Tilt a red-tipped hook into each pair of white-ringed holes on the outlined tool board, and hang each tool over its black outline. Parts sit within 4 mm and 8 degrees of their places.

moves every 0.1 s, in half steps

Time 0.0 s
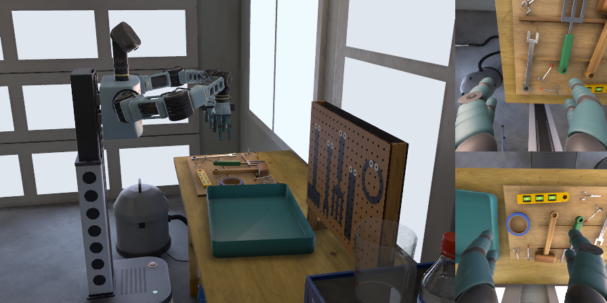C518 R494626706500600500479500598112t519434631i519566631m481566631r481434631e457583640 L481635782500600500521500402112t519566631i519434631m481434631r481566631e432589840

R497498500t500501500i500499500m500499500r500501500 L497500500t500499500i500501500m500501500r500499500
R500504494501502502500t500512500i500488500m500488500r500512500 L497500503500504500500t500488500i500512500m500512500r500488500
R504510486501504504500 L497504505497508500500
R511524470501508510500t500511500i500489500m500489500r500511500 L496508511496516498500t500489500i500511500m500511500r500489500
R518538453500512516500t500511499i500490499m500490499r500510499 L493514516492526496500t500489500i500511500m500511500r500489500
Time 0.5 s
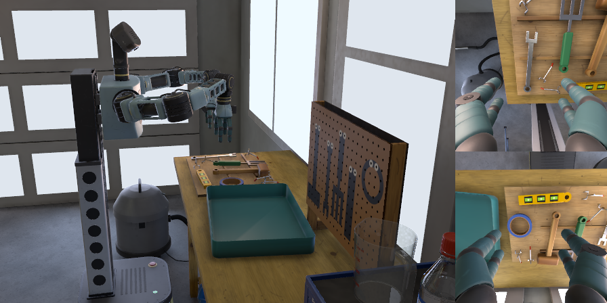C518 R495629703496600501482499598090t519447631i519553632m481553632r481447632e456584639 L481636783500600499515499401091t519553631i519446631m481446631r481554631e431590841

R525552434500516518500t500511500i500489500m500489500r500510500 L491520523489538496500t500489500i500511500m500511500r500489500
R528562416502520521500t500511500i500489500m500489500r500511500 L489526530485548494500t500489500i500511500m500511500r500489500
R524564411502522521500t500512500i500489500m500489500r500511500 L487528534485554492500t500489500i500511500m500511500r500489500
R518558416503520519500t500511500i500489500m500489500r500511500 L486530536485556489500t500489500i500511500m500511500r500489500
R511544433500516513500t500512500i500489500m500489500r500511500 L483528533488552489500t500489500i500511500m500511500r500489500
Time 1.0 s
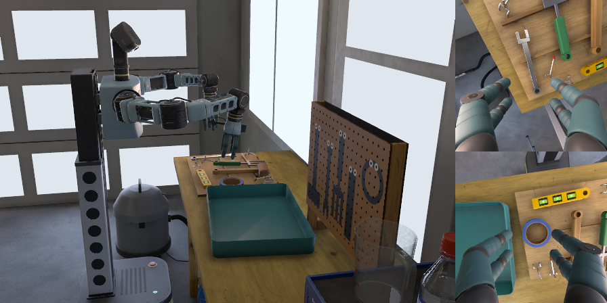C518 R501641686481598504496495600056t519465631i519538631m481538631r481462631e453590634 L479641789504599488478489403057t519535631i519462632m481462632r481538632e424595849

R507532452501512507500t500512500i500488500m500488500r500512500 L485524529489546491500t500488500i500511500m500511500r500489500
R504518471t500512500i500488500m500488500r500512500 L488518523492536491500t500488500i500512500m500512500r500488500
R501508486500504503500t500512500i500488500m500488500r500512500 L491510518495524494500t500487500i500512500m500512500r500488500
Rt500506500i500488500m500488500r500513500 L495506510496514495500t500494499i500513499m500513499r500487499
Rt500505500i500494500m500494500r500506500 Lt500495499i500506499m500506499r500494499
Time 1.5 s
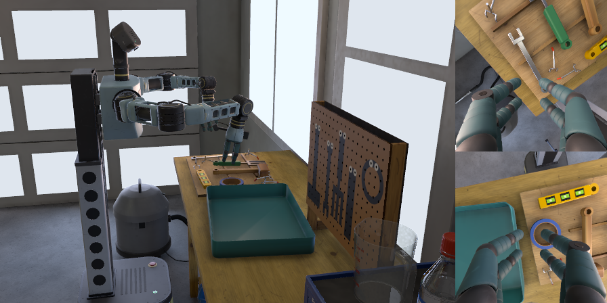C518 R501645681478597505501495600024t519481631i519521632m481521632r481479632e451592632 L477645793505598482457486411024t519520631i519479631m481479631r481521631e417597854

Rt500501499i500497499m500497499r500503499 Lt500497500i500506500m500506500r500494500
Rt500506498i500493497m500493497r500507497 Lt500494499i500507498m500507498r500493498
Rt500501500i500497500m500497500r500503500 Lt500500501i500501500m500501500r500499500
Lt500494498i500510497m500510497r500490497
Rr500499501 Lt500502501i500499501m500499501r500501501
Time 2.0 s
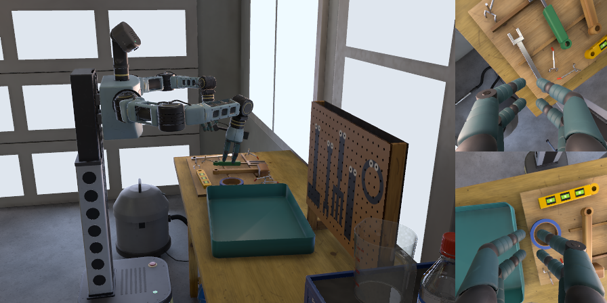C518 R501645681478597505501495600017t519484631i519517631m481517631r481483631e452592632 L477645793505598482457486411012t519514630i519486630m481486630r481514630e417598854

Lt500502500
R496498501 L496498501
Lt500501500
hold
hold
hold
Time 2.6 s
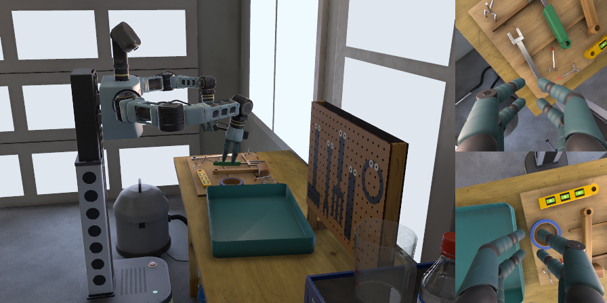C518 R501645681478597505501495600017t519483631i519517631m481517631r481483631e451591632 L477645793505598482457486411018t519517631i519483631m481483631r481517631e417597854

B499504500
B496514499
B492527499
B488540498
B486551498
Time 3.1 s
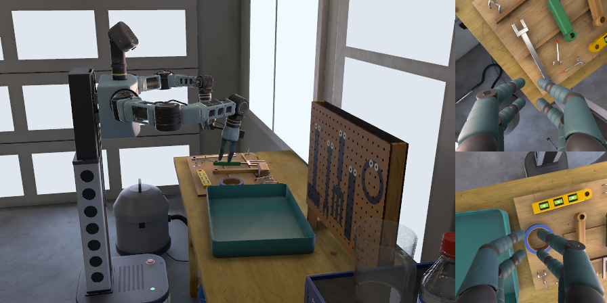C518 R497645686478597506501494600017t519483631i519517631m481517631r481483631e446591641 L474644798505598483457486411018t519517631i519483631m481483631r481517631e411598863

B485558497
L503506513498500501500 B484560497
B484558498
R494500484502500499500 B484552498
B486543498
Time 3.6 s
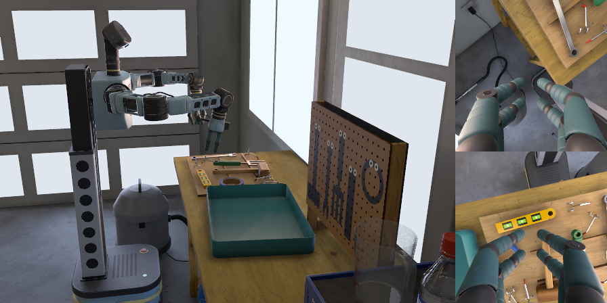C518 R481644717478597505502495600017t519483631i519517631m481517631r481483631e431592669 L458645830505598482456486411018t519517631i519483631m481483631r481517631e399597891

B489533498
B494521499
hold
hold
hold
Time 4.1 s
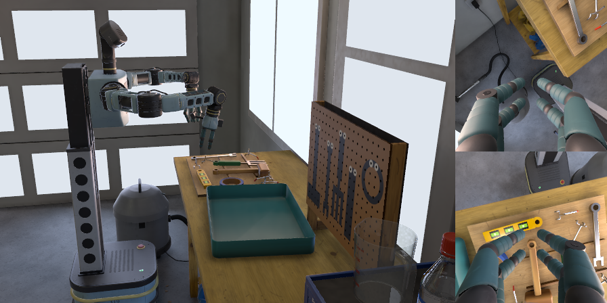C518 R476645726478597505503495600017t519483631i519517631m481517631r481483631e425592677 L454645839505598482456486412018t519517631i519483631m481483631r481517631e395597899

hold
hold
hold
hold
hold
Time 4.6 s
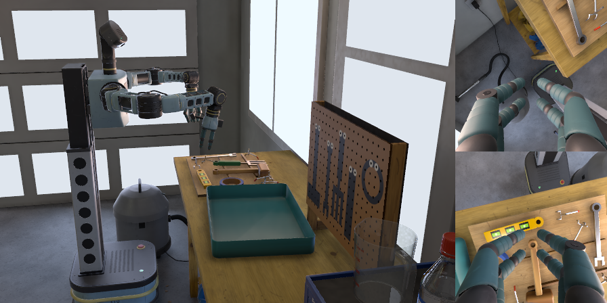C518 R476644725478598505503495600017t519483631i519517631m481517631r481483631e425591677 L453645838505598482455486412018t519517631i519483631m481483631r481517631e394597899

hold
hold
hold
L501500489497504500500
L505502472496510498500
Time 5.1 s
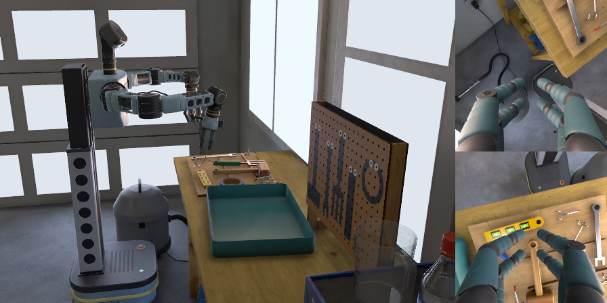C518 R476645725478597505503495600017t519483631i519517631m481517631r481483631e425591677 L454645838505598482455486412018t519517631i519483631m481483631r481517631e395598899

L510504444492518496500
L515506419488528495500
L519508392484536493500
L521508370479544491500
L519510355480548488500
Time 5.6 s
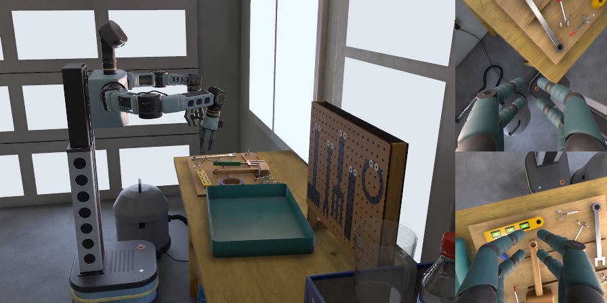C518 R476645725478598505503495600017t519483631i519517631m481517631r481483631e425591677 L457646820503596472437480425018t519517631i519483631m481483631r481517631e404600891

L515512348480550486500
L511514346482548481500
L507514345482548479500
L506518346484548475500
L504520347485550473500
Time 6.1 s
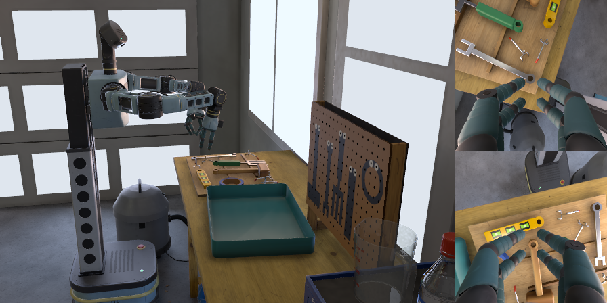C518 R476645725478597505503495600017t519483631i519517631m481517631r481483631e425591677 L461649787502591460413482455018t519517631i519483631m481483631r481517631e417605872

L504522353488548468500
L504528366490544467500
L503546401492532472500
L501564439494520481500
L500566472497510490500
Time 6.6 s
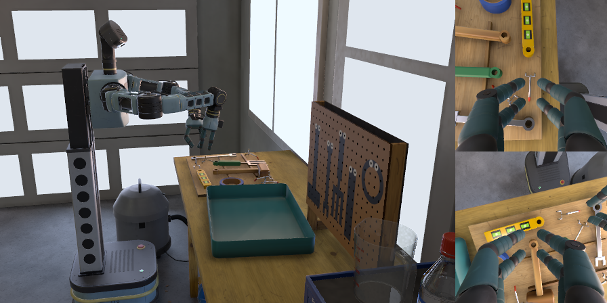C518 R476645725478597506503495600017t519483631i519517631m481517631r481483631e425591677 L462657761506588453402497483018t519517631i519483631m481483631r481517631e421610854

L499554490498504494500
L499532498
hold
hold
hold
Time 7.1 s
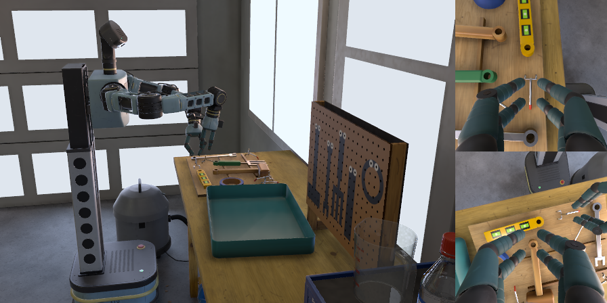C518 R476645725478597506503495600017t519483631i519517631m481517631r481483631e425591677 L462665759507588452401500484018t519517631i519483631m481483631r481517631e421613853

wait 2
L498506501
L499514498
L499524496
L499530493
L499532493500500497500
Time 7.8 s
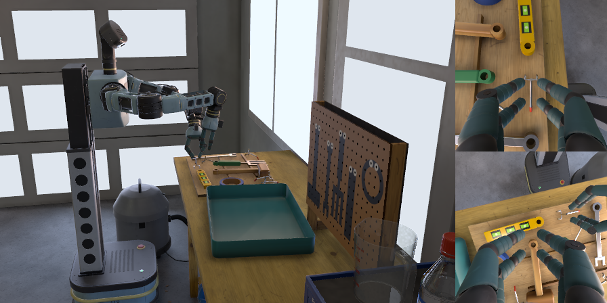C518 R476645725478597506503495600017t519483631i519517631m481517631r481483631e425591677 L462668758507588452401499484018t519517631i519483631m481483631r481517631e420615851

L499532493
L499528496
L499524496
hold
hold
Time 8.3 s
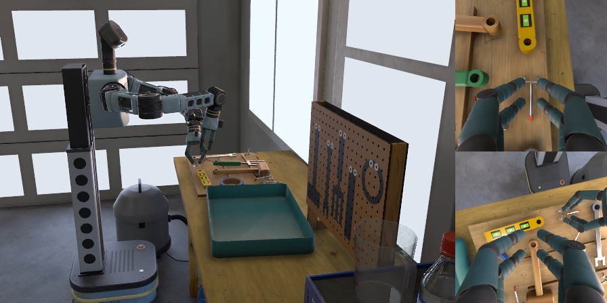C518 R476645725478597506503495600017t519483631i519517631m481517631r481483631e425591677 L463674757508588453401501484018t519517631i519483631m481483631r481517631e420617849

hold
Lt500495500i500505500m500505500r500495500
hold
Lt500495500i500506500m500506500r500494500
Lt500495500i500506500m500506500r500494500
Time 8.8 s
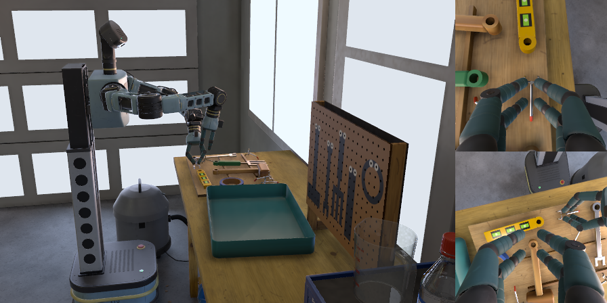C518 R476645725478597506503495600017t519483631i519517631m481517631r481483631e425591677 L463674757508588453401501484007t519512631i519488631m481488631r481512631e420617849

Lt500495500i500506500m500506500r500495500
Lt500495500i500506500m500506500r500494500
Lt500499500i500502499m500502499r500498499
Lt500496498i500507497m500507497r500493497
Lt500494496i500511494m500511494r500489494
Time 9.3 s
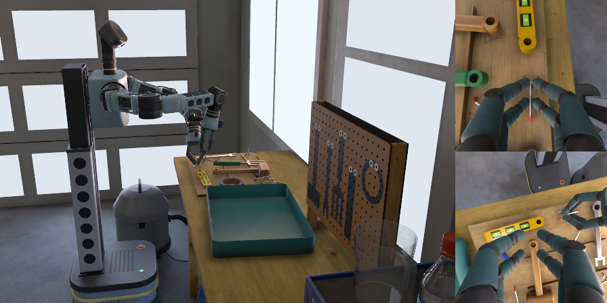C518 R476645725478597506503495600017t519483631i519517631m481517631r481483631e425591677 L463674757508588453401501484001t519509631i519491632m481491632r481509631e420617849

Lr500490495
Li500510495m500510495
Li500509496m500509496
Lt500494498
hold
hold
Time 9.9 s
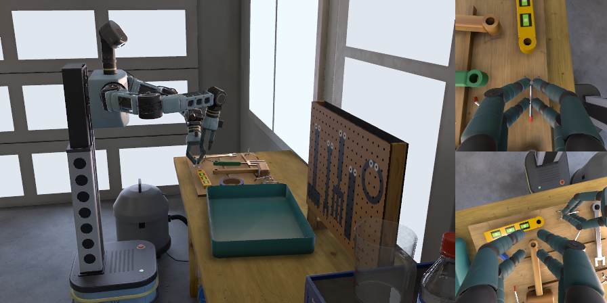C518 R476645725478597506503495600017t519483631i519517631m481517631r481483631e425591677 L463674757508588453401501484000t519509630i519492631m481492631r481509631e420617849

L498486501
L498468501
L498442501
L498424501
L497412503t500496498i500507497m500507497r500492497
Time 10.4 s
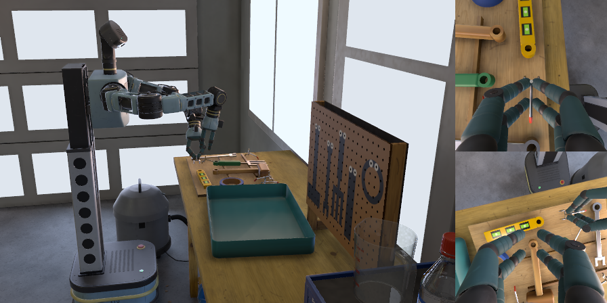C518 R476645725478597506503495600017t519483631i519517631m481517631r481483631e425591677 L463667757508588453401501484000t519508630i519492631m481492631r481508631e421614850

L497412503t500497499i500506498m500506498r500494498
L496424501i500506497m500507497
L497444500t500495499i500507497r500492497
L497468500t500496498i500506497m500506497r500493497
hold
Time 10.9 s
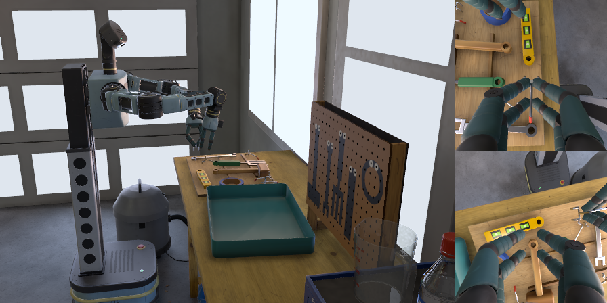C518 R476645725478597506503495600017t519483631i519517631m481517631r481483631e425591677 L463652757508588453401501484000t519509631i519492631m481492631r481508631e422607851

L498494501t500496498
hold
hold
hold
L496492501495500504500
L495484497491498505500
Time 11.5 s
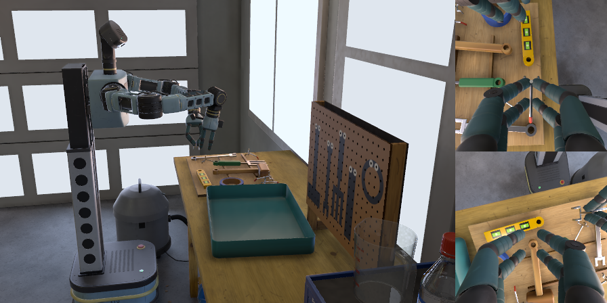C518 R476645725478597506503495600017t519483631i519517631m481517631r481483631e425591677 L463651757507587452401499484001t519509630i519492631m481492631r481508631e422607851

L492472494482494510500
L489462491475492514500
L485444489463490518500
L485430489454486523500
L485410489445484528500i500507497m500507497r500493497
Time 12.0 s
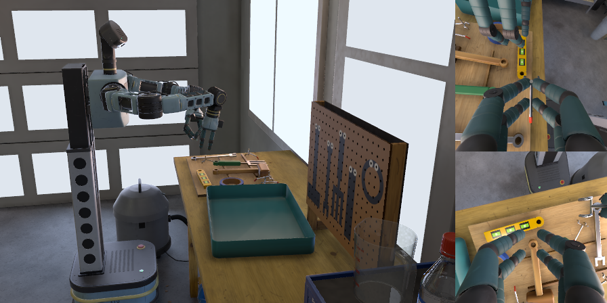C518 R476645725478597506503495600017t519483631i519517631m481517631r481483631e425591677 L460641754502574433404483479001t519509630i519492631m481492631r481508631e421610855

L489396493442482531500t500495498i500508496m500508496r500492496
L494384502439480533500i500509496m500509496r500491496
L499376511438478535500
L504370523438478535500
L508366535438478535500
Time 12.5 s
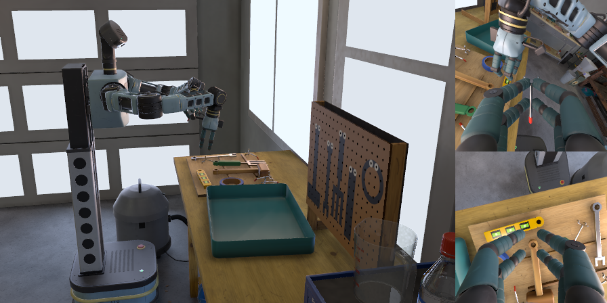C518 R476645725478597506503495600017t519483631i519517631m481517631r481483631e425591677 L460615754500538408415452479000t519509630i519492630m481492630r481508631e417617863

L512364548438478535500
L514364556436478536500
L516366568438478535500
L518368577439478536500
L521372587442478536500
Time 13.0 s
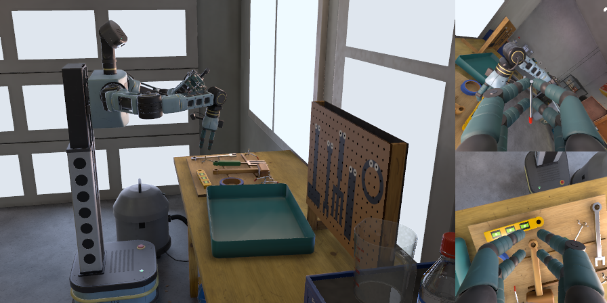C518 R476645725478597506503495600017t519483631i519517631m481517631r481483631e425591677 L464585767512496401433426494000t519509630i519492630m481492630r481508631e412624870

L520378595442478536500
L518386602443478538500
L516390609443480538500
L516396615444480539500
R498500504 L514402622444480539500
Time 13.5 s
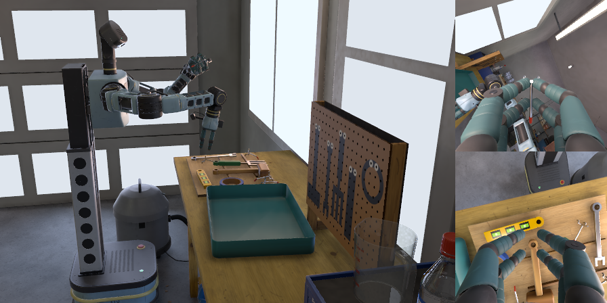C518 R476645725478597506503495600017t519483631i519517631m481517631r481483631e425591677 L469561790533464413456412519000t519509630i519492630m481492630r481508631e405625879

R499502517501502504500 L511412627444480542500
R500508534502506509500 L506420631445482544500
R503516563503512516500 L501430631445482547500
R505524590505518522500 L496442629446484548500
R507530620505524527500 L491456626448484550500e399382591
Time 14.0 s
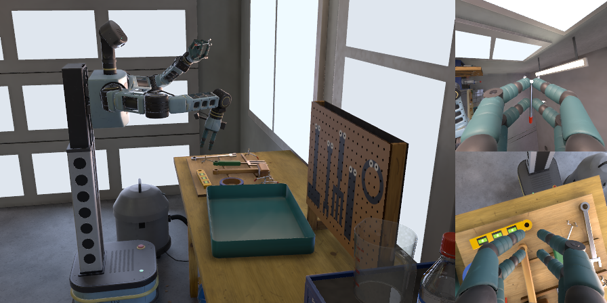C518 R477648736469595510511494599017t519483631i519517631m481517631r481483631e431593683 L471546817558450436481415549000t519509630i519492630m481492630r481508631e392609899

R508532640502530530500e546514563 L489470620452484551500e397394567
R512530650498536528500e567522619 L484486605457484552500e399412548
R513528646494536524500 L481500586465486551500
R509546613494528518500 L479510565472488545500
R504564570496518508500 L479514547479492537500
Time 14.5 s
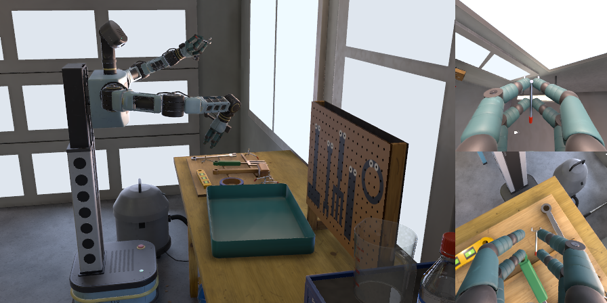C518 R479654763456588516532500595017t519483631i519517631m481517631r481483631e444597706 L469544836579458455502428570000t519509630i519492630m481492630r481508631e371591910

R502566530 L484512527486494527500
R501554507 L488508513493496519500
R500532497 L493504504496498511500i500507497m500507497r500492496
R497516497 L496502501t500496499i500505498m500506498r500494497
hold
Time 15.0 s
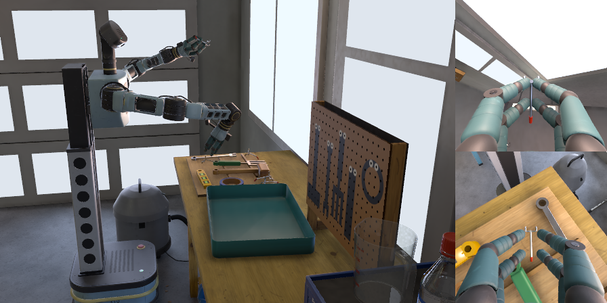C518 R479664767455588517536500593017t519483631i519517631m481517631r481483631e445602711 L467546840585466460509434575000t519509630i519492631m481492631r481508630e365588911

hold
Lr500494498
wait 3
L497498497
R497498497
hold
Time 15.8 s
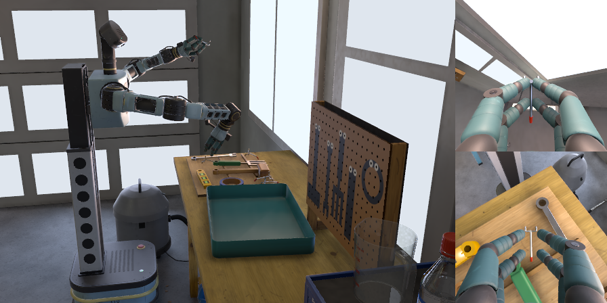C518 R479665767455588517536500593017t519483631i519517631m481517631r481483631e445602711 L467546840585466460509434575001t519508631i519492631m481492631r481508631e365588911

L497498497
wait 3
R497506500
R496516501
R493526501
R491532502
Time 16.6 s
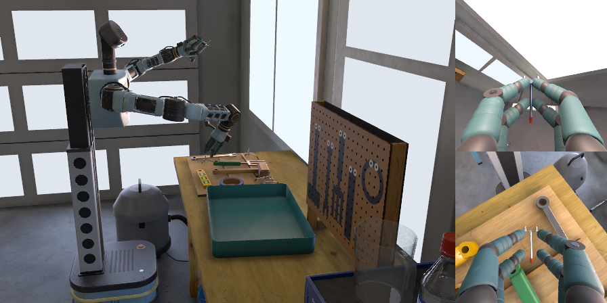C518 R479667767455588517536500593017t519483631i519517631m481517631r481483631e444603711 L467546840585466460509434575001t519508631i519492631m481492631r481508631e365588911

R488534502
R490534503
R491528502
R493524501503498500500
R494514500
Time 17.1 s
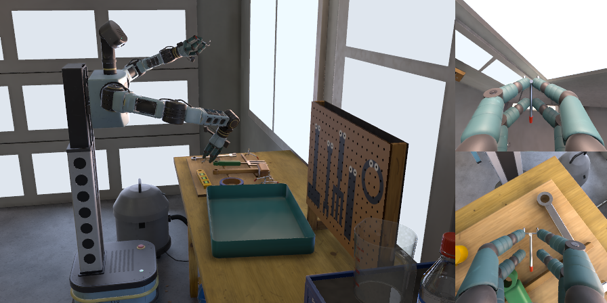C518 R477673768455588517536500593017t519483631i519517631m481517631r481483631e444606711 L467546840585466460509434575001t519508631i519492631m481492631r481508631e365588911

hold
R497500500500500500500
hold
Rt500505500i500494500m500494500r500505500
hold
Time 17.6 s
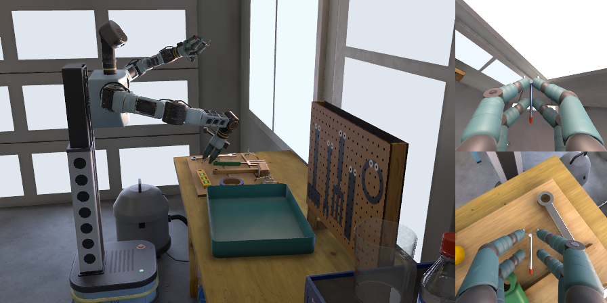C518 R477674768455588517535500594015t519484631i519516631m481516631r481484631e444606712 L467546840585466460509434575001t519508631i519492631m481492631r481508631e365588911

Rt500505500i500494500m500494500r500505500
Rt500505500i500494500m500494500r500505500
Rt500505500i500494500m500494500r500505500
Rt500505500i500494500m500494500r500505500
Rt500501499i500498499m500498499r500501499
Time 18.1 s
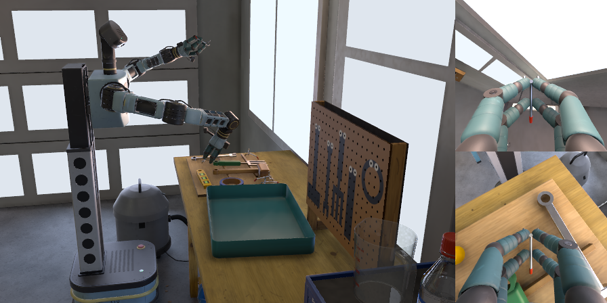C518 R477674768455588517535500594002t519491632i519509632m481508632r481490632e444606712 L467546840585466460509434575001t519508631i519492631m481492631r481508631e365588911

Rt500504497i500493496m500493496r500506497
Rt500507496i500488494m500489494r500510495
Ri500489495m500490495
hold
hold
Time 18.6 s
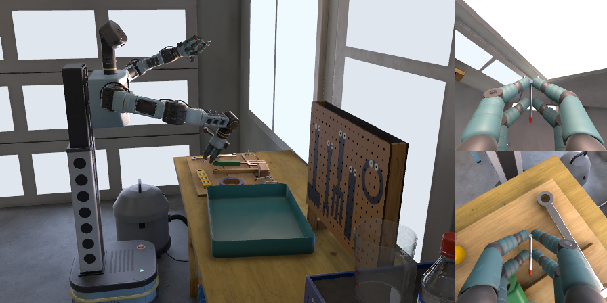C518 R477674768455588517535500594000t519491631i519508631m481507631r481491631e444606712 L467546840585466460509434575001t519508631i519492631m481492631r481508631e365588911

R499486498
R499468498
R499442498
R497424500
R496412498
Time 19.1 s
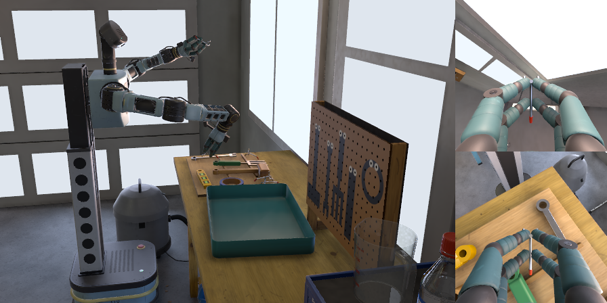C518 R477667768455588517535500594000t519491631i519508631m481507631r481491631e444603710 L467546840585466460509434575001t519508631i519492631m481492631r481508631e365588911

R496412498
R497426500
R499444498
R499468498
hold
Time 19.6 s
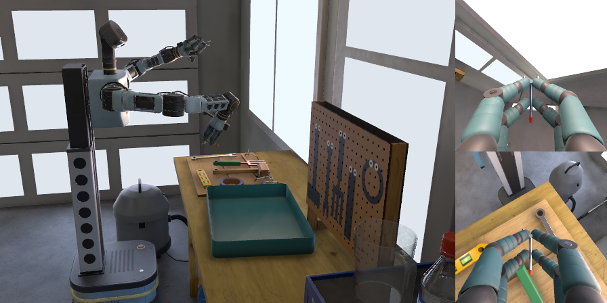C518 R477652768455588517535500594000t519491631i519508631m481507631r481491631e444597708 L467546840585466460509434575001t519508631i519492631m481492631r481508631e365588911

hold
hold
R495500504504500499500
R493502511510498497500
R488502520520496493500
R485504529529492491500
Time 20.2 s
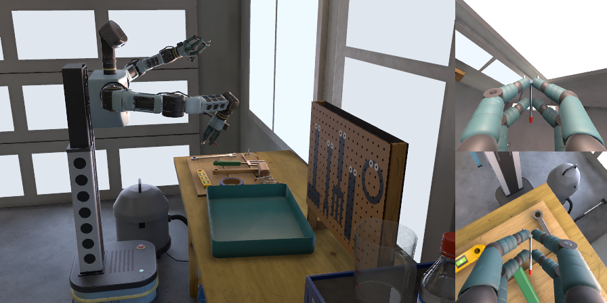C518 R476652770456587521534494594000t519491631i519508631m481507631r481491631e444598706 L467546840585466460509434575001t519508631i519492631m481492631r481508631e365588911

R481502540540492485500
R480502548548490480500
R478494555557492475500
R478486558562492471500
R483476557565496466500
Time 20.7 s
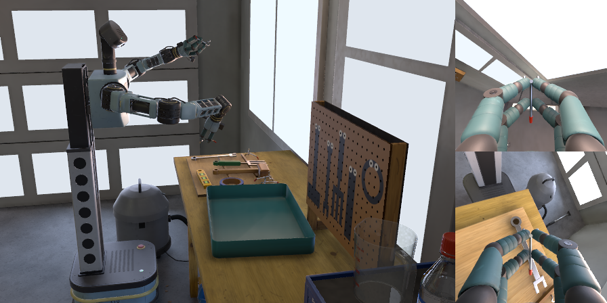C518 R473652781466581548524458587000t519491631i519508631m481507631r481491631e440603697 L467546840585466460509434575001t519508631i519492631m481492631r481508631e365588911

R489468552564498461500
R496460542562504455500
R503454534559508452500
R508448525554512449500
R514444514551516446500
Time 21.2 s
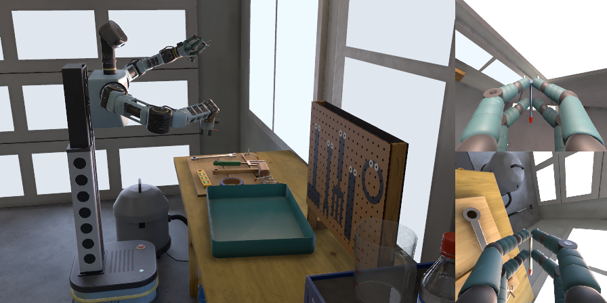C518 R473643791490559580505420560000t519491631i519508631m481507631r481491631e431608686 L467546840585466460509434575001t519508631i519492631m481492631r481508631e365588911

R521440503546520443500
R528440492543524443500
R533440480536528441500
R537442469531532440500
R539444459525536440500
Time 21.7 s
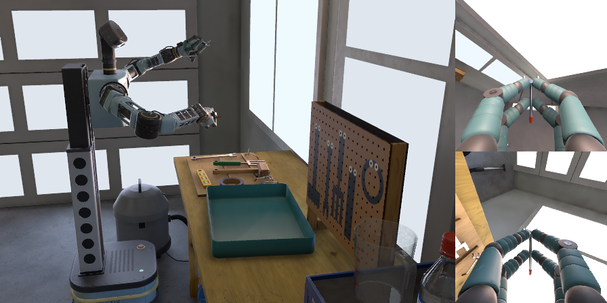C518 R480630789525530592476410536000t519491631i519508631m481507631r481491631e422610676 L467546840585466460509434575001t519508631i519492631m481492631r481508631e365588911

R538448452521538441500
R536452446515540443500
R533456440510542444500
R533458433504546446500
R532462426500550448500
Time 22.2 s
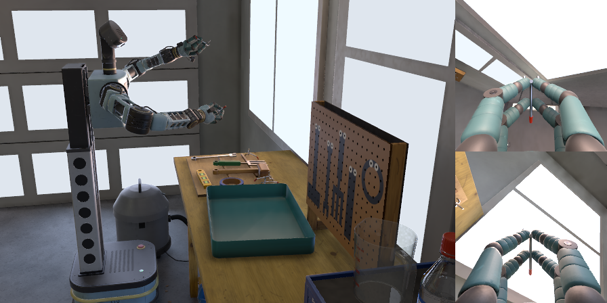C518 R489620778558503582450422538000t519491631i519508631m481507631r481491631e415603670 L467546840585466460509434575001t519508631i519492631m481492631r481508631e365588911

R528466424496550451500
R520470428494546455500
R512476437492540462500
R507480449493534470500
R505486462495526478500
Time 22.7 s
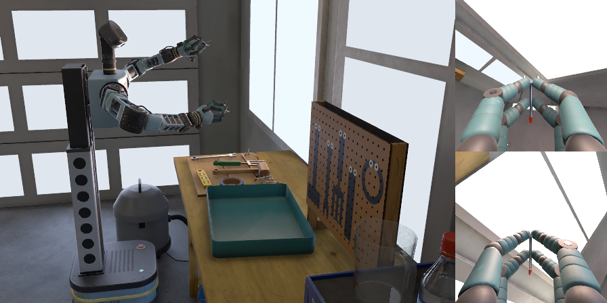C518 R494613763579484560444441558000t519491631i519508631m481507631r481491631e411602667 L467546840585466460509434575001t519508631i519492631m481492631r481508631e365588911

R502490475496518485500
R500494487498512491500t500506498m500492497r500510496
R498496494
hold
hold
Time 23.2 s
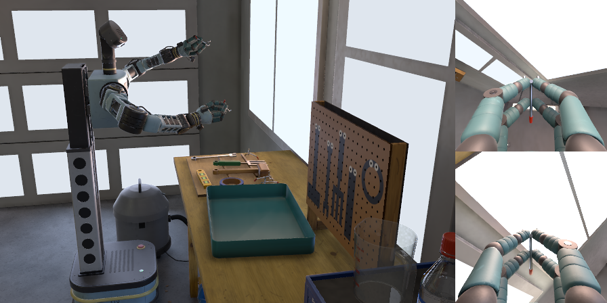C518 R495612759583480553446446564000t519491631i519508631m481508631r481491631e411602667 L467546840585466460509434575001t519508631i519492631m481492631r481508631e365588911

hold
hold
hold
R498500501
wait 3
R497498500
B500497500
B500492500
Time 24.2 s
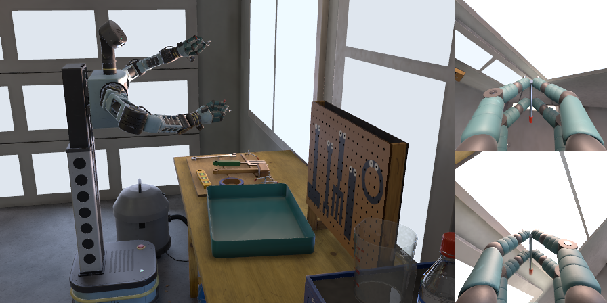C518 R495612759583480553446446564000t519491631i519508631m481508631r481491631e411603667 L467546840585466460509434575001t519508631i519492631m481492631r481508631e366588910

B500487500
B500483500
B500478500
Ri500489495m500490496 B500474500
B500470500
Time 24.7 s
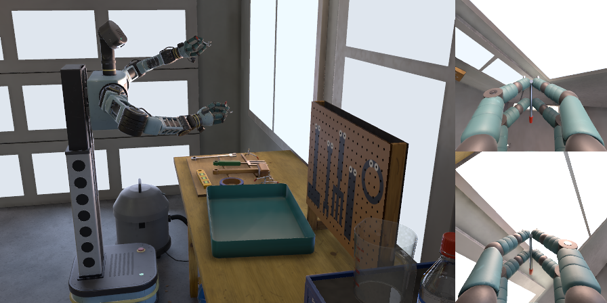C518 R496612750583480553446446564000t519491631i519508631m481507631r481491631e413603657 L469546830585466460509434575001t519508631i519492631m481492631r481508631e367588901

B500465500
B500461500
B500457500
B500454500
B500450501
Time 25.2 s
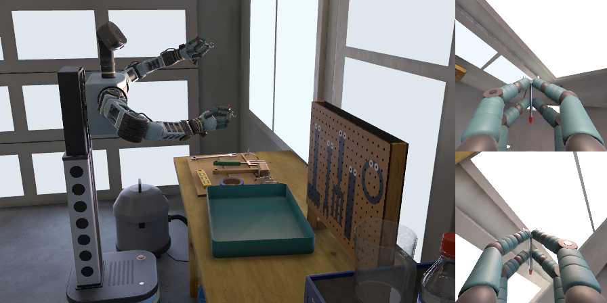C518 R501612729582480553446446564000t519491631i519508631m481507631r481491631e417603636 L473546809585466460509434575001t519508631i519492631m481492631r481508631e372588880

B500447501
B500444500
B500441500
B500438500
B500435500
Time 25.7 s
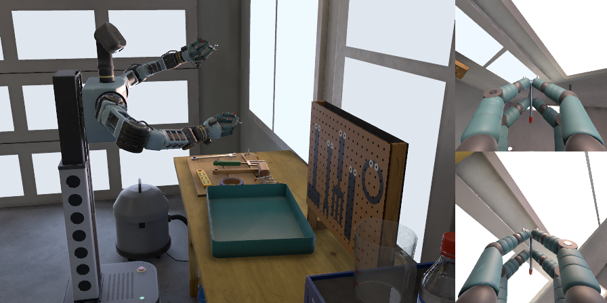C518 R506612703582480553446446564000t519491631i519508631m481507631r481491631e423603607 L478546783585466460509434575001t519508631i519492631m481492631r481508631e377588850

B500433500
B500431500
B500429500
B500428500
B500427500
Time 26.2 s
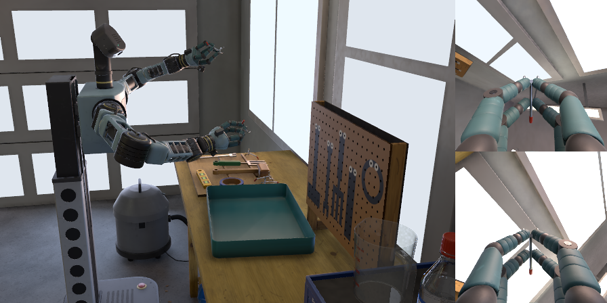C518 R514612663582480553446446564000t519491631i519508631m481507631r481491631e431603570 L486546743585466460509434575001t519508631i519492631m481492631r481508631e385588813

B500426500
B500426501
B500426501
B500425500
B500425500
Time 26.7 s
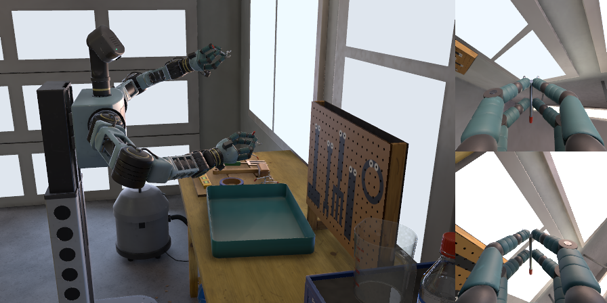C518 R521612628582480553445446564000t519491631i519508631m481507631r481491631e438603531 L493546708585466460509434575001t519508631i519492631m481492631r481508631e392588774

B500426500
B500427500
B500428500
B500430500
B500432500
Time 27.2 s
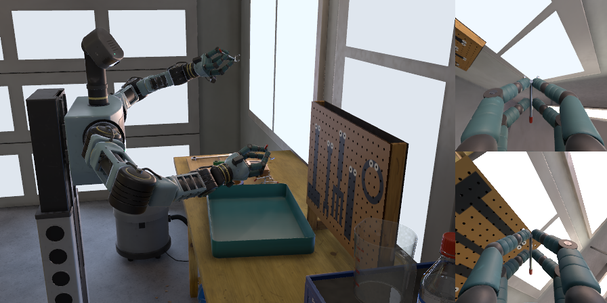C518 R529612585582480553445446564000t519491631i519508631m481507631r481491631e446603493 L501546666585466460509434575001t519508631i519492631m481492631r481508631e400588736

B500433500
B500435501
B500438501
B500441500
B500444500
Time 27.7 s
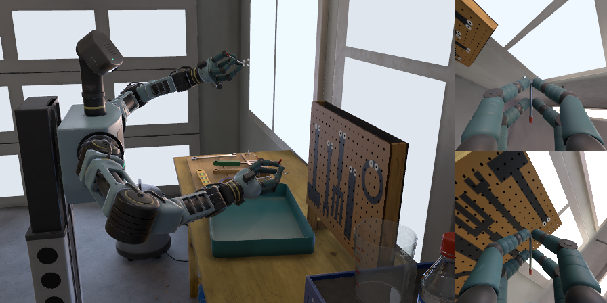C518 R536612552582480553445446564000t519491631i519508631m481507631r481491631e453603460 L508546632586466461509434575001t519508631i519492631m481492631r481508631e406588703

B500447500
B500450500
B500454500
B500458500
B500462500
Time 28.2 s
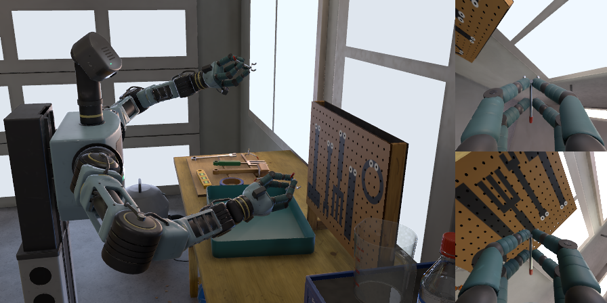C518 R541612527582480553445445564000t519491631i519508631m481507631r481491631e458603434 L513546607586466461509434575001t519508631i519492631m481492631r481508631e411588678

B500465500
B500470500
B500474500
B500479500
B500483500
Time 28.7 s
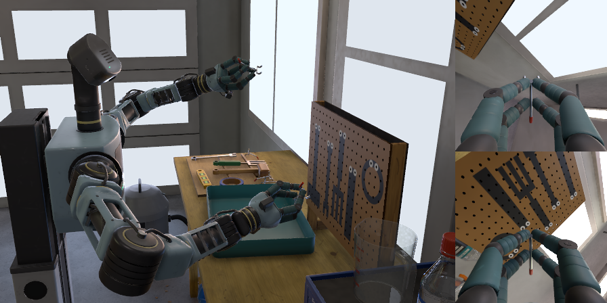C518 R544612511582480553445445564000t519491631i519508631m481507631r481491631e461603419 L516546592586466461509434575001t519508631i519492631m481492631r481508631e415588662

B500488500
B500492500
hold
hold
hold
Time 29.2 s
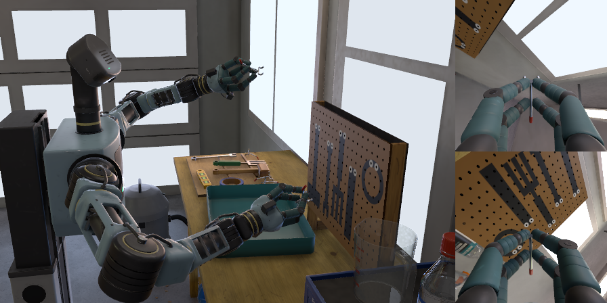C518 R545612508582480553445445564000t519491631i519508631m481507631r481491631e462603416 L517546588586466461509434575001t519508631i519492631m481492631r481508631e415588659

hold
hold
hold
L504502499497500503500
L510506499492498506500
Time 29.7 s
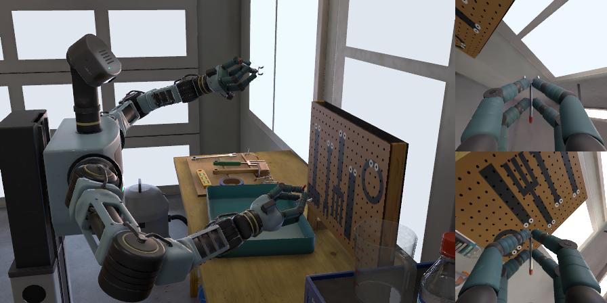C518 R545612508582480553445446564000t519491631i519508631m481507631r481491631e462603416 L517546589586466461509434575001t519508631i519492631m481492631r481508631e415588659

L521512500485496513500
L533516501476492518500
L546526498468490524500
L554536496463486531500
L563552494459482538500t500495497i500505498r500493497
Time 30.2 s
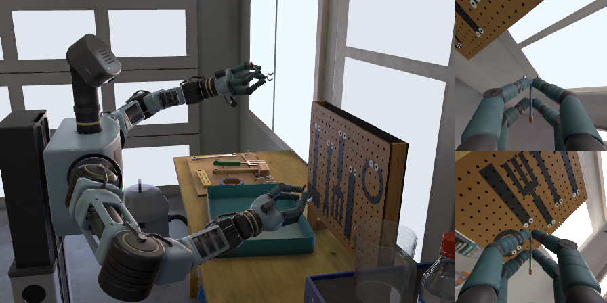C518 R545612508582480553445446564000t519491631i519508631m481507631r481491631e462603416 L525551589592473471513451586001t519508631i519492631m481492631r481508631e423588657

L566564491455478543500t500494497i500506498m500507497r500492496
Rt500505498m500490495 L563578488454472547500i500508497m500508496r500491496
L556588486456468547500i500509497m500509496r500491496
L545596482459464548500e585494452
L536600480463460547500e584492445
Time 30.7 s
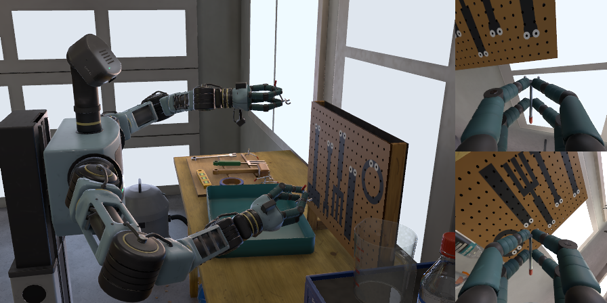C518 R545612508582480553445446564000t519491631i519508631m481507631r481491631e462603416 L539568587600499495505485599000t519508630i519491631m481492631r481508630e440587650

L527594482470458541500
L525584486477462535500
L543558498485472526500
L562534508492484515500
L563514512
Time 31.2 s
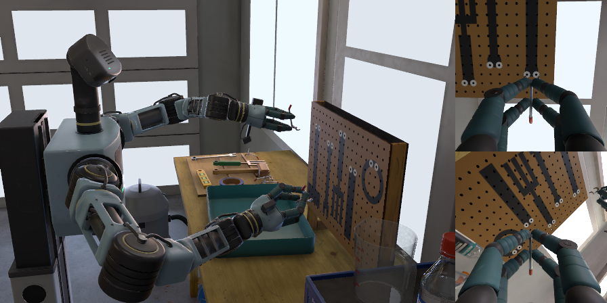C518 R545612508582480553445446564000t519491631i519508631m481507631r481491631e462603416 L546584585596523516484499599000t519508630i519491631m481492631r481508630e454587639

L549504511
L526498506500500500500
hold
Lt500497499i500506497m500506498r500494498
L498498501
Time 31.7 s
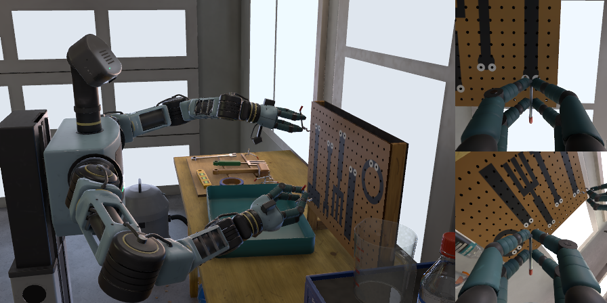C518 R545612508582480553445446564000t519491631i519508631m481507631r481491631e462603416 L555585587595525518482500598000t519508630i519491631m481492631r481508631e456587637

hold
hold
hold
hold
L495498504
hold
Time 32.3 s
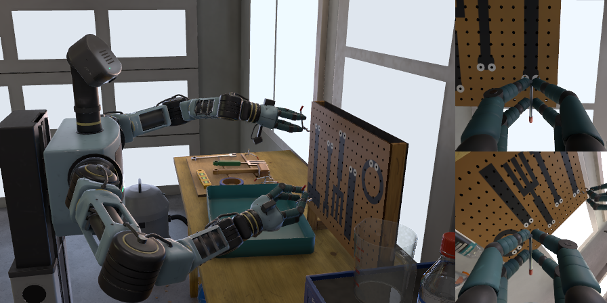C518 R545612508582480553445446564000t519491631i519508631m481507631r481491631e462603416 L555585587595524518482500598001t519508630i519491631m481492631r481508631e456588637

hold
hold
hold
L504496502
L513494502
L521490503497500500500
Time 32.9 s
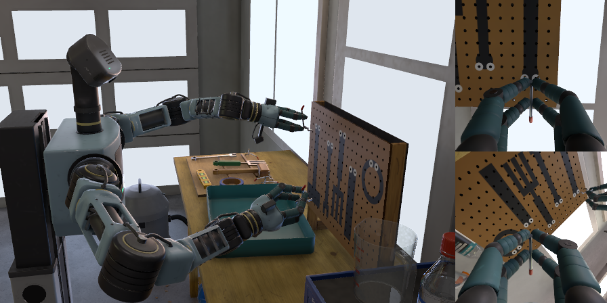C518 R545612508582480553445446564000t519491631i519508631m481507631r481491631e462603416 L556585587595524518482500598001t519508630i519491631m481492631r481508631e457587636

L524490503497502500500
L524490503
L519494504
L517496504
L512498505
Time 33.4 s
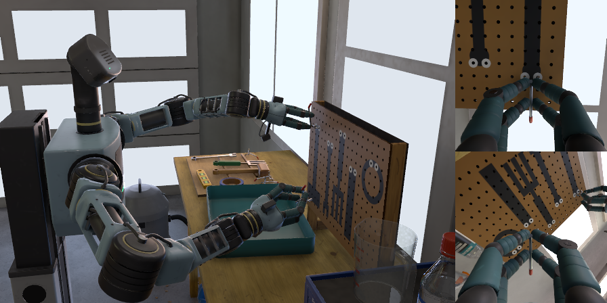C518 R545612508582480553445446564000t519491631i519508631m481507631r481491631e462603416 L561583588595525517483501598001t519508630i519491631m481492631r481508631e458587634

L507498502
hold
hold
hold
L498500501500500494500
L500502503502500490500
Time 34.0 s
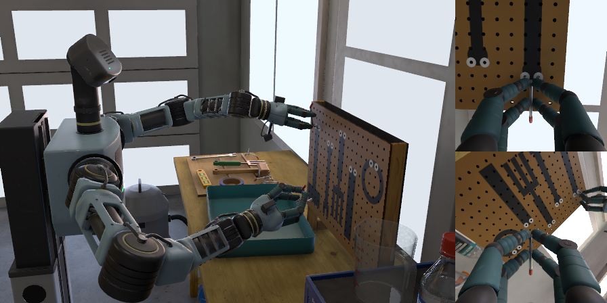C518 R545612508582480553445446564000t519491631i519508631m481507631r481491631e462603416 L562583588596524517483501598001t519508630i519491631m481492631r481508631e459587634

L503504503503500482500
L503506503505500475500
L503508503506500466500e495528510
L500512503507500462500e496532508
L497512503509500461500e498530507
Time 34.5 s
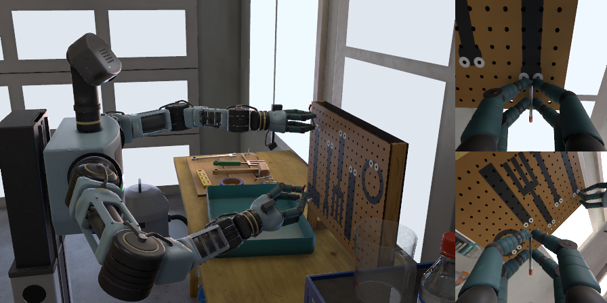C518 R545612508582479553445446564000t519491631i519508631m481507631r481491631e462602416 L563584589598502517483501598000t519508630i519491631m481492631r481508631e458592635

Re501506502 L496512501509500461500i500507498m500508497r500493497e498538501
L498514501509500461500t500495498i500508497m500509496r500492496e502540496
L498514501506500461500i500509497r500491496e500540497
L498514501508500459500i500509496m500509496
L498512501508500459500t500497499i500507497m500505498r500495498
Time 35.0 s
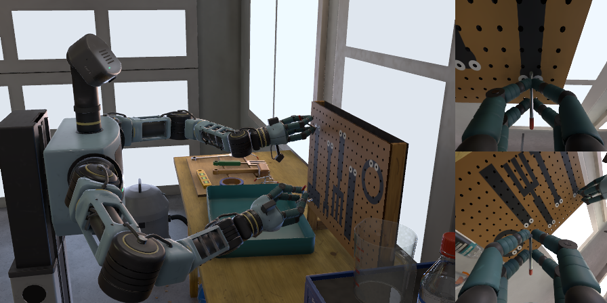C518 R545612508582480553445446564000t519491631i519508631m481507631r481491631e462603416 L563587589595474517483500598000t519506629i519496630m481494630r481506630e458600635

L497512500508500459500t500499500i500504498
L496512501506500461500t500499500i500503499m500504499r500496499
L498512501507500462500i500504499m500506498r500495498
L500512503509500461500i500503499m500505498
L501512502509500461500t500499500i500502500m500504499r500496499
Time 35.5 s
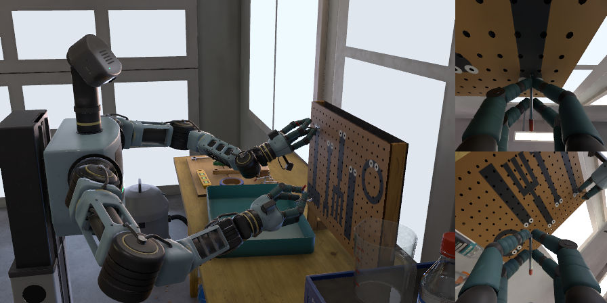C518 R545612508582480553445446564000t519491631i519508631m481507631r481491631e462603416 L563589589584447514482499598000t519506630i519496630m481494631r481506630e459607632

L501512502507500462500
L501510502507500468500i500502499m500504498
L501510502505500472500t500498499
L500512503503500482500i500503499m500506498r500495498
L500516503502500490500t500497499i500503499m500506497r500494497
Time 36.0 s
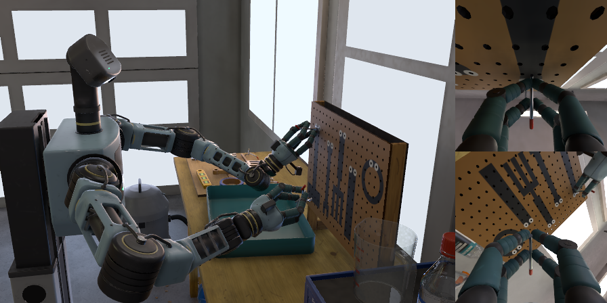C518 R545612508582480553445446564000t519491631i519508631m481507631r481491631e462603416 L563591588571431512483499598000t518506630i519496630m481494631r481506631e463612625

L498518501i500505498m500507497r500493497
L500518503t500496499m500508497r500492497
hold
Lt500497499i500504498m500505498r500495498
L500506503t500499499i500502499m500501499r500499499
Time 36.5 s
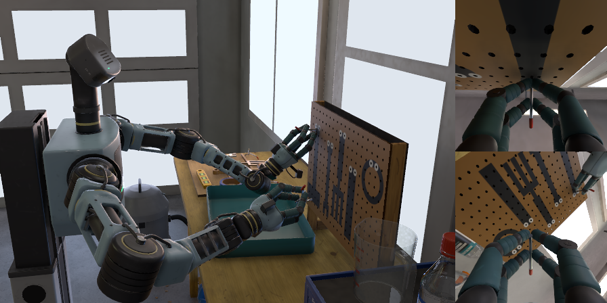C518 R545612508582480553445446564000t519491631i519508631m481507631r481491631e462603416 L563593588570430511483498598000t518506630i519496630m481496630r481505631e463613624

Lt500501500i500499500m500497500r500502500
Lt500504500i500497500m500495500r500504500
Lt500506500i500495500m500494500r500506500
Lt500509501i500490501m500492500r500508500
Li500488501r500507500
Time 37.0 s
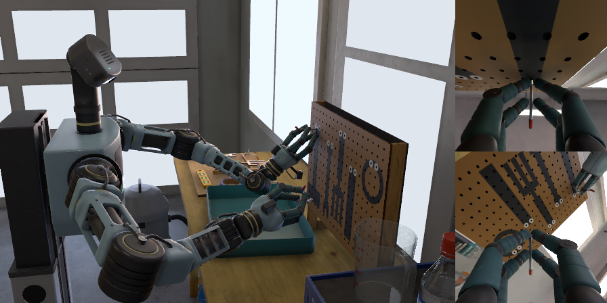C518 R545612508582480553445446564000t519491631i519508631m481507631r481491631e462603416 L563594589570430511483498598005t518513631i519491630m481488631r481513631e463613624

Lt500503500i500488501r500504500
Lt501502500i500492501r500501500
Li500498501
Lt501502501
Lt500503501
Li500499501
Lt500503501i500499501
hold
L493504501
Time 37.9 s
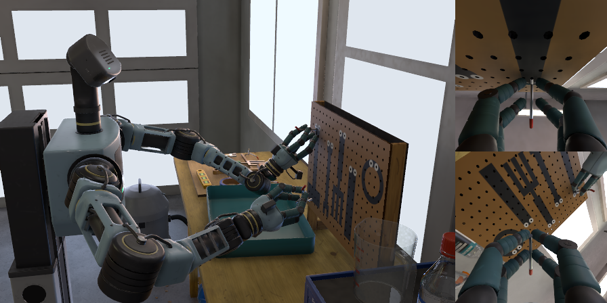C518 R545612508582480553445446564000t519491631i519508631m481507631r481491631e462603416 L563594588571430511483498598013t519515631i519485631m481485631r481515631e463613624

L483514499t500503501e498502501
L459522495t500503501e489508515
L428524490t500499500i500501500e477508532
L398516482500502500500e465508548
L376506471503508500500e455504559
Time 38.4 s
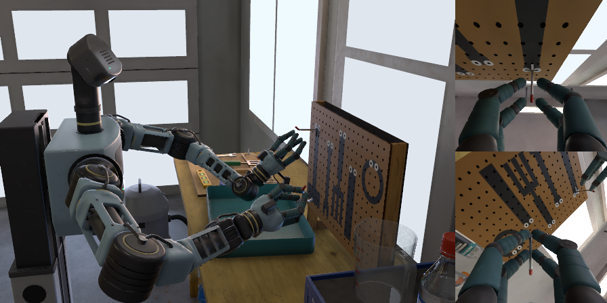C518 R545612508582480553445446564000t519491631i519508631m481507631r481491631e462603416 L551598586571431511483498599015t519516631i519485631m481485631r481515631e459614629

L395492466505522503500t500501500i500498500m500498500r500502500e454492560
L443482464509542508500e463474552
L492478465514556517500e471456546
L518484469516562525500e472444545
L522492476518562534500e468438546
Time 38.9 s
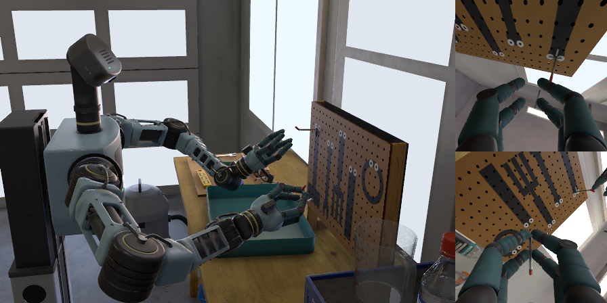C518 R545612508582480553445446564000t519491631i519508631m481507631r481491631e462603416 L544596578577439481516490598018t519517631i519483632m481483631r481517631e451609640

L518504484516560544500
L513514497516554552500
L508524509515546561500
L499534524513536568500
L493542538511526572500
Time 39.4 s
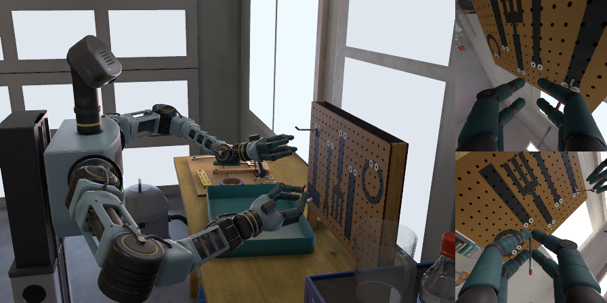C518 R545612508582480553445446564000t519491631i519508631m481507631r481491631e462603415 L546601577582476448552496585018t519517631i519483632m481483631r481517631e442598649

L484546553508516574500e445462531
L476548562506506576500
L469548571504498576500
L461550578502490574500
L453546584500484574500e450418506
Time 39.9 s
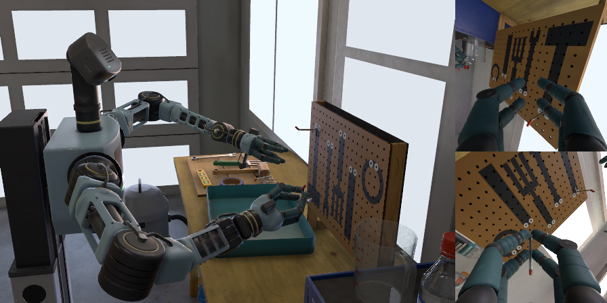C518 R545612508582480553445446564000t519491631i519508631m481507631r481491631e462602416 L541613591582523447549523584018t519517631i519483632m481483631r481517631e430587655

L447544595498476572500e443436507
L439542599498470572500e441472511
L433538601497464568500e442504515
L428534600497458565500e442526518
L422532600498454562500e448536516
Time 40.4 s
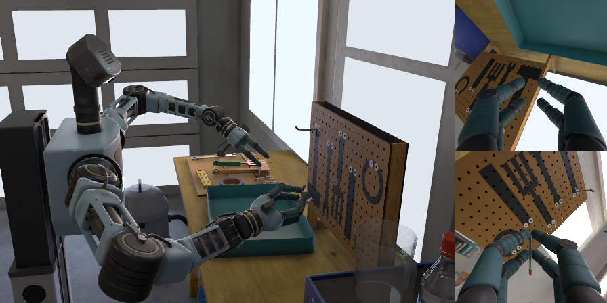C518 R545612508582480553445446564000t519491631i519508631m481507631r481491631e462603416 L527623613571560464511542590018t519517631i519483632m481483631r481517631e417582658

L418528595499452558500
L419522587498454554500
L426516573499458545500
L437512559498464535500
L451508544499472527500
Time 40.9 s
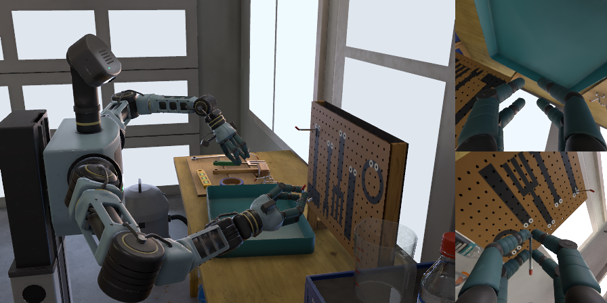C518 R545612508582480553445446564000t519491631i519508631m481507631r481491631e462603416 L511628630555582482469540586018t519517631i519483631m481483631r481517631e407587659

L463506531500480518500
L477502519500488513500
hold
hold
hold
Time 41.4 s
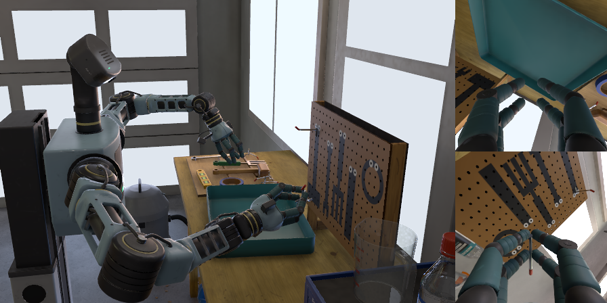C518 R545612508582480553445446564000t519491631i519508631m481507631r481491631e462603416 L507628633550585486460538583018t519517631i519483631m481483631r481517631e405588660

hold
hold
L499500498
L500500497
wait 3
B500501501
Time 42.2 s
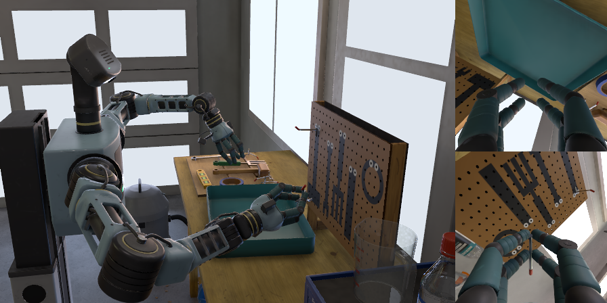C518 R545612508582480553445446564000t519491631i519508631m481507631r481491631e462603416 L507629633550585486460537583018t519517631i519483631m481483631r481517631e406588660

Ri501489495m501491496r501510495 B500507506
B499520515
B499534526
B498546535
B497554541
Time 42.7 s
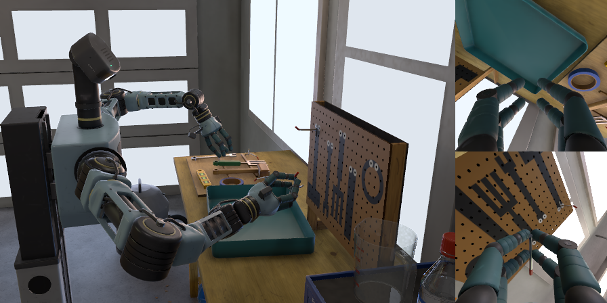C518 R543612530578480559441445560000t519491631i519507631m481507631r481491630e467603433 L497628652551586490454537581018t519517631i519483631m481483631r481517631e393588672

L495500504 B497559544
B497559545
B497554542
B497546536
B498536528
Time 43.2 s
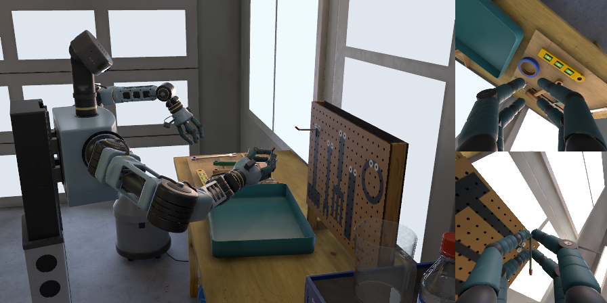C518 R532612582568480570432446550000t519491631i519507631m481507631r481491630e472603472 L468629695552585497442538572018t519517631i519483631m481483631r481517631e363588697

B499523518
hold
hold
R504500489 B500500500
R502486493500504497500
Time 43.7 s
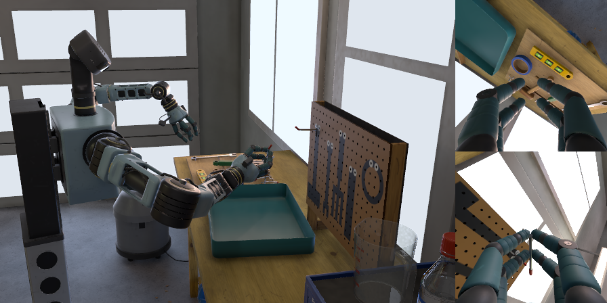C518 R530612590566480572431445548000t519491631i519507631m481507631r481491630e472603480 L462628701552586499440537571018t519517631i519483631m481483631r481517631e356588702

R502468499499508496500
R509446489498518491500
R521426472497526490500i501489495m501491496r501509496
R528404455494534487500
R533388443492542488500
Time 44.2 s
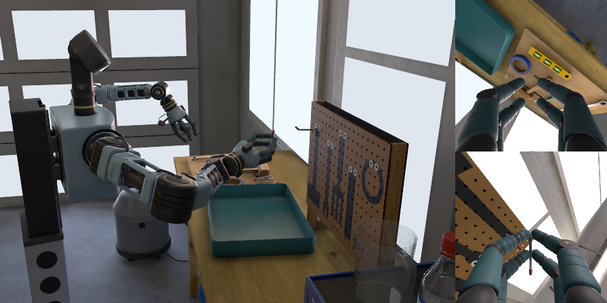C518 R534598586576476561436452560000t519491631i519507631m481507631r481491630e472600479 L461629702552585499440538570018t519517631i519483631m481483631r481517631e356588702

R534380432488548489500
R536380422484552493500
R539390410477554501500
R541404397471554509500
R545428386464550520500
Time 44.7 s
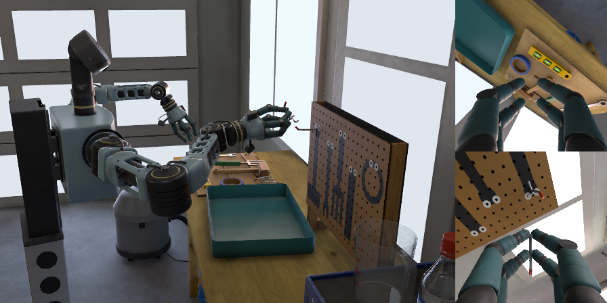C518 R543575567593483532464464586000t519491631i519507631m481507631r481491630e469595477 L461629702552585499440538570018t519517631i519483631m481483631r481517631e356588702

R543452380458542528500
R538484384453530534500
R534510392450516537500
R530530409453502537500
R531536429459494532500
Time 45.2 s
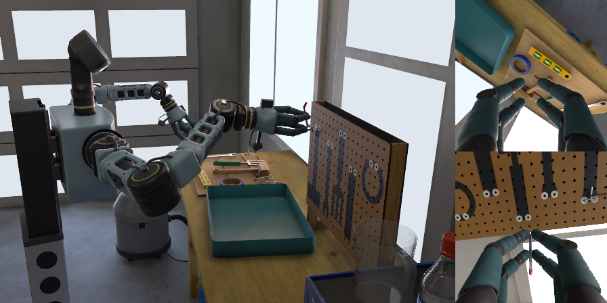C518 R552575544597515518483491598000t519491631i519507631m481507631r481491630e463592472 L461628702552585499440538570018t519517631i519483631m481483631r481517631e356588702

R547530460471492522500
R564518485482494513500
R564510504
R551504507
R528500505
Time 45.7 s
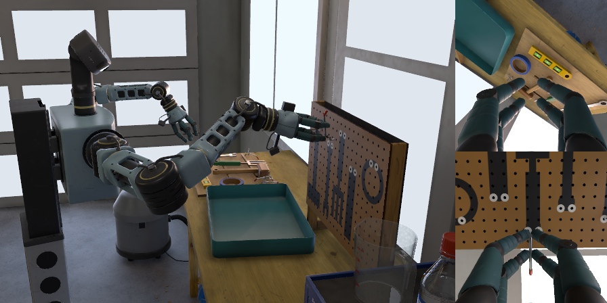C518 R564579542595525519480500598000t519491631i519507631m481507631r481491630e466592475 L461629702552585499440537570018t519517631i519483631m481483631r481517631e356588702

hold
hold
hold
hold
R505498503
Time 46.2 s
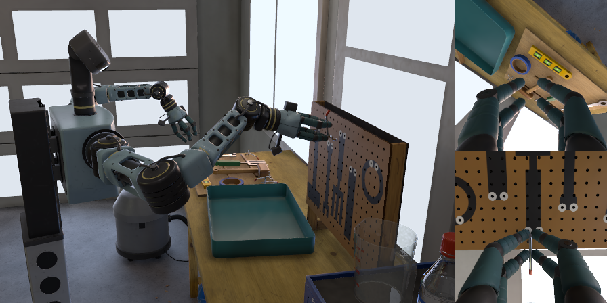C518 R564579542595525519481500598000t519491631i519507631m481507631r481491630e467592475 L461628702552585499440537570018t519517631i519483631m481483631r481517631e356588702

R512496505500498500500
R518494506
R522494505e513494512
R521494506500498500500e513492512
R518496503
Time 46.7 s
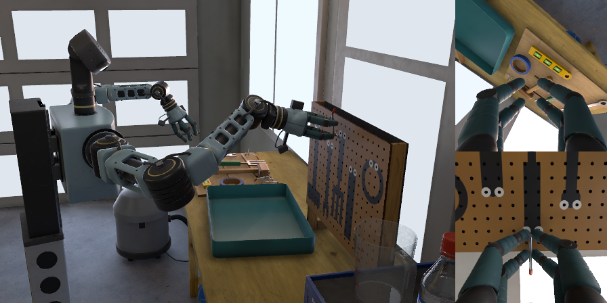C518 R569578544595525520479500598000t519491631i519507631m481507631r481491630e470591477 L461628702552585499440537570018t519517631i519483631m481483631r481517631e356588702

R513498502
R510498502
hold
R506500500t499505498i501490495m501491495r501509496
Ri501490495m501491495r501509496
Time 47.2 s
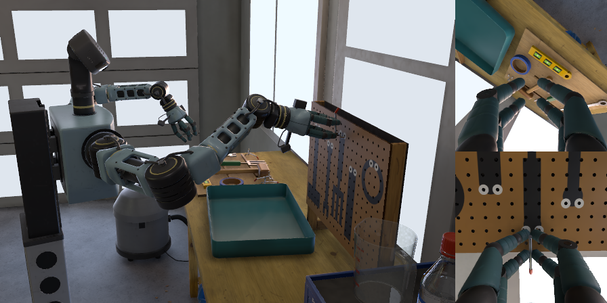C518 R570578544595525520479500598000t518491631i519507630m481507631r481491630e471591479 L461628702552585499440538570018t519517631i519483631m481483631r481517631e356588702

Ri501491496m501491496r501509496
hold
hold
R496500498
R489500499
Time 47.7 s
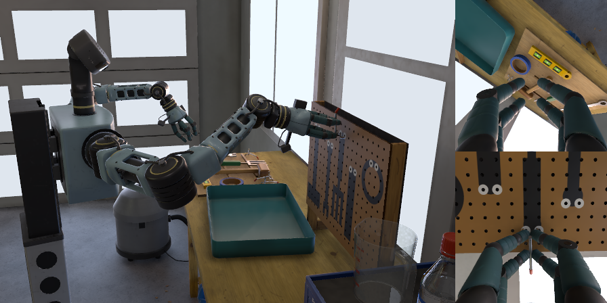C518 R570578544595525520479500598000t518491631i519507630m481507631r481491630e471591479 L461628702552585499440538570018t519517631i519483631m481483631r481517631e356588702

R485502497
R481502496
R478504495
R481504496
hold
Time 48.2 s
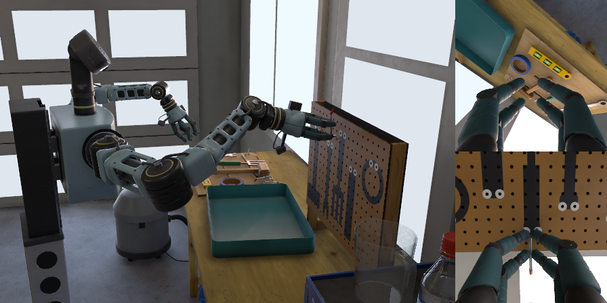C518 R567579543595525520479500598000t518491631i519507631m481507631r481491630e469591477 L461628702552585499440538570018t519517631i519483631m481483631r481517631e356588702

R493500498
hold
hold
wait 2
R504496502502500499500
R513492502
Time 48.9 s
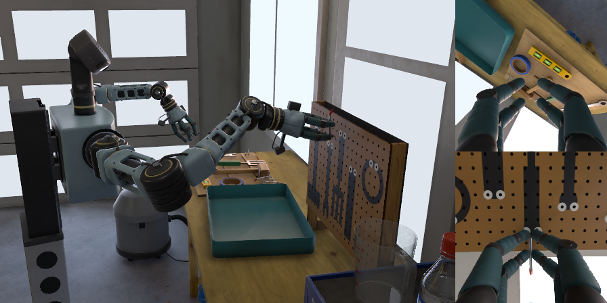C518 R567579543595525520479500598000t518491631i519507631m481507631r481491630e469591476 L461628702552585499440537570018t519517631i519483631m481483631r481517631e356588702

R517492504t500507498i501492496m501491496r501509496
R515494503
R513496502
R510496502
hold
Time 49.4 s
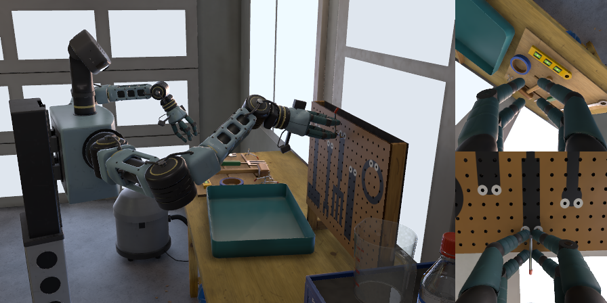C518 R570578544595524521479499598000t518492631i519507631m481507631r481491630e471591479 L461629702552585499440537570018t519517631i519483632m481483631r481517631e356588702

hold
R502500499
hold
hold
R502500499502500496500
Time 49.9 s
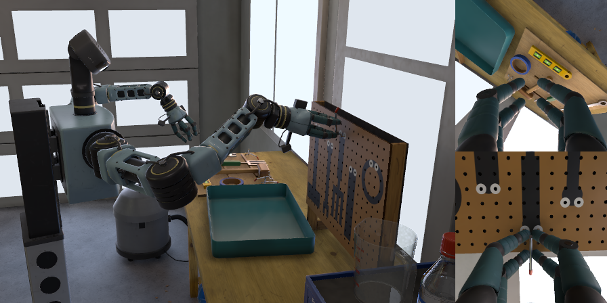C518 R571578544595524521479499598000t518492631i519508631m481507631r481491630e471591479 L461629702552585499440538570018t519517631i519483631m481483631r481517631e356588702

R504502499502500490500
R504504499504500481500
R503508497506500474500
R502510499507500468500
R500512500507500465500
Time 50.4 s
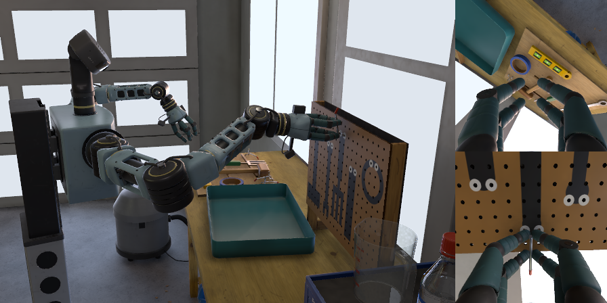C518 R572578544597513521479499598000t518492631i519508631m481507631r481491630e469592477 L461629702552585499440538570018t519517631i519483631m481483631r481517631e356588702

R499512498507500462500
R497514500507500462500
R496514498507500462500
R496514498507500462500
R497514500506500461500
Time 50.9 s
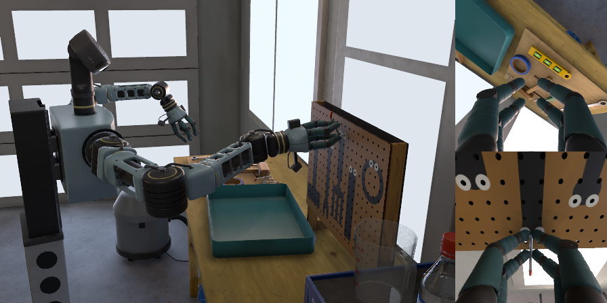C518 R572580544597485520479499598000t518492631i519508631m481507631r481491630e468595476 L461628702552585499440538570018t519517631i519483632m481483631r481517631e356588702

R499514498508500459500
R499514498508500459500
R499514498509500461500
R500514500507500462500
R500516500507500462500
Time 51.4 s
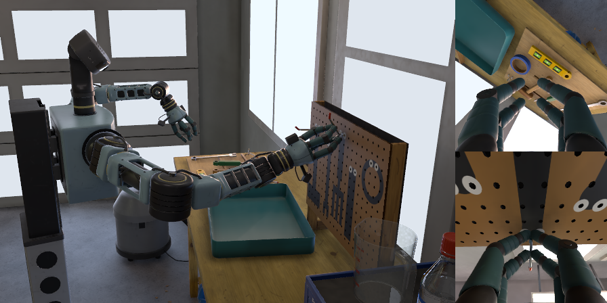C518 R572583544587455518479500598000t518495630i519504629m481505630r481493629e471599479 L461629702552585499440538570018t519517631i519483631m481483631r481517631e356588702

R500512500507500462500t501504498i500493498m500492497r500507498
R498510501507500462500e531520534
R498508501505500472500
R498504501503500482500t500505498r500508497
Ri500491496m500491496
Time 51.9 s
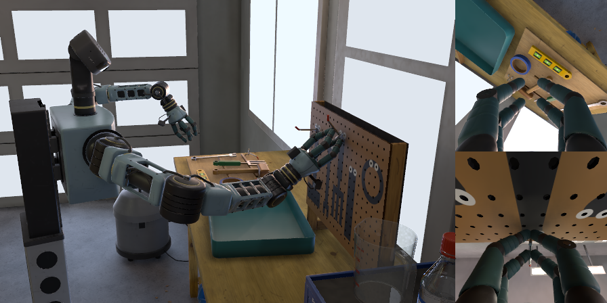C518 R572585544575436516480501598000t519493631i519505630m481505631r481493630e476603484 L461629702552585499440537570018t519517631i519483631m481483631r481517631e356588702

Rt500504498i500493497m500493497r500506497
R499498498500500500500t500503499i500496499m500496499r500503499
Rt500502499i500497499r500502499
Rm500496498
Rt500502499i500497498m500497498
Rt500498499i500502499m500501499r500499499
Rt500493500i500508500m500508500r500494500
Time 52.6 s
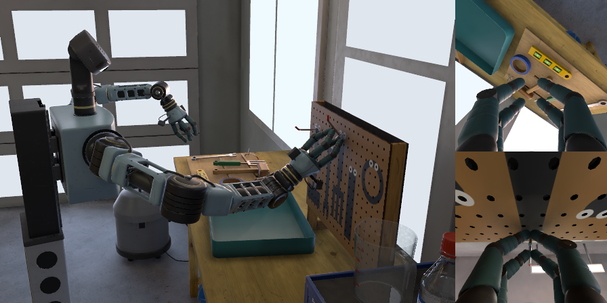C518 R572585545574435516479501598000t519491630i519506630m481507631r481492630e476603485 L461628702552585499440538570018t519517631i519483631m481483631r481517631e356588702

Rt500491501i500511501m500510501r500491501
Rt500493501
Rt500495501
Ri500502500m500502500r500498500
hold
Rt500498500
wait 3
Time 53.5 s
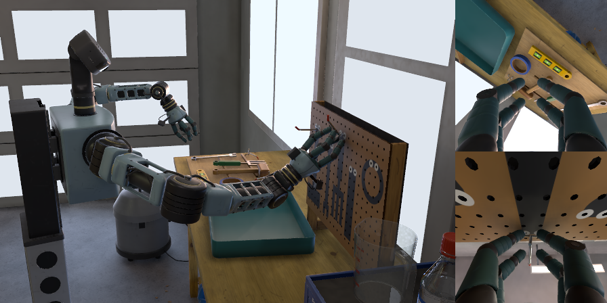C518 R572585545574435516479501598017t518483631i519516631m481516631r481484631e476603485 L461628702552585499440538570018t519517631i519483631m481483631r481517631e356588702

R497498500498500504500
R496496498498498510500
R495492497497498518500t501500500
R495490497497496524500t500501500
R493486495495496528500
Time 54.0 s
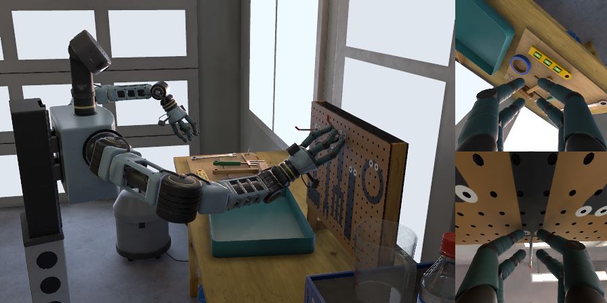C518 R572584544579442518479501598017t519483631i519516631m481516631r481484631e474601482 L461629702552585499440537570018t519517631i519483631m481483631r481517631e356588702

R492486496493494532500
R493488498493494532500t500501500
R493488498495496531500
R493490498495496525500
R494492500497496518500
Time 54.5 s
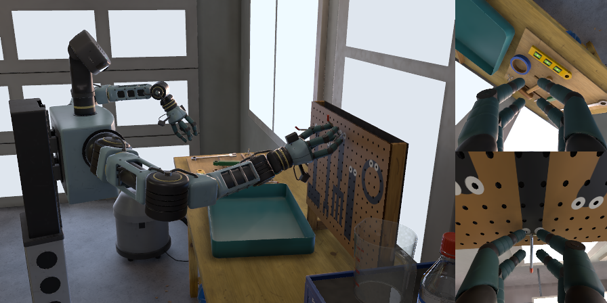C518 R571582544590462522476500597016t519484631i519516631m481516631r481484631e469597476 L461628702552585499440538570018t519517631i519483631m481483631r481517631e356588702

R496496501498498510500
hold
hold
R499498498
hold
hold
R496498498
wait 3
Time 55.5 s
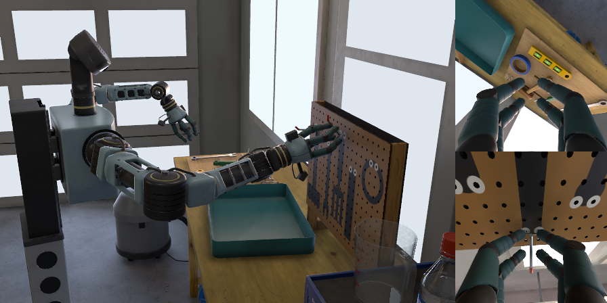C518 R571582544591466524475499597016t519484631i519516631m481516631r481484631e467597476 L461628702552585499440537570018t519517631i519483632m481483631r481517631e356588702

Rt500505500i500495500m500494500r500505500
hold
Rt500505500i500495500m500494500
Rt500505500i500495500m500494500r500505500
Rt500505500i500495500m500494500r500505500
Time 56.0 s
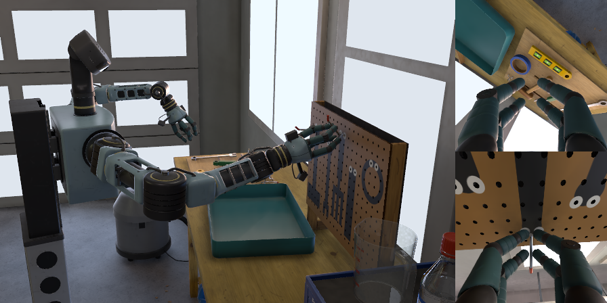C518 R571582544591466524475499597005t519490631i519511631m481510632r481489631e467597476 L461628702552585499440537570018t519517631i519483631m481483631r481517631e356588702

Rt500505500i500495500m500499500
Rt500501500i500499500m500497499r500501500
Rt500504498i500494497m500492496r500506497
Rt500506496i500489494m500487494r500510495
hold
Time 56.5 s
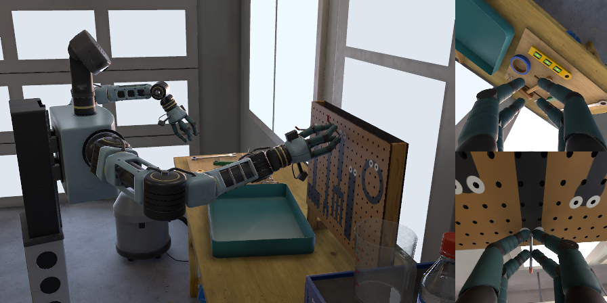C518 R571582544591466524475500597000t519492631i519509631m481508631r481491631e468597476 L461629702552585499440537570018t519517631i519483631m481483631r481517631e356588702

hold
Ri500491496m500489495r500508496
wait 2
R497496500498502504500
R497496500498504510500
R496492501496506514500
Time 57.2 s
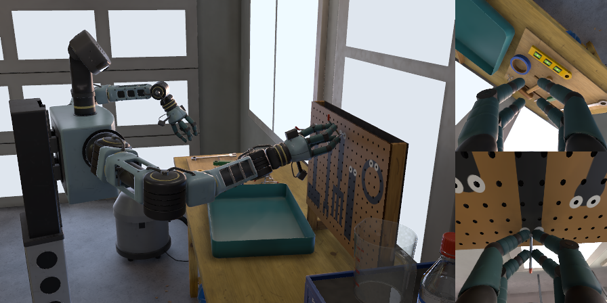C518 R571582544592469523476500597000t519492630i519508631m481508631r481491630e467597476 L461628702552585499440537570018t519517631i519483631m481483631r481517631e356588702

R497492503496508517500
R497492503496508517500
R495494504497506515500
R497496503498504510500
hold
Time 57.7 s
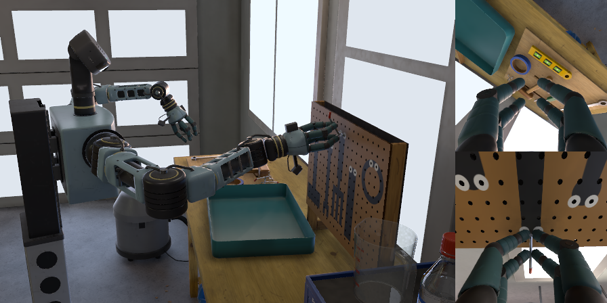C518 R571581545596479519480500598000t519492630i519508631m481507631r481491630e468596476 L461628702552585499440537570018t519517631i519483631m481483631r481517631e356588702

hold
hold
R499502498502500496500
R499504498502500490500
R499506498503500482500
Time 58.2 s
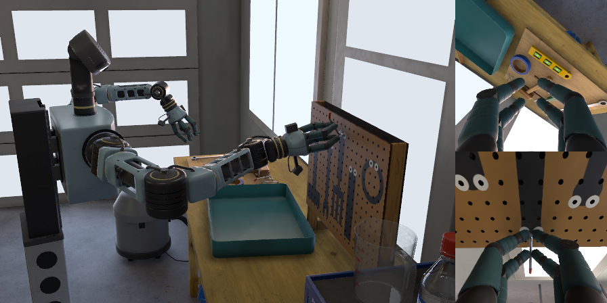C518 R571581545595476519481500598000t519492630i519508631m481507631r481491630e468596476 L461628702552585499440538570018t519517631i519483631m481483631r481517631e356588702

R499508498503500476500
R499510498505500472500
R499510498507500471500
R498510501507500471500
R498510501505500469500
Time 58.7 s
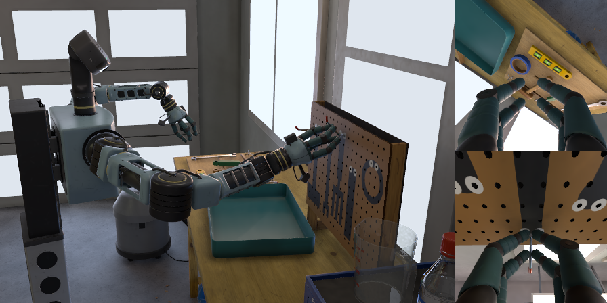C518 R571583545588457517481500598000t519492630i519508631m481507631r481491630e470598478 L461628702552585499440537570018t519517631i519483631m481483631r481517631e356588702

R498510501505500469500
R500510500507500468500
R500512500507500468500
R503510500505500469500
R500510500504500473500
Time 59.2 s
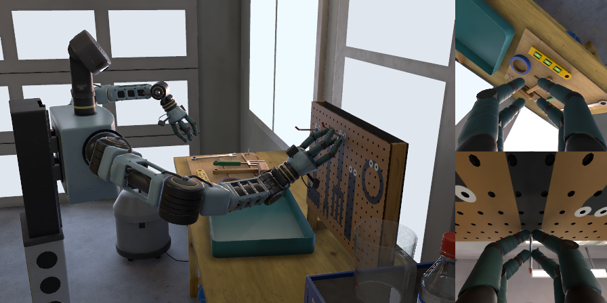C518 R571585545576437515481500598000t519492630i519508631m481507631r481491630e475603483 L461628702552585499440537570018t519517631i519483631m481483631r481517631e356588702

R500510500503500479500
R499512498504500486500
R497516500
R497518500
R497520500500500500500e505500506
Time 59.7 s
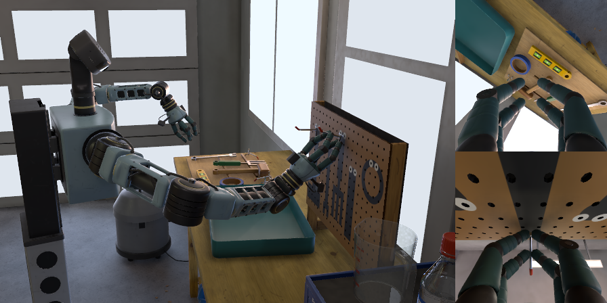C518 R571587545570430514481500598000t518491631i519508630m481507631r481491630e478606487 L461629702552585499440538570018t519517631i519483631m481483631r481517631e356588702

R499516498
Rt500505499i500494498m500492497r500507498
Rt500499500i500501500m500498499r500502499
Rt500496501i500505501m500502500r500499500
Rt500494501i500506501m500504500r500497500
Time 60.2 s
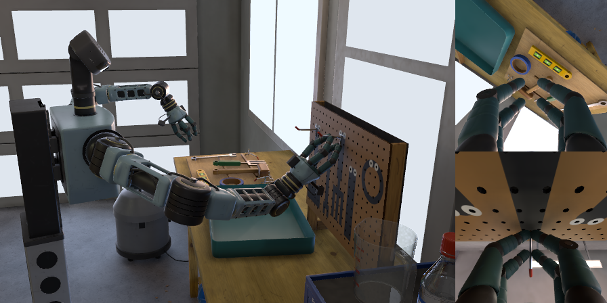C518 R571589545570430514481500598000t518492630i519507630m481509631r481490631e478605487 L461628702552585499440537570018t519517631i519483631m481483631r481517631e356588702

Rt500494501i500507501m500505500r500495500
hold
Rt500497500i500504500m500505500r500498500
Ri500503500r500499500
Rr500499500
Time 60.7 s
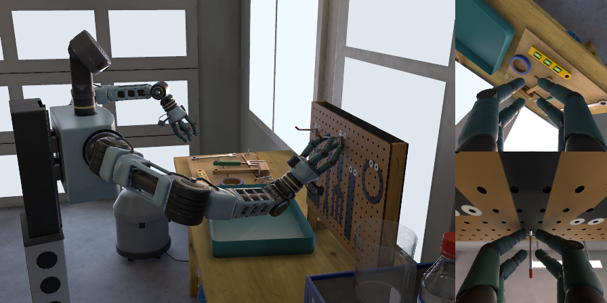C518 R571589545571431514481500598012t518486631i519514631m481515631r481486631e478605487 L461628702552585499440537570018t519517631i519483631m481483631r481517631e356588702

Rt500499500
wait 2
R487508498
R474518494
R446524488
R420522483
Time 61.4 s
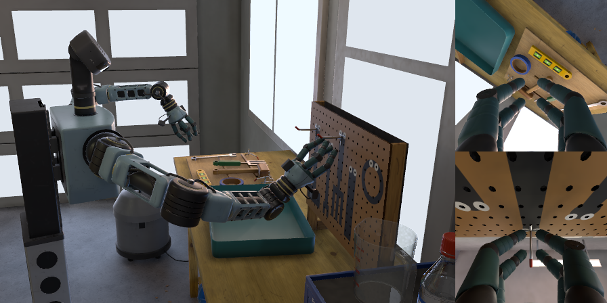C518 R568592544571431514481500598014t518485631i519515631m481515631r481485631e477605485 L461629702552585499440537570018t519517631i519483631m481483631r481517631e356588702

R393516473503502503500
R385514461508504509500t500498500i500502500m500502500r500498500
R428520449518510521500
R484532438527516535500
R530546433534522547500
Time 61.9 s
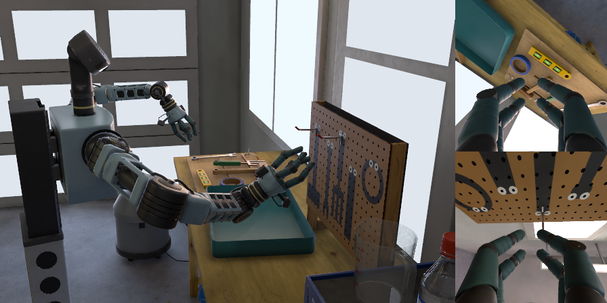C518 R551596535579439505486490599017t518483631i519516631m481517631r481484631e467601475 L461628702552585499440538570018t519517631i519483631m481483631r481517631e356588702

R548560433540524553500
R545568438542522556500
R535574442542522556500
R523580449543520558500
R513586457543520558500
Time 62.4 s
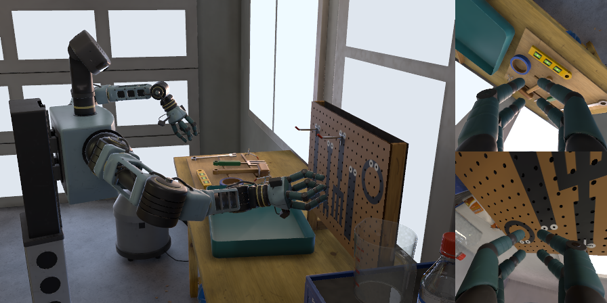C518 R561614521595481476515459590017t518483631i519517631m481517631r481483631e466600475 L461628702552585499440537570018t519517631i519483631m481483631r481517631e356588702

R503588469545518559500
R493590480545516559500
R482590491545514559500
R473588499545512559500
R461584510546510558500
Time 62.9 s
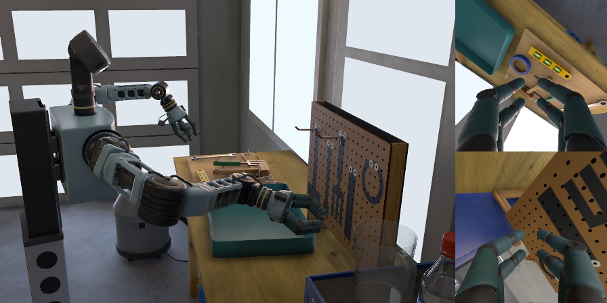C518 R559632517591526468542446573017t518483631i519517631m481517631r481483631e466600475 L461629702552585499440537570018t519517631i519483631m481483631r481517631e356588702

R453580519546510558500
R444576529546510558500
R437568540546508558500
R429560549548506556500
R424550556548506556500
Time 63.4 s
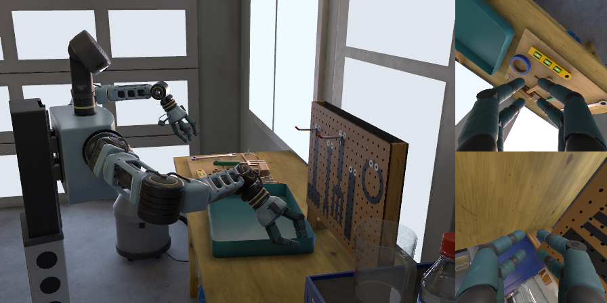C518 R546650525566573481571449549017t518483631i519517631m481517631r481483631e465598474 L461629702552585499440537570018t519517631i519483631m481483631r481517631e356588702

R417540563548506556500
R412528569549504558500
R407514576549502558500
R405502580549502558500
R404488581548500556500
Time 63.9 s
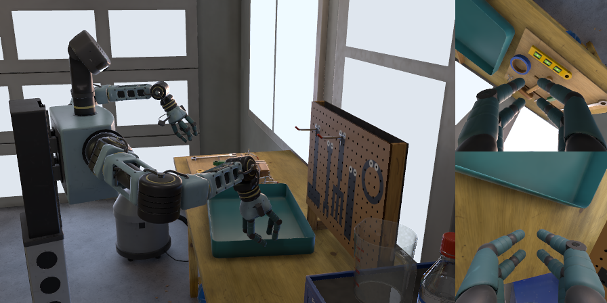C518 R526655541530595510590469532017t518483631i519517631m481517631r481483631e465597474 L461628702552585499440537570018t519517631i519483631m481483631r481517631e356588702

R404476581549500555500
R408466578547500552500
R415460570543500548500
R428460558535498541500
R442462546528498534500
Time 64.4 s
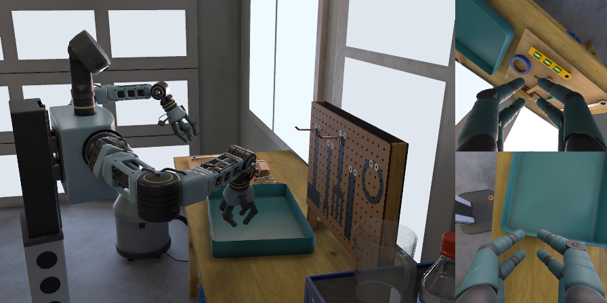C518 R507648557497592539596493526017t518483631i519517631m481517631r481483631e465597473 L461628702552585499440537570018t519517631i519483631m481483631r481517631e356588702

R459470532521498524500
R471480522514500517500
R483490511509500511500
hold
R497498500
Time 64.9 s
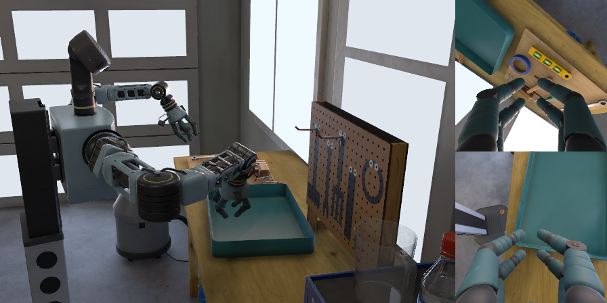C518 R503645561487588546597500526017t518483631i519517631m481517631r481483631e465596473 L461628702552585499440537570018t519517631i519483631m481483631r481517631e356588702

hold
hold
B501501501
B503504502
B506510504
B509515507
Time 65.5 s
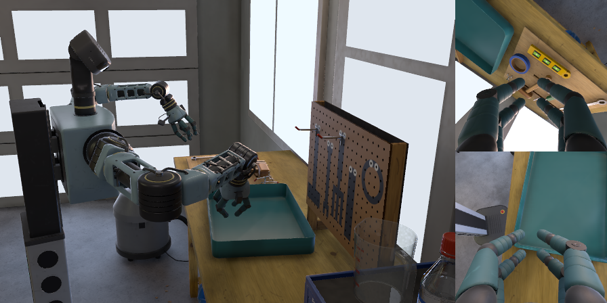C518 R503645563487587547596501527017t518483631i519517631m481517631r481483631e466596476 L461628704552585500439537570018t519517631i519483631m481483631r481517631e356588704

B513520510
B516525512
B519530514
B522535516
B524539518
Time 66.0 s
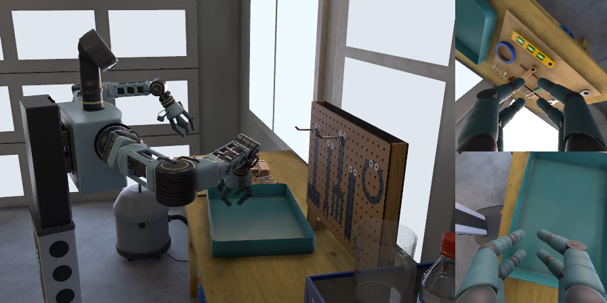C518 R505645583485588546595501530017t518483631i519517631m481517631r481483631e472597497 L457628722552585502436537568018t519517631i519483632m481483631r481517631e351588719

B526543520
B529547522
B531550523
B533553524
B534556526
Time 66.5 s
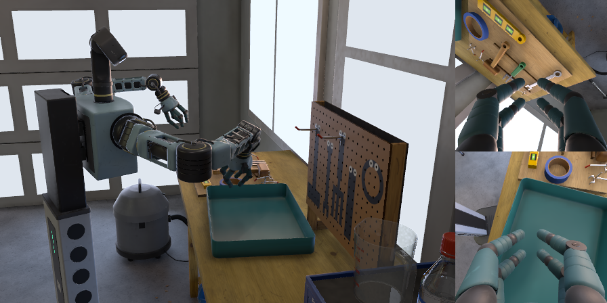C518 R506645626481588544592501539017t518483631i519517631m481517631r481483631e480596534 L446628760552585506431537562018t519517631i519483631m481483631r481517631e342588746

B536559527
B537561528
B538562529
B538563530
B539564530
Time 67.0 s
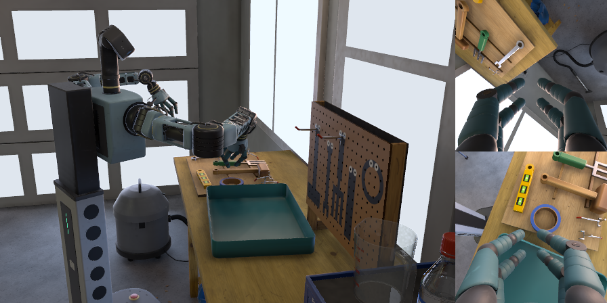C518 R502645677476588542588501548017t518483631i519517631m481517631r481483631e486596582 L428629804551585511425537554018t519517631i519483631m481483631r481517631e326588778

B539564529
B539564529
B538564529
R499498498502500499500 B538563529
B537561529
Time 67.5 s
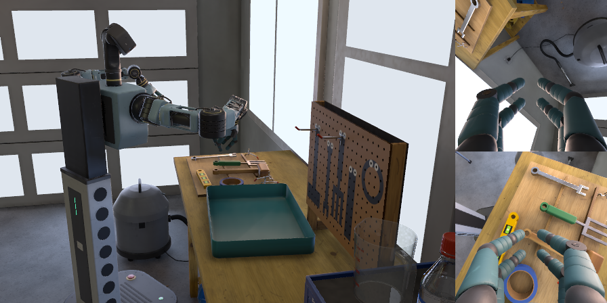C518 R493645729472588539582500557017t518483631i519517631m481517631r481483631e487596633 L405629847549585517419538546018t519517631i519483631m481483631r481517631e307588811

B536558528
B534556526
R499500496 B533554524
B531551523
B529547522
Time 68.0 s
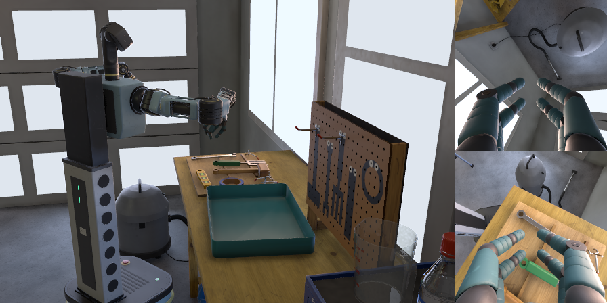C518 R480645773469588537576500565017t518483631i519517631m481517631r481483631e483596677 L381629883547585521415538538018t519517631i519483631m481483631r481517631e287588837

B527543521
B525539519
B522535516
B519531514
B516526512
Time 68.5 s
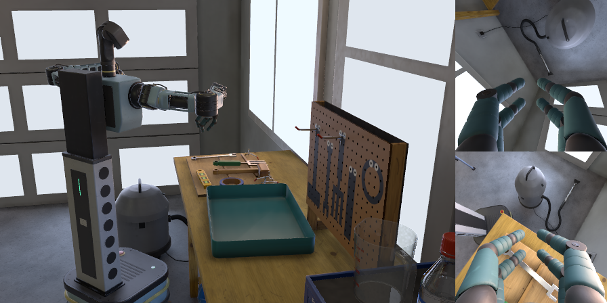C518 R468645803466588534571500570017t518483631i519517631m481517631r481483631e478596707 L363629906546585524413538532018t519517631i519483631m481483631r481517631e271588854

B513521510
B510516507
B507510505
B504505503
hold
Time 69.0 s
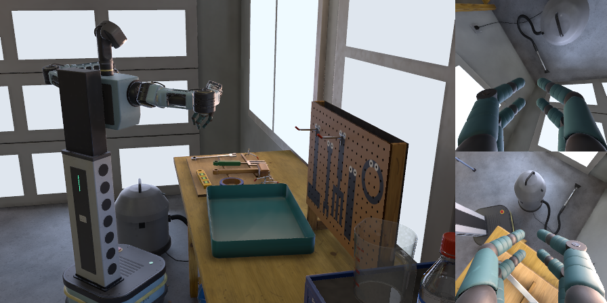C518 R463645814466588534570500572017t518483631i519517631m481517631r481483631e476596719 L355629914545585526412538530018t519517631i519483631m481483631r481517631e265588860

hold
hold
hold
hold
R512502498
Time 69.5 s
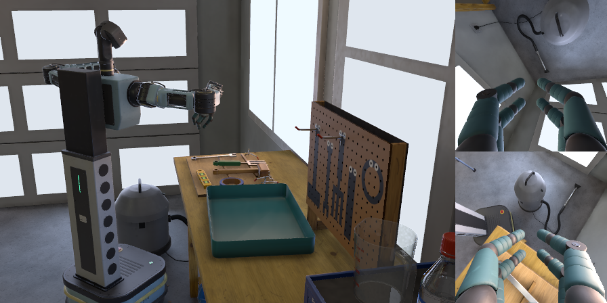C518 R464645814465588534570500572017t518483631i519517631m481517631r481483631e476596719 L356629914545585526412538530018t519517631i519483631m481483631r481517631e266588860

R527506498
R551512496498500501500
R574518495497502503500
R602524490
R619528483497502503500
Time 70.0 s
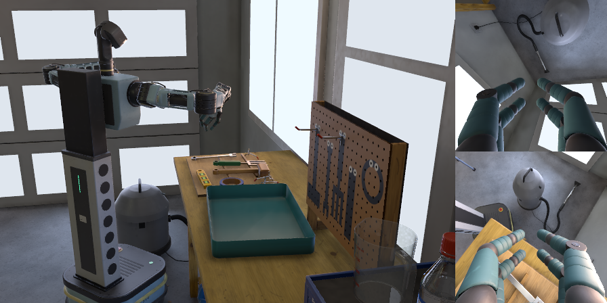C518 R475648814464587533570502571017t518483631i519517631m481517631r481483631e477598721 L356628914545585526412538530018t519517631i519483631m481483631r481517631e266588860

R633530471497500503500
R636530463497500503500
R635526452
R632524443
R629516433
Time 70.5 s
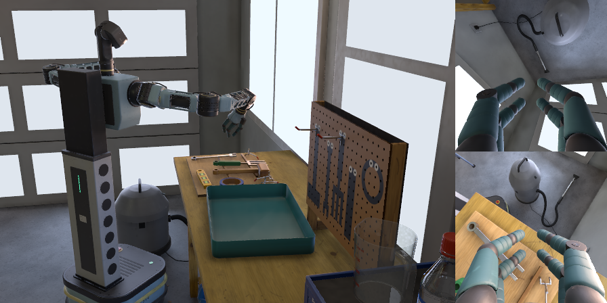C518 R504654806462587532570505571017t518483631i519517631m481517631r481483631e479601727 L356628914545585526412537530018t519517631i519483631m481483631r481517631e265588860

R624510424500502494500
R616502417502502493500
R606500418504502492500
R575522437
R543546461500500494500
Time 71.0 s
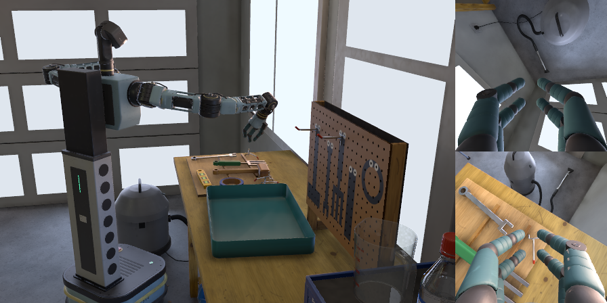C518 R528656790464587534571501571017t518483631i519517631m481517631r481483631e480604735 L356628914545585526412537530018t519517631i519483631m481483631r481517631e265588860

R517556483
R506546492
R500526497500500497500
hold
hold
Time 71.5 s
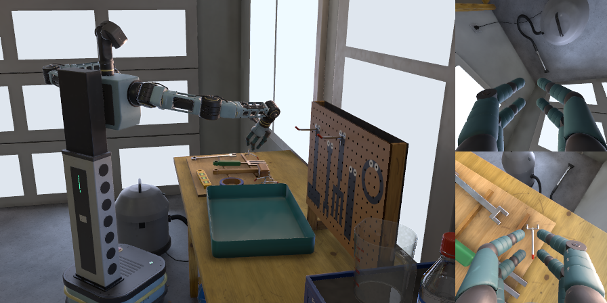C518 R531665788466588534570500571017t518483631i519517631m481517631r481483631e480607738 L356628914545585526412537530018t519517631i519483631m481483631r481517631e265588860

hold
R497506505
R495514510e502498509
R493524514
R492528512
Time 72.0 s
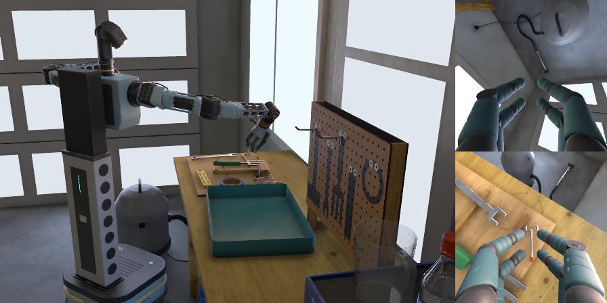C518 R530667789466588534570500571017t518483631i519517631m481517631r481483631e480607738 L356629914545585526412537530018t519517631i519483631m481483631r481517631e266588860

R491532511
R491534508
R491530505
R494524502
R496512501
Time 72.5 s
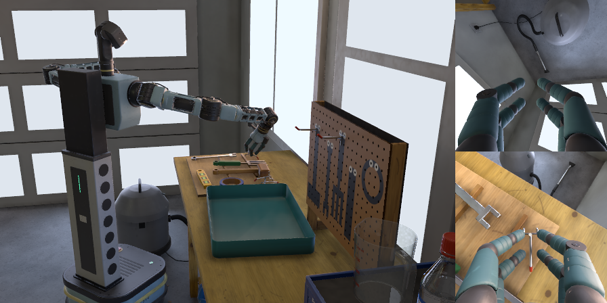C518 R529673791466588534570500571017t518483631i519517631m481517631r481483631e480609740 L356628914545585526412537530018t519517631i519483631m481483631r481517631e265589860

hold
R497500500
hold
Rt500505500i500496500m500494500r500504500
hold
Rt500505500m500494500r500504500
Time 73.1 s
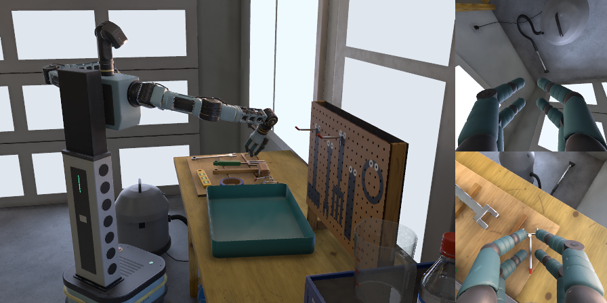C518 R529674792466588534571500571010t518487631i519514631m481513631r481486631e480609740 L356628914545585526412537530018t519517631i519483631m481483631r481517631e265589860

Rt500505500i500496500m500494500r500504500
Rt500505500i500496500m500494500r500504500
Rt500505500i500496500m500494500r500504500
Rt500505500i500496500r500504500
Rt500501499i500499499m500497498r500502499
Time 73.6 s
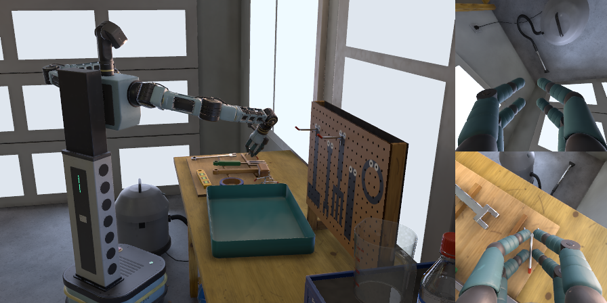C518 R529674792466588534570500571002t518492632i519511631m481508632r481489631e480609740 L356628914545585526412537530018t519517631i519483631m481483631r481517631e265589860

Rt500504498i500494497m500492496r500507497
Rt500506496i500490495m500488494r500510495
Rt500506497m500489495
hold
Ri500492497r500509496
hold
Rt500505498
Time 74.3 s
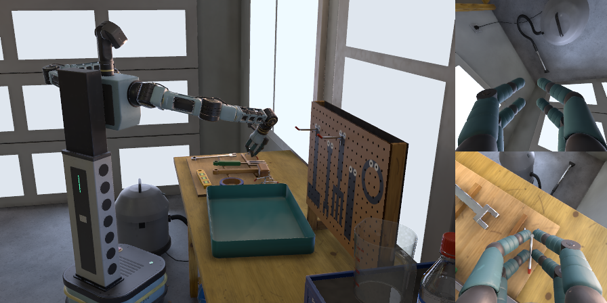C518 R529674792466588534571500571000t518493630i519510630m481507631r481490631e480609740 L356628914545585526412537530018t519517631i519483632m481483631r481517631e265589860

hold
hold
R499484498
R499468498
R497442500
R496422498
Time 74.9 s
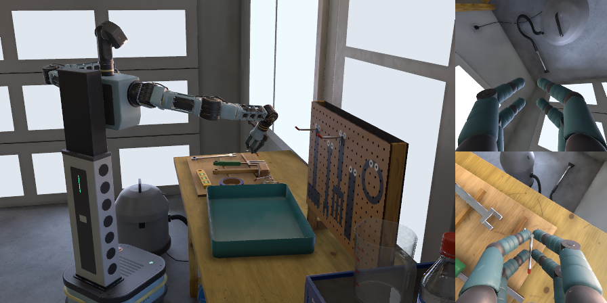C518 R529668792466588534571500571000t518493630i519510630m481507631r481490631e480608739 L356628914545585526412537530018t519517631i519483631m481483631r481517631e265589860

R496410498
R497410497
R497426500
R497446500
R497468500
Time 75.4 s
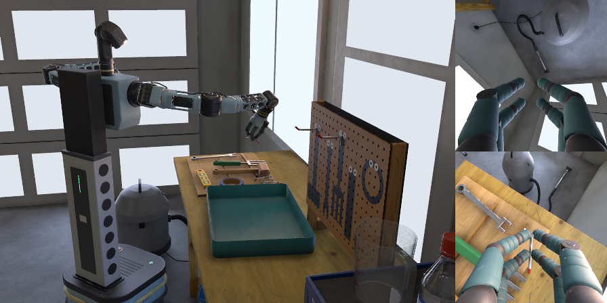C518 R529653792466588534571500571000t518493630i519510630m481507631r481490631e480603735 L356628914545585526412537530018t519517631i519483631m481483631r481517631e266589860

hold
hold
hold
hold
R492498506499496498500
R486496517498492494500
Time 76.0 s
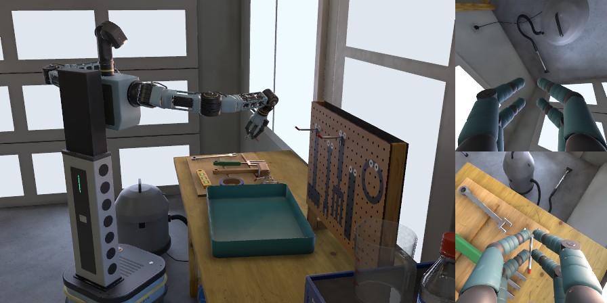C518 R528652792466588533570500572000t518493630i519510630m481507631r481490631e481602735 L356628914545585526412537530018t519517631i519483631m481483631r481517631e266589860

R473492533494482490500
R462490548491474484500
R448484565489464478500
R438480579488456473500
R429470589487448466500
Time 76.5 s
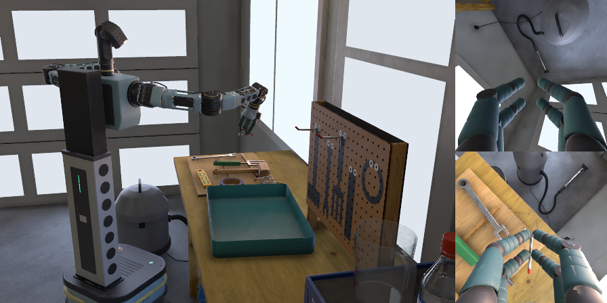C518 R519649804473594519551497586000t518493630i519510630m481507631r481490631e481602737 L356628914545585526412537530018t519517631i519483631m481483631r481517631e266588860

R421464593489446459500e506488535
R416456592492446454500
R413450589496446451500
R411444583500448448500
R408440580504448446500
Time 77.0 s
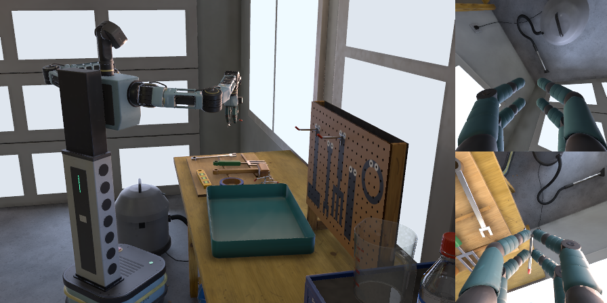C518 R502640823503600509511490599000t518493630i519510630m481507631r481490631e482600744 L356629914545585526412537530018t519517631i519483631m481483631r481517631e265589860

R406436574509450445500
R402432570514452446500
R398426563517454446500
R395426555521456448500
R397426545524458451500e499480530
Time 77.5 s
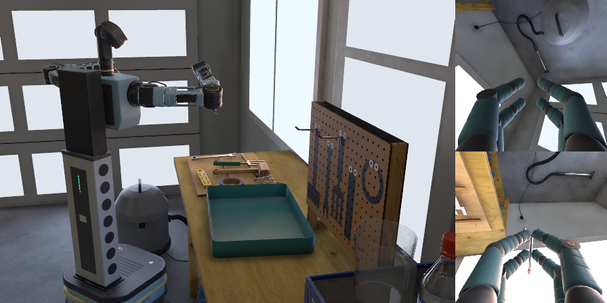C518 R482625838537589527471483594000t518493630i519510630m481507631r481490631e482597752 L356629914545585526412537530018t519517631i519483631m481483631r481517631e265589860

R403434535525462455500e498480525
R414442523524468464500
R429452515521474472500
R447466508514482480500
R464478504510488487500
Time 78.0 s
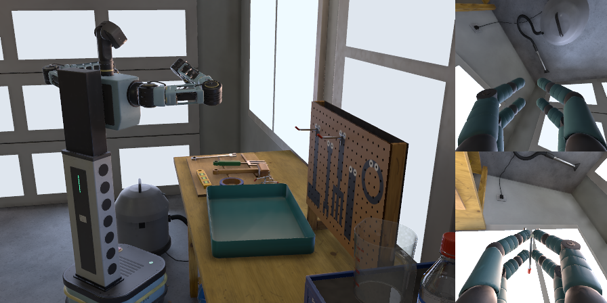C518 R466613843549573548448480583000t518493630i519510630m481507631r481490631e482594756 L356629914545585526412538530018t519517631i519483631m481483631r481517631e266589860

R480488501
hold
Rt500504499i500491497
hold
hold
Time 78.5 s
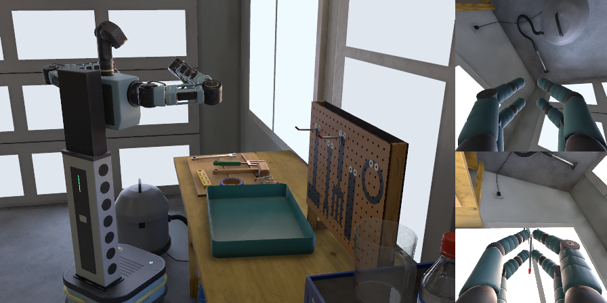C518 R464612844549571550446479582001t518492631i519509630m481507631r481490631e481594757 L356629914545585526412538530018t519517631i519483631m481483631r481517631e265589860

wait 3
R502500496
hold
R502500496
hold
hold
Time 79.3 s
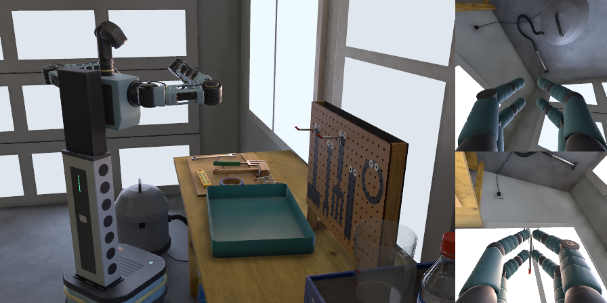C518 R465612843549571550446479582001t518492631i519509631m481507631r481490631e481594757 L356629914545585526412538530018t519517631i519483631m481483631r481517631e265589860

B500499499
B500498495
B501496489
B501493482
B502491476
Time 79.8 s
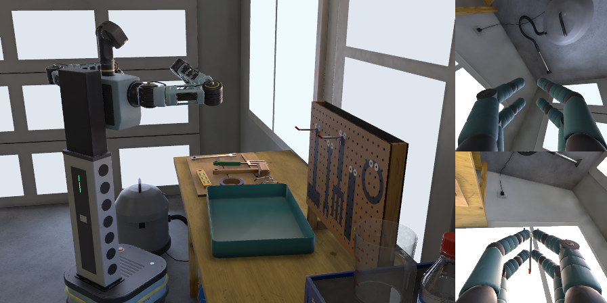C518 R469612838551571548450480584001t518492631i519509631m481507631r481490631e483594752 L363629913546585524413538533018t519517631i519483631m481483631r481517631e270589862

B502489470
B502487465
B502484460
B503482454
B503481449
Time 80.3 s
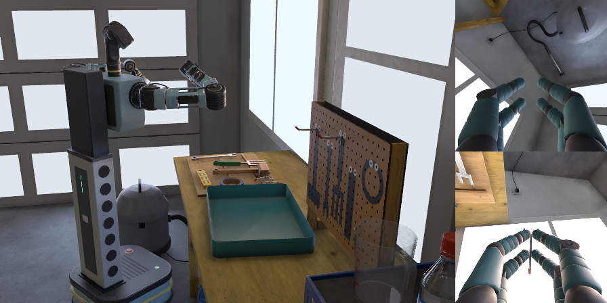C518 R486612817558571540463479590001t518492631i519509631m481507631r481490631e487594731 L392629907549585517419538545018t519517631i519483631m481483631r481517631e291589869

B503479444
B503477439
B503475435
B503474431
B503472428
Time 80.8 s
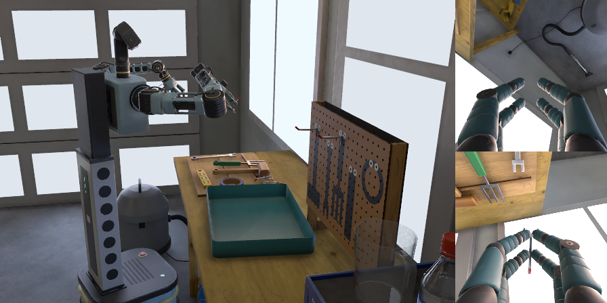C518 R506612778565571525485479597001t518492631i519509631m481507631r481490631e486594696 L436629887552585505432538563018t519517631i519483631m481483631r481517631e327589875

B503471424
B503470422
B504469419
B504467416
B504466413
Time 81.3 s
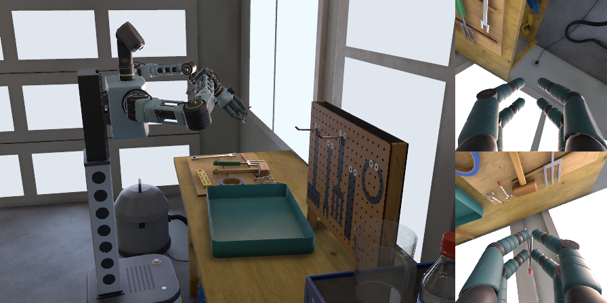C518 R515611727570571508511478597001t518492631i519509631m481507631r481490631e475594653 L476627851552585492452537579018t519517631i519483631m481483631r481517631e374588870

B504468414
B504468414
B504467413
B503467413
Rt500506497m500490496 B504467411
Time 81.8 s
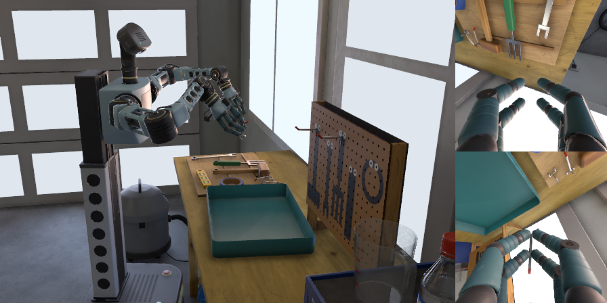C518 R510612663568571483544479587001t518492631i519509631m481507631r481490631e447594611 L517628793545585474482537591018t519517631i519483631m481483631r481517631e422588848

B504467414
B503468416
B503469418
B502469419
B503469422
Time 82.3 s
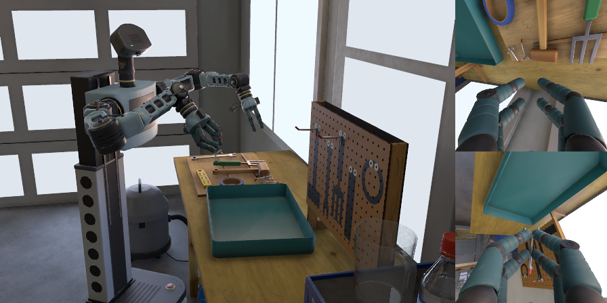C518 R487612613559571462569479570000t518493631i519509631m481507631r481490631e410594581 L533628734535585461511537592018t519517631i519483631m481483631r481517631e459589815

B503471425
B503473428
B503474431
B503476436
B503477440
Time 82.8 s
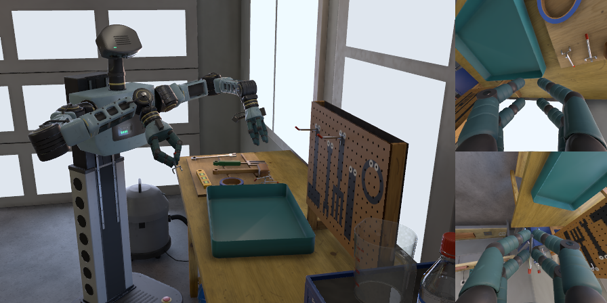C518 R460613580549571450583479552000t518493631i519509631m481507631r481490631e372594565 L533629687525586454532537587018t519517631i519483632m481483631r481517631e481589779

B503479445
B503481450
B502483455
R500498503 B502485460
B502487466
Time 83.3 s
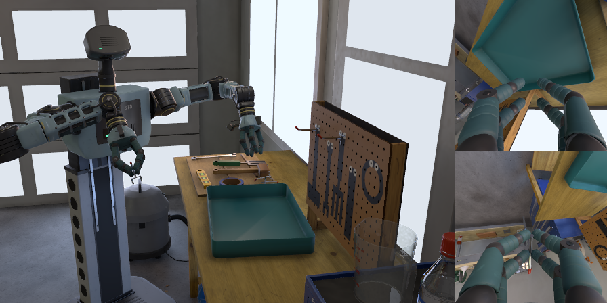C518 R431612558538571441591479535000t518493631i519509631m481507631r481490631e345594561 L524628649515585450548537579018t519517631i519483631m481483631r481517631e490589751

B502489471
B502491477
B501494483
B501496490
hold
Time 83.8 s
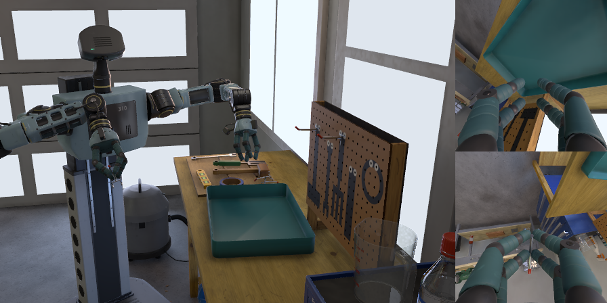C518 R420612552534571439594479528000t518493631i519509631m481507631r481490631e333594560 L519628637512585450553537576018t519517631i519483632m481483631r481517631e492589739

hold
hold
hold
hold
hold
L504504507503498503500
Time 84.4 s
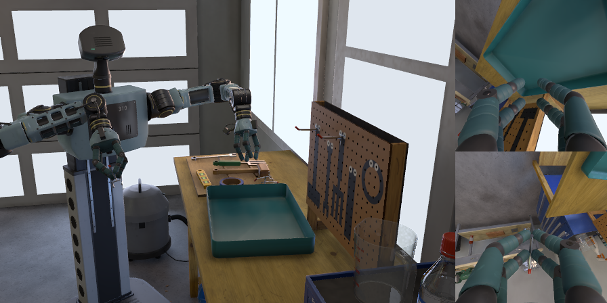C518 R421612552534571439594479529000t518493631i519509631m481507631r481490631e333594560 L519629637512585449553538576018t519517631i519483631m481483631r481517631e492589739

L514514517506494508500
L529526531513488512500
L543538545518482519500
L557552564525476526500
L566564581530470532500
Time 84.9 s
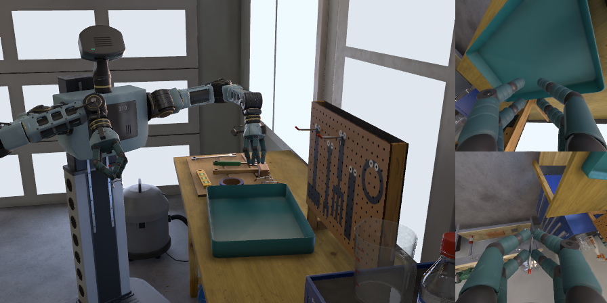C518 R421612552534571439594479529000t518493631i519509631m481507631r481490631e333594560 L527636646505592461539534586018t519517631i519483631m481483631r481517631e493589738

L568570599534466540500
L567570613536462543500
Rt500504498i500491495m500490495 L562566626534460547500
L556558634533458548500
L546548642531456549500
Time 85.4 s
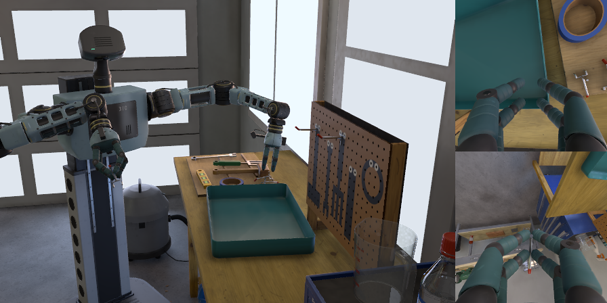C518 R421612552534571439594479529000t518492631i519509630m481507631r481490631e333594560 L541651671481596482503519598018t519517631i519483631m481483631r481517631e495589734

L539536645529454549500
L530518640523454546500
Rt500505498i500493497m500491496 L524508627516458541500
L513524596510466531500
L506548563508478519500
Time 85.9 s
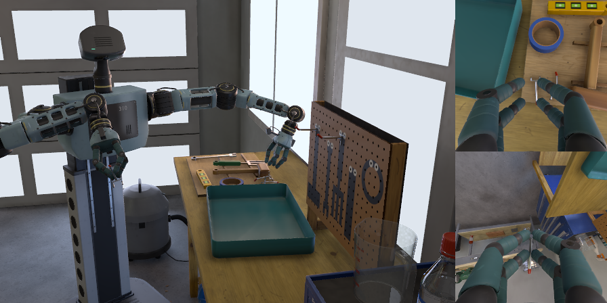C518 R421612552534571439594479529000t518492631i519509630m481507631r481490631e333594560 L546656698456589484470503596018t519517631i519483631m481483631r481517631e497592728

L502558533505488509500
L500550513
L498530504
hold
hold
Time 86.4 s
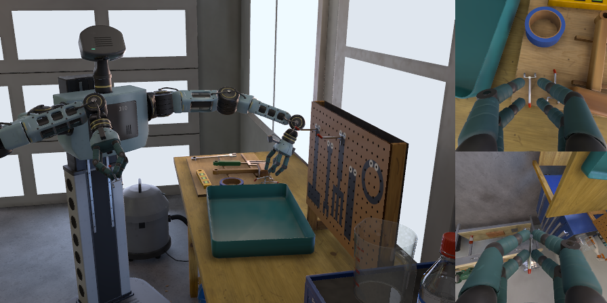C518 R421612552534571439594479529000t518492631i519509630m481507631r481490631e333594560 L546665700455588484467500594018t519517631i519483631m481483631r481517631e499596724

hold
hold
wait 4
L492506496500500503500
L489516493498500504500
L488524492498500504500
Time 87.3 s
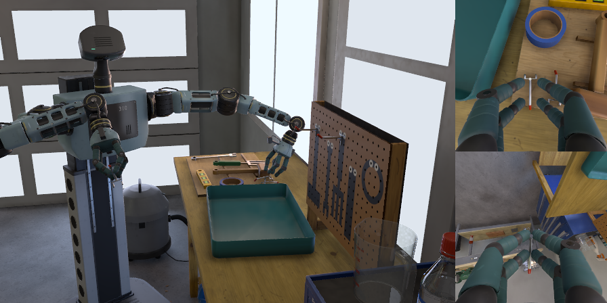C518 R421612552534571439594479529000t518492631i519509630m481507631r481490631e333594560 L546666699453587484467500594018t519517631i519483631m481483631r481517631e499596723

L488530495498500504500
L486532496
L487532498
L490528498
L490524498
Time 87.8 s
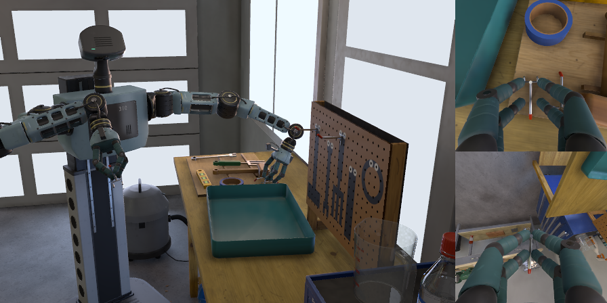C518 R421612552534571439594479529000t518492631i519509630m481507631r481490631e333594560 L544673699452586483467500594018t519517631i519483632m481483631r481517631e499599721

hold
hold
hold
hold
Lt500494500i500506500m500505500r500495500
hold
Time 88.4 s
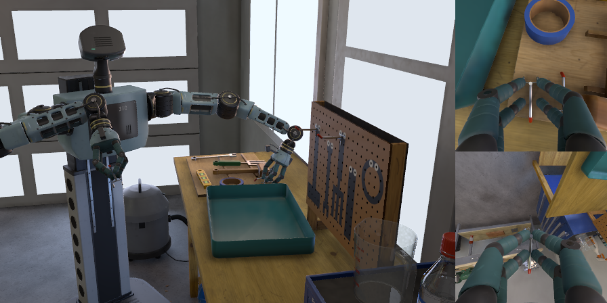C518 R421612552534571439594479529000t518492631i519509630m481507631r481490631e333594560 L543675698452586483467500594013t519514632i519485632m481485631r481515631e499600722

Lt500494500i500506500r500495500
Lt500494499i500506499m500505500r500495500
Lt500494500i500506500m500505500r500495500
Lt500494500i500506500m500505500r500495500
Lt500500499i500500499m500505500r500495500
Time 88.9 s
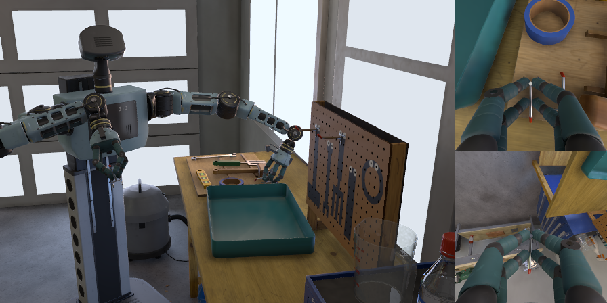C518 R421612552534571439594479529000t518492631i519509630m481507631r481490631e333594560 L543675699452586483467500594001t519508632i519490632m481490631r481509631e499600722

Lt500497498i500504498m500502499r500498499
Lt500494497i500510496m500507497r500493497
Lt500491497i500513495m500510495r500490495
Ri500494498r500510495
hold
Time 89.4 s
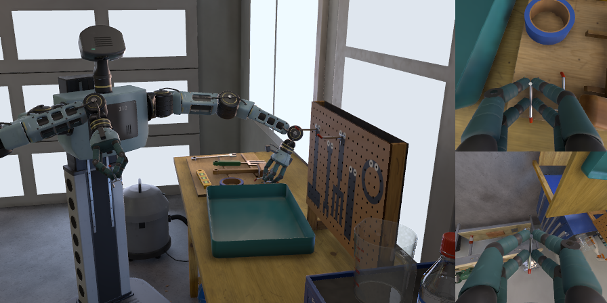C518 R421612552534571439594479529001t518492631i519509630m481507631r481490630e333594560 L543675698452586483467500594000t519507631i519491632m481491631r481508631e499600722

Lt500493497
hold
hold
L497484500
L497468500
L497442500
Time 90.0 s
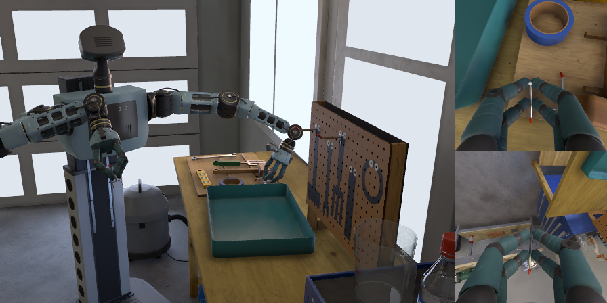C518 R421612552534571439594479529001t518492631i519509630m481507631r481490630e333594560 L543673699452586483467500594000t519507631i519491632m481491631r481508631e499599722

L496422498
L496410501
L496410501
L496424501
L494444500
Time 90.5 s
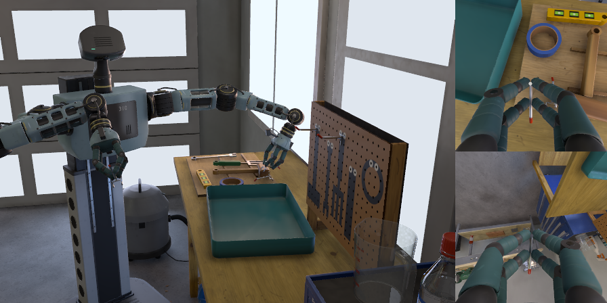C518 R421612552534571439594479529001t518492631i519509630m481507631r481490630e333594560 L543657699452586483467500594000t519507631i519491632m481491631r481508631e497593729

Ri500492497r500510496 L496468498
hold
hold
hold
hold
L494498492497502500500
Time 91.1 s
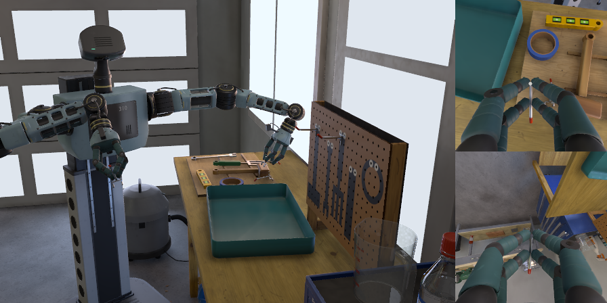C518 R421612552534571439594479529001t518492631i519509630m481507631r481490630e333594560 L543652698452586483467500594000t519507631i519491632m481491631r481508631e497592729

L492496481492506496500
L490496464485510494500
L487496448477516491500
L484496425467520489500
L478494409459524485500
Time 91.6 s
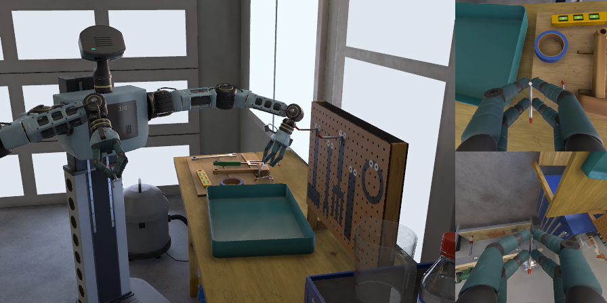C518 R421612552534571439594479529001t518492631i519509630m481507631r481490630e333594560 L542652690454586477476513596000t519507631i519491632m481491631r481508631e496592730

L472488390449528483500
L466484377444530480500
L458476367439530478500
L455470363437528478500
L449462362437524478500
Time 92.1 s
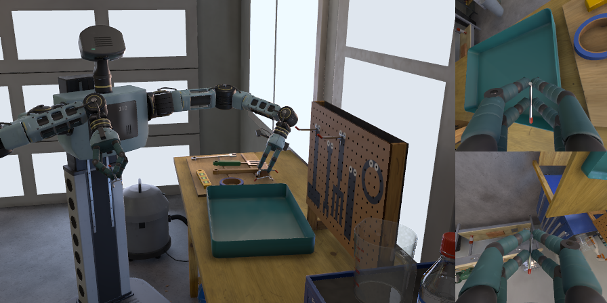C518 R421612552534571439594479529001t518492631i519509630m481507631r481490630e333594560 L535649663458578454500551586000t519507631i519491632m481491631r481508631e496593732

L446458365435522476500
L443450368435518476500
L443446370435516476500e500500494
L441440374435512476500e499498493
L439434376435506476500
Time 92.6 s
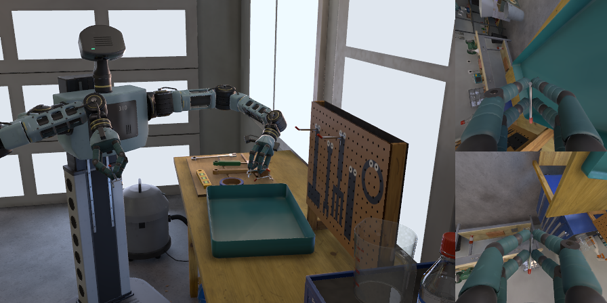C518 R421612552534571439594479529001t518492631i519509630m481507631r481490630e333593560 L524638634462558428523582553000t519507631i519491632m481491631r481508631e496594732

L438430380435502476500
L436426384435496476500
L437422388436488473500
L437422391437480472500
L437432401446470470500
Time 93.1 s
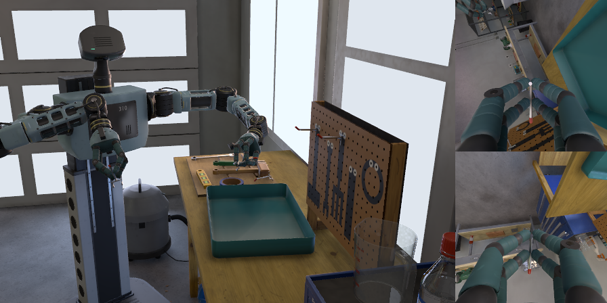C518 R421612552534571439594479529001t518492631i519509630m481507631r481490630e333594560 L512622608473525407539591513000t519507631i519491632m481491631r481508631e497596729

L435454414457460468500
L434496443483458467500
L431534472504460468500
L435554497519470473500e502510493
L442558512524482479500
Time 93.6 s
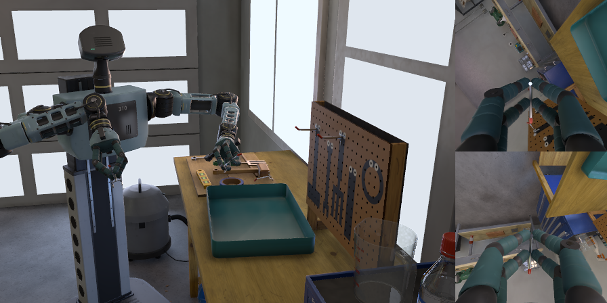C518 R421612552534571439594479528001t518492631i519509630m481507631r481490630e333594560 L499621596503516401556581515000t519507631i519491632m481491631r481508631e498601727

L456548516522492486500
L470534515518498490500
L484520509
hold
hold
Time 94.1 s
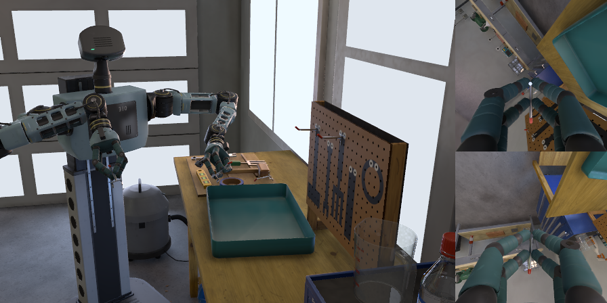C518 R421612552534571439594479529001t518492631i519509630m481507631r481490630e333594560 L493629599508527404561575526000t519507631i519491632m481491631r481508631e498600726

hold
hold
B501499501
B504495505
B508489510
B513483515
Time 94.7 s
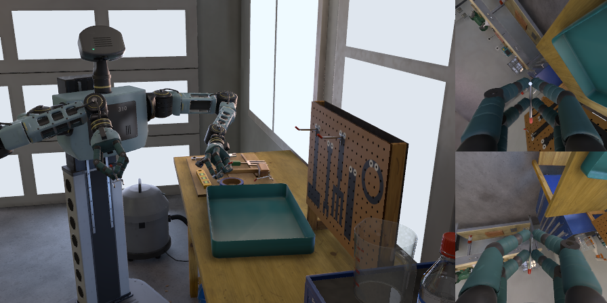C518 R422612551535571439593480530001t518492631i519509630m481507631r481490630e334594557 L494629598509527404561575526000t519507631i519491632m481491631r481508631e497600725

B518477520
B523472525
L497500500 B526467530
B530462534
B534458538
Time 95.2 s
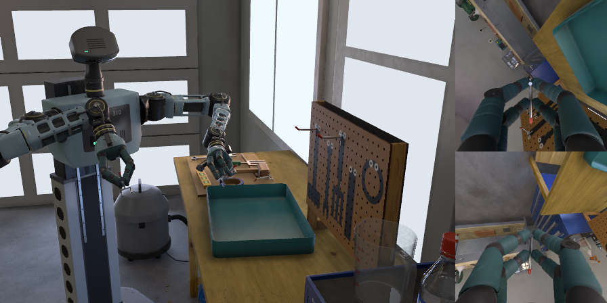C518 R432612536541571443590479539001t518492631i519509630m481507631r481490630e343594534 L498629590518527405558575532000t519507631i519491632m481491631r481508631e488600717

B537455542
B539452545
B542449547
B544447549
B546445551
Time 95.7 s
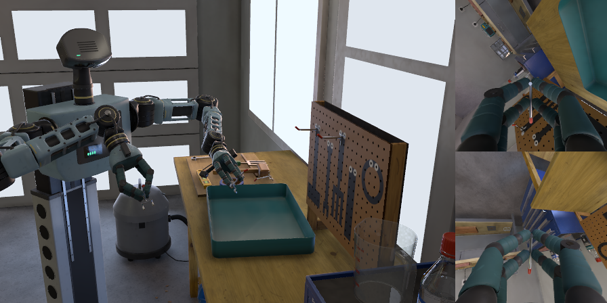C518 R450612513550571451582479553001t518492631i519509630m481507631r481490630e364594497 L507629578534527410551575542000t519507631i519491632m481491631r481508631e476600702

B547444552
B547443552
B546444552
B546444551
B545446550
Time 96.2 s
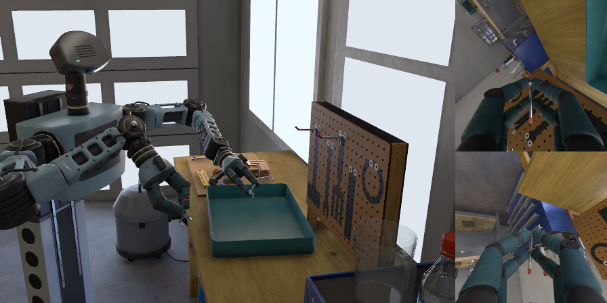C518 R477612491559571461570479568001t518492631i519509630m481507631r481490630e395594459 L519629566551527418543575551000t519507631i519491632m481491631r481508631e465600682

B544448548
B541450546
B539452544
B536456541
B533460537
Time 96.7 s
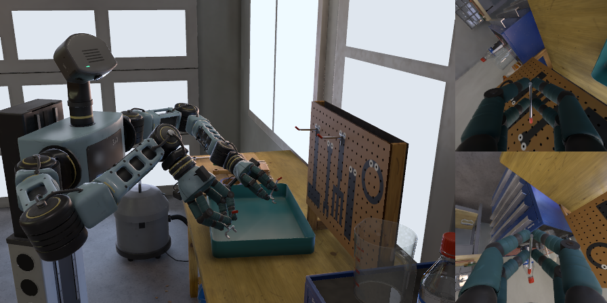C518 R503613477564571472558479579001t518492631i519509630m481507631r481490630e427594431 L532629558564527428533575557000t519507631i519491632m481491631r481508631e459600663

B528464532
B524469528
B520474523
B516480519
B512485514
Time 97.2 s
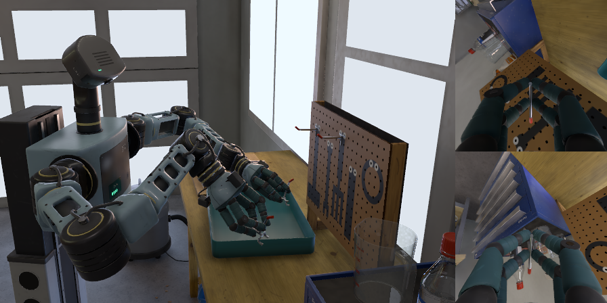C518 R519613471567571478550479584001t518492631i519509630m481507631r481490630e448594418 L540629554570527434527575560000t519507631i519491632m481491631r481508631e457600652

B507491508
hold
hold
hold
hold
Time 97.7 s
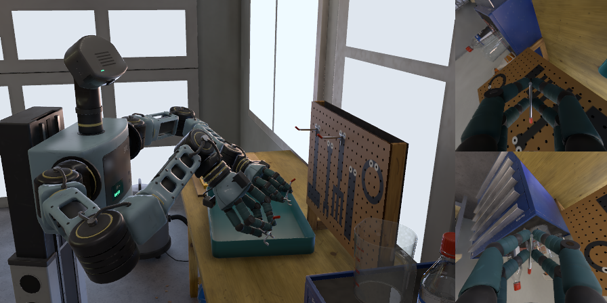C518 R521612470567571479548479585001t518492631i519509630m481507631r481490630e451594416 L541629554571527435527575561000t519507631i519491632m481491631r481508631e457600650

hold
hold
Lt500494498
hold
hold
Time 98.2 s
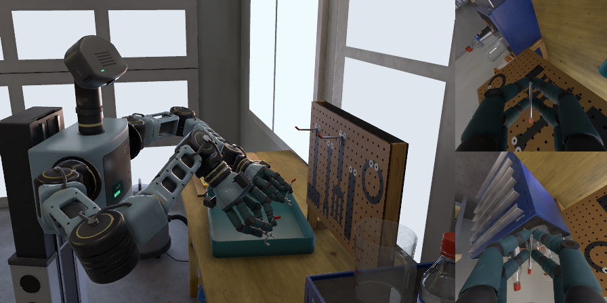C518 R521612470567571479548479585001t518492631i519509630m481507631r481490630e451594416 L541629554571527435527575561000t519507632i519491632m481491631r481508631e457600650

hold
L499498498
L500488497503498497500
L500478497506494495500
L503458495512488490500
L508440494520482486500
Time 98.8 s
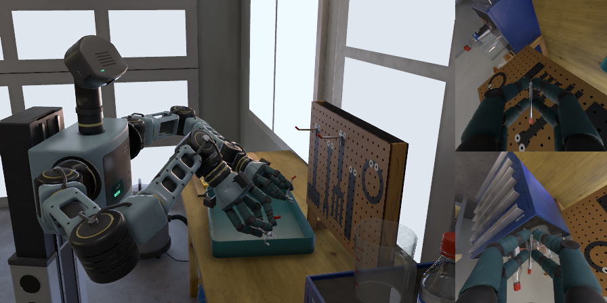C518 R521612470567571479548479585001t518492631i519509630m481507631r481490630e451594416 L542626554574527438527572564000t519508632i519491632m481491631r481508631e458599650

L508418491526476481500
L511402491533472477500
L509390492540466476500
L510386497546460477500e563440447
L508396504550456479500e565434437
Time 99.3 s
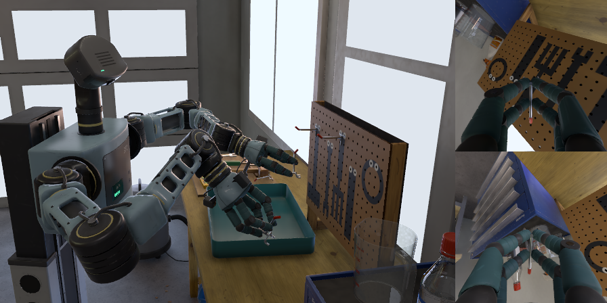C518 R521612470567571479549479585001t518492631i519509630m481507631r481490630e451594416 L545609553587527459522553582000t519508632i519491632m481491631r481508631e467591644

L508412509553454482500e561432433
L507434515553454489500
L507452520553454492500
L509470523550458497500
L516484525543462501500
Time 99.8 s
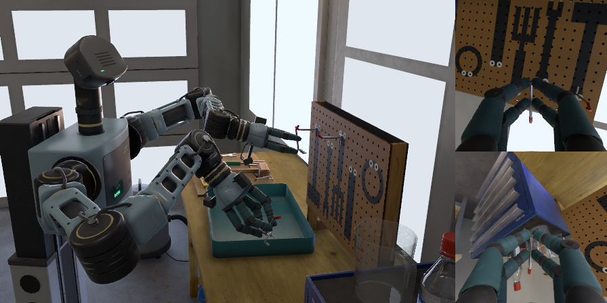C518 R521612470567571479549479585001t518492631i519509630m481507631r481490630e451594416 L547592557597525503493513599000t519508632i519491632m481491631r481508631e478579630

L539492525530472501500
L561498522
L562498518507494499500
L550500513
L528500508
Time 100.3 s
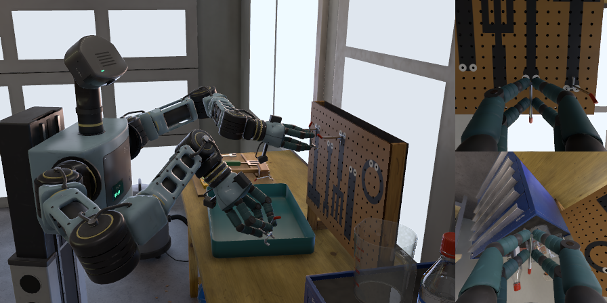C518 R521613470567571479548479585001t518492631i519509630m481507631r481490630e451594416 L558591562595525519481499598000t519508632i519491632m481491631r481508631e481577624

hold
L501498502
hold
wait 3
L497500503
Rt500504499i500491496m500490495
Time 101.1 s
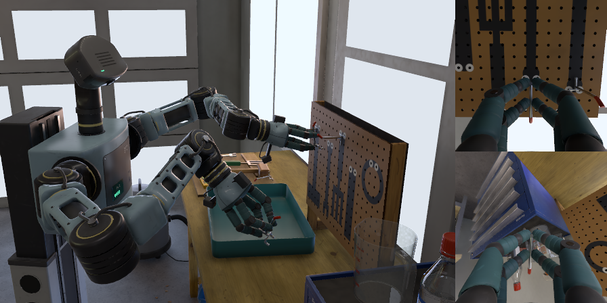C518 R521612470567571479548479585001t518492631i519509630m481507631r481490630e451594416 L560592562595524518481499598000t519508632i519491632m481491631r481508631e481578624

hold
hold
L505496503
L514494504
L522490505e502492493
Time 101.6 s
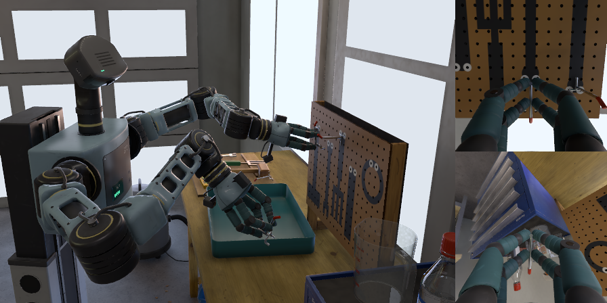C518 R521612470567571479548479585001t518492631i519509630m481507631r481490630e451594416 L561591562595524518481499598000t519508632i519491632m481491631r481508631e481578624

L525490505
L522490505498500501500
L518494506
L514496504
L512498505
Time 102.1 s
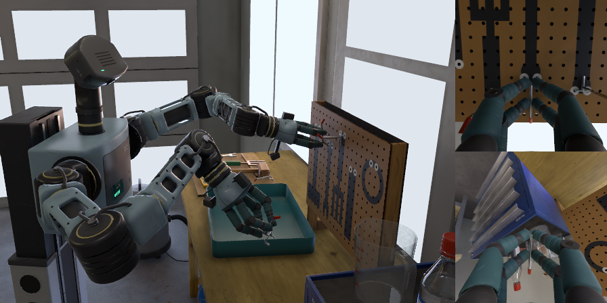C518 R521612470567571479548479585001t518492631i519509630m481507631r481490630e451594416 L566590563595525518481500598000t519508632i519491632m481491631r481508631e482577623

hold
hold
hold
hold
L500500500502500496500
L503502500504500489500
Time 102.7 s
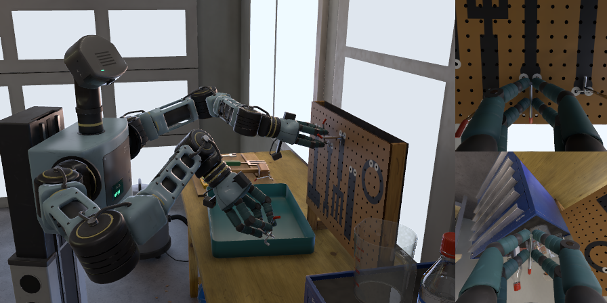C518 R521612470567571479548479585001t518492631i519509630m481507631r481490630e451594416 L567590564595524518481500598000t519508632i519491632m481491631r481508631e482577623

Rt500506498i500493497m500491496r500509496 L504504502504500481500
L504508502505500472500
L501510502506500466500
L498512501506500464500
L498510501507500462500
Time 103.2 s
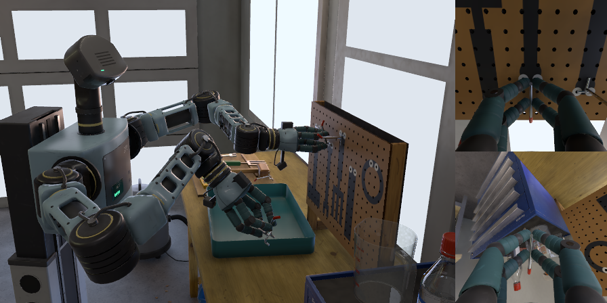C518 R521612470567571479548479585000t518493631i519509630m481507631r481490630e451594416 L568591564598503519481499598000t519507632i519491632m481491631r481508631e483580623

L498512501507500462500
L498512501509500461500e509518489
L498514501508500459500
L501512502508500459500
L501512502506500461500
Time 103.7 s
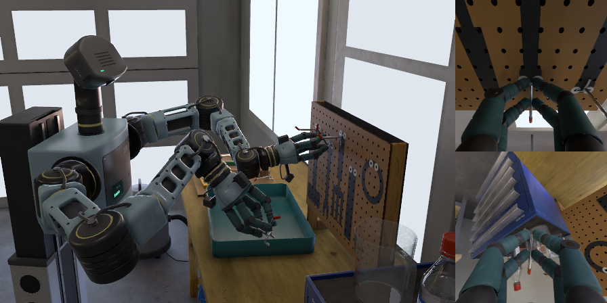C518 R521612470567571479548479585000t518493631i519509630m481507631r481490630e451594416 L568594564595474518481499598000t519507632i519492631m481491631r481508631e485585621

L501512502507500462500
L503512503509500461500
L503512503509498461500t499493497i501511495m501509496r501490495
L503512503508498459500
L503510503506500461500
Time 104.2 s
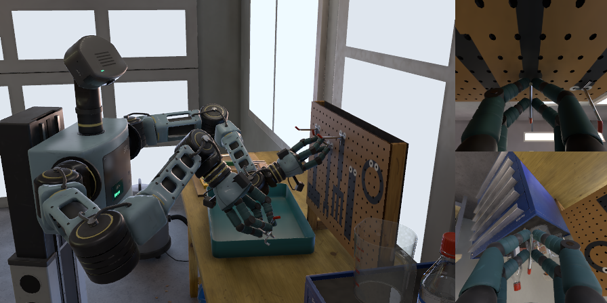C518 R521612470567571479548479585000t518493631i519509630m481507631r481490630e451594416 L568596563583447516480499598000t518507632i519492631m481491631r481508631e488592616

L503510503507500462500
L503508503507500468500
L503508503506500474500e506534479
L503512503503500482500
L503516503
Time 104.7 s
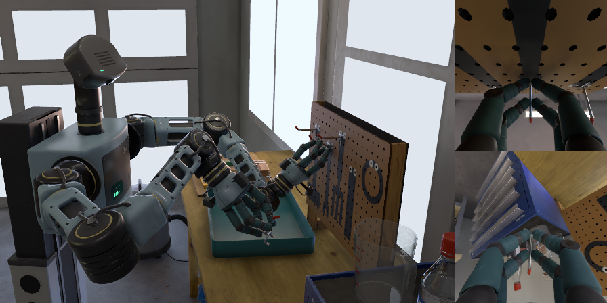C518 R521612470567571479548479585000t518493631i519509630m481507631r481490630e451594416 L568598563571431513481499598000t518508632i519492631m481491631r481508631e490598611

L503518503
L503518503
L503518503
Lt500494497i500508496m500507497r500493497
L503512503501498502500t500498499i500503499m500502499r500498499
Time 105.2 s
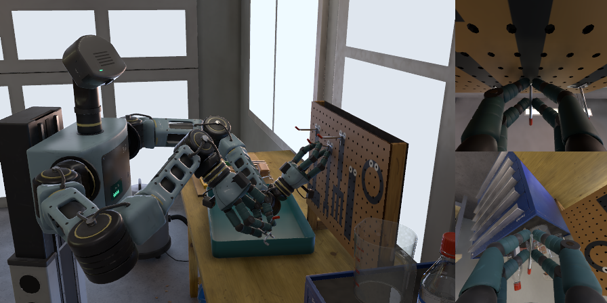C518 R521612470567571479548479585000t518493631i519509630m481507631r481490630e451594416 L568600563570429513481500598000t518508632i519491631m481491631r481508631e490600610

Lt500501500i500499500m500499500r500501500
L503506503t500503500i500497500m500497500r500503500
Lt500505500i500494500m500495500r500505500
Lt500507500i500492500m500493500r500507500
Lt501505499i500494500m500496500r500504500
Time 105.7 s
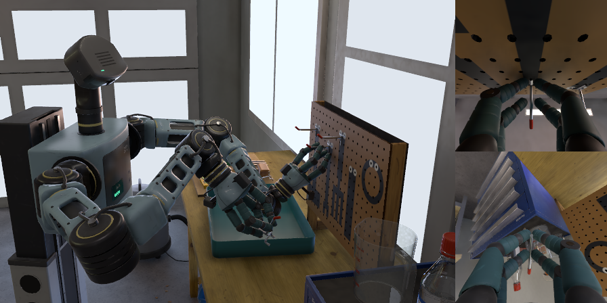C518 R521613470567571479548479585000t518493631i519509630m481507631r481490630e451594416 L568601564570430513480499598009t518512631i519487631m481485631r481514631e490601610

Li500495500
Lt501504500
Li500496501
hold
Lt500504501
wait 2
L490510501t501504502
L477518498t501505502i500496502e493524511
L449524493t500503501e490534519
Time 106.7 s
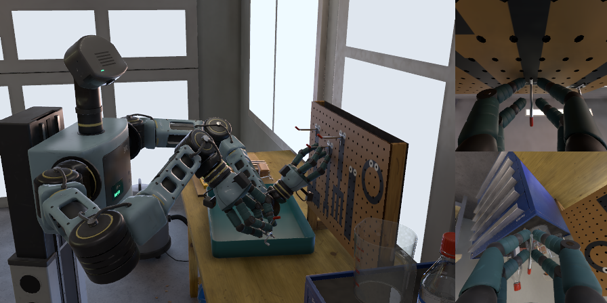C518 R521613470567571479548479585000t518493631i519509630m481507631r481490630e451594416 L567602563570430513480499598018t519517632i519483631m481485631r481515631e490602610

L423522489t500499500i500501500e485540529
L391514485500498500500t499497499i500503499e477546541
L376504490501494504500t500504499i500496499m500494500r500507500e467554551
L407492521504482515500t500513499i500488499m500486500r500514500e459548563
Rt500506497m500492497 L455482559508470528500e461524565
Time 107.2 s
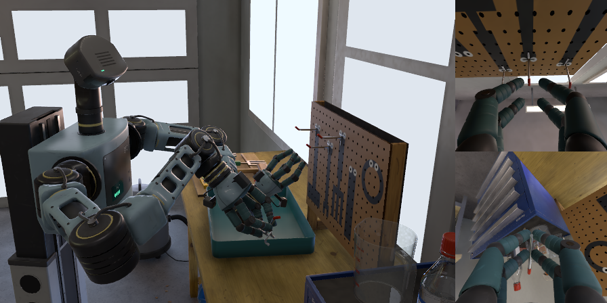C518 R521612470567571479548479585000t518493631i519509630m481507631r481490630e451594416 L547605562573433515477497597026t519522631i519479631m481480631r481520631e484611620

L494480592511458538500t500508500
R500498503 L511482609510454546500i500496500
R505496509499496498500i500491496 L510488617509454550500
R511494519498492494500 L506496621506454553500
R524490535495484491500 L497504623504456557500e460466555
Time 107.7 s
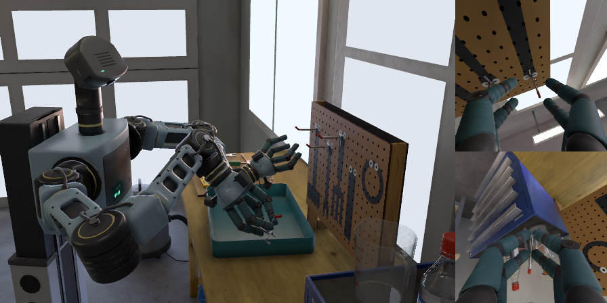C518 R522612471568570480547479586000t518493631i519509630m481507631r481490630e452594416 L548603584583458537452478585042t519529631i519471631m481471631r481529631e476609634

R537486550494476487500 L490514621502458558500
R551482570493468482500 L480526619498462559500
R561478587489462478500 L473536614494464560500
R567472603487456472500 L466548608488466563500
R569468615486454468500 L460558602486468564500
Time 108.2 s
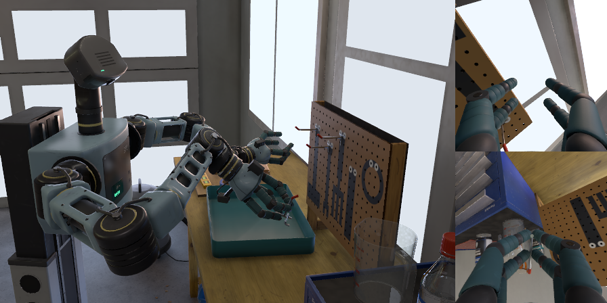C518 R533608487579560492524481595000t518493631i519509630m481507631r481490630e460594423 L545610610580496560445456571042t519529631i519471631m481471631r481529631e466603644

R568464621486454465500 L455568593482472565500
R567464622486456462500e546496558 L452578583479476565500
R565464620484460459500 L449586570473482564500
R564466616482464457500 L447592555469486563500
R563472599482472460500 L449590538467490557500
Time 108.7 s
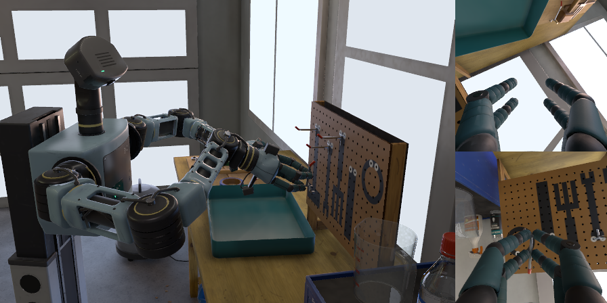C518 R547601510591540511493489599000t518493631i519509630m481507631r481490630e470594436 L536626626563536569456444570042t519529631i519471631m481471631r481529631e455601651

R564478579484480466500 L450582524467492551500
R568486552 L458570512470496541500
R573494530495494488500m500491496r500509497 L465556506476498533500
R563498515 L474540501483498523500
R546498508 L482526500487498516500
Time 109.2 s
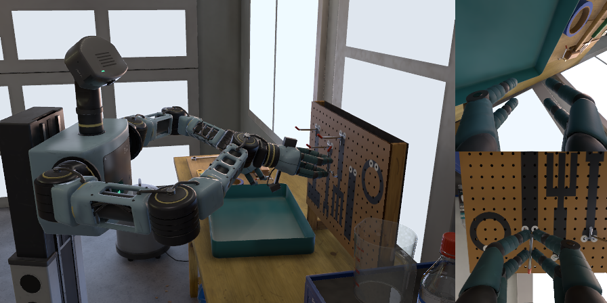C518 R564598525595525519481500598000t518493631i519509630m481507631r481490631e476594447 L526644631542569559472448581042t519529631i519471631m481471631r481529631e450600654

R525498502 L489514499
hold
L496500498498500501500
hold
hold
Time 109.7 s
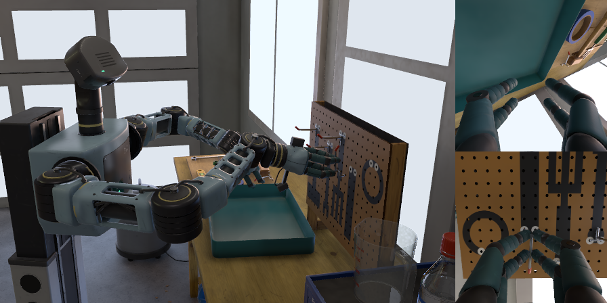C518 R567598525595524519480500598000t518493631i519509630m481507631r481490631e477595449 L525646631539572557474450582042t519529631i519471631m481471631r481529631e449600654

hold
hold
hold
L497496497
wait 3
R504496499497500500500
R512494498496500498500
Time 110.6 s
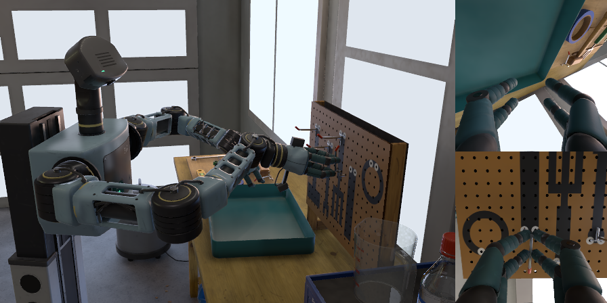C518 R567598525595524519480500598000t518493631i519509630m481507631r481490631e477594449 L525645631539572557473450582042t519529631i519471631m481471631r481529631e449600654

R518492500493500498500
R521492500493500498500
R520492499493500498500
R516494500
R513496500
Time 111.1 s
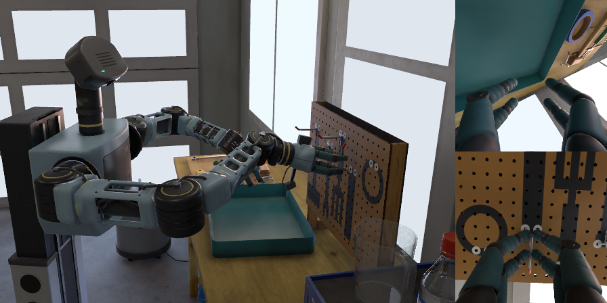C518 R572596526595524518480506598000t518493631i519509630m481507631r481490631e478593452 L525645631539572557473450582042t519529631i519471631m481471631r481529631e449600654

R510498499
hold
hold
hold
hold
R500500500500502494500e501498504
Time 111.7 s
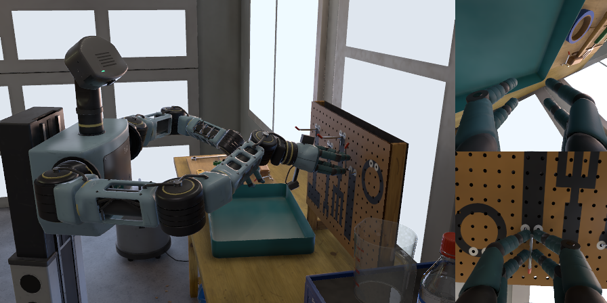C518 R574596526595524518480506598000t518493631i519509630m481507631r481490631e478593453 L525645631539572557473450582042t519529631i519471631m481471631r481529631e449600654

R502502499502502487500
R504504499503500479500
R503508497507500471500
R502510499507500465500
R499512498508500459500
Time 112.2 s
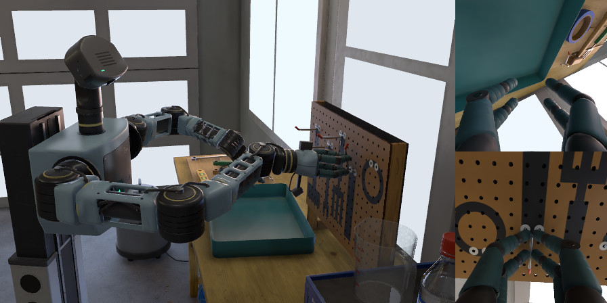C518 R575597526598511517482506598000t518493631i519509630m481507631r481490631e478598453 L525645631539572557473450582042t519529631i519471631m481471631r481529631e449600654

R496514498508500459500
R493514498508500457500
R493514498508500457500
R493514498508500457500
R496514498508500457500
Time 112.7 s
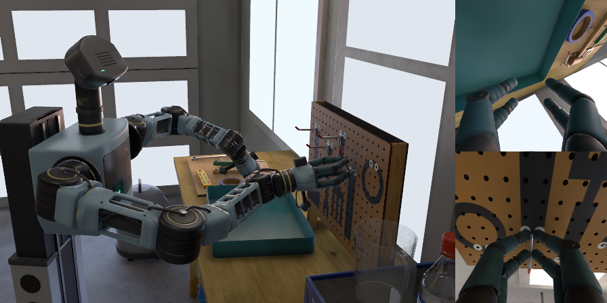C518 R575600526596478517484505599000t518493631i519509630m481507631r481490631e477610454 L525645631539572557474450582042t519529631i519471631m481471631r481529631e449600654

R496514498509500458500
R499516498509500458500
R499516498506500458500
R499514498506500458500
R500512500506500461500
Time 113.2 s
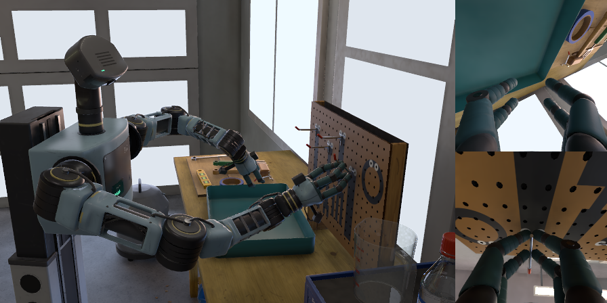C518 R575602526585449515486504599000t518493631i519509630m481507631r481490631e477618462 L525645631539572557473450582042t519529631i519471631m481471631r481529631e449600654

R500512500507500465500
R498510501505498472500
R497512500503498482500
R496516498502500490500
R496520498
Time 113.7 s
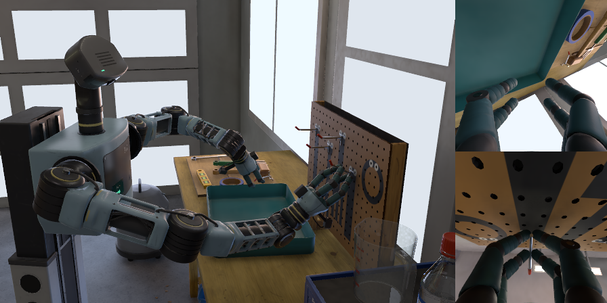C518 R575604526573433513486504599001t518493631i519509630m481507631r481490631e477620473 L525645631539572557473450582042t519529631i519471631m481471631r481529631e449600654

R496522498
hold
Rt500503499i500494498m500493497r500507497
R496500498500500500500t500498501i500502501m500497499r500502499
Rt500496501i500505501m500501500r500499500
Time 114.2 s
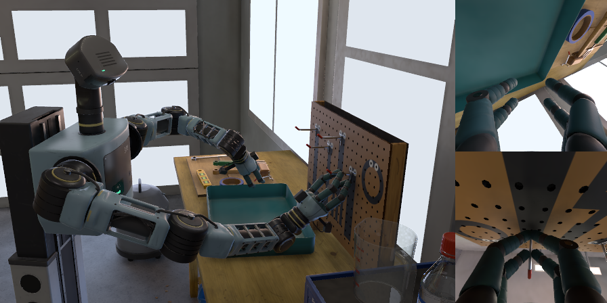C518 R575608526573433513486503599000t518495630i519505629m481507631r481490631e476621475 L525645631539572557474450582042t519529631i519471631m481471631r481529631e449600654

Rt500494501i500507502m500503500r500497500
Rt500493501i500508501m500505500r500495500
R497498497t500494501i500505501m500507500r500495500
Rt500496500r500498500
Ri500502501
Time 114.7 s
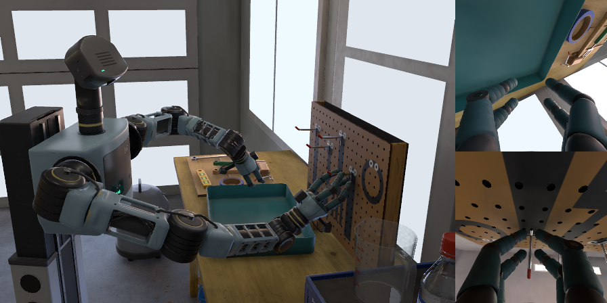C518 R575608526573433513486504599011t518486631i519514631m481514632r481485631e476621475 L525645631539572557473450582042t519529631i519471631m481471631r481529631e449600654

Rt500499500
Rt500499500m500500499
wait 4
R495498497
hold
hold
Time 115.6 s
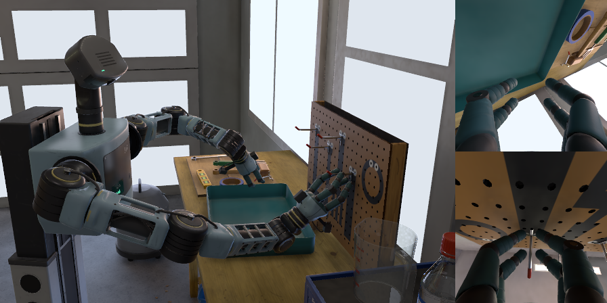C518 R575608526573433513486504599013t518485631i519515631m481515631r481485631e476621475 L525645631539572557473450582042t519529631i519471631m481471631r481529631e449600654

hold
R486506496
R474516494
R447524487
R420522483e486516425
R389514474497500500500
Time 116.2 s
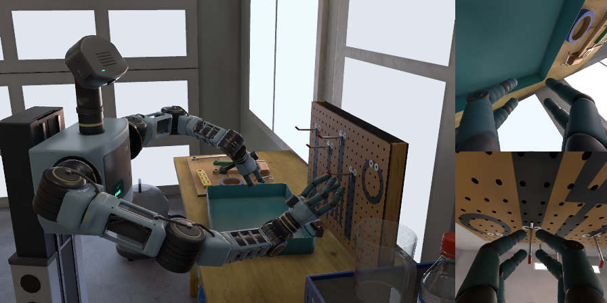C518 R568611525573433513486504599013t518485631i519515631m481515631r481485631e475624467 L525645631539572557474450582042t519529631i519471631m481471631r481529631e449600654

R375502467491502502500t500498500i500502500m500502500r500498500
R407490461475504508500
R454482458458506512500
R491478455442506515500
R507478452434506514500e475428406
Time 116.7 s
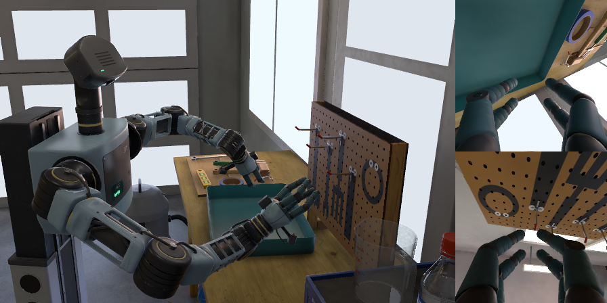C518 R552610518579443523488523597017t518483631i519517631m481517631r481483631e469621443 L525645631539572557473450582042t519529631i519471631m481471631r481529631e449600654

R506480448429504515500e469420408
R502482446428502514500e460420413
R492488444429498513500e451422418
R486492444428494511500
R482498442430492510500
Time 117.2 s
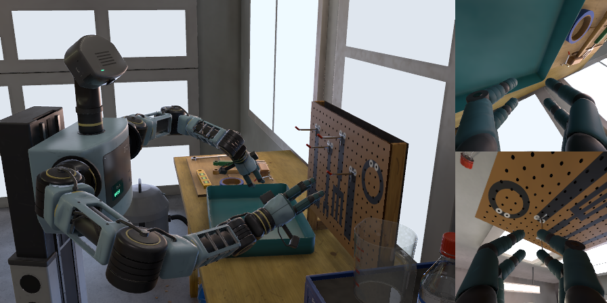C518 R553608507583470546485568572017t518483631i519517631m481517631r481483631e460604424 L525645631539572557473450582042t519529631i519471631m481471631r481529631e449600654

R476502441428490508500
R470508439430486507500
R464514439429482505500
R457522440430478504500
R452526441432476503500
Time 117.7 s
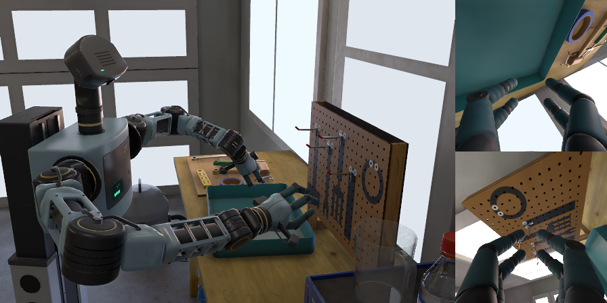C518 R547611495578502562476593527017t518483631i519517631m481517631r481483631e446593412 L525645631539572557473450582042t519529631i519471631m481471631r481529631e449600654

R450534438432474503500e432548469 Le500500500
R444540434432470503500
R437544432434468503500
R431542438437464503500
R431542443444464502500
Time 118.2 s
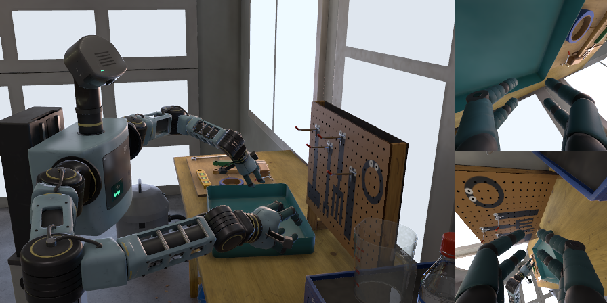C518 R534620481564536568475593474017t518483631i519517631m481517631r481483631e432599407 L525645631539572557474450582042t519529631i519471631m481471631r481529631e449600654

R435540448450464503500
R443534454459468504500
R452528462466474503500
R464520473476480502500
R475514482483488501500
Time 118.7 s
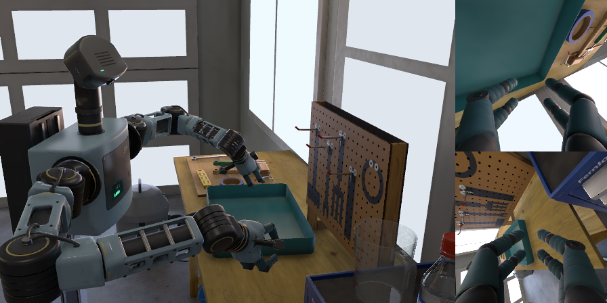C518 R523627472549556566482581445017t518483631i519517631m481517631r481483631e425598405 L525645631539572557473450582042t519529631i519471631m481471631r481529631e449600654

R485506492491492502500
hold
hold
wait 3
R498500501
R500500503
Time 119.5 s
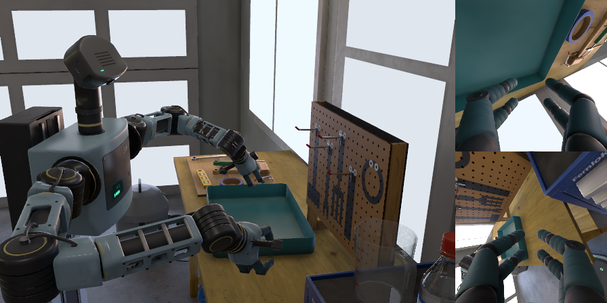C518 R521629470546560565484578440017t518483631i519517631m481517631r481483631e425598405 L525645631539572557473450582042t519529631i519471631m481471631r481529631e449600654

hold
hold
hold
hold
B500504501
B499510503
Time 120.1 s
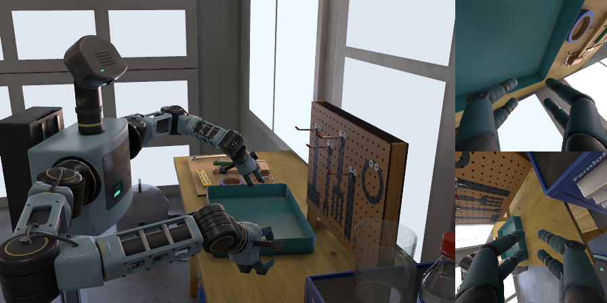C518 R521629471545560566484578440017t518483631i519517631m481517631r481483631e425598405 L525645631539572557473450582042t519529631i519471631m481471631r481529631e449600654

B498517505
B498525507
B498532508
B497538510
B496544512
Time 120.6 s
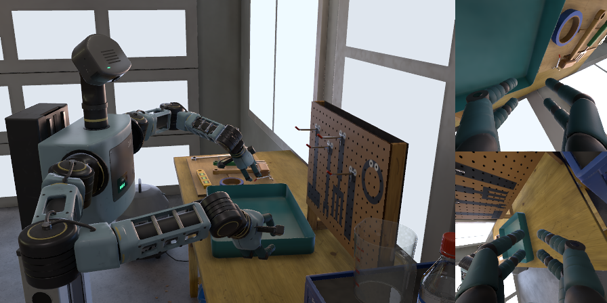C518 R523629488544560567485578439017t518483631i519517631m481517631r481483631e429598420 L522645648537572558471450581042t519529631i519471631m481471631r481529631e446600670

B495550514
L497500503 B495555515
B494559517
B494563518
B494566518
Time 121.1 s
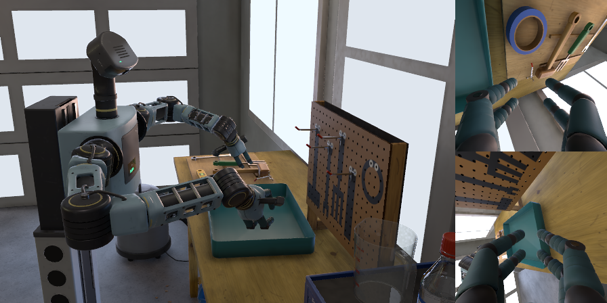C518 R525629526540560569489578438017t518483631i519517631m481517631r481483631e435598452 L515645685534572560466450580042t519529631i519471631m481471631r481529631e438600702

B493569519
B493571520
B493572520
B493572520
B493572520
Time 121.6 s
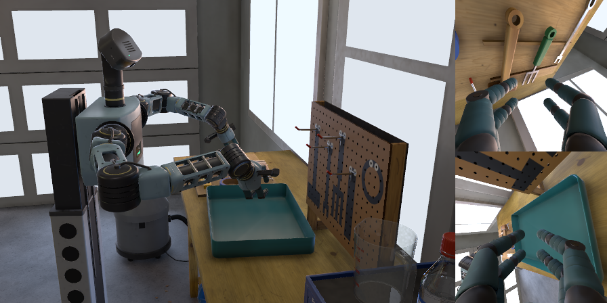C518 R525629573535560572493578438017t518483631i519517631m481517631r481483631e440598493 L503645731530572562461450577042t519529631i519471631m481471631r481529631e425600742

B493570519
B494568519
B494566518
B494563517
B494559516
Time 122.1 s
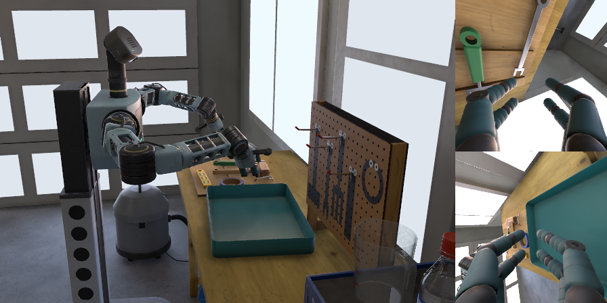C518 R522629614530560574497578437017t518483631i519517631m481517631r481483631e443598532 L490645770526572564456450574042t519529631i519471631m481471631r481529631e410600780

B495554515
B496548514
B496543512
B496537510
B497530508
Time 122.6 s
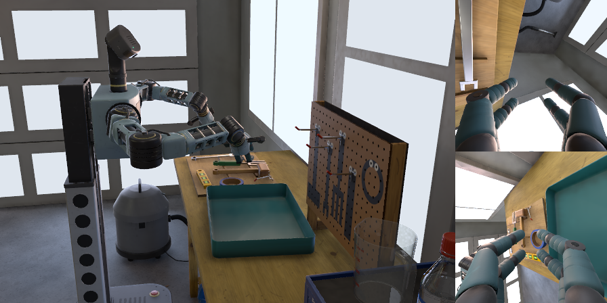C518 R517629647526560575501578437017t518483631i519517631m481517631r481483631e443598559 L478646801522572565452450572042t519529631i519471631m481471631r481529631e398600805

B498523507
B499516505
B500509502
hold
hold
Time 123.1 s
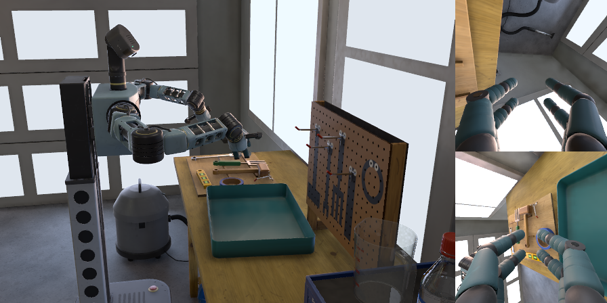C518 R515629658525560576502578437017t518483631i519517631m481517631r481483631e442598567 L473646812521572566451450571042t519529631i519471631m481471631r481529631e395600813

hold
hold
hold
hold
hold
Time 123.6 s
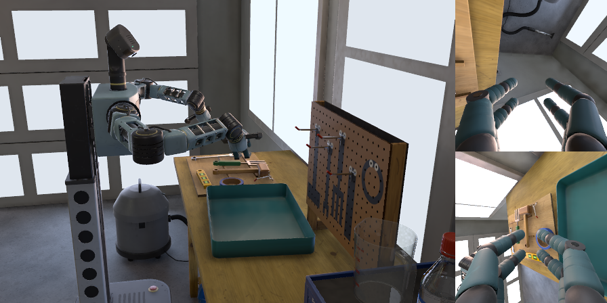C518 R515629658525560576502578437017t518483631i519517631m481517631r481483631e442598567 L473645812521572566451450571042t519529631i519471631m481471631r481529631e395600812

hold
R505506506496498498500
R511514517490494498500
R526530533481490496500
R539542546472488492500
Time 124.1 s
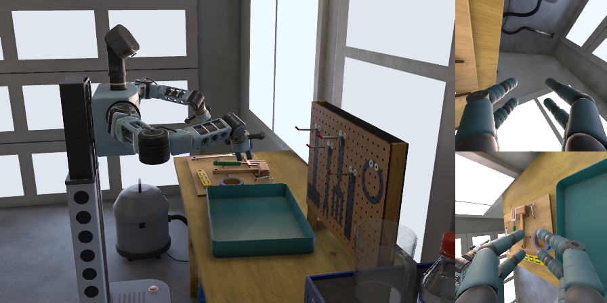C518 R518632661523565572505573432017t518483631i519517631m481517631r481483631e447598569 L473645812521572566451450571042t519529631i519471631m481471631r481529631e395600812

R554558567461486488500
R565568586450484485500
R569572606445486481500
R569568622441490477500
R560560636440496472500
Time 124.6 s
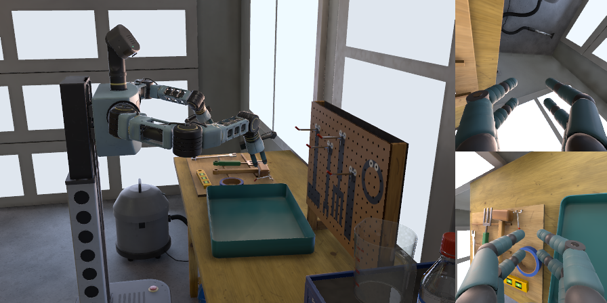C518 R532647681524585547520543412017t518483631i519517631m481517631r481483631e469600591 L473645812521572566451450571042t519529631i519471631m481471631r481529631e395600812

R546550644440500469500e578476688
R529534649443506467500
R514522643447508466500
R501534612463508471500
R494552573476506478500
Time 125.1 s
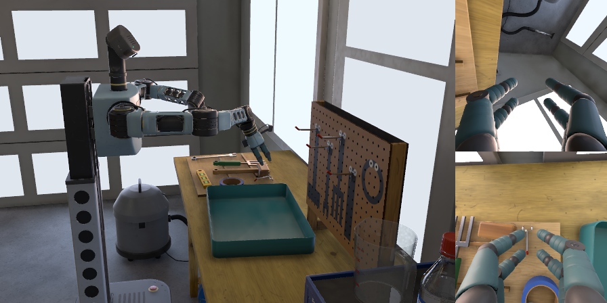C518 R538656709543589513522504403017t518483631i519517631m481517631r481483631e480596631 L473646812521572566451450571042t519529631i519471631m481471631r481529631e394600812

R493560535
R496552511496502493500
R498532501
hold
hold
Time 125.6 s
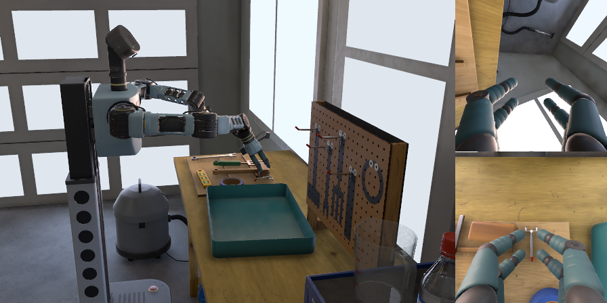C518 R538664712547588510521500402017t518483631i519517631m481517631r481483631e479600638 L473645812521572566451450571042t519529631i519471631m481471631r481529631e394600812

R497500497500500500500
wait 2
R499498498
Ri500499500r500501500
R499506498t500504499i500494498m500495499r500506498
R502514499t500502500i500498500m500498500r500502500
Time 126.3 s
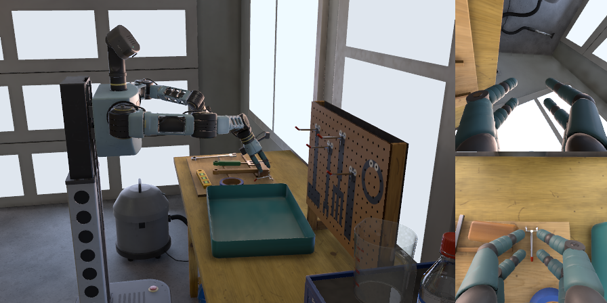C518 R538665712547588510521500402015t518484631i519515631m481516631r481484631e479600638 L473645812521572566451450571042t519529631i519471631m481471631r481529631e394600812

R504524499t500503499i500495498m500496499r500504499
R506530498t500499500i500501500m500501500r500499500
R506532498t500500501m500500501r500499501
R506532498t500500501i500502501m500501501r500499501
R504528499
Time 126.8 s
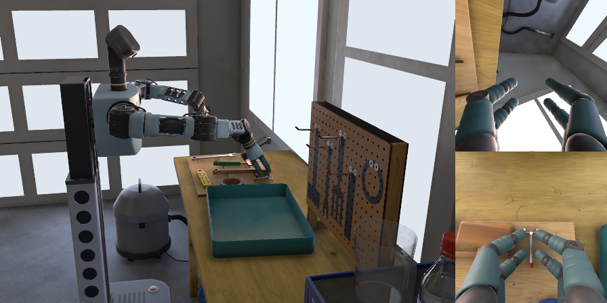C518 R539671712547588510521500402012t518485631i519514630m481514631r481485631e478604640 L473645812521572566451450571042t519529631i519471631m481471631r481529631e394600812

R504522499
R503512497
hold
hold
hold
Rt500506500i500495500m500495500r500505500
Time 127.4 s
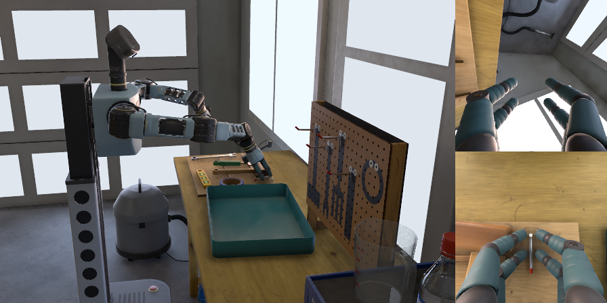C518 R540674712547588510521500402013t518486631i519515631m481515631r481485631e478606641 L473645812521572566451450571042t519529631i519471631m481471631r481529631e394600812

hold
Rt500506500i500495500m500495500r500505500
Rt500506500i500495500m500495500r500506500
Rt500501500i500497500m500495500r500505500
Rt500502499i500498499m500498499r500502499
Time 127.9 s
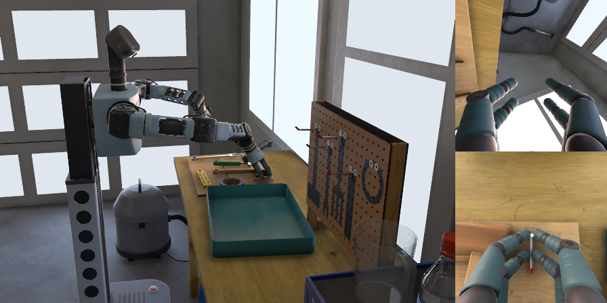C518 R540674712547588510521500402002t518492632i519510632m481510632r481491632e478605641 L473645812521572566451450571042t519529631i519471631m481471631r481529631e394600812

Rt500505497i500492496m500493496r500506496
Rt500508496i500489495m500489495r500510495
Rm500490495
hold
Rm500491496
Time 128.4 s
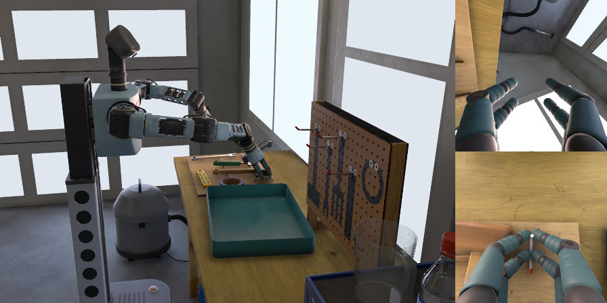C518 R540674712547588510521500402000t518493631i519509631m481508631r481492631e478606641 L473645812521572566451450571042t519529631i519471631m481471631r481529631e394600812

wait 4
R497498497
R499498496
hold
hold
hold
R497484497
R497468497
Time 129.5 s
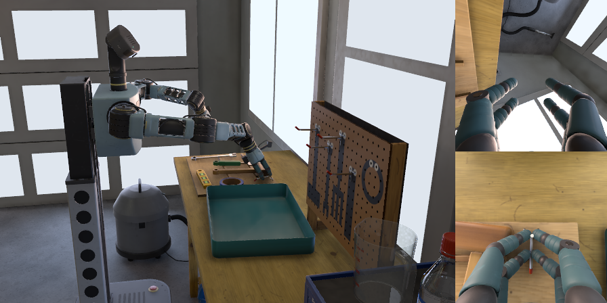C518 R540674712547588510521500402000t518493631i519509631m481508631r481492631e478605641 L473645812521572566451450571042t519529631i519471631m481471631r481529631e394600812

R497442497
R497424497
R497412497
R499410498
R499424498
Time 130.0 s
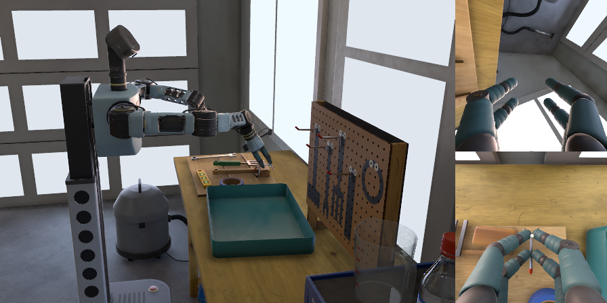C518 R540659711547588510521500402000t518493631i519509631m481508631r481492631e479598638 L473645812521572566451450571042t519529631i519471631m481471631r481529631e394600812

R499444498
R497468497
hold
hold
hold
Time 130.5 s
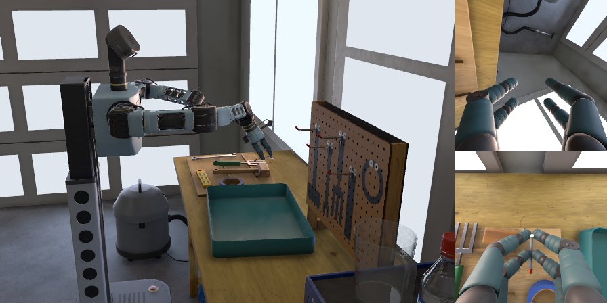C518 R540651711547588510521500402000t518493631i519509631m481508631r481492631e479595638 L473645812521572566451450571042t519529631i519471631m481471631r481529631e394600812

hold
R502500493506502500500
R504500486511504501500
R508500475520506502500
R510502465531508503500
R509502455542510504500
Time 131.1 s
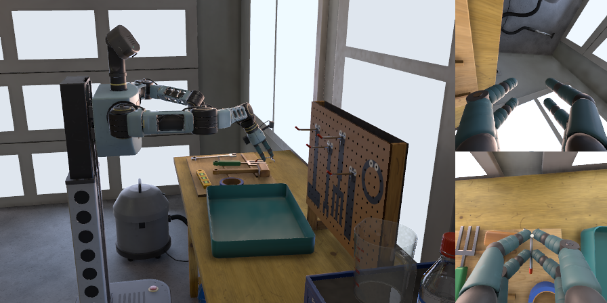C518 R541652709547587517518510402000t518493631i519509631m481508631r481492631e480596631 L473645812521572566451450571042t519529631i519471631m481471631r481529631e394600812

R507500447552514506500
R498498439560518512500
R490494435565520515500
R480490433568522518500
R473484434569524520500
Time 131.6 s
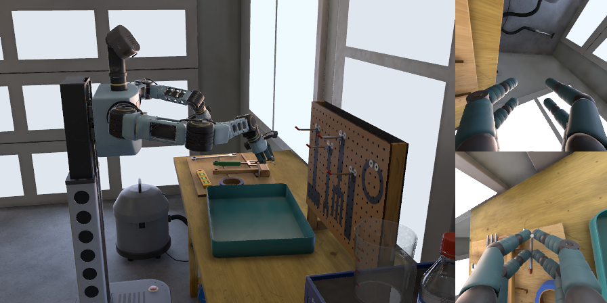C518 R541651697544576547503551414000t518493631i519509631m481508631r481492631e476603607 L473645812521572566451450571042t519529631i519471631m481471631r481529631e394600812

R465478438568524521500
R462474443568524521500t500505498i500489495e440522401 L500500497
R459468446568524524500 L505504490497500503500
R458462447568524524500 L514510483490502506500
R457458450568526524500 L528520465481504511500
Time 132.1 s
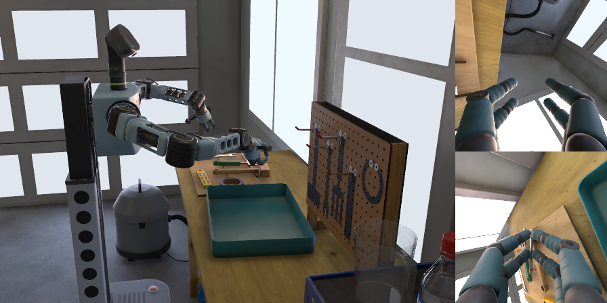C518 R533645686545554572479584450000t518493631i519509631m481508631r481492631e463607585 L474646811520574564452450572042t519529631i519471631m481471631r481529631e396600812

R456452451568526524500 L542528451473508518500
R459448451568524524500 L557534425464512523500
R459444451569524523500 L570534404457514526500
R460442450568524521500 L576528383451516526500
R460438450569526520500e434500459 L578518369450518527500
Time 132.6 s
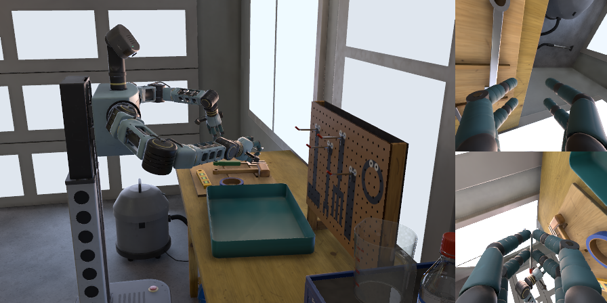C518 R525633675553523582459591501000t518493631i519509631m481508631r481492631e448607572 L487654794511591541465465587042t519529631i519471631m481471631r481529631e413604808

R460436450569526520500e435500463 L573504360448518526500
R462436449568524518500 L564494356451518523500
R465438449565522515500 L557488357453518519500e591506434
R467442452560520512500 L551492368458516515500e578504434
R472452458550518510500 L536520407469512510500
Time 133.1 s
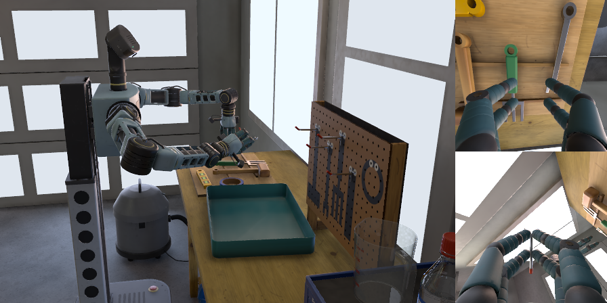C518 R519621664565496576452575545000t518493631i519509631m481508631r481492631e435603564 L500654767498600510480490597042t519529631i519471631m481471631r481529631e434607795

R479460466541514508500 L521554448
R484472475531510505500 L509566482
R489480483521508503500 L503556497
R492488491513504502500 L498532501499500498500
R495494497506502500500
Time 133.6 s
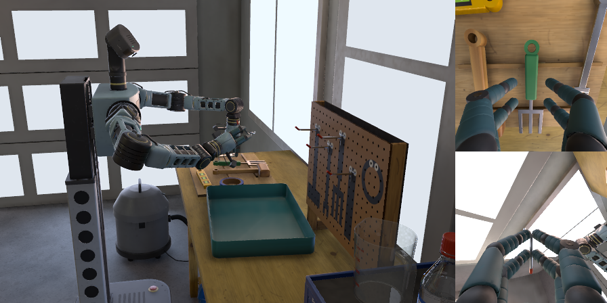C518 R516613657572481567454558567000t518493631i519509631m481508631r481492631e432600563 L504663757494600500484499599042t519529631i519471631m481471631r481529631e437611790

R497498500
L498500501
hold
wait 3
R497498503 L497500503
R497498505
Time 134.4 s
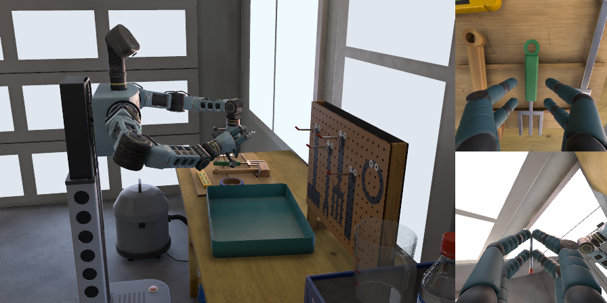C518 R516613657572480566454557568000t518493631i519509631m481508631r481492631e432600563 L504665757495600499484500599042t519529631i519471631m481471631r481529631e437611790

hold
hold
hold
hold
L498510501
L498524501
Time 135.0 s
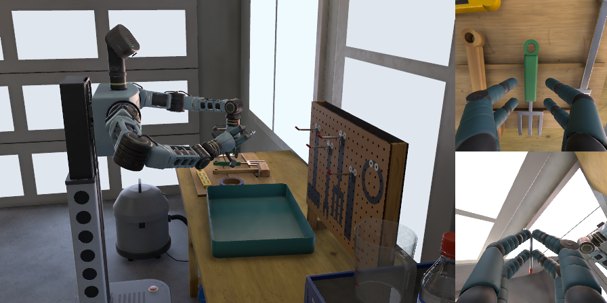C518 R515613658572480566454557568000t518493631i519509631m481508631r481492631e432600563 L504665757495600499484500599042t519529631i519471631m481471631r481529631e437612790

L498540501
L497548500498500501500
L497546500
Rr500510495 L496538501
L496524501
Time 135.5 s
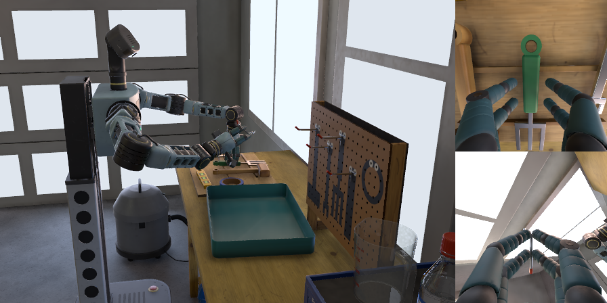C518 R515613658572480566454557568000t518493631i519509631m481508631r481492631e432600563 L504674757494600499484500599042t519529631i519471631m481471631r481529631e437615789

hold
hold
hold
Lt500495500i500505500m500505500r500495500
hold
Lt500495500i500505500m500505500r500495500
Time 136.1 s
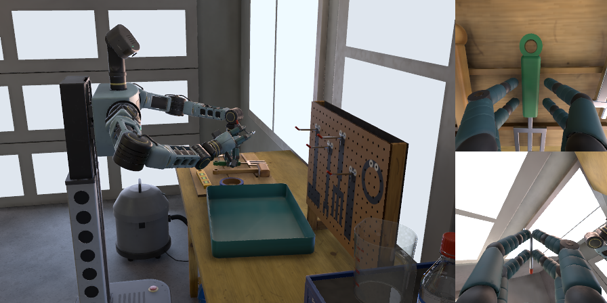C518 R515613658572480566454557568000t518493631i519509631m481508631r481492631e432600563 L504676757494600499484500599038t519527631i519473631m481472631r481527631e437616789

Lt500495500i500505500m500505500r500495500
Lt500495500i500505500m500505500r500495500
Lt500495500i500505500m500505500r500495500
Lt500495500i500505500m500505500r500495500
Lt500495500i500505500m500505500r500495500
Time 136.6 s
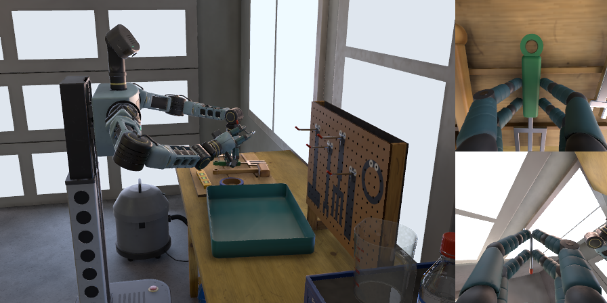C518 R515613658572480566454557568000t518493631i519509631m481508631r481492631e432600563 L504676757494600499484500599024t519520631i519480631m481479631r481520631e437616789

Lt500499500i500502500m500502500r500498500
L498500501t500491497i500515495m500515495r500486495
Lt500483492i500527487m500527487r500474487
Lt500477489i500534481m500534481r500466481
hold
Lt500479490r500468482
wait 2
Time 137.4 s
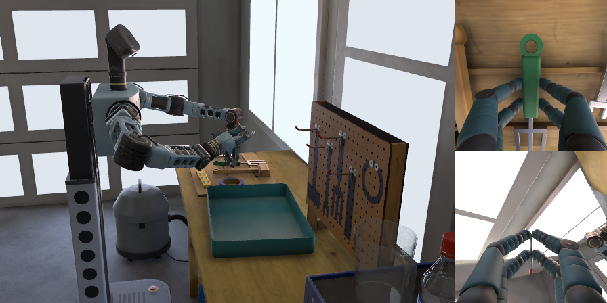C518 R515613658572480566454557568000t518493631i519509631m481508631r481492631e432600563 L504676757494600498484501599019t519517630i519482631m481482631r481517631e437616789

L497486500501500502500
L497472500
L499448498
L499430498
L497416500
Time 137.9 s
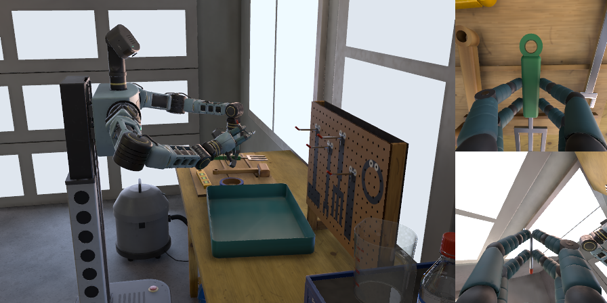C518 R515613658572480566454557568000t518493631i519509631m481508631r481492631e432600563 L504667757493600499484500599019t519517630i519482631m481482631r481517631e437613789

L498410501
L498412501e510462502
L500418500
L499434498
L499452498
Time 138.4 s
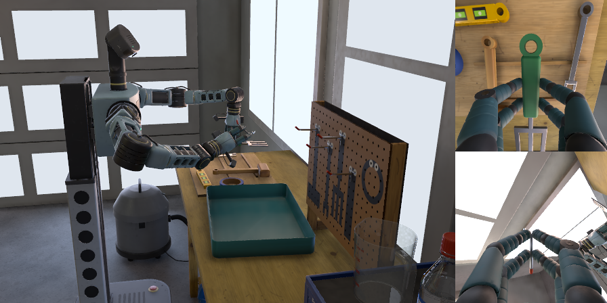C518 R515613658572480566454557568000t518493631i519509631m481508631r481492631e432600563 L504650757493600499484500599019t519517630i519482631m481482631r481517631e438606790

L497472500
hold
hold
hold
L496498501502496499500
L493498501505490496500
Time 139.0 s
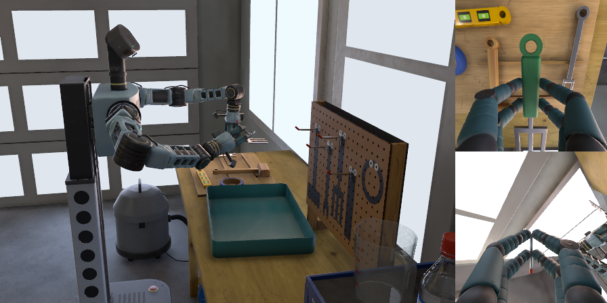C518 R515613658572480566454557568000t518493631i519509631m481508631r481492631e432600563 L504648757494600499483499598019t519517630i519482631m481482631r481517631e439605790

L490496501508480494500
L487496503509472489500
L483494501512462487500
L477494501511454482500
L473494499513446478500
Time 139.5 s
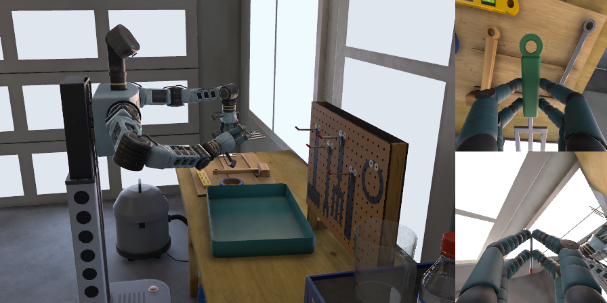C518 R515613658572480566454557568000t518493631i519509631m481508631r481492631e432600563 L501647757502600507458495591019t519517630i519482631m481482631r481517631e436606793

L467494499512440474500
L463494497510436471500
L461494494505434469500
L457492489501436467500e467502526
L454492486497438466500
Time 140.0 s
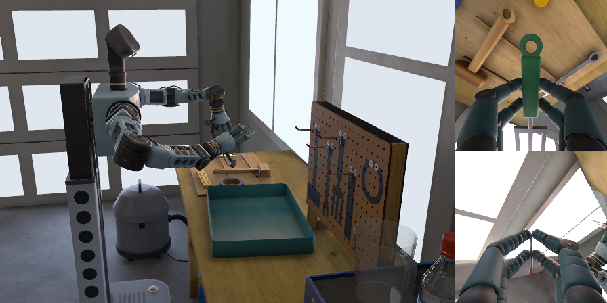C518 R515613658572480566454557568000t518493631i519509631m481508631r481492631e432600563 L494646756519597517422504562019t519517630i519482631m481482631r481517631e429607798

L454494486493442467500
L454494486490448469500
L460496487489456475500
L467496489490464479500
L477496491493474485500
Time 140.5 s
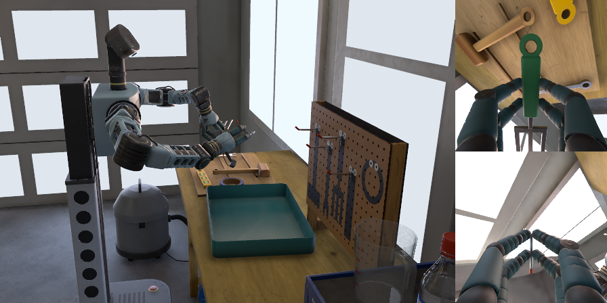C518 R515613658572480566454557568000t518493631i519509631m481508631r481492631e432600563 L486645754532593520408525531019t519517630i519482631m481482631r481517631e423608802

L482496494495484491500
L489498496496492495500
L493498498499496498500
hold
hold
hold
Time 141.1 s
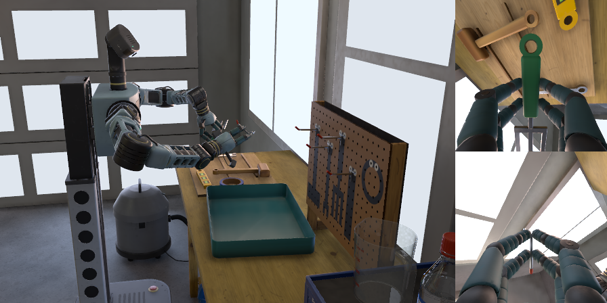C518 R515613658572480566454557568000t518493631i519509631m481508631r481492631e432600563 L484645753533592520407528525019t519517630i519482631m481482631r481517631e422609803

B500498500
B500493500
B500486500
B500478500
B500471500
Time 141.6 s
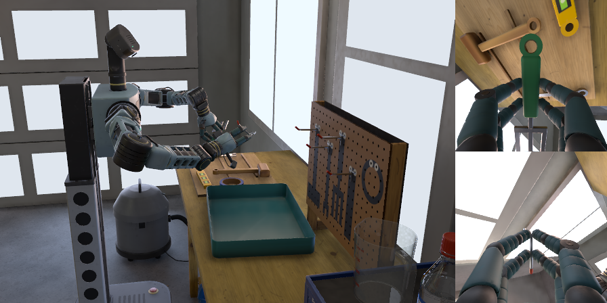C518 R516613653572480566454557568000t518493631i519509631m481508631r481492631e433600558 L485645748533592520407528525019t519517630i519482631m481482631r481517631e423609798

B500464501
B500457501
L499498498 B500451501
B500447500
B500442500
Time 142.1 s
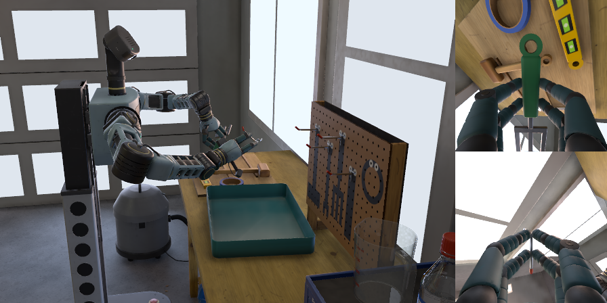C518 R520613633572480566454557568000t518493631i519509631m481508631r481492631e438600535 L489645728533592520407528525019t519517630i519482631m481482631r481517631e427609775

B500438501
B500435501
B500433501
B500431501
B500430501
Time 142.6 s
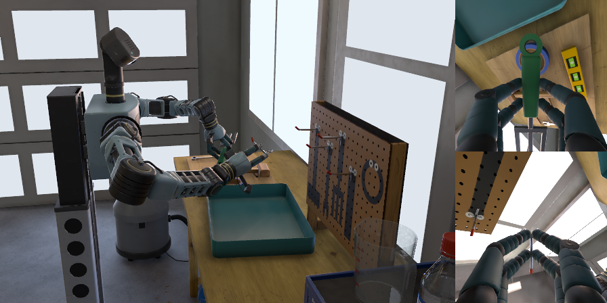C518 R528613596572480566453557568000t518493631i519509631m481508631r481492631e445600501 L496645691533592520407528525019t519517630i519482631m481482631r481517631e433609741

B499430501
B499431501
B500432501
B500435500
B500439500
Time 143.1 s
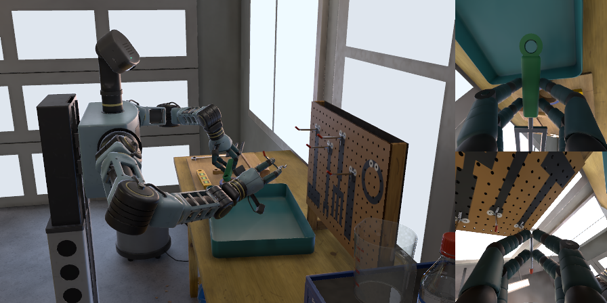C518 R535613560572480567453557568000t518493631i519509631m481508631r481492631e452600465 L503645655533592520407528525019t519517630i519482631m481482631r481517631e440609705

B500443501
B500448501
R497498503 B500453501
B500460500
B500466500
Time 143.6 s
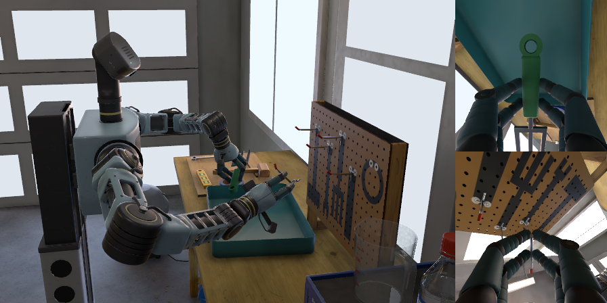C518 R540613534572480567453557568000t518493631i519509631m481508631r481492631e458600439 L508645629533592521407528524019t519517630i519482631m481482631r481517631e444609679

B500473500
Ri500489495r500509496 B500480501
Lt500480491i500534481 B500488501
B500495500
hold
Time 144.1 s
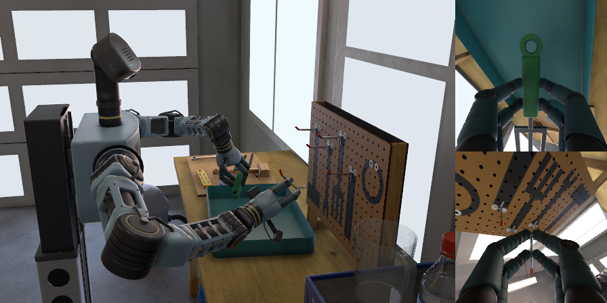C518 R542613525572480567453557567000t518493631i519509631m481508631r481492631e460600430 L510645620533592521407528524019t519517630i519482631m481482631r481517631e446609669

hold
hold
hold
R503486497503504497500
R510468499509506495500
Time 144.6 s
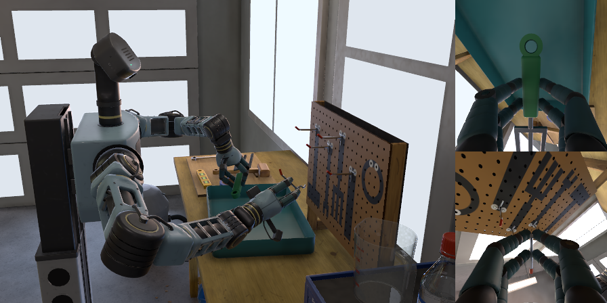C518 R542613525572480567453557568000t518493631i519509631m481508631r481492631e460600430 L510645620533592520407528524019t519517630i519482631m481482631r481517631e446609669

R520442499516512491500
R530418495522520489500
R541394484531530487500
R549378471536538490500
R555376451541546496500
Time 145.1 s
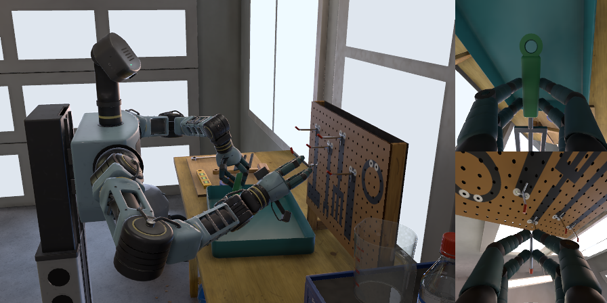C518 R550595523579464550469547583000t518493631i519509631m481508631r481492631e465604432 L510645620533592520407528524019t519517630i519482631m481482631r481517631e446609669

R557382434543552508500
R553404421543552523500
R548430415539548537500
R537464416535538551500
R523492425529526562500
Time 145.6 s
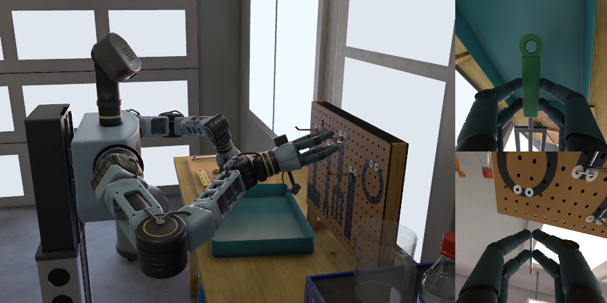C518 R561577508594468512494520598000t518493631i519509631m481508631r481492631e472604435 L510645620533592520407528524019t519517630i519482631m481482631r481517631e446609669

R506516440523508567500
R492532457517492570500
R481538474510480562500
R482536489509474550500
R511524504506478535500
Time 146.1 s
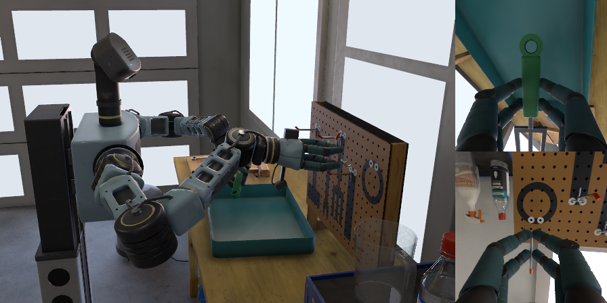C518 R562582497599513510490504599000t518493631i519509631m481508631r481492631e465596431 L510645620533592520407528524019t519517630i519482631m481482631r481517631e446609669

R547514512504484520500
R561504516
R553502513e548512525
R529500507e526506515
hold
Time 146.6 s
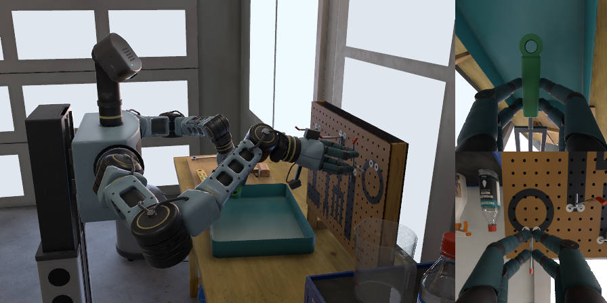C518 R572585500595525519481500598000t518493631i519509631m481508631r481492631e472599435 L510645620533592520407528524019t519517630i519482631m481482631r481517631e446609669

hold
hold
hold
hold
R505496503
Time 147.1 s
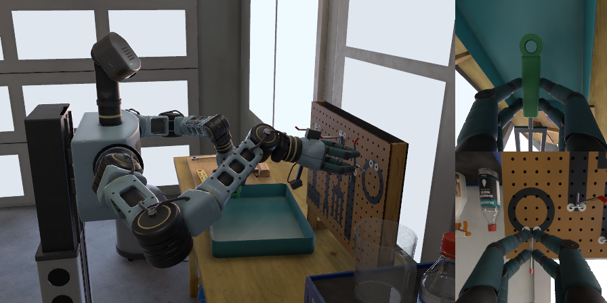C518 R572585499595524519481500598000t518493631i519509631m481508631r481492631e472599435 L510645620533592520407528524019t519517630i519482631m481482631r481517631e446608669

R512494505
R519492507497502500500
R522492508
R521492506
R517494504499500498500
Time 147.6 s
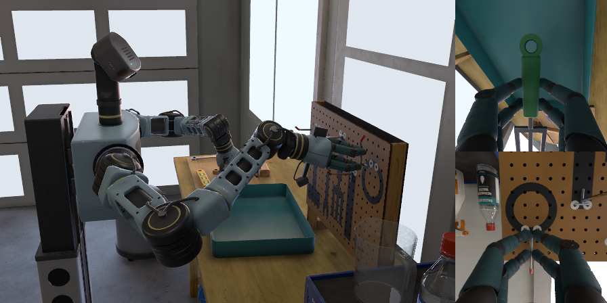C518 R576584501595525518481501598000t518493631i519509631m481508631r481492631e476600438 L510645620533592520407528524019t519517630i519482631m481482631r481517631e446608669

R513496502
R510498502
R507498502
hold
hold
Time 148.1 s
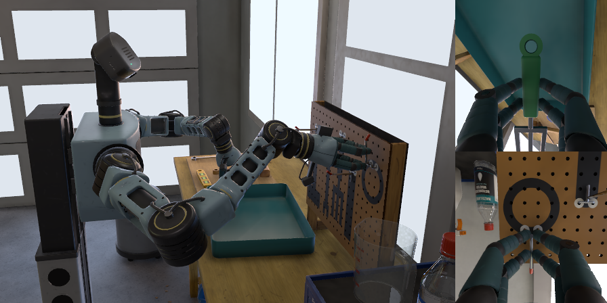C518 R579584501595524518481501598000t518493631i519509631m481508631r481492631e478601440 L510645620533592520407528524019t519517630i519482631m481482631r481517631e446608669

hold
hold
R500500500500500494500
R503502500502500487500
R503506500505500478500
R501508502505500469500
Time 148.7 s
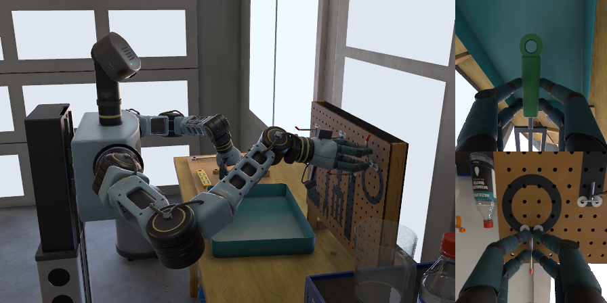C518 R580584501597518518481501598000t518493631i519509631m481508631r481492631e477602439 L510645620533592520407528524019t519517630i519482631m481482631r481517631e446608669

R500510500506500464500
R498512501508500459500
R496514501508500459500
R494514502508500459500
R496514501506500458500
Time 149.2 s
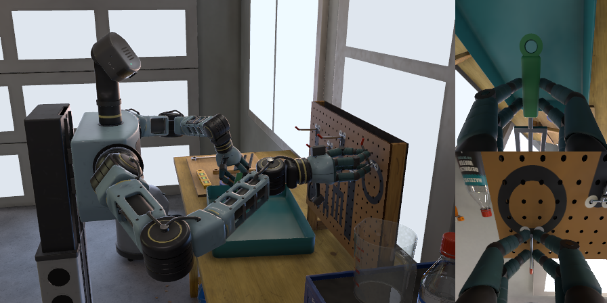C518 R580586501598490518482501598000t518493631i519509631m481508631r481492631e474607437 L510645620533592520407528524019t519517630i519482631m481482631r481517631e446608669

R496514501508500457500e498546510
R497514500508500457500
R498514501508500457500
R498512501508500457500
R498514501508500457500 Lt499481492i501534480
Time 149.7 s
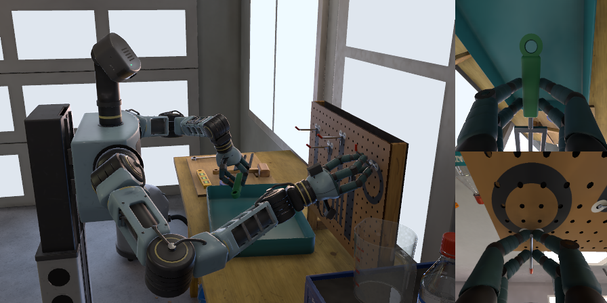C518 R580589501589457516482501598000t518493631i519509631m481508631r481492631e474618441 L510645620533592520407528524019t519517630i519482631m481482631r481517631e446609669

R500514500506500458500
R500514500508500459500
R498512501506500464500
R498510504505500469500
R498512504503500479500
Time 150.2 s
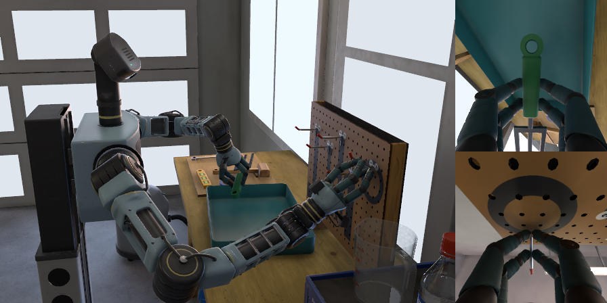C518 R580591501574434514482501598000t518492631i519509631m481508631r481492631e476628448 L510645620533592520407528524019t518518630i519482631m481482631r481517631e446609669

R497516503
R498520501
R497520500
R497516500
R497510500t500505498i500492497m500493498r500506498
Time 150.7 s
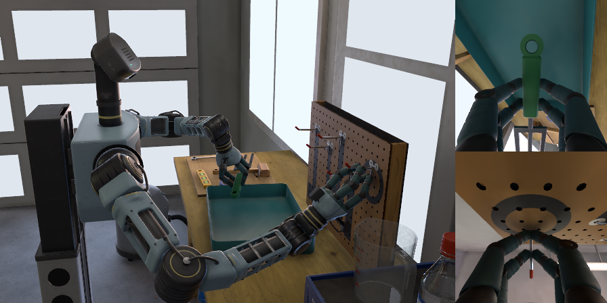C518 R580595501572432513482501598000t518495630i519504629m481508631r481492631e477630450 L510645620533592520407528524019t518518630i519482631m481482631r481517631e446609669

R497502500t500500501i500501500m500498499r500502499
Rt500496501i500506502m500501500r500499500
Rt500494501i500507502m500503500r500497500
Rt500493500i500508501m500505500r500495500
Rt500493500m500506500r500494500
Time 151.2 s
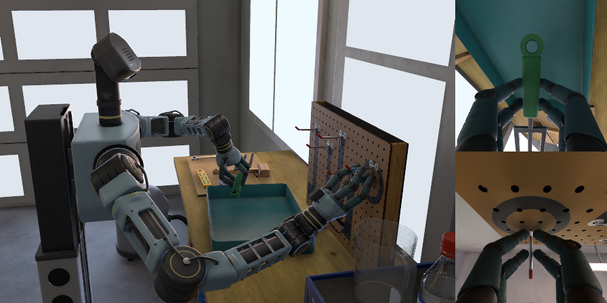C518 R580595501572432513482501598006t518489632i519511631m481511631r481489631e477630450 L510645620533592520407528524019t518518630i519482631m481482631r481517631e446609669

Rm500504500r500496500
Rt500498500
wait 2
R487508498
R475518495
R448524491
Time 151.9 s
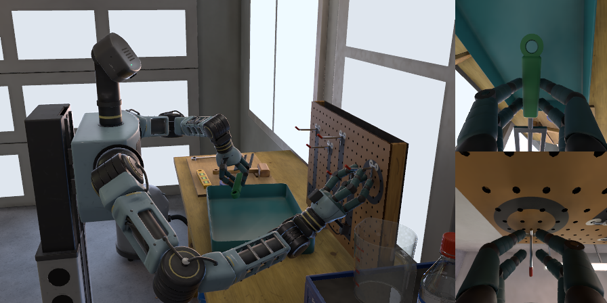C518 R579597501572432513482501598014t518484632i519515631m481515631r481485631e476630449 L510645620533592520407528524019t518518630i519482631m481482631r481517631e446609669

R422522488
R391514485497498503500
R376506490494492508500t500495500i500506501m500506500r500494500
R402498515487482519500t500483500i500518501m500518500r500483500
R441496542479470531500t500472499i500529500m500529500r500472500
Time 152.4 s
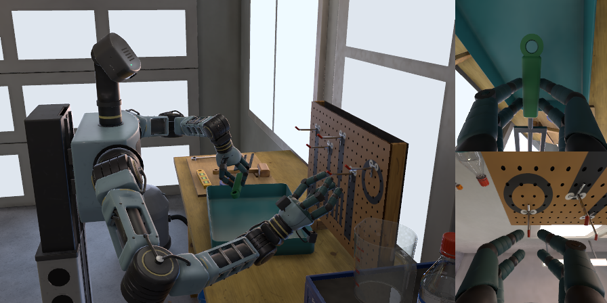C518 R559600499575437518479503598025t518479632i519520631m481521631r481479631e463621436 L509645620533592520407528524019t518518630i519482631m481482631r481517631e446609669

R475502563473462539500t500465500i500536500m500536500r500464500
R487510571469458544500t500467499i500535499m500534499r500465499
R486520570468458548500t500479499r500476499
R479528565467458551500
R473540557467458551500
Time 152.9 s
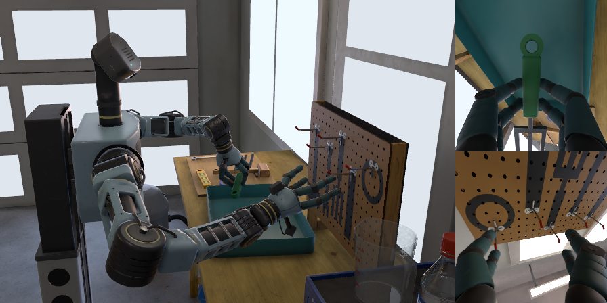C518 R555604514580470551450511586108t518437631i519562631m481562631r481438631e460604430 L510645620533592520407528524019t518518630i519482631m481482631r481517631e446609669

R467548551469460553500
R467552541470464549500
R469552531474468543500m500501500
R470550523477472535500
R473538518482476528500
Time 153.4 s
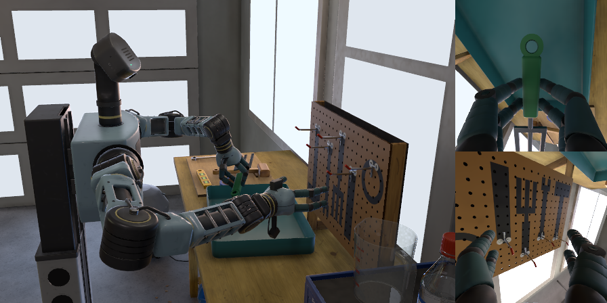C518 R549614522570505571428506570110t518437631i519564631m481564631r481436631e458597429 L510645620533592520407528524019t518518630i519482631m481482631r481517631e446609669

R478532511485484523500
R482528507487488519500e503504500 Le500500500
R484526506489490518500
R484528503490490516500
R486522502490490516500
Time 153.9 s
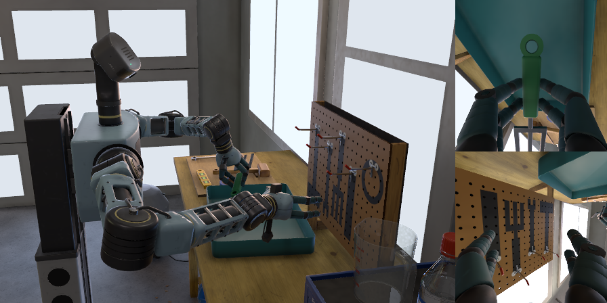C518 R545622525558524578420500560110t518437631i519564631m481564631r481436631e458597429 L510645620533592520407528524019t518518630i519482631m481482631r481517631e446609669

R481526503490488516500
R470546502481482527500
R459566501474474538500
R451576494471472546500
R450574490472472545500
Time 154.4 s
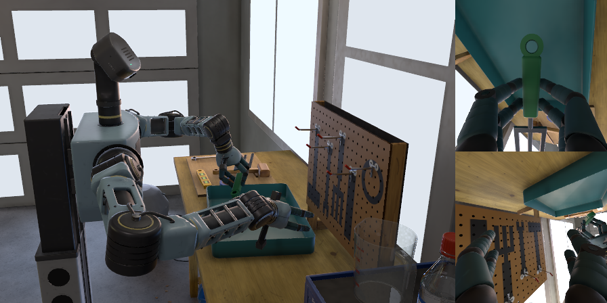C518 R538634525539546580413489549110t518437631i519564631m481564631r481436631e460600430 L510645620533592520407528524019t518518630i519482631m481482631r481517631e446609669

R454562486474476538500 Lt501481492m499533481
R463548487478480529500
R473534489483486523500
R479522494489490515500
R486512496
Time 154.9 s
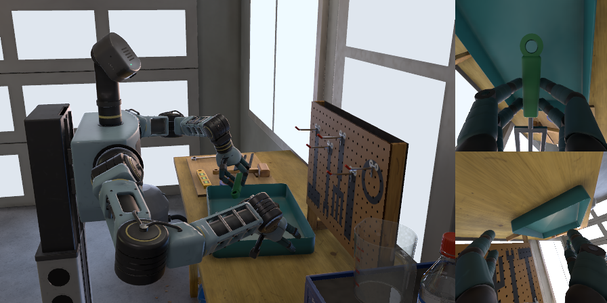C518 R531644523518563576411477540110t518437631i519564631m481564631r481436631e463605431 L510645620533592520407528524019t519518630i519482631m481482631r481518631e446609669

R493506498498498504500
R496500498498500501500
R497500500
hold
hold
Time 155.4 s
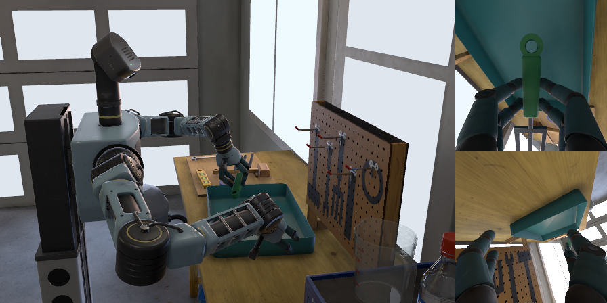C518 R530645522515565575411476539110t518437631i519564631m481564631r481436631e463606432 L510645620533592520407528524019t519518630i519482631m481482631r481518631e446609669

B497497500
B489487499
B479475499
B473467498
B473468498
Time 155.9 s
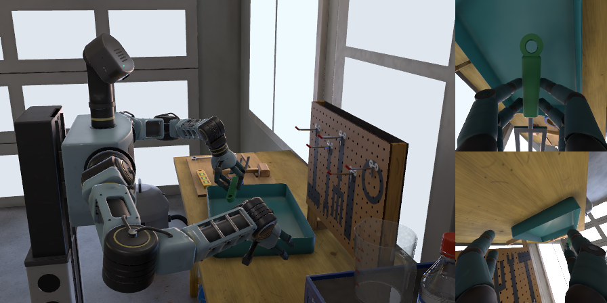C518 R524645512515565574411476539110t518437631i519564631m481564631r481436631e457605421 L504645610533592520407528525019t519518630i519482631m481482631r481518631e441609659

B479475498
B489488500
hold
hold
hold
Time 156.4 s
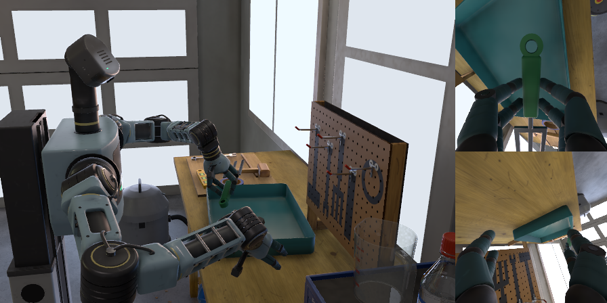C518 R520646505515565575411476539110t518437631i519564631m481564631r481436631e453606414 L500646603533592520407528525019t519518630i519482631m481482631r481518631e437609652

hold
hold
hold
hold
hold
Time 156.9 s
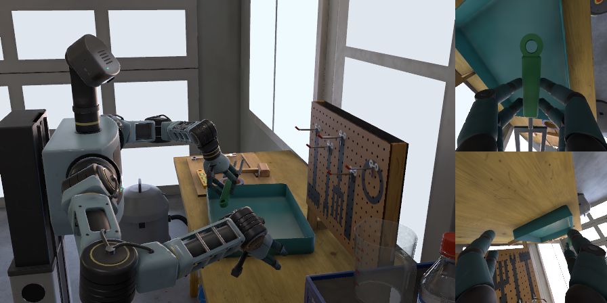C518 R520645504515565575411476539110t518437631i519564631m481564631r481436631e453606414 L500645602533592520407528525019t519518630i519482631m481482631r481518631e437609652

L507494496499496496500
L515488487497492490500
L532478476494486484500
L548472467491480477500
L565462456484474469500
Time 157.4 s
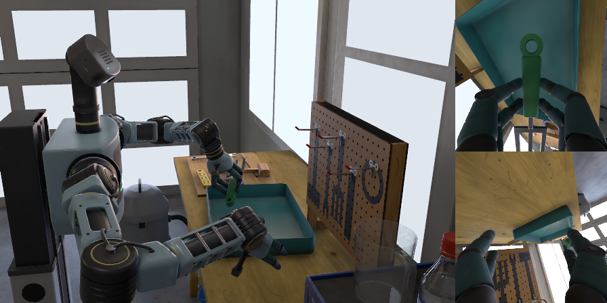C518 R520645504516565575411476539110t518437631i519564631m481564631r481436631e453606414 L505643599539590520408536517019t519518630i519482631m481482631r481518631e441609649

L576452444479468460500
L582440433473462455500
L584432423467456452500
L581428419463456453500
L574426417458456454500
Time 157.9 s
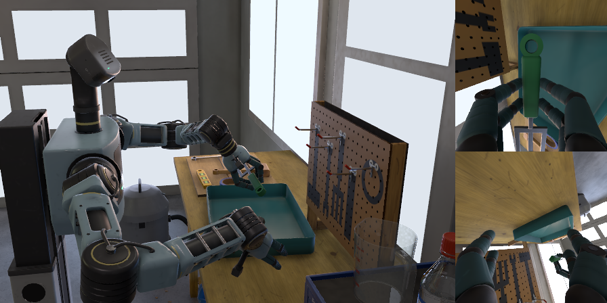C518 R520645504515565575411476539110t518437631i519564631m481564631r481436631e453606414 L523631585559579517423562483019t519518630i519482631m481482631r481518631e454611638

L565426419455456457500e554500431
L556426421451456458500e550496429
L548426423449456459500e544496428
L539428422448458463500e540498427
L533428425446458464500e536498425
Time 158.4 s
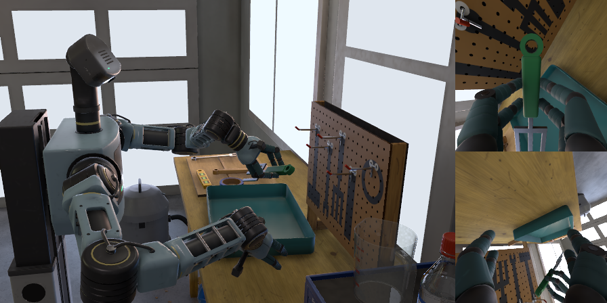C518 R520645504515565575411476539110t518437631i519564631m481564631r481436631e453605414 L536615568575564515455566440019t519518630i519482631m481482631r481518631e464611623

L526430426443458467500e532498423
L520432428443458470500
L513436429441460471500
L507440431441460474500
L501444433441462474500
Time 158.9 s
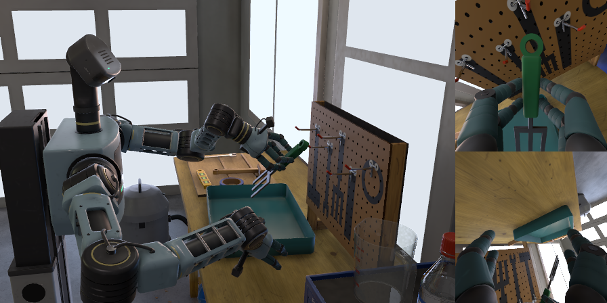C518 R520646504515565575411476539110t518437631i519564631m481564631r481436631e453606414 L542601552583553515491539409019t519518630i519482631m481482631r481518631e471610606

L497448437444464477500
L496454443449466480500e507488431
L506470458459472485500
L519486473468480490500
L529502488481490493500
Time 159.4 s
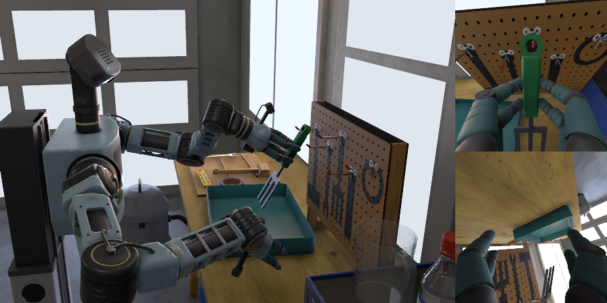C518 R520645504515565575411476539110t518437631i519564631m481564631r481436631e453606414 L543593541586548517517505402019t519518630i519482631m481482631r481518631e472608592

L528510500
L519508504
hold
L500500503500500500500
hold
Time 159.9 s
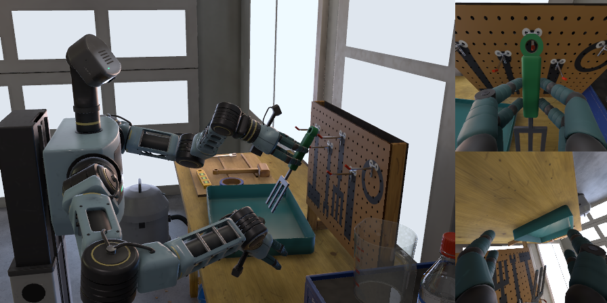C518 R520645504515565575411476539110t518437631i519564631m481564631r481436631e453606414 L548595541587547517519501402019t519518630i519482631m481482631r481518631e472609591

hold
hold
L504504502499500498500
L513508502
L521512503500500497500
L522512505499500496500
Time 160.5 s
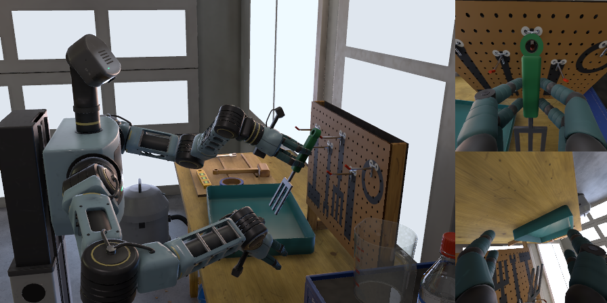C518 R520645504515565575411476539110t518437631i519564631m481564631r481436631e453606414 L550596541587547517519500402019t519518630i519482631m481482631r481518631e472609590

L522514505501500492500
L521512506502500487500
L519512507504500481500t499481492r500467481
L521512506505500475500
L522514508504500471500e496518519
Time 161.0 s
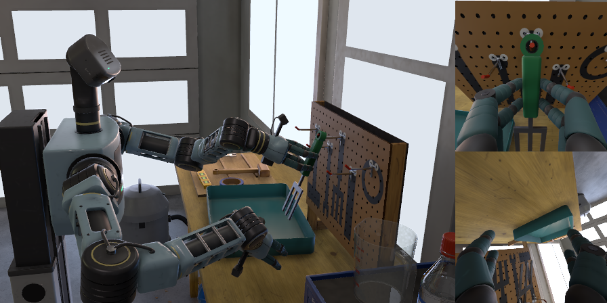C518 R520645504515565575411476539110t518437631i519564631m481564631r481436631e453606414 L556599542592535518519500402019t518518630i519482630m481482631r481518631e471612592

L525512508505500469500e496516519
L525510508506500466500
L526510506507500468500
L525508508505500472500e492526499
L524508506503500476500e490526495
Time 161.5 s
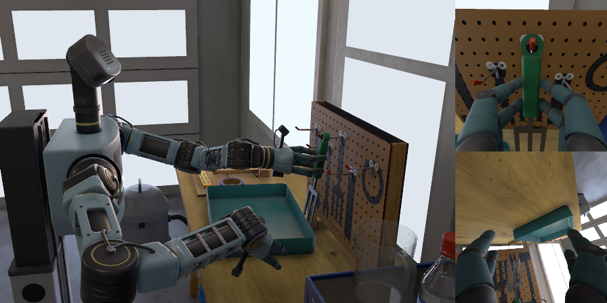C518 R520645504515565575411476539110t518437631i519564631m481564631r481436631e453606414 L563601543597513519520500402019t518518630i519482630m481482631r481518631e470616595

L525504508503502482500e492522491
L525504508502502487500e495514488
L523502509502500493500e495510488
L518502506500500494500e497508484
L511500504
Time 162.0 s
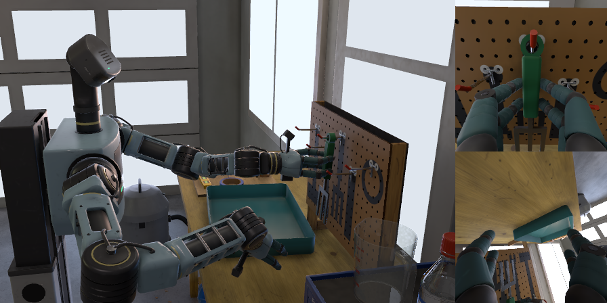C518 R520646504515565575411476539110t518437631i519564631m481564631r481436631e453606414 L568602544598505519519500402019t518518630i519482630m481482631r481518631e469619593

hold
hold
L497498503
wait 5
L495496504
hold
hold
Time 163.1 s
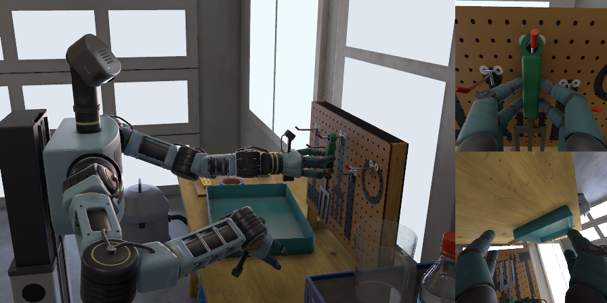C518 R520645504515565575411476539110t518437631i519564631m481564631r481436631e453605414 L568602544598505519519500402019t518518630i519482630m481482631r481518631e469620592

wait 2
L496500501499500498500
L496502501
L496504501497500500500
L497504500e495512488
Le497510490
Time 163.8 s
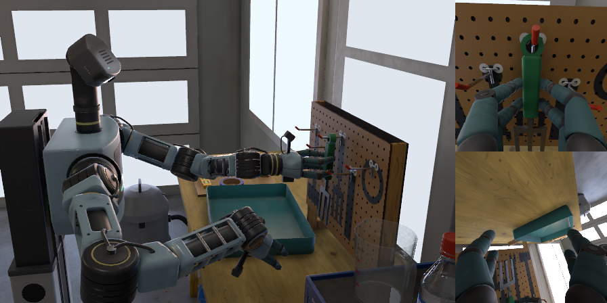C518 R520646504515565575411476539110t518437631i519564631m481564631r481436631e453605414 L568603544598505519519499402019t518518630i519482630m481482631r481518631e468621592

L496500501t500485495i500526487m500526487r500474487
Lt500495499i500509497m500509497r500491497
Lt500501500i500499500m500499500r500501500
Lt500503500i500497500m500497500r500503500
Lt500505500i500495500m500495500r500505500
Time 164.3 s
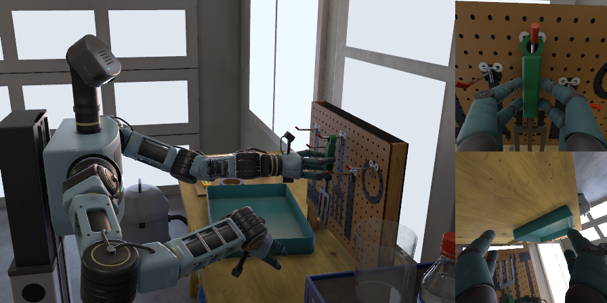C518 R520645504515565575411476539110t518437631i519564631m481564631r481436631e453606414 L568603544598505519519498402024t518520631i519480631m481480631r481520631e468622591

Lt500506500i500494500m500494500r500506500
hold
Lt500502500
Lm500499500
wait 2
L483500499
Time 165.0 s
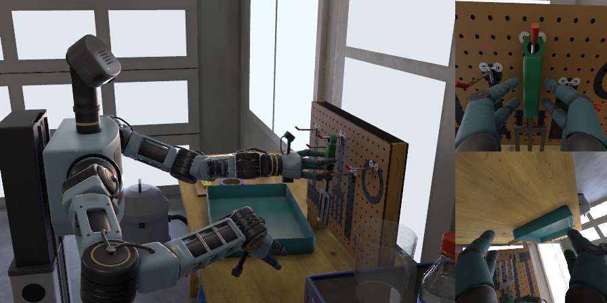C518 R520645504515565575411476539110t518437631i519564631m481564631r481436631e453606414 L568603544598505519519498402035t518526631i519474631m481474631r481526631e468622591

L465500496
L437500491
L416498487502500499500
L406504491511500504500e485528523
L409514501522500510500t500496500i500504500m500504500r500496500e488520529
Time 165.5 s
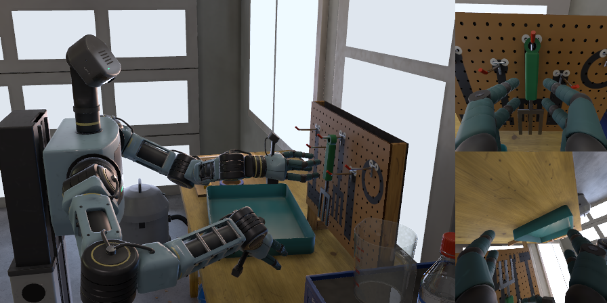C518 R520645504515565575411476539110t518437631i519564631m481564631r481436631e453606414 L556604542598505519519500402035t518526631i519474631m481474631r481526631e466627594

L440526519538502520500t500494499i500509498m500509498r500491498e493506538
L474536538552504527500t500497500i500503500m500503500r500497500e498494544
L497542549561506532500t500493498i500510497m500511497r500489497e502486548
L505544556565508534500t500501501i500498501m500499501r500502501e501482551
L504542560564508535500i500498501m500498501e501478554
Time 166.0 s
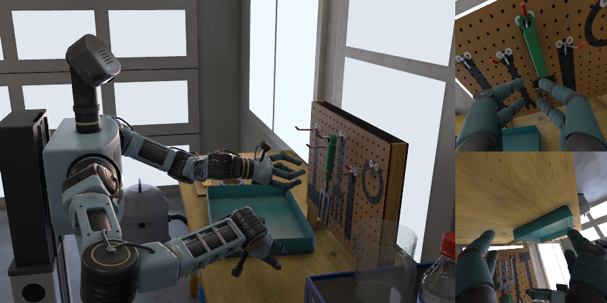C518 R520646504515565575411476539110t518437631i519564631m481564631r481436631e453606414 L549610548597514519513533407021t518519630i519482629m481482630r481518630e465627604

L500542562564510535500t500503501
L497540565562510536500
L494540568562512539500r500501500
L492540567560514540500m500499500e494472552
L489540570560516540500e493468553
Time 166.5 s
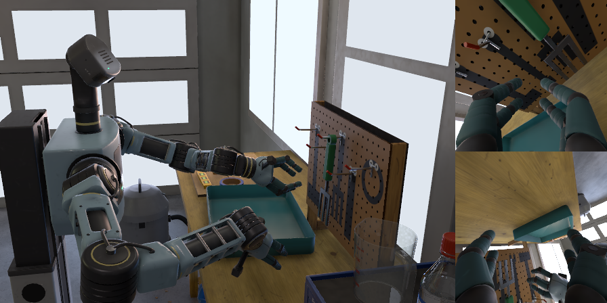C518 R520645504515565575411476539110t518437631i519564631m481564631r481436631e453606414 L549620561593530522492573432027t518522631i519479631m481479631r481522631e464622616

L484538571559518542500
L481536574557518543500
L477536575556520544500
L474534577554522546500
L469534578553522547500
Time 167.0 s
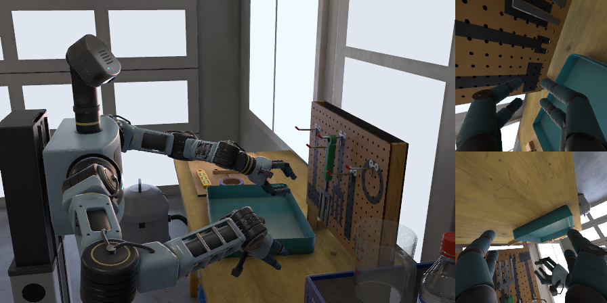C518 R520645504515565575411476539110t518437631i519564631m481564631r481436631e453606414 L545630578583549528457587476027t518522631i519479631m481478631r481522631e460616627

L467532578551524548500e477466551
L461530578549526548500
L458528577545528551500
L452528577542530553500
L447526576541532554500
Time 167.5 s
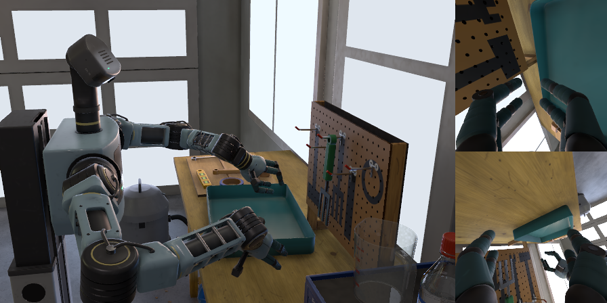C518 R520645504515565575411476539110t518437631i519564631m481564631r481436631e453606414 L537637594568565533428567517027t518522631i519478631m481478631r481522631e455609638

L443526575538534554500
L437524574534536555500
L433520570529538556500
L431518567527540556500
L431516561521538553500
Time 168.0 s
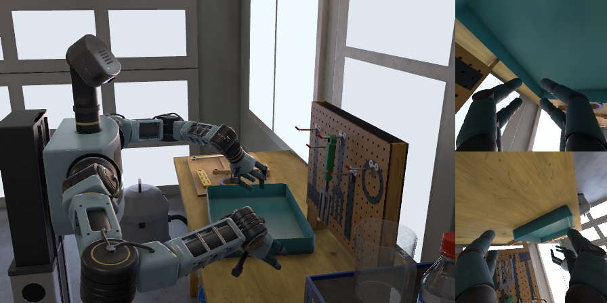C518 R520645504515565575411476539110t518437631i519564631m481564631r481436631e453606414 L523642609548580536418526551027t518522631i519478631m481478631r481522631e446605647

L433514554517536548500e464480528
L441510542512532542500e467478526
L452506533508526535500e474482519
L464504523504518526500e483490511
L476502515501512517500
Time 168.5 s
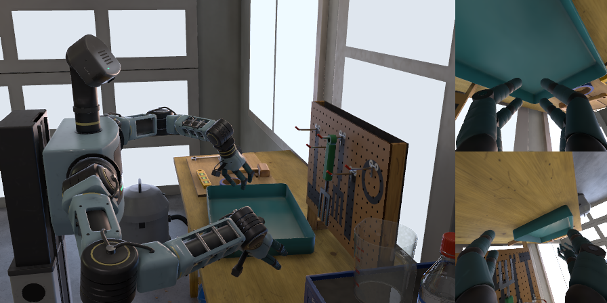C518 R520645504515565575411476539110t518437631i519564631m481564631r481436631e453606414 L511645618531589534428498570027t518522631i519478631m481478631r481522631e439601652

L485502507
L493500504501504504500
L496500501
hold
hold
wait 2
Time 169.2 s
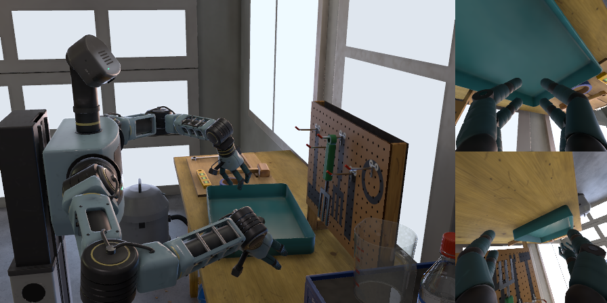C518 R520645504515565575411476539110t518437631i519564631m481564631r481436631e453606414 L510645619528590534431494572027t518522631i519478631m481478631r481522631e438601653

L500500500
hold
hold
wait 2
B500504501
B501512504
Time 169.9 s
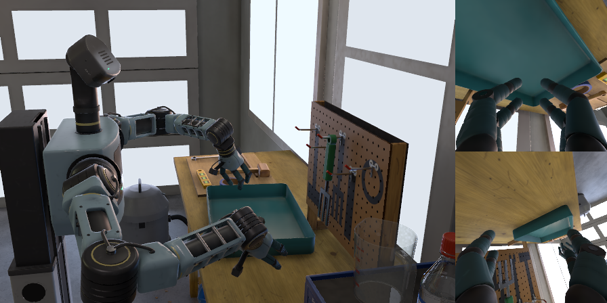C518 R520646505515564575411476539110t518437631i519564631m481564631r481436631e453606414 L510645620528590534431494572027t518522631i519478631m481478631r481522631e438601653

L497500503 B502522507
B502530509
B502538512
B503545514
B504552516
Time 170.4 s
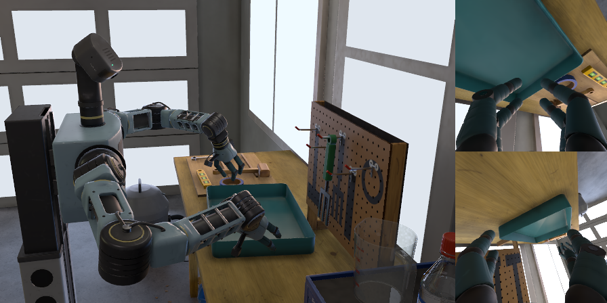C518 R518645529512565575410476535110t518437631i519564631m481564631r481436631e455606433 L503645644527590535428494569027t518522631i519478631m481478631r481522631e431601671

B504558518
B503563520
B503566521
B504569522
B504571523
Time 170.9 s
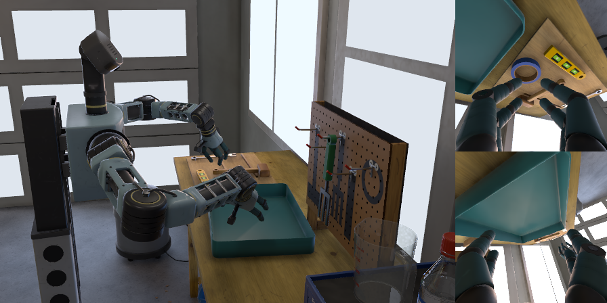C518 R513645568507565576407476529110t518437631i519564631m481564631r481436631e457606471 L490646681524590537423495564027t518522631i519478631m481478631r481522631e415601707

B504571523
B504571522
B504569521
B504566521
B504562520
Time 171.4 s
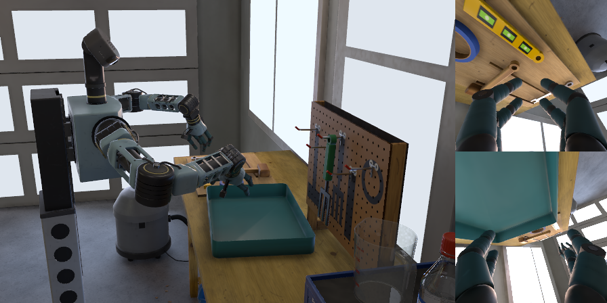C518 R504645615501565576405476522110t518437631i519564631m481564631r481436631e455606513 L472646726521590539418495557027t518522631i519478631m481478631r481522631e395601744

B504557518
B503551516
B503545514
B502537512
B502529509
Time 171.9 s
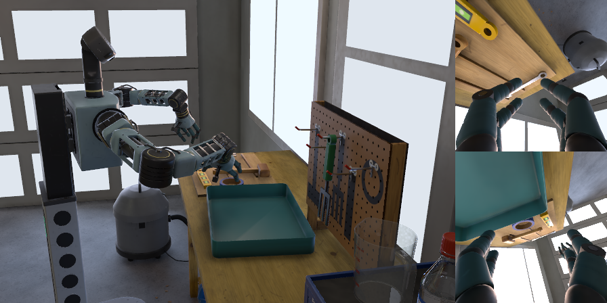C518 R495645647496565576404476516110t518437631i519564631m481564631r481436631e453606542 L457646756519590540415495553027t518522631i519478631m481478631r481522631e379601770

B501521507
B501512504
hold
hold
L504498499500504503500 B500500500
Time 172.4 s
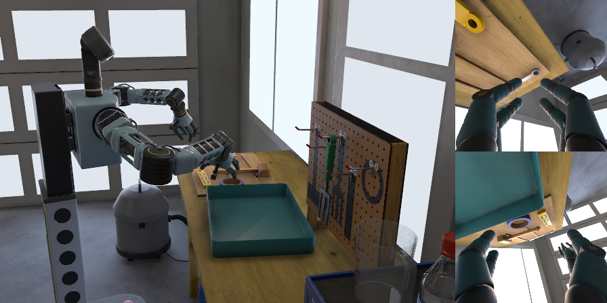C518 R493645653495565576404476515110t518437631i519564631m481564631r481436631e452606549 L453646761518590540414494552027t518522631i519478631m481478631r481522631e375601775

L508502509498508507500
L517504520496514511500
L525506529494522515500
L537508534492530522500
L546510542489538525500
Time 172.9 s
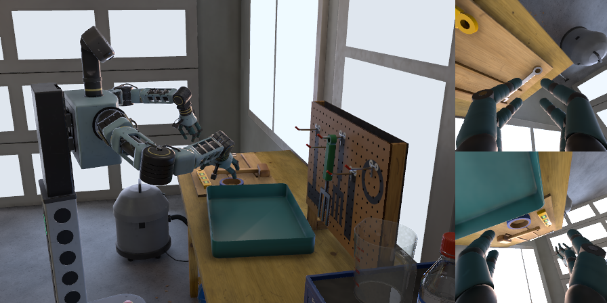C518 R493645654495565576404476515110t518437631i519564631m481564631r481436631e452606549 L458647767513593534424487563027t518522631i519478631m481478631r481522631e378601774

L551512548486546527500
L554512554482554525500
L553514557480560522500
L551514554477562519500
L547514549478562514500
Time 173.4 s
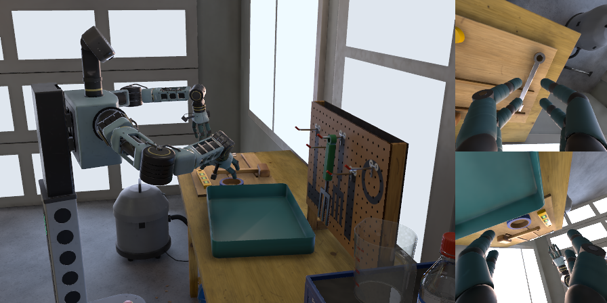C518 R493645654495565576404476515110t518437631i519564631m481564631r481436631e452606549 L469650777506598518454487588027t518522631i519478631m481478631r481522631e389600770

L542516546478560508500
L534526540480554501500
L523538530483546499500
L511556519489530499500
L503568510
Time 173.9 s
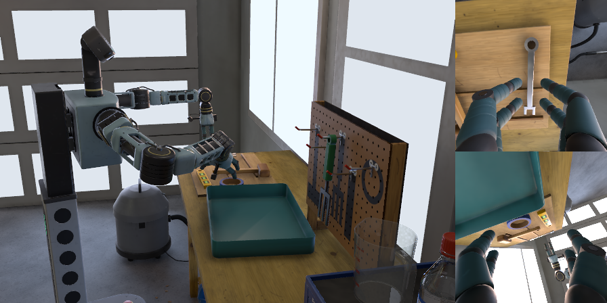C518 R493645654495565576404476515110t518437631i519564631m481564631r481436631e452606549 L476657784506600501489500599027t518522631i519478631m481478631r481522631e398602765

L497566503
L496550501
L496528498
L497512500500500497500
hold
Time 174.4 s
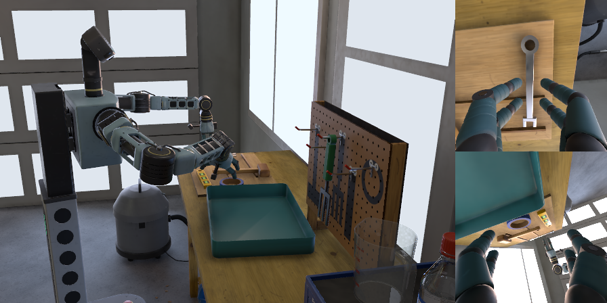C518 R493645654495565576404476515110t518437631i519564631m481564631r481436631e452606549 L476667785506600500492500600027t518522631i519478631m481478631r481522631e399607763

hold
L496498498500500500500
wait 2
L499508498
L502518499501500502500
L503532497
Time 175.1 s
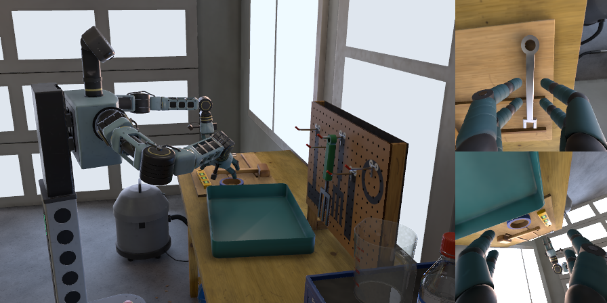C518 R493645654495565576404476515110t518437631i519564631m481564631r481436631e452606549 L476668785506600501492500600027t518522631i519478631m481478631r481522631e399607763

L505538496
L503540497
L502538499500500500500
L500530500
L498520501
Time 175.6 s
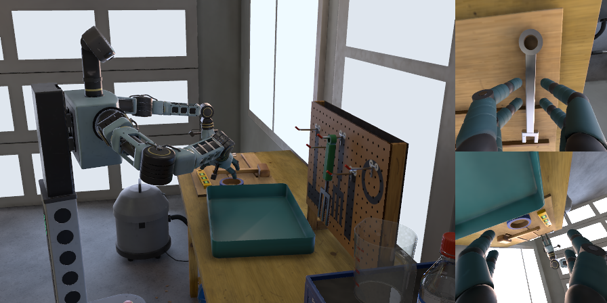C518 R493645654495565576404476515110t518437631i519564631m481564631r481436631e452606549 L477676784505600501492500600027t518522631i519478631m481478631r481522631e402610760

L497510500
hold
hold
hold
Lt500495500i500505500m500505500r500495500
hold
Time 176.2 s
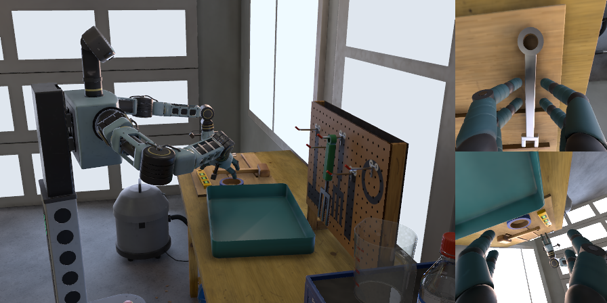C518 R493645654495565576404476515110t518437631i519564631m481564631r481436631e452606549 L477678784505600501492500600027t518522631i519479631m481478631r481522631e402611760

Lt500495500m500505500r500495500
Lt500495500i500505500m500505500r500495500
Lt500495500i500505500m500505500r500495500
Lt500495500m500505500r500495500
Lt501500500i500499500m500500499r500495500
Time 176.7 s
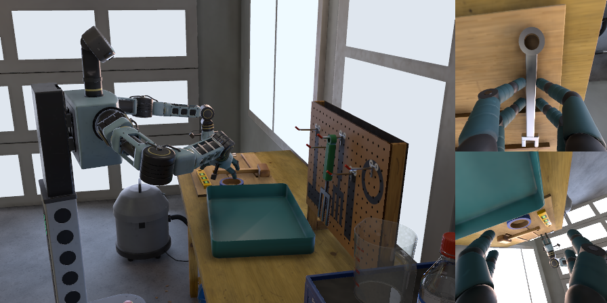C518 R493645654495565576404476515110t518437631i519564631m481564631r481436631e452606549 L477677784505600501492500600013t518514632i519485631m481485632r481515631e402611760

Lt500494498i500509497m500509497r500492497
Lt500483492i500526487m500525487r500476488
Lt500474485i500538475m500538475r500465476
Lt500473483i500540471m500540471r500462472
Lt500474484m500539473
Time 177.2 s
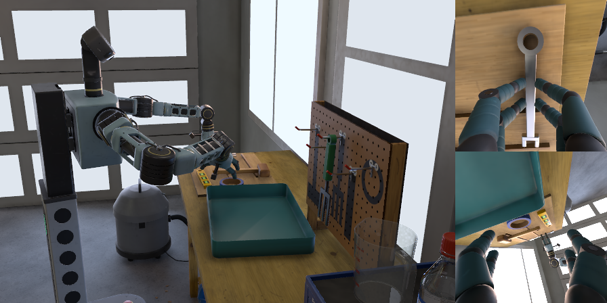C518 R493645654495565576404476515110t518437631i519564631m481564631r481436631e452606549 L477678784505600501492500600009t519511630i519486631m481486630r481512630e402611760

Lr500463473
Lm500539472
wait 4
L496498498
hold
L496496498
hold
hold
hold
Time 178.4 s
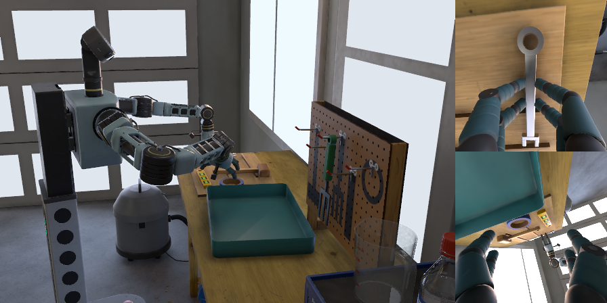C518 R493645654495565576404476515110t518437631i519564631m481564631r481436631e452606549 L477678784505600501492500600009t519511630i519486631m481486631r481512630e402611760

L496486498
L496472498e501482507
L497448500
L499430498
L497416500
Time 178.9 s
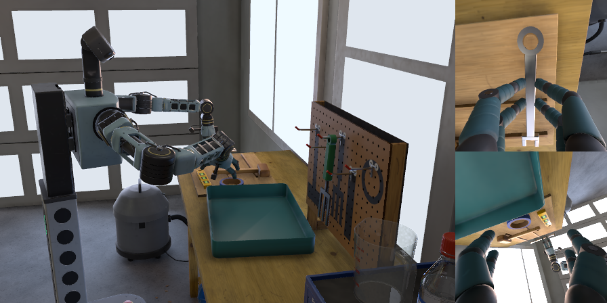C518 R493645654495565576404476515110t518437631i519564631m481564631r481436631e452606549 L477669784505600501492499600009t519511630i519486631m481486631r481512630e401607762

L499410498
L499410498
L497416500
L497434500t500475486i500540471
L499450498
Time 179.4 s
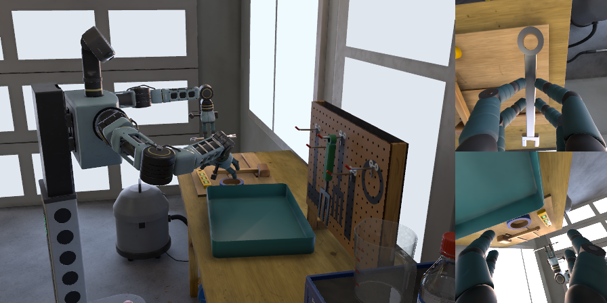C518 R493645654495565576404476515110t518437631i519564631m481564631r481436631e452606549 L477652784505600501491500600009t519511630i519486631m481486631r481512630e400600764

L499472498
hold
hold
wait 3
L496498498499500498500
hold
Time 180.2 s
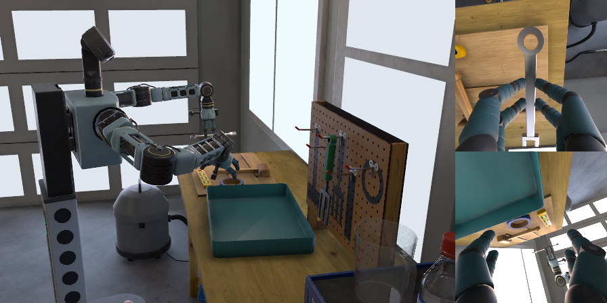C518 R493645654495565576404476515110t518437631i519564631m481564631r481436631e452606549 L477650784505600501492500600009t519512630i519486631m481486631r481512630e400599763

hold
hold
R501498507496500501500 L491494502503504500500
R506496519491500505500 L483488504504508499500
R514494541481498508500 L472478510507516499500
R518496561471498512500 L460470515512526498500
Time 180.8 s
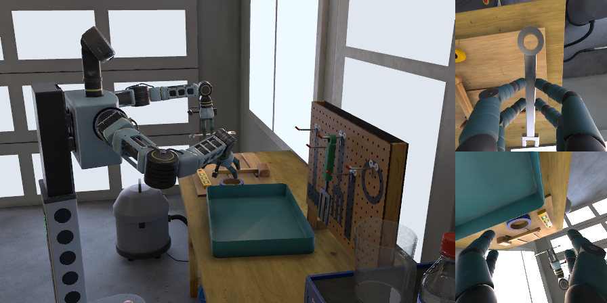C518 R494645656493568573405474515110t518437631i519564631m481564631r481436631e455611552 L475649785506600502496498600009t519512630i519486631m481486630r481512630e397599765

R520504585459498514500 L445460518517536499500
R520514604449496511500 L429454518520544499500
R520524619439496505500 L409446517524552501500e403478546
R519528625432496497500 L394442511528556502500e390478541
R521526618427498488500 L381444501531560505500e381478533
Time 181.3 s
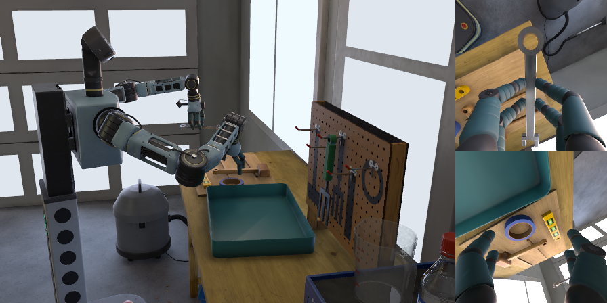C518 R499649675485587548406472521110t518437631i519564631m481564631r481436631e473619587 L463640789509599514524484596009t519511630i519486631m481486631r481512630e379596774

R521520603429502481500 L374450491533558508500e379486524
R520516580438504476500 L377458481532554510500e385488513
R518518561451506476500 L387466475530548511500
R511542535469504482500 L405474471525540511500
R507564515482502489500 L423480471520532512500
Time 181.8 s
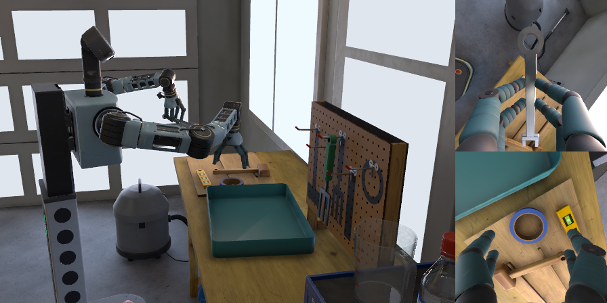C518 R503655694498600502405497531111t518437631i519564631m481564631r481436631e475610622 L436631786513593534561465571009t519511630i519486631m481486631r481512630e354593777

R504570502 L444486477515524508500
R500556497 L462490483511516507500
R499534496502500499500 Lt500476487i501540470
hold
hold
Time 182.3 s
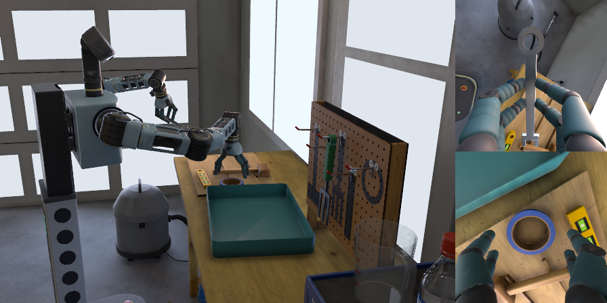C518 R504665694500600499405500531111t518437631i519564631m481564631r481436631e474614624 L428629784514591540571463560009t519512630i519487631m481486631r481512630e347593776

L497496497
hold
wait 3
R500498494 L502496496
hold
L500496494
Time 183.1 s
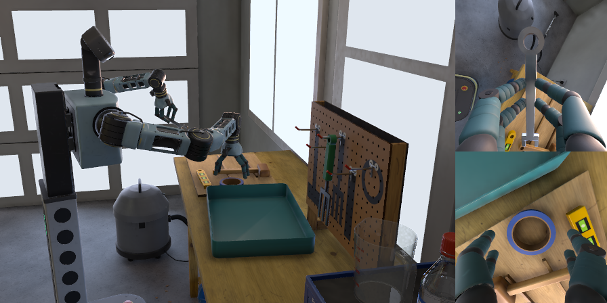C518 R504666694500600500405500531111t518437631i519564631m481564631r481436631e474614623 L428629784513591540571463560009t519512630i519487631m481486630r481512630e347593776

hold
hold
hold
R497512497
R497526497
R497540497
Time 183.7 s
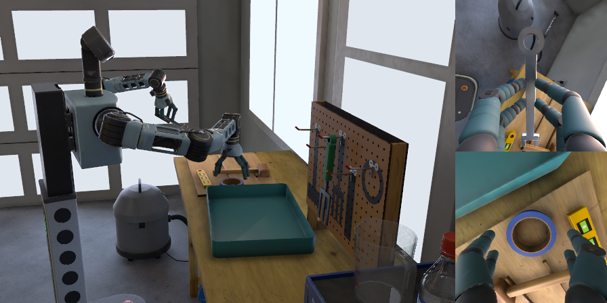C518 R504667694500600500405500531111t518437631i519564631m481564631r481436631e474614623 L428629783513591540571463560009t519512630i519487631m481486630r481512630e347593776

R499546498
R499544498
R497540497
R497524497
hold
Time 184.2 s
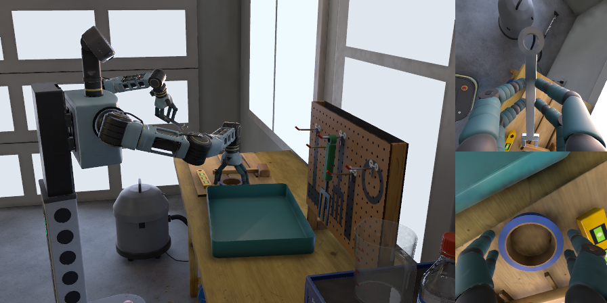C518 R504676694500600500405500531111t518437631i519564631m481564631r481436631e473618624 L428629783513591540571463560009t519512630i519487631m481486630r481512630e347593776

Li501540470m501539472r501463472
hold
Rt500505500i500495500m500494500r500505500
hold
Rt500505500i500495500r500505500
Rt500505500i500495500m500495500r500505500
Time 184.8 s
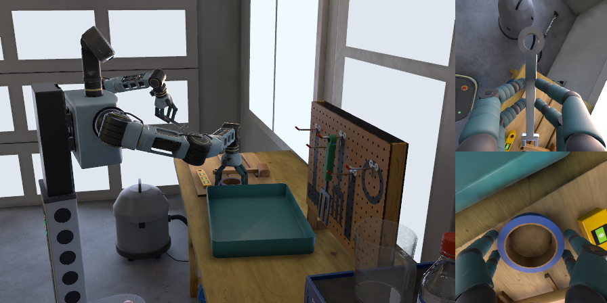C518 R504677694500600500405500531100t518442631i519558631m481558631r481442631e473618624 L428629783513591540571463560009t519512630i519487631m481486631r481512630e347593776

Rt500505500i500495500m500495500r500505500
Rt500505500i500495500m500495500r500505500
Rt500505500i500495500m500495500r500504500
Rt501500500i500495500m500499500r500504500
Rt500501500i500499500m500498500r500501500
Rt500507501i500491501m500490501r500508501
Rt500513501i500483501m500482501r500517501
Rt500516501i500477501m500476501r500523501
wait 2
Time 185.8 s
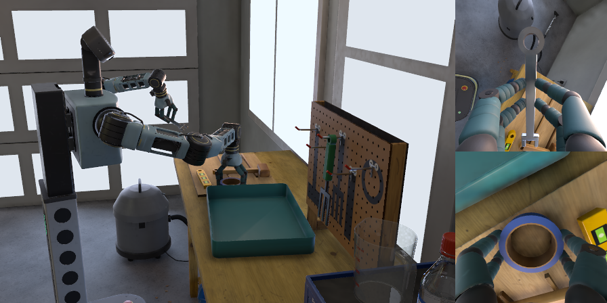C518 R504677694500600500405500531084t519450631i519550632m481551631r481450632e473618624 L428629783513591540571463560009t519512630i519487631m481486631r481512630e347593776

R500488497
R500472497
R499450496501500502500
R499430496
R499418496
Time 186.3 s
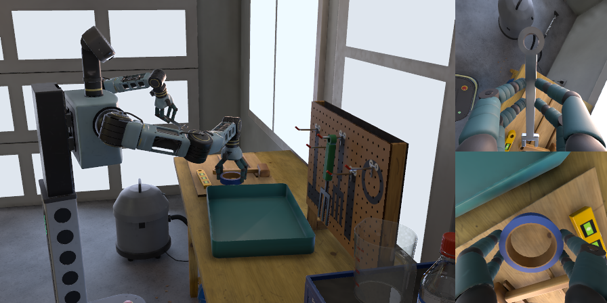C518 R504668694500600500405500531084t519450631i519550632m481550631r481450632e474615623 L428629783513591540571463560009t519512630i519487631m481486631r481512630e347593776

R500412497 Lt499476487i501540469m501539472r501463472
R499412498
R499418496
R499434496
R499452496
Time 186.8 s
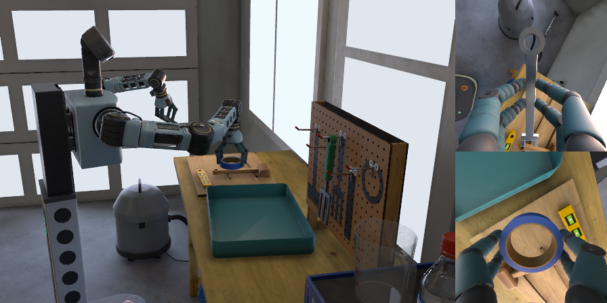C518 R504653694500600500405499531084t519450631i519550632m481550631r481450632e476608623 L428629783513591540571463560009t518512630i519487630m481486631r481512630e347593776

R500472497
R497486497
hold
hold
hold
R501498492506502500500
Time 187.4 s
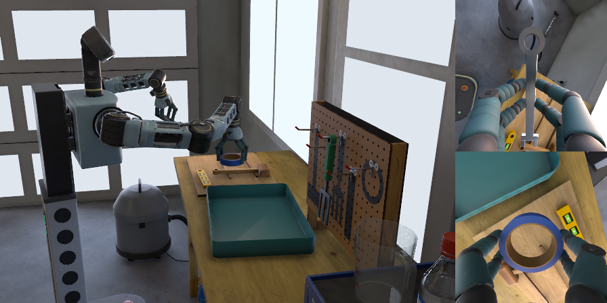C518 R504649694499600500405499531084t519450631i519550632m481550631r481450632e476606623 L428629783513591540571463560009t518512630i519487630m481486631r481512630e347593776

R502498487508506501500
R505496478517510501500
R505494469523512502500
R509488455531518500500
R512480440538522499500
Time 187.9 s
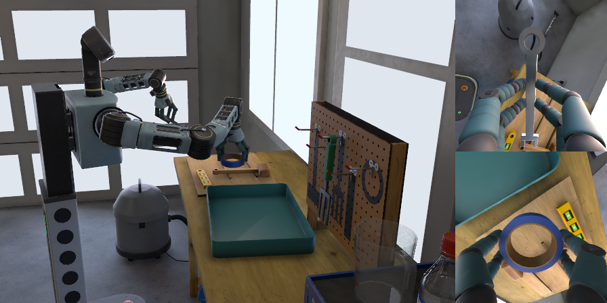C518 R505648690499599513407495537084t519450631i519550632m481550631r481450632e478610613 L428629783513591540571463560009t518512630i519487630m481486631r481512630e347593776

R514464417545528494500
R510450400547532487500
R502438391544532481500
R492434391537528479500
R482436405529522478500
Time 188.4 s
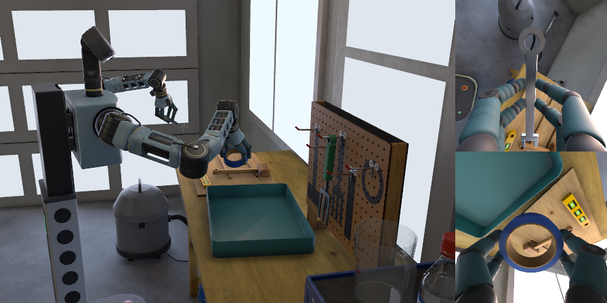C518 R507638671515589542416489554084t519450631i519550632m481550631r481450632e473613580 L428629783513591540571463560009t518512630i519487630m481486631r481512630e347593776

R477444423520518478500
R476458444514512483500
R480470461508508488500
R489482478
hold
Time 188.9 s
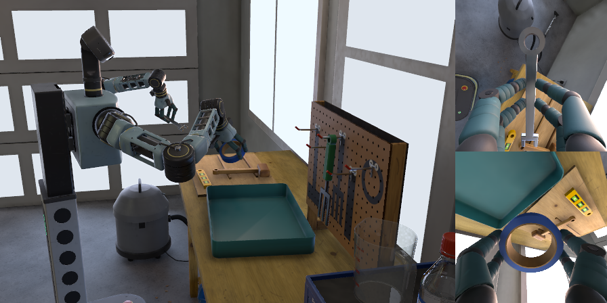C518 R504629660530582550421493560084t519450631i519550632m481550631r481450632e465609563 L428629783513591540571463560009t518512630i519487630m481486631r481512630e347593777

hold
Lt501476488
hold
hold
B500498497
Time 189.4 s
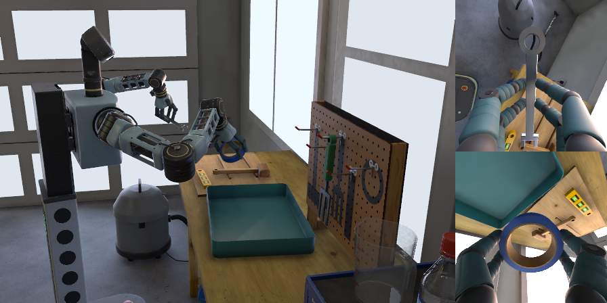C518 R504629659530582549421493560084t519450631i519550632m481550631r481450632e465609563 L428629783513591540571463560009t518512631i519487630m481486630r481512630e347593777

B502492490
B504482479
B506472467
B507463455
B508455445
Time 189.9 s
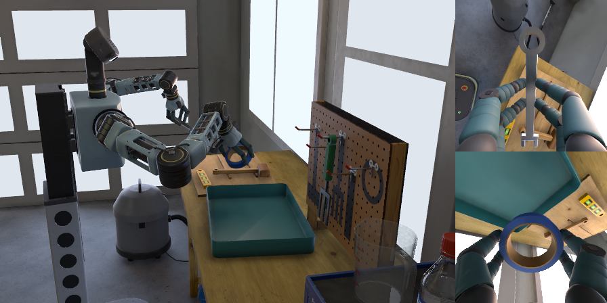C518 R511629638534582546427493568084t519450631i519550632m481550631r481450632e463608545 L447629769517591538576463554009t518512631i519487630m481486630r481512630e366593769

B509448438
B510443431
B510438426
B510435422
B510434421
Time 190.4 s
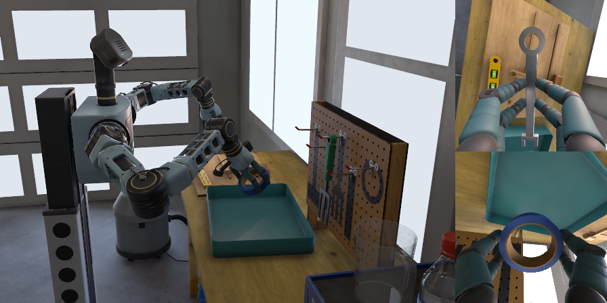C518 R521629575545582536446493584084t519450631i519550632m481550631r481450632e451608498 L492629718526591533587463532009t518512631i519487630m481486630r481512630e414593739

R495498497 B510434420
B510436422
B510439426
R496498501499500498500 B510443432
B509449438
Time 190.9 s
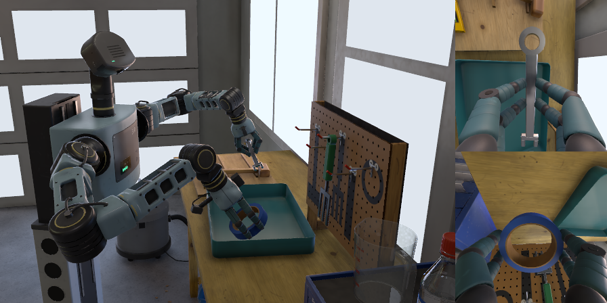C518 R512629507553582522472492596084t519450631i519550632m481550631r481450632e423608452 L524629651534591524593463507009t518512631i519487630m481486630r481512630e455593694

Ri501480500m501479500r501520500 B508456446
Ri501480500m501479500r501520500 B506464456
R498496507i501480500m501479500r501520500 B505473467
Ri501480500m501479500r501520500 B504482479
Ri501480500m501479500r501520500 B502492490
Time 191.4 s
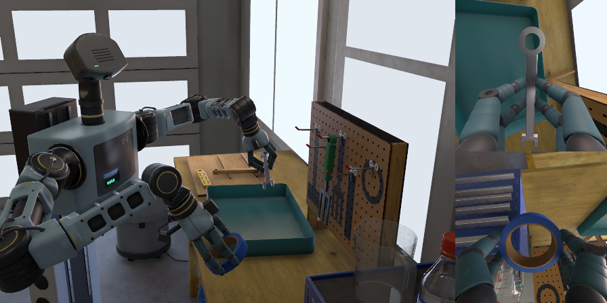C518 R499629472556581514486493599084t519450631i519550632m481550631r481450632e404609432 L533629613538591519593463493009t518512631i519487630m481486630r481512630e471593667

Ri501480500m501479500r501520500
Ri501480500m501479500r501520500
Ri501480500m501479500r501520500
Ri501480500m501479500r501520500 L497496497
Ri501480500m501479500r501520500
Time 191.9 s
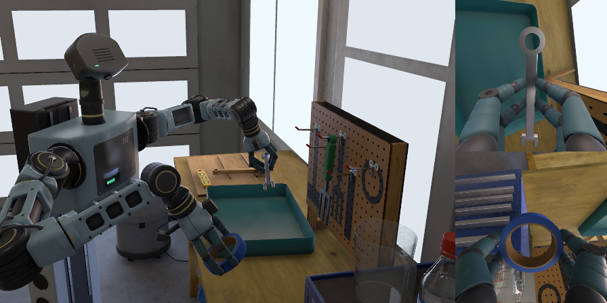C518 R499629472556582513487493599084t519450631i519550632m481550631r481450632e403609431 L534629613538591519593463492009t518512631i519487630m481486630r481512630e472593666

Ri501480500m501479500r501520500
Ri501480500m501479500r501520500
Ri501480500m501479500r501520500
Ri501480500m501479500r501520500
Ri502480500m501479500r502520500
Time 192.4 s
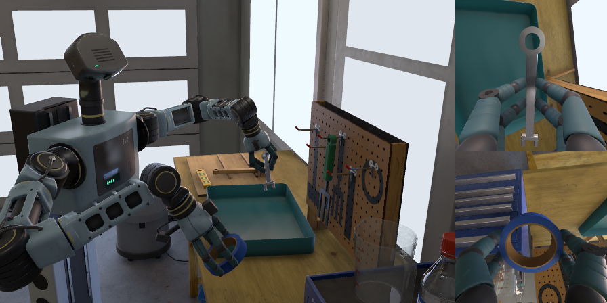C518 R499629472556582513487493599084t519450631i519550632m481550631r481450632e403609431 L534629613538591519593463492009t518512631i519487630m481486630r481512630e472593666

Ri502480500m502479500r502520500
Ri502480500m502479500r502520500
Ri502480500m502479500r502520500 L497496497500502500500
Rt499514500i502480500m502479500r502520500 L500496487502506499500
Ri502480500m502479500r502520500 L502492472503514497500
Ri502480500m502479500r502520500 L505490454507522496500
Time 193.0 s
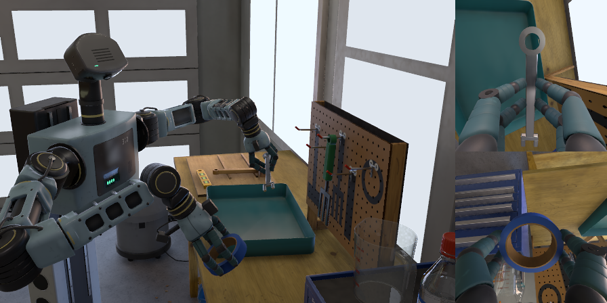C518 R499629472556582513487493599083t518450631i519550632m481550631r481450632e403609431 L534628610539590518592463487009t518512631i519487630m481486630r481512630e473593665

Ri502480500m502479500r502519500 L507484434510532494500
Rt500513501i502480501m502479501r502519501 L509478414515542493500
Ri502480501m502479501r502519501 L508474399519550489500
Ri502480500m502479500r502519500 L507468387525556486500
Ri502480500m502479500r502519500 L502464385531560484500
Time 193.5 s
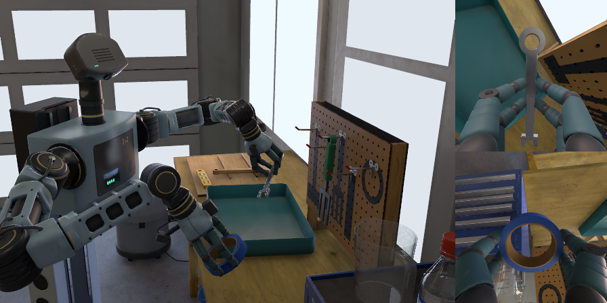C518 R499629472556582513487493599083t518450631i519550632m481550632r481450632e403609431 L537624590551585516579461453009t518512631i519487630m481486630r481512630e484592655

Ri502480500m502479500r502519500 L499460388537560482500
Ri502480500m502479500r502519500 L496460396540558479500e546470422
Ri502480500m502479500r502519500 L494458403543556477500e538460424
Ri502480500m502480500r502519500 L494456413545552475500e526440426
Ri502480500m502480500r502519500 L494456421548548473500e514422430
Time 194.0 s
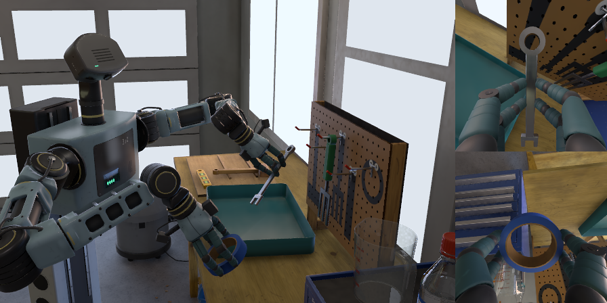C518 R499629472556582513487493599083t518450631i519550632m481550632r481450632e403609431 L537615569569570516546473415009t518512631i519487630m481486630r481512630e494585638

Ri502480500m502479500r502519500 L494456434549544471500e501410433
Ri502480500m502479500r502519500 L494456447548538473500e492410438
Ri502480500m502480500r502519500 L502462459543530477500e486420446
Ri502480500m502480500r502519500 L518476475534522482500e488442461
Ri502480500m502480500r502519500 L529492488524514488500e492470475
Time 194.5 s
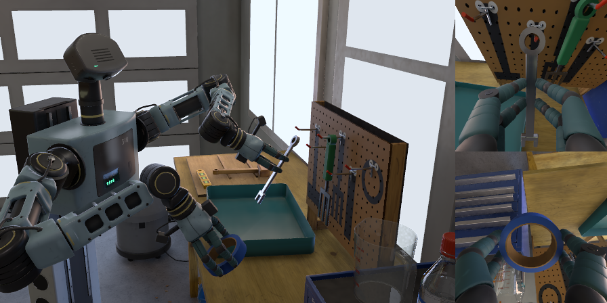C518 R499629472556582513487493599083t518450631i519550632m481550632r481450632e403609431 L539607558584551517521498402009t518512631i519487630m481487630r481512630e493568625

Ri502480500m502480500r502519500 L536506499512508492500
Ri502480500m502480500r502519500 L531510505t500476487i501539470m501539472r501463472
Ri502480500m502480500r502519500 L518508506
Ri502480500m502480500r502519500
Ri502480500m502480500r502519500
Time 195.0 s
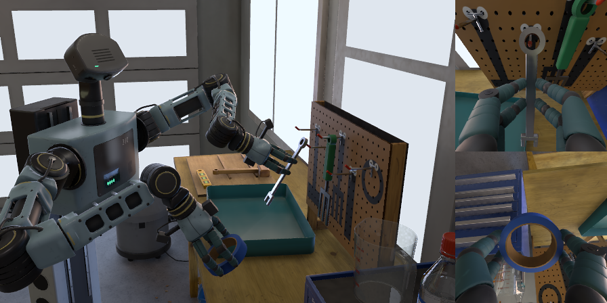C518 R499629472556582513487493599083t518450631i519550632m481550632r481450632e403609431 L544609559586549517519501402009t518512631i519487630m481487630r481512630e493567624

Ri502480500m502480500r502519500
Ri502480500m502480500r502519500
Ri502481500m502480500r502519500
Ri502481500m502480500r502519500
Ri502480500m502480500r502519500 L498498504
Ri502480500m502480500r502519500 L498498507
Ri502480500m502480500r502519500
Ri502481500m502480500r502519500
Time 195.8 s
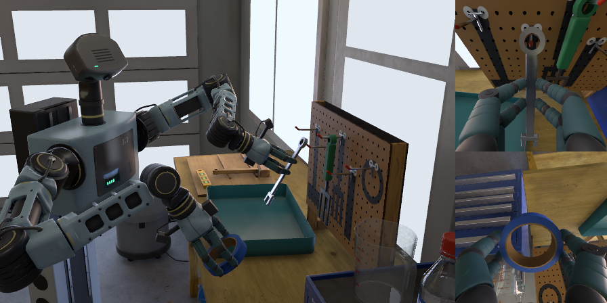C518 R499629472556582513487493599083t518450631i519550632m481550632r481450632e403609431 L544609559586549517519501402009t518512631i519487630m481487630r481512630e493567625

Ri502481500m502480500r502519500
Ri502480500m502480500r502519500
Ri502480500m502480500r502519500
Ri502481500m502480500r502519500 L498500501
Ri502481500m502480500r502519500 L504504502
Ri502481500m502480500r502519500 L511508501499498498500
Ri502480500m502480500r502519500 L518510503497498497500
Rt499514501i502480500m502480500r502519500 L522512505499498496500
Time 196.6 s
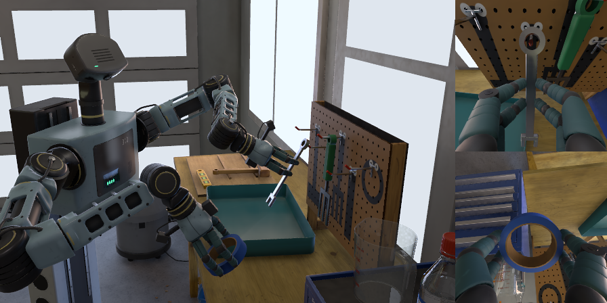C518 R499629472556582513487493599083t518450631i519550632m481550632r481450632e403609431 L545610559586548517519500402009t518512631i519487630m481487630r481512630e493568625

Ri502481500m502480500r502519500 L522512508501500492500
Ri502481500m502480500r502519500 L521512506502502487500
Ri502481500m502480500r502519500 L521512506503502482500
Ri502480500m502480500r502519500 L521512506503500476500
Ri502480500m502480500r502519500 L524512506505500472500
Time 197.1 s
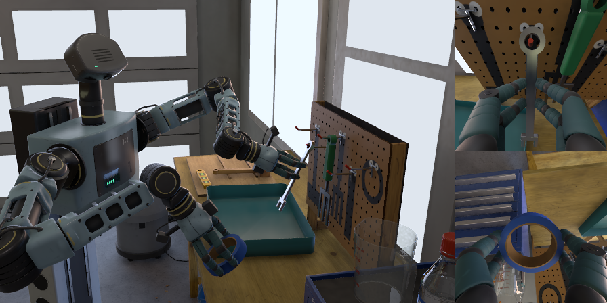C518 R499629472556582513487493599083t518450631i519550632m481550632r481450632e403609431 L551613560590541517519499402009t518512631i519487630m481487630r481512630e494570624

Ri502480500m502480500r502519500 L525512508505500469500
Ri502480500m502480500r502519500 L528512508505500469500
Ri502480500m502480500r502519500 L526510509505500469500
Ri502480500m502480500r502519500 L525508508505500472500
Ri502480500m502480500r502519500 L524508506505500475500
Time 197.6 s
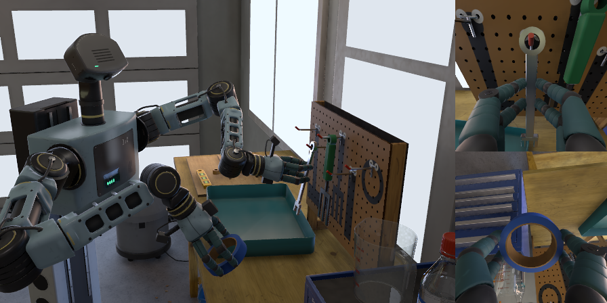C518 R499629472556582513487493599083t518450631i519550632m481550632r481450632e403609431 L558615561597518519519499402009t518512631i519487630m481487630r481512630e496574620

Ri502480500m502480500r502519500 L525504508503500482500
Ri502480500m502480500r502519500 L525504508502500487500
Ri502480500m502480500r502519500 L525502508502500490500
Ri502480500m502480500r502519500 L522502508
Ri502480500m502480500r502519500 L515500506500500494500
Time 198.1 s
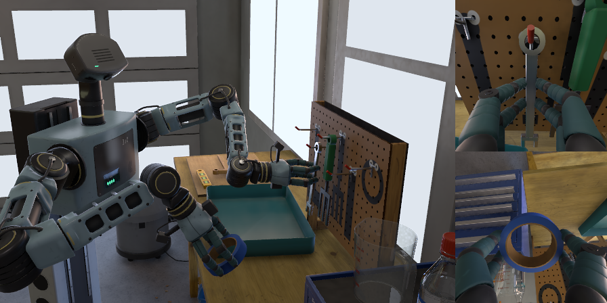C518 R499629472556582513487493599083t518450631i519550632m481550632r481450632e403609431 L564616562598507519519499402009t518512631i519487630m481487630r481512630e497576618

Ri502480500m502480500r502519500
Ri502480500m502480500r502519500
Ri502480500m502480500r502519500
Ri502480500m502480500r502519500
Ri502480500m502480500r502519500
Ri502480500m502480500r502519500 L497500503
Ri502480500m502480500r502519500 L497502503
Ri502480500m502480500r502519500 L497506503
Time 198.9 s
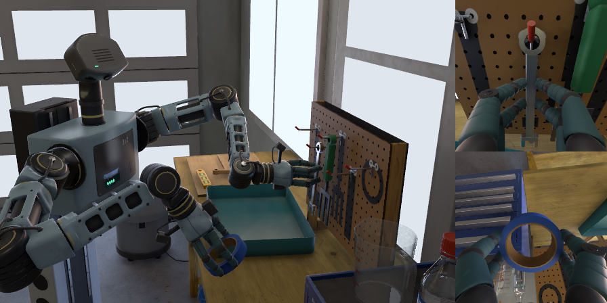C518 R499629472556582513487493599083t518450631i519550632m481550632r481450632e403609431 L565617563598506519519499402009t518512631i519487630m481487630r481512630e497576618

Ri502480500m502480500r502519500 L497506503
Ri502480500m502480500r502519500 L498506501
Ri502480500m502480500r502519500 Li501539471m501539472r501462472
Ri502480500m502480500r502519500 Lt500485493i501526485m501526486r501475485
Ri502480500m502480500r502519500 L497500503t500497499i500505498m500505498r500495498
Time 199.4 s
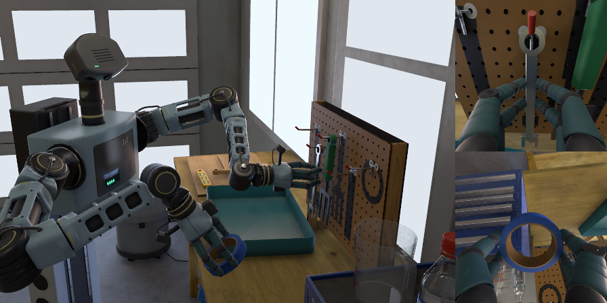C518 R499629472556582513487493599083t518450631i519550632m481550632r481450632e403609431 L565618563598506519519499402009t518512631i519487630m481486630r481512630e497577618

Ri502480500m502480500r502519500 Lt500502500i500498500m500498500r500502500
Ri502480500m501480500r502519500 Lt500504500i500496500m500496500r500503500
Ri501480500m501480500r501519500 L498498501501500502500t500507500i500494500m500494500r500506500
Ri501480500m501480500r501519500 Lt500507500i500494500m500494500r500507500
Ri501480500m501480500r501519500 L498498501t500504500i500496500m500497500r500505500
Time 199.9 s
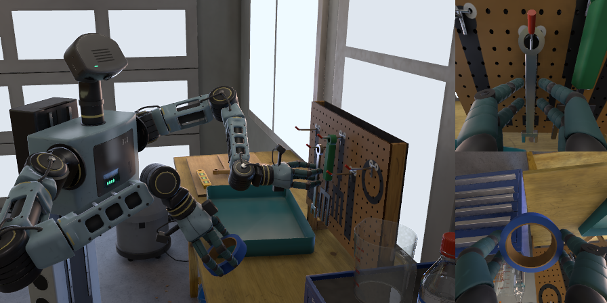C518 R499629472556582513487493599083t518450631i519550632m481550632r481450632e403609431 L565618563598506519519500402023t518520631i519481631m481480631r481518631e497577618

Ri501480500m501480500r501519500
Ri501480500m501480500r501519500
Ri501480500m501480500r501519500
Ri501480500m501480500r501519500
Ri501480500m501480500r501519500
Ri501480500m501480500r501519500
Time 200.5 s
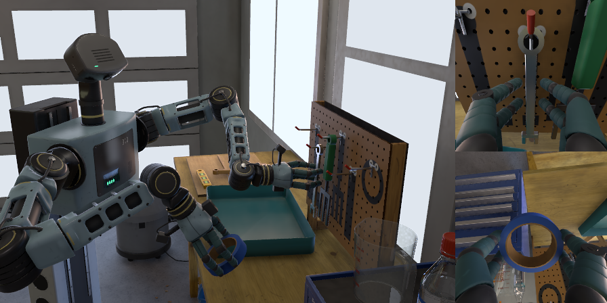C518 R499629472556582513487493599083t518450631i519550632m481550632r481450632e403609431 L565618563598506519519500402026t518521631i519479631m481479631r481521631e497577618

Ri501481500m501480500r501519500
Ri501481500m501480500r501519500
Ri501480500m501480500r501519500 L487498500
Ri501480500m501480500r501519500 L471498496
Ri501480500m501480500r501519500 L444498493
Ri501480500m501480500r501519500 L419500488
Ri501480500m501480500r501519500 L406506491491496502500
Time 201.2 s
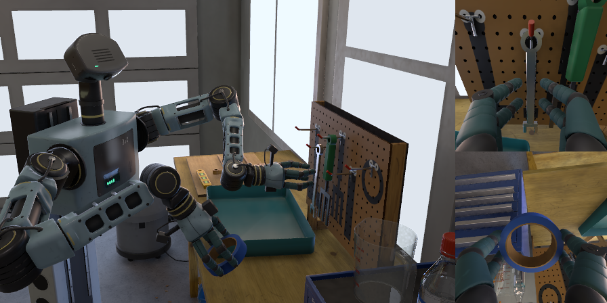C518 R499629472556582513487493599083t518450631i519550632m481550632r481450632e403609431 L559618562598506519519500402026t518521631i519479631m481479631r481521631e497576617

Ri501480500m501480500r501519500 L405514496482492507500t500504500i500496500m500496500r500505500
R507494505502500496500i501480500m501480500r501519500 L432526513468484514500t500508500i500492500m500492500r500508500
R519490510504500492500i501480500m501480500r501519500 L466536528454478520500
R538482517506502485500i501480500m501480500r501519500 L490544540443472525500
R558474525508504478500i501480500m501480500r501519500 L498546544440468525500
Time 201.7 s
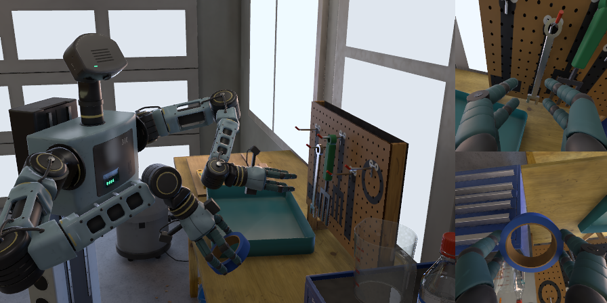C518 R502628473559579515487492599083t518450631i519550632m481550632r481450632e405609432 L544624564594522526531479407041t518529631i519472631m481472631r481528631e498581620

R578462533513504468500i501480500m501480500r501519500 L498546544438464523500
R595452540519506460500i501480500m501480500r501519500 L495544541440462522500e498532538
R604442546522508455500i501480500m501480500r501519500 L491542539439460520500e495528538
R609436549527508451500i501481500m501480500r501519500 L489540536440460519500
R611430550530510449500 L486540533443458519500
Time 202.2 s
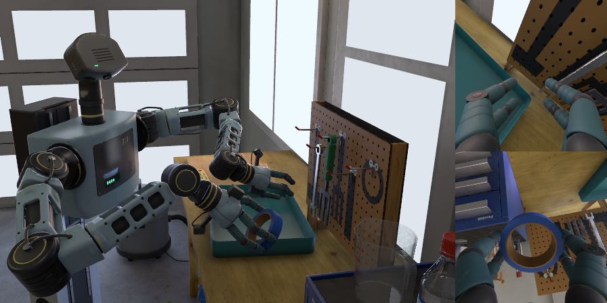C518 R520619480577561520488484598083t518450631i519550632m481550632r481450632e416615436 L543633572581548533556452433042t518529631i519471631m481471631r481529631e497588628

R609426552534512447500 L485536531443456519500
R605426553537514448500 L482532528445454518500
R598428551540514448500 L479530528447452518500
R587434547540514451500 L478526524452452517500
R573444543536512456500 L480522520456456516500
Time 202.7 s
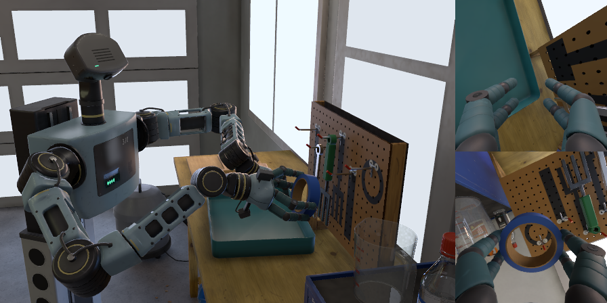C518 R545602491595520523486461591083t518450631i519550632m481550632r481450632e431624448 L539642578560573532580442483042t518529631i519471631m481471631r481529631e495594636

R565456537530510464500 L482516516463462513500
R563470531521508475500 L485512513469468510500
R555480522513506484500e546518566 L486508509478476508500
R543490513 L491506505485484504500
R526494506 L494502502491490502500
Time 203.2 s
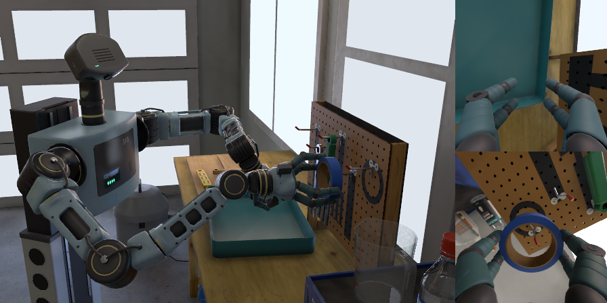C518 R559596498598501520483450585083t518450631i519550632m481550632r481450632e441630462 L536645581547584527584448514042t518529631i519471631m481471631r481529631e493596640

hold
hold
hold
hold
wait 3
L497498497
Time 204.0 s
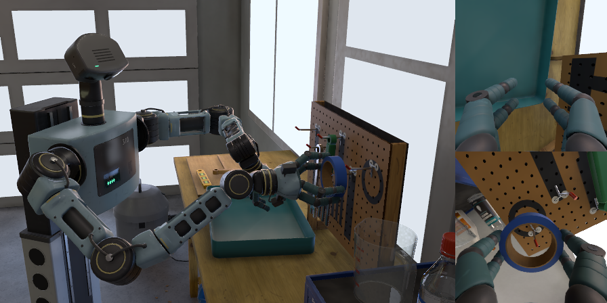C518 R560595498598500519483450585083t518450631i519550632m481550632r481450632e442630464 L536646581546585527584449517042t518529631i519471631m481471631r481529631e493596641

hold
hold
hold
R508500501
R520500502
R529500504
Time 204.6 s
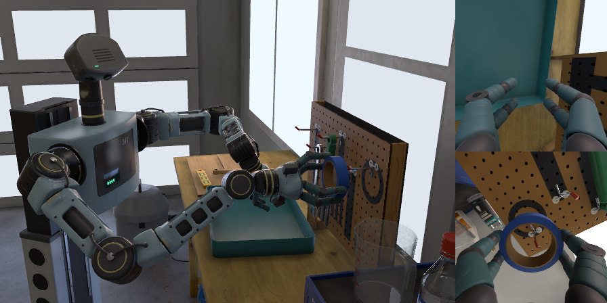C518 R561595498598500519483450585083t518450631i519550632m481550632r481450632e443630465 L536646580546585527584449517042t518529631i519471631m481471631r481529631e493596640

R536500506502502499500
R539500506
R541502508
R539506509500500500500
R536508509500500503500
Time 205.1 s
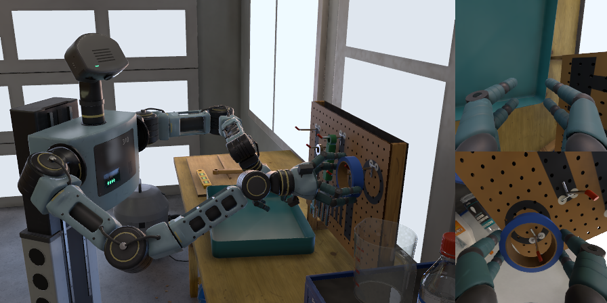C518 R570596499598499519484450585083t518450631i519550632m481550632r481450632e448626470 L536646581546585527584449517042t518529631i519471631m481471631r481529631e493596640

R531510505500500506500
R524510506498500507500
R513506502
R504502502500500503500
hold
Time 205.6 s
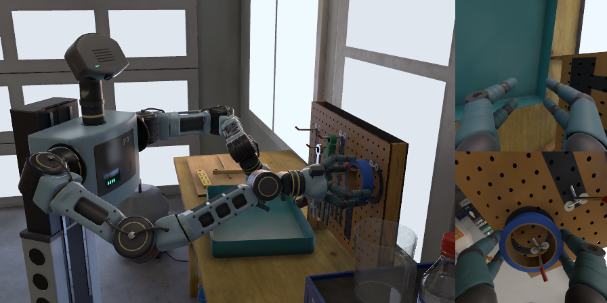C518 R576598501598503519485450585083t518450631i519550632m481550632r481450632e452622473 L536646581546585527584449517042t518529631i519471631m481471631r481529631e493596640

hold
R496498498
hold
R496500498
R496504498498500501500
R494506500
R494506500
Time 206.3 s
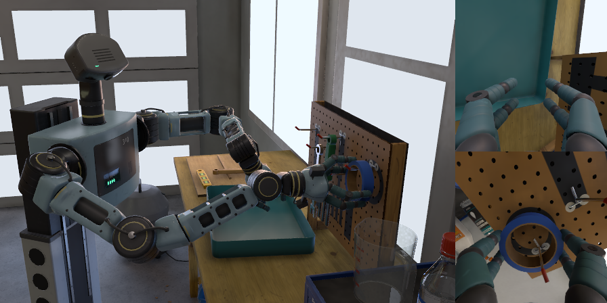C518 R576599500598504519485450585083t518450631i519550632m481550632r481450632e452622473 L536646581546585527584449517042t518529631i519471631m481471631r481529631e493596640

R496506501e500496497
hold
R497500500t500507501i500490501m500490501r500510501
Rt500499500i500499500m500499500r500499500
Rt500498500i500502500m500502500r500498500
Rt500496500i500504500m500504500r500496500
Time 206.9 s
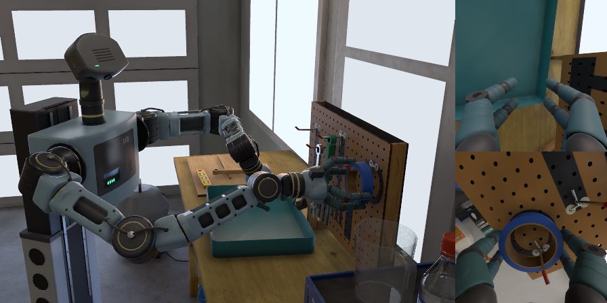C518 R576600501598504519486450586087t518448631i519551632m481552631r481449632e451622472 L536646581546585527584449517042t518529631i519471631m481471631r481529631e493596640

Rt500492500i500508500m500508500r500492500
Rt500491500i500509500m500509500r500491500
Rt500495500i500506500m500505500r500494500
Ri500502500
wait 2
R482498497
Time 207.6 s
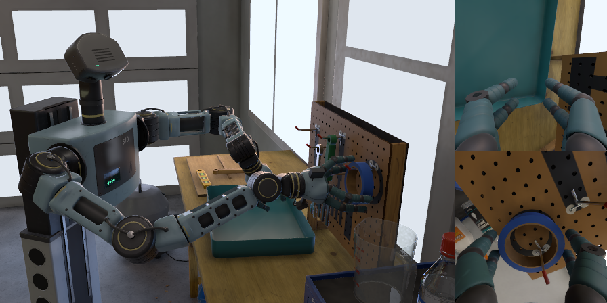C518 R576600501598504519486450586105t518439631i519561632m481561631r481439632e451622472 L536646581546585527584449517042t518529631i519471631m481471631r481529631e493596640

R464498494
R434498487
R412500483
R395502479490498501500e433540436
R390506475479494500500t500505500i500495500m500495500r500505500e426522421
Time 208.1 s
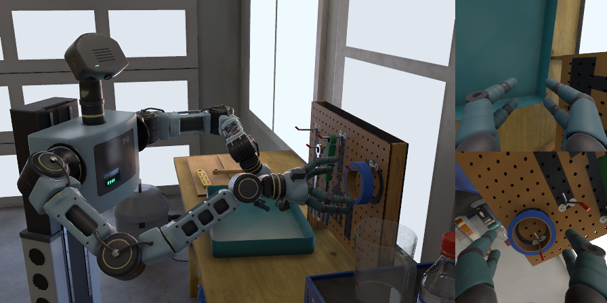C518 R563600498598504519486451586105t518439631i519561632m481561631r481439632e443630465 L536646581546585527584449517042t518529631i519471631m481471631r481529631e493596641

R405514478460488500500t500511500i500489500m500489500r500511500
R425522480445482500500t500511500m500489500
R440528482432478500500t500511499i500490499m500489499r500510499
R443530483429476500500t500511499i500490499m500489499r500510499
R439534484429474500500t500512500i500489500m500489500r500510500e446432427
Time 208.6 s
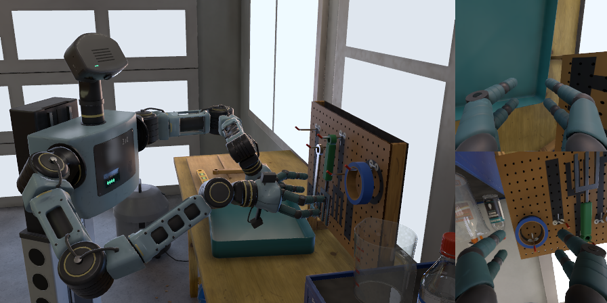C518 R547605494596513527475487596075t518455631i519547631m481546631r481453631e430625448 L536646580546585527584449517042t518529631i519471631m481471631r481529631e493596640

R436536483429472500500t500511500i500488500m500488500r500512500
R432540482430470501500t500506500i500495500m500495500r500510500
R428542483430468501500t500504500i500495500m500495500r500504500
R423546484432466503500t500501500i500499500m500499500
R419546485433464502500t500505499i500493499m500492499r500506499
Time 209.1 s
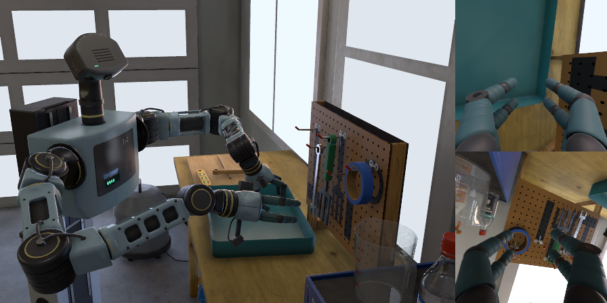C518 R534612491590527535458530586056t518465631i519537631m481537631r481464631e417612436 L536646580546585527584449517042t518529631i519471631m481471631r481529631e493596640

R413548484435462500500t500501500i500497500m500498500r500502500
R408548484438458500500t500504500i500493499m500493499r500507499
R407546487442458502500t500498500i500500501m500501500r500499500
R412542488449460501500t500498500i500501500r500499500
R423536492456464501500
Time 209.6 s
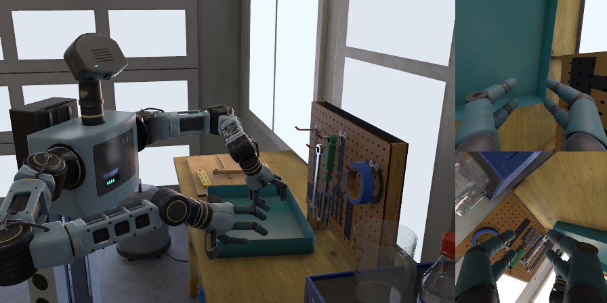C518 R516623487579545542439562549048t518468631i519532631m481532631r481468631e402605431 L536646580546585527584449517042t518529631i519471631m481471631r481529631e493596640

R434528493466470500500
R449520496474476501500
R465512498483484501500
R480506498
R490502501
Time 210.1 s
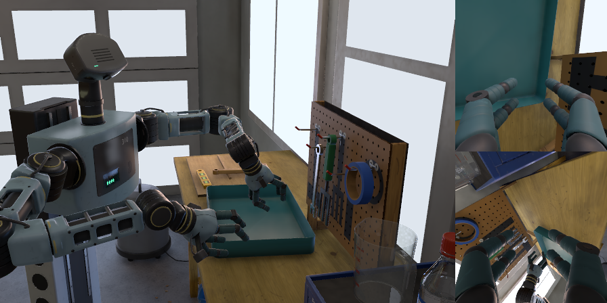C518 R504629486571554545432570523052t518466631i519534631m481534631r481466631e395602430 L536646580546585527584449517042t518529631i519471631m481471631r481529631e493596640

R496500501500498500500
hold
hold
hold
B500502503
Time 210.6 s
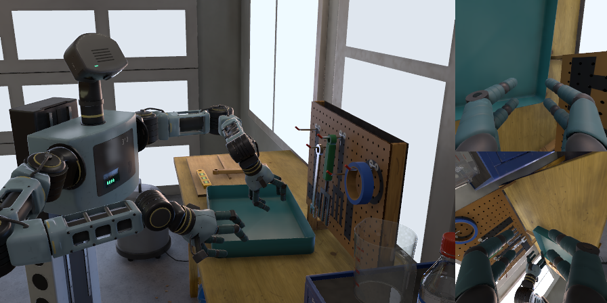C518 R503629486570554546432570522052t518466631i519534631m481534631r481466631e395602430 L536646580546585527584449517042t518529631i519471631m481471631r481529631e493596640

B499509510
B498519522
B497529534
B495538545
B493546554
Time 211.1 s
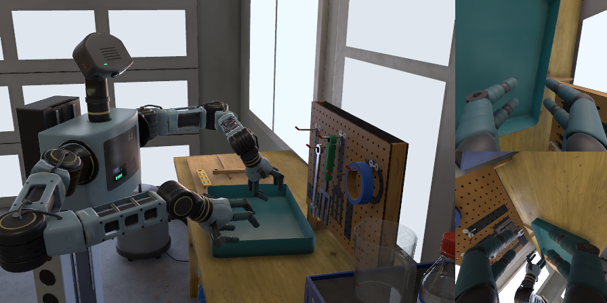C518 R512629507565554553430569516052t518466631i519534631m481534631r481466631e410602441 L536646604543584531582449524042t518529631i519471631m481471631r481529631e487596661

B492553562
B491558569
B490562574
B489565578
B489567580
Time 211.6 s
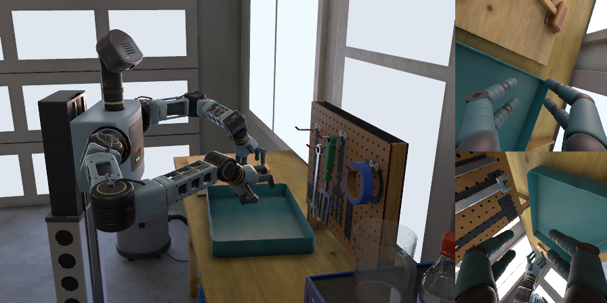C518 R524629563552554566428569499052t518466631i519534631m481534631r481466631e442602480 L525646663535585540575449542042t518529631i519471631m481471631r481529631e462596712

B489567580
B490565577
B490562573
L497498497 B491557568
B492551562
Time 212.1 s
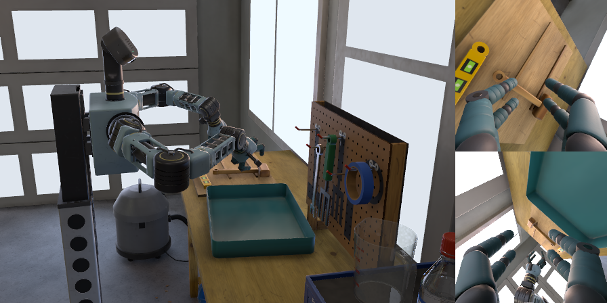C518 R521629635531555578431569479052t518466631i519534631m481534631r481466631e466602530 L494646731523585548560449562042t518529631i519471631m481471631r481529631e420596758

B494544553
R500500494 B495536543
B497527532
B498518521
hold
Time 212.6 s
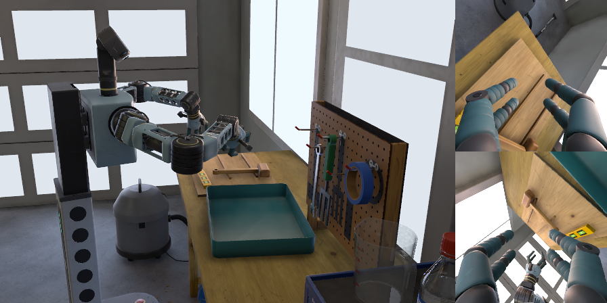C518 R510629676517555582436569467052t518466631i519534631m481534631r481466631e472602558 L466646765514585551548449571042t518529631i519471631m481471631r481529631e394596777

hold
hold
hold
hold
hold
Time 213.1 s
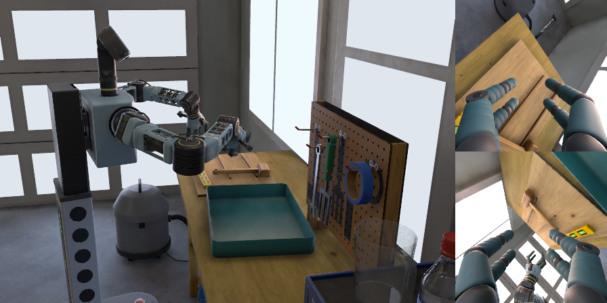C518 R510629675517554582436569467052t518466631i519534631m481534631r481466631e473602559 L466645765514584552548449571042t518529631i519471631m481471631r481529631e394596777

L506502498497496500500
L519502489493492498500
L537506479486486499500
L554510470480480498500
L570514459473472496500
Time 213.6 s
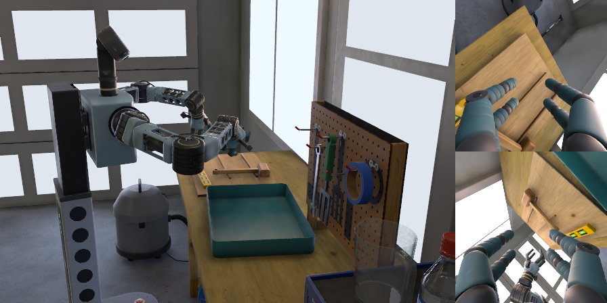C518 R510629675517554582436569467052t518466631i519534631m481534631r481466631e473602559 L472647762511588547542454578042t518529631i519471631m481471631r481529631e399597775

L585514446468466496500
L597514426461458497500
L601512409456454495500
L600510395455452496500
L591508391455454496500
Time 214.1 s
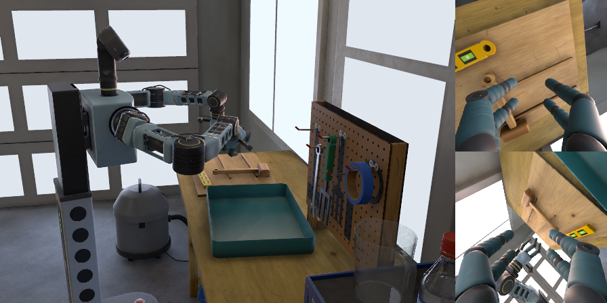C518 R510629675517555582436569467052t518466631i519534631m481534631r481466631e472602559 L492650747502597522515478596042t518529631i519471631m481471631r481529631e419601762

L577514399459458498500
L560526410466464497500
L536548441477476498500e533520449
L518564469e512526471
L504564492e505522488
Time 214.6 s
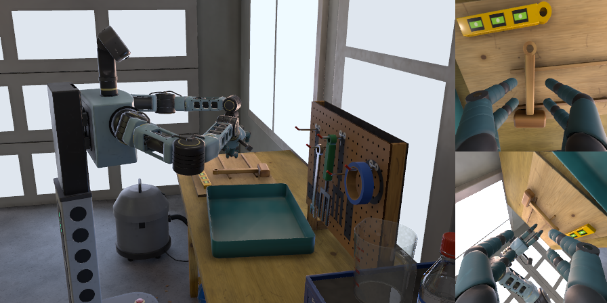C518 R510629675517554582436569467052t518466631i519534631m481534631r481466631e472602559 L504657729499600500492499600042t518529631i519471631m481471631r481529631e430605748

L499550498e499524493
L497528500e497512497
L497512500
hold
hold
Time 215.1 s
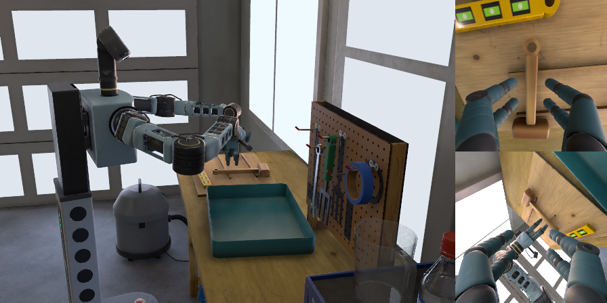C518 R510629675517554582436569467052t518466631i519534631m481534631r481466631e472602559 L504664729500600500491500600042t518529631i519471631m481471631r481529631e429607747

hold
hold
L497498503
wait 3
L496512501
L496526501
L497542503
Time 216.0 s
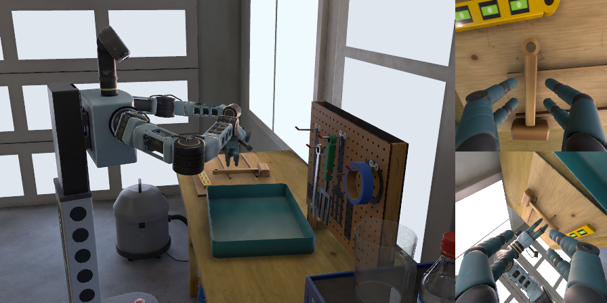C518 R510629675517554582436569467052t518466631i519534631m481534631r481466631e472602559 L504666729500600500491500600042t518529631i519471631m481471631r481529631e429608747

L498548501500498497500
L498548501
L497540503
L496526501500500500500
hold
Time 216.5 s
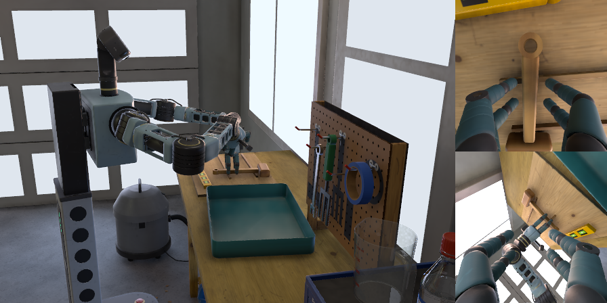C518 R510629675517554582436569467052t518466631i519534631m481534631r481466631e472602559 L504675730501600500491500600042t518529631i519471631m481471631r481529631e429612746

hold
hold
Lt500495500i500504500m500505500r500496500
hold
Li500504500r500496500
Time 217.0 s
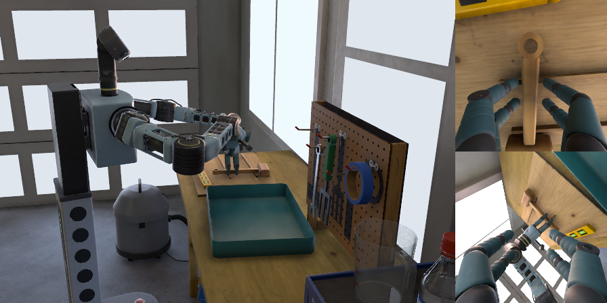C518 R510629675517554582436569467052t518466631i519534631m481534631r481466631e472602559 L504675730500600500491500600036t518526631i519473631m481474631r481526631e429612746

Lt500495500i500504500m500505500r500496500
Li500504500m500505500r500496500
Lt500495500i500504500r500496500
Lt500495500i500504500m500504500r500496500
Li500504500m500504500r500496500
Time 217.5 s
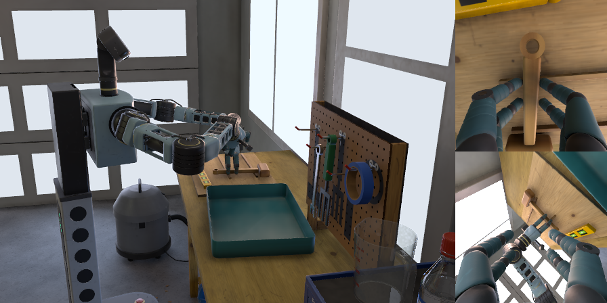C518 R510629675517554582436569467052t518466631i519534631m481534631r481466631e472602559 L504675730500600500491500600024t518519631i519479631m481480631r481520631e429612745

Lt500495500i500504500m500502500r500496500
Lt500501500i500504500m500499500r500496500
Lt500499500i500501500m500502500r500499500
Lt500491496i500514495m500516494r500487495
Lt500482492i500526488m500528487r500475488
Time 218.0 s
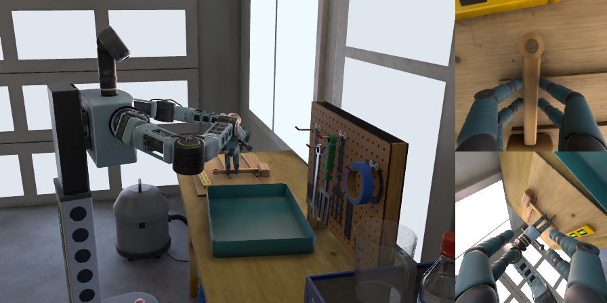C518 R510629675517554582436569467052t518466631i519534631m481534631r481466631e472602559 L504675729500600500491500600019t518517631i519482631m481482631r481517631e429612745

Lt500477489i500533482m500534481r500468482
hold
hold
L497486500
L498472501
L498448501
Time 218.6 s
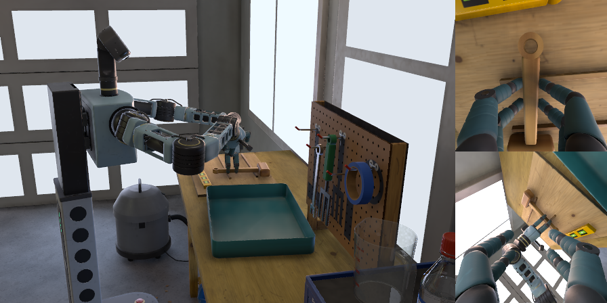C518 R510629675517554582436569467052t518466631i519534631m481534631r481466631e472602559 L504674729500600500491500600017t518516630i519483630m481483630r481517630e429612746

L498430501
L496416501
L496412501
L497412500
L497418500
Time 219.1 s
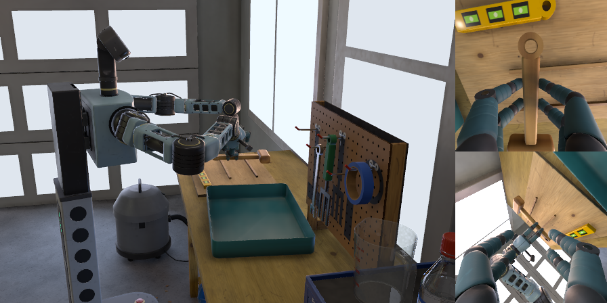C518 R510629675517554582436569467052t518466631i519534631m481534631r481466631e472602559 L504657730500600500491500600017t518516630i519483630m481483630r481517630e429605748

L497434500
L497452500
L497472500
Le502486499
hold
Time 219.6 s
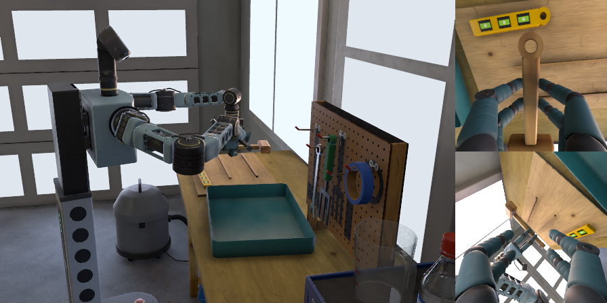C518 R510629675517554582436569467052t518466631i519534631m481534631r481466631e472602559 L504648729500600500491500600017t518516630i519483630m481483630r481517630e430601748

hold
hold
hold
R495502507497496497500 L495496504499496498500
R493504514496490495500 L494494505496490498500
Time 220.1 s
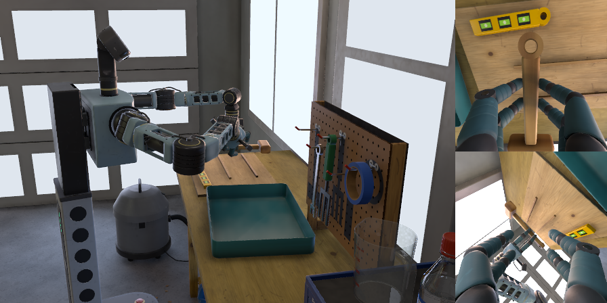C518 R510629676517555582437570466052t518466631i519534631m481534631r481466631e473602559 L504648730500600500490500599017t518516630i519483630m481483630r481517630e430600748

R488510526494482490500 L492490506493482495500
R481514537491474484500 L491486511489472493500
R476520549488466479500 L487478516485462492500
R471522561484458475500 L486472520484452490500
R464526569483450470500 L482466525481444490500
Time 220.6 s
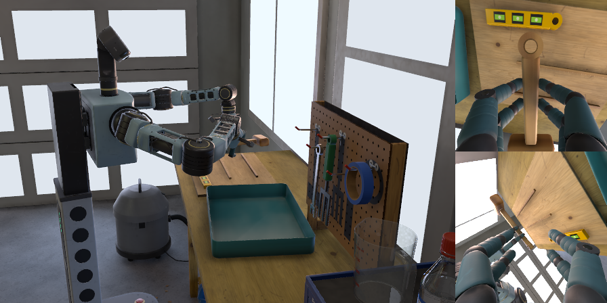C518 R506633685505560580456573448052t518466631i519534631m481534631r481466631e478606567 L503644732507599492465510593017t518516630i519483630m481483631r481517630e426601754

R459528572483444467500 L479462531478438490500
R453528571482440466500 L476456536477436488500
R450528568482438466500 L474450540477434488500
R448526562483438465500 L471448543478432490500
R448526557483438465500 L469446544477432491500
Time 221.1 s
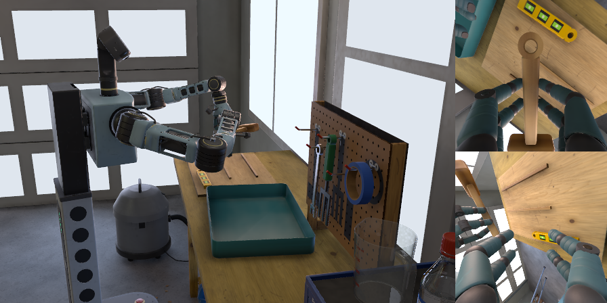C518 R496640699488571570503570429052t518466631i519534631m481534631r481466631e487609585 L498634740521596482428528563017t518516630i519482630m481483630r481517630e415603765

R449526551483438465500 L466444547477432491500t500480491i500532482e442494543
R451524547483438465500 L462442548477432488500
R451524544484438466500 L458440549477432488500
R453522540484436466500 L455438549477434488500
R455524533484436466500 L452436549477434488500
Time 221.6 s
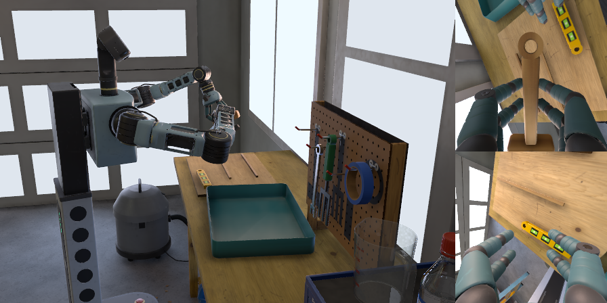C518 R485645709479583552553554435052t518466631i519534631m481534631r481466631e491609603 L490622750539590481411542516017t518516630i519483630m481483630r481517630e401602774

R459522529483436467500 L448436547477434488500
R461520525483438467500 L444434545477434488500
R464518523483438467500 L441434542477434488500
R466516518483436467500 L437434540477434485500
R469516516481436469500 L435436534479434484500
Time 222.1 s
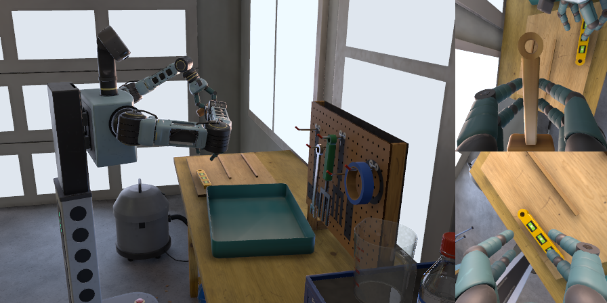C518 R478650714480593531588530463052t518466631i519534631m481534631r481466631e490605619 L479608761555583490420549464017t518516630i519483630m481483630r481517630e385600780

R472514513480436470500 L435440529479438484500
R475512511480436470500 L439446520481446484500
R480510507478438471500 L449454514484454487500
R484508506480438473500 L458464509488464489500
R490510503479444476500 L470472505491474492500
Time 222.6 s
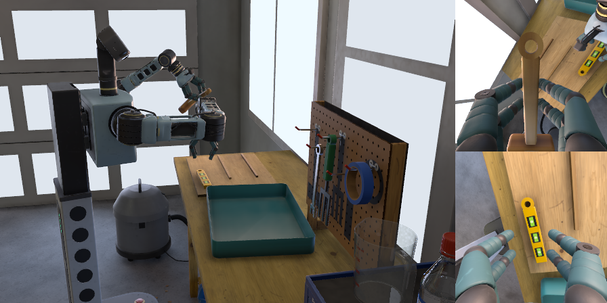C518 R473653716492599509600508506052t518466631i519534631m481534631r481466631e486601634 L468598765565576502445550433017t518516630i519483630m481483630r481517630e370597781

R493520504482452479500 L479480502493482495500
R496544501487468485500
R496566498492482491500
R497568497
R499554496
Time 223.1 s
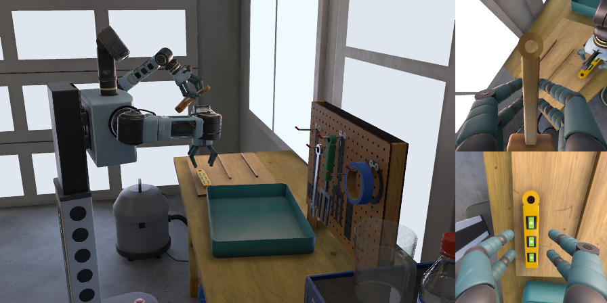C518 R473664717500600500597500524052t518466631i519534631m481534631r481466631e483602641 L466596766566575504450549429017t518516630i519483630m481483630r481517630e367596781

R499532496
L497498497
R499502498
hold
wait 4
L499498493
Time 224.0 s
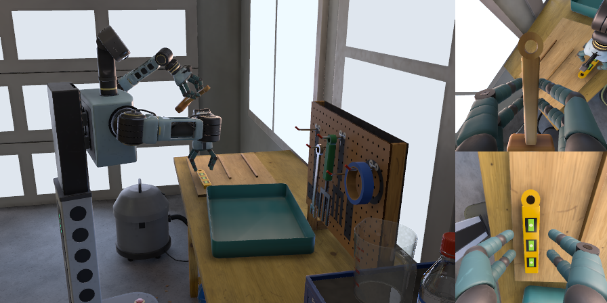C518 R473667717500600500597500524052t518466631i519534631m481534631r481466631e482604641 L466596766566575504449549429017t518516630i519483630m481483630r481517630e367596781

hold
hold
hold
hold
R499512496
R499526496
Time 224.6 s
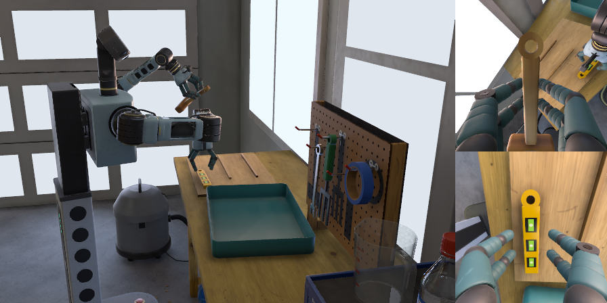C518 R473667717500600500597500524052t518466631i519534631m481534631r481466631e482604641 L466596766566575504449549429017t518516630i519483630m481483630r481517630e367596781

R499542496
R499548496
R497546497
R497540497
R499524496
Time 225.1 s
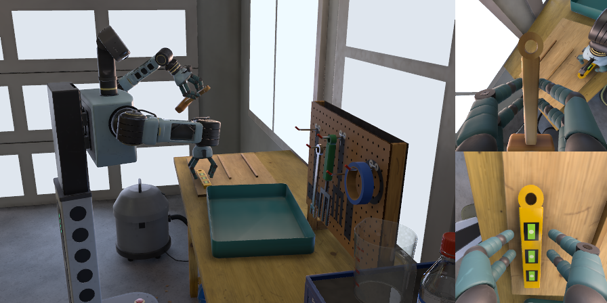C518 R473676716500600500597500524052t518466631i519534631m481534631r481466631e481608641 L466596766566575504449549429017t518516630i519483630m481483630r481517630e367596781

R499512496
hold
hold
Rt500505500i500495500m500495500r500505500
hold
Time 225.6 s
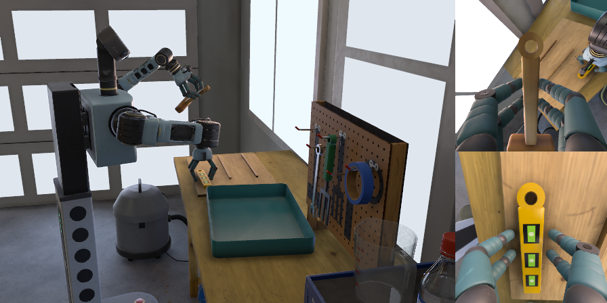C518 R473678716500600500597500524048t518468631i519533631m481532631r481468631e481609641 L466596766566575504449549429017t518516630i519483630m481483630r481517630e367596781

hold
Rt500504500i500495500m500496500r500505500
Rt500504500i500495500m500496500r500505500
Rt500504500i500495500m500496500r500505500
Rt500504500i500495500m500496500r500505500
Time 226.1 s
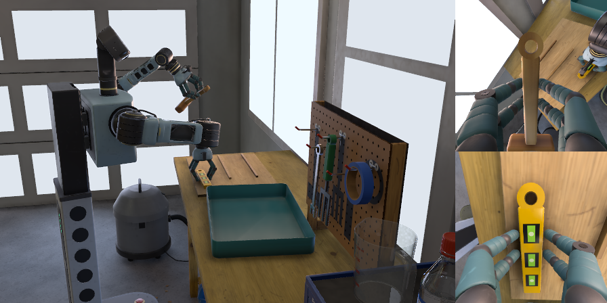C518 R473678716500600500597500524036t518474631i519527631m481526631r481474631e481609641 L466596766566575504449549429017t518516630i519483630m481483630r481517630e367596781

Rt500504500i500495500m500496500r500505500
Rt500504500i500495500m500496500r500505500
Rt500499500i500495500m500499500r500505500
Rt500503499i500493498m500494498r500507498
Rt500513496i500480493m500480493r500520493
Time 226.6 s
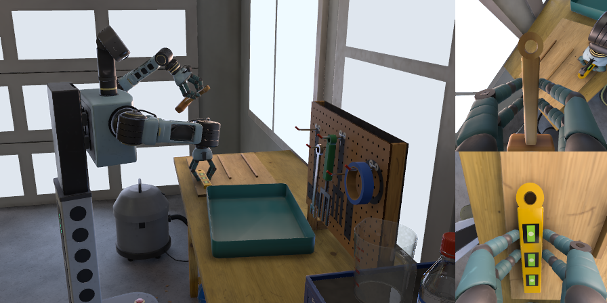C518 R473678716500600500597500524029t518477630i519523631m481523630r481478631e481609641 L466596766566575504449549429017t518516630i519483630m481483630r481517630e367596781

Rt500522492i500469486m500469487r500531486
Rt500523491i500467484m500466484r500534483
Ri500467484
hold
Rt500521491
hold
Lt500481492i500532481
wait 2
R499486498
R499472498
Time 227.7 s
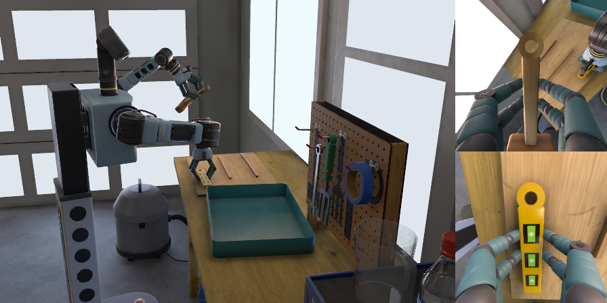C518 R473677716500600500597500524027t518479630i519522631m481523630r481479631e481609641 L466596766566575504449549429017t518516630i519483630m481483630r481517630e367596781

R499448498
R499432498
R499416498
R497412497499502498500
R500412497
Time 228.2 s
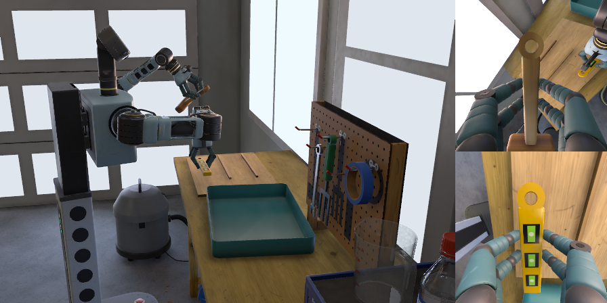C518 R473662716500600500597500524027t518479630i519522631m481523630r481479631e483602640 L466596766566575504449549429017t518516630i519483630m481483630r481517630e367596781

R499418498
R500434497
R497452497
R499472496
hold
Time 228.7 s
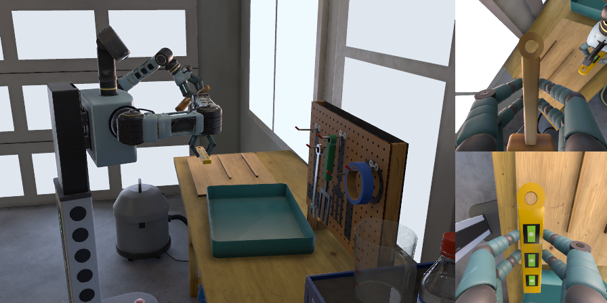C518 R473651716501600500597499523027t518479630i519522631m481523630r481479631e483596640 L466596766566575504449549429017t518516630i519483630m481483630r481517630e367596781

R499494498
hold
hold
hold
R508492491500504497500
R517482483502508493500
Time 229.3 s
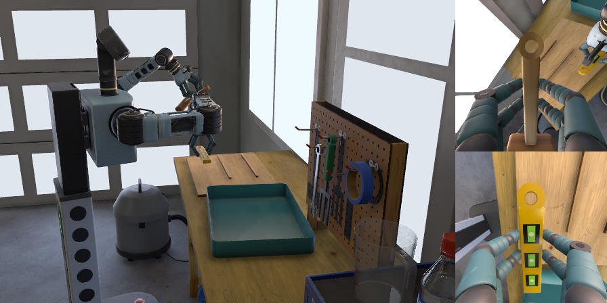C518 R473650716501600500597499523027t518479630i519522631m481523630r481479631e483596640 L466596766566575504449549429017t518516630i519483630m481483630r481517630e367596781

R535468470504516489500
R547456460506522485500
R563440444506530479500
R571426432509536474500
R575416421512542471500
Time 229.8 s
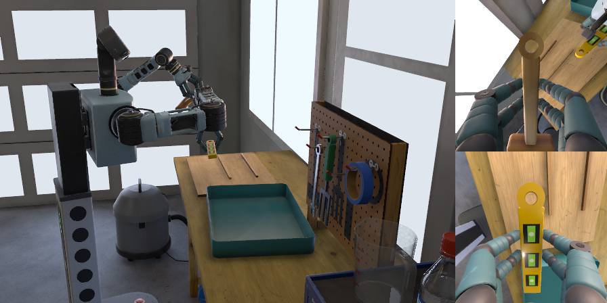C518 R482642709511599502599489508027t518479630i519522631m481523630r481479631e488590630 L466596766566575504449549429017t518516630i519483630m481483630r481517630e367596781

R574410414515546469500
R567406406518548469500
R561404401520548468500
R551402396523550468500
R544402394525550468500
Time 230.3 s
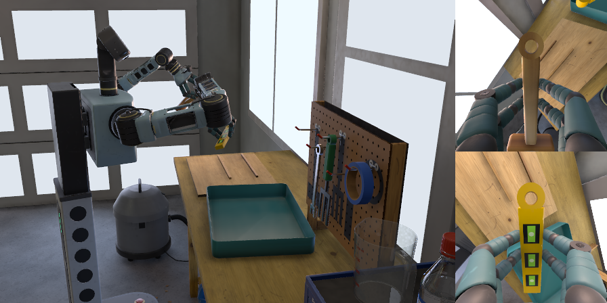C518 R499621689537592508589467469027t518479630i519522631m481523630r481479631e491581609 L466596765566575504449549429017t518516630i519483630m481483630r481517630e367596781

R535404389528550468500
R526410389530550467500
R516418395529546470500
R508430404529542473500
R502444419526534478500
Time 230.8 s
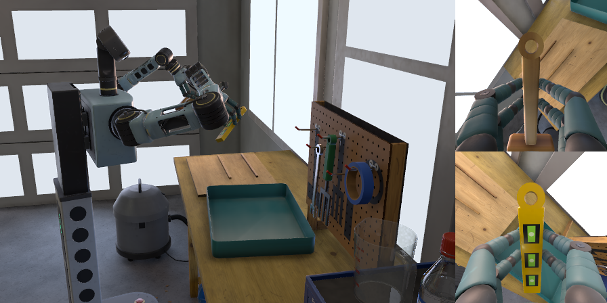C518 R505602667560579511564461434027t518479630i519522631m481523630r481479631e487576588 L466596765566575504449549429017t518516630i519483630m481483630r481517630e367596781

R498458436521526482500e478494443
R498470454515520487500
R497480469509514492500 L499498498
R499488483505508496500
hold
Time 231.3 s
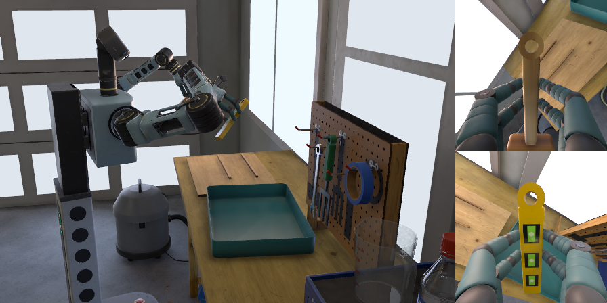C518 R505596657568572510550464421027t518479630i519522631m481523630r481479631e483576579 L466596765566575504449549429017t518516630i519483630m481483630r481517630e367596781

hold
hold
hold
B499497500
B498491500
B496485500
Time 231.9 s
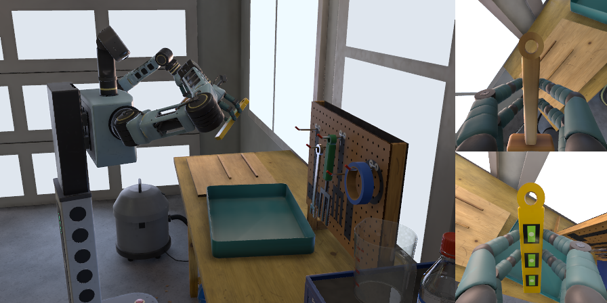C518 R505596656569572510549463421027t518479630i519522631m481523630r481479631e484576578 L466596765566575504449549429017t518516630i519483630m481483630r481517630e368596780

B494479500
L501496492503500500500 B492473500
B491466500
B490461500
L499498496 B488456500
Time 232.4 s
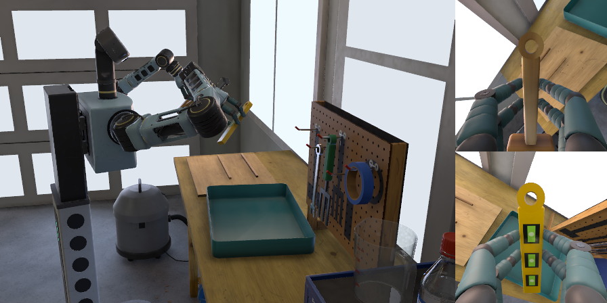C518 R509596640569572510549464421027t518479630i519522631m481523630r481479631e487576562 L469596748566575504449549429017t518516630i519483630m481483630r481517630e371596764

B487452500
B486447500
B484443500
B483439500
B483436500
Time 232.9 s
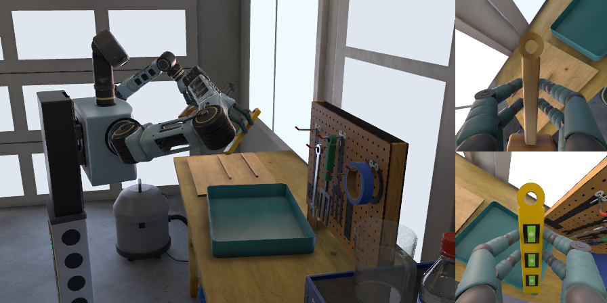C518 R514596611569572510549464421027t518479630i519522631m481523630r481479631e492576533 L475596719566575504449549429017t518516630i519483630m481483630r481517630e376596734

B482434501
B481431501
B481429500
B481428500
B480428500
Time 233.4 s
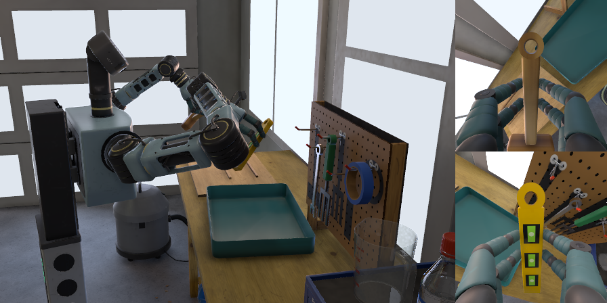C518 R522596573569572510550464421027t518479630i519522631m481523630r481479631e500576495 L482596681566575504450549429017t518516630i519483630m481483630r481517630e384596697

Rt500520492i500466483 B480428500
B480429500
B481430500
B481431500
B482433500
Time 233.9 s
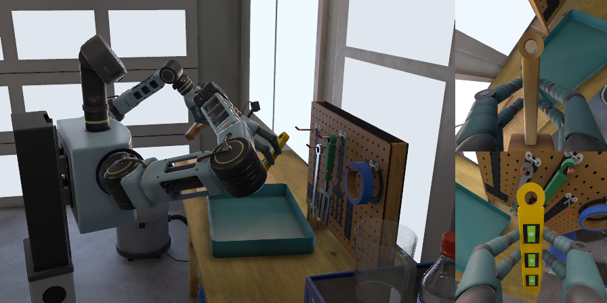C518 R529596534569572510550464421027t518479630i519522631m481522630r481479631e507576457 L490596643566575505449549429017t518516630i519483630m481483630r481517630e391596658

B483436500
B484439500
B484443501
B485447501
B487451500
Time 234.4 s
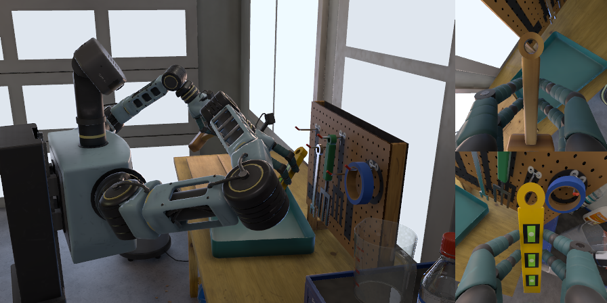C518 R536596502569572510550464421027t518479630i519522631m481522630r481479631e514576424 L496596610566575505450549429017t518516630i519483630m481483630r481517630e397596626

B488456500
B489462500
B491467500
B493473500
B494479500
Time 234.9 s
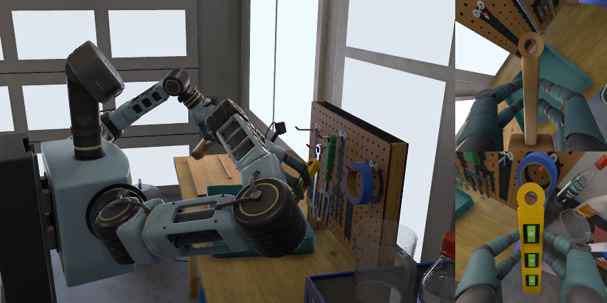C518 R539596482569572510550464421027t518479630i519522631m481522630r481479631e518576404 L500596590566575505450549429017t518516630i519483630m481483630r481517630e401596606

B496485500
B498491500
hold
hold
Lt500481493i500532481m500533481r500468482
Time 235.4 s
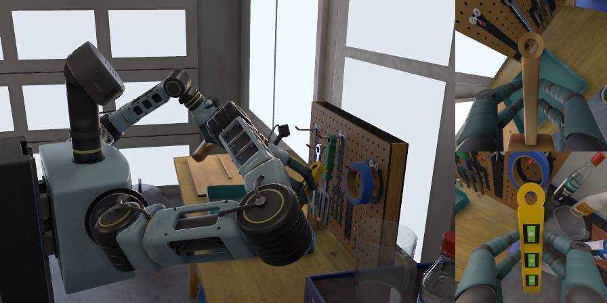C518 R540596478569572510550464421027t518479630i519522631m481522630r481479631e519576400 L501596586566575505450549429017t518516630i519483630m481483630r481517630e402596601

hold
hold
hold
hold
hold
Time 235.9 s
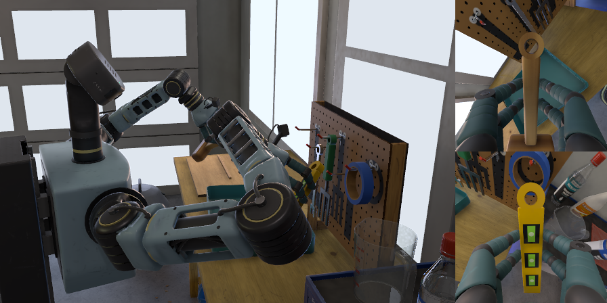C518 R540596478569572510550464421027t518479630i519522631m481522630r481479631e519576400 L501596586566575505450549429017t518517631i519483630m481483630r481517630e402596601

L503500500499496498500
L510500499495492497500
L520500499491484492500
L531502500485476489500
L543504501480468486500
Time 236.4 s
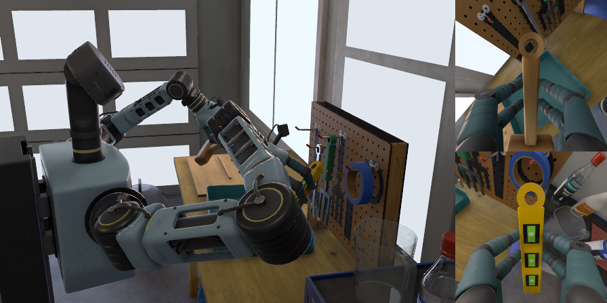C518 R540596478569572510550464421027t518479630i519522631m481522630r481479631e519576400 L505596586569572507459546421017t518517631i519483630m481483630r481517630e404597601

L552504500473462481500
L564504498468458475500
L571504495464454470500
L575504489460454468500
L574504485457456465500
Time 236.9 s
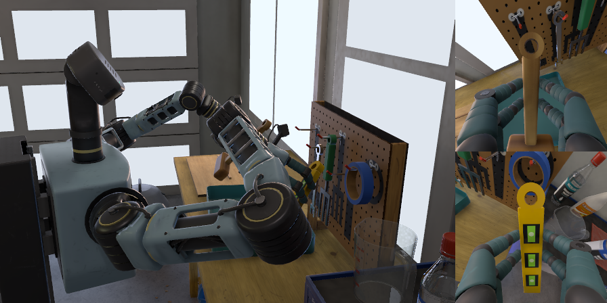C518 R540596478569572510550464421027t518479630i519522631m481522630r481479631e519576400 L520597586578561513495528404017t518517631i519483630m481483630r481517630e412601601

L570502480457460465500
L566502478462468467500
L564506483470476473500
L563514488478484480500
L554516496
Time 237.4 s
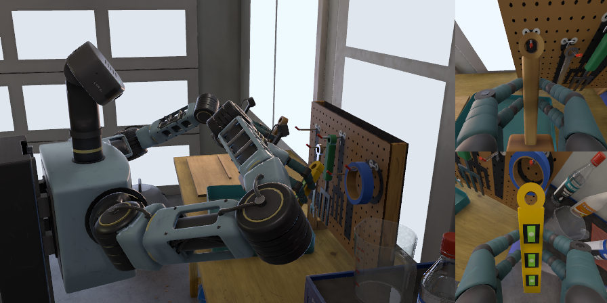C518 R540596478569572510550464421027t518479630i519522631m481522630r481479631e519576400 L534599583586548517518503402017t518517631i519483630m481483630r481517630e422607599

L541516499495496494500e531508490
L523510502
hold
hold
hold
hold
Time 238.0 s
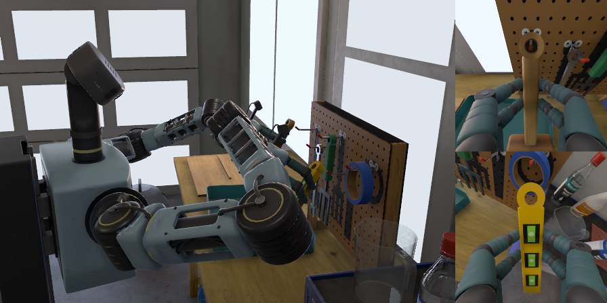C518 R540596478569572510550464421027t518479630i519522631m481522630r481479631e519576400 L539601584587547517519501402017t518517631i519483630m481483630r481517630e425608598

hold
hold
L497498500
L496498501
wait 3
L506502498497500500500
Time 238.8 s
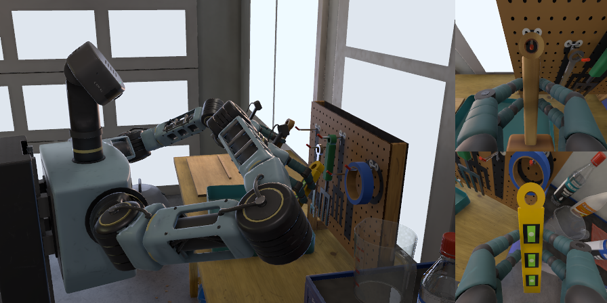C518 R540596478569572510550464421027t518479630i519522631m481522630r481479631e519576400 L539601584587547517519501402017t518517631i519483630m481483630r481517630e425608598

L516508497497498500500
L524512498
L527514501500498497500
L524514503500500494500
L522514505502500490500
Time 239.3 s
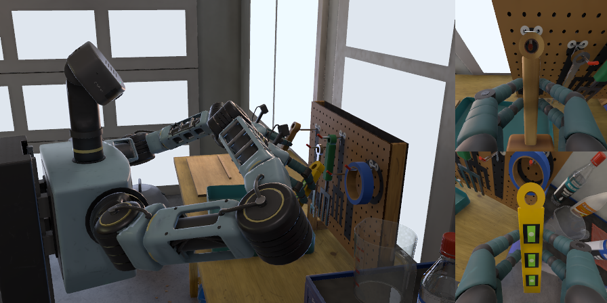C518 R540596478569572510550464421027t518479630i519522631m481522630r481479631e519576400 L544604584587545517519500402017t518517631i519483630m481483630r481517630e429609596

L522512505501500483500
L522512505503500476500
L524514503505500469500
L524514503507500468500
L527512504507500468500
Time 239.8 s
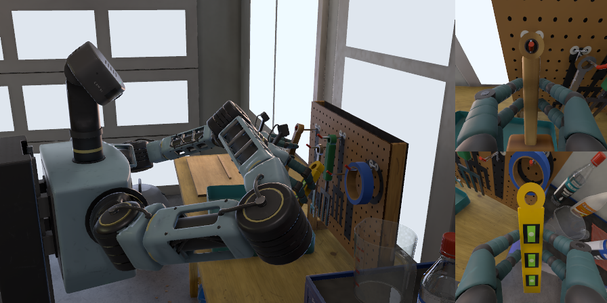C518 R540596478569572510550464421027t518479630i519522631m481522630r481479631e519576400 L549606586594530518519500402017t518517631i519483630m481483630r481517630e428615595

L527512504507500468500
L527510504505500469500
L525508502505500472500e510536481
L525506505504500481500
L527504504504500486500
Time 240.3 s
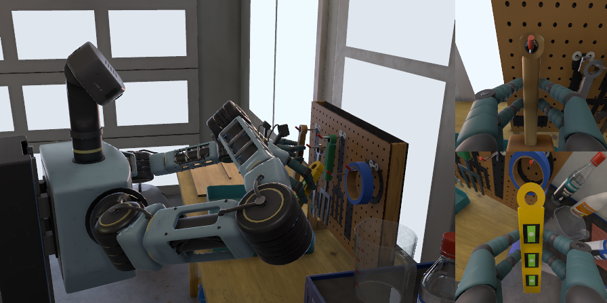C518 R540596478569572510550464421027t518479630i519522631m481522630r481479631e519576400 L556608587598508519519500402017t518517631i519483630m481483630r481517630e429623591

L525504505502500490500
L521502503
L513500502
hold
Rt500519493m500467483
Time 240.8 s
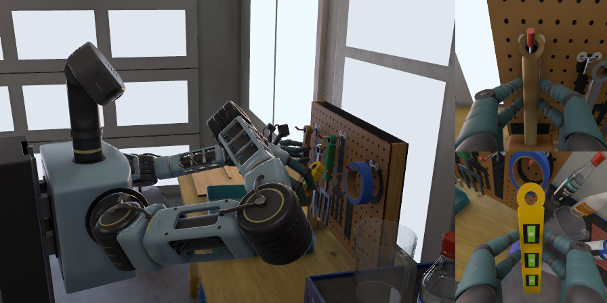C518 R540596478569572510550464421027t518479630i519522631m481522630r481479631e519576400 L560609588598505519519500402017t518517631i519483630m481483630r481517630e432625589

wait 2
L497504500
L497508500
hold
Lt500485494i500525487m500526487r500475487
Lt500495498i500509497m500509497r500491497
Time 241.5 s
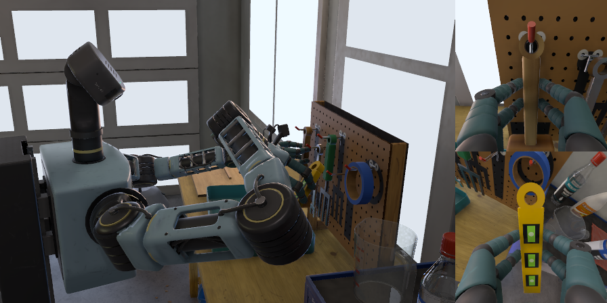C518 R540596478569572510550464421027t518479630i519522631m481522630r481479631e519576400 L560610588598505519519500402018t518517631i519483630m481483630r481517630e432626589

Lt500501500i500499500m500499500r500501500
Lt500503500i500497500m500497500r500503500
Lt500505500i500495500m500495500r500504500
Lt500507500i500493500m500493500r500507500
Lr500505500
Li500497500m500497500
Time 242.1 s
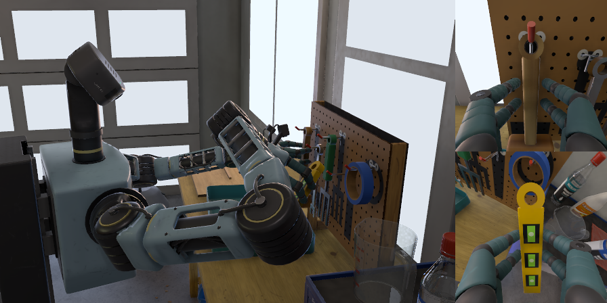C518 R540596478569572510550464421027t518479630i519522631m481522630r481479631e519576400 L560610588598505519519500402033t518525631i519475630m481476631r481524631e432626589

Lt500501500
hold
Li500500501
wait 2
R498502510504502499500 L483500496
R499506524507506499500 L465500493r500501501
R503512547513512497500 L439500486
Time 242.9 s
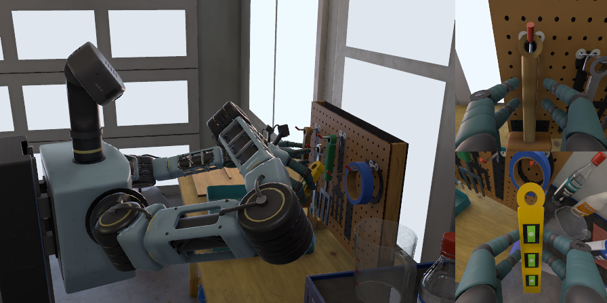C518 R541596479569572511549465420027t518479630i519522631m481522630r481479631e519576401 L558610587598505519519500402035t518526631i519474631m481475631r481525631e430626589

R504518567519516494500 L416502482e430508520
R507526591525520489500 L397516472e413512518
R505534608531524487500 L389534455e404518510
R506542621537526482500 L399560433503502500500e415546486
R504546625542526478500 L416580419e429568463
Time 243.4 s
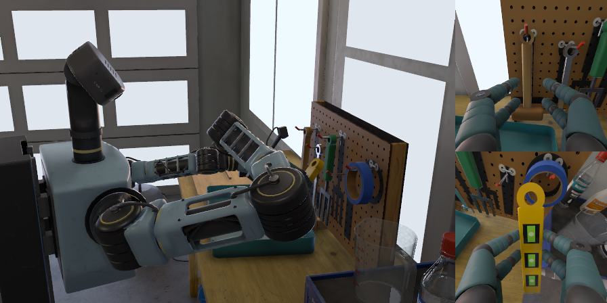C518 R542602498575565512533478408027t518479630i519522631m481522630r481479631e524576420 L538615580598505519519500402035t518526631i519474631m481475631r481526631e413630591

R504546620542522475500e506516613 L430580418e442582444
R507542604539516475500e496504598 L439568425499498498500e450574440
R519538578530510480500e494504568 L451546442e459554451
R532534554521506485500 L462530459
R537528531514502491500 L478516477
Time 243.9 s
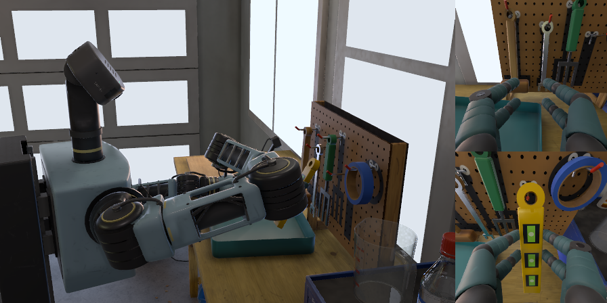C518 R546611519586549516519497402027t518479630i519522631m481522630r481479631e524578439 L526629566598505519520500402035t518526631i519474631m481475631r481526631e402644581

R533522514
R521512503
hold
hold
L497498497
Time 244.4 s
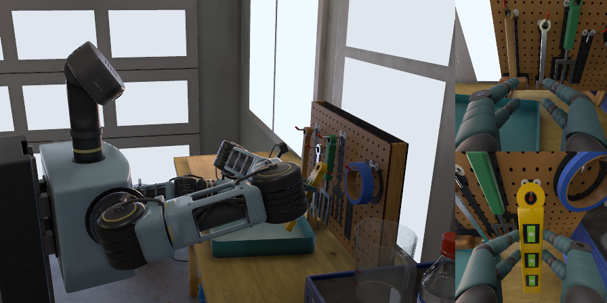C518 R551614522587547517519500402027t518479630i519522631m481522630r481479631e524580439 L525630565598505519520500402035t518526631i519474631m481475631r481526631e401644580

hold
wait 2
R507500499
R515504503
R524510503502500499500
R525514502500500497500
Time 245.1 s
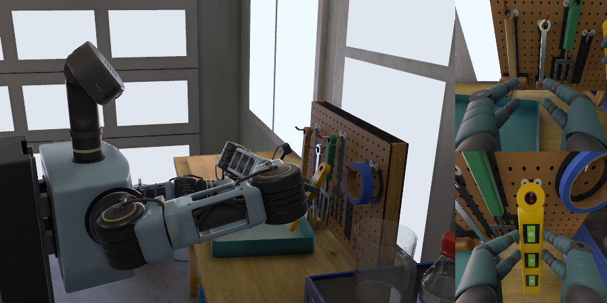C518 R554615522587547517519500402027t518479630i519522631m481522630r481479631e524580439 L525630565598505519520500402035t518526631i519474631m481475631r481526631e401644580

R525514502502500493500
R523512502502500490500
R521512503504500483500
R521514503505500475500
R523514502505500469500e497502515
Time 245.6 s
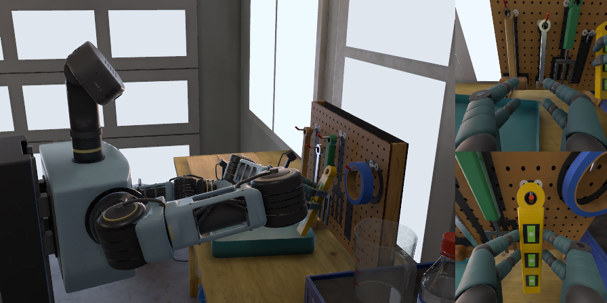C518 R559618523592536518519500402027t518479630i519522631m481522630r481479631e525583440 L525630565598505519520500402035t518526631i519474631m481475631r481526631e401644580

R525514502507500468500e494490518
R527510504507500468500e491482526
R527510504507500468500e489484530
R527508504505500472500e490492529
R525508502503500476500e491494526
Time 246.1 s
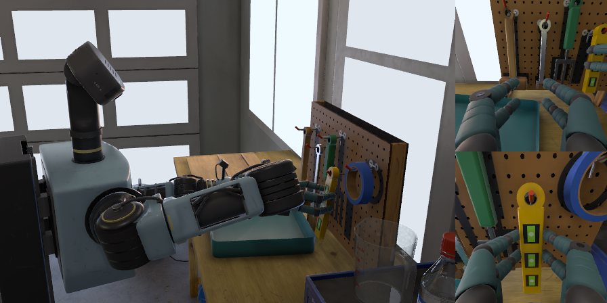C518 R565620525597514519519500402027t518479630i519522631m481522630r481479631e523580445 L525630565598505520520500402035t518526631i519474631m481475631r481526631e401644580

R525506502503500482500e492496522
R528504502502500487500e493496519
R525502502502500490500
R523500502
R513500500
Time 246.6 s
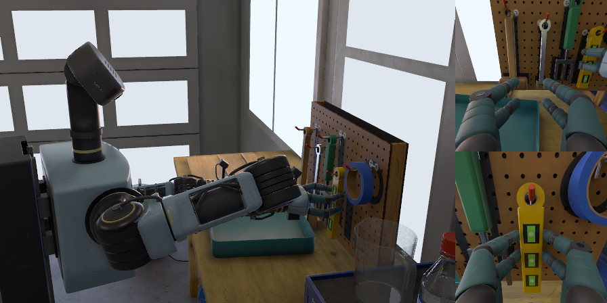C518 R571621526598505519519500402027t518479630i519522631m481522630r481479631e522580449 L525630565598505520520500402035t518526631i519474631m481475631r481526631e401645580

hold
hold
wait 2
R499502498
R497504500502500499500
R496506498
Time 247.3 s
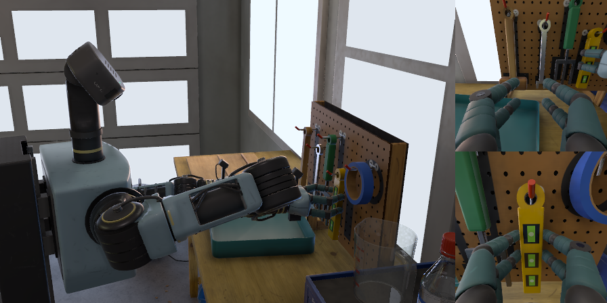C518 R571622526598505519519501402027t518479630i519522631m481522630r481479631e522580449 L525630565598505519520500402035t518526631i519474631m481475631r481526631e401645580

R497504497
R497502497
Rt500515495i500473488m500474489r500526488
R499500498t500505499i500490497m500491497r500509497
Rt500499500i500501500m500501500r500499500
Rt500497500i500503500m500503500r500497500
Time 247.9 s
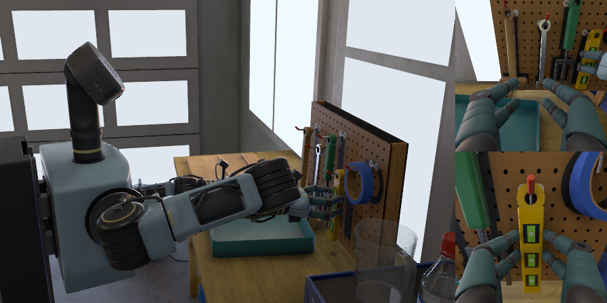C518 R571623526598504519519501402030t518477630i519523631m481524630r481477631e522581450 L525630565598505519520500402035t518526631i519474631m481475631r481526631e401645580

Rt500495500i500505500m500505500r500495500
Rt500493500i500506500m500507500r500492500
Rm500505500r500494500
hold
hold
hold
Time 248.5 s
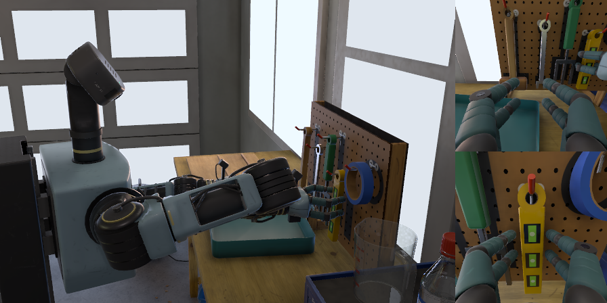C518 R571623526598504519519501402044t518470630i519530631m481530630r481470631e522581450 L525630565598505519520500402035t518526631i519474631m481475631r481526631e401645580

R488498495t500500501m500500501
R475498492
R456498488
R442498487e492482509
R433498486e487472516
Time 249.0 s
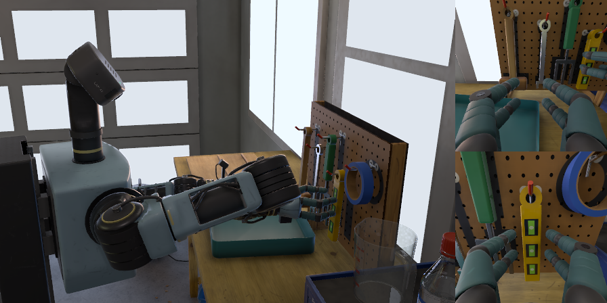C518 R564623524598504519519501402044t518470631i519530631m481530631r481470631e521580449 L525630565598505519519500402035t518526631i519474631m481475631r481526631e401645580

R427498485e481464524
R427498485e478464527
R426500484e475464532
R429500484e473466533
R432500484e470466533
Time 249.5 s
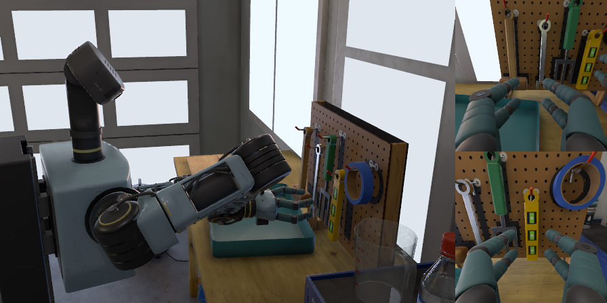C518 R549622521598504520520501402044t518470631i519530631m481530631r481470631e517572455 L525630565598505519520500402035t518526631i519474631m481475631r481526631e401644580

R444498487e472472529
R457498489e478480524
R475500492e488488513
R488500495
hold
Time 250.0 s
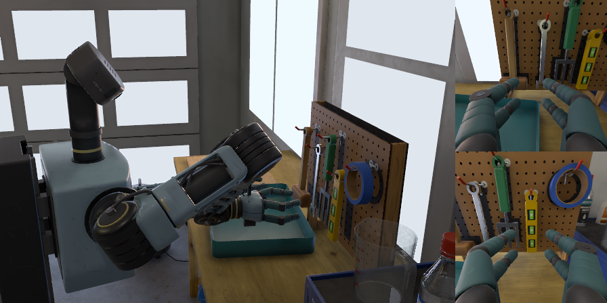C518 R542623520598504519519501402044t518470631i519530631m481530631r481470631e513568459 L525630565598505519520500402035t518526631i519474631m481475631r481526631e401644580

hold
R510500499t500497500i500503501m500503500r500497501
R523500502
R544500505498500501500i500502500r500498500
R562500508
R572500510
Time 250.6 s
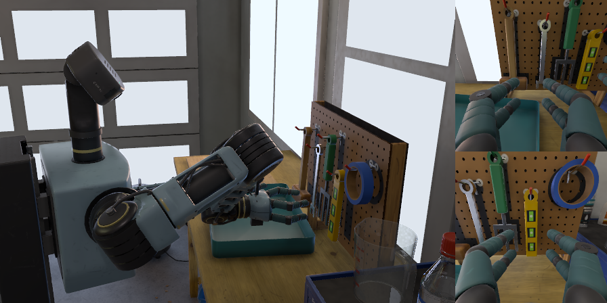C518 R548623521598505519519500402049t518467631i519533631m481533631r481467631e514568458 L525630565598505519520500402035t518526631i519474631m481475631r481526631e401644580

R572500510
R559498508
R542498504
R523498502
hold
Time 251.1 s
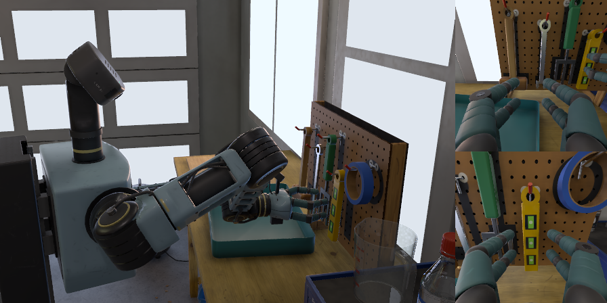C518 R560623523598505519519500402049t518467631i519533631m481533631r481467631e515569456 L525630565598505519520500402035t518526631i519474631m481475631r481526631e401644580

R502498499
hold
hold
R507498499
R517498501
R527498504
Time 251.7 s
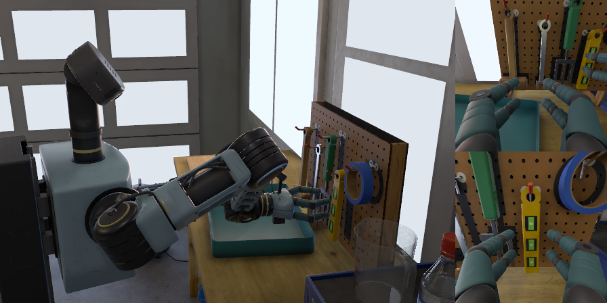C518 R562623524598505519519500402049t518467631i519533631m481533631r481467631e515570456 L525630565598505519520500402035t518526631i519474631m481475631r481526631e401644580

R532498504
R537498503
R537498503502498499500
R532498504
R525498502
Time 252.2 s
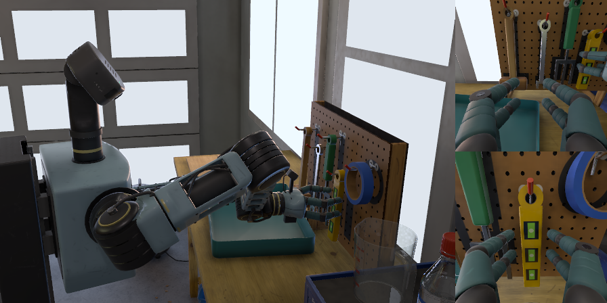C518 R569623525598504519519500402049t518467631i519533631m481533631r481467631e516571455 L525630565598505519520500402035t518526631i519474631m481475631r481526631e401644580

R516498500
hold
hold
hold
Rt500505500i500495500m500495500r500505500
hold
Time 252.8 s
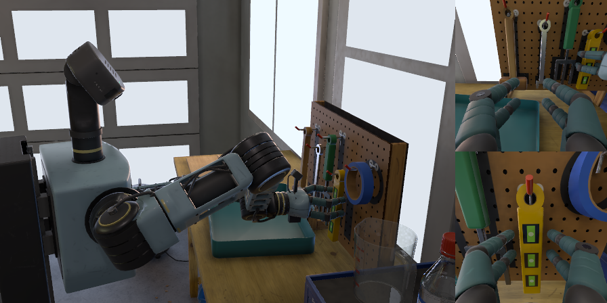C518 R571623525598504520520501402049t518467631i519533631m481533631r481467631e516572455 L525630565598505519520500402035t518526631i519474631m481475631r481526631e401644580

R499498498t500505500i500495500m500495500r500505500
Rt500506500i500495500m500494500r500505500
Rt500505500i500495500m500494500r500505500
Rt500506500i500495500m500494500r500505500
Rt500506500i500495500m500494500r500505500
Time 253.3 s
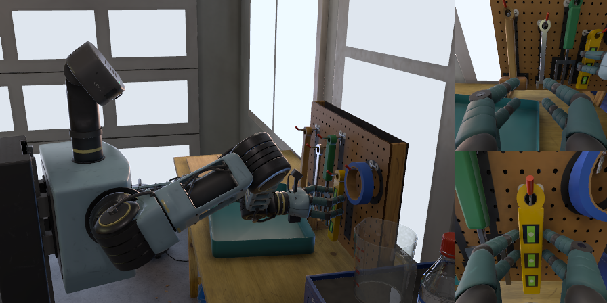C518 R571623526598504520520501402032t518476631i519525631m481524631r481475631e516572455 L525630565598505519520500402035t518526631i519474631m481475631r481526631e401644580

Rt500501500i500495500m500499500r500505500
Rt500505499i500494499m500493498r500506499
Rt500512495i500483494m500481493r500516494
Rt500519493i500473489m500471488r500526489
Rt500520492i500471487m500470487r500528488
hold
Rr500527488
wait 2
R500494497500502500500
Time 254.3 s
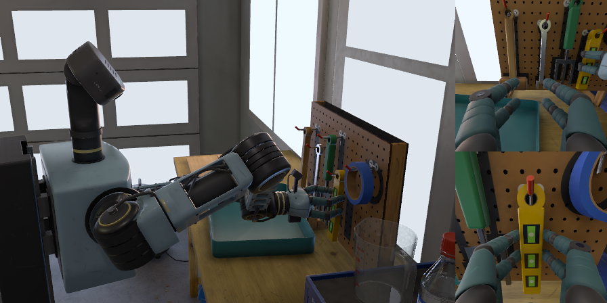C518 R571623526598504520520500402028t518479631i519522631m481522631r481478631e516572455 L525630565598505519520500402035t518526631i519474631m481475631r481526631e401644580

R502488496499502498500
hold
hold
R500496497
hold
hold
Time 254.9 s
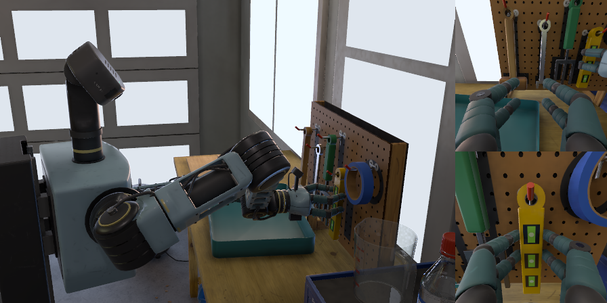C518 R572621525598504519519500402027t518479631i519522631m481522631r481478631e516571455 L525630565598505519520500402035t518526631i519474631m481475631r481526631e401644580

hold
R499500498
R499504498500498500500
R499506498
R499506498
hold
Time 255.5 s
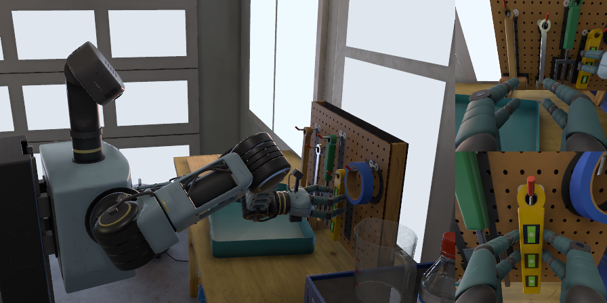C518 R572622526598504520520500402027t518479631i519523631m481522631r481478631e516571455 L525630565598505519520500402035t518526631i519474631m481475631r481526631e401644580

Rt500514495i500478491m500477491r500521492
R497500497t500505499i500492498m500492498r500507498
Rt500499500i500501500m500501500r500499500
Rt500497500i500503500m500503500r500497500
Rt500495500i500505500m500505500r500495500
Rt500492500i500507500m500507500r500492500
Rt500494500i500505500r500494500
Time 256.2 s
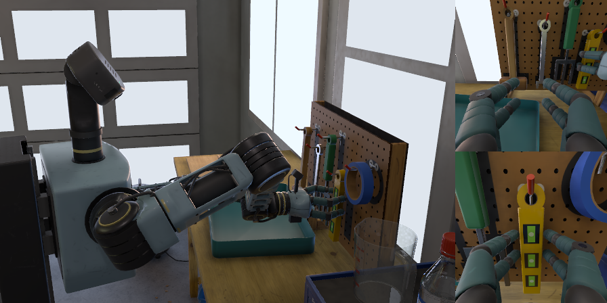C518 R572623526598504520520500402039t518473631i519528631m481528631r481473631e516572455 L525630565598505519520500402035t518526631i519474631m481475631r481526631e401644580

Rm500503500
Rr500499500
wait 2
R488498495
R475498492
R457498489
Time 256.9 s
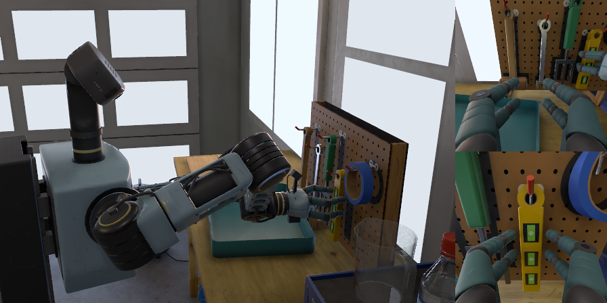C518 R570623525598504520520500402045t518469631i519531631m481531631r481470631e516571455 L525630565598505519520500402035t518526631i519474631m481475631r481526631e401644580

R442498487
R433498486
R429500484e489488512
R427500485
R426498484
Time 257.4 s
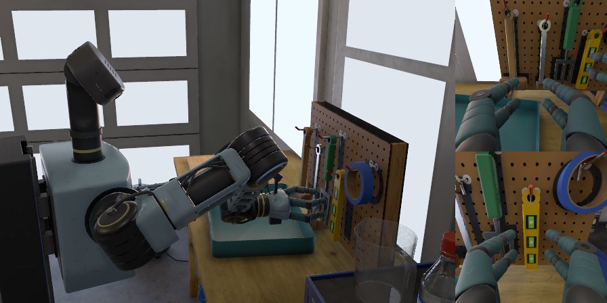C518 R557622523598504520520500402045t518469631i519531631m481531631r481470631e515569456 L525630565598505519519500402035t518526631i519474631m481475631r481526631e401644580

R429498484
R432500484
R444500487e487494516
R457500489e486492517
Re488492513
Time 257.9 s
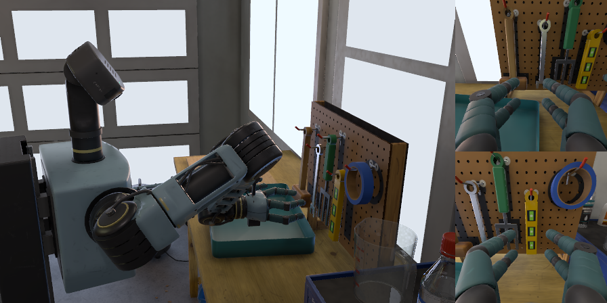C518 R544622520598504520520500402045t518469631i519531631m481531631r481470631e512567459 L525630565598505519520500402035t518526631i519474631m481475631r481526631e401644580

R488498495
hold
hold
R499500498
hold
hold
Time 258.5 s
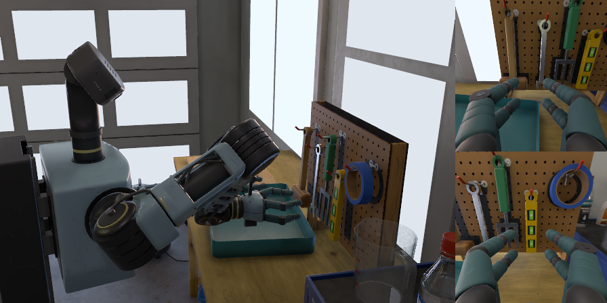C518 R542622520598504520520500402045t518469631i519531631m481531631r481470631e512566460 L525630565598505519520500402035t518526631i519474631m481475631r481526631e401644580

hold
hold
hold
hold
hold
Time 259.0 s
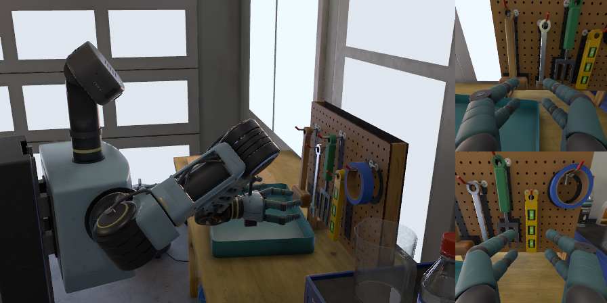C518 R542622520598504520520500402045t518469631i519531631m481531631r481470631e512566460 L525630565598505519520500402035t518526631i519474631m481475631r481526631e401644580

hold
hold
hold
hold
hold
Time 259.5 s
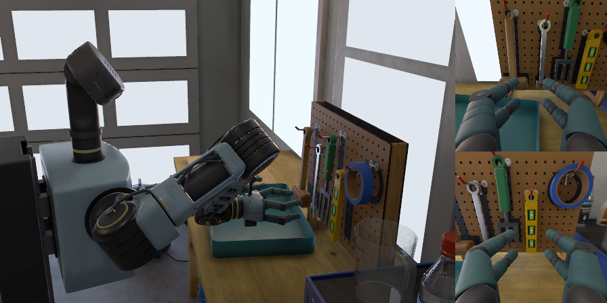C518 R542622520598504520520500402045t518469631i519531631m481531631r481470631e512566460 L525630565598505519520500402035t518526631i519474631m481475631r481526631e401644580

done
